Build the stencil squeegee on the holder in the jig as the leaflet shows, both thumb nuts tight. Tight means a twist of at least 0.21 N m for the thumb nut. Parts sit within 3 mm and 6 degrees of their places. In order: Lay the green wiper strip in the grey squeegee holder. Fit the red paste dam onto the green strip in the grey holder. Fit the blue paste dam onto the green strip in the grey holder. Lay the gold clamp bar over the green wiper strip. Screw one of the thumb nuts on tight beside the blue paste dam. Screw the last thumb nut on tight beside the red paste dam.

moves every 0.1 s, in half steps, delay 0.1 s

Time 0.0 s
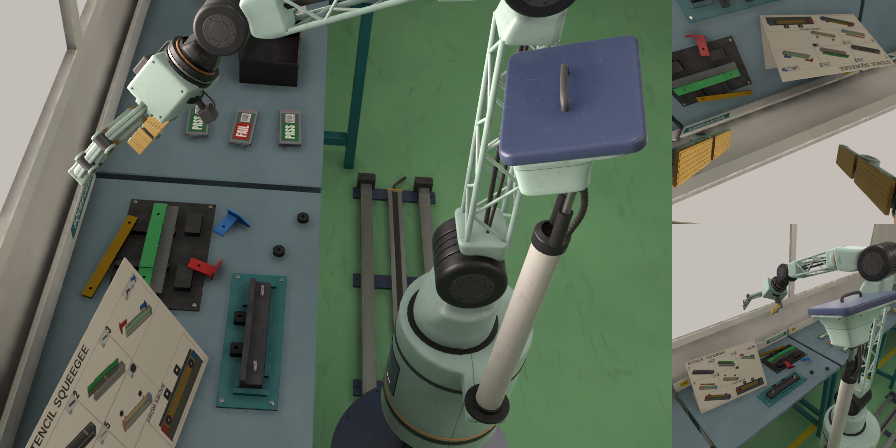C546 R423750519440579487468462413176e587648529

hold
R500494500
R500480500e500482500
R500464500e500464500
R500450500e500454500
R500450500e502456501
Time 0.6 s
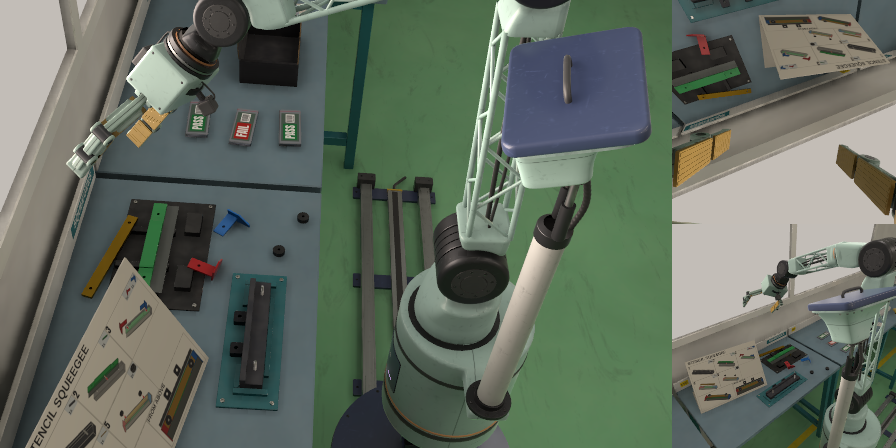C546 R423744519440579487468462413176e587644529

R500452500e500458500
R500458500e500458500
R500464500e498458499
R500476500e496462499
hold
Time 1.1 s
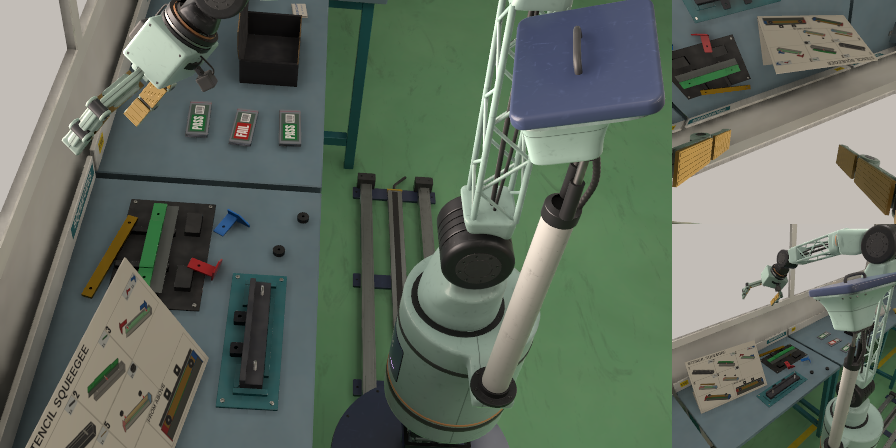C546 R423733519440579487468462413176e587633529

hold
hold
hold
hold
B500499501
B500495505
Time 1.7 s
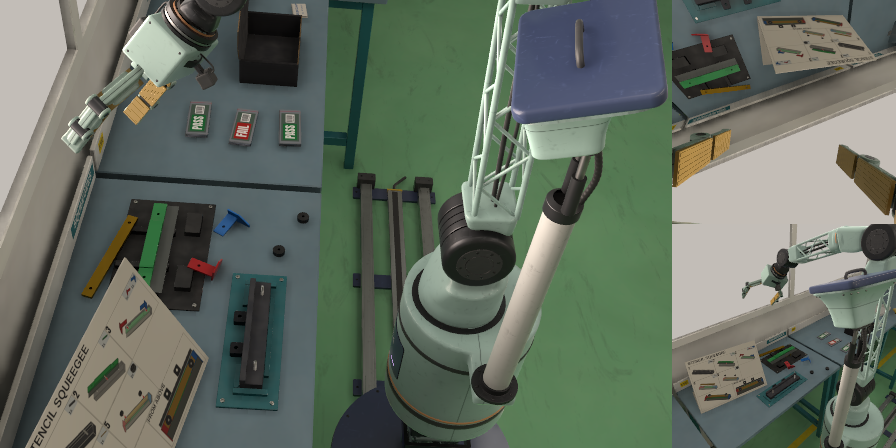C546 R423733519440579487468462413176e587631529

B500490511
B500483517
B499477523
B499471529
B499465535
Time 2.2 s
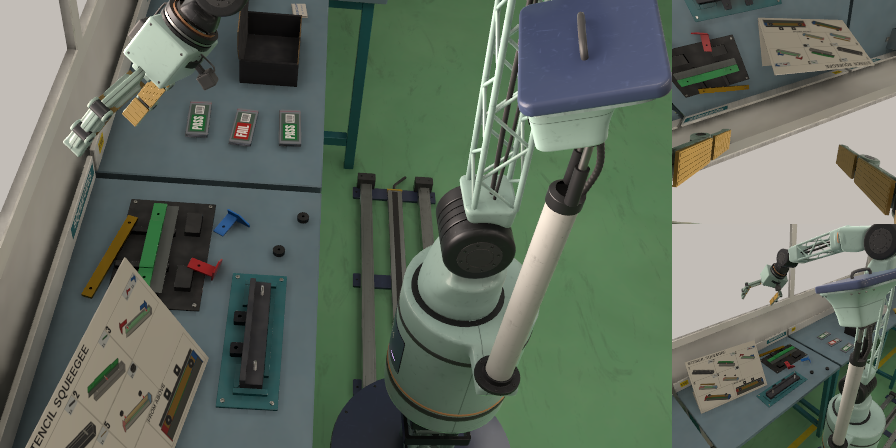C546 R424733518441579485472462412176e587631535

B497459540
B495453545
B493448549
B490444553
B487440557
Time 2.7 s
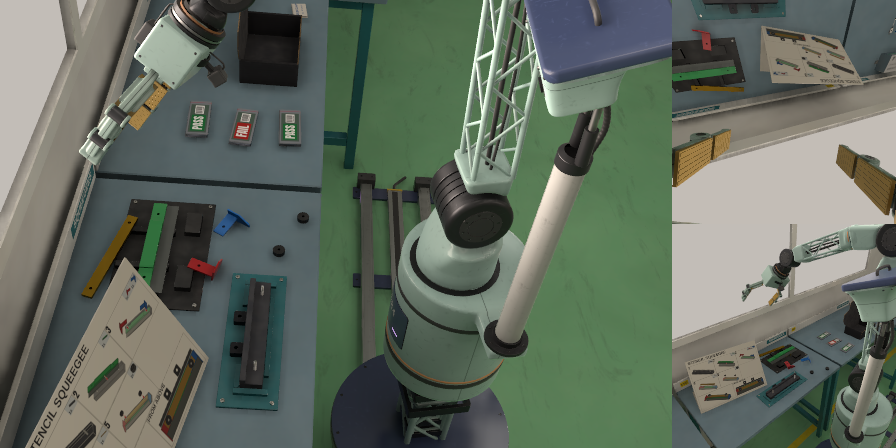C546 R429733514444579476486463408176e587631555

B484437560
B481434562
B477432564
B473432566
B469432567
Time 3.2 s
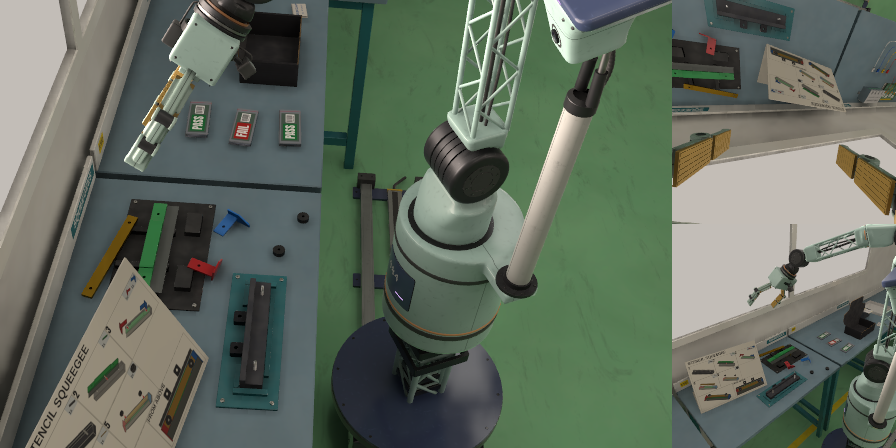C546 R443733512451580465506463407176e588631587

B466434566
B462435566
B460438566
B459442564
B458447561
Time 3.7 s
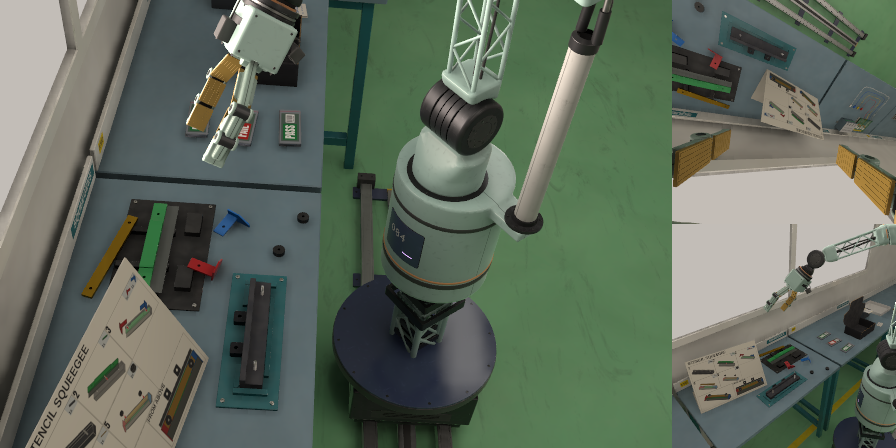C546 R468732516460579454528463412176e590631624

B457452559
B458456556
B460461552
B462467548
B465471544
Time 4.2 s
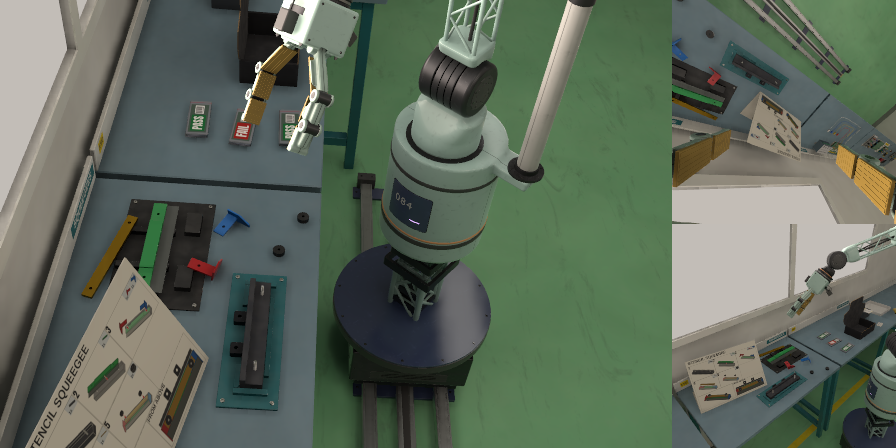C546 R496733523471579446546463420176e593631655

B469476539
B472481533
B477485527
B482488522
B486491516
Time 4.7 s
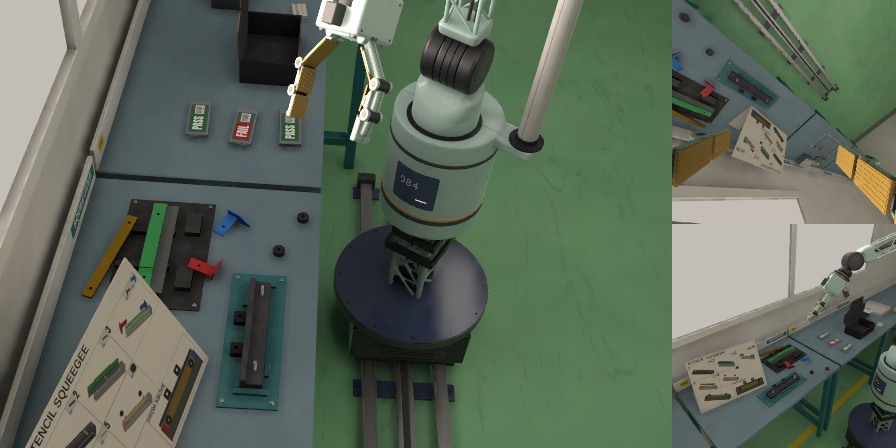C546 R517732531479579443557462427176e595631674

B491495510
hold
hold
hold
hold
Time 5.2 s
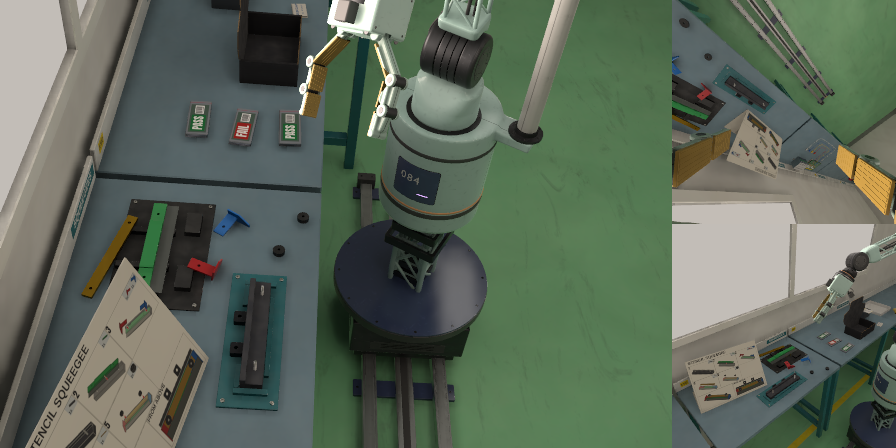C546 R522733532481579442559462429176e595631679

hold
hold
hold
R491510505500508500497
R477522510498516499489
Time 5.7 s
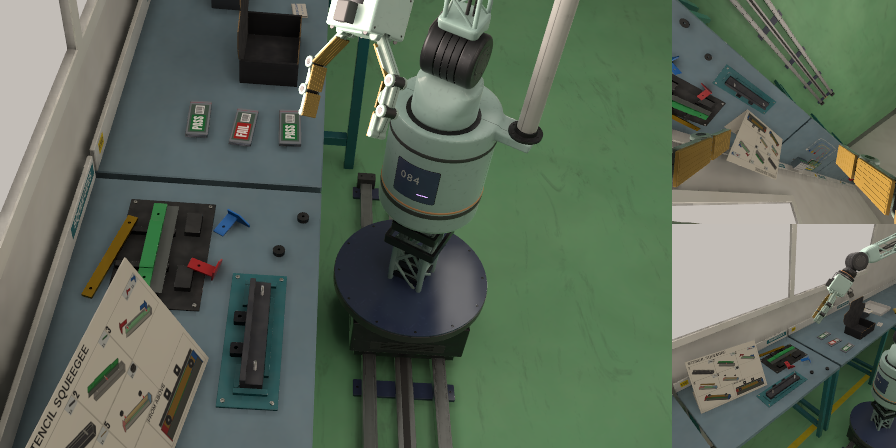C546 R522733532481579442559462429176e595631679

R465538516497524498500
R453550521496532499491
R445558525494536498500
R441562527492536497490
R439564529491536495500
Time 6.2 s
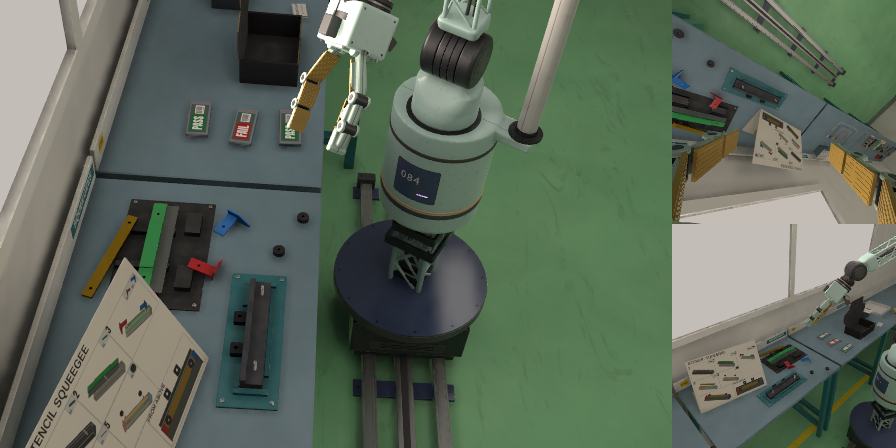C546 R510744538469578445538457418154e594631676

R439564529488536496490
R439562529486536492500
R437564529485534490491
R438564530484532488500
R440562531484530488491
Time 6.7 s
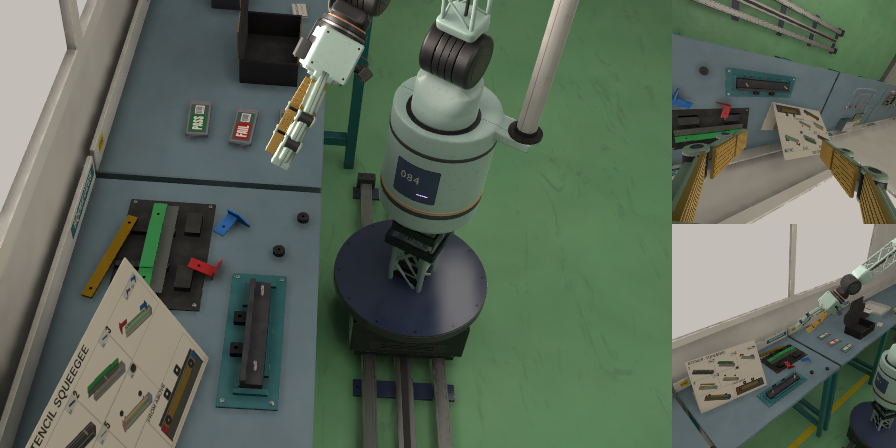C546 R495761545458573446508444417131e588631669

R442552528486528486500
R447544525486524486500
R446542526487522484493
R444546530484522482500
R442550528482522478492
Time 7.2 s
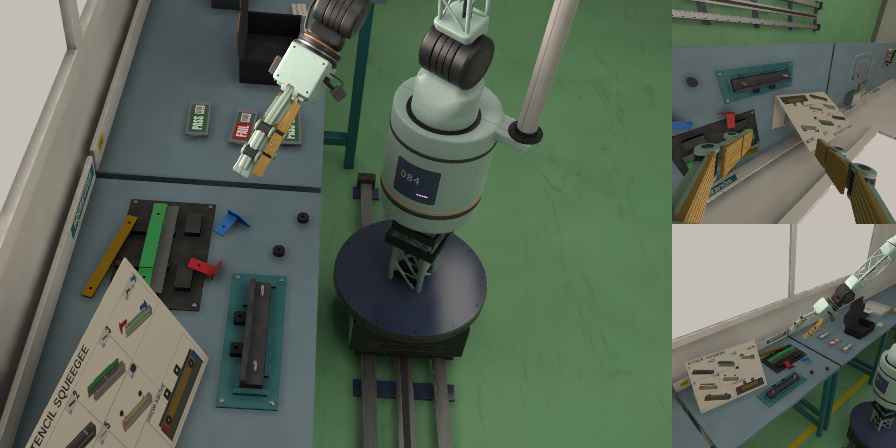C546 R482775551455571446482433428116e578633661

R442552528480524474500
R443556527479524471493
R450552524483522474500
R454544523484522475493
R455546518483522474500
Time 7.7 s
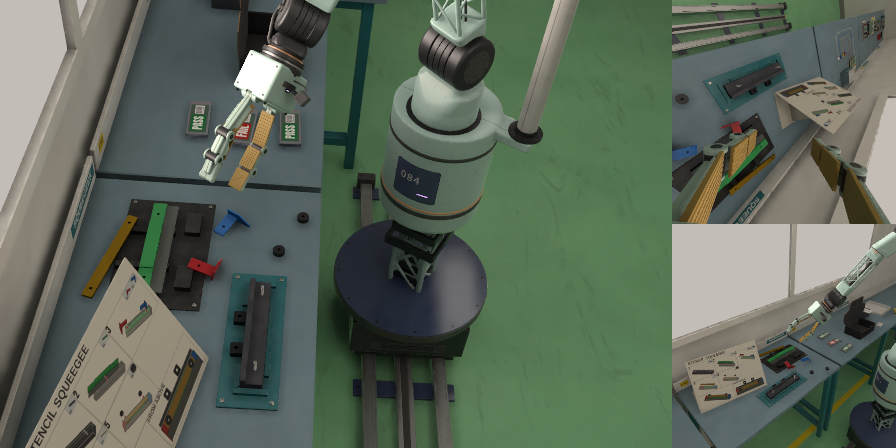C546 R469789558461571441454429446098e562637654

R455546518483520474494
R457544519484518472500
R457542519484518472494
R460544519485516470500
R460544519485516470494
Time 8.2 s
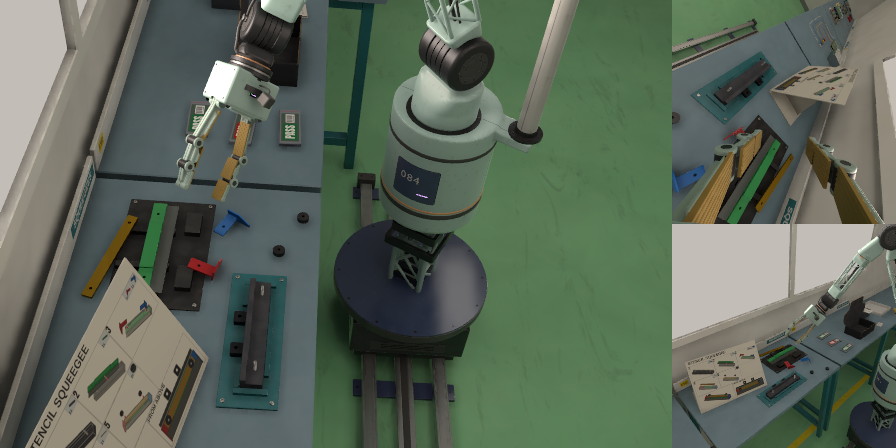C546 R457801563469570435428438468083e543644651

R460544519486516469500
R460542519486516469494
R460542519486514469500
R460542519486514469493
R461542518488512467500
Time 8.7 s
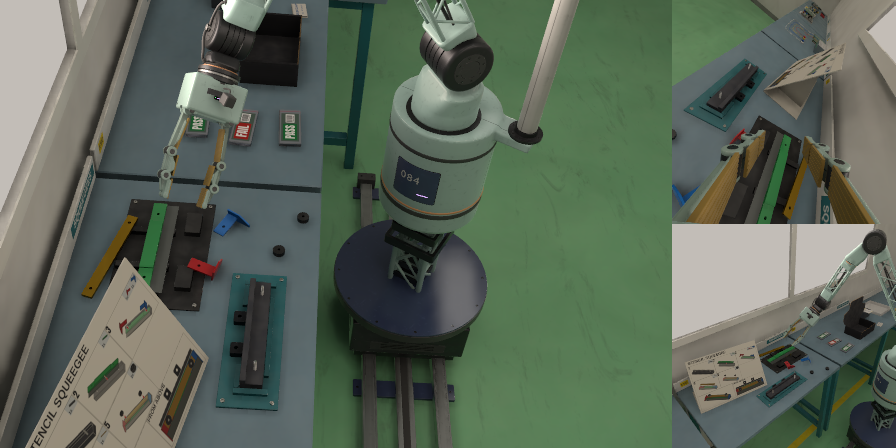C546 R447812568480568430410459486069e523653651

R459544516489512469494
R458544518490512467500
R460544519490510467496
R461544520490510467500
R468546515492508471497
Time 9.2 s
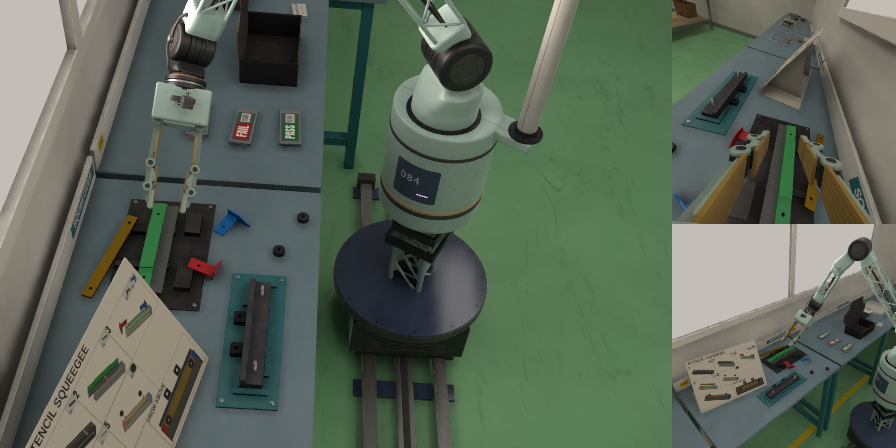C546 R436824573493565424401488498055e502666654

R477542510495504481500
R486534504499502492500
R496516502500502497500
R500504500
hold
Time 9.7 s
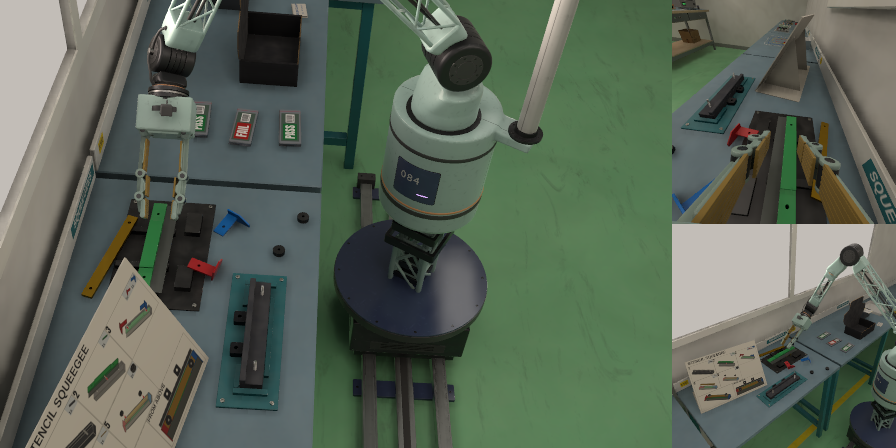C546 R432832575500563422400501501052e489676656

hold
R491512488
R483528479
R478550473500498500500
R480558477499498502500
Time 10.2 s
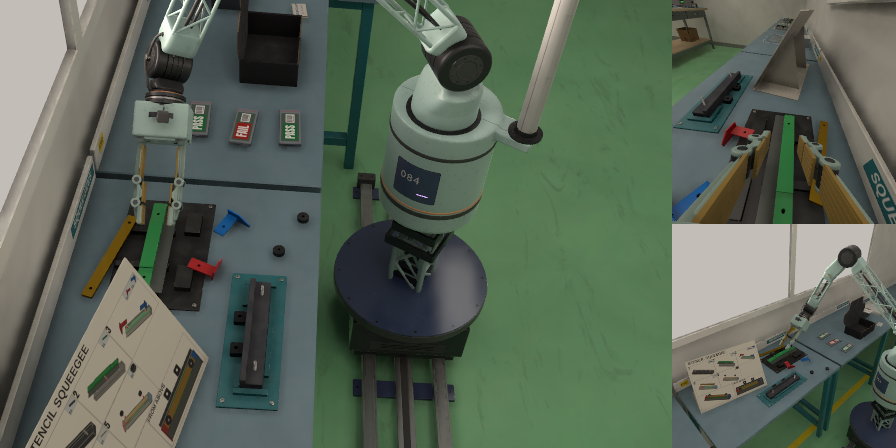C546 R430836572500563423400501501052e487679654

R486556486
R494542495
R497520500500502503500
hold
R502500501
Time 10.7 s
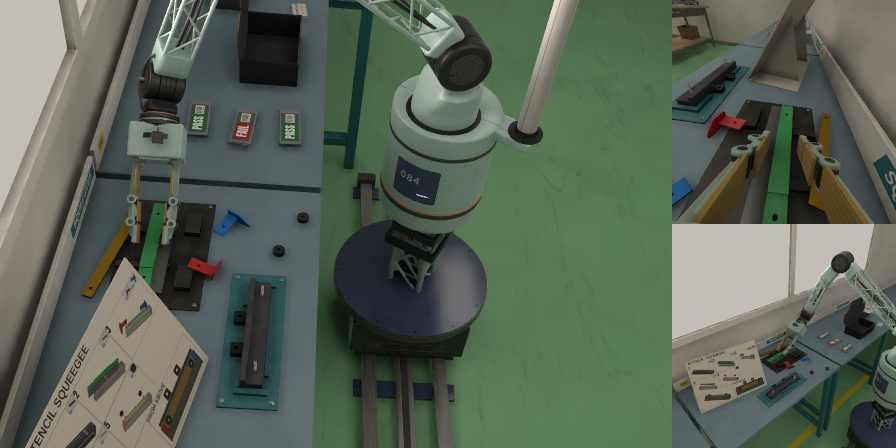C546 R427847570500563422400500500052e478688650

R500500500500502500460
R500500500500500500460
R500500500500500500460
R500500500
R500500500500500500460
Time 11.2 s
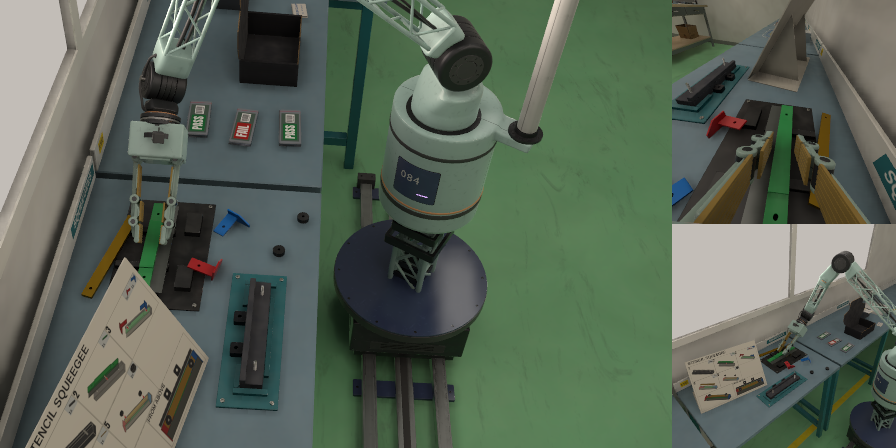C546 R427847570499563422400500501035e479688650

R500500500500500500470
hold
hold
R500478500
R503454500
R514428496
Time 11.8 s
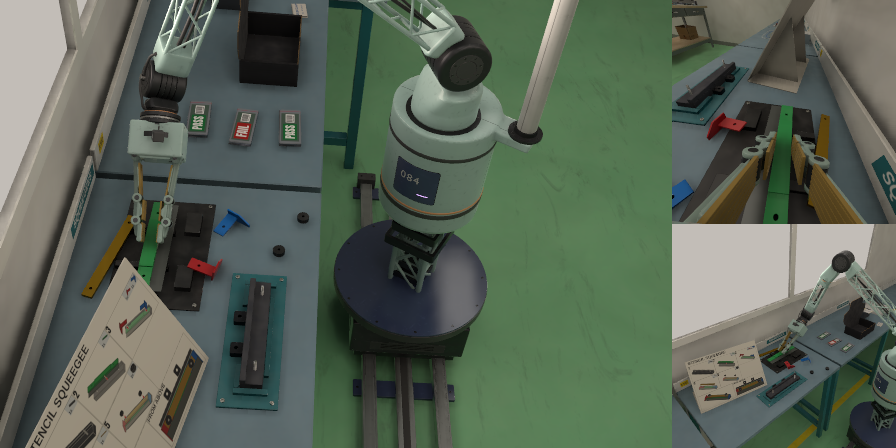C546 R427844570499563422400500501029e479687650

R529418489
R561438477
R588470465
R600494454
R600498451
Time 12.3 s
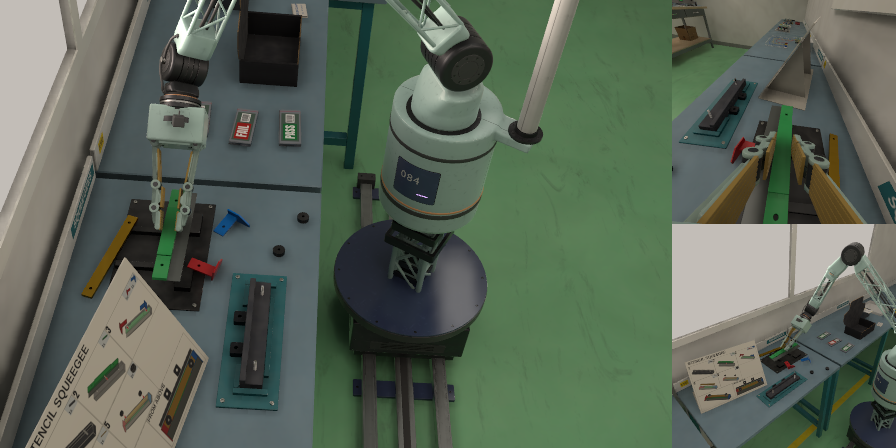C546 R442830564498563423400499502029e494673649

R596498446
R594500439
R590500434
R584498429
R581498423
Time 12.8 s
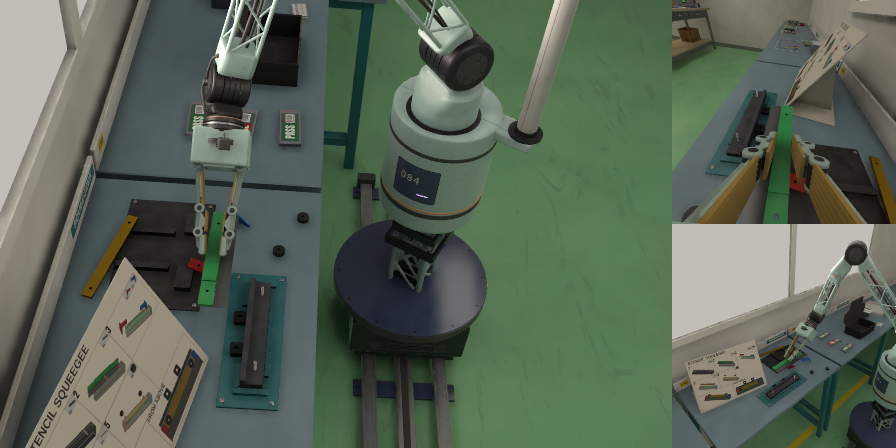C546 R466830547498563423400499502029e506668636

R577498418
R572500414
R565500411
R556504412
R550508420
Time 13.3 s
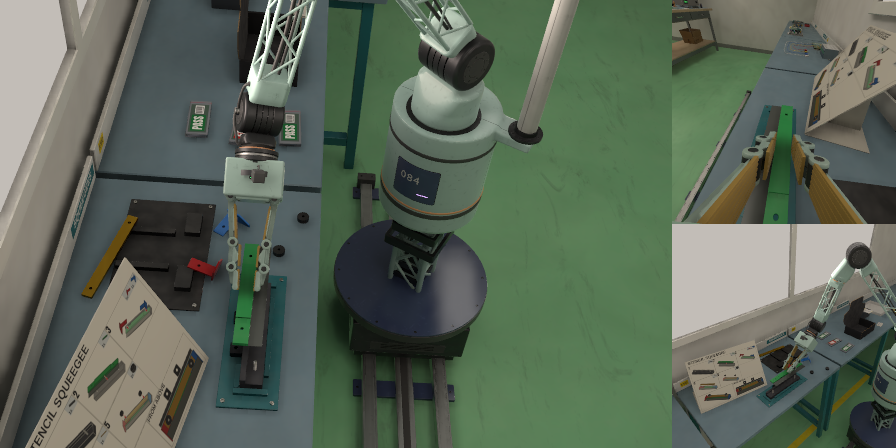C546 R485831524499564423400500501029e518667620

R533520445
R517528472
R503520492
hold
R498500503
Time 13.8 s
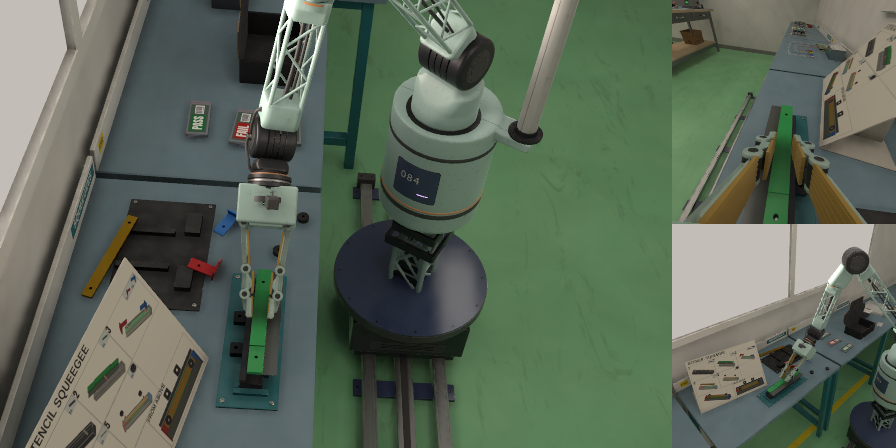C546 R491836514499563422400500501029e521671609

hold
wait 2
R498502499
R498508499
R498512499
R499512502
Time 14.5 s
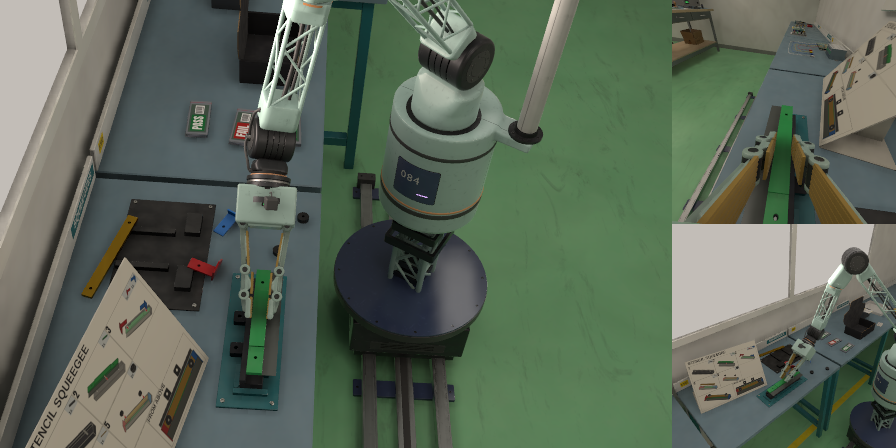C546 R491836514499563422400500501029e520672608

R499516502
R500522500
R501524498
R500522500
hold
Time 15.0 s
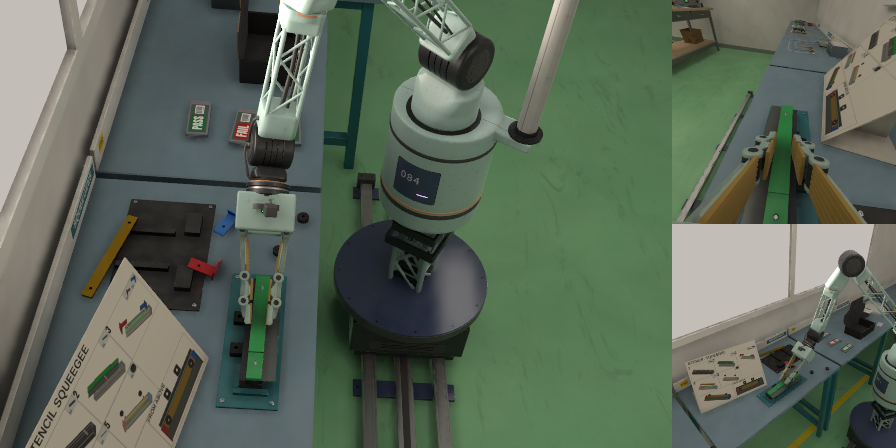C546 R490841514499563422400500501029e517676605

hold
R502500501
hold
hold
R500502500500500500512
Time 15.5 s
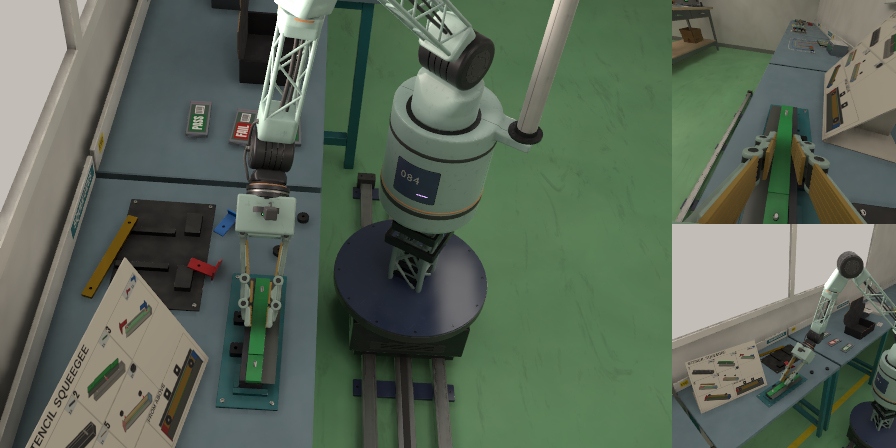C546 R490843514499563422400500501029e516677604

hold
hold
hold
hold
hold
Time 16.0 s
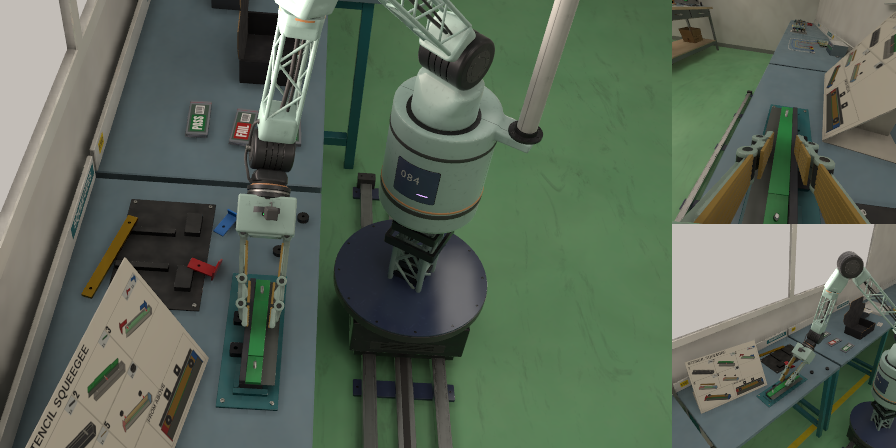C546 R490843514499563422400499501041e517677604

hold
hold
R499482502
R497464508500500500497
R486448527502504501500
R473448550503508505494
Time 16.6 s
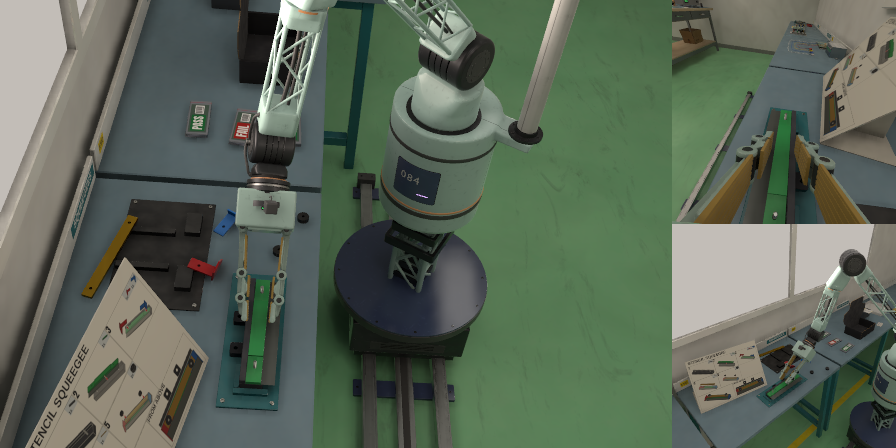C546 R490838515498563422400499501039e518675607

R463464576504512508500
R456486588505514509497
R451500591505516509500
R450500593504516511497
R450500593506516512500
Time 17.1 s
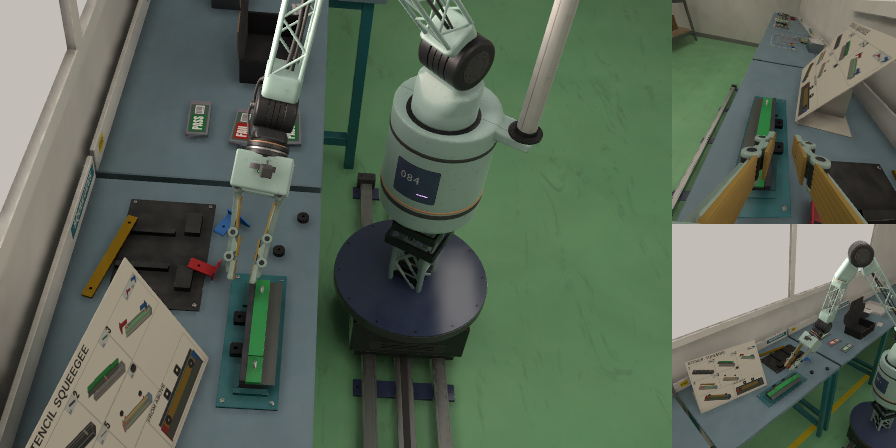C546 R480832536485565425401492513030e521665621

R451504591507516511497
R456512588507516511500
R459524577505516509500
R473532550
R487536523503506502500
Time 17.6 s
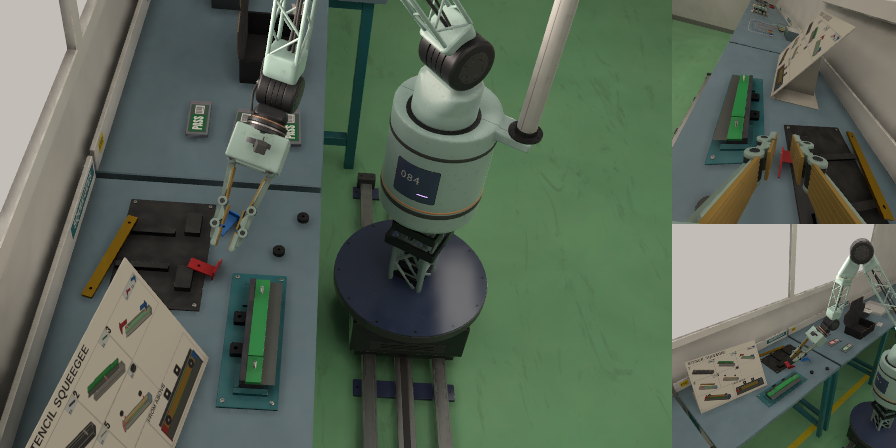C546 R469835559470565430405483525027e516663631

R495526506
hold
hold
hold
R498514496
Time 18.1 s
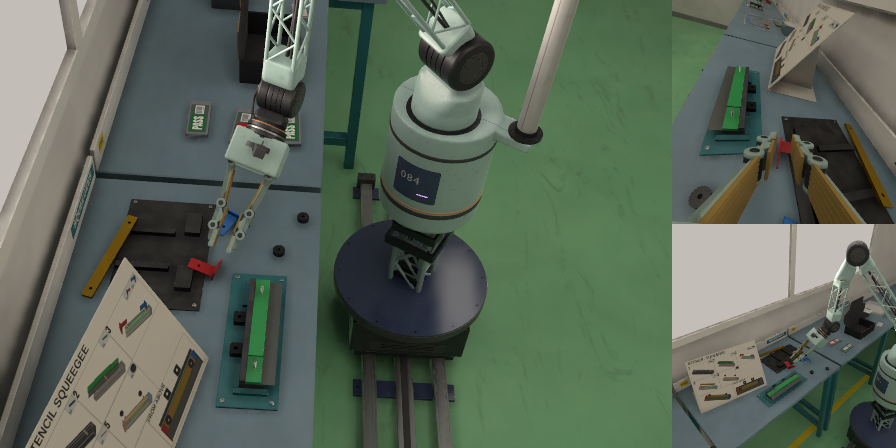C546 R468839560469566431405482526027e511667629

R498526493
R495536491
R496536492
R496536492
R496530492
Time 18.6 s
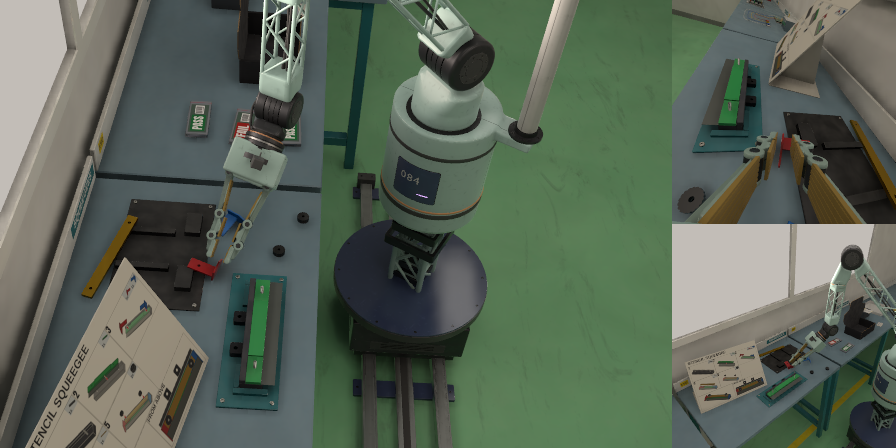C546 R467846559469566432405482526027e506673625

R498516496
hold
hold
R502500501500502500473
hold
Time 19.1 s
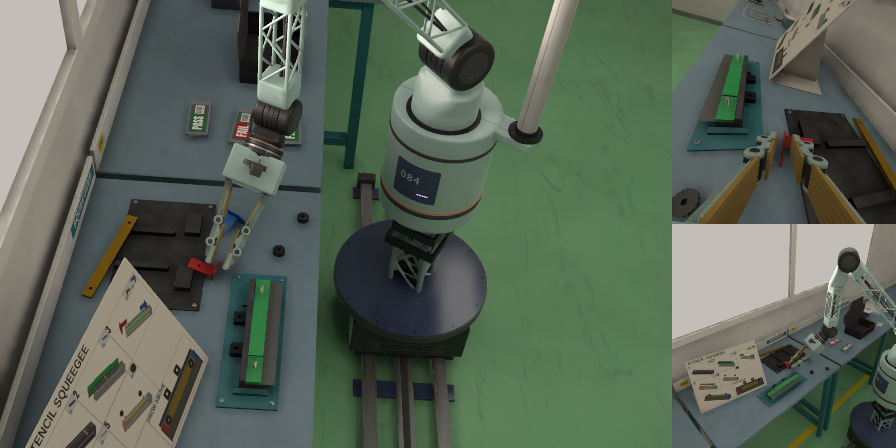C546 R467849558469566431405482526027e503676623

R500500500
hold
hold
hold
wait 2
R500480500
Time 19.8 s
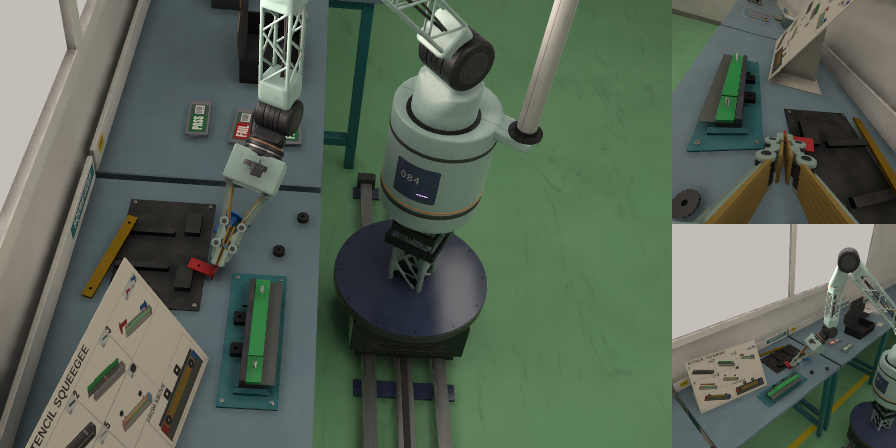C546 R467849558468566432405482527002e503676622

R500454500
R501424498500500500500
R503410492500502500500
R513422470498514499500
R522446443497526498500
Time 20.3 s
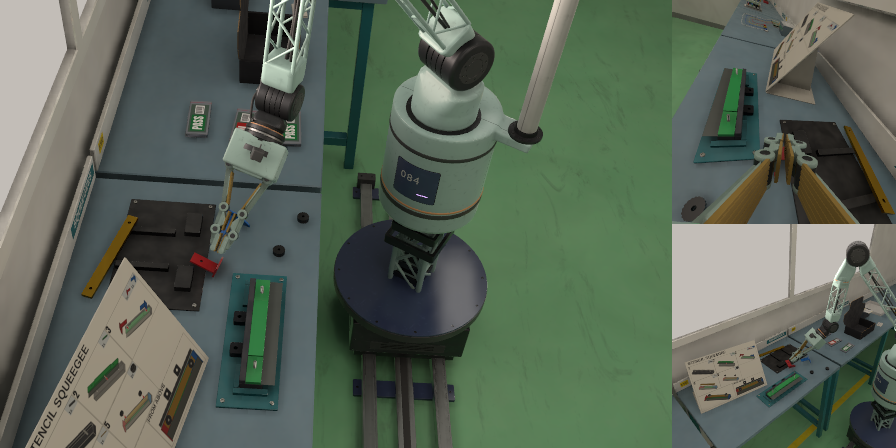C546 R467836557468565432406482527003e515665629

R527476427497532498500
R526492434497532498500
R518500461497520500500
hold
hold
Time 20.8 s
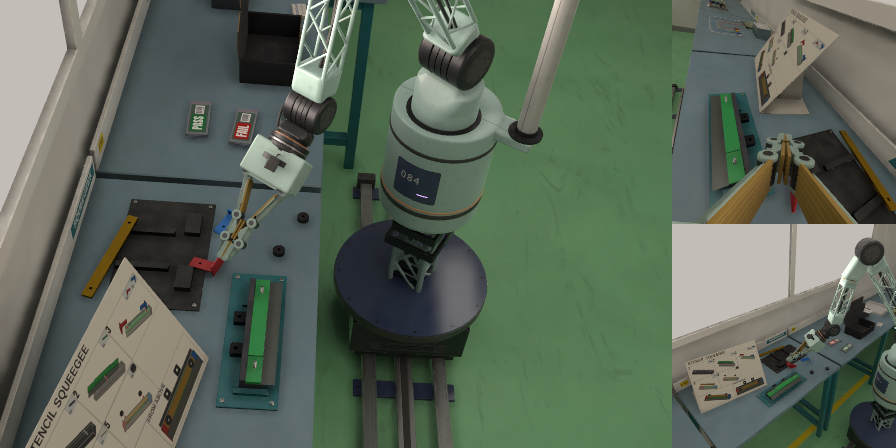C546 R472828543454565439414485549000e533660618

hold
R494506513498498496510
R491514528495494491513
R484522546491490485500
R481530556489488481522
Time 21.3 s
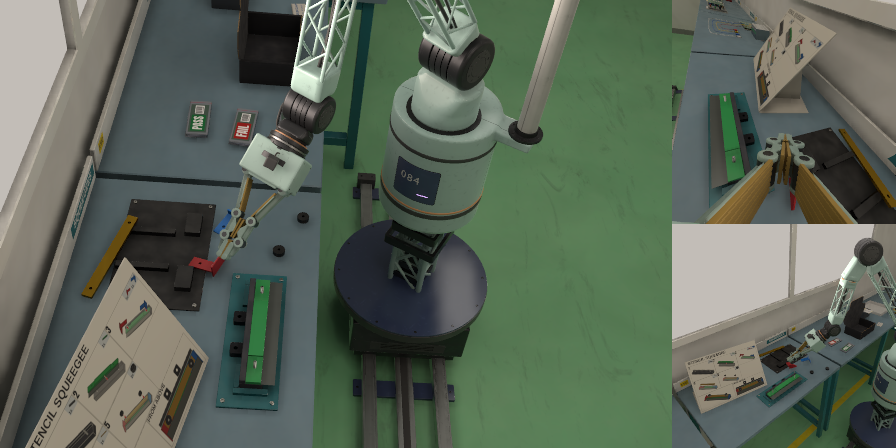C546 R471829546456565437413488548000e530660619

R481532564488486480500
R481532566486486479505
R484530559488486480500
R488522544491490485500
R493514525496494492500
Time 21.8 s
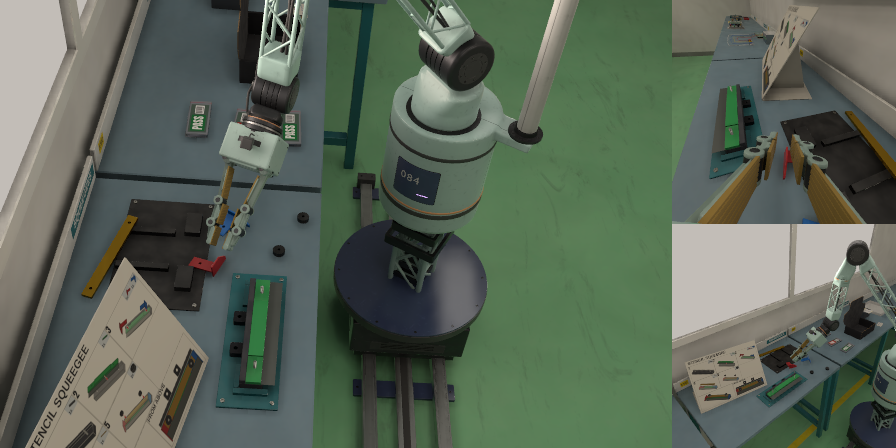C546 R467837561474563427408507539027e508668634

R497506510498496496500
hold
hold
hold
R498512496
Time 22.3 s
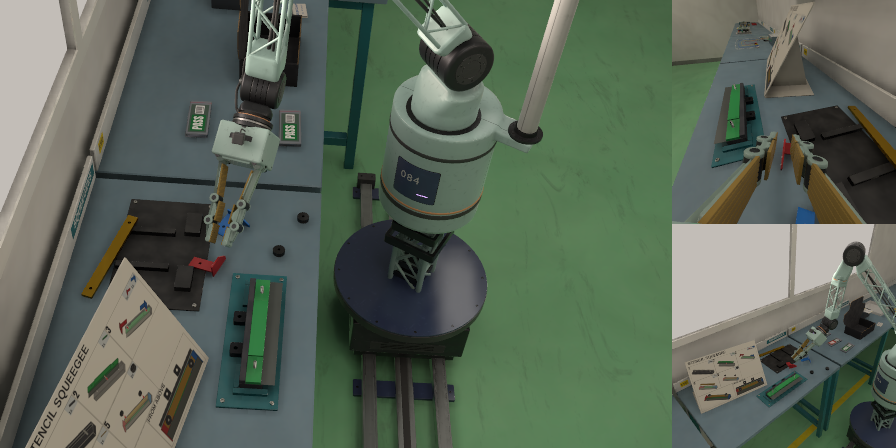C546 R466839565479562424407512535027e502670638

R498526493
R497538490
R497538490
R497536490
R498530493
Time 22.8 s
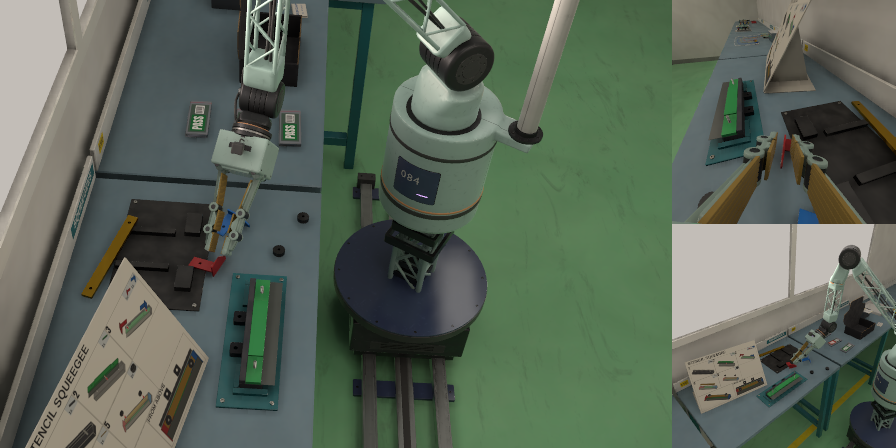C546 R466846563479562425407512535027e497676634

R500516497
hold
hold
R500500500500500500473
hold
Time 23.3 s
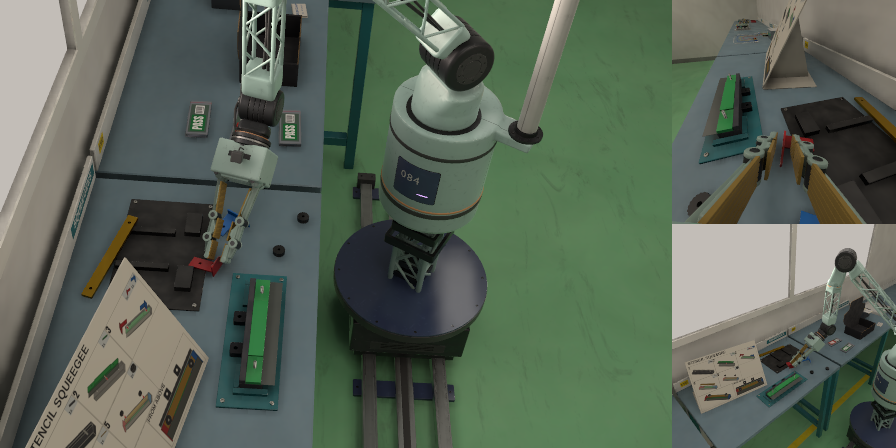C546 R465849562479562424407512536027e494680631

hold
hold
hold
hold
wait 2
R500482500
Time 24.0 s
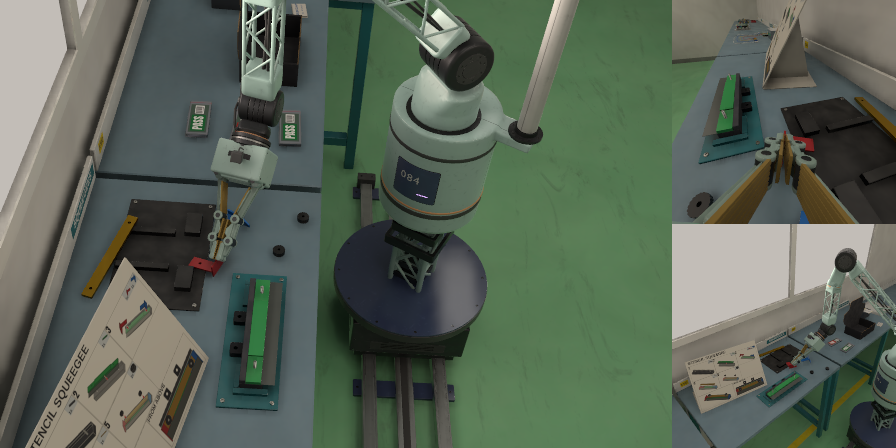C546 R465850562479562424407512536002e494680631

R500458500
R500430500
R502416494501502498500
R512422469503512500500
R523440445503522502500
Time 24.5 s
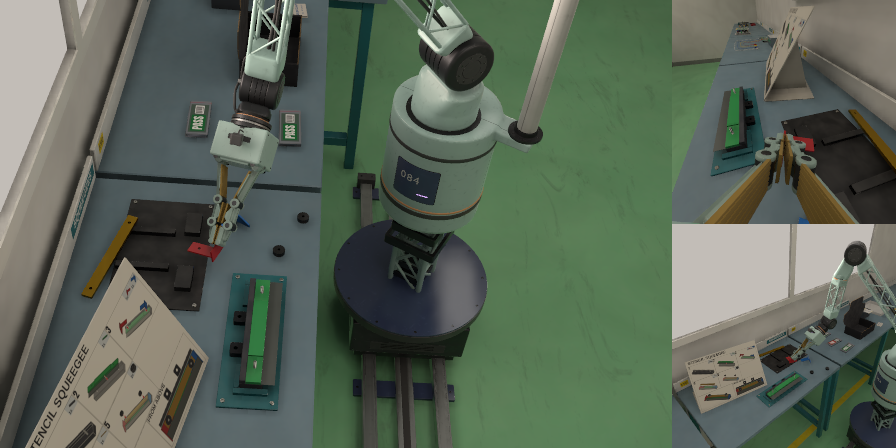C546 R466834561478562425408512537002e505669636

R527470430502530504500
R526488434502530504500
R525500436502528504500
R527502437503528502500
R528502435503528502500
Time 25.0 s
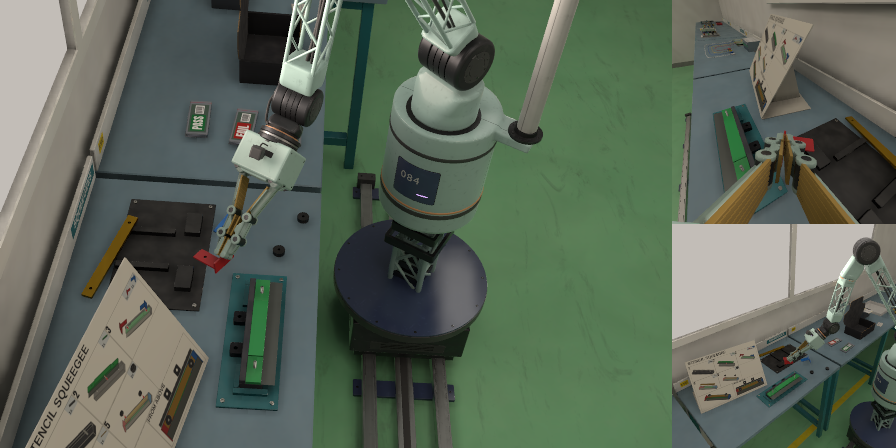C546 R472828544460564434419510558002e527661622

R528504435503528502500
R527502437502528504500
R527502437502528504500
R527502437503528502500
R527502437503526502500
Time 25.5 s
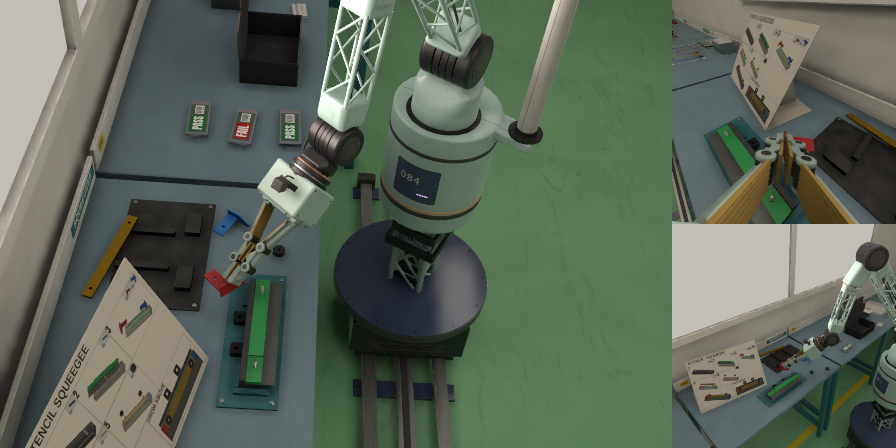C546 R478829527444564447436507577002e544662605

R527500437503526502500
R525500439502526504500
R525500439502526504500
R524500440502526504500
R525502439502526501500
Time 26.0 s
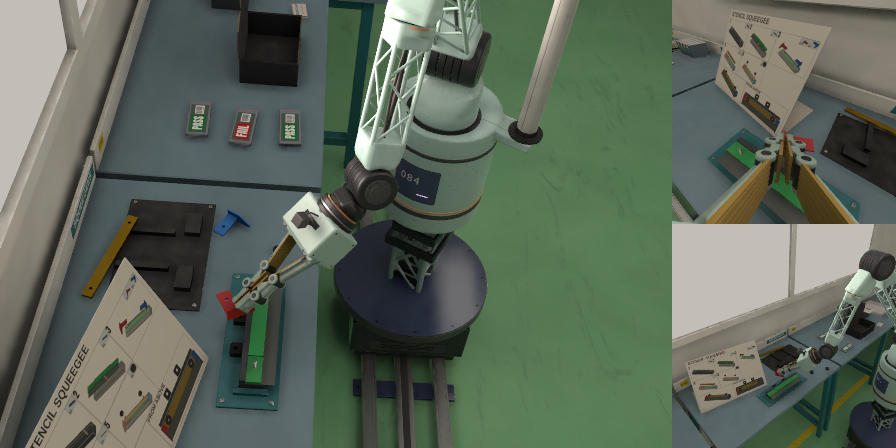C546 R485829510433564464456504590002e559667589

R525502436502526501500
R526500434502528501500
R529500431502530504500
R531502425502532504500
R532504421502532504500
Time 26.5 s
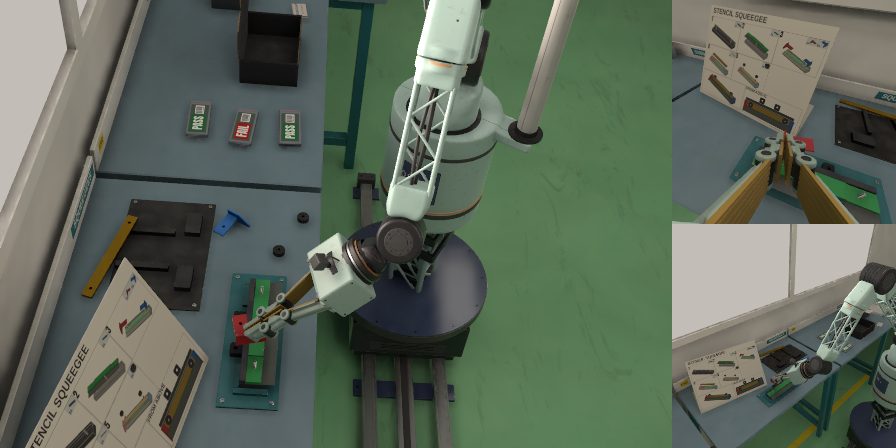C546 R491829493425565485481501598002e570677574

R530512429502528504500
R522526449499520504500
R511538473498510503500
R503538490498502503500
R500526500
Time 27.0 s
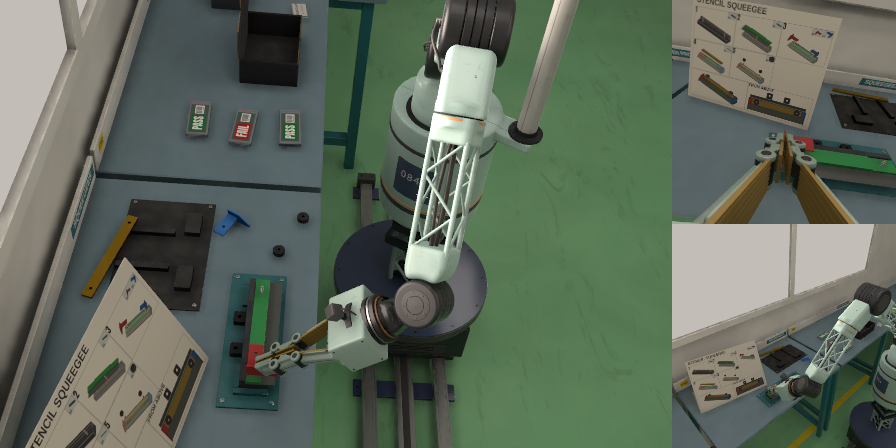C546 R497835478423563502501499600002e576694557

R499512502
hold
hold
hold
hold
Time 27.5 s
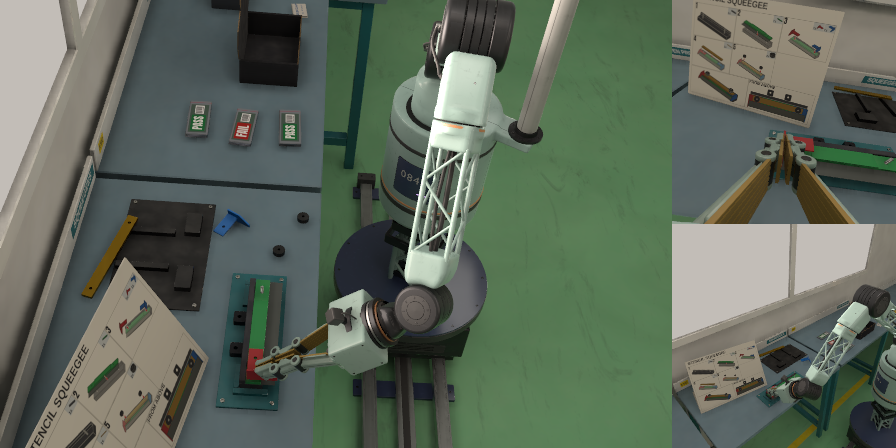C546 R497837479422563501500499600002e576696556

R498504499
R498510499
R498512499499502502500
R500512500
R500514500500500500500
R500518500
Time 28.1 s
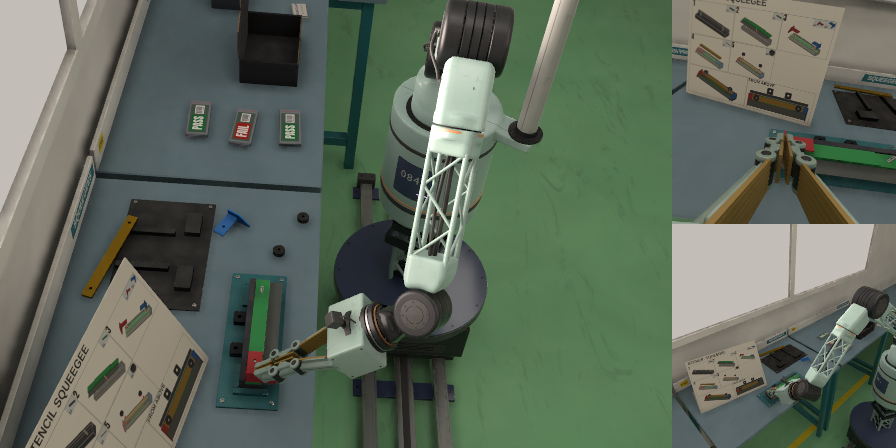C546 R497839478422563501501500600002e576698554

R500520500
R500520500
R500512500
hold
hold
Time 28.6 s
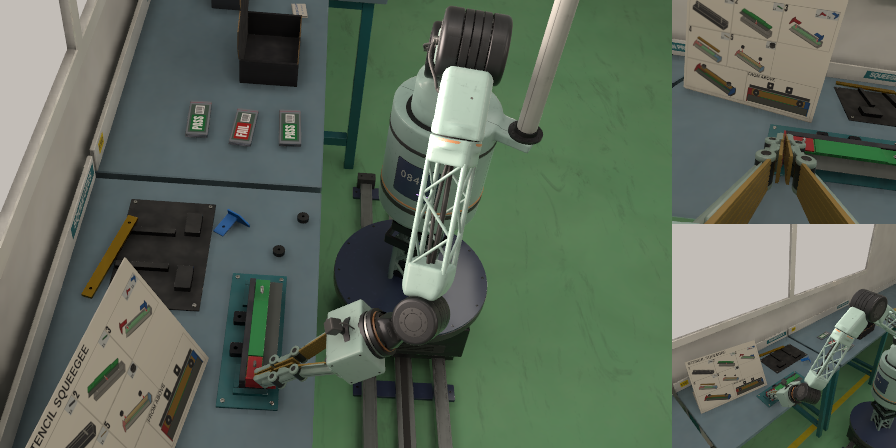C546 R497844478422562501501500600002e576700552

hold
R500502500500500500510
hold
hold
hold
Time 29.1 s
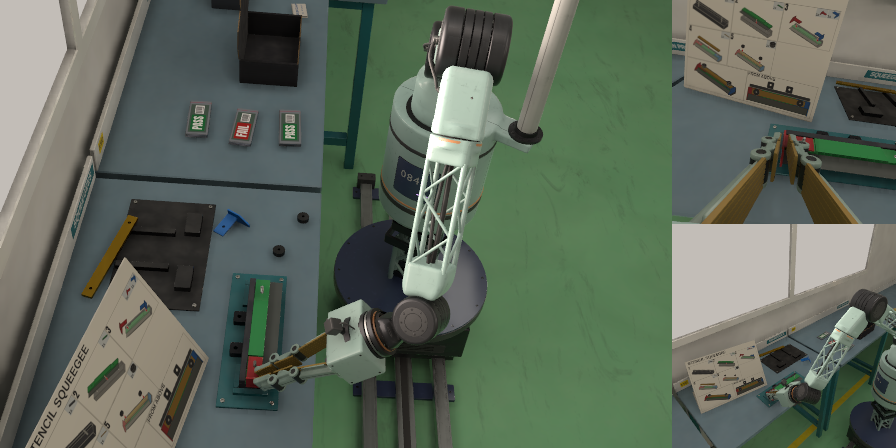C546 R497844478422563501501500600016e576700552

hold
hold
R499480502
R498458509
R494442533501504498500
R487446559502510497500
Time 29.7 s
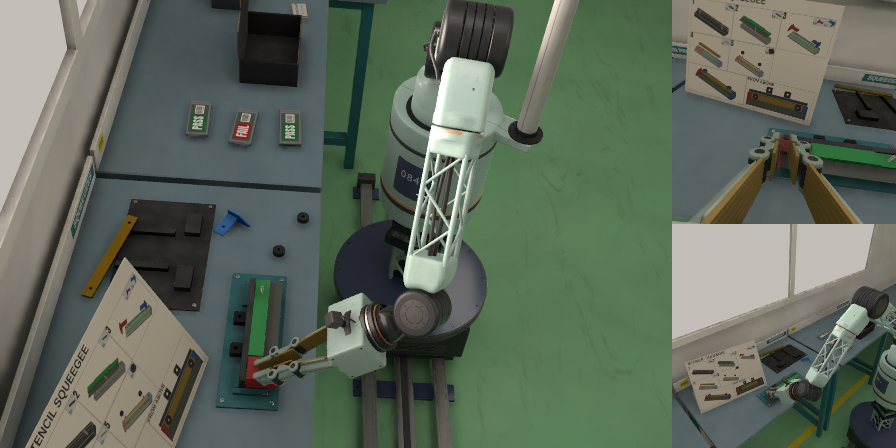C546 R497838480422563501501500600016e576698554

R480466586504514498500
R479486601507516498503
R479498608507516498500
R476500611507518498504
R478500612508520499500
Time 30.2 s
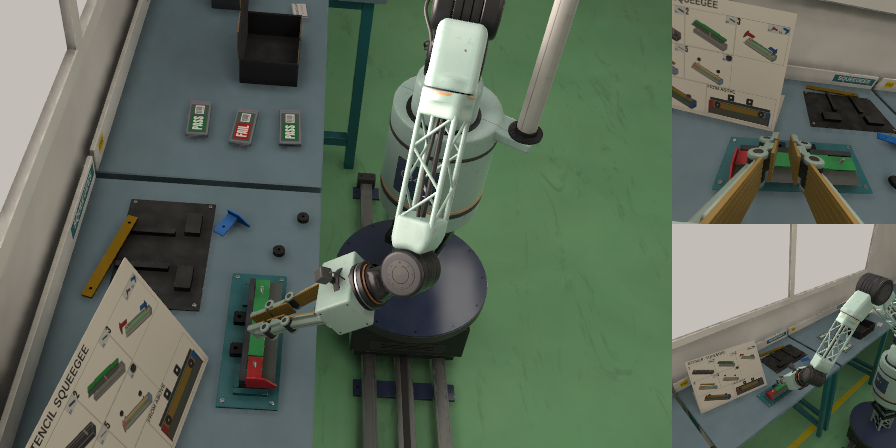C546 R492832504424564511512497599020e573686565

R477502610510520497500
R477500610510520497500
R476500611508518496500
R479502611508518496500
R477500610508520499503
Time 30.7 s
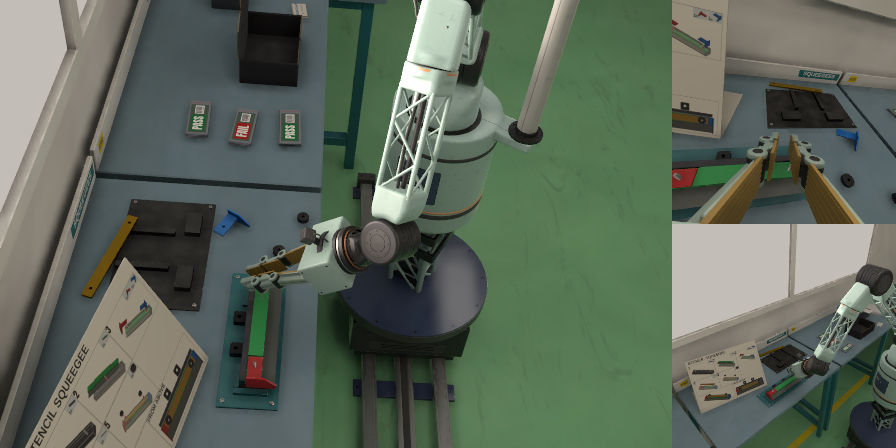C546 R487832533428565525525491596020e566679573

R477500610508520499500
R477500610510518497504
R477500610508518496500
R477500610507520498500
R477500610507520498500
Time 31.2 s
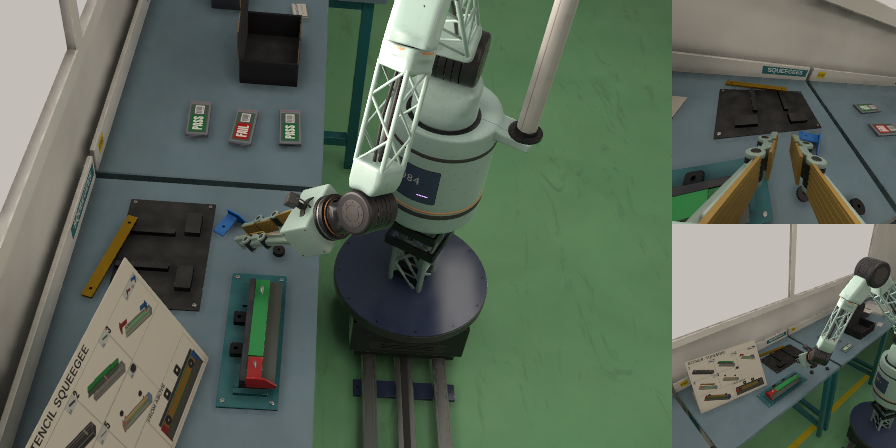C546 R482832562434565538538486591024e559674581

R479502608510518497500
R480510604510516497500
R482520590507516498503
R489530560506512499503
R493536528503506500503
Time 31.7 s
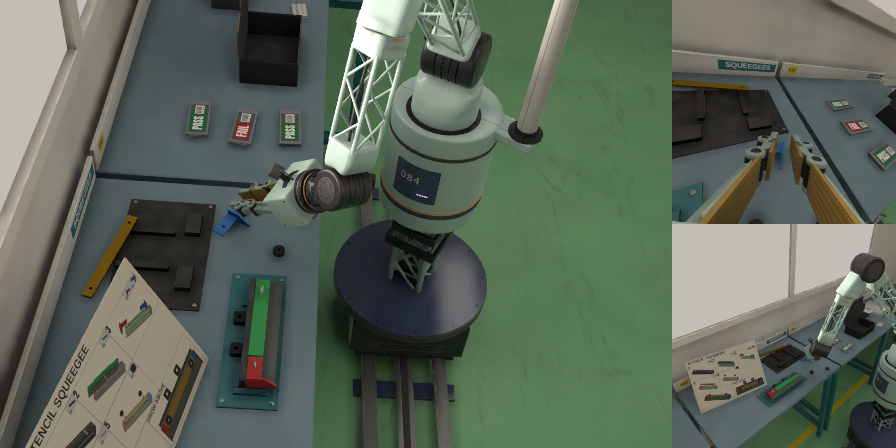C546 R477835588441564549550481585027e549672588

R499526507
R500510503
hold
hold
hold
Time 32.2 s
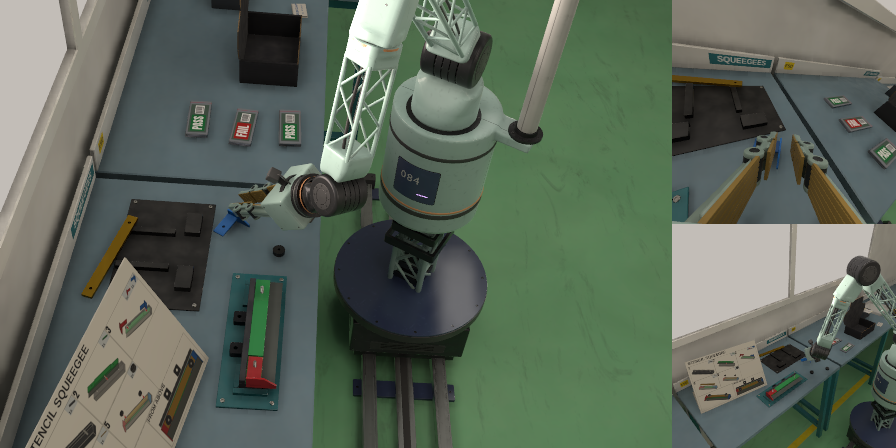C546 R477839589442564551551480584027e546675585

hold
R498514503
R495526506
R492536507
R494536508
R495534506
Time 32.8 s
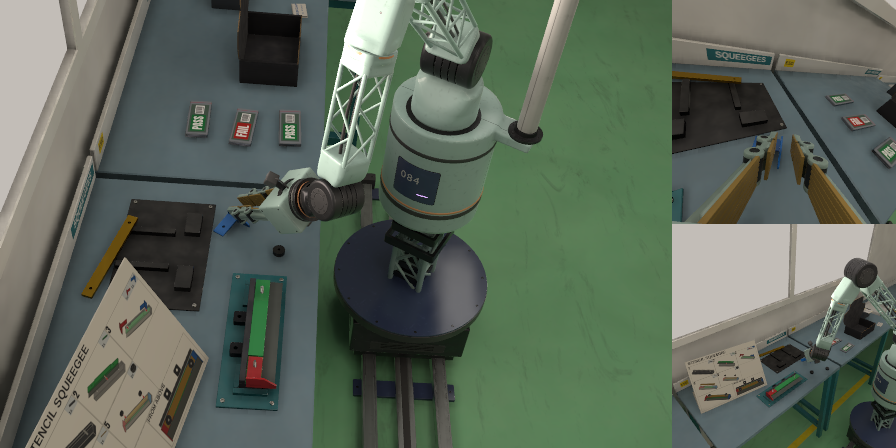C546 R476843590442564551551480583027e544678582

R496528505500500500500
R497518500
hold
hold
R502500501498500499473
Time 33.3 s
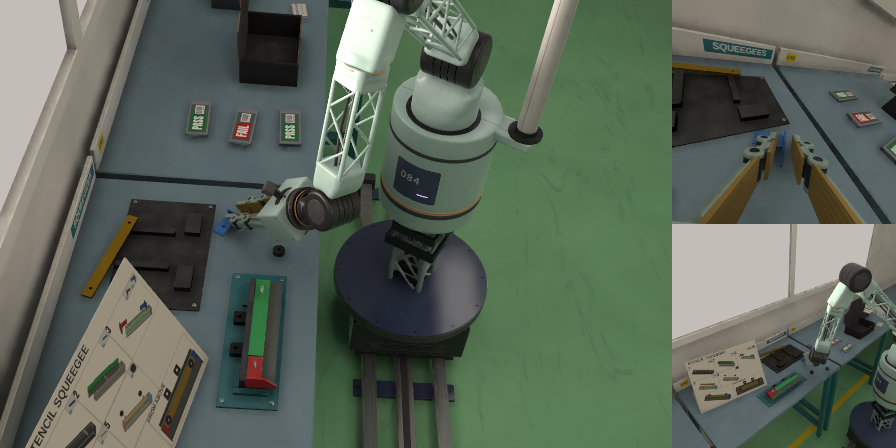C546 R475850591442563551552480583027e541683579

hold
hold
hold
hold
hold
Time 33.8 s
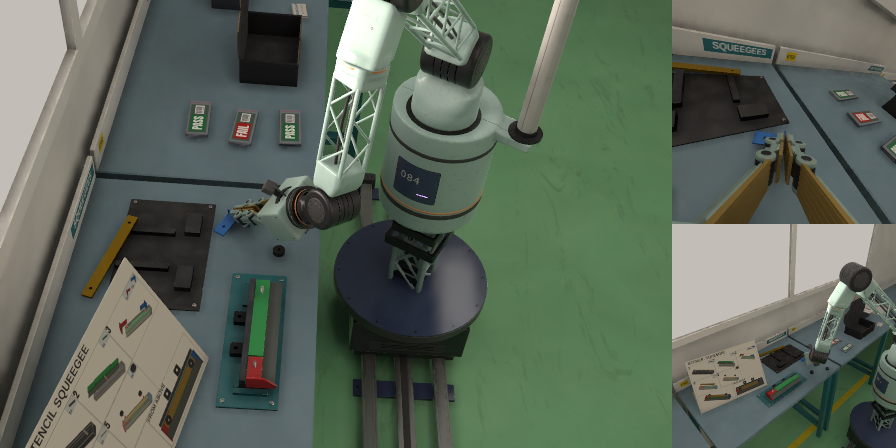C546 R475850591442564551551480583002e541683579

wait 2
R500478500
R498454499
R502424497
R504410488500498500500
R521420460496488502500
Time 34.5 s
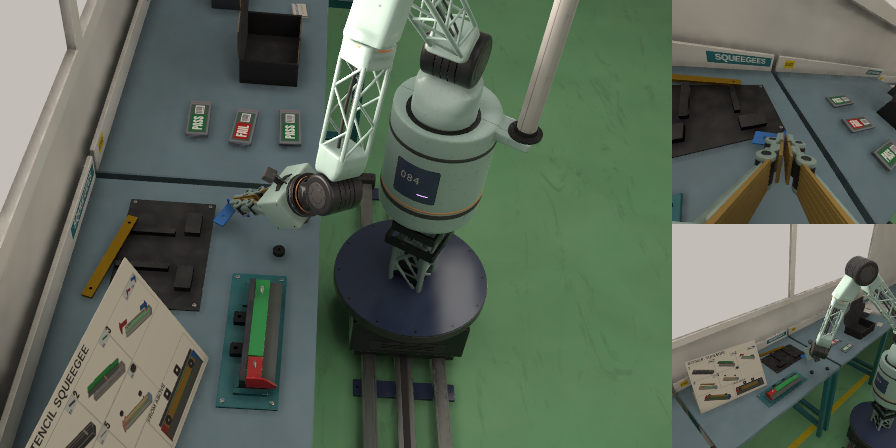C546 R475838591442565550551480584002e544676585

R536448429492476504500
R547478407491468505500
R552494398489466504500
R552502398488466503500
R552502398486464502500
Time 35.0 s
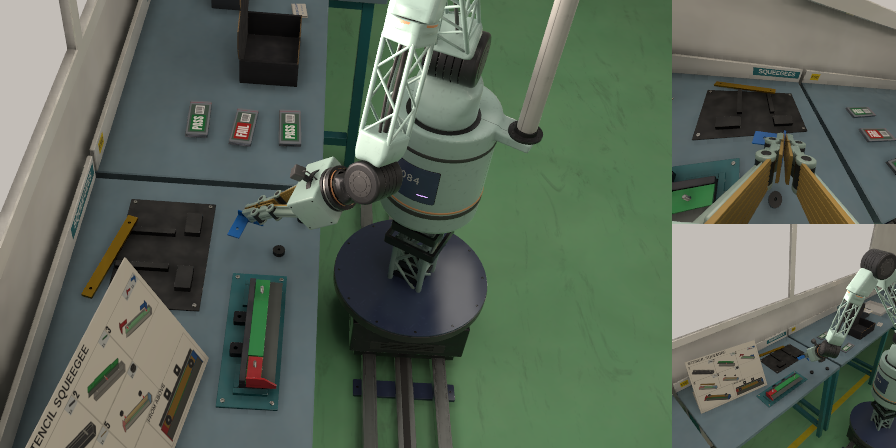C546 R485828570431565530530488595002e560666590

R552502398484462500500
R549506402484464500500
R538522426487472500500
R526538451493482499500
R511540476496490499500
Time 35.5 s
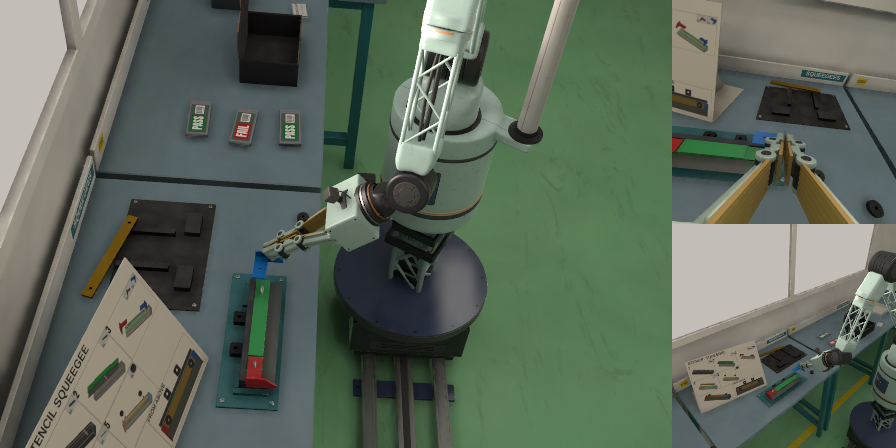C546 R497831547424565504504499600002e572665587

R503534492
R498520499
hold
hold
R500506500
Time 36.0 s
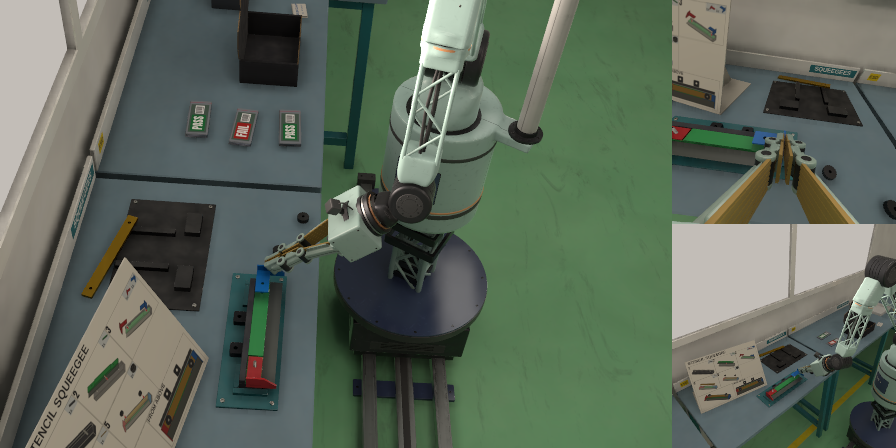C546 R497837545425566501501500600002e571670582

R500510500
R500512500
R500512500
R500516500
R500518500
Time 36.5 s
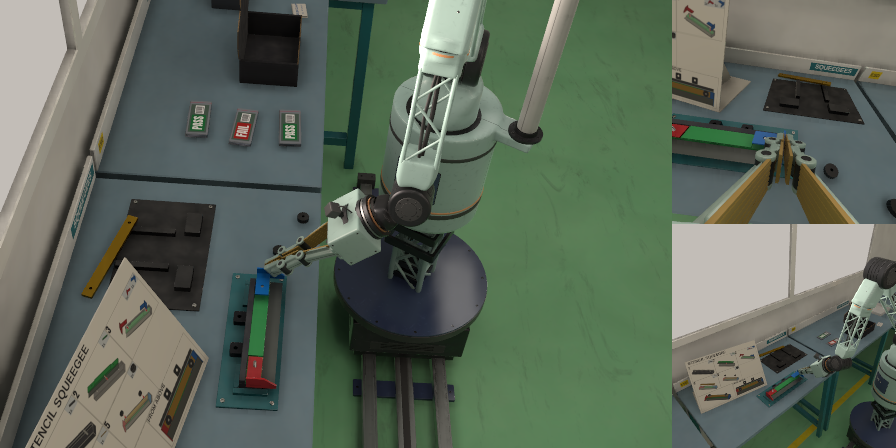C546 R497840545425566501501500600002e571671580

R500520500
R502522501
R502516501
hold
R500504500
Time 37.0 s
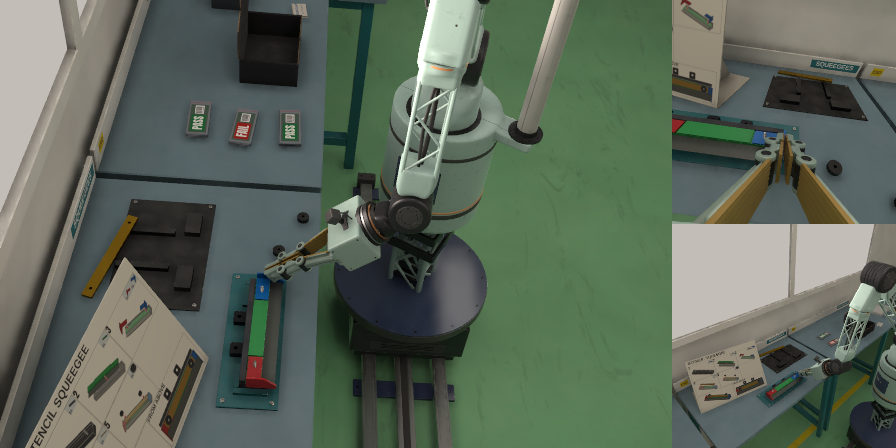C546 R498844545424565500501500600002e570675576

hold
R500504500501500498510
hold
hold
R500504500498500499500
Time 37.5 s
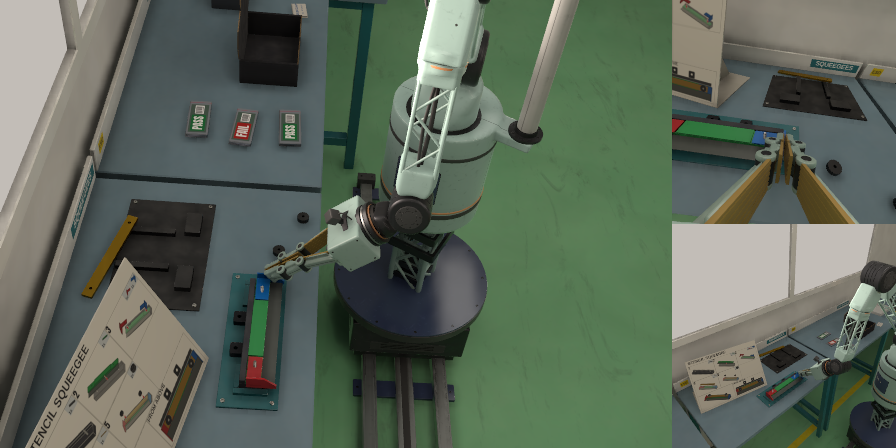C546 R498844545424565501501499600008e570675576

hold
hold
hold
hold
R498480499
R494460501500498500503
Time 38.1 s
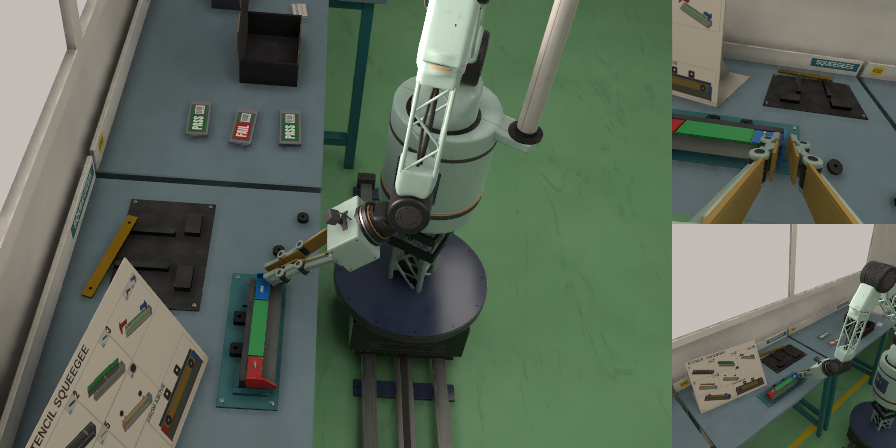C546 R498844545425566501501500600016e570675576

R474444507500488500500
R449446510501478498505
R426464516501472498500
R420486518500468500503
R417500518500466500500
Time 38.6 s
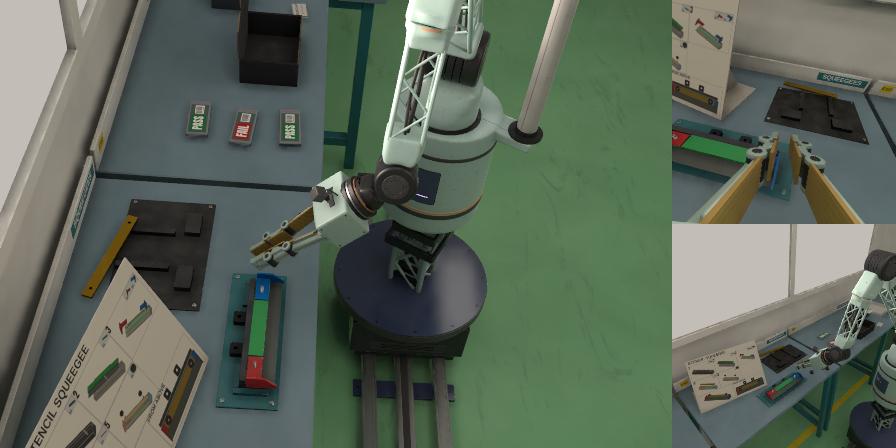C546 R488832547426566491488499599021e564665590

R420500518500466500503
R421500517498466499500
R424502516498466499500
R425500517500466500503
R424500516500466500500
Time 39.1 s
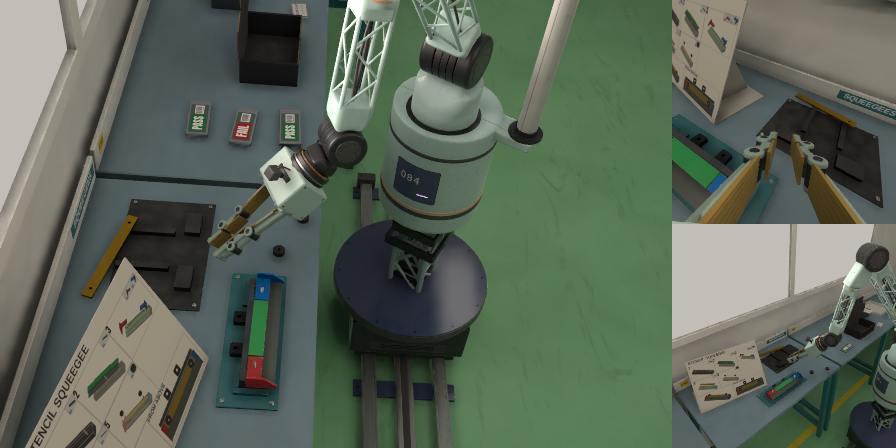C546 R467832552432567470459499591027e543662605

R422500518498468499500
R426500516498468499500
R429500516498468499505
R430500514498470499500
R432500515498472499500
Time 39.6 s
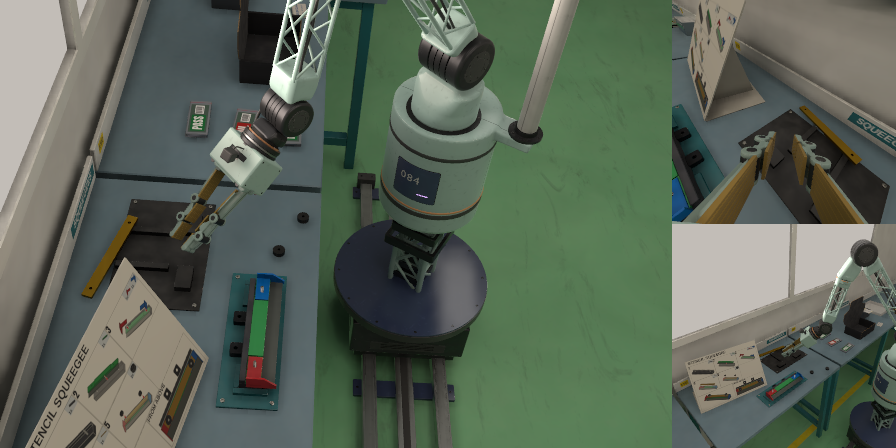C546 R448832556444568453434498575035e524663621

R433500514498472499503
R435500515498472499500
R438500515500474500500
R440500514500476500503
R440502511498474499500
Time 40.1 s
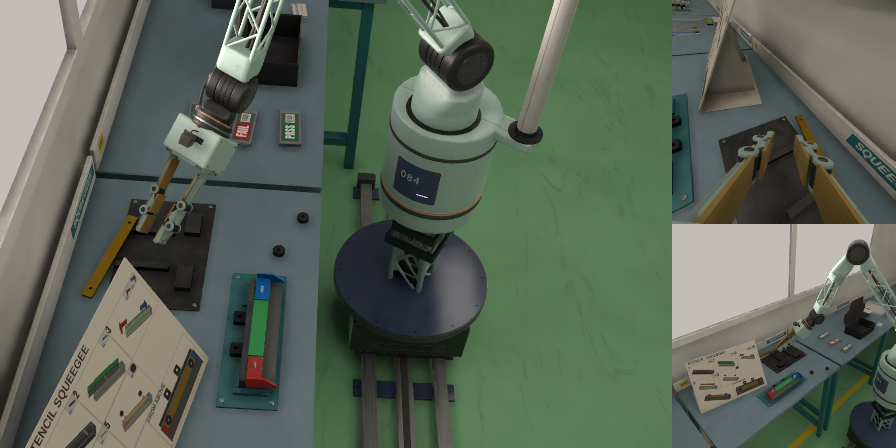C546 R430832561458569441418499557038e509667635

R439502513498474499500
R438502515500474500500
R435512515500472500500
R435524515500472500500
R457536512499482502503
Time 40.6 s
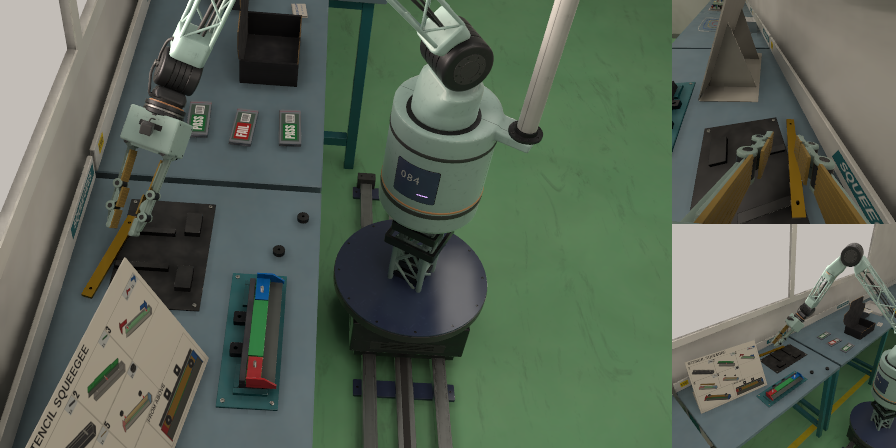C546 R414833564474569433407500536041e494675644

R483534505499492502500
R498520499
hold
hold
R500500500
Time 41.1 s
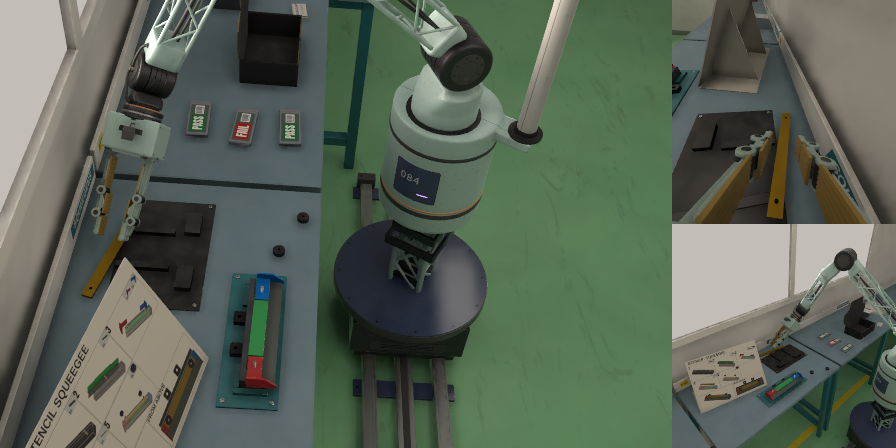C546 R408840566481569430404500527044e485682646

hold
hold
R500502500
R500512497
R498524493
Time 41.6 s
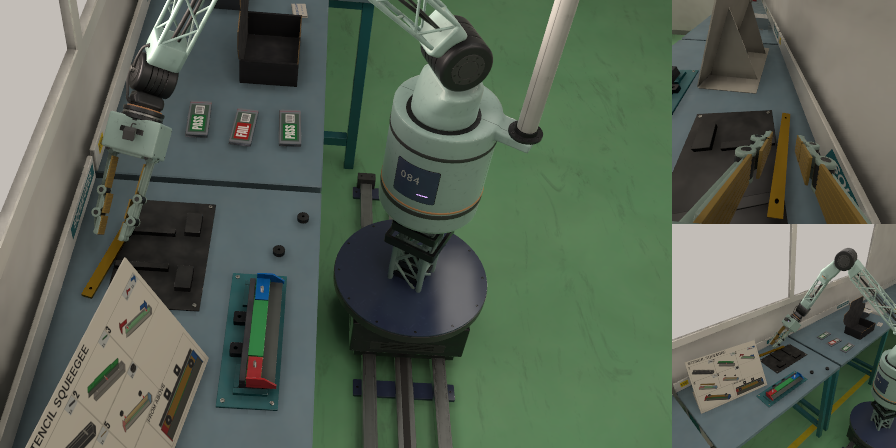C546 R408840566480569431404500527044e486682646

R496534492
R496538492499500502500
R498536493
R498528493
R501516496
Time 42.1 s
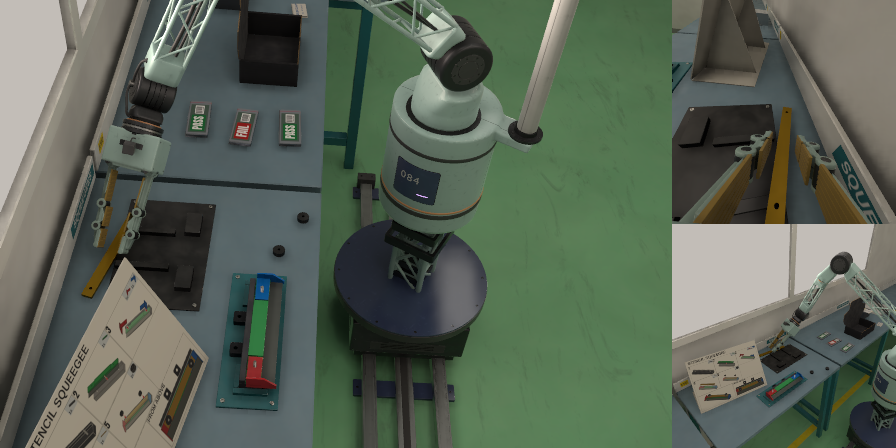C546 R407849564480569430404499527044e481688643

R500506497
hold
R500498500500500500460
R500500500500500500460
R500500500500500500460
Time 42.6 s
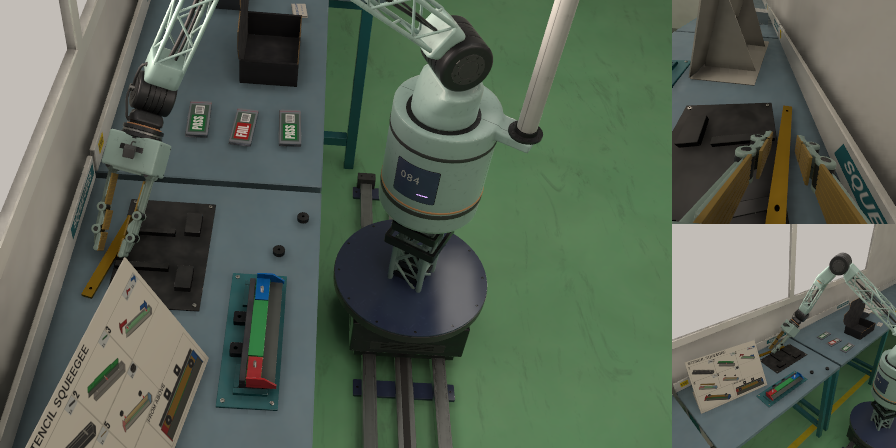C546 R407850564480569430404499527043e480690642

R500500500500500500461
hold
hold
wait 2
R500480500
R500458500
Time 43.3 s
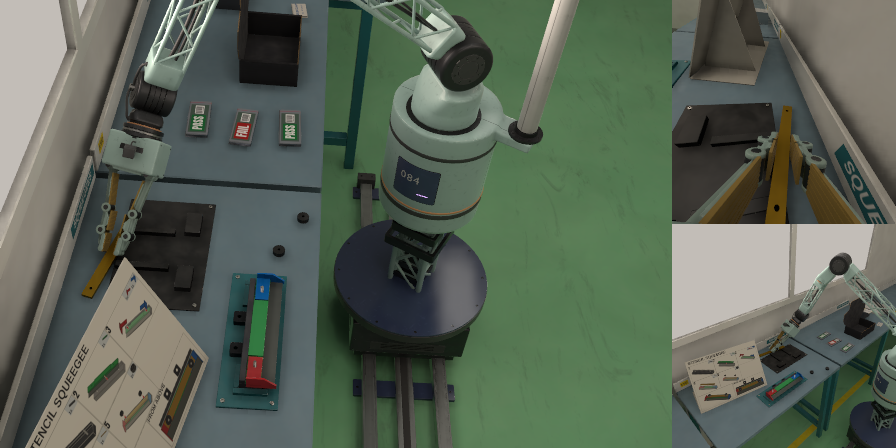C546 R407850564480569430404499527023e480690642

R502430501
R507416498
R533420493500498500500
R564438487497494500500
R587470480497492500500
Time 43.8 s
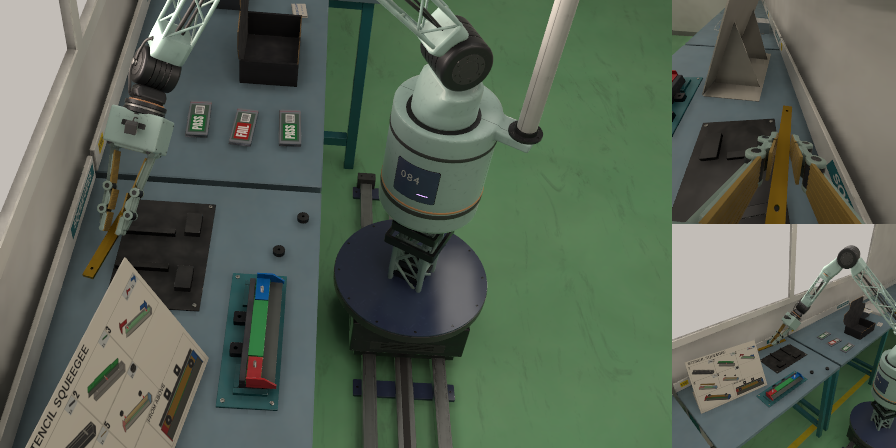C546 R412831563480569430404499527023e490678645

R598492475496490499500
R602504471497490498500
R602506468497490498500
R602504464497488498500
R601506460497488498500
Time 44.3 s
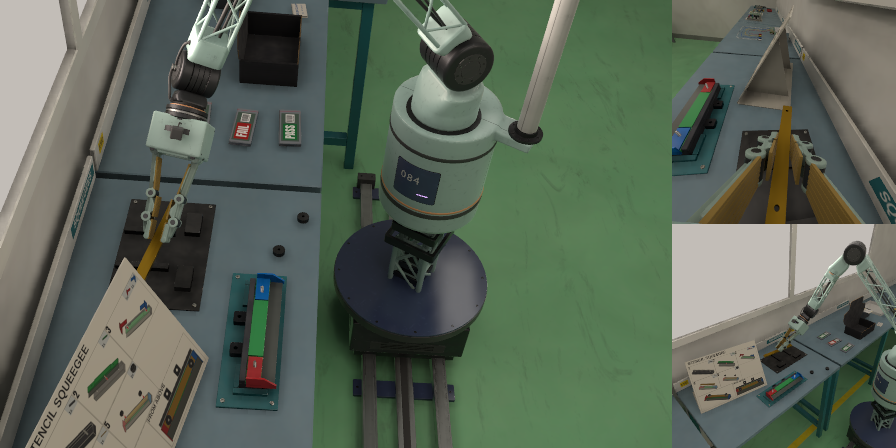C546 R437830555484567427402498520023e501670641

R597504454495488496500
R595504450495488496500
R593504446497488498500
R591504442496488499500
R587504438496490499500
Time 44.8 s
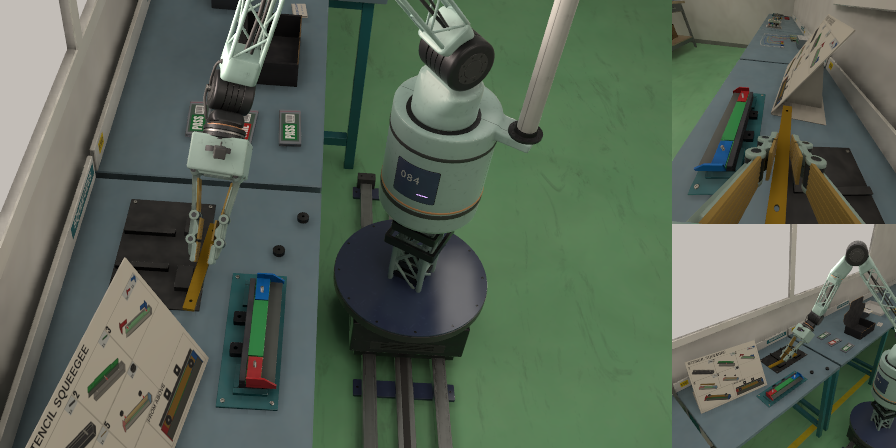C546 R462831542490565425401499512023e509667631

R583504436497490498500
R582504432497490498500
R578504429496490499500
R572510432496490499500
R561516441496492499500
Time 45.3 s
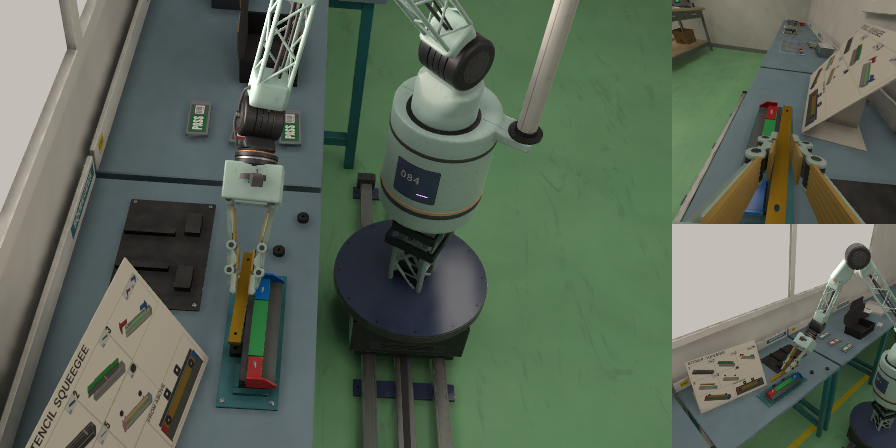C546 R483832524497563423400500504023e518668618

R538524461
R518530481
R504522495498498499500
hold
hold
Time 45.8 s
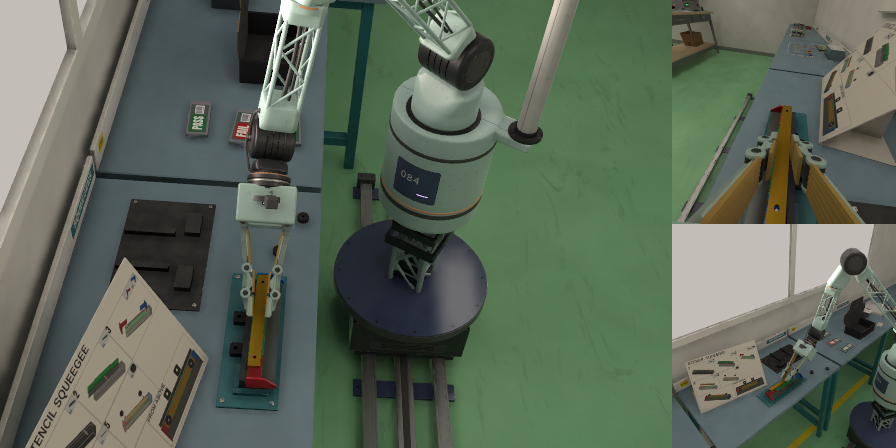C546 R490838516499562421400500501023e519673609

hold
R500504500
R502508501500498500500
R500510500
R500510500498500499500
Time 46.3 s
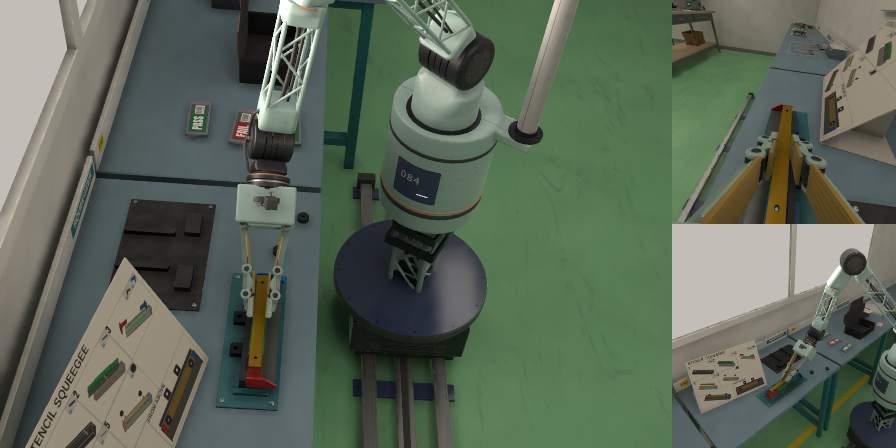C546 R491839516500562422400500500023e518674608

R500512500
R499514502
R500516500
R500516500
R500512500
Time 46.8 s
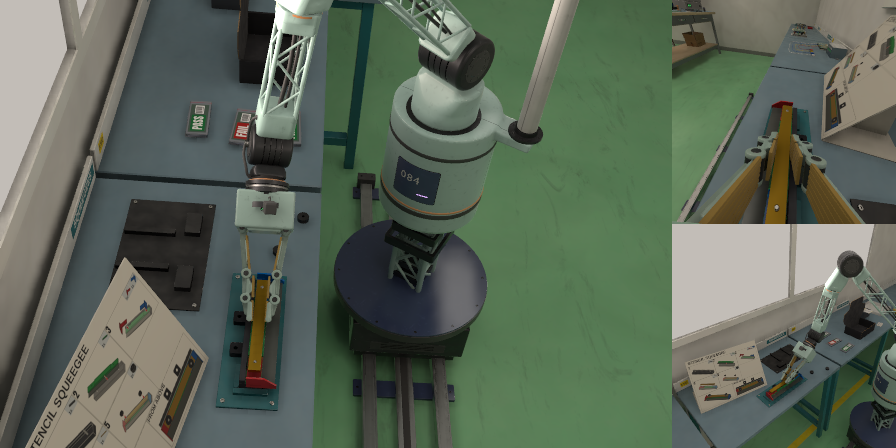C546 R490842516500561421400500500023e515677606

hold
hold
R500500500502500501513
hold
hold
hold
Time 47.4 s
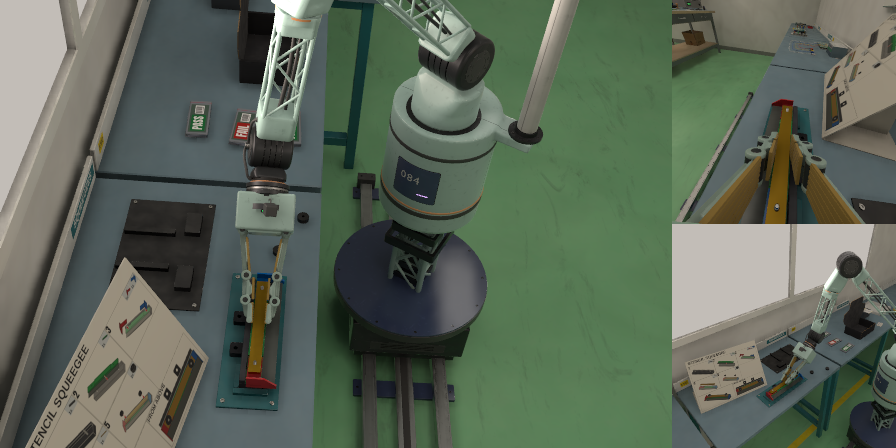C546 R490843516500562421400500500024e515678606

hold
hold
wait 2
R502482501
R501460506502500501500
R502448520510500510500
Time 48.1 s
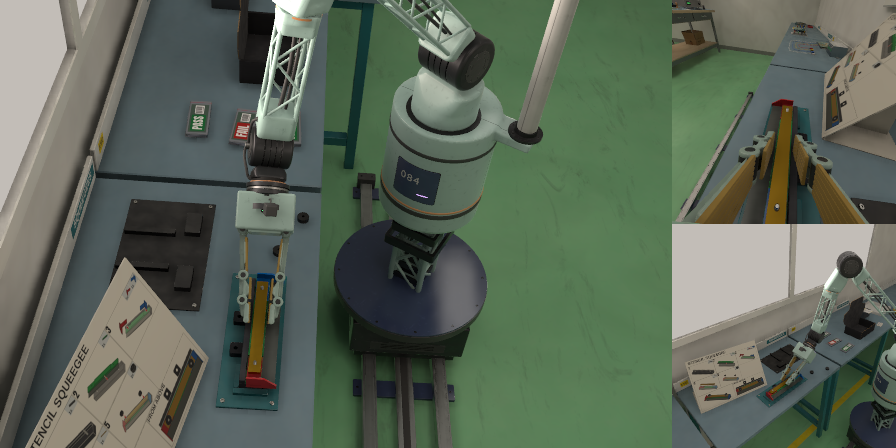C546 R490842516500562421400500500036e516677606

R502450532518500519500
R505466542523500526500
R503486548526500528503
R506500551530498526500
R506502553533496523504
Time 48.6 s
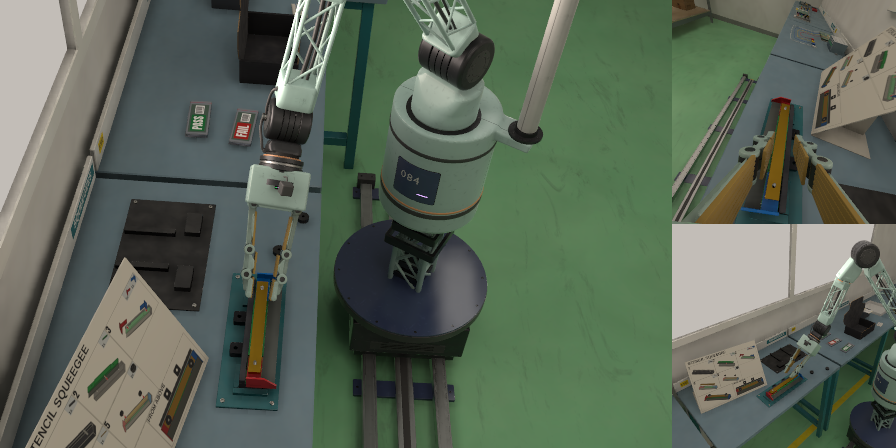C546 R491832525489572431401483499036e531662615

R505502555534496522500
R505502558535496520500
R509502560536494516500
R507500559536494513503
R505502542528496507500
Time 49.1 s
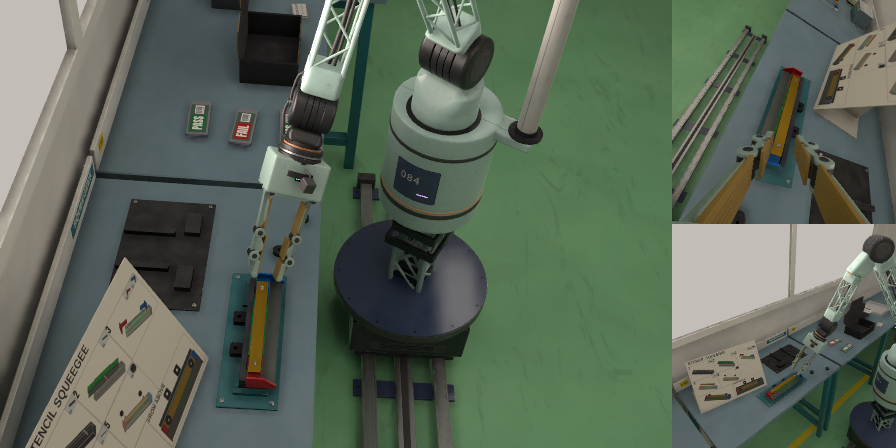C546 R493832540478585452406468487040e544654619

R505502522519498502500
R499502514512500501500
R497502513509500502500
R497500513509500502500
R500500513509500502500
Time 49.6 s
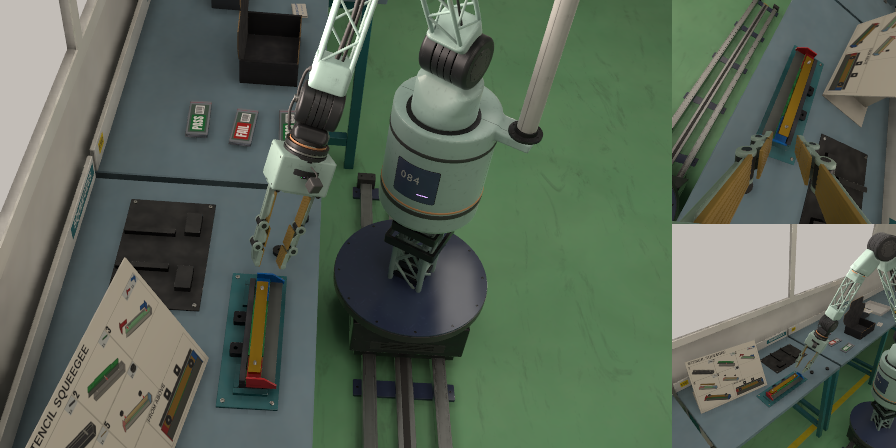C546 R494833547476591465408468480043e548652620

R506500512508498499500
R504498511508498499500
R503500512507498498500
R502500514507498498500
R501500531517498495500
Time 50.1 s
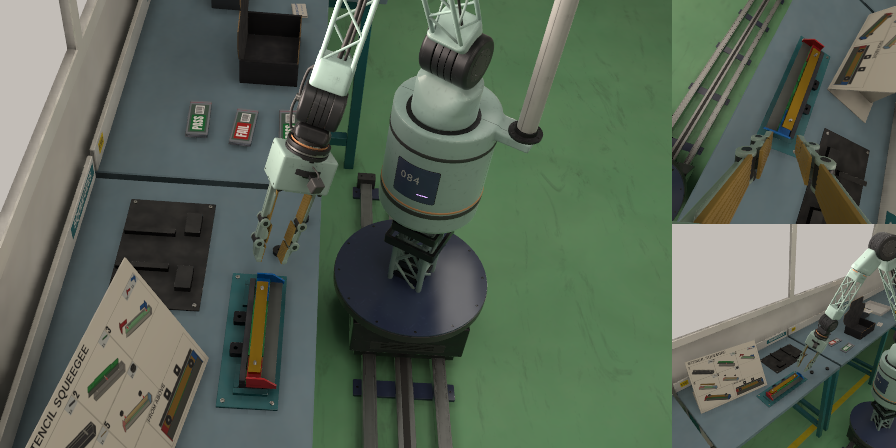C546 R495833550476593471408469476043e550651621

R505500552527496491503
R506500566532494485500
R508500570532494479504
R509512563527496475500
R506528553521498476500
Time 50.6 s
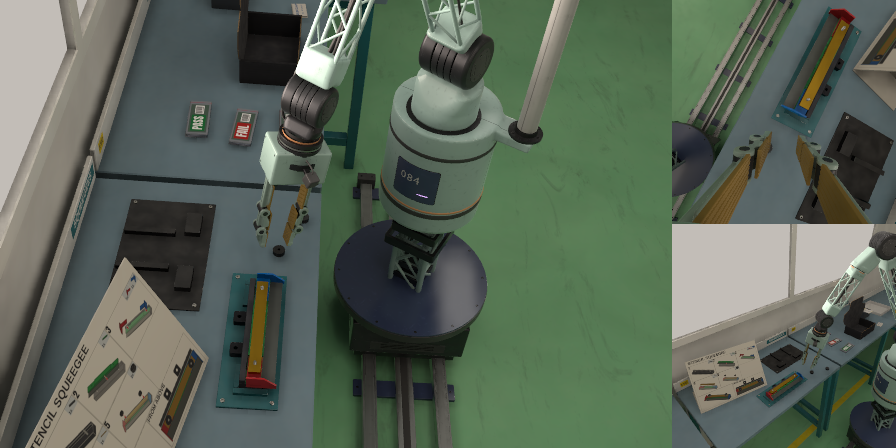C546 R496833563487599490407484467048e549651623

R504542537514500483500
R501544518507500491500
R502530507
R499514502
hold
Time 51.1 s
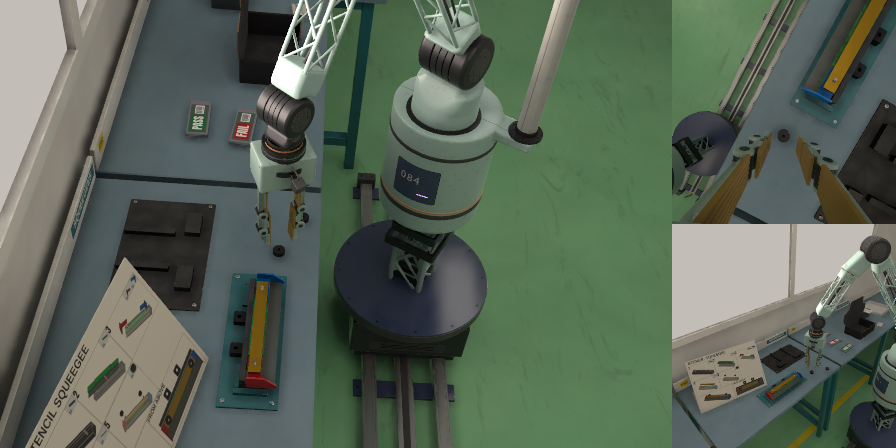C546 R498841571500600500406500466048e539657618

hold
R500512500
R501526498
R501538498
R500538500
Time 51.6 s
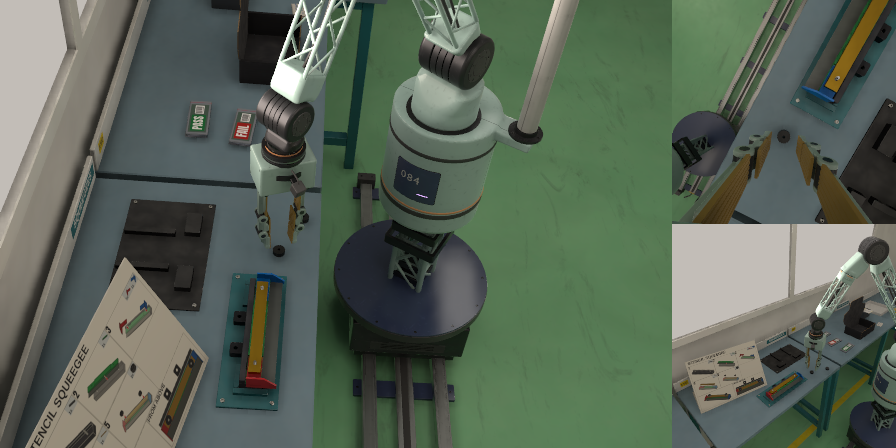C546 R498844571500600500406500466048e538658616

R500532500
R500528500
R500516500
hold
R500498500
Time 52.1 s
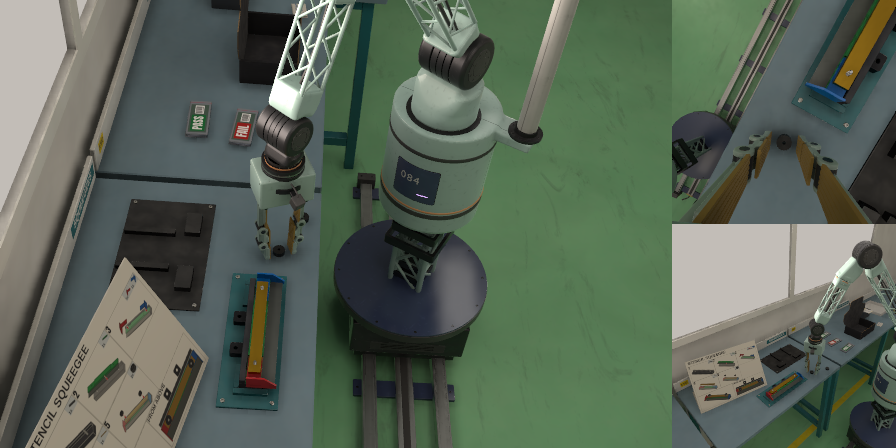C546 R498852571500600500406500466048e534663611

R500500500500500500460
R500500500500500500460
R500500500500500500460
R500500500500500500462
hold
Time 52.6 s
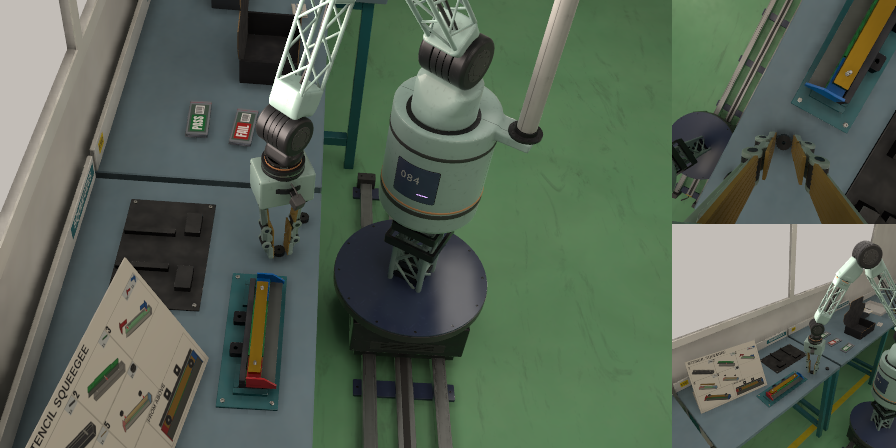C546 R498852571500600500406500466027e534662612

hold
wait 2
R500484500
R500464500
R500436500
R499424494
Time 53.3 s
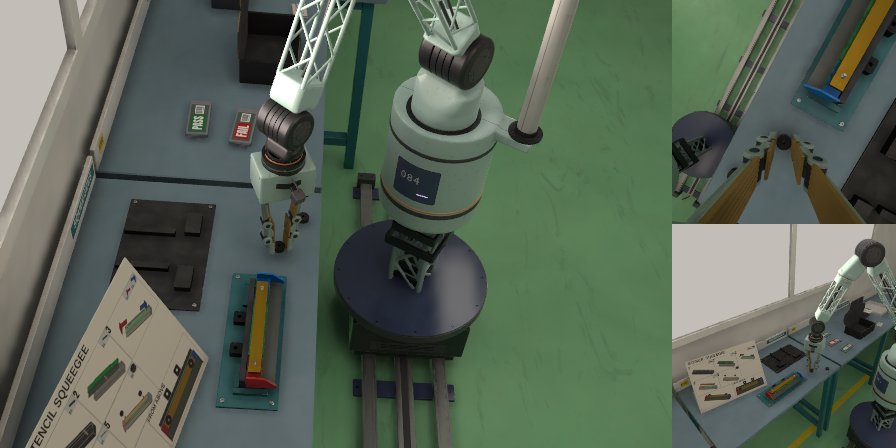C546 R498847571500600500406500466027e536660614

R497422475501492498500
R493434451501484498500
R487462426501476498500
R482486410500470500500
R481502401500468500500
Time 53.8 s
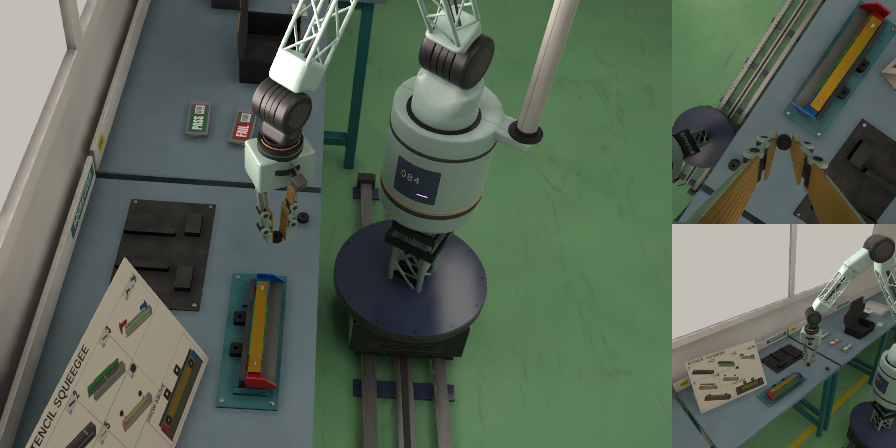C546 R495830560500600501411500454027e544655619

R484504401498468499500
R485510409497470500500
R487518423494474501500
R491528450494484501500
R496530476496492502500
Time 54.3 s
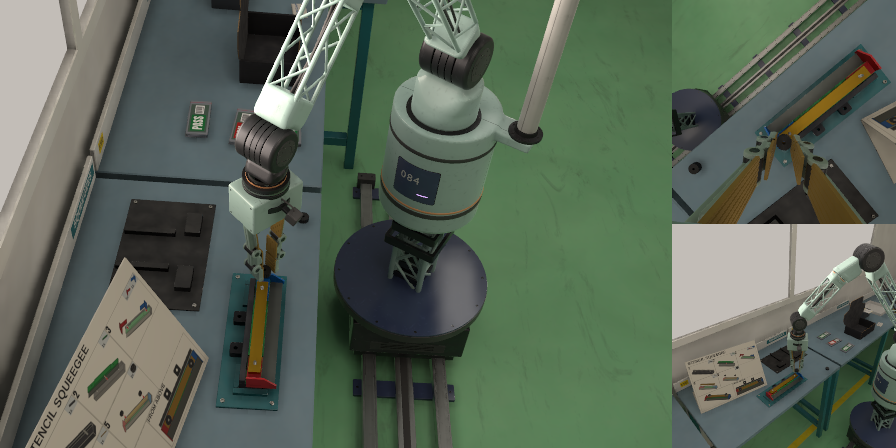C546 R491833537501600502427502432027e540664604

R498522493
hold
hold
hold
R500504500
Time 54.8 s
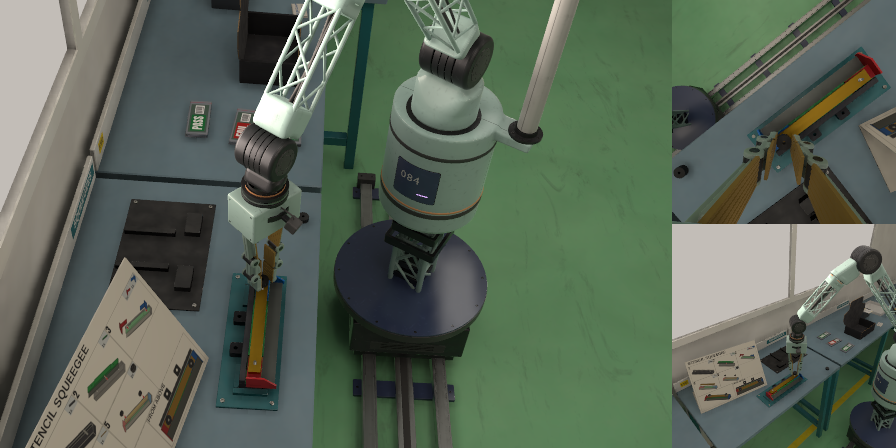C546 R490836536500600500428500431027e538666601

R503506500
R501508498
R500510500
R499510502
R500510500498500499500
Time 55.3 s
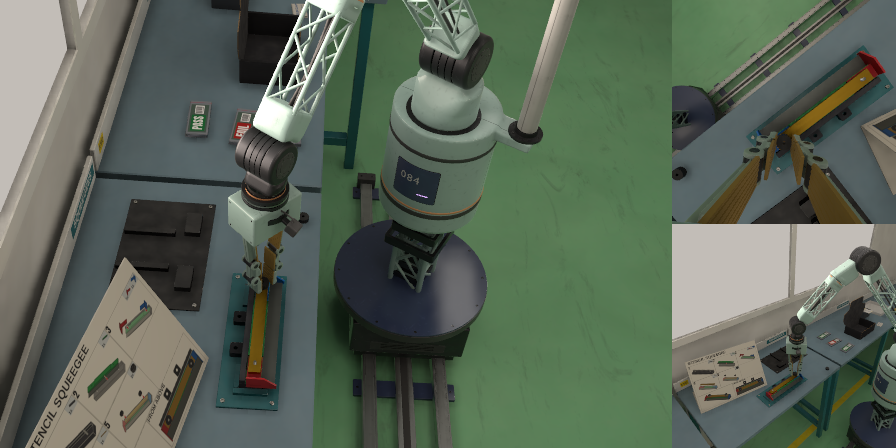C546 R491838535500600501428500431027e538667600

hold
hold
R500502500500532500500
R500502500500566500500
R500502500500582500500
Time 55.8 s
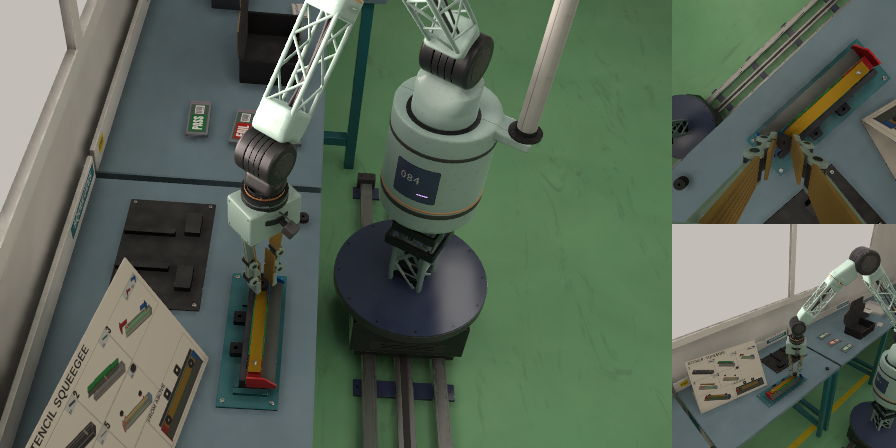C546 R491839536500600500418500443027e537668600

R500502500500584500500
R500502500500586500500
R500502500500586500500
R500502500500582500500
R500502500500582500500
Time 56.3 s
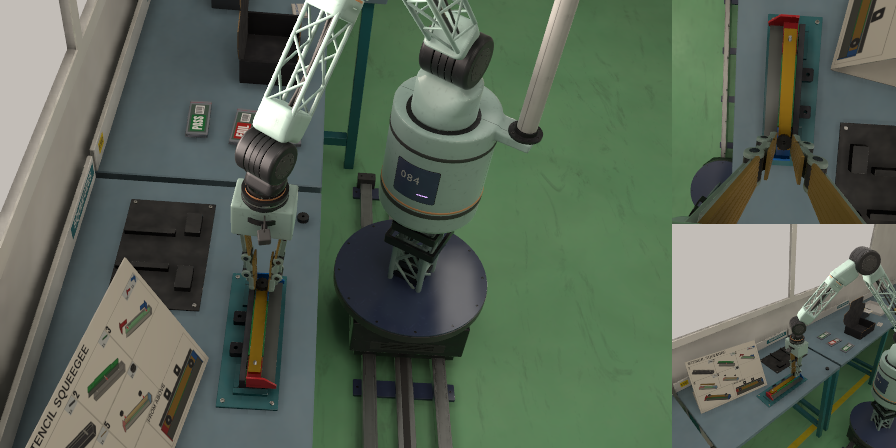C546 R491839536500600500401500516027e538668600

R500502500500584500500
R500502500500586500500
R500502500500584500500
R500502500500582500500
R500502500500582500500
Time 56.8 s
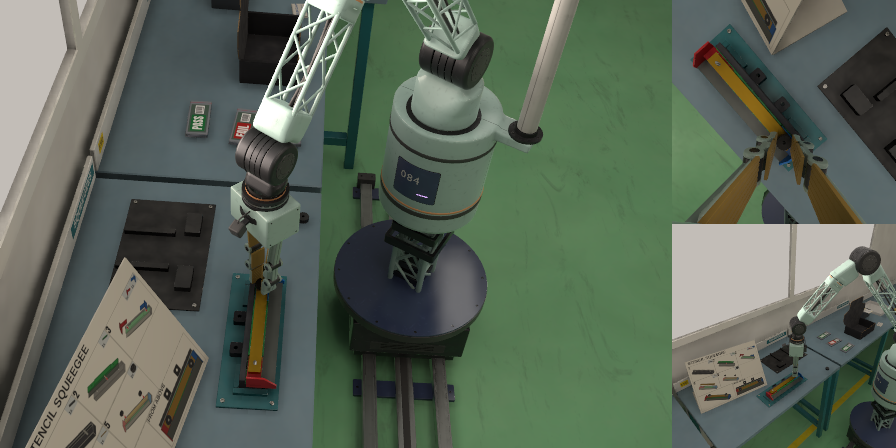C546 R491839536500600500440500580027e538667600

R500502500501584498500
R500502500501586498500
R500502500500584500500
R500502500499582502500
R500502500500582500500
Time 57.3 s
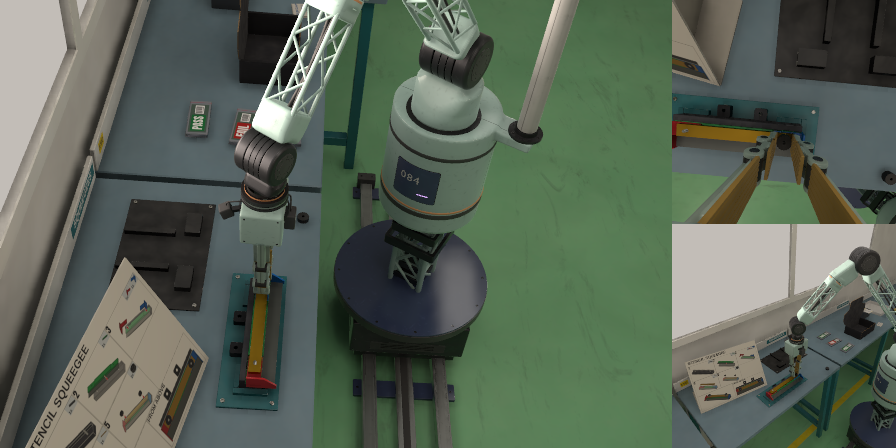C546 R491839535500600500513500599027e537668600

R500502500500584500500
R499502502500584500500
R500502500500584500500
R499502502500582500500
R500502500500582500500
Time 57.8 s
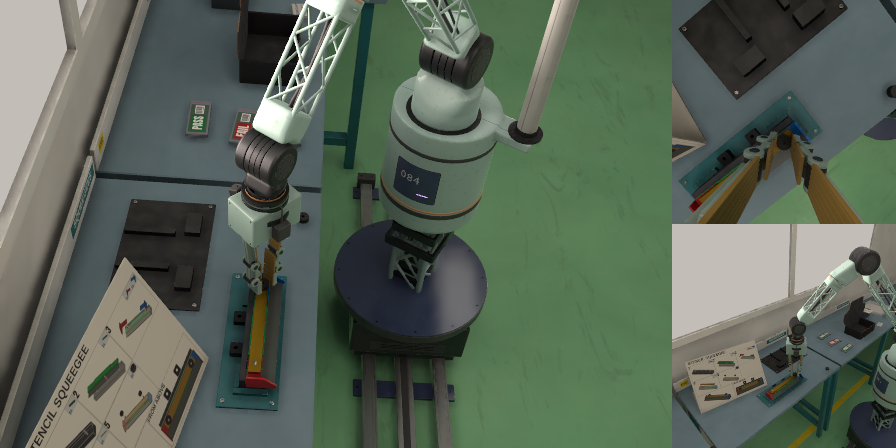C546 R491839535500600500578500562027e537668600

R500502500500582500500
R500502500500584500500
R499502502500584500500
R499502502500582500500
R500502500500578500510
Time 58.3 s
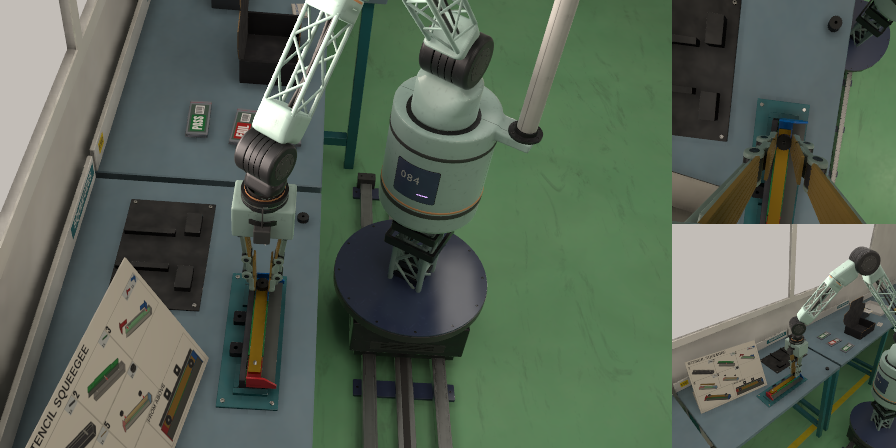C546 R491839535500600500600500490027e537668600

R500502500500552500509
hold
hold
R500500500500496500500
R500500500500468500500
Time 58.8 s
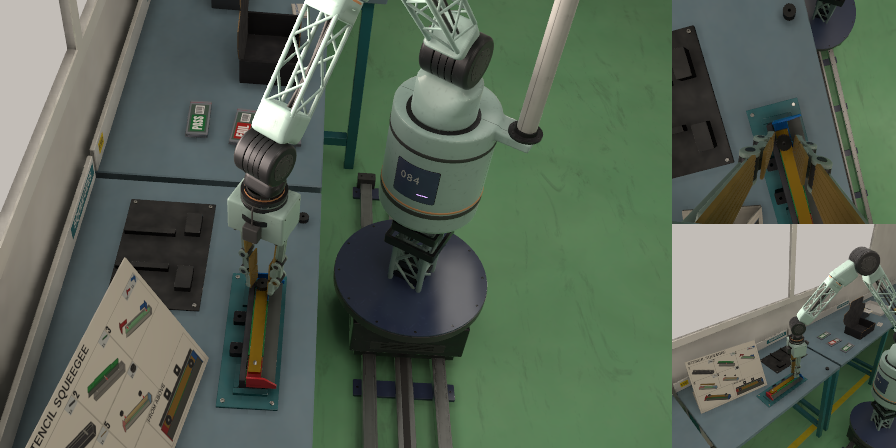C546 R491840535500600500592500461036e537668600

R500500500500436500500
R500500500500420500500
R500498500500418500500
R500500500500416500500
R500500500500416500500
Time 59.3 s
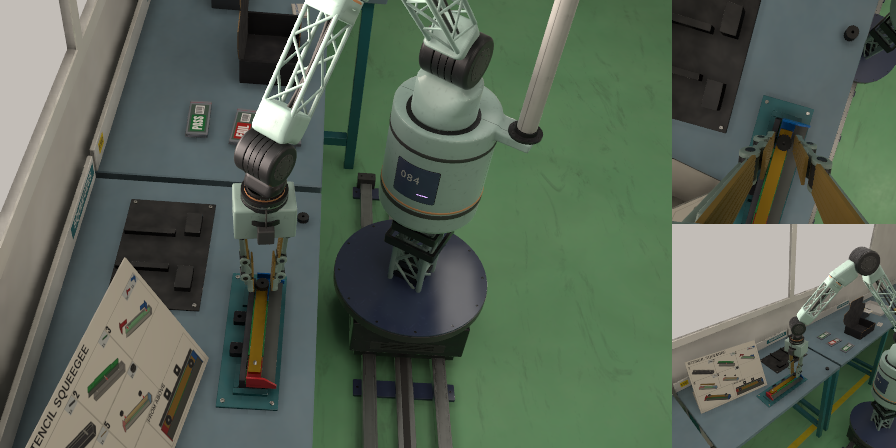C546 R491839535500600500598500521036e537668600

R500500500500416500500
R500500500500418500500
R500500500500418500500
R500500500500418500500
R500500500500416500500
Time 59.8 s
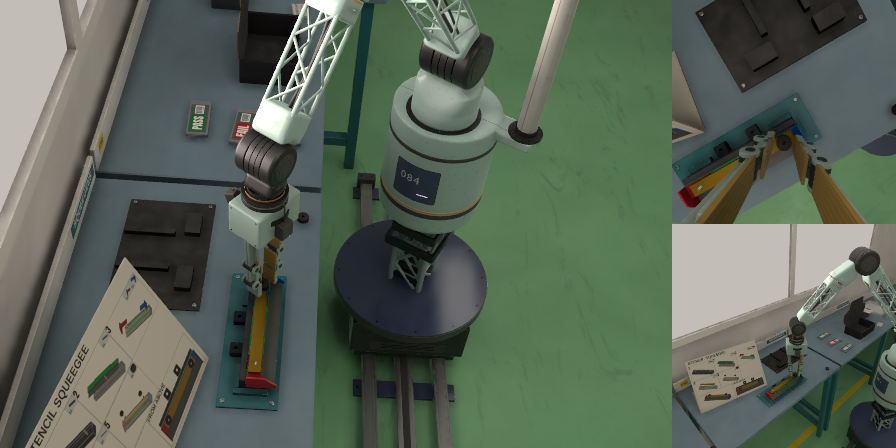C546 R491840536500600500555500583036e537668600

R500500500500416500500
R500500500500418500500
R500500500500418500500
R500500500500418500500
R500500500500416500500
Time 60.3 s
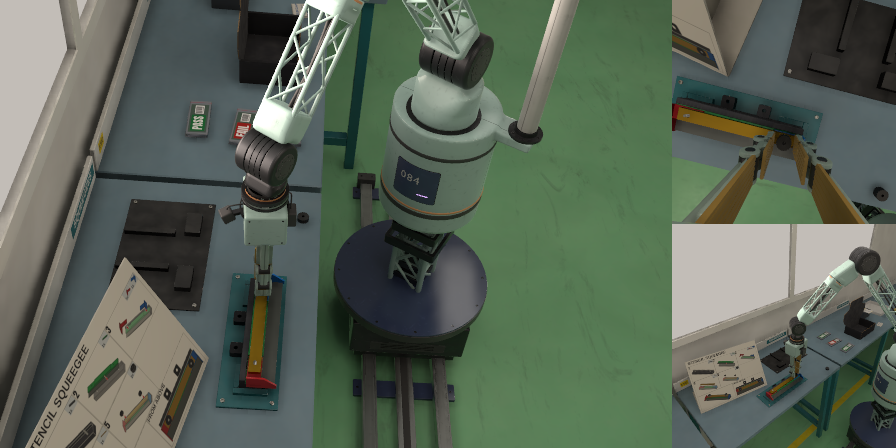C546 R491839536500600500482500598036e537668600

R500500500500416500500
R500500500500418500500
R500500500500418500500
R500500500500418500500
R500500500500416500500
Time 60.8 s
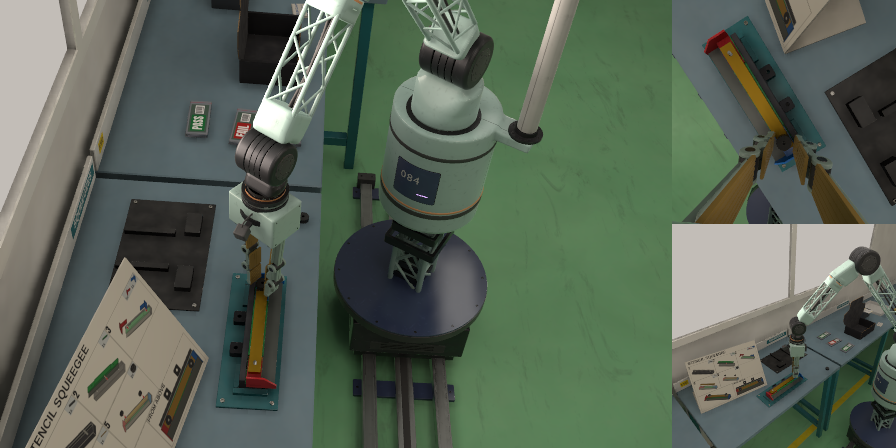C546 R491839536500600500418500558036e537668600

R500500500500416500500
R500500500500416500500
R500500500500418500500
R500500500500418500500
R500500500500418500500
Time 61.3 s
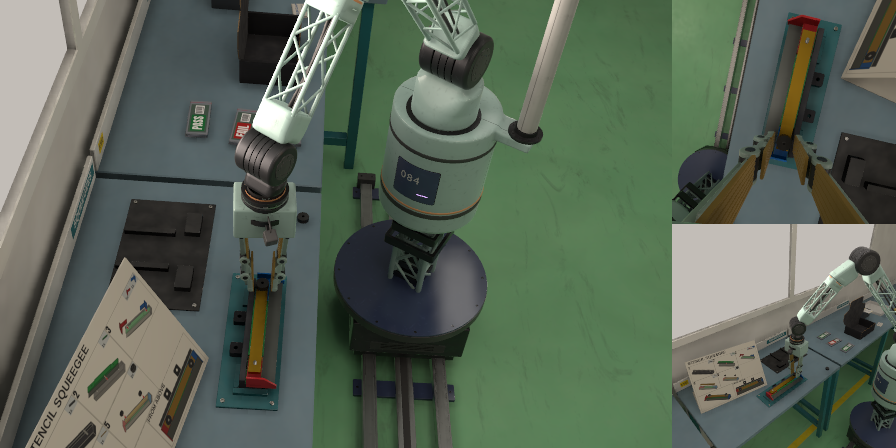C546 R491840536500600500401500485036e537668600

R500500500500416500500
R500500500500416500500
R500500500500418500500
R500500500500418500500
R500500500500418500500
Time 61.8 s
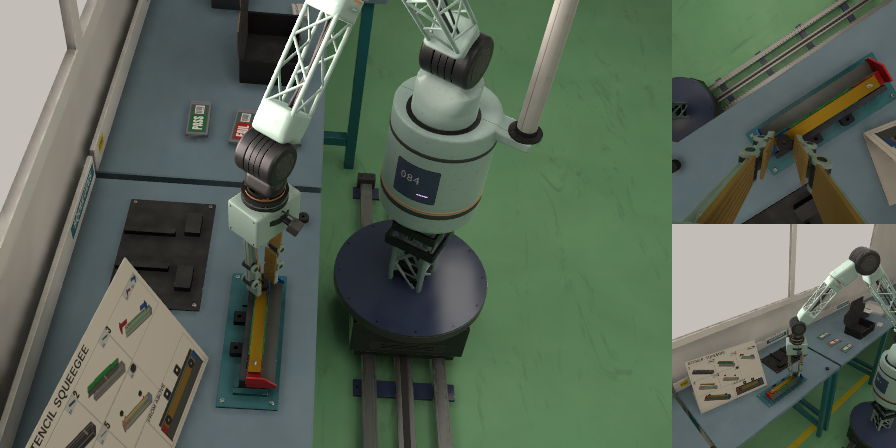C546 R491839536500600500440500420036e537668600

R500500500500416500500
R500500500500418500500
R500500500500418500500
R500500500500418500500
R500500500500416500500
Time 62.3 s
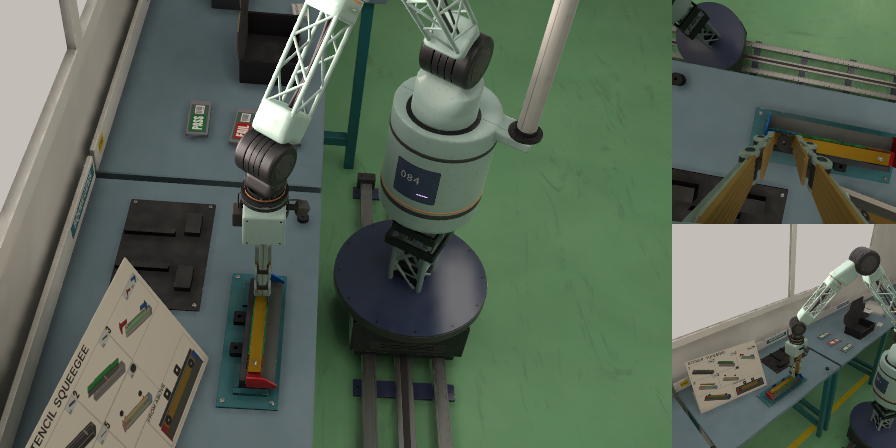C546 R491839536500600500512500401036e537668600

R500500500500416500500
R500500500500426500500
R500500500500456500500
R500500500500484500500
hold
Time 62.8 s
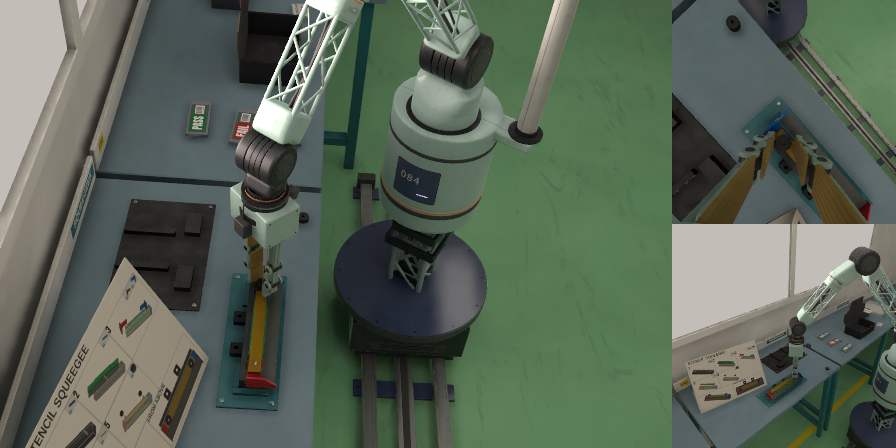C546 R491840536500600500565500424036e537668600

R500500500500502500464
hold
hold
hold
hold
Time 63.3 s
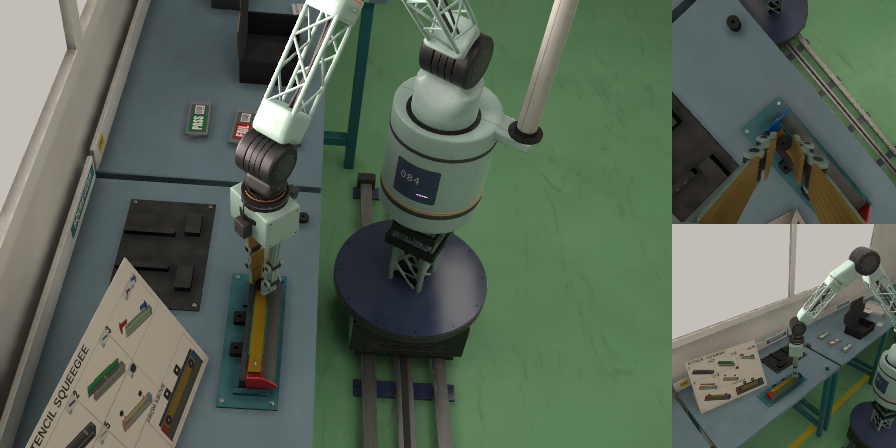C546 R491839536500600500565500424027e537668600

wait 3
R500500500500534500500
R500500500500568500500
R500500500500582500500
R500500500500582500500
R500500500500582500500
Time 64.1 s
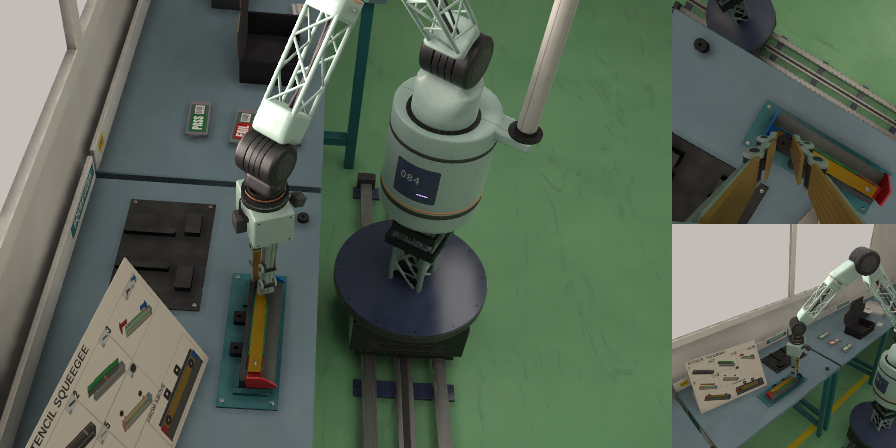C546 R491839536500600500531500405027e537668600

R500500500500582500500
R500500500500584500500
R500500500500584500500
R500500500500584500500
R500500500500582500500
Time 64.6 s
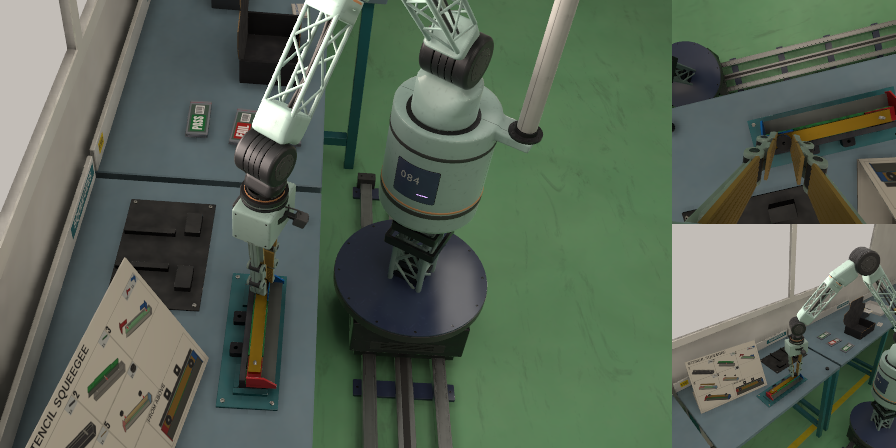C546 R491840535500600500456500410027e537668600

R500500500500582500500
R500500500500582500500
R500500500500584500500
R500500500500582500500
R500500500500582500500
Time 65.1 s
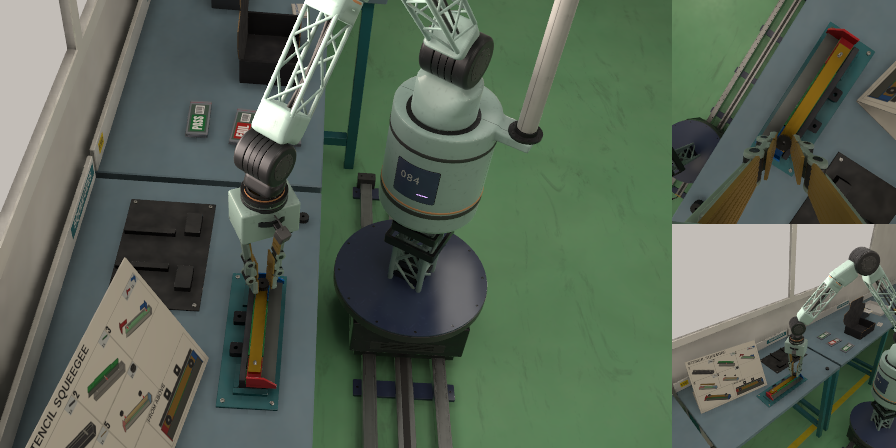C546 R491840535500600500406501466027e537668600

R500500500500584500500
R500500500500584500500
R500500500500582500500
R500500500502582501500
R500500500502584501500
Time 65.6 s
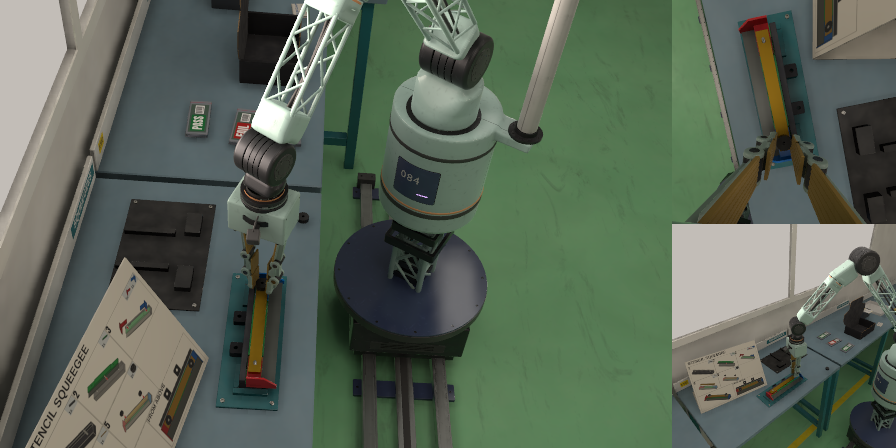C546 R491840535500600500409501541027e537668600

R502500501500584500500
R502500501500582500500
R500500500500582500500
R500500500500584500500
R500500500500584500500
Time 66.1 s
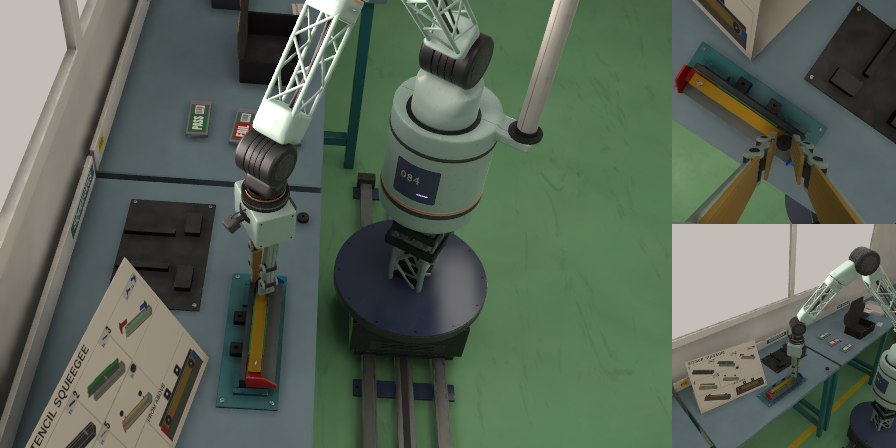C546 R491840536500600500463500593027e537668600

R500500500500582500500
R500500500500582500500
R500500500500582500500
R500500500500584500500
R500500500500582500500
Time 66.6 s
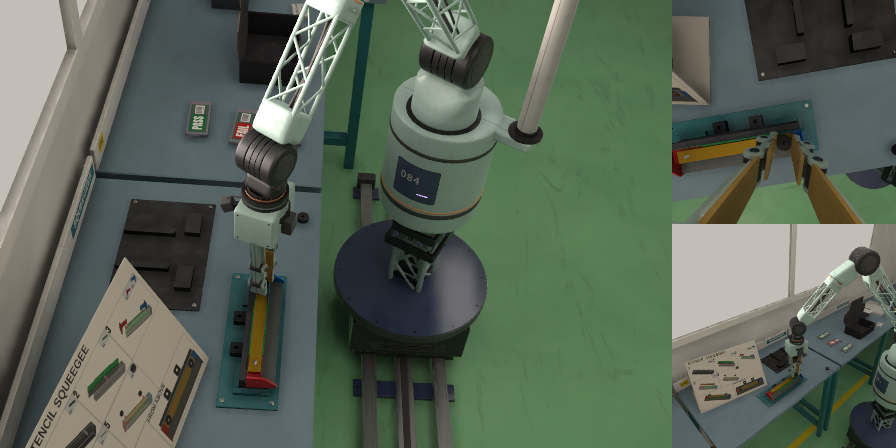C546 R491840536500600500538500592027e537668600

R500500500500584500500
R500500500500584500500
R500500500500582500500
R500500500500582500500
R500500500500584500500
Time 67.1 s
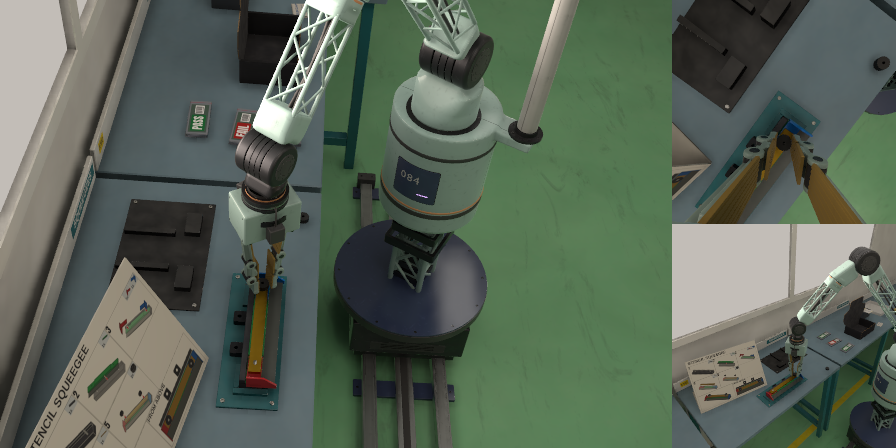C546 R491840536500600500592500540027e537668600

R500500500500584500500
R500500500500582500500
R500500500500572500510
R500500500500542500509
hold
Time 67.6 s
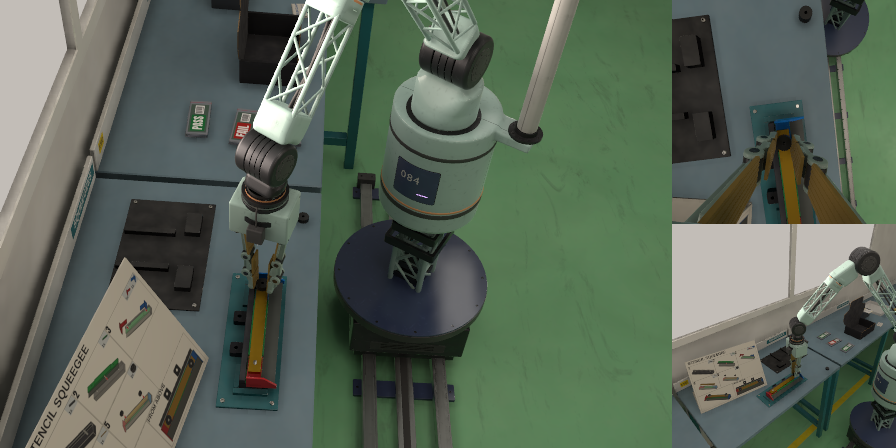C546 R491840536500600500595500467027e537668600

hold
R500500500500490500500
R500500500500460500500
R500500500498430499500
R500500500498418499500
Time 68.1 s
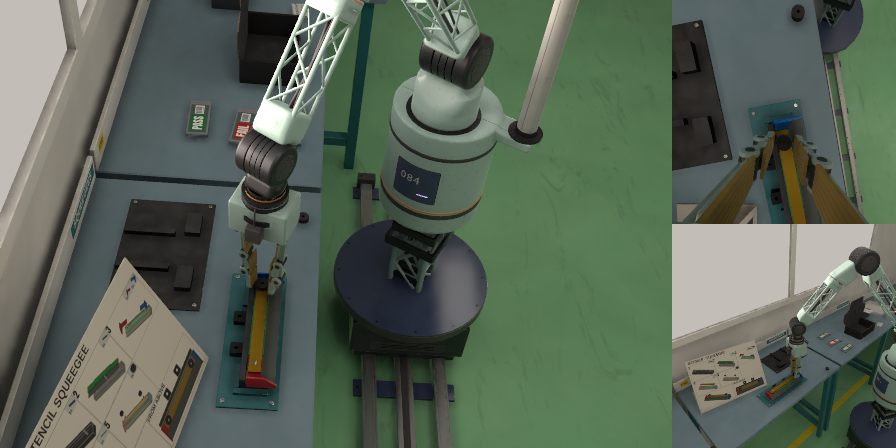C546 R491840536500600500596500473036e537668600

R500500500500416500500
R500500500500416500500
R500500500500416500500
R498500499500416500500
R501500498500418500500
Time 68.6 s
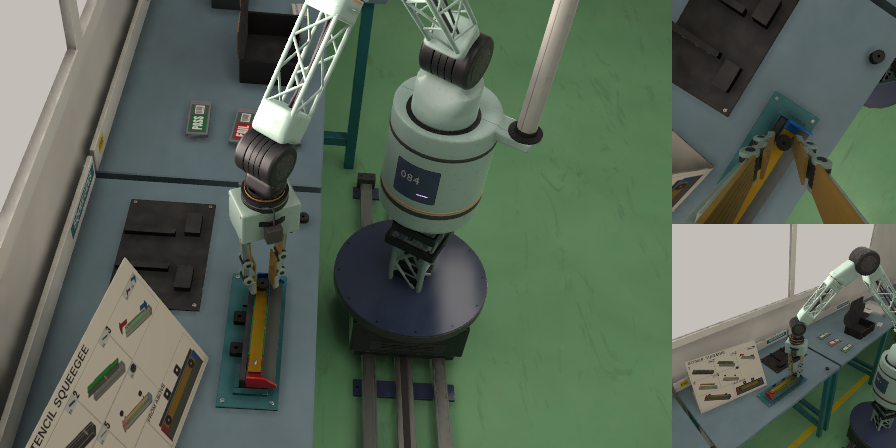C546 R491840536500600500588500548036e537668600

R500500500500418500500
R500500500500416500500
R500500500500416500500
R500500500500418500500
R500500500500418500500
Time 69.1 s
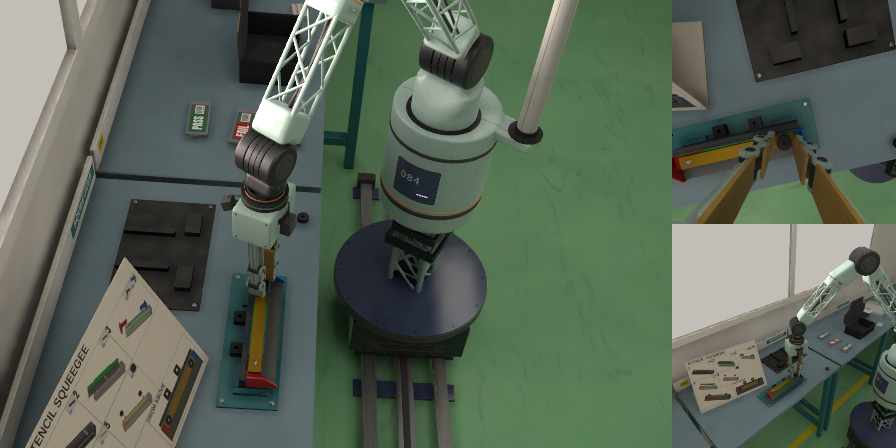C546 R491840535500600500529500596036e537668600

R500500500500418500500
R500500500500416500500
R500498500500416500500
R500500500500418500500
R500500500500418500500
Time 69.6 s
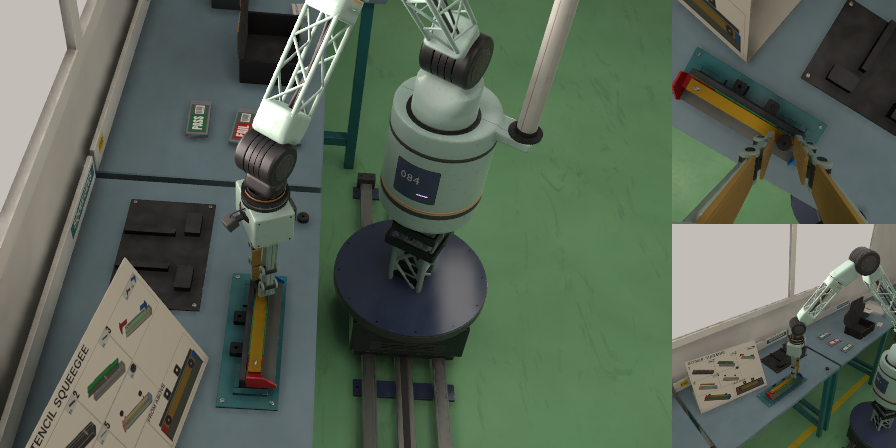C546 R491840536500600500454500589036e537668600

R500500500500416500500
R500500500500416500500
R500500500500418500500
R500500500500418500500
R500500500500418500500
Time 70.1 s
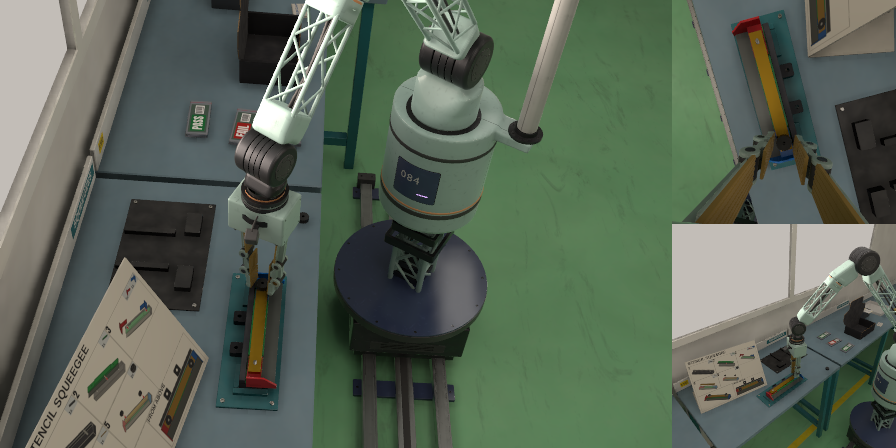C546 R491840536500600500405500532036e537668600

R500500500500418500500
R500500500500416500500
R500500500500416500500
R500500500500418500500
R500500500500418500500
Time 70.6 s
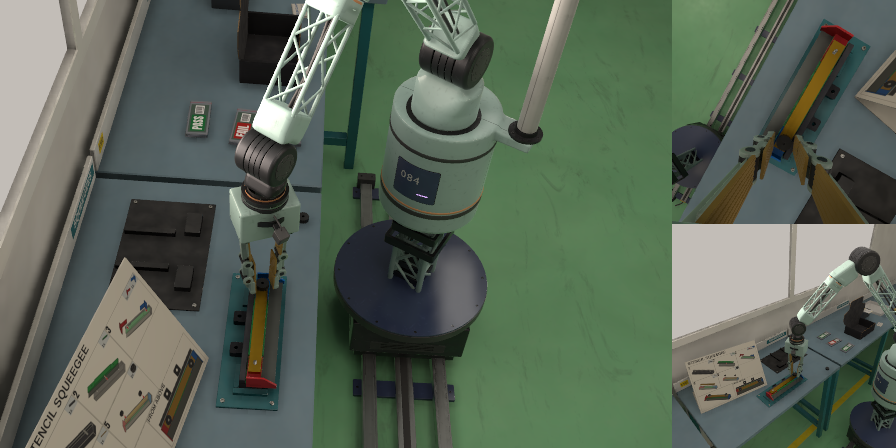C546 R491840536500600500410500457036e537668600

R500500500500418500500
R500500500500418500500
R500500500500416500500
R500500500500416500500
R500500500500418500500
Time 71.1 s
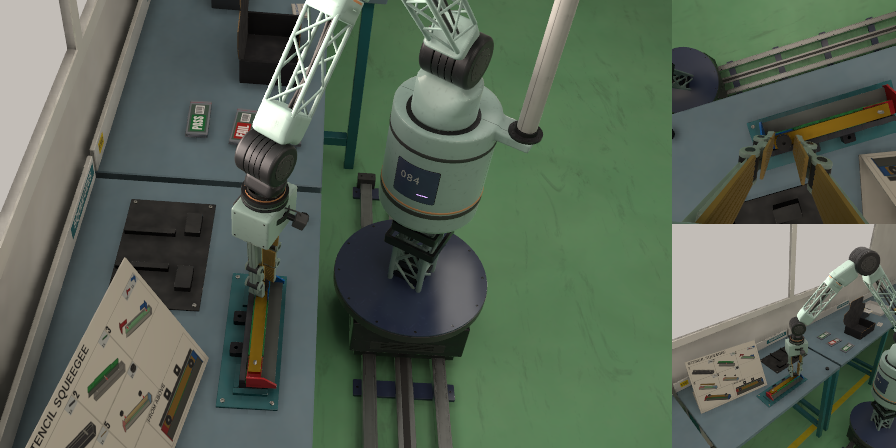C546 R491840536500600500465500406036e537668600

R500500500500418500500
R500500500500418500500
R500500500500416500500
R500500500500416500500
R500500500500432500500
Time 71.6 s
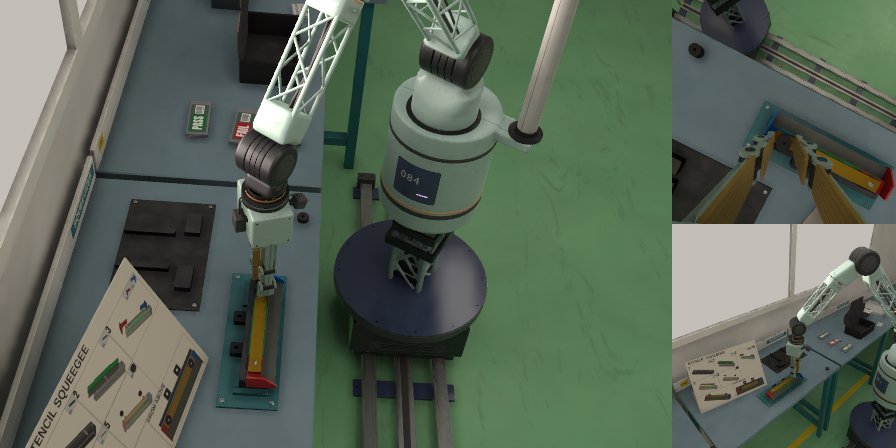C546 R491840536500600500540500408036e537668600

R500500500500466500500
hold
hold
R500500500500500500464
hold
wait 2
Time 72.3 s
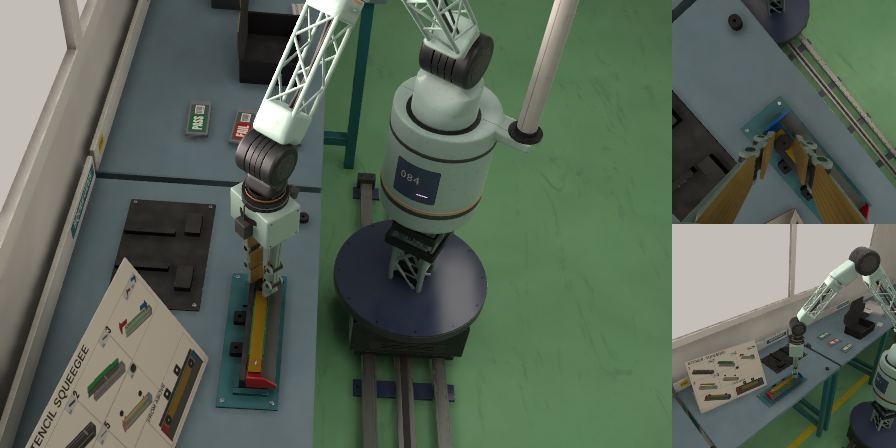C546 R491840536500600500566500425036e537668600

hold
hold
hold
hold
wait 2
R500500500500534500500
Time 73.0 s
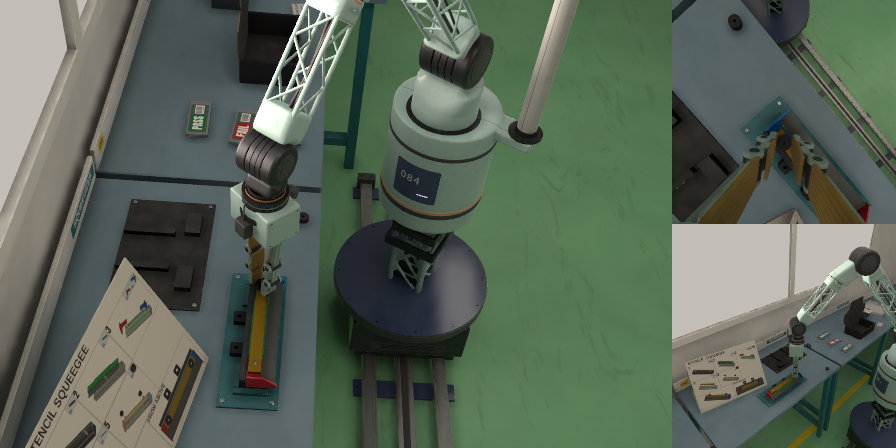C546 R491840536500600500566500425027e537668600

R500500500500570500500
R500500500500584500500
R500500500500582500500
R500500500500582500500
R500500500500584500500
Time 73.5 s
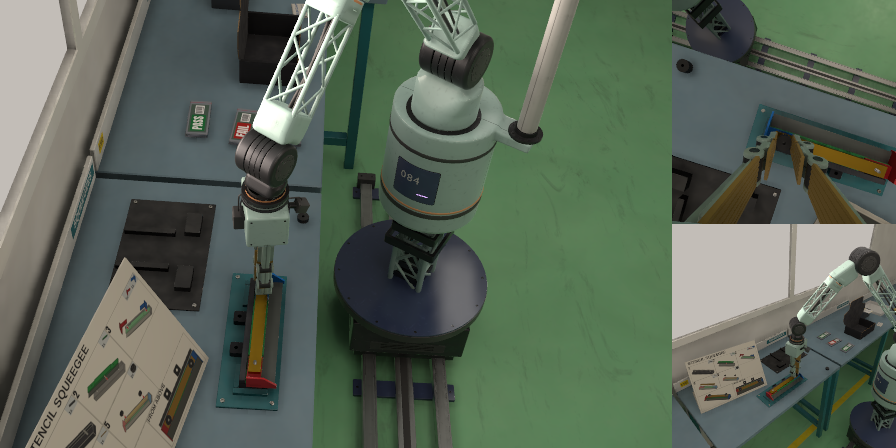C546 R491840536500600500509500400027e537668600

R500500500500584500500
R500500500500584500500
R500500500500582500500
R500500500500582500500
R500500500500582500500
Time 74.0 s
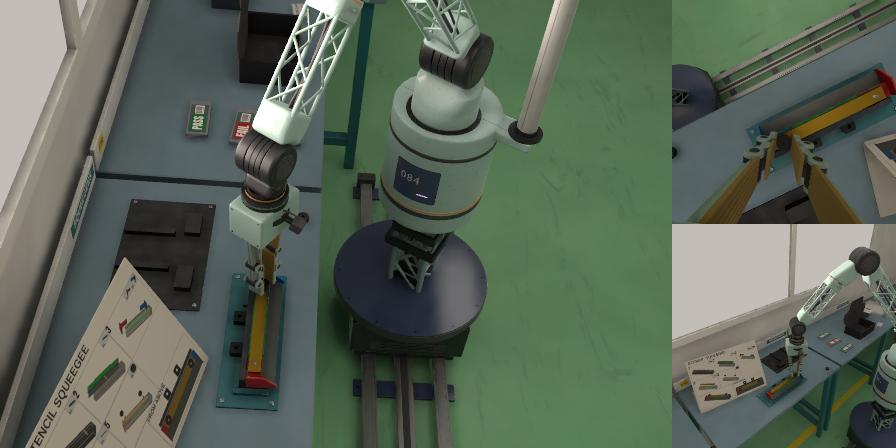C546 R491840536500600500437500422027e537668600

R500500500500584500500
R500500500500584500500
R500500500500584500500
R500500500500582500500
R500500500500582500500
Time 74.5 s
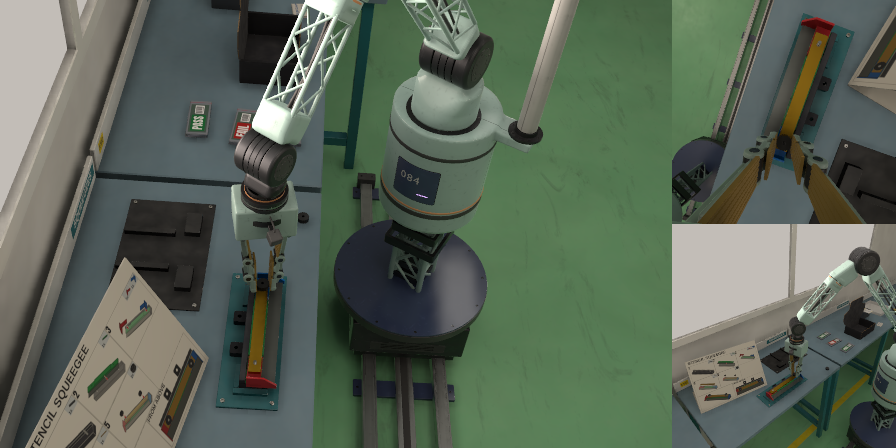C546 R491840536500600500401500488027e537668600

R500500500500584500500
R500500500500584500500
R500500500500584500500
R500500500500582500500
R500500500502582501500
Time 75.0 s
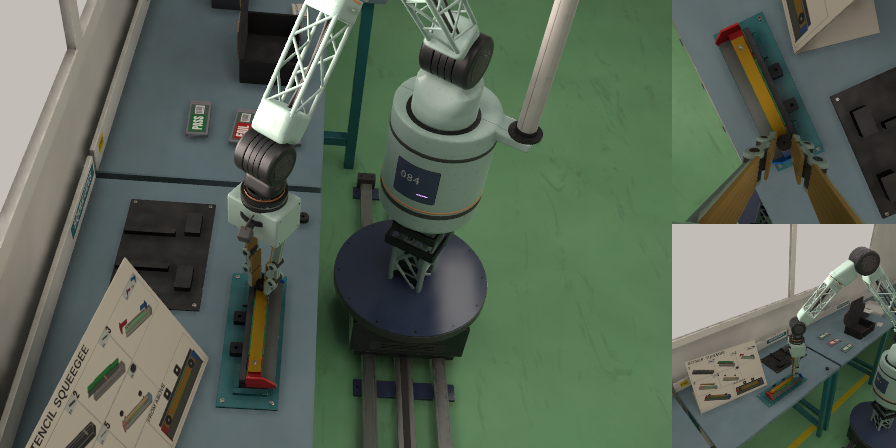C546 R491840536500600500421500561027e537668600

R500500500502584501500
R500500500500584500500
R500500500500584500500
R500500500500582500500
R500500500500582500500
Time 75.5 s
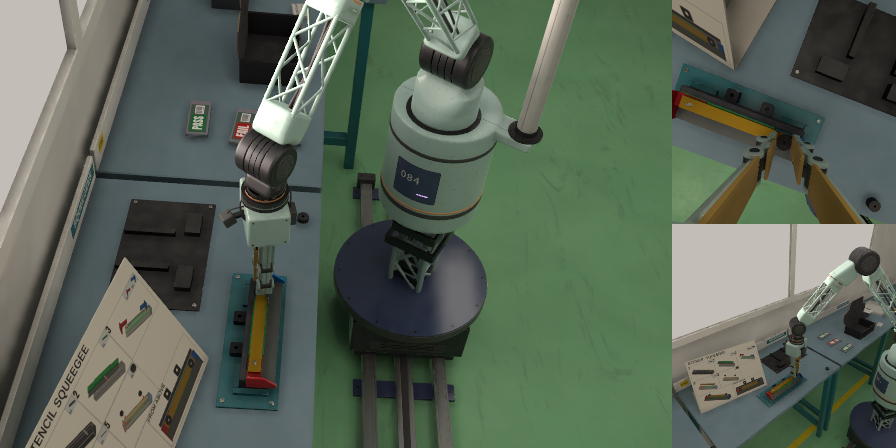C546 R491840536500600500485500599027e537668600

R500500500500584500500
R500500500500584500500
R500500500500582500500
R500500500500582500500
R500500500500582500500
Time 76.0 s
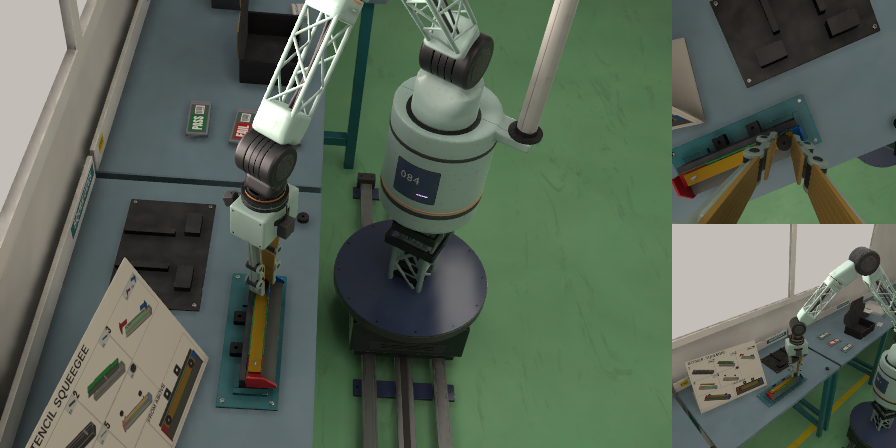C546 R491840536500600500558500581027e537668600

R500500500500584500500
R500500500500584500500
R500500500500584500500
R500500500500584500500
R500500500500582500500
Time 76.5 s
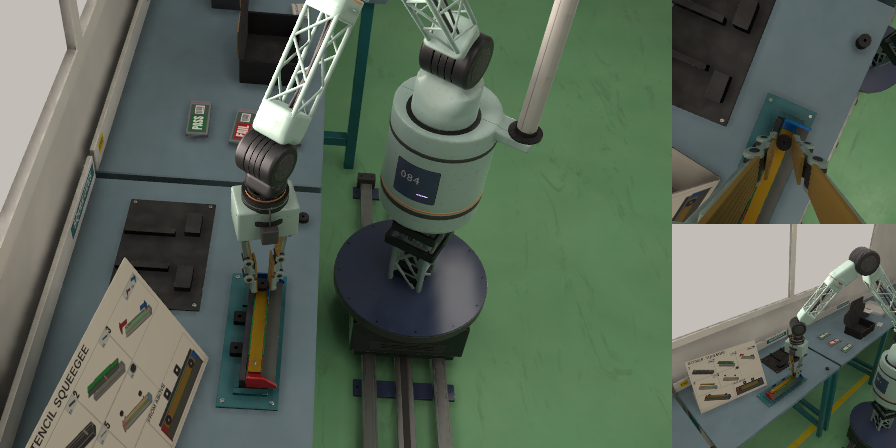C546 R491840536500600500598500517027e537668600

R500500500500582500500
R500500500500572500510
R500500500500542500509
R500500500500514500500
hold
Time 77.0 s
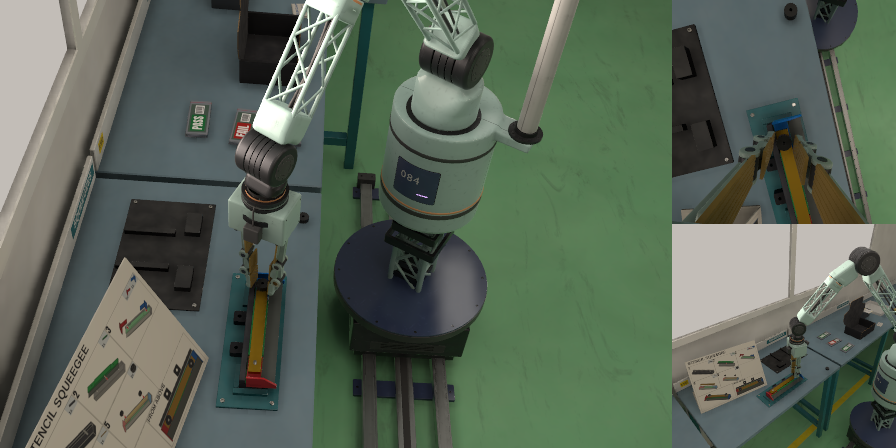C546 R491840536500600500592500461036e537668600

R500500500500488500500
R500498500500458500500
R500498500500430500500
R500500500500418500500
R500502500500418500500
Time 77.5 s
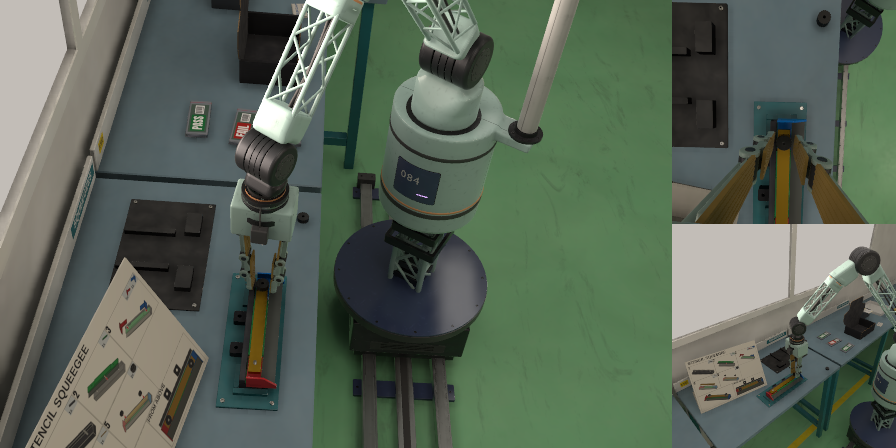C546 R491840536500600500600500495036e537668600

R500500500500418500500
R500500500500416500500
R500500500500416500500
R500500500500416500500
R500500500500418500500
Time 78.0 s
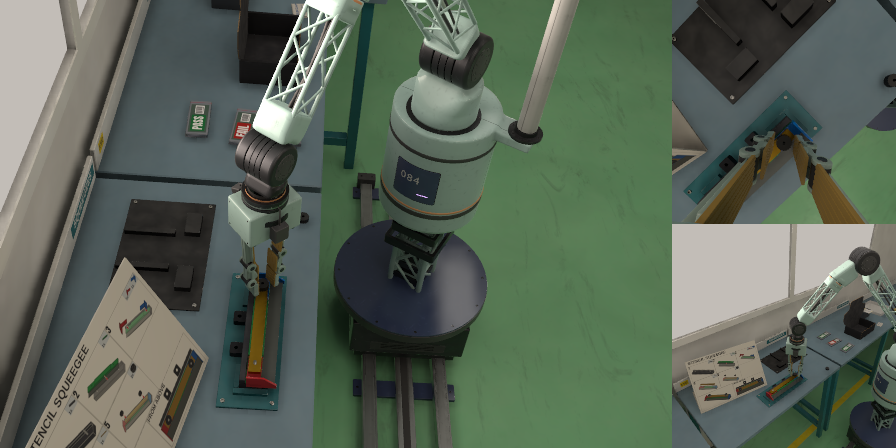C546 R491840536500600500575500566036e537668600

R500500500500418500500
R500500500500418500500
R500500500500416500500
R500500500500416500500
R500500500500418500500
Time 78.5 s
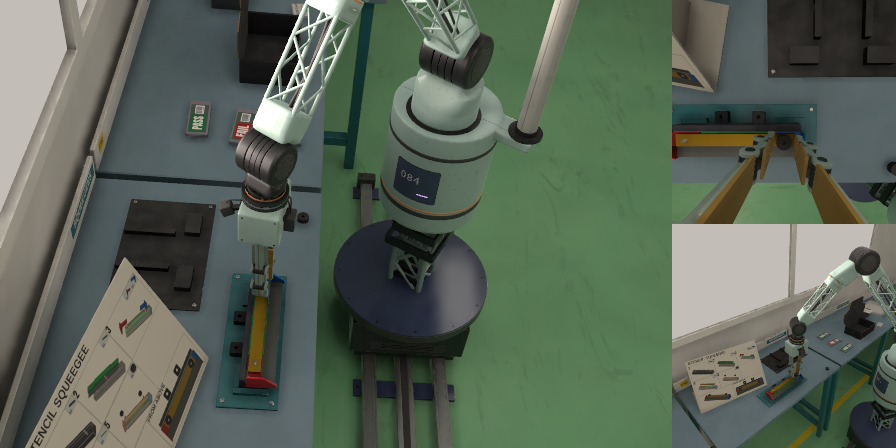C546 R491840536500600500507500600036e537668600

R500500500500418500500
R500500500500416500500
R498500499500416500500
R500500500500418500500
R500500500500418500500
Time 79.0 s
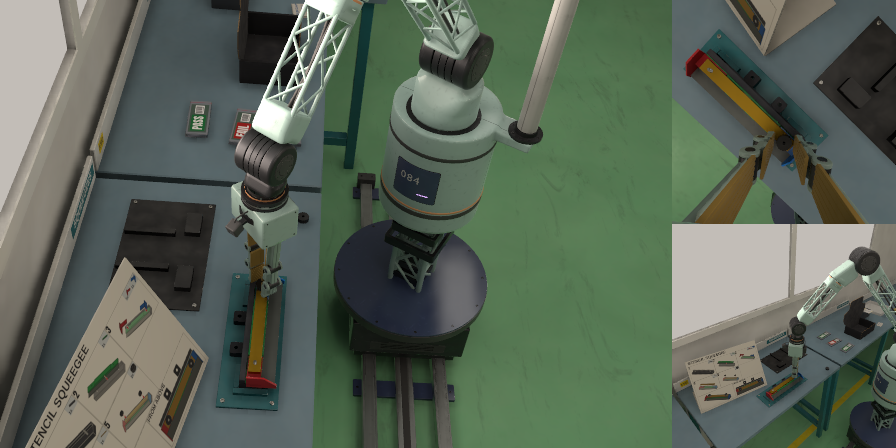C546 R491840535500600500436500577036e537668600

R500500500500418500500
R500500500500418500500
R500500500500416500500
R500500500500416500500
R500500500500418500500
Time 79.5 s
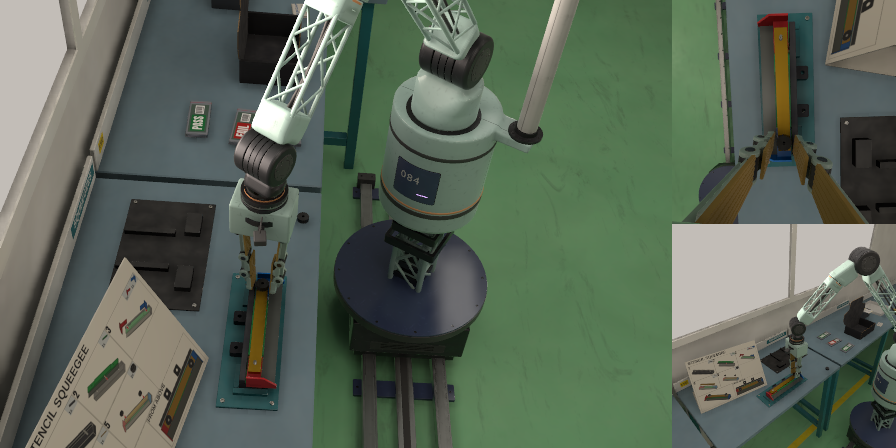C546 R491840536500600500401500510036e537668600

R500500500500418500500
R500500500500418500500
R500500500500416500500
R500500500500416500500
R500500500500418500500
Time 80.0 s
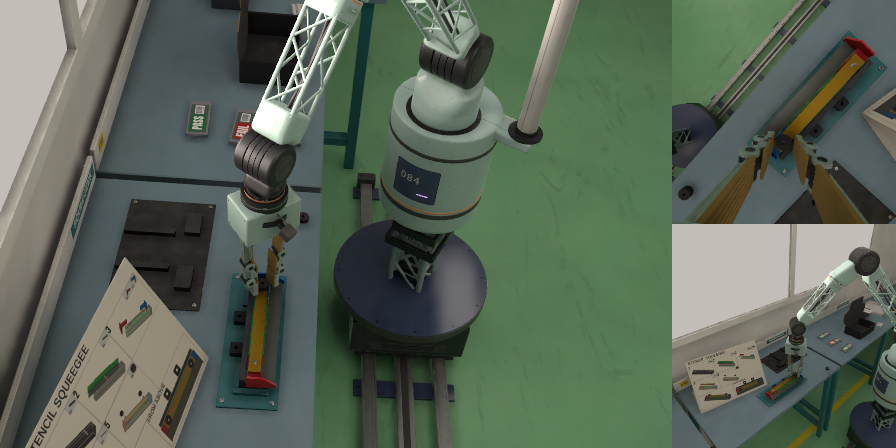C546 R491840535500600500421501438036e537668600

R500500500500418500500
R500500500500416500500
R500500500500416500500
R500500500500418500500
R500500500498418499500
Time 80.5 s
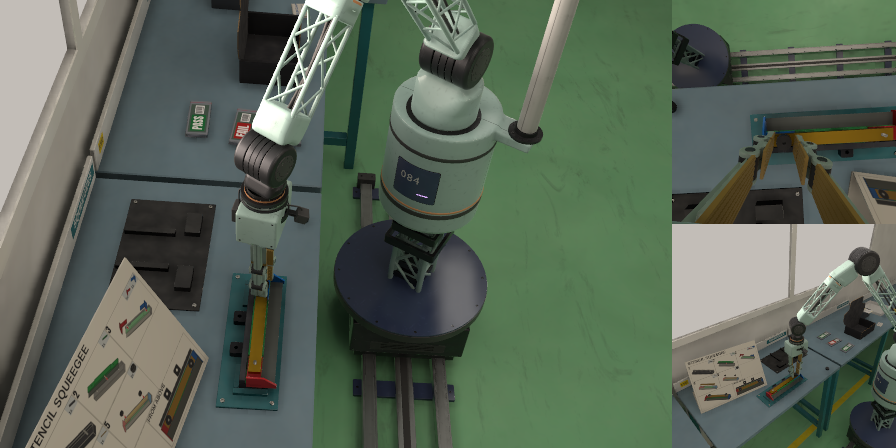C546 R491840535500600501487501401036e537668600

R500500500498418499500
R500500500500418500500
R500500500500418500500
R500500500500432500500
R500500500500464500500
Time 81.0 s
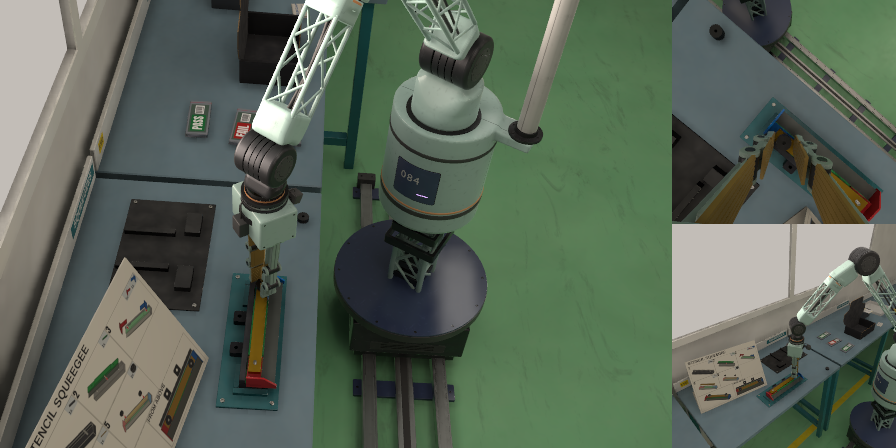C546 R491840535500600500558500419036e537668600

hold
hold
R500500500500502500464
hold
hold
hold
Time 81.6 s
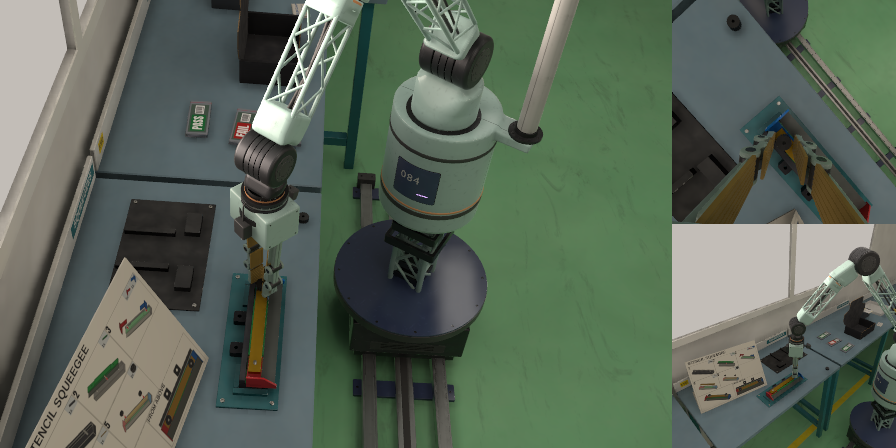C546 R491840535500600500565500424030e537668600

hold
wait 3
R500500500500534500500
R500500500500568500500
R500500500500582500500
R500500500500582500500
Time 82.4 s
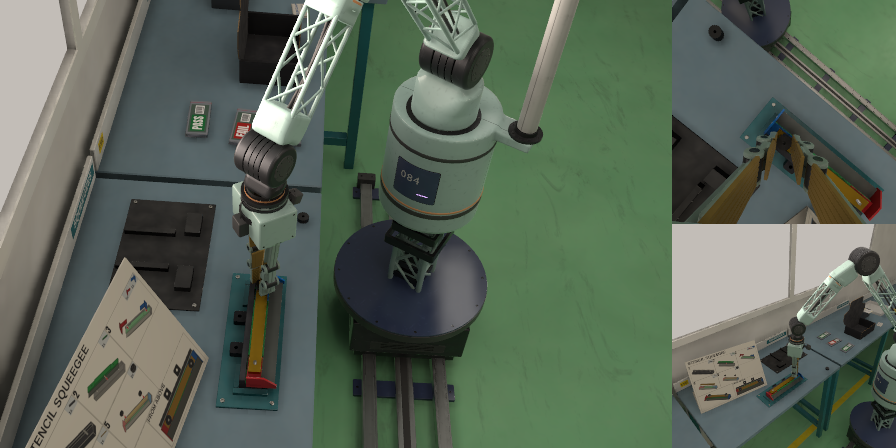C546 R491840535500600500545500411027e537668600

R500500500500584500500
R500500500500584500500
R500500500500582500500
R500500500500582500500
R500500500500582500500
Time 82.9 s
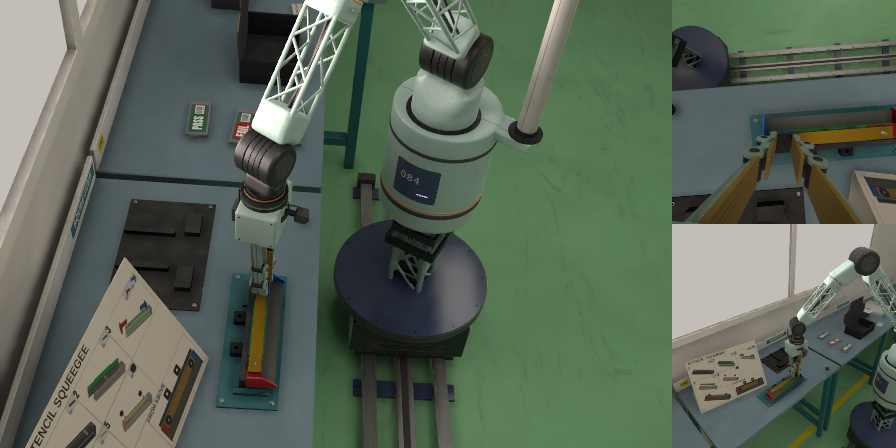C546 R491840536500600500470500404027e537668600

R500500500502582501500
R500500500502584501500
R500500500500584500500
R500498500498582499500
R500498500498582499500
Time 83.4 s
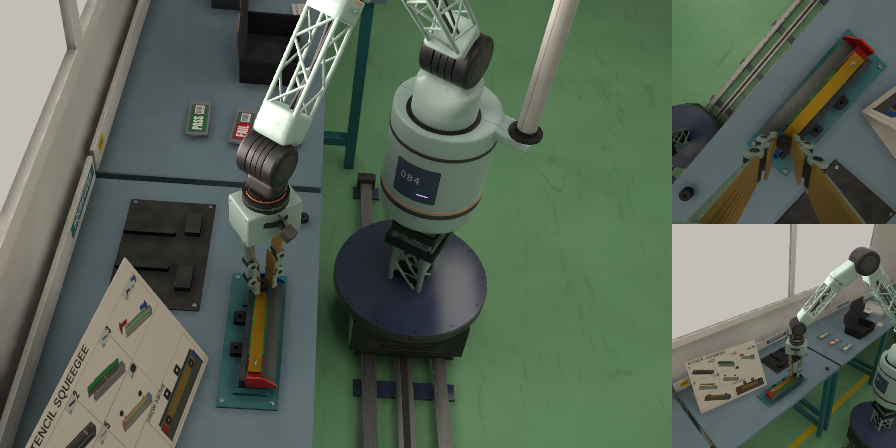C546 R491840536500600501412500452027e537668600

R500498500500584500500
R500498500500584500500
R500498500500582500500
R500498500500582500500
R498498499500584500500
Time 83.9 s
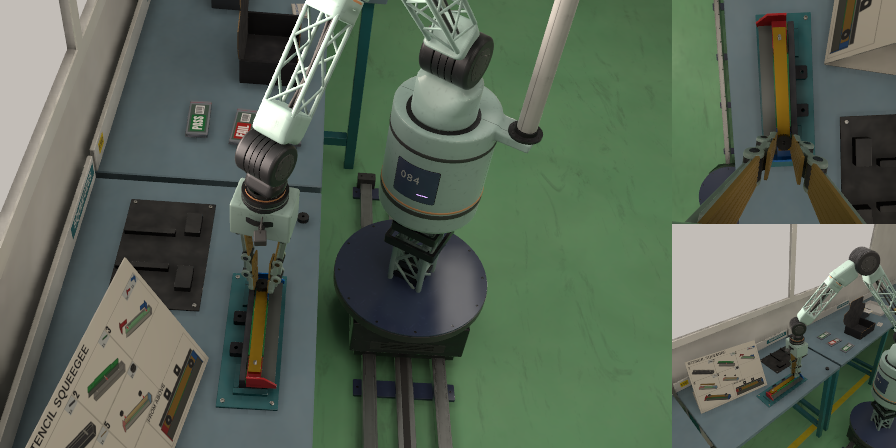C546 R491840536500600500404500526027e537668600

R498498499500584500500
R500498500500584500500
R500498500500582500500
R500498500500582500500
R500498500500582500500
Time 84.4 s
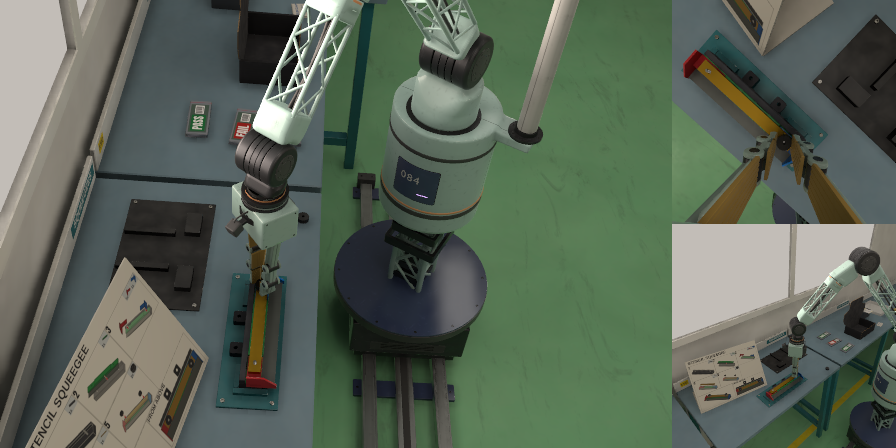C546 R491840536500600500449500586027e537668600

R500498500500584500500
R500498500500584500500
R500498500500582500500
R500498500500582500500
R500498500500582500500
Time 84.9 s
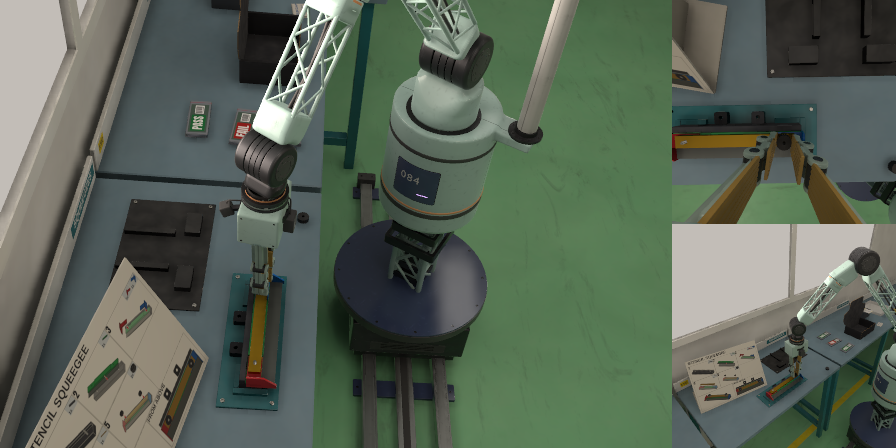C546 R491840536500600500524500597027e537668600

R500498500500584500500
R500498500500584500500
R500498500500582500500
R500498500500582500500
R500498500500584500500
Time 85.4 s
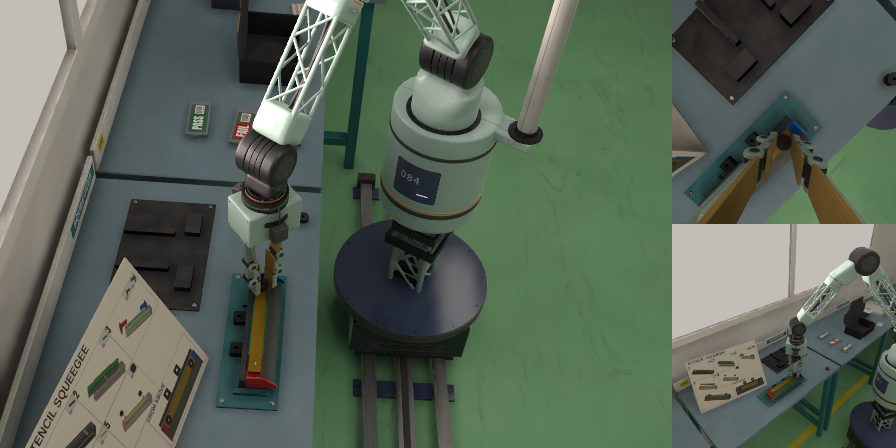C546 R491840535500600500585500553027e537668600

R500498500500584500500
R500498500500582500500
R500498500500582500500
R502498501500574500510
R502498501500544500509
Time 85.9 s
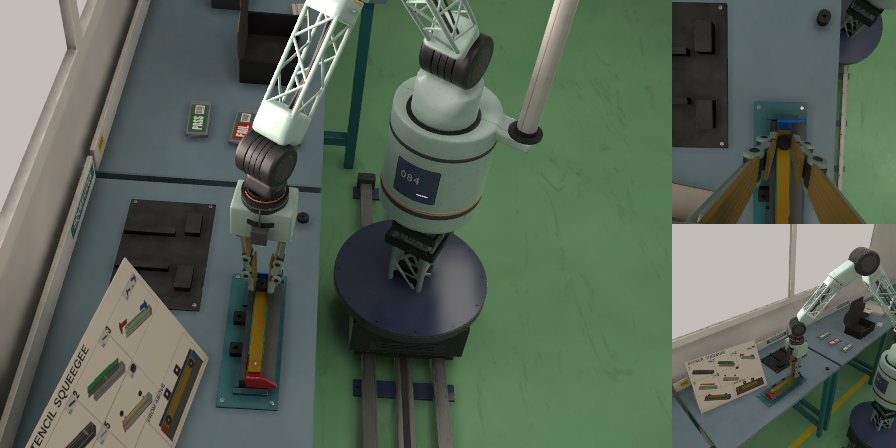C546 R491840535500600500598500480027e537668600

hold
hold
R500500500500488500500
R500502500500458500500
R500500500500430500500
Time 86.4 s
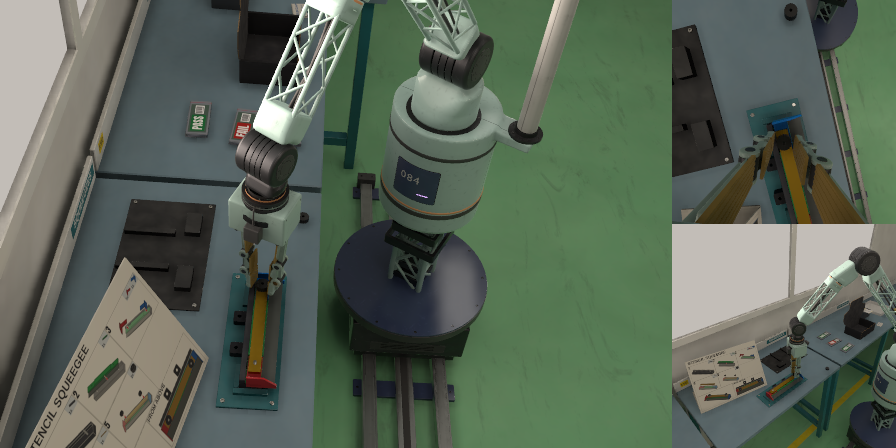C546 R491840536500600500593500464036e537668600

R500500500500418500500
R500500500500416500500
R500500500500416500500
R500500500501418498500
R500500500501418498500
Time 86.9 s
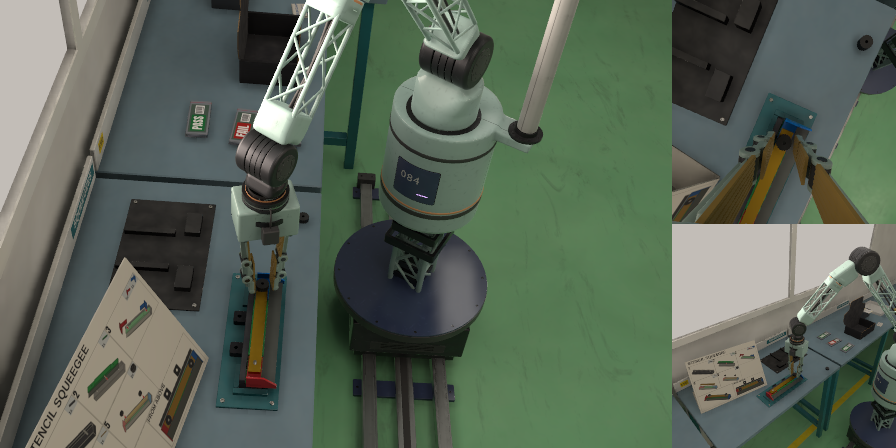C546 R491840536500600500594500534036e537668600

R498502499500416500500
R500500500500416500500
R500498500500418500500
R500500500500418500500
R500500500500418500500
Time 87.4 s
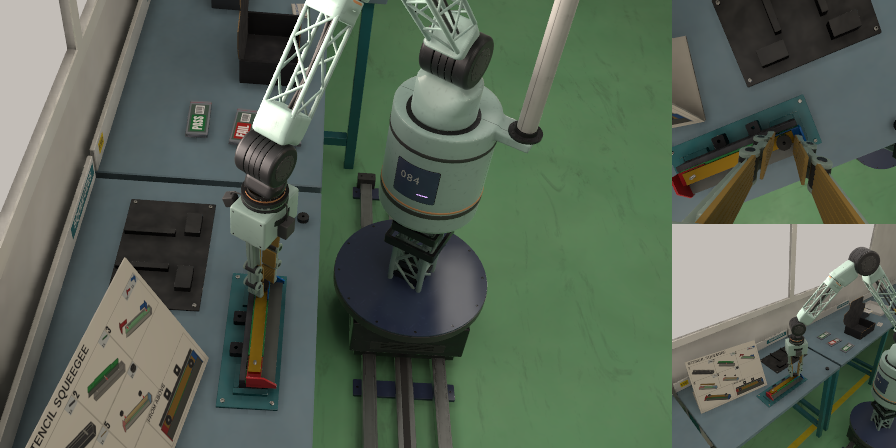C546 R491840535500600500544500590036e537668600

R500500500500418500500
R500500500500418500500
R500500500500416500500
R500500500500416500500
R500500500500418500500
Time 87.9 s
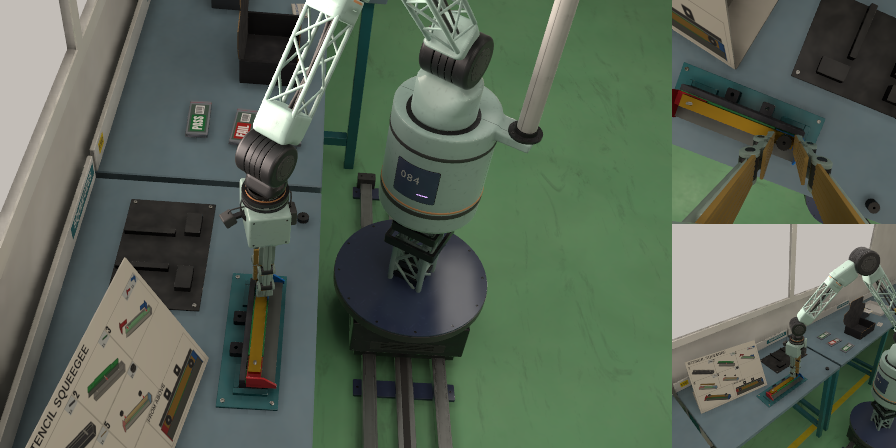C546 R491840536500600500469500595036e537668600

R500500500500418500500
R500500500500416500500
R500500500500416500500
R500500500500418500500
R500500500500418500500
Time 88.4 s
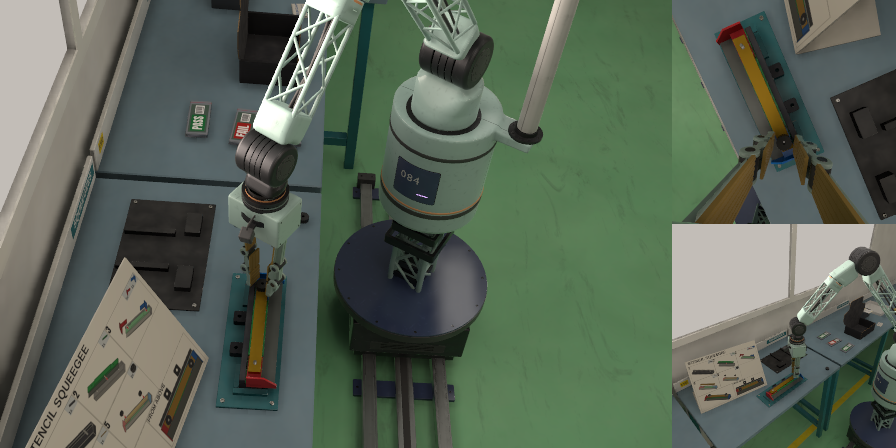C546 R491840536500600500411500546036e537668600

R500500500500418500500
R500500500500418500500
R500500500500416500500
R500500500500416500500
R500500500500418500500
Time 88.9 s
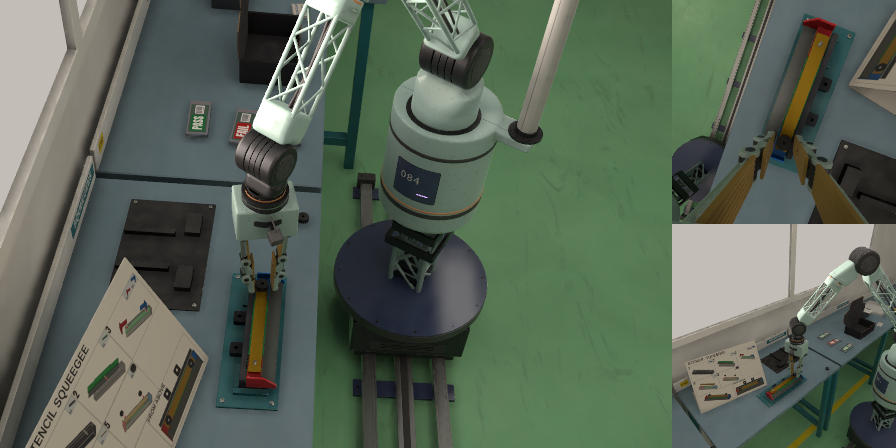C546 R491840536500600500404500472036e537668600

R500500500500418500500
R500500500500418500500
R500500500500418500500
R500500500500416500500
R500500500500416500500
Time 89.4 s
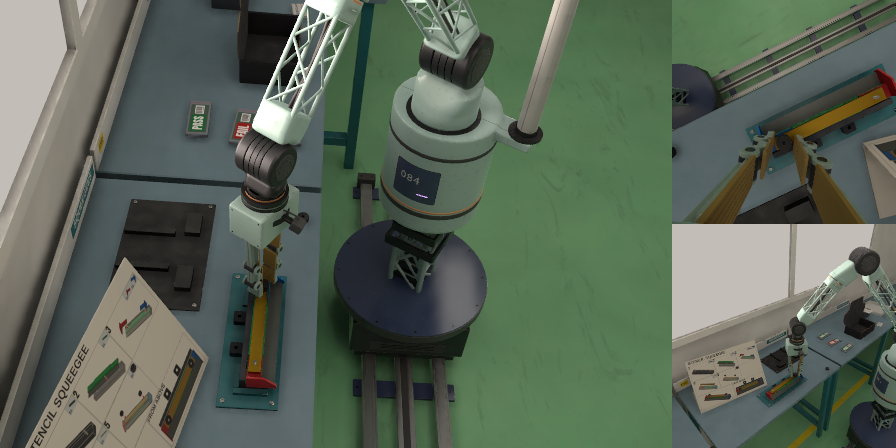C546 R491840536500600500450500413036e537668600

R500500500500418500500
R500500500500418500500
R500500500500416500500
R500500500500416500500
R500500500500418500500
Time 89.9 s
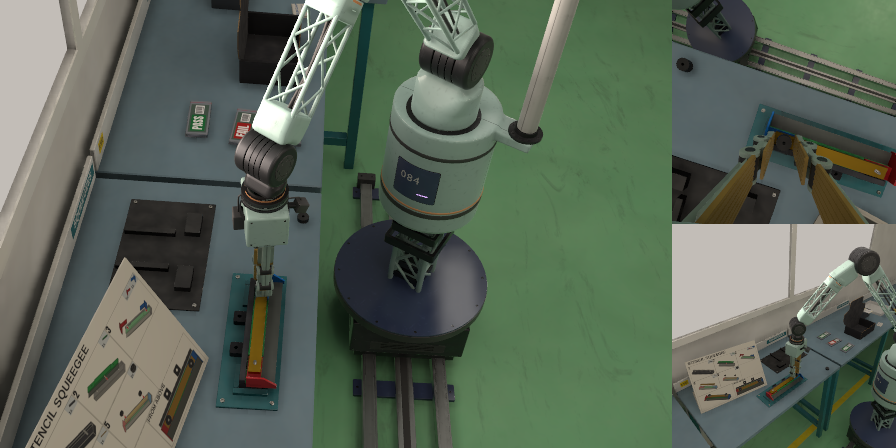C546 R491840536500600500525500403036e537668600

R500500500500434500500
R500500500500466500500
R500500500500490500500
hold
R500500500500502500464
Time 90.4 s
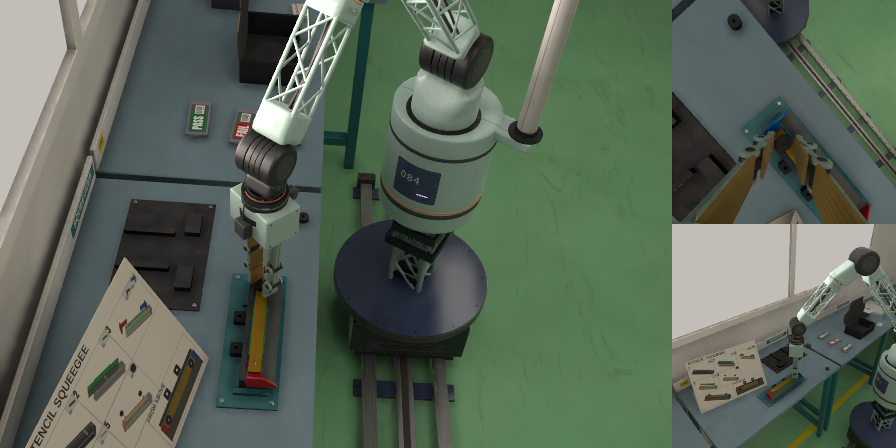C546 R491840536500600500566500425036e537668600

hold
R500500500500500500500
hold
hold
hold
R500500500500534500500
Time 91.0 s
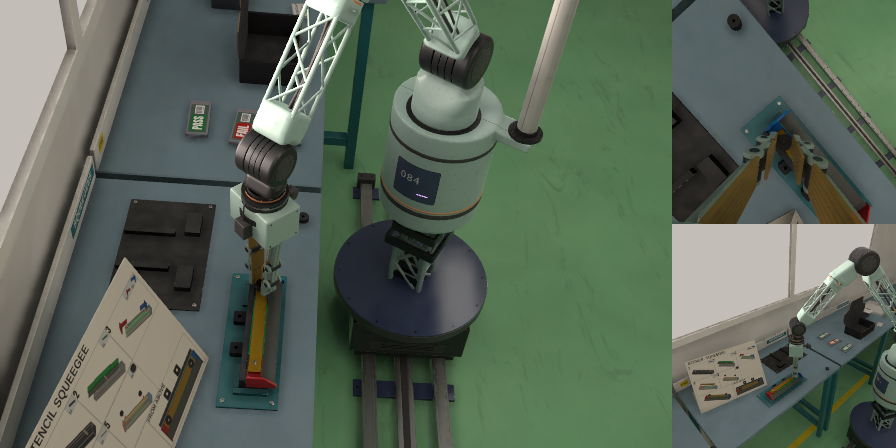C546 R491840536500600500566500425027e537668600

R500500500500568500500
R500500500500582500500
R500500500500582500500
R500500500500582500500
R500500500500582500500
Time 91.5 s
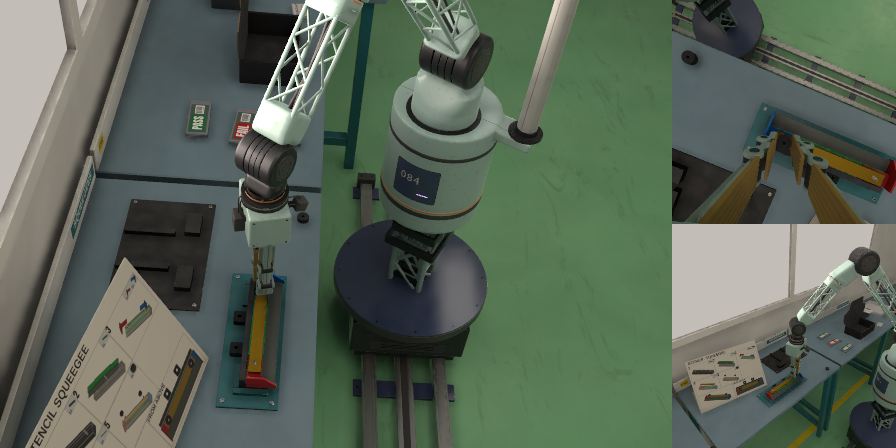C546 R491840536500600500517500401027e537668600

R500500500500582500500
R500500500500582500500
R500500500500582500500
R500500500500582500500
R500500500500582500500
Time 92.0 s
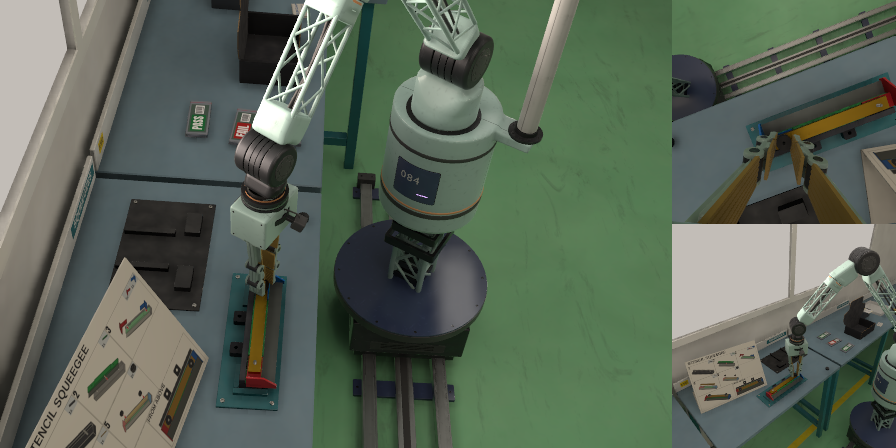C546 R491840536500600500445500417027e537668600

R500500500500582500500
R500500500500582500500
R500500500500582500500
R500500500500582500500
R500500500500582500500
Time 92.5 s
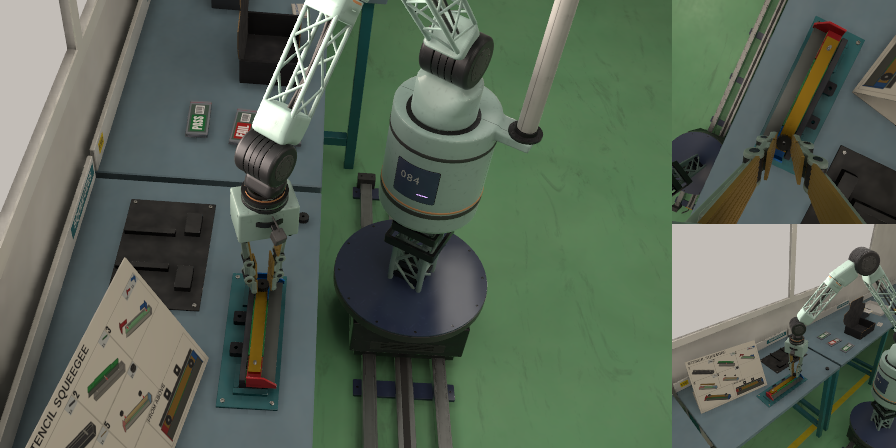C546 R491840536500600500402500478027e537668600

R500500500500582500500
R500500500500582500500
R500500500500582500500
R500500500500582500500
R500498500500582500500
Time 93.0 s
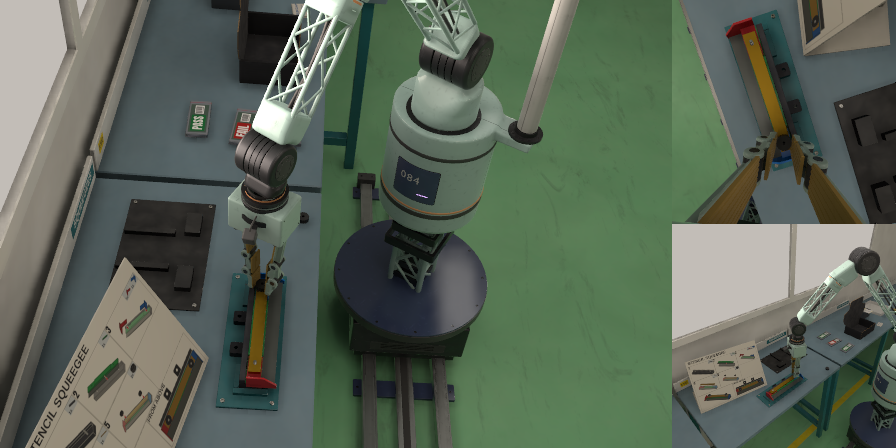C546 R491840536500600500414500551027e537668600

R500498500500582500500
R500498500500582500500
R500498500500582500500
R500498500500584500500
R500500500500584500500
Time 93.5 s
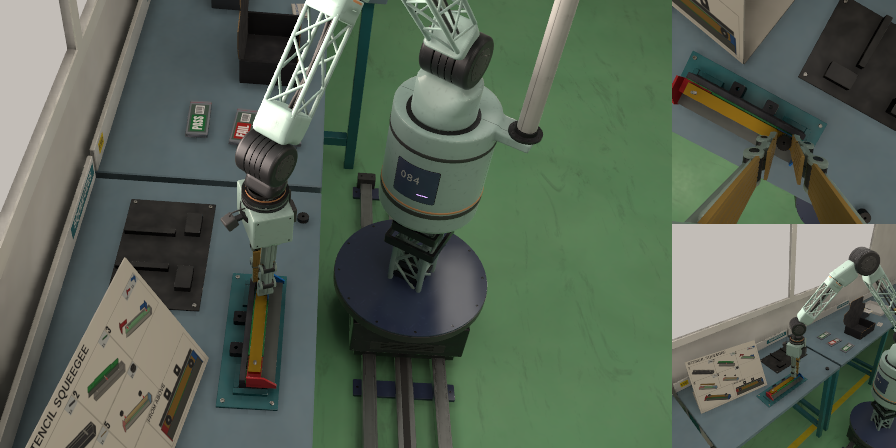C546 R491840536500600500473500596027e537668600

R500500500500582500500
R500500500500582500500
R500500500500584500500
R500500500500584500500
R500500500500582500500
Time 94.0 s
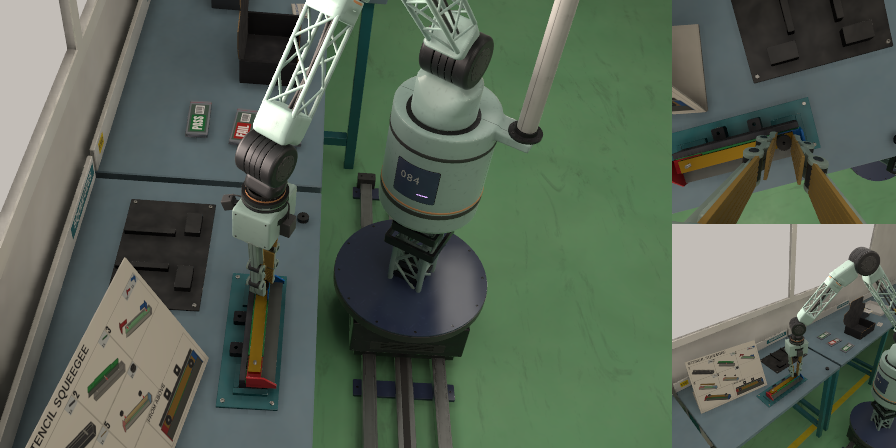C546 R491840536500600500547500588028e537668600

R500500500500556500500
hold
hold
hold
R500500500500530500500
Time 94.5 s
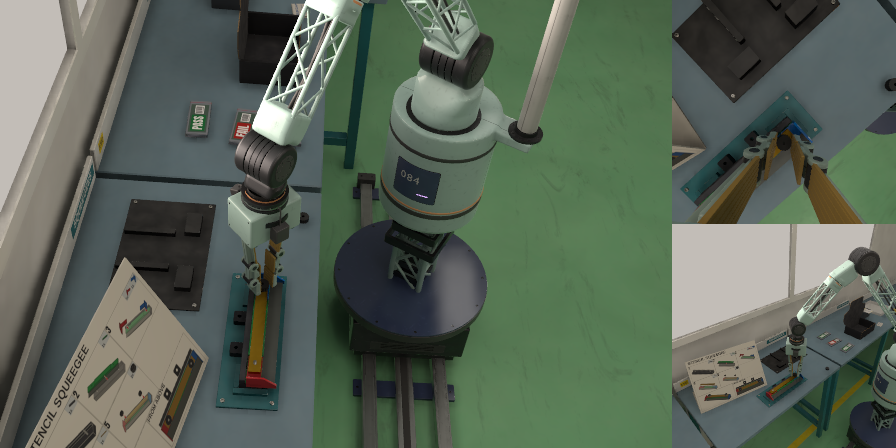C546 R491840536500600501577500563027e537668600

R500500500500560500500
R500500500500572500500
R500500500500566500500
R500500500500542500500
hold
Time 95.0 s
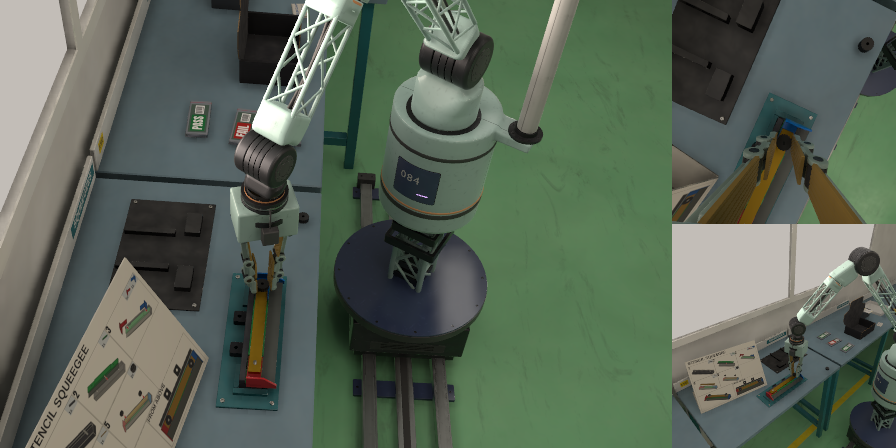C546 R491840536500600501597500523028e537668600

hold
hold
R500500500500502500513
hold
hold
hold
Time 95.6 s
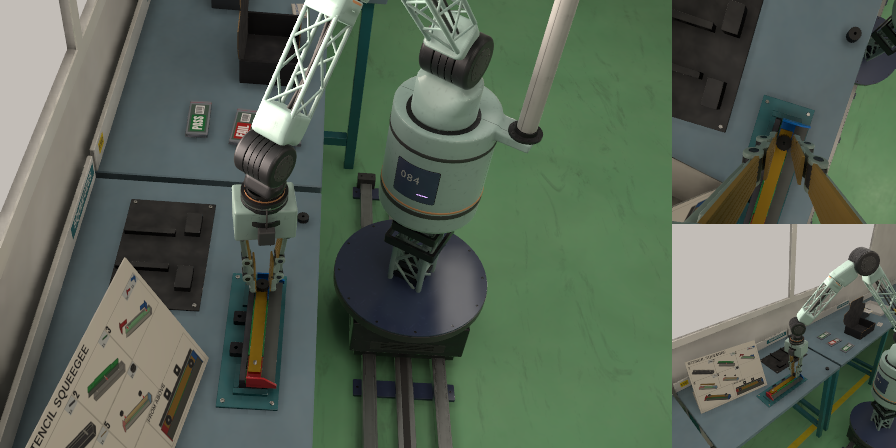C546 R491840536500600501599500515034e537668600

hold
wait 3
R502480501500498500500
R502460507500494500500
R507452521499482502500
R510462536500472500500
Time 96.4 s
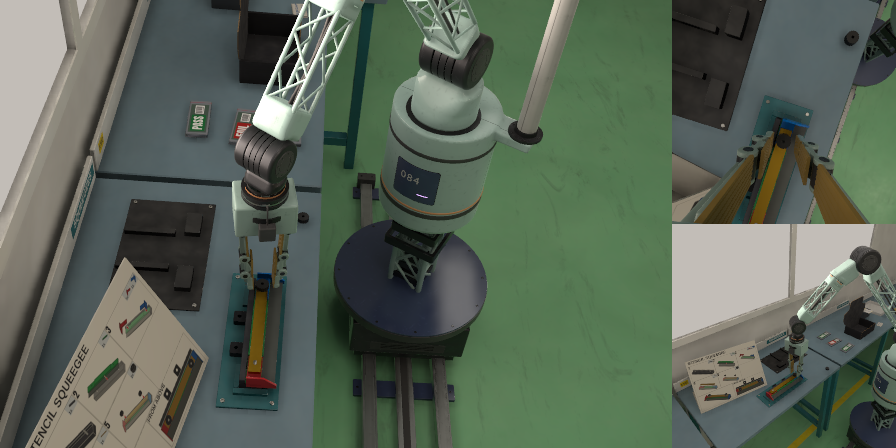C546 R491836536500600500599500517040e539666602

R513478546500466500500
R513492548501464498500
R514500547501462498500
R514500547501462498503
R514500550501462498500
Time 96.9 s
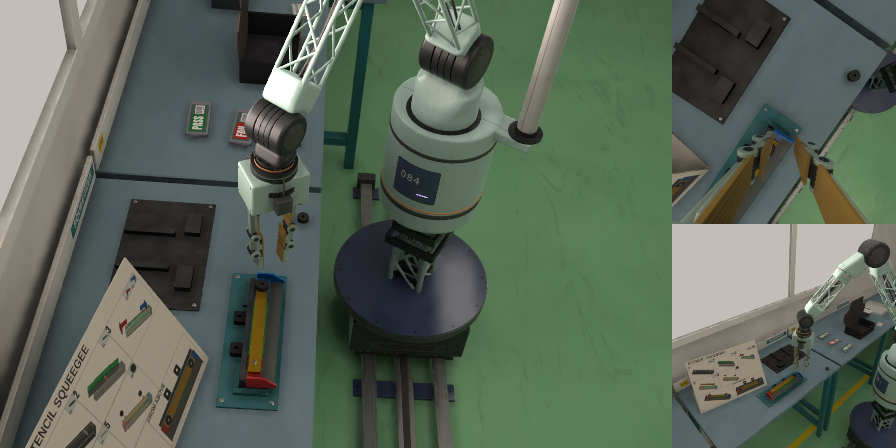C546 R494831547500600499589500546040e543659611

R514500550503462500500
R514500547503462500500
R514498547503462500500
R513500548503464500500
R513500548501464498500
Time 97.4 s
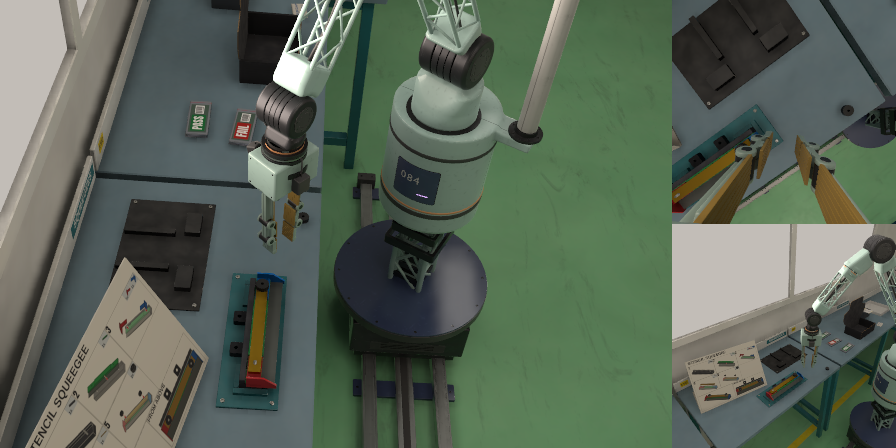C546 R498831560500600499567501574043e545654618

R514500547501462498500
R516500548503462500503
R514500547503462500503
R513500548503462500503
R513500548501464498500
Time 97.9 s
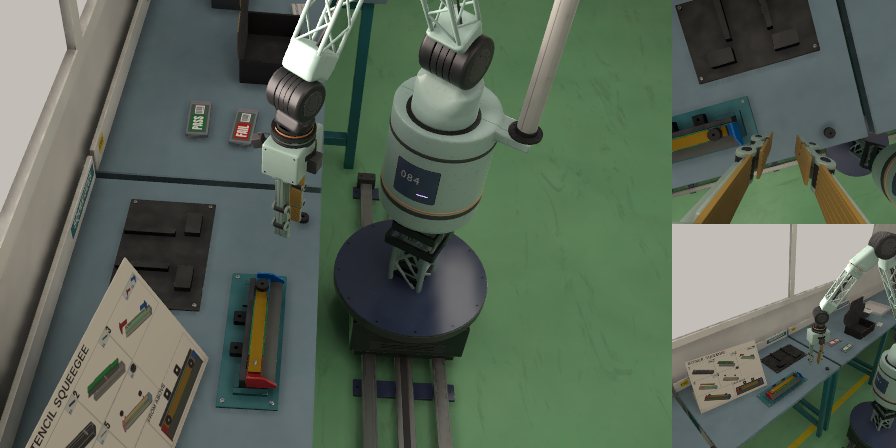C546 R502831572500600499537501593046e547650625

R514500547501464498500
R513498548503462500500
R516500548503462500500
R514500547502462501500
R513500548502462501500
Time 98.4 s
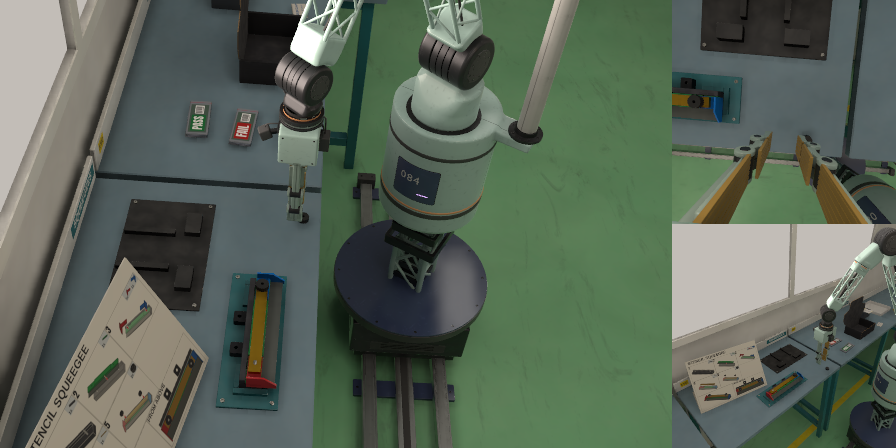C546 R506831585500600500503500600046e550647632

R516500548503464500500
R514504547503466500500
R512526537503472500500
R509544527501478498500
R503552512
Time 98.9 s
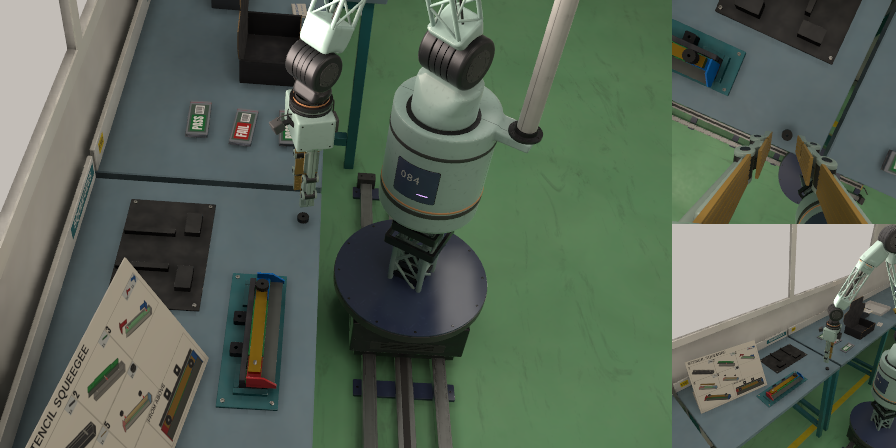C546 R510832597499600499471500596046e551645637

R501542506
R500524500502500501500
hold
hold
hold
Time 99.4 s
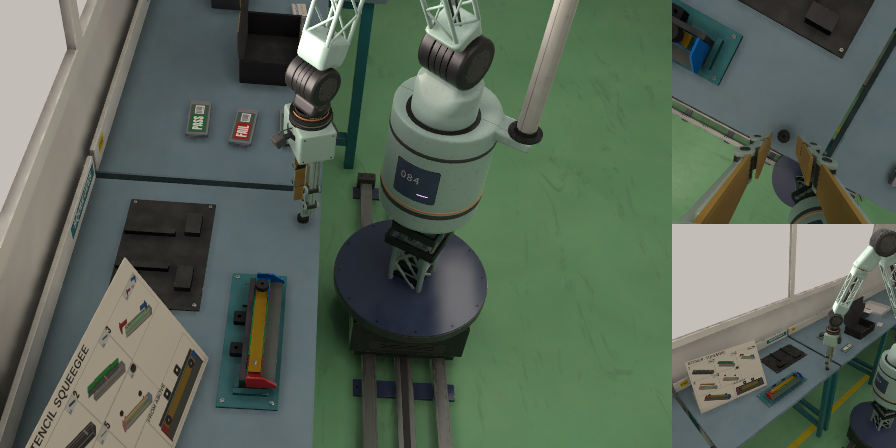C546 R511842599500600500466500594046e544649632

R500514500
R500526500
R500536497
R501536498
R502534501
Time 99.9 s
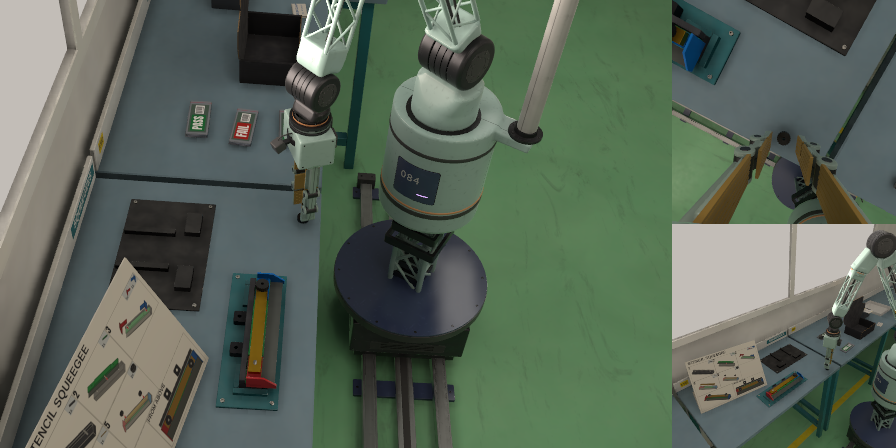C546 R511846599500600500466500594046e541651628

R502530501
R502516501
hold
hold
R498500499500500500460
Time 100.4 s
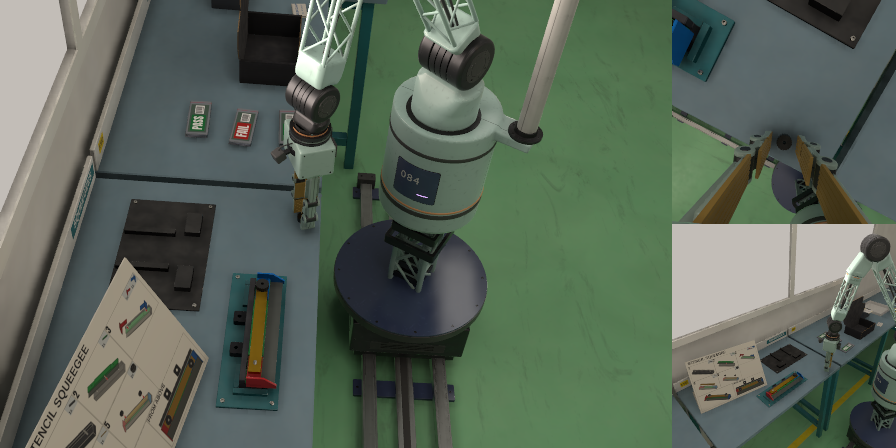C546 R511852599500600500466500594046e537655624

R498500499500500500460
R500500500500500500460
R502500501500500500460
R500500500500500500471
hold
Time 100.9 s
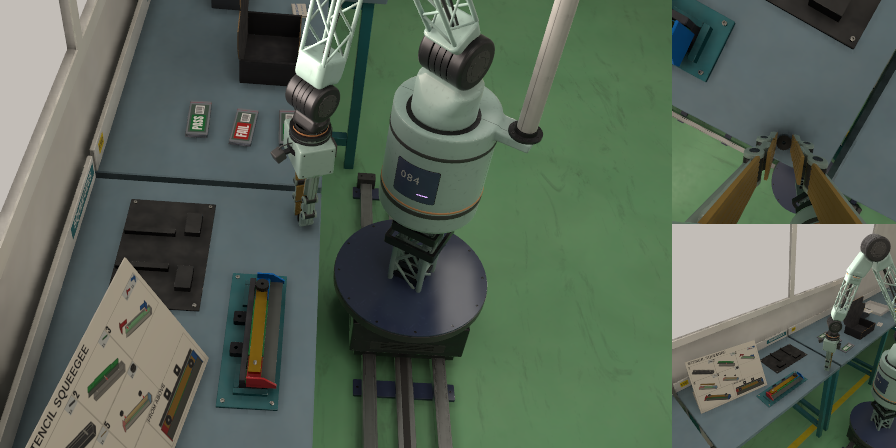C546 R511852599500600500466500594026e537655624

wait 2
R500480500
R500458500
R500428500
R499412494500498500500
R499412476501490498500
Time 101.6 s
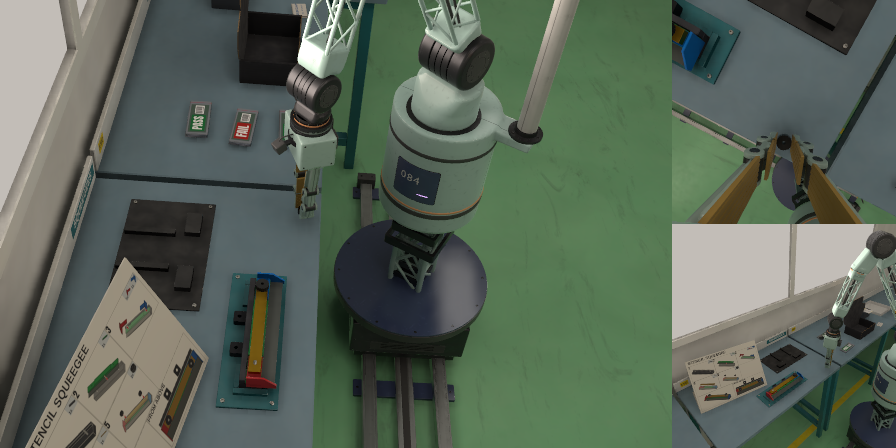C546 R511844598499600500466500594026e543650630

R493430451501480498500
R487462429501470498500
R486488418501464498500
R485502412498462499500
R487504413498462499500
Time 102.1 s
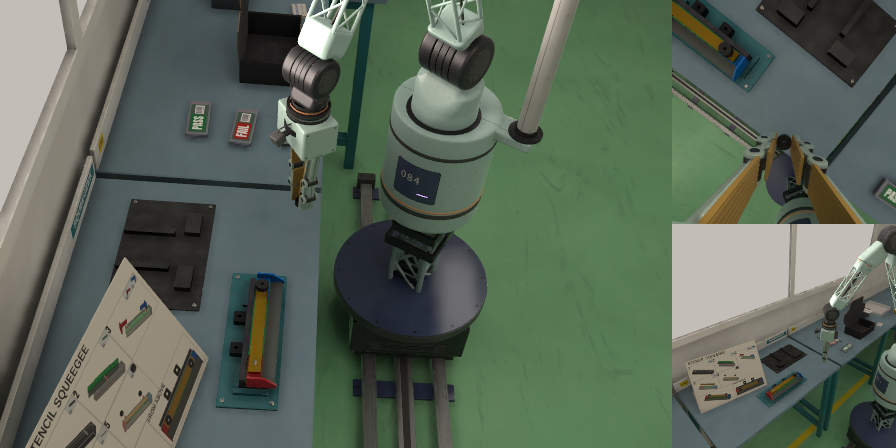C546 R508828585500600501448499585026e552646633

R487500413496462499500
R485502412494464501500
R487500413496464502500
R485502412496462502500
R487502413497462500500
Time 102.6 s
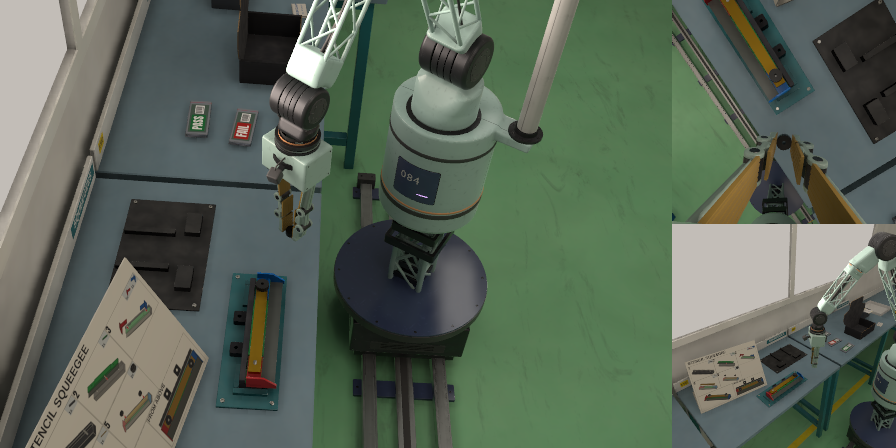C546 R504829563500600502422499563026e549652620

R486502415496464499500
R487500413496464499500
R487500413497464500500
R487502413497464500500
R486502415497462500500
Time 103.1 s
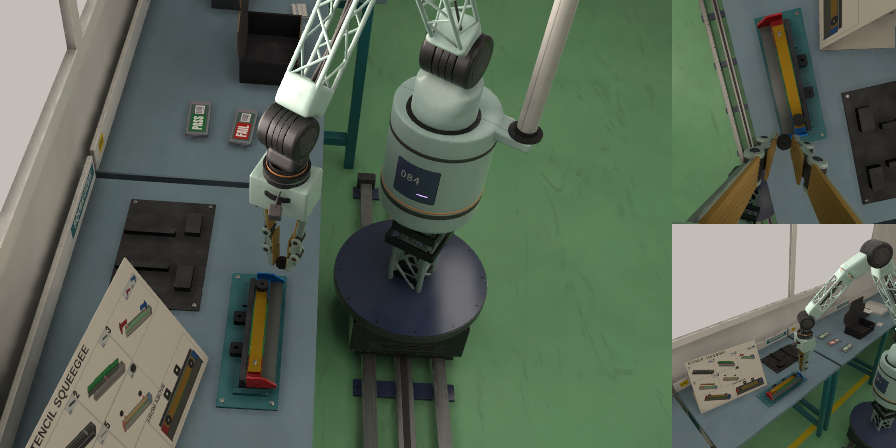C546 R500829540501600502406500533026e546660607

R486502415496462502500
R486502415496464502500
R486502415496464502500
R486502415497464500500
R487502413496464499500
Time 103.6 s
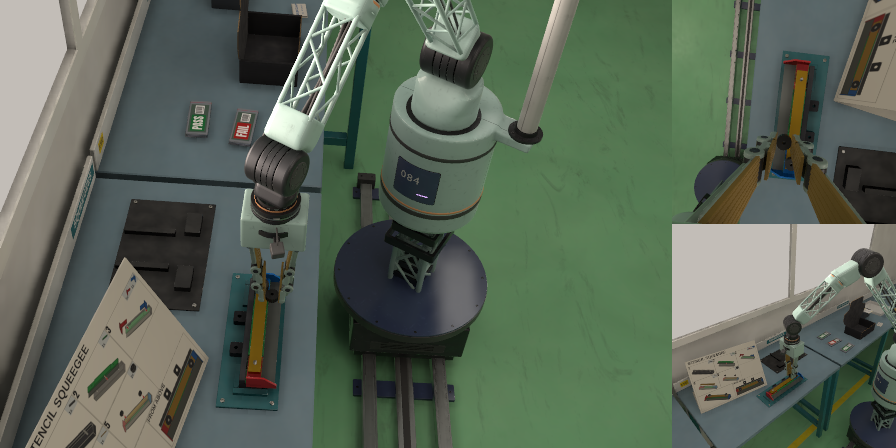C546 R496829518500600502400500499026e543669594

R487502413496464499500
R486500415497464500500
R486504418496464502500
R489518430496470502500
R491532450496478502500
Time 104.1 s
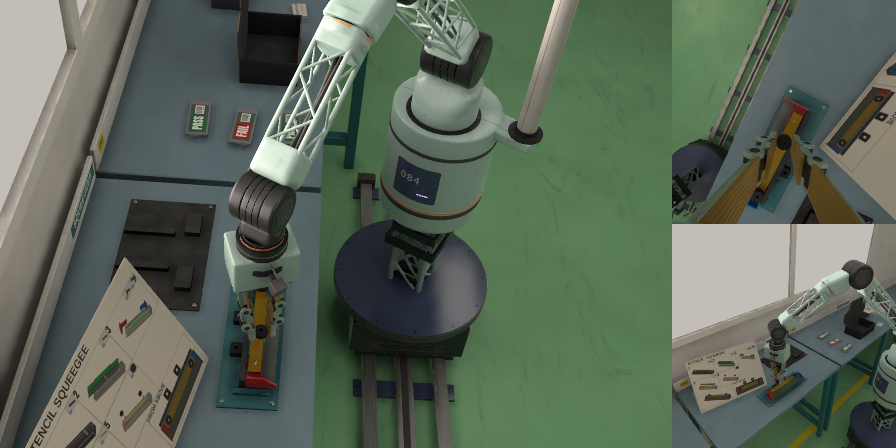C546 R492829495501600502406501466026e540682581

R494536472496488502500
R497532490
R500518500
R502508501
hold
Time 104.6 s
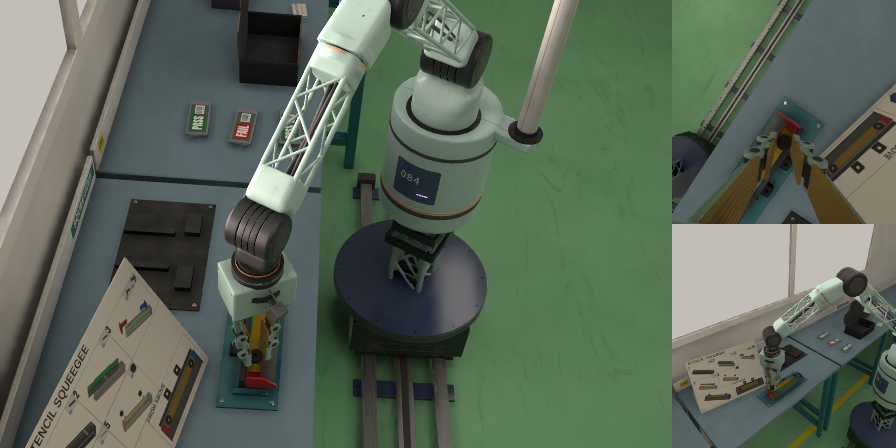C546 R490837488500600500410500456026e538688575

hold
R499502502501500498500
R499506502
R499508502
R502510501
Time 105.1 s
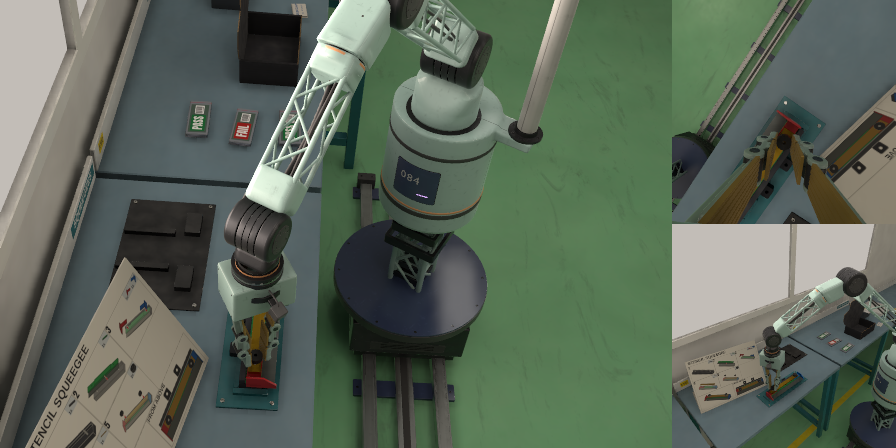C546 R490837488500600501410500456026e538689575

R500510500
R500510500
hold
hold
R500502500500534500500
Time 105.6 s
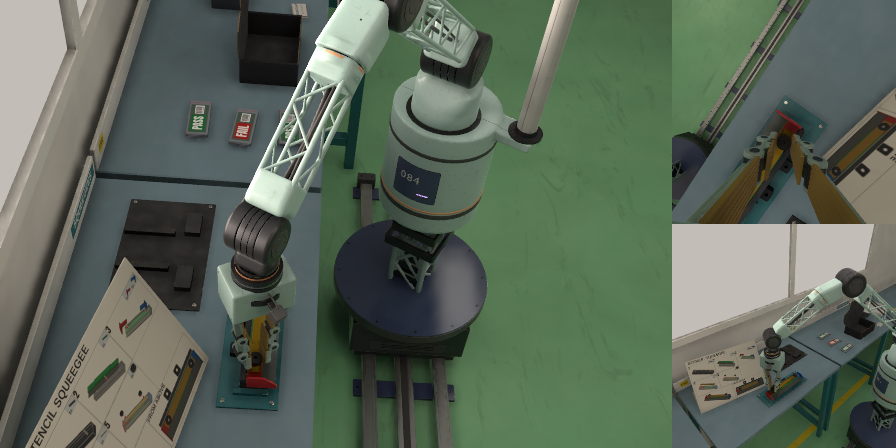C546 R490839488500600500410500456026e538690574

R500502500500568500500
R500502500500584500500
R500502500500584500500
R500502500500584500500
R500502500500586500500
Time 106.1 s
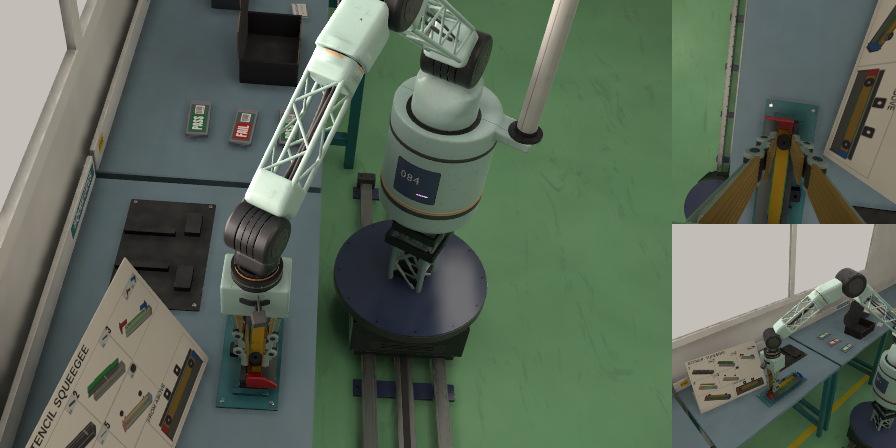C546 R490839488500600500400500509026e538690574

R500502500500586500500
R500502500500584500500
R500502500500584500500
R500502500500584500500
R500502500500584500500
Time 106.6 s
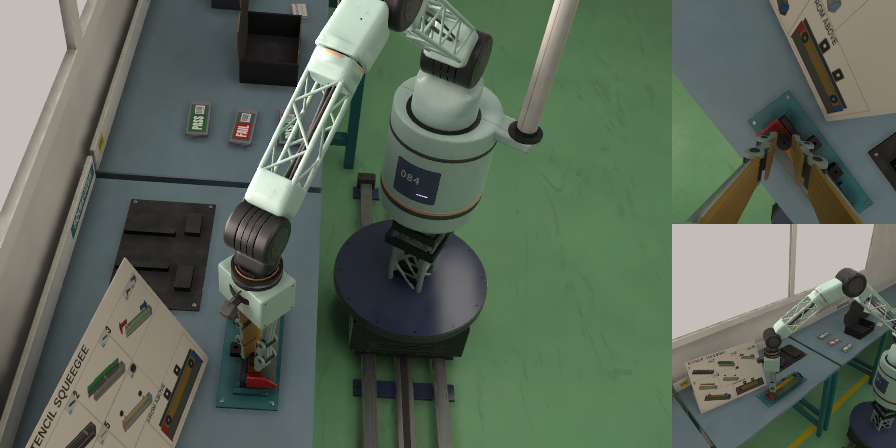C546 R490839488500600500436500577026e538689574

R500502500500584500500
R500502500500582500500
R500502500500582500500
R500502500500584500500
R499502502500584500500
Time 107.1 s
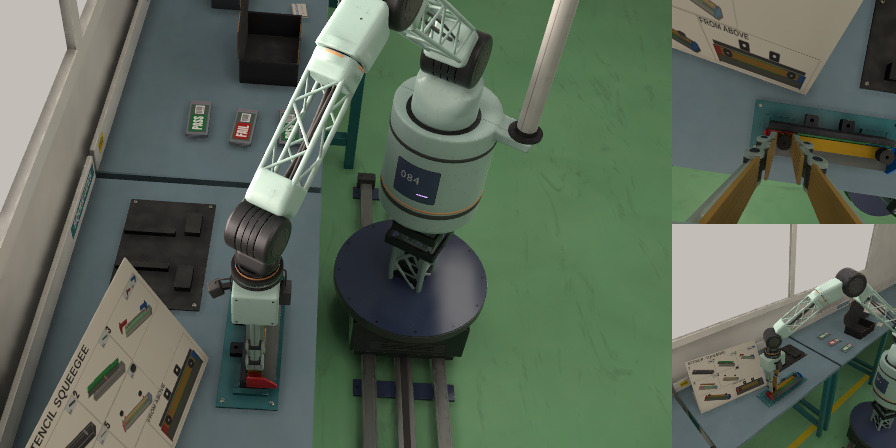C546 R490839488500600500507500600026e538689574

R499502502501584498500
R500502500501584498500
R500502500502584501500
R500502500502584501500
R499502502500582500500
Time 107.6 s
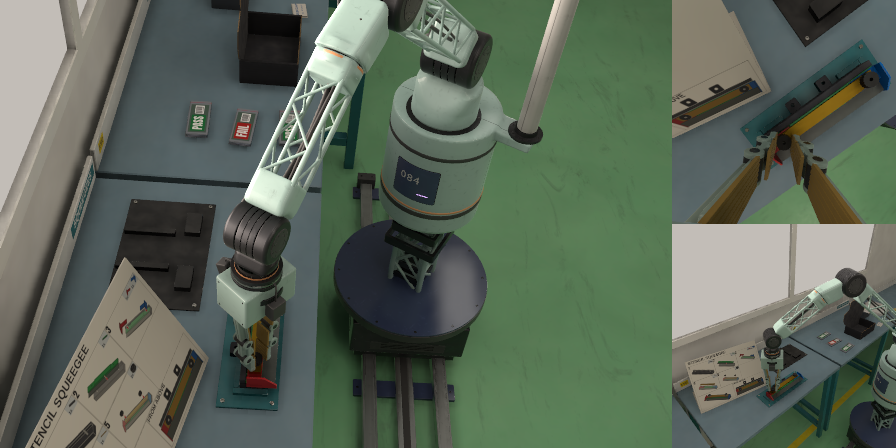C546 R490839488500600500576500566026e538689574

R499502502498582499500
R499502502500584500500
R500502500503584500500
R500502500502578501510
R500502500500550500500
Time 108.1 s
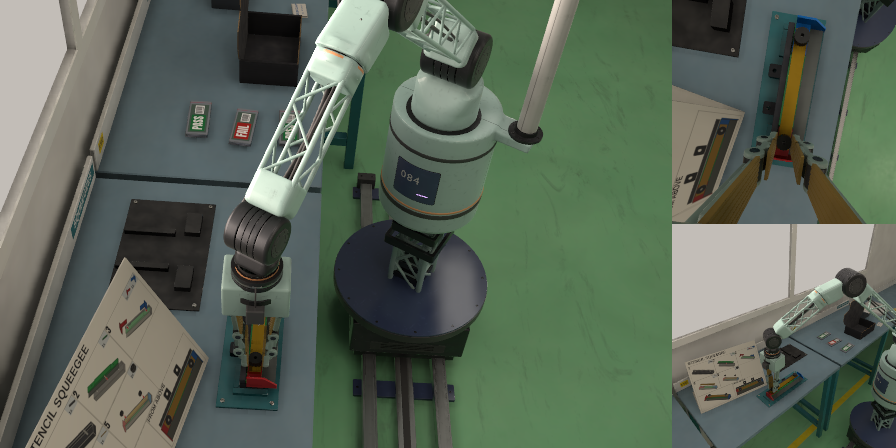C546 R490839488500600500600500494026e538690574

hold
R500500500
R500498500500492500500
R500498500500466500500
R500500500500434500500
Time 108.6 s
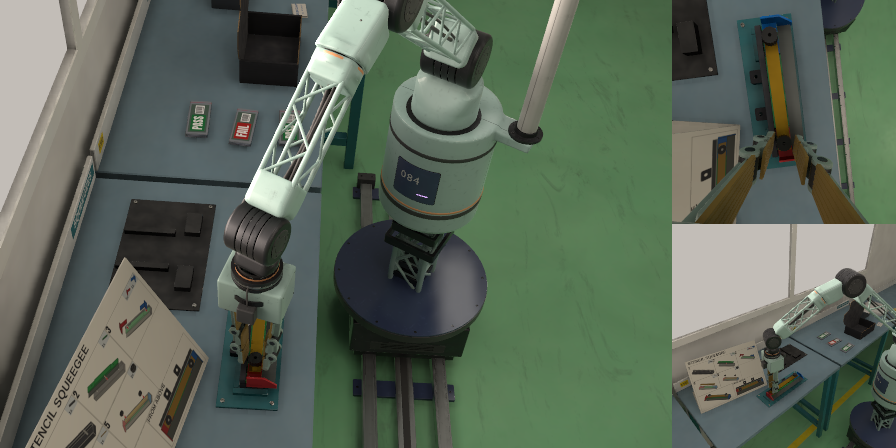C546 R490839488500600500597500474037e538690574

R500500500500418500500
R500500500500416500500
R500500500498418499500
R500500500498418499500
R500500500500418500500
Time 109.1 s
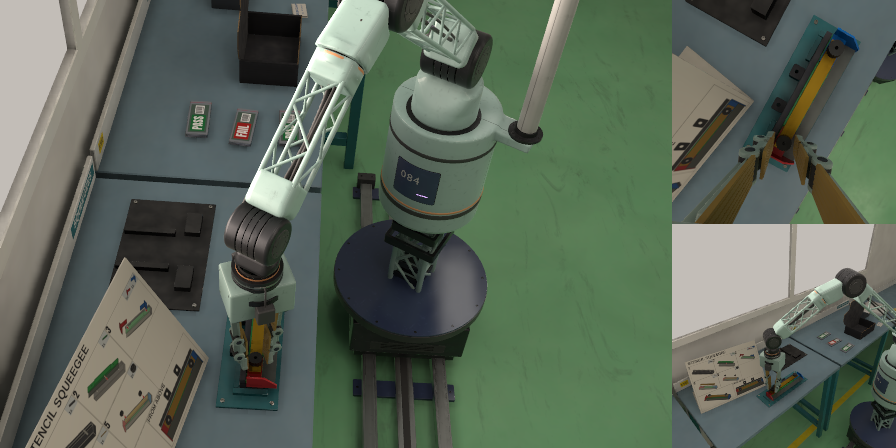C546 R490839488500600500591500542037e538690574

R500500500500416500500
R500500500500416500500
R500500500500418500500
R500500500500418500500
R500500500500416500500
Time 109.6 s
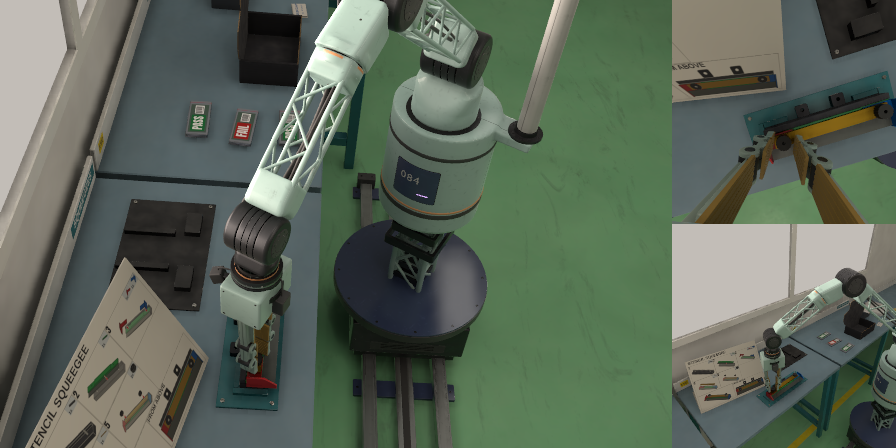C546 R490839488500600500536500593037e538690574

R500500500500418500500
R500500500500418500500
R500500500500418500500
R500500500500418500500
R500500500500418500500
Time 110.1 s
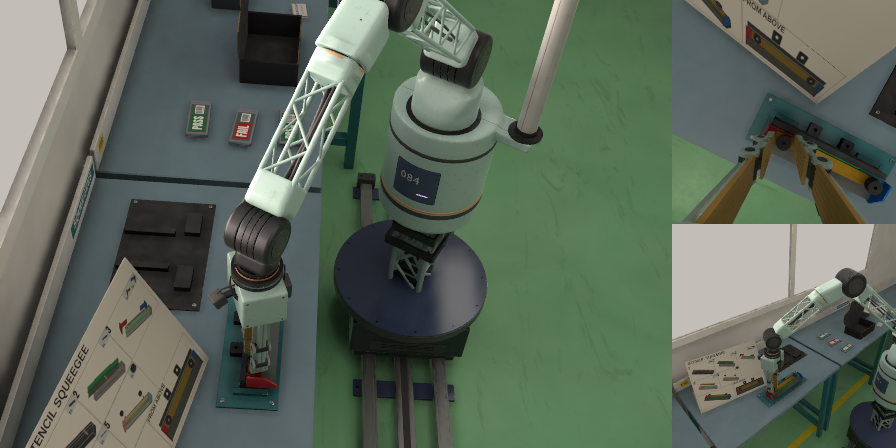C546 R490839488500600500461500592037e538690574

R500500500500416500500
R500500500500416500500
R500500500500418500500
R500500500500418500500
R500500500500418500500
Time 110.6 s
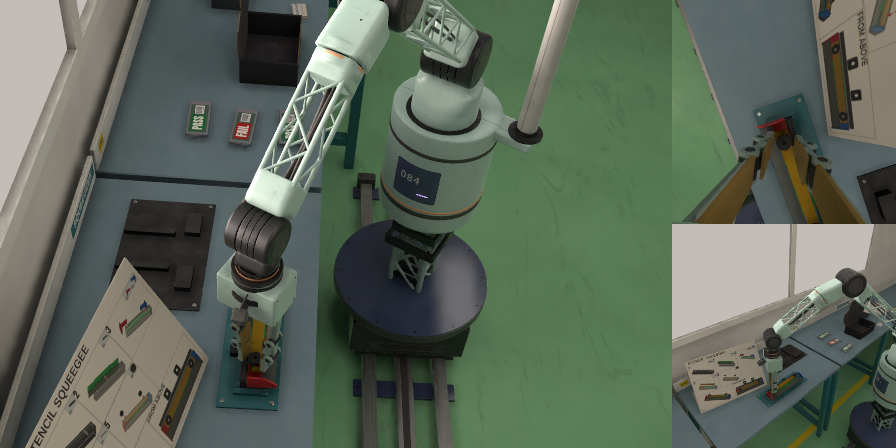C546 R490839488500600500408500539037e538690574

R500500500500416500500
R500500500500416500500
R500500500500418500500
R500500500500418500500
R500500500500418500500
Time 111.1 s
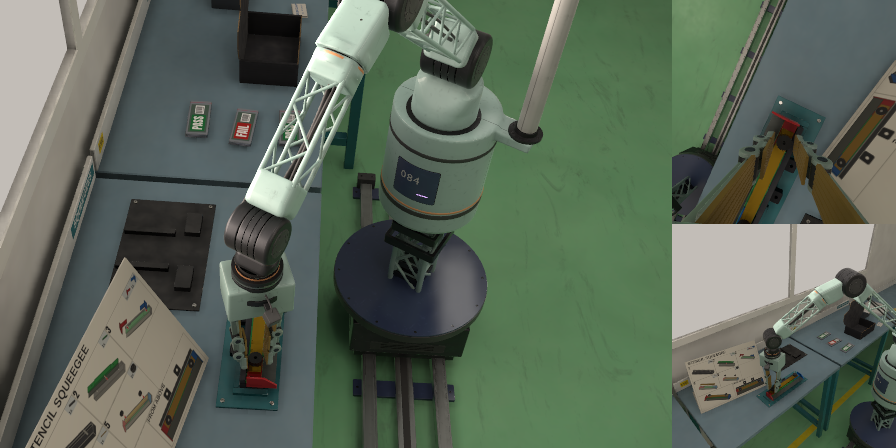C546 R490839488500600500407500464037e538690574

R500500500500416500500
R500500500500416500500
R500500500500418500500
R500500500500418500500
R500500500500418500500
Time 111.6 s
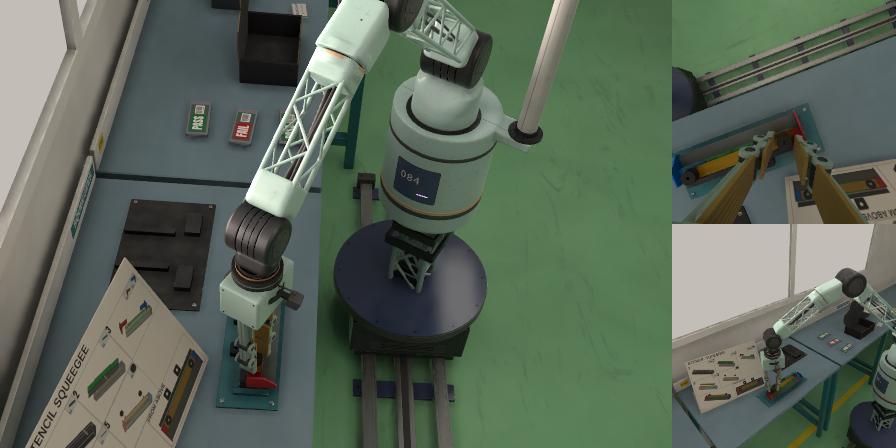C546 R490839488500600500458500409037e538690574

R500500500500416500500
R500500500500416500500
R500500500500418500500
R500500500500418500500
R500500500501418498500
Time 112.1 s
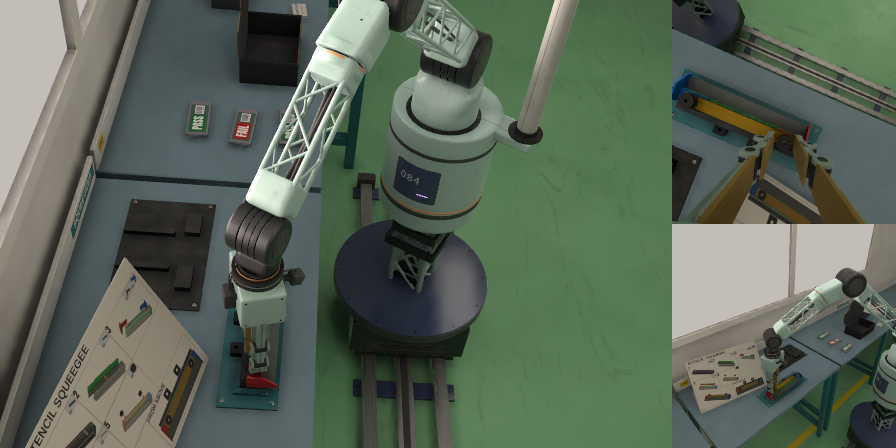C546 R490839488500600500533500406037e538689574

R500500500501428498500
R500500500498458499500
R500500500
hold
R500502500500502500463
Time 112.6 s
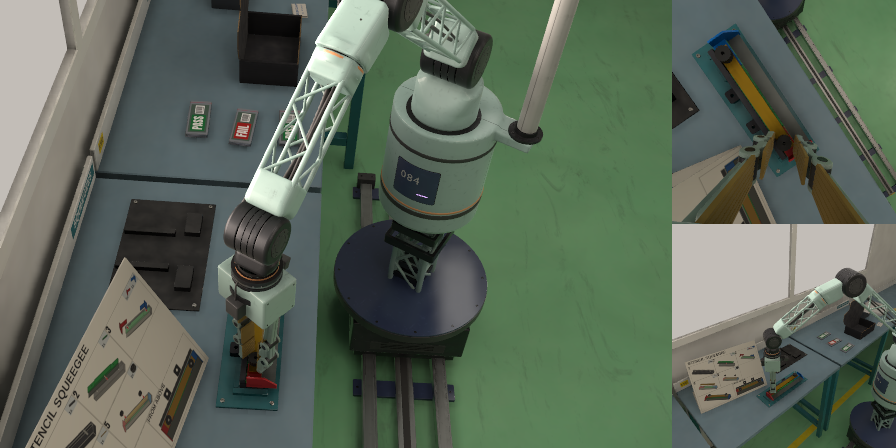C546 R490839488500600500574500433037e538689574

hold
hold
hold
hold
hold
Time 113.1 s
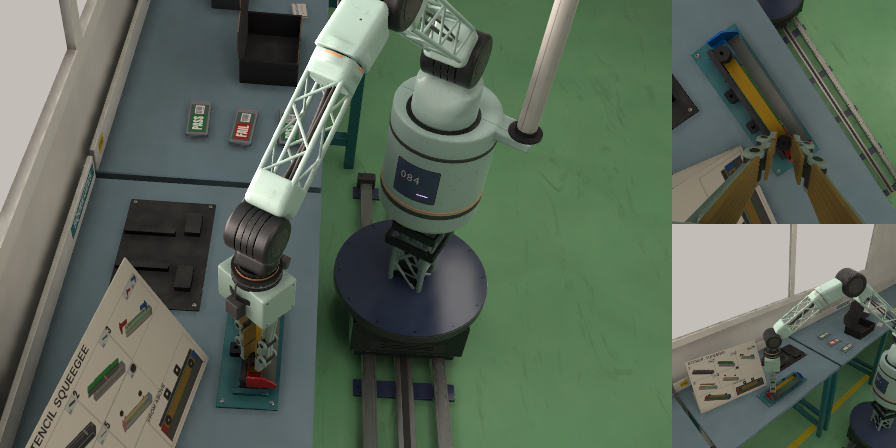C546 R490840488500600500574500432026e538689574

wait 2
R500500500500534500500
R500500500502568501500
R500500500502582501500
R500500500500582500500
R500500500500582500500
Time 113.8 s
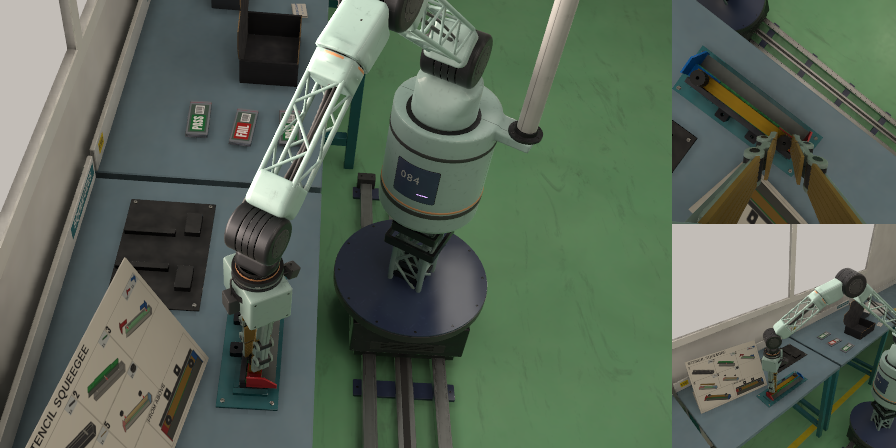C546 R490840488500600500542500409026e538690574

R500500500500584500500
R500500500500584500500
R500500500500582500500
R500500500500582500500
R499500502500584500500
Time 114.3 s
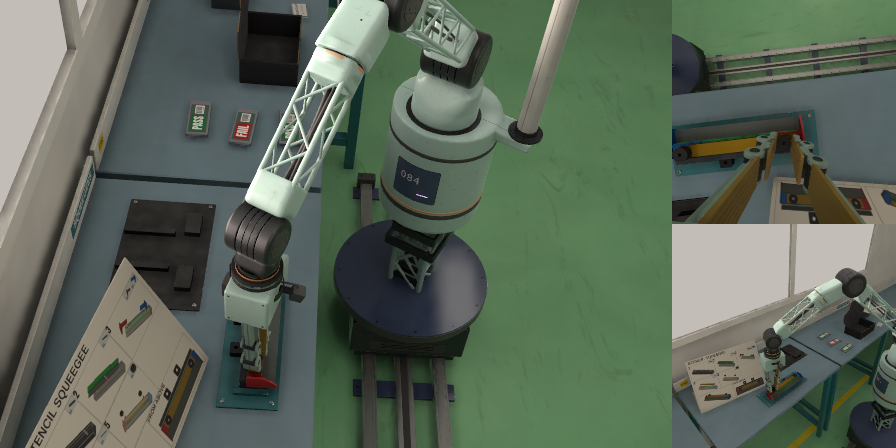C546 R490840488500600500467500406026e538689574

R499500502500584500500
R499500502500582500500
R500500500501582498500
R500500500500582500500
R500500500500584500500
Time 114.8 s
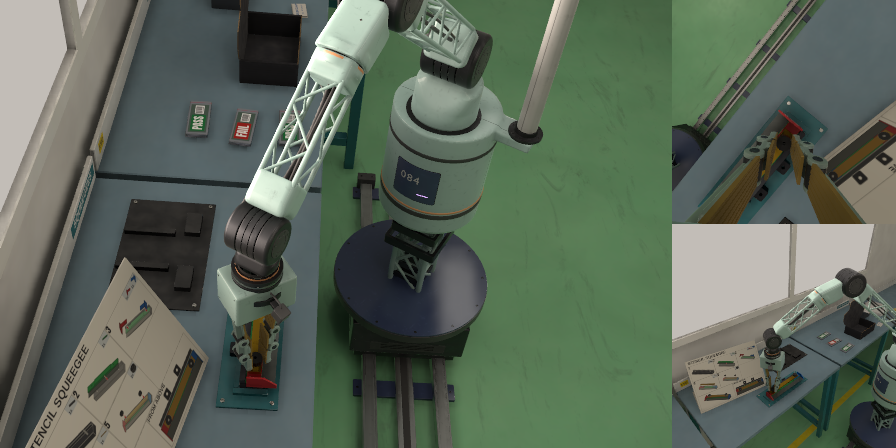C546 R490840488500600500411500455026e538690574

R499500502500584500500
R499500502501584498500
R500500503500582500500
R502500501500582500500
R502500501500582500500
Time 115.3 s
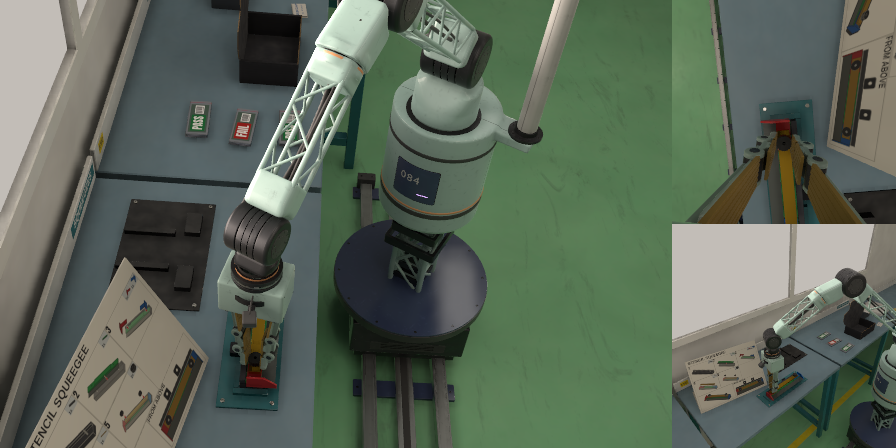C546 R490840488500600500405500530026e538689574

R500500500501582498500
R500500500501584498500
R500500500501584498500
R500500500500584500500
R500500500500582500500
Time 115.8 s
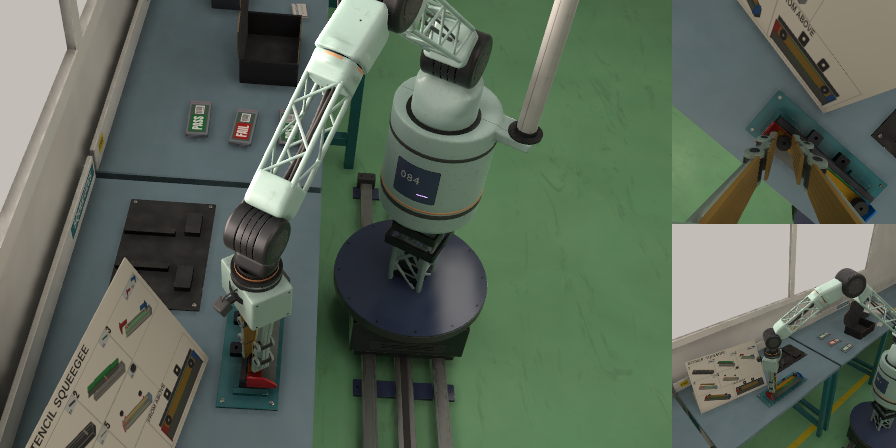C546 R490840488500600500453500588026e537690574

R500500500500582500500
R500500500500584500500
R500498500500584500500
R500498500500582500500
R500498500500582500500
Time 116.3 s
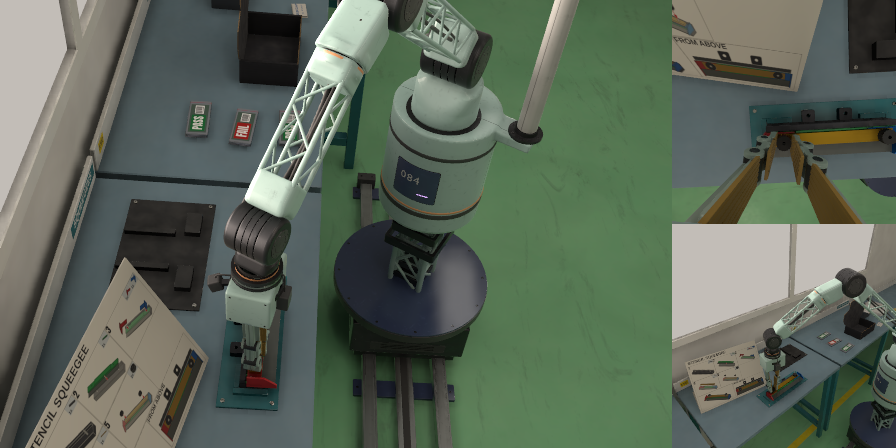C546 R490840488500600500527500596026e538690574

R500498500500584500500
R500498500500584500500
R500498500500584500500
R500498500500582500500
R500498500500582500500
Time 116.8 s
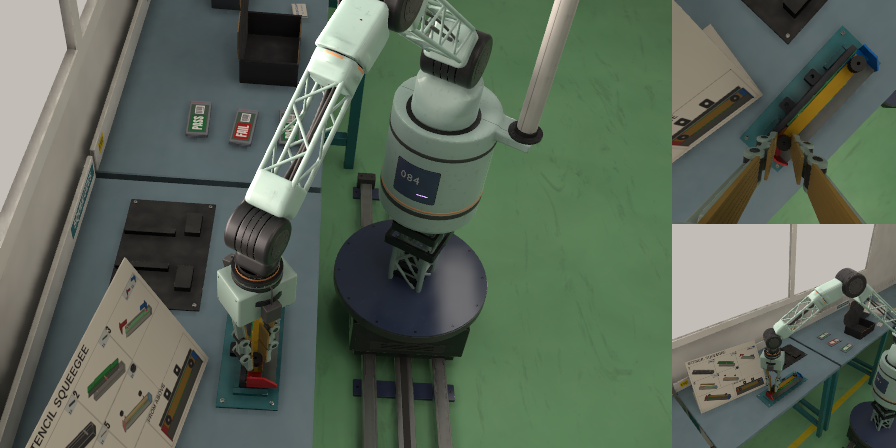C546 R490840488500600500587500550026e538690574

R500498500500582500500
R500498500500584500500
R500498500500574500510
R500498500500542500500
hold
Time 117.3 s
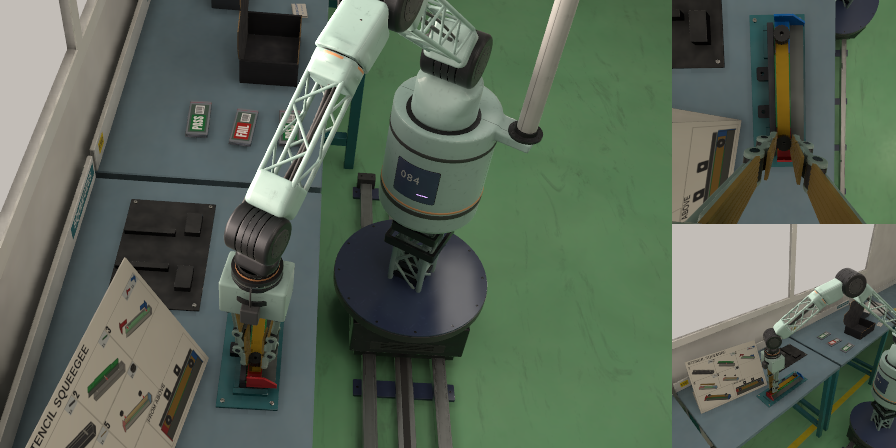C546 R490840488500600500598500478026e538690574

R500500500
R500502500500490500500
R500502500500460500500
R500500500500430500500
R500500500500418500500
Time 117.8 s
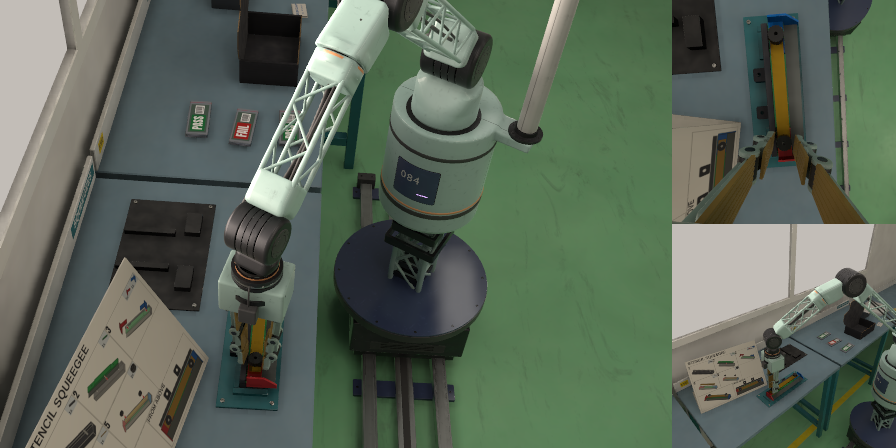C546 R490840488500600500599500484037e538689574

R500500500500416500500
R500500500500416500500
R500500500500418500500
R500500500500418500500
R500500500500416500500
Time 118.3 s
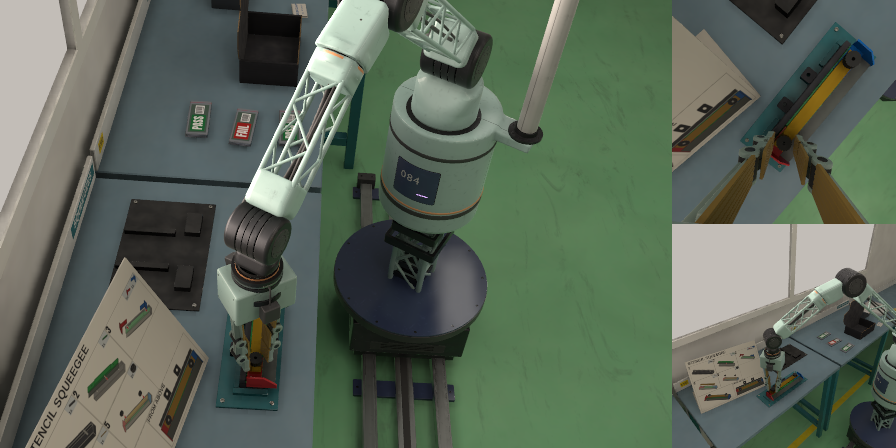C546 R490840488500600500582500557037e538689574

R500500500500416500500
R500500500500418500500
R500500500500418500500
R500500500500418500500
R500500500500416500500
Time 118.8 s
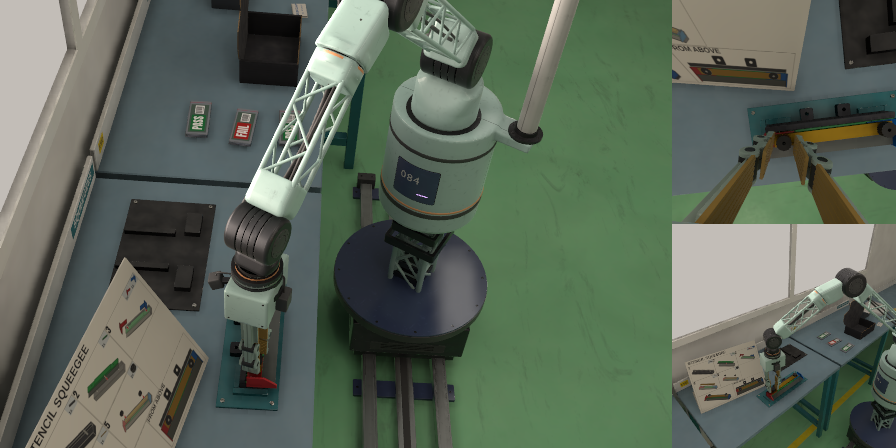C546 R490840488500600500519500598037e538689574

R500500500500416500500
R500500500500418500500
R500500500500418500500
R500500500500418500500
R500500500500418500500
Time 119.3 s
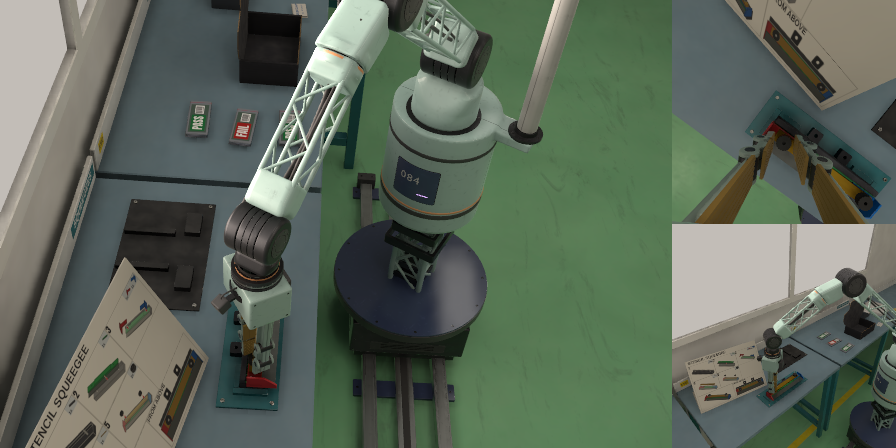C546 R490840488500600500445500584037e538689574

R500500500500416500500
R500500500500416500500
R500500500500418500500
R500500500500418500500
R500500500500418500500
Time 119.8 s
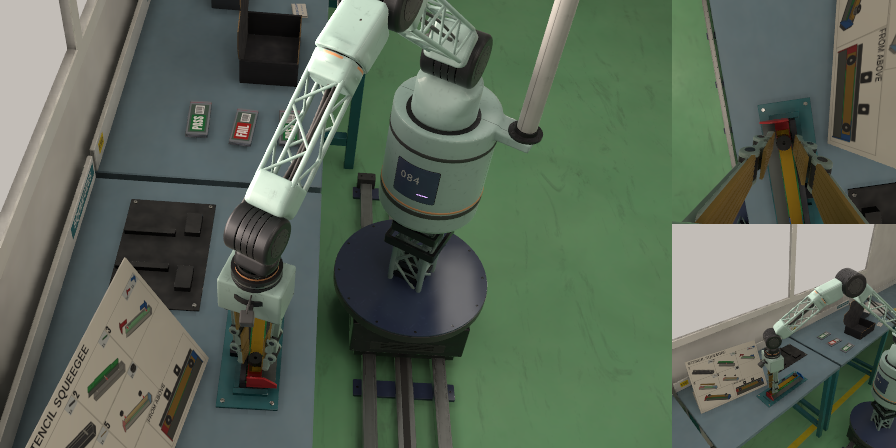C546 R490840488500600500402500522037e538690574

R500500500500418500500
R500500500500416500500
R500500500500416500500
R500500500500418500500
R500500500500418500500
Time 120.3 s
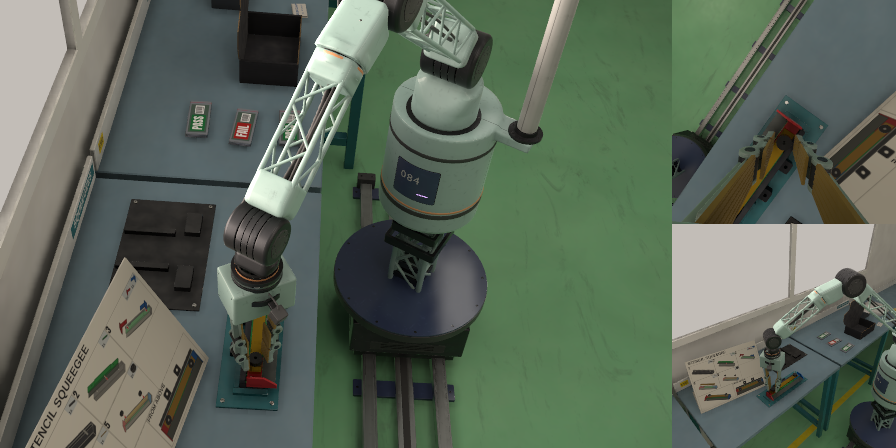C546 R490840488500600500415500448037e538690574

R500500500500418500500
R500500500500416500500
R500500500500416500500
R500500500500418500500
R500500500498418499500
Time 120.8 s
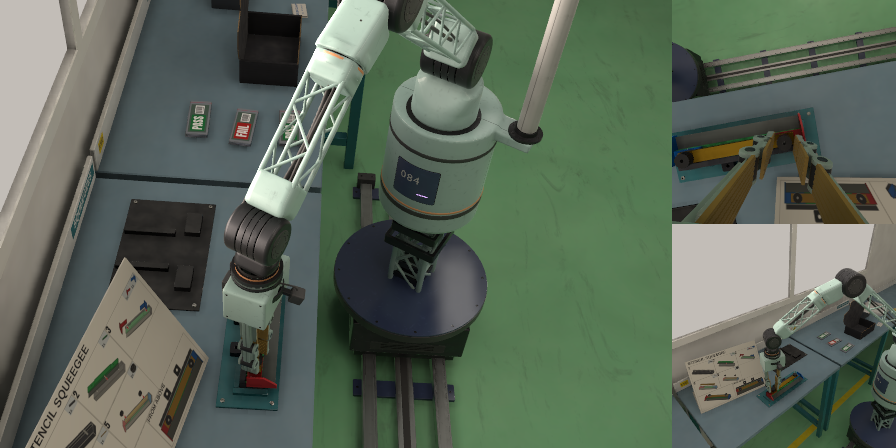C546 R490840488500600501475501403037e538690574

R500500500498418499500
R500500500500418500500
R500500500500416500500
R500500500500416500500
R500500500500432500500
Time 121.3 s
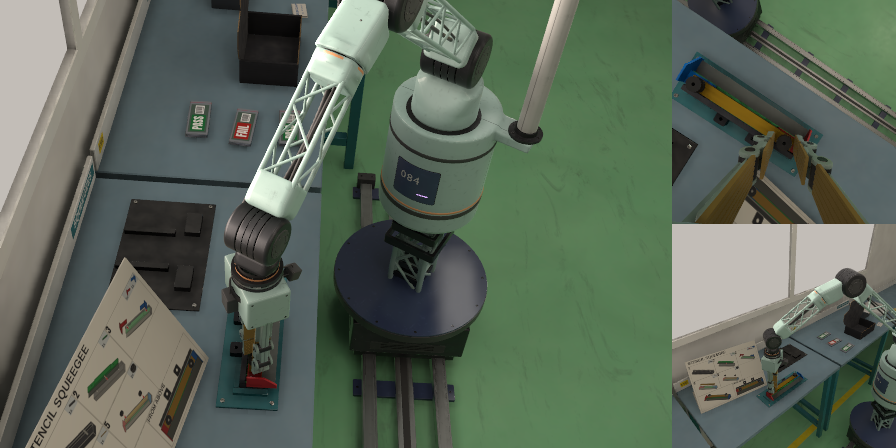C546 R490840488500600500549500413037e538690574

R501500498500466500500
R500500500500492500500
hold
R500498500500500500463
hold
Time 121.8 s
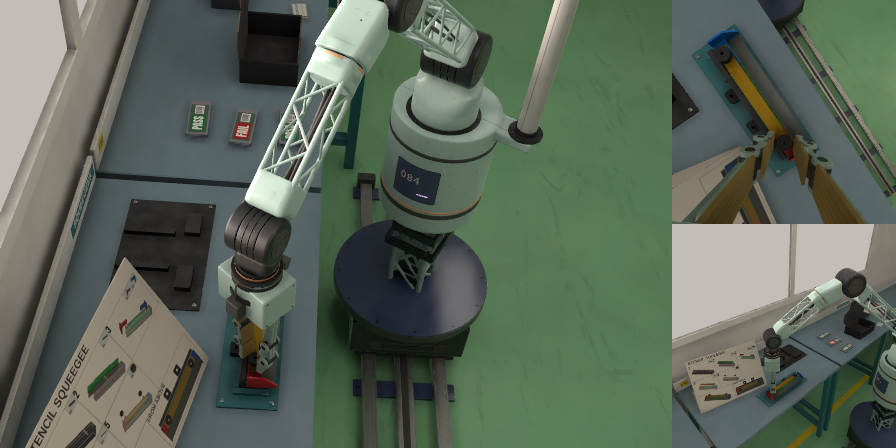C546 R490840488500600500574500432037e538690574

R500500500
hold
hold
hold
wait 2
R500500500500536500500
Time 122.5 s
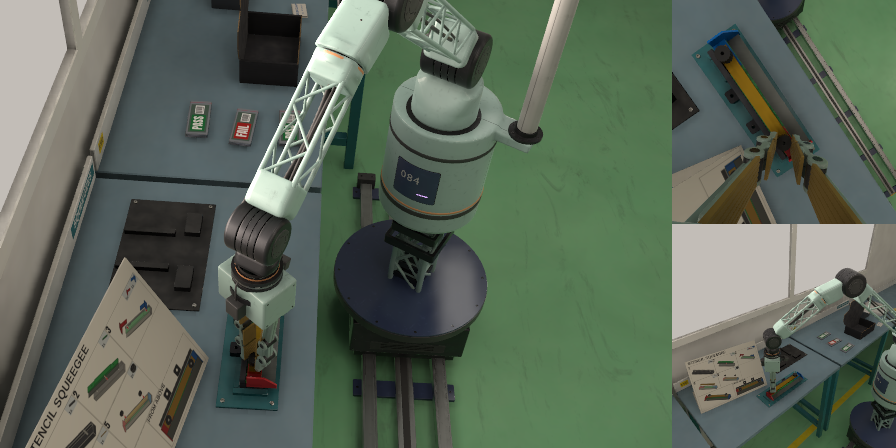C546 R490839488500600500574500433026e538690574

R500500500500570500500
R500500500500582500500
R500500500500582500500
R500500500500582500500
R500500500500584500500
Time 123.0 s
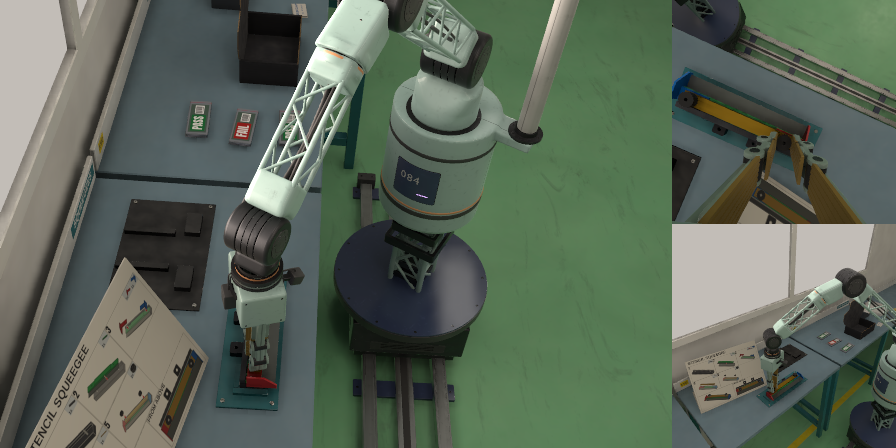C546 R490840488500600500520500402026e538690574

R500500500500582500500
R500500500500582500500
R500500500500584500500
R500500500500584500500
R500500500500582500500
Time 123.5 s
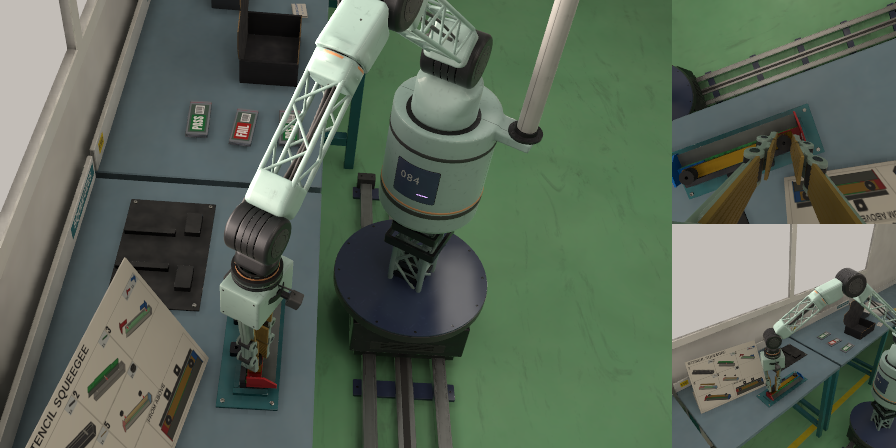C546 R490840488500600500446500416026e538689574

R500500500500582500500
R500500500500584500500
R500500500500584500500
R500500500501582498500
R500500500501582498500
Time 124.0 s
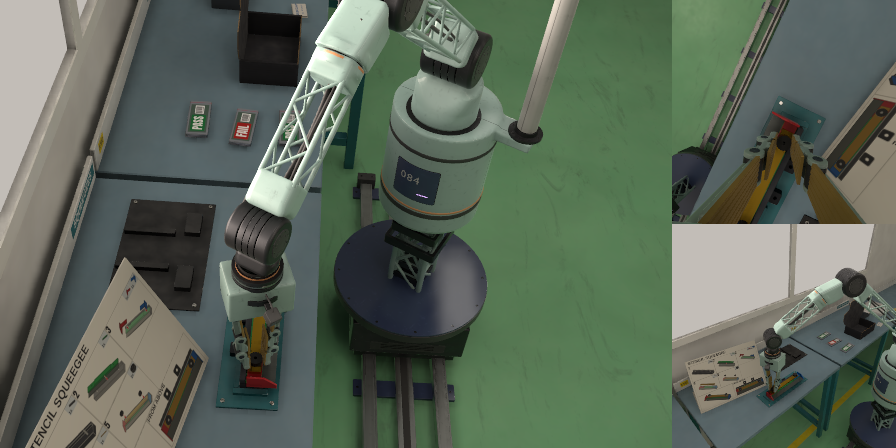C546 R490840488500600500403500477026e538689574

R500500500500582500500
R500500500500584500500
R500500500500584500500
R500500500500584500500
R500500500500582500500
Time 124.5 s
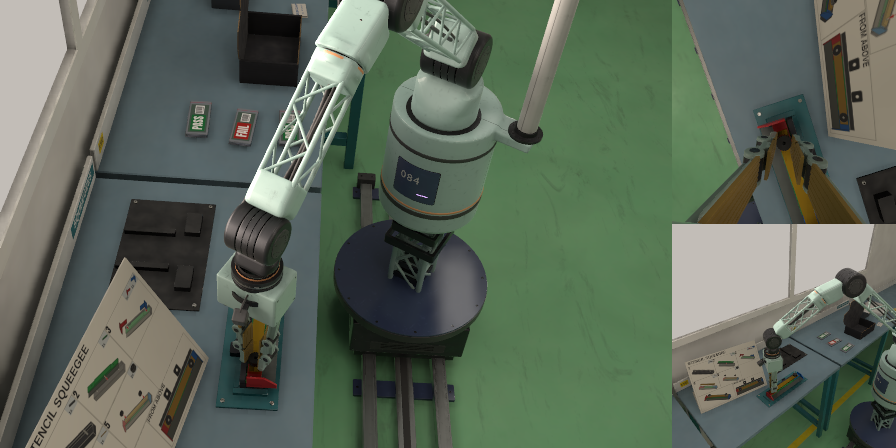C546 R490840488500600500414500551026e538690574

R500500500500582500500
R500500500500582500500
R500500500500584500500
R500500500500584500500
R500500500500582500500
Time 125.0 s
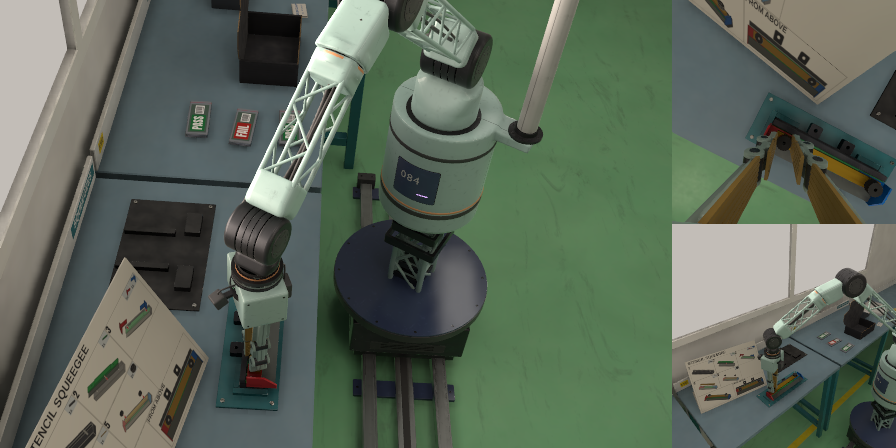C546 R490840488500600500474500597026e538690574

R500500500500582500500
R500500500500584500500
R500500500501584498500
R500500500501582498500
R500500500500582500500
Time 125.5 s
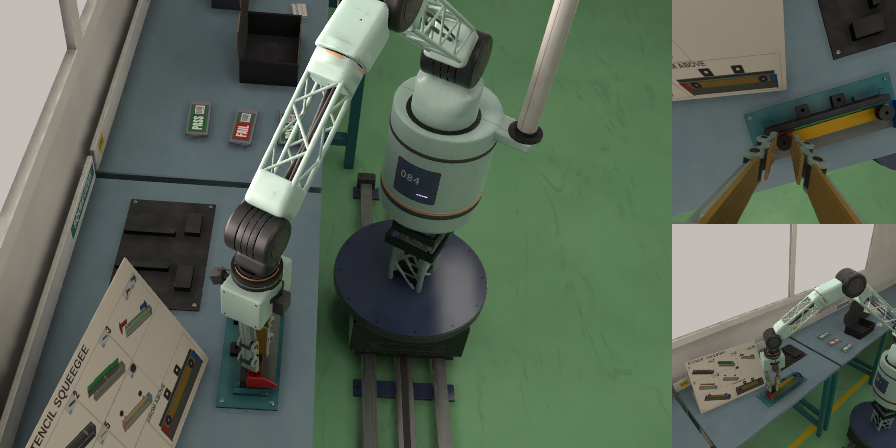C546 R490840488500600500549500587026e538690574

R500500500500584500500
R500500500500584500500
R500500500500582500500
R500500500500582500500
R500500500500582500500
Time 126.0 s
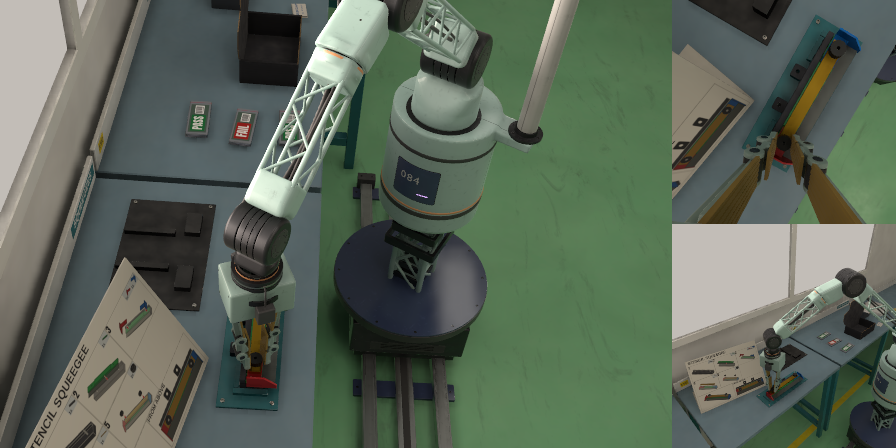C546 R490840488500600500596500529026e538690574

R500500500500584500500
R500500500500574500510
R500500500500542500500
hold
hold
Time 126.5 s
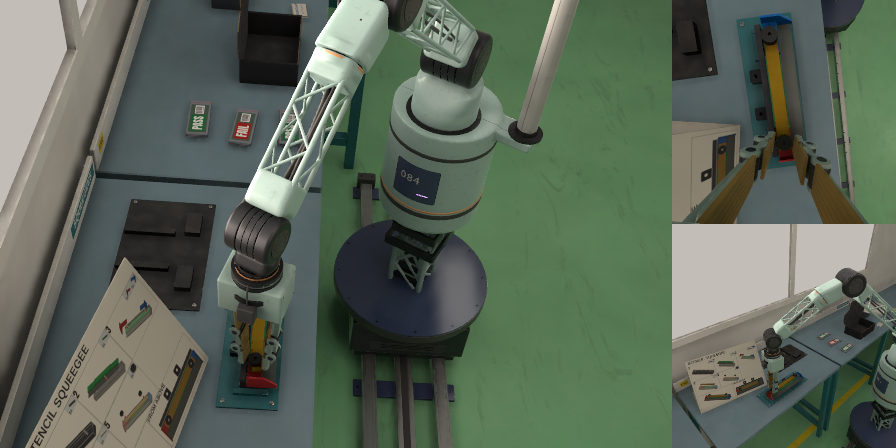C546 R490840488500600500596500472036e538689574

R500500500500490500500
R500500500500460500500
R500500500500430500500
R500500500500416500500
R500500500500416500500
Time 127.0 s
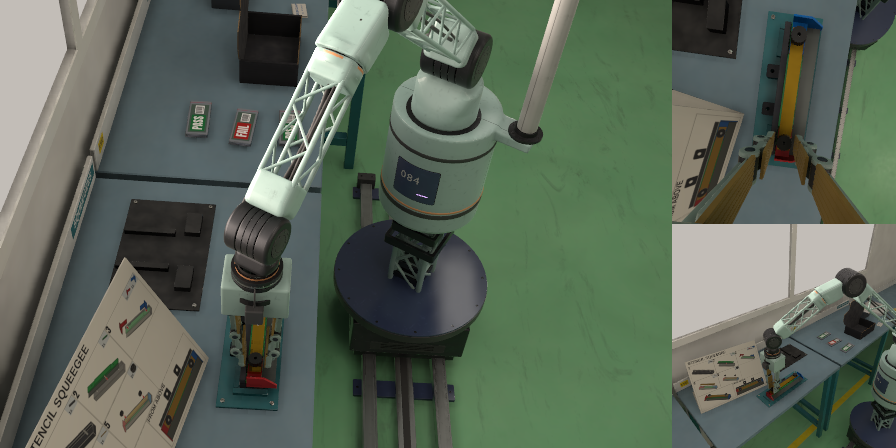C546 R490840488500600500600500507037e538690574

R500500500500418500500
R500500500500418500500
R500500500500418500500
R500500500500418500500
R500500500500416500500
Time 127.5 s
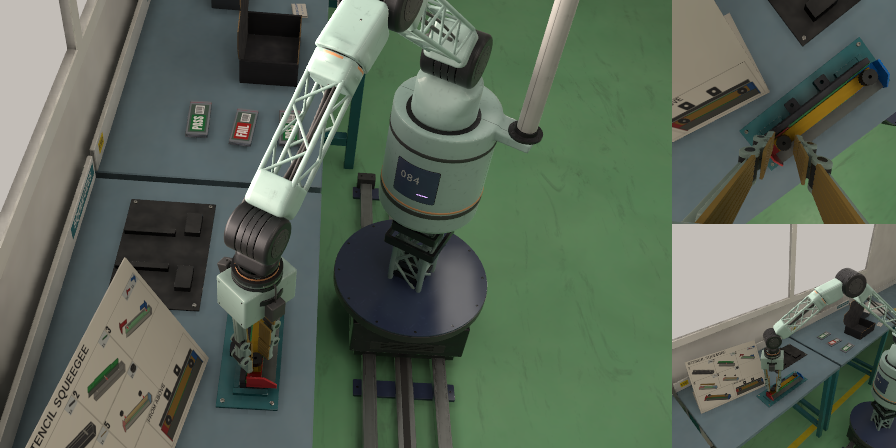C546 R490840488500600500567500574037e538690574

R500500500500416500500
R500500500500418500500
R500500500500418500500
R500500500500418500500
R500500500500416500500
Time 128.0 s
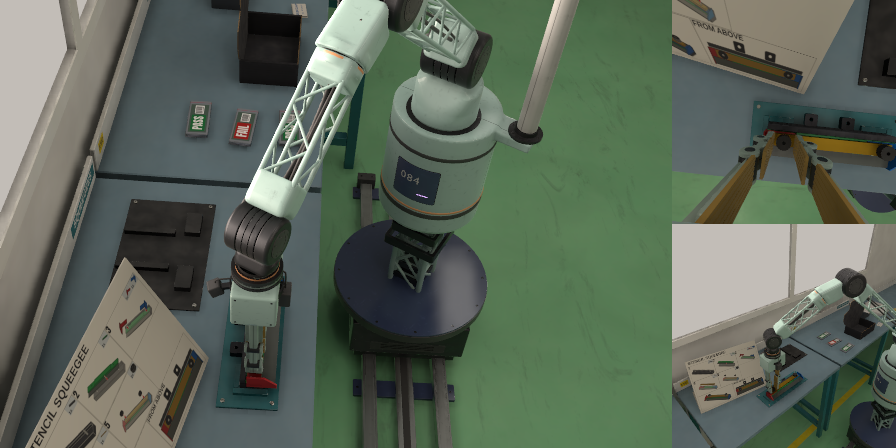C546 R490840488500600500496500600037e538690574

R500500500500418500500
R500500500500418500500
R500500500500418500500
R500500500500416500500
R500500500500416500500
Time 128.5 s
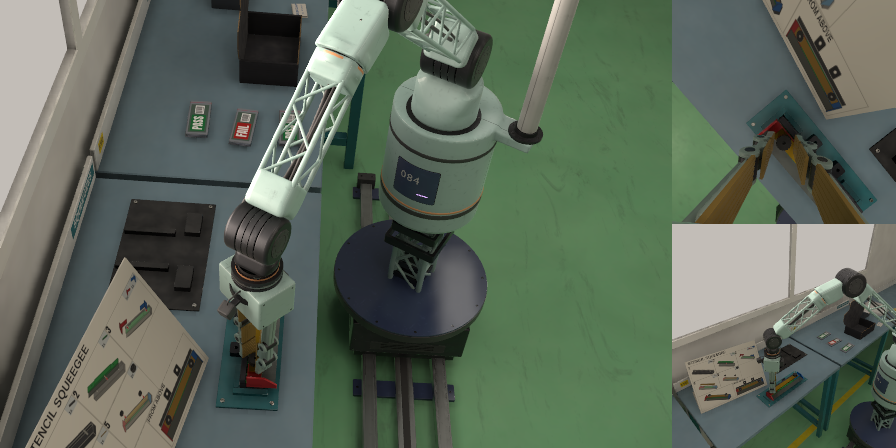C546 R490840488500600500428500569037e538690574

R500500500500416500500
R500500500500418500500
R500500500500418500500
R500500500500418500500
R500500500500418500500
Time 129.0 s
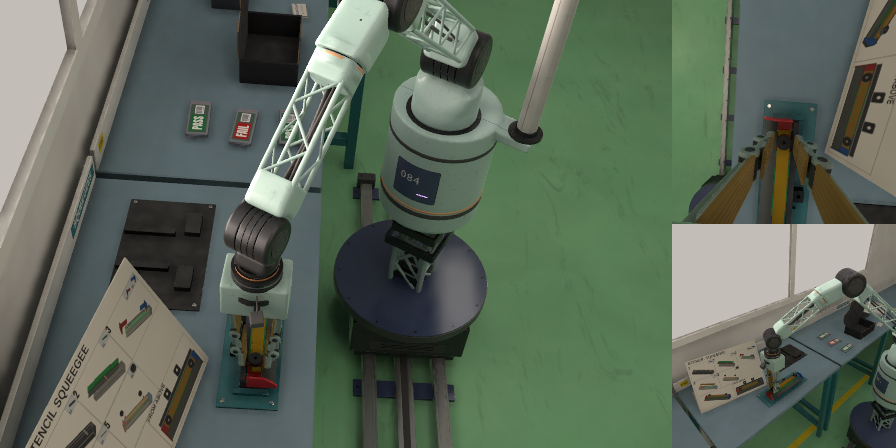C546 R490840488500600500400500499037e538690574

R500500500500416500500
R500500500500416500500
R500500500500418500500
R500500500500418500500
R500500500500418500500
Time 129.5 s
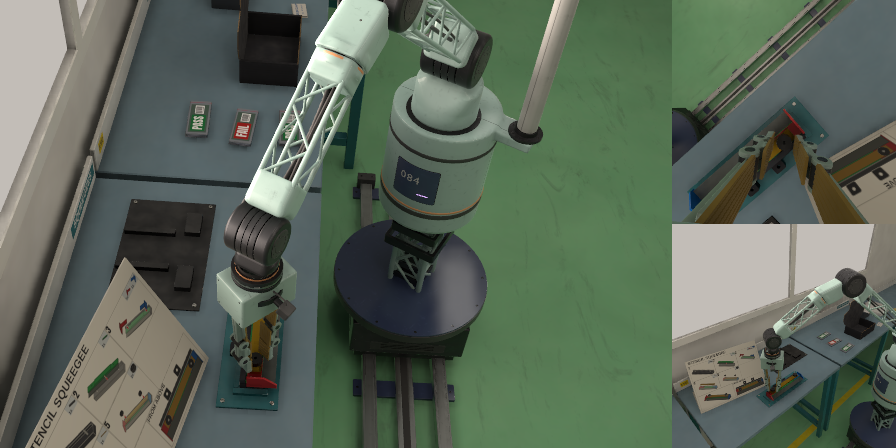C546 R490840488500600500429500430037e538690574

R500500500500416500500
R500500500500416500500
R500500500500418500500
R500500500500418500500
R500500500500416500500
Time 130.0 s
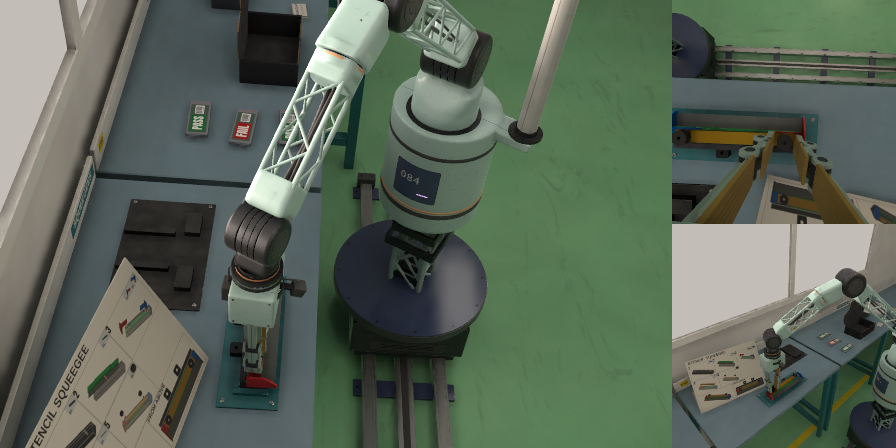C546 R490840488500600500498500400037e538690574

R500500500498418499500
R500500500498418499500
R500500500500418500500
R501500498500432500500
R500500500500464500500
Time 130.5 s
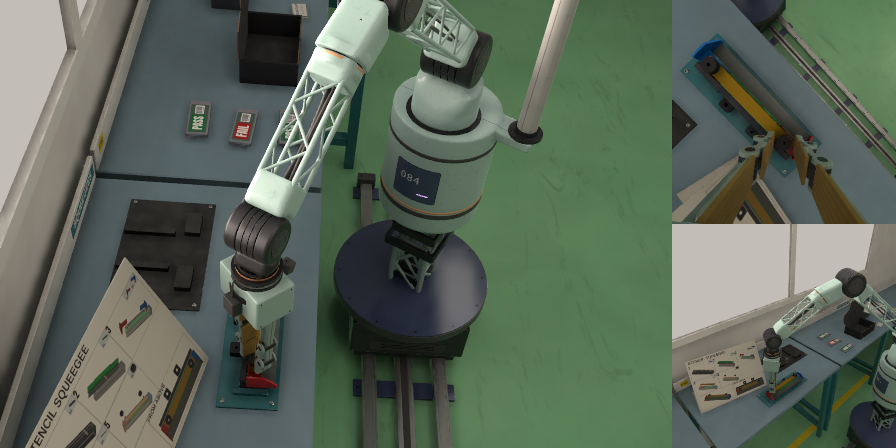C546 R490840488500600500567500426037e538690574

hold
R500500500
R500500500500502500463
hold
R500500500
hold
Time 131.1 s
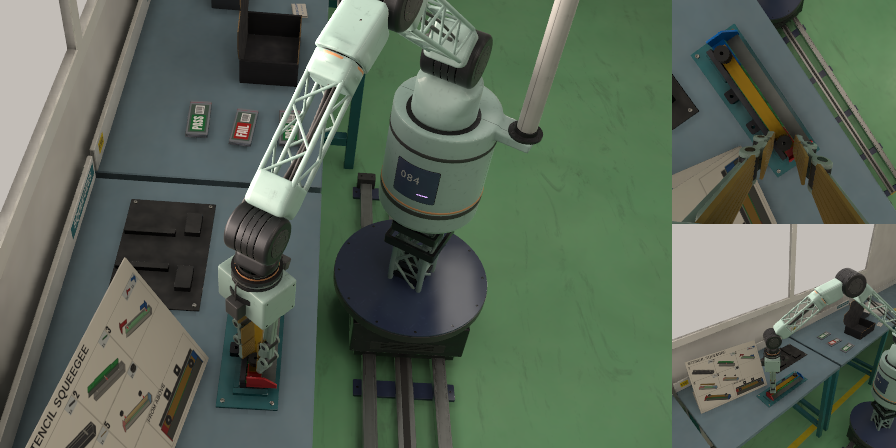C546 R490840488500600500573500432033e538690574

hold
hold
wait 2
R500500500500534500500
R500500500500568500500
R500500500500582500500
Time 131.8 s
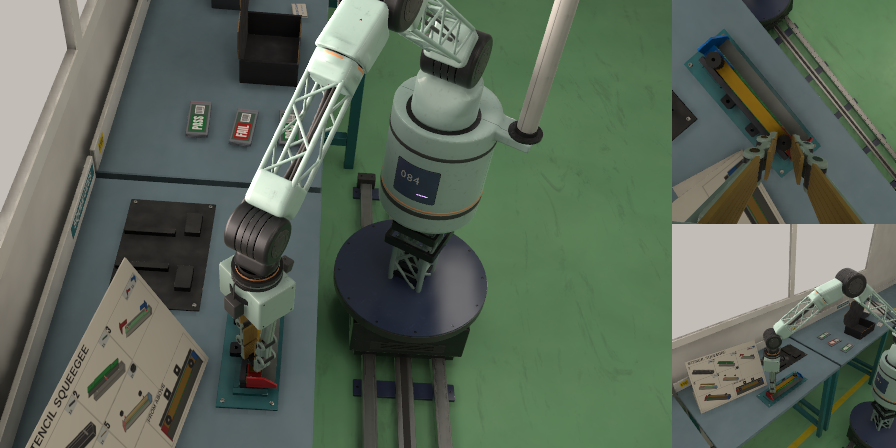C546 R490840488500600500561500421026e538690574

R500500500500582500500
R500500500500582500500
R500500500500582500500
R500500500500584500500
R500500500500584500500
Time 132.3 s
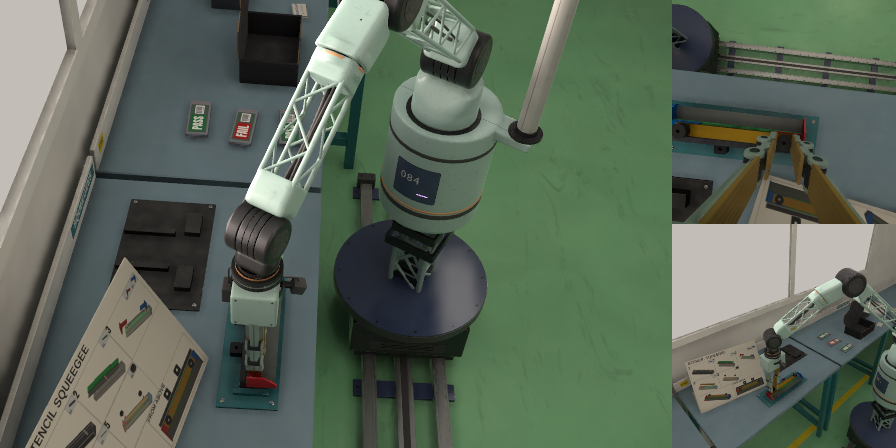C546 R490840488500600500489500401026e538689574

R500500500501582498500
R500500500501582498500
R500500500500582500500
R500500500502584501500
R500500500502584501500
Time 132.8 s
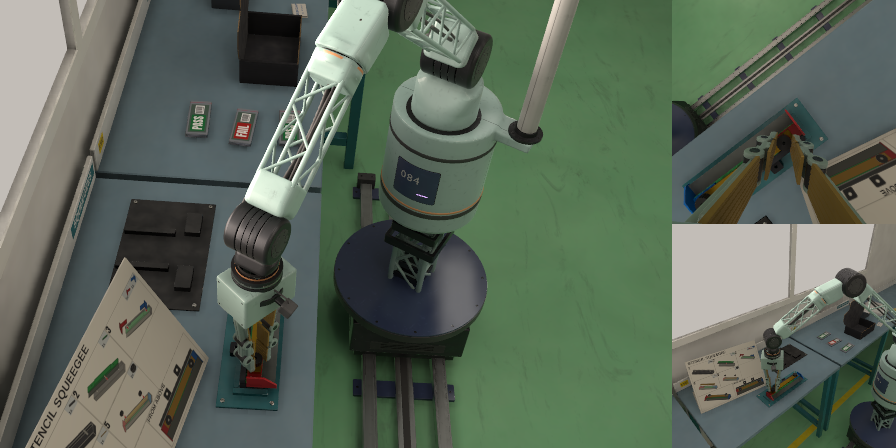C546 R490840488500600500423500436026e538690574

R500500500500582500500
R500500500498582499500
R499500502500584500500
R500500500500584500500
R500500500500582500500
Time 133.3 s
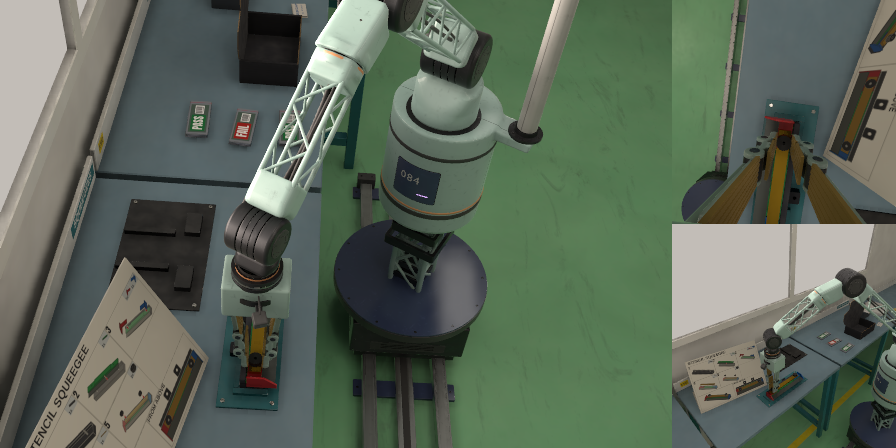C546 R490840488500600500400500508026e538690574

R500500500500582500500
R500500500500582500500
R500500500500584500500
R500500500500584500500
R500500500500582500500
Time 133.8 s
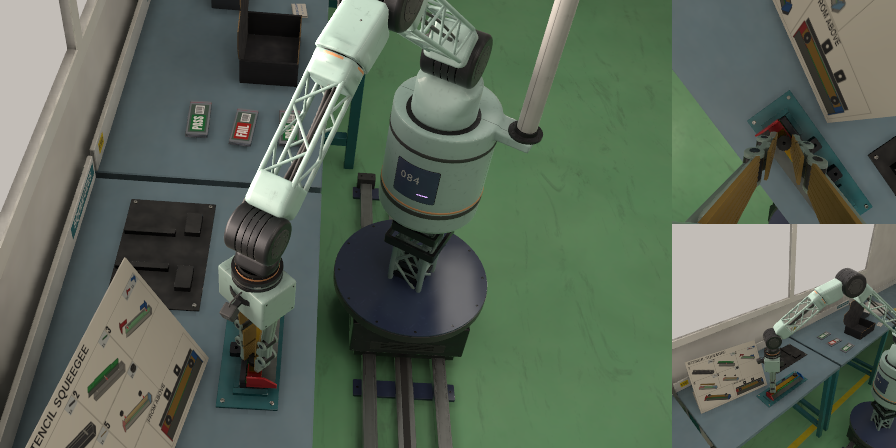C546 R490840488500600500434500575026e538690574

R500500500500582500500
R500500500500584500500
R500500500500584500500
R500500500500582500500
R500500500500582500500
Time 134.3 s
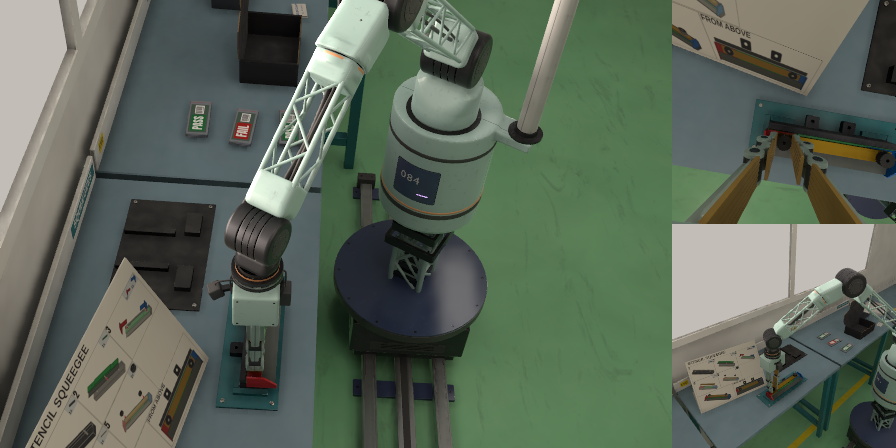C546 R490840488500600500505500600026e538690574

R500500500500582500500
R500500500501584498500
R500500500501584498500
R500500500500582500500
R500500500500582500500
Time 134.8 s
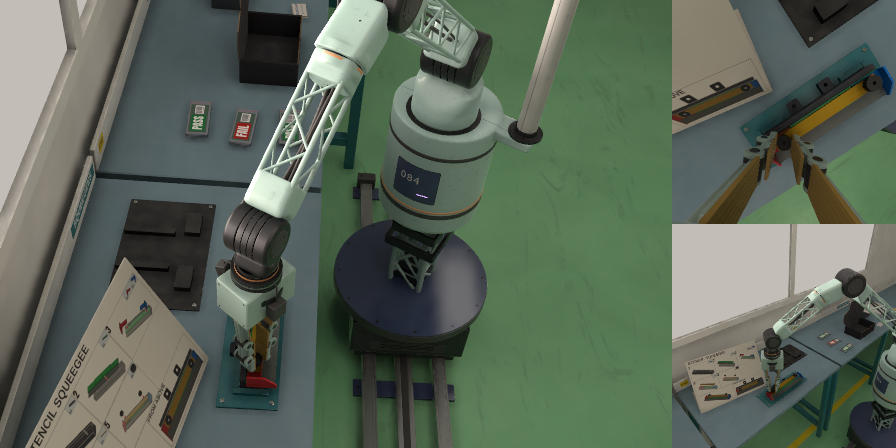C546 R490840488500600500573500569026e537690574

R500500500500584500500
R500500500500584500500
R500500500500582500500
R500500500500582500500
R500500500500572500510
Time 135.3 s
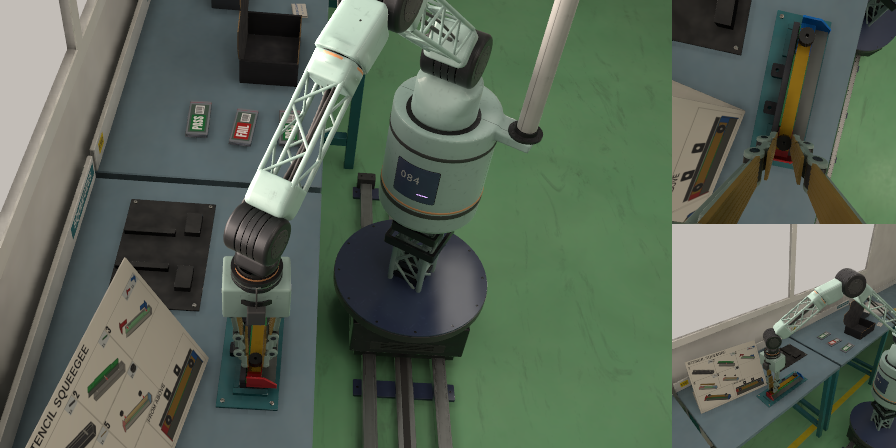C546 R490840488500600500600500499026e537690574

R500500500500542500500
R500500500500514500500
hold
R500500500500488500500
R500500500500458500500
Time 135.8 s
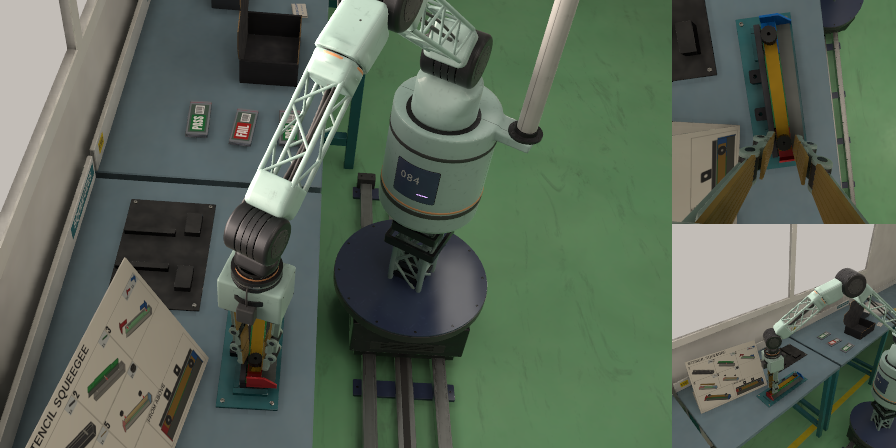C546 R490840488500600500596500473037e537690574

R500500500500430500500
R500500500500418500500
R500500500500416500500
R500500500500416500500
R500500500500418500500
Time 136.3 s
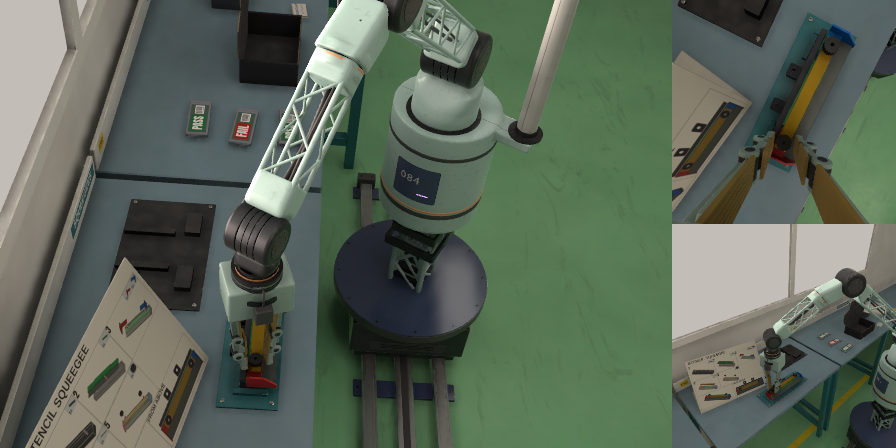C546 R490840488500600500593500537037e538690574

R500500500500418500500
R500500500500416500500
R500500500500416500500
R500500500500418500500
R500500500500418500500
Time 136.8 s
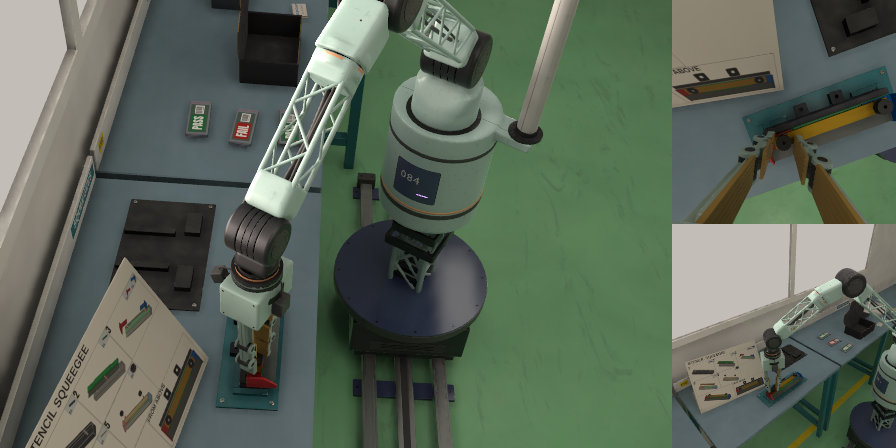C546 R490840488500600500541500591037e538690574

R500500500500418500500
R500500500500418500500
R500500500500416500500
R500500500500416500500
R500500500500418500500
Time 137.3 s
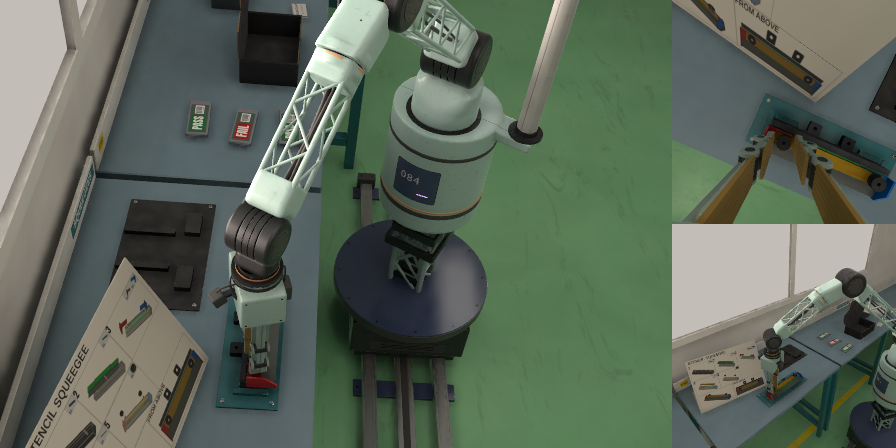C546 R490840488500600500465500594037e538690574

R500500500500418500500
R500500500500416500500
R500500500500416500500
R500500500500418500500
R500500500500418500500
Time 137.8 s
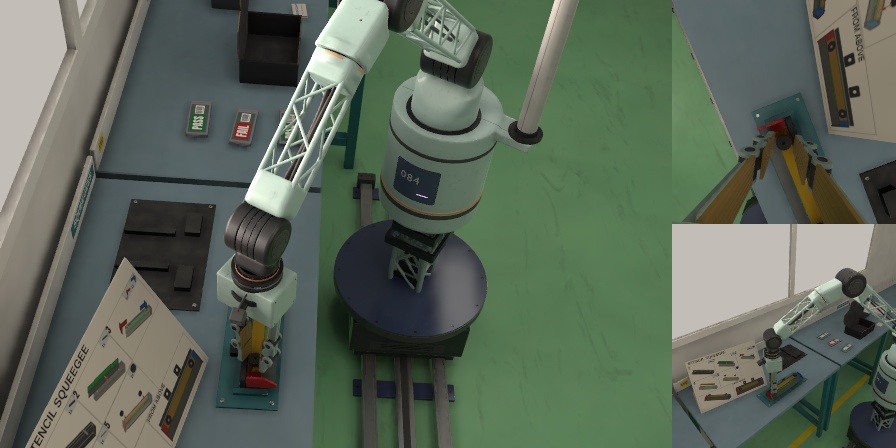C546 R490840488500600500410500543037e538690574

R500500500500418500500
R500500500500418500500
R500500500500416500500
R500500500500418500500
R500500500500418500500
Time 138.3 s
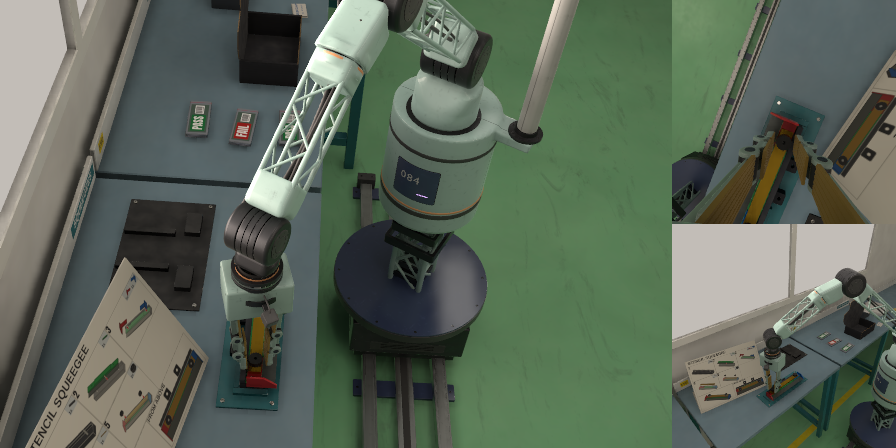C546 R490840488500600500405500468037e538690574

R500500500500418500500
R500500500500416500500
R500500500500416500500
R500500500500418500500
R500500500500418500500
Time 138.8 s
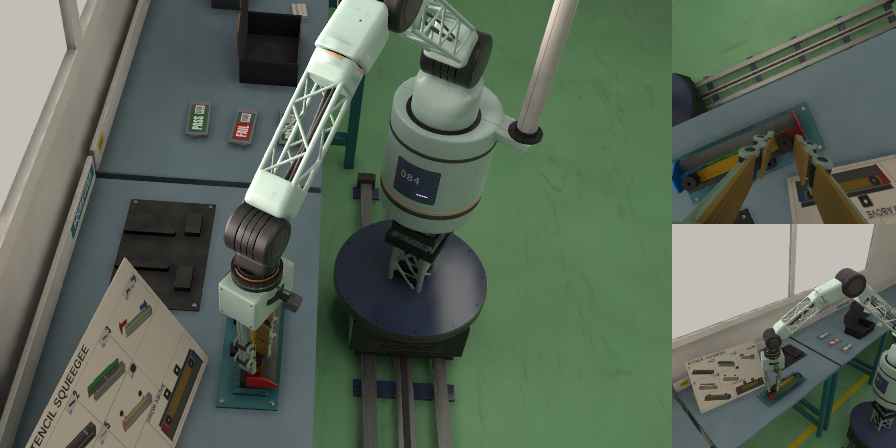C546 R490840488500600500454500411037e538690574

R500500500500416500500
R500500500500416500500
R500500500500418500500
R500500500500418500500
R500500500500418500500
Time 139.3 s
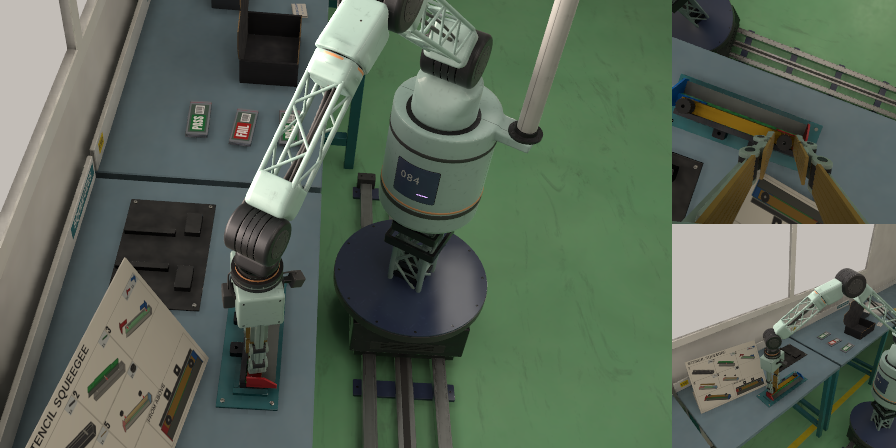C546 R490840488500600500528500404037e538690574

R500500500500418500500
R500500500500432500500
R500500500500464500500
hold
hold
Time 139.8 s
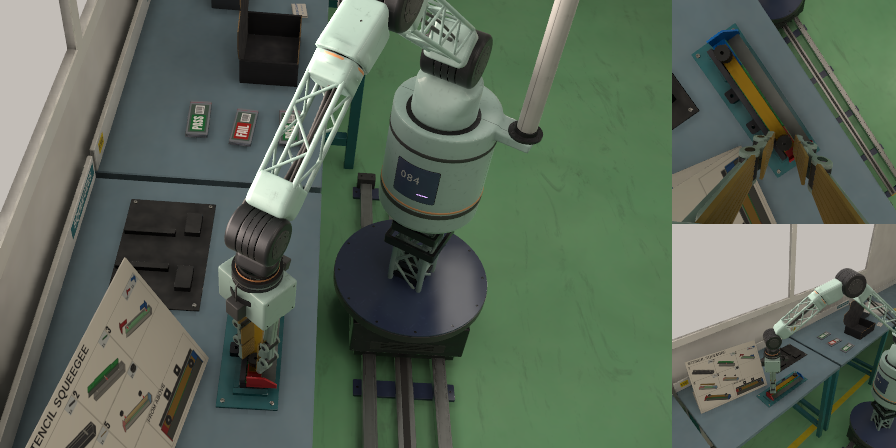C546 R490840488500600500574500433037e538690574

R500500500500502500463
hold
hold
hold
hold
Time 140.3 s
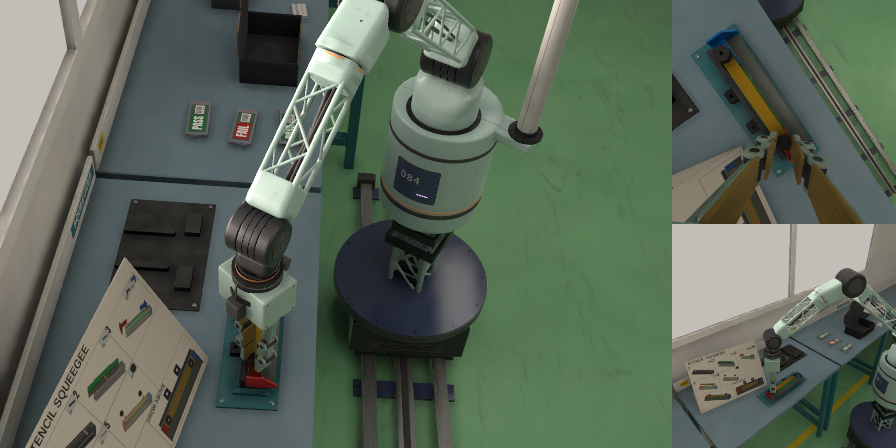C546 R490840488500600500573500432027e538690574

hold
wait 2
R500500500500534500500
R500500500500568500500
R500500500500582500500
R500500500500582500500
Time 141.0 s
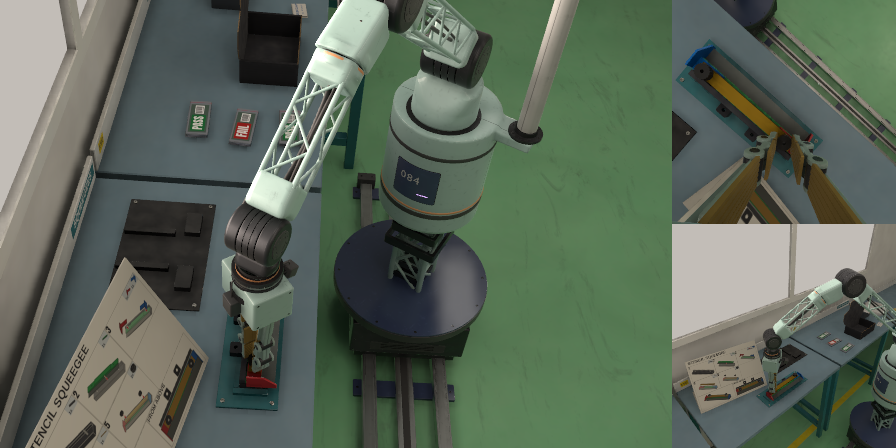C546 R490840488500600500548500413026e538690574

R500500500500584500500
R500500500500584500500
R500500500500582500500
R500500500500582500500
R500500500500584500500
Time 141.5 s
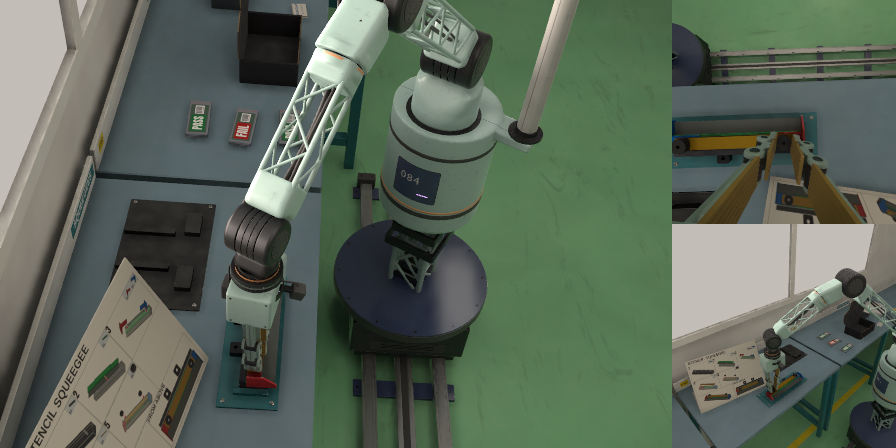C546 R490840488500600500474500403026e538690574

R500500500500584500500
R500500500500582500500
R500500500500582500500
R500500500500582500500
R500500500500584500500
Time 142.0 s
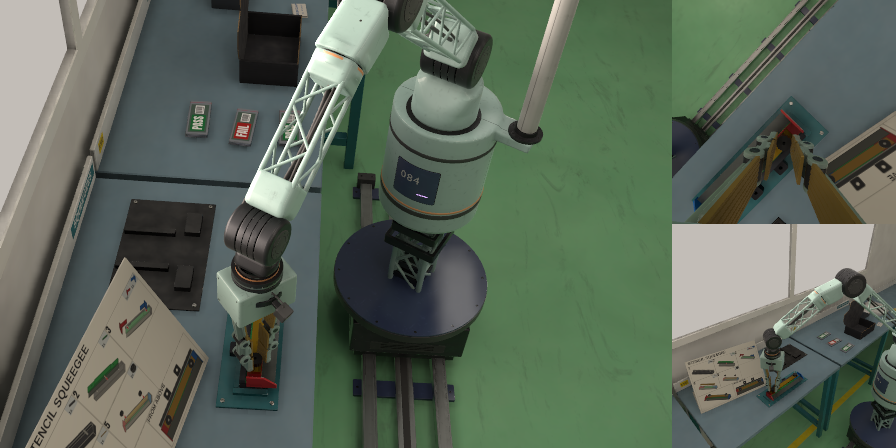C546 R490840488500600500414500448026e538690574

R500500500500584500500
R500500500500584500500
R500500500500582500500
R500500500500582500500
R502500501500582500500
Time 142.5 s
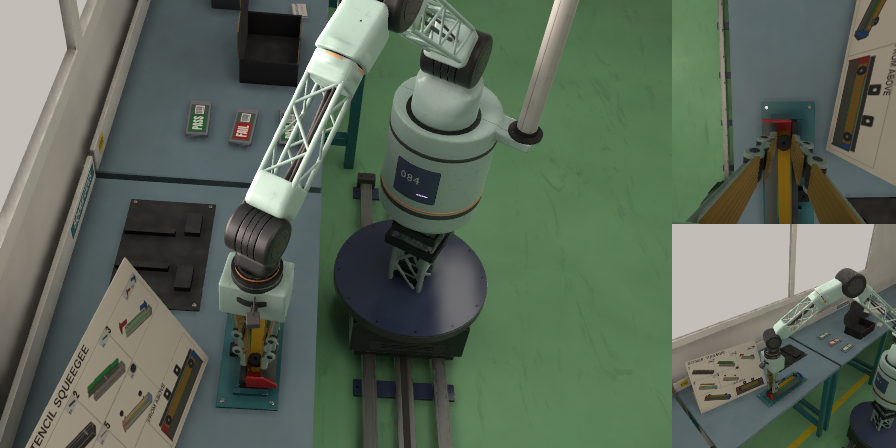C546 R490840488500600500403500523026e538690574

R502500501500584500500
R502498501501584498500
R500498500501582498500
R500498500500582500500
R500498500500584500500
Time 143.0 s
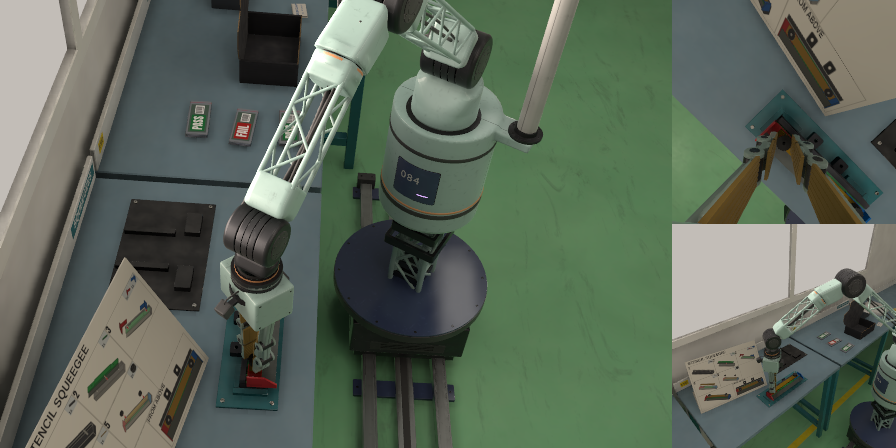C546 R490840488500600501446500584026e537690574

R500498500500584500500
R500498500500582500500
R500498500500582500500
R500498500500584500500
R500498500500584500500
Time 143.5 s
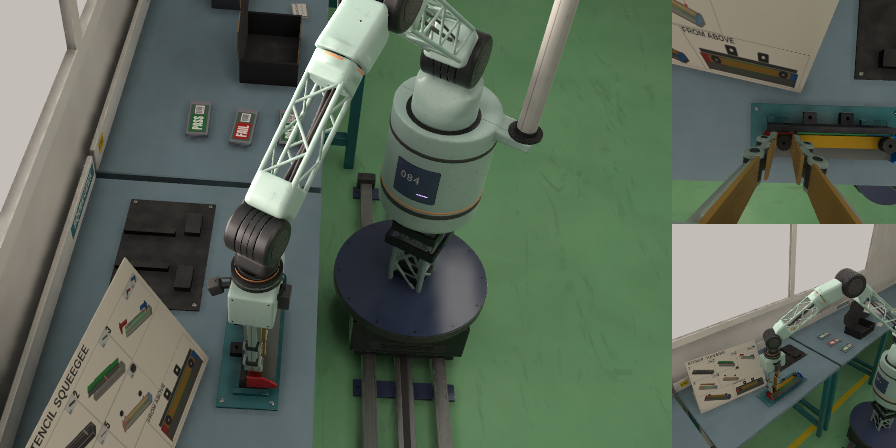C546 R490840488500600500519500598026e537690574

R500500500500584500500
R500500500500584500500
R500500500500586500500
R500500500500584500500
R500500500500574500500
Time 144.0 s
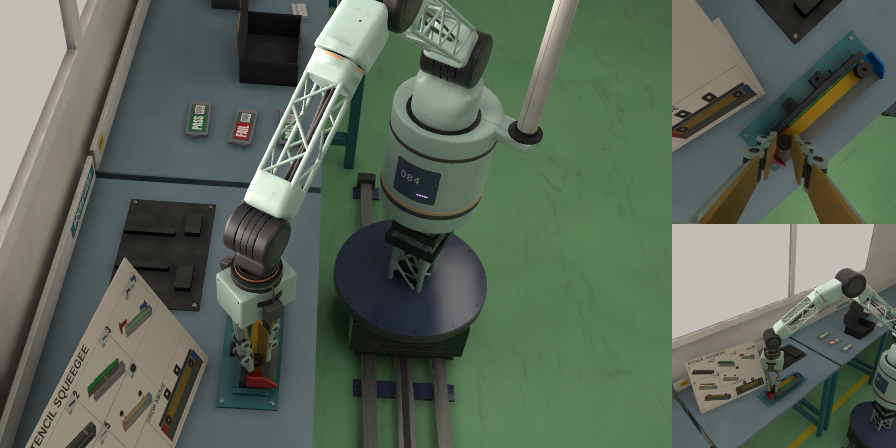C546 R490840488500600500582500557027e537690574

R500500500500544500500
hold
hold
R500500500500530500500
R500500500500558500500
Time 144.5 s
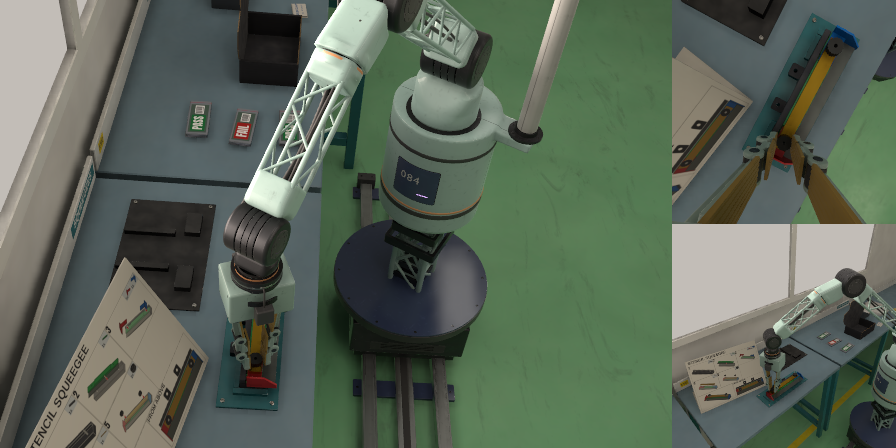C546 R490840488500600500595500531027e537690574

R500500500500570500500
R500500500500566500500
R500500500502544501500
hold
R500500500500502500500
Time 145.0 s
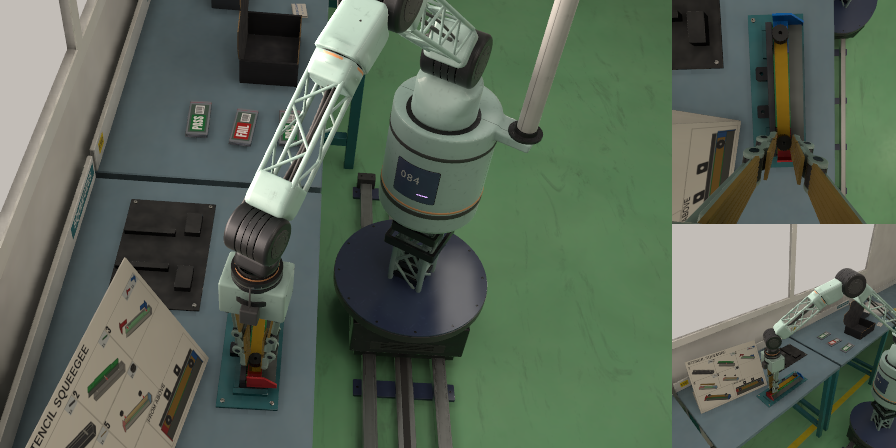C546 R490840488500600500598500482027e538690574

hold
hold
R500500500500500500513
hold
hold
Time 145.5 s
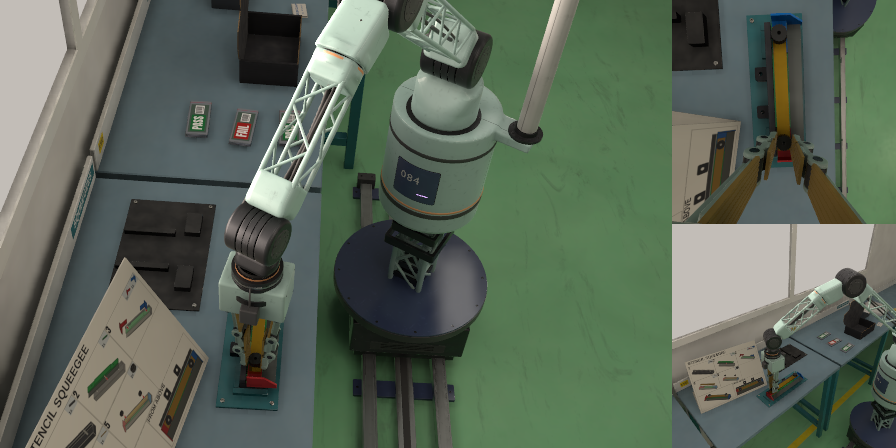C546 R490840488500600500598500481027e538690574

hold
hold
hold
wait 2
R500500500500466500496
R500500500500434500500
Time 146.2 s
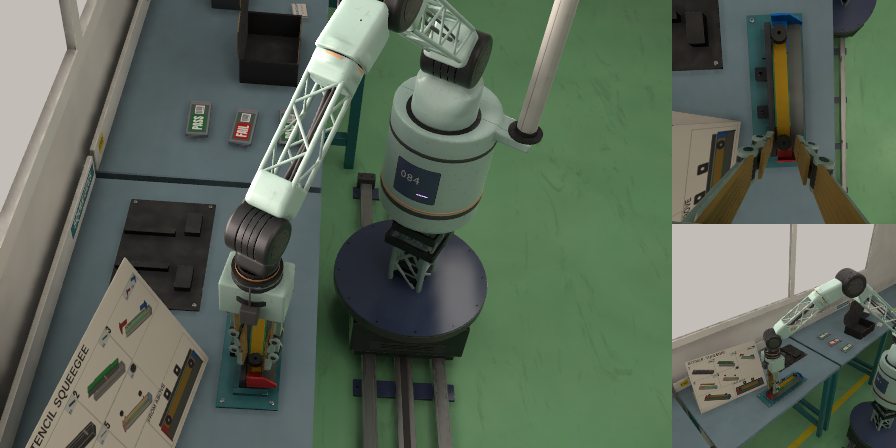C546 R490840488500600500599500484040e538690574

R500500500500418500500
R500500500500418500500
R500500500500420500500
R500500500500446500500
R500500500500478500500
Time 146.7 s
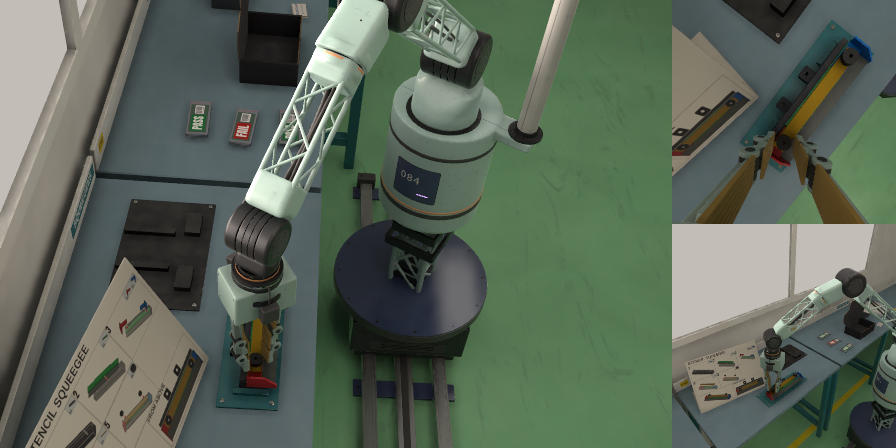C546 R490840488500600500585500553036e538690574

hold
R500500500500502500464
hold
hold
hold
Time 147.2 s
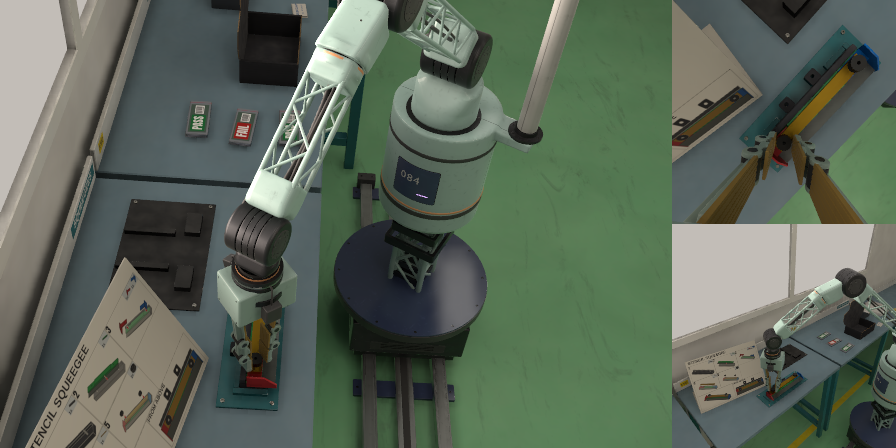C546 R490840488500600500583500556027e538690574

R500500500500502500500
R500500500500522500500
R500500500500548500500
R500500500500556500500
R500500500500550500500
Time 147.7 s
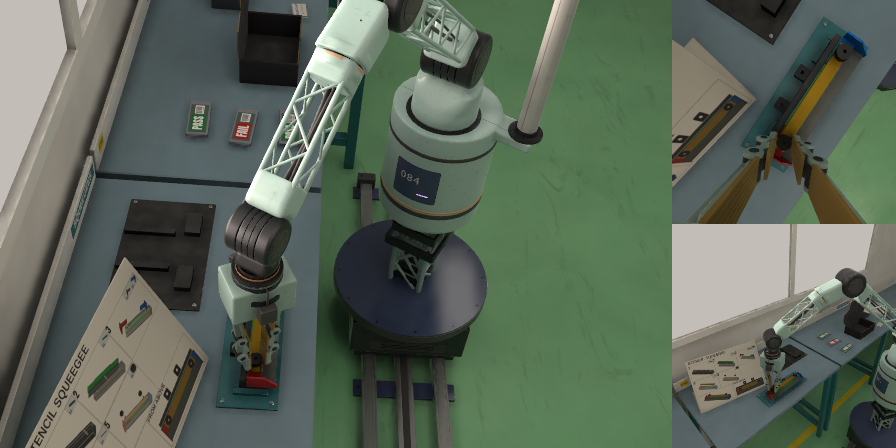C546 R490840488500600500593500537028e538690574

R500500500500538500500
R500500500500528500500
R500500500500520500500
R500500500500514500500
R500500500500508500500
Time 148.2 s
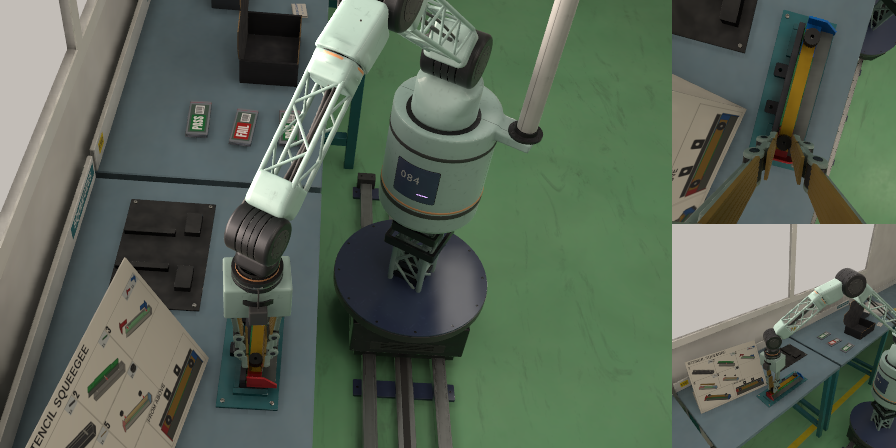C546 R490840488500600500599500510027e538690574

hold
hold
R500500500500502500513
hold
hold
hold
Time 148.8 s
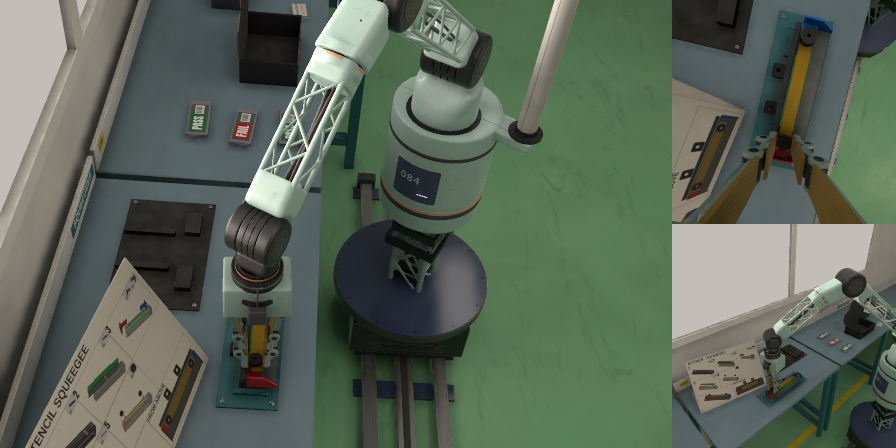C546 R490840488500600500600500508034e538690574

hold
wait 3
R500484500
R500464500500500500507
R502440504
R506428512500500500519
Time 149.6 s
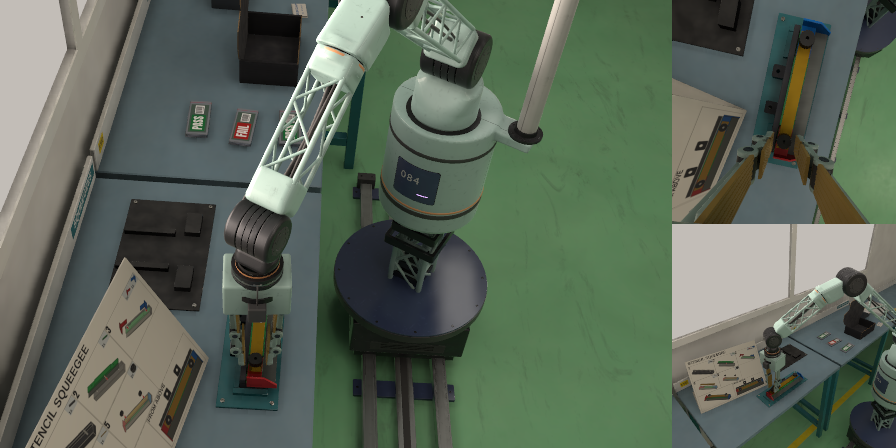C546 R490837488500600500600500507040e538688575

R515422527
R522422540501500498524
R525430545
R522438543503500500512
R518454535
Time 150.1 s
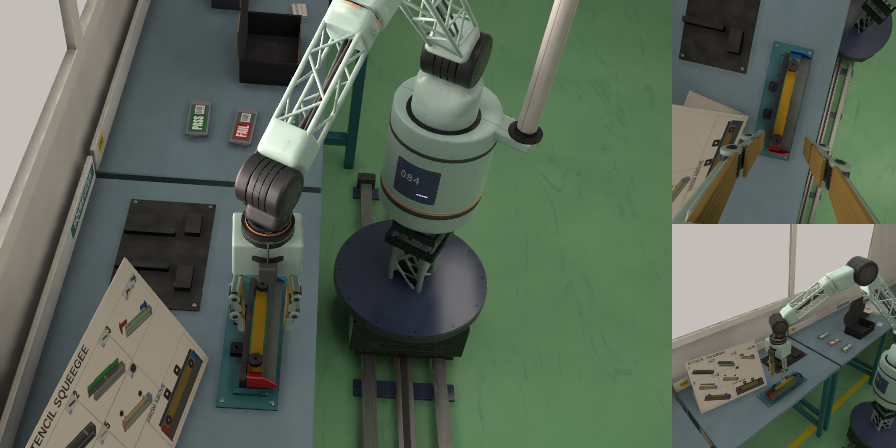C546 R495817496500600499600500507074e544675587

R513470526
R506488512
hold
hold
R500500500501500498500
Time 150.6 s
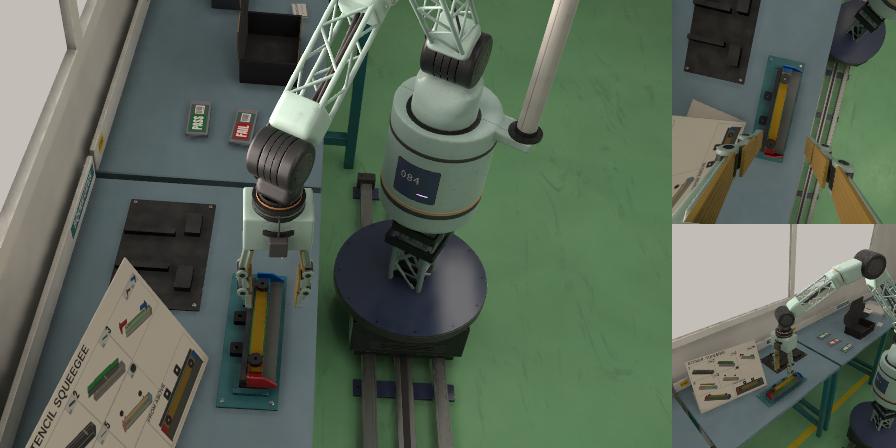C546 R498810501500600500600500507080e548669592

hold
hold
hold
hold
hold
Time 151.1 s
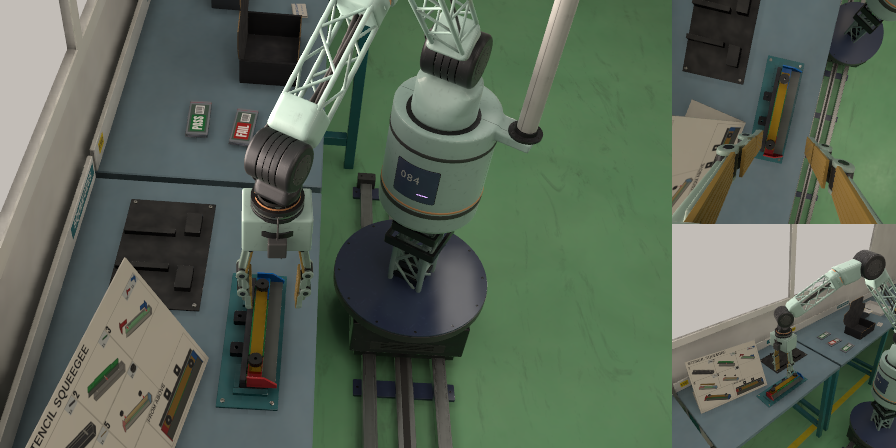C546 R498810501500600500600500507080e547669592

hold
hold
hold
hold
hold
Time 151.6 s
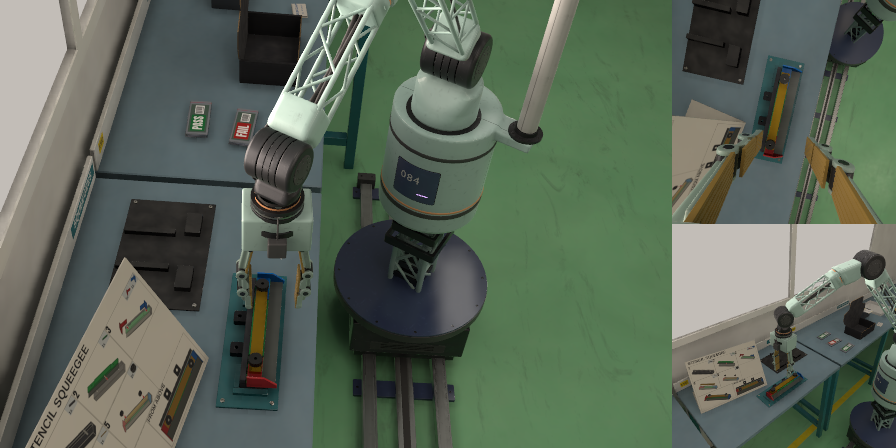C546 R498810501500600500600500507080e547669592

done
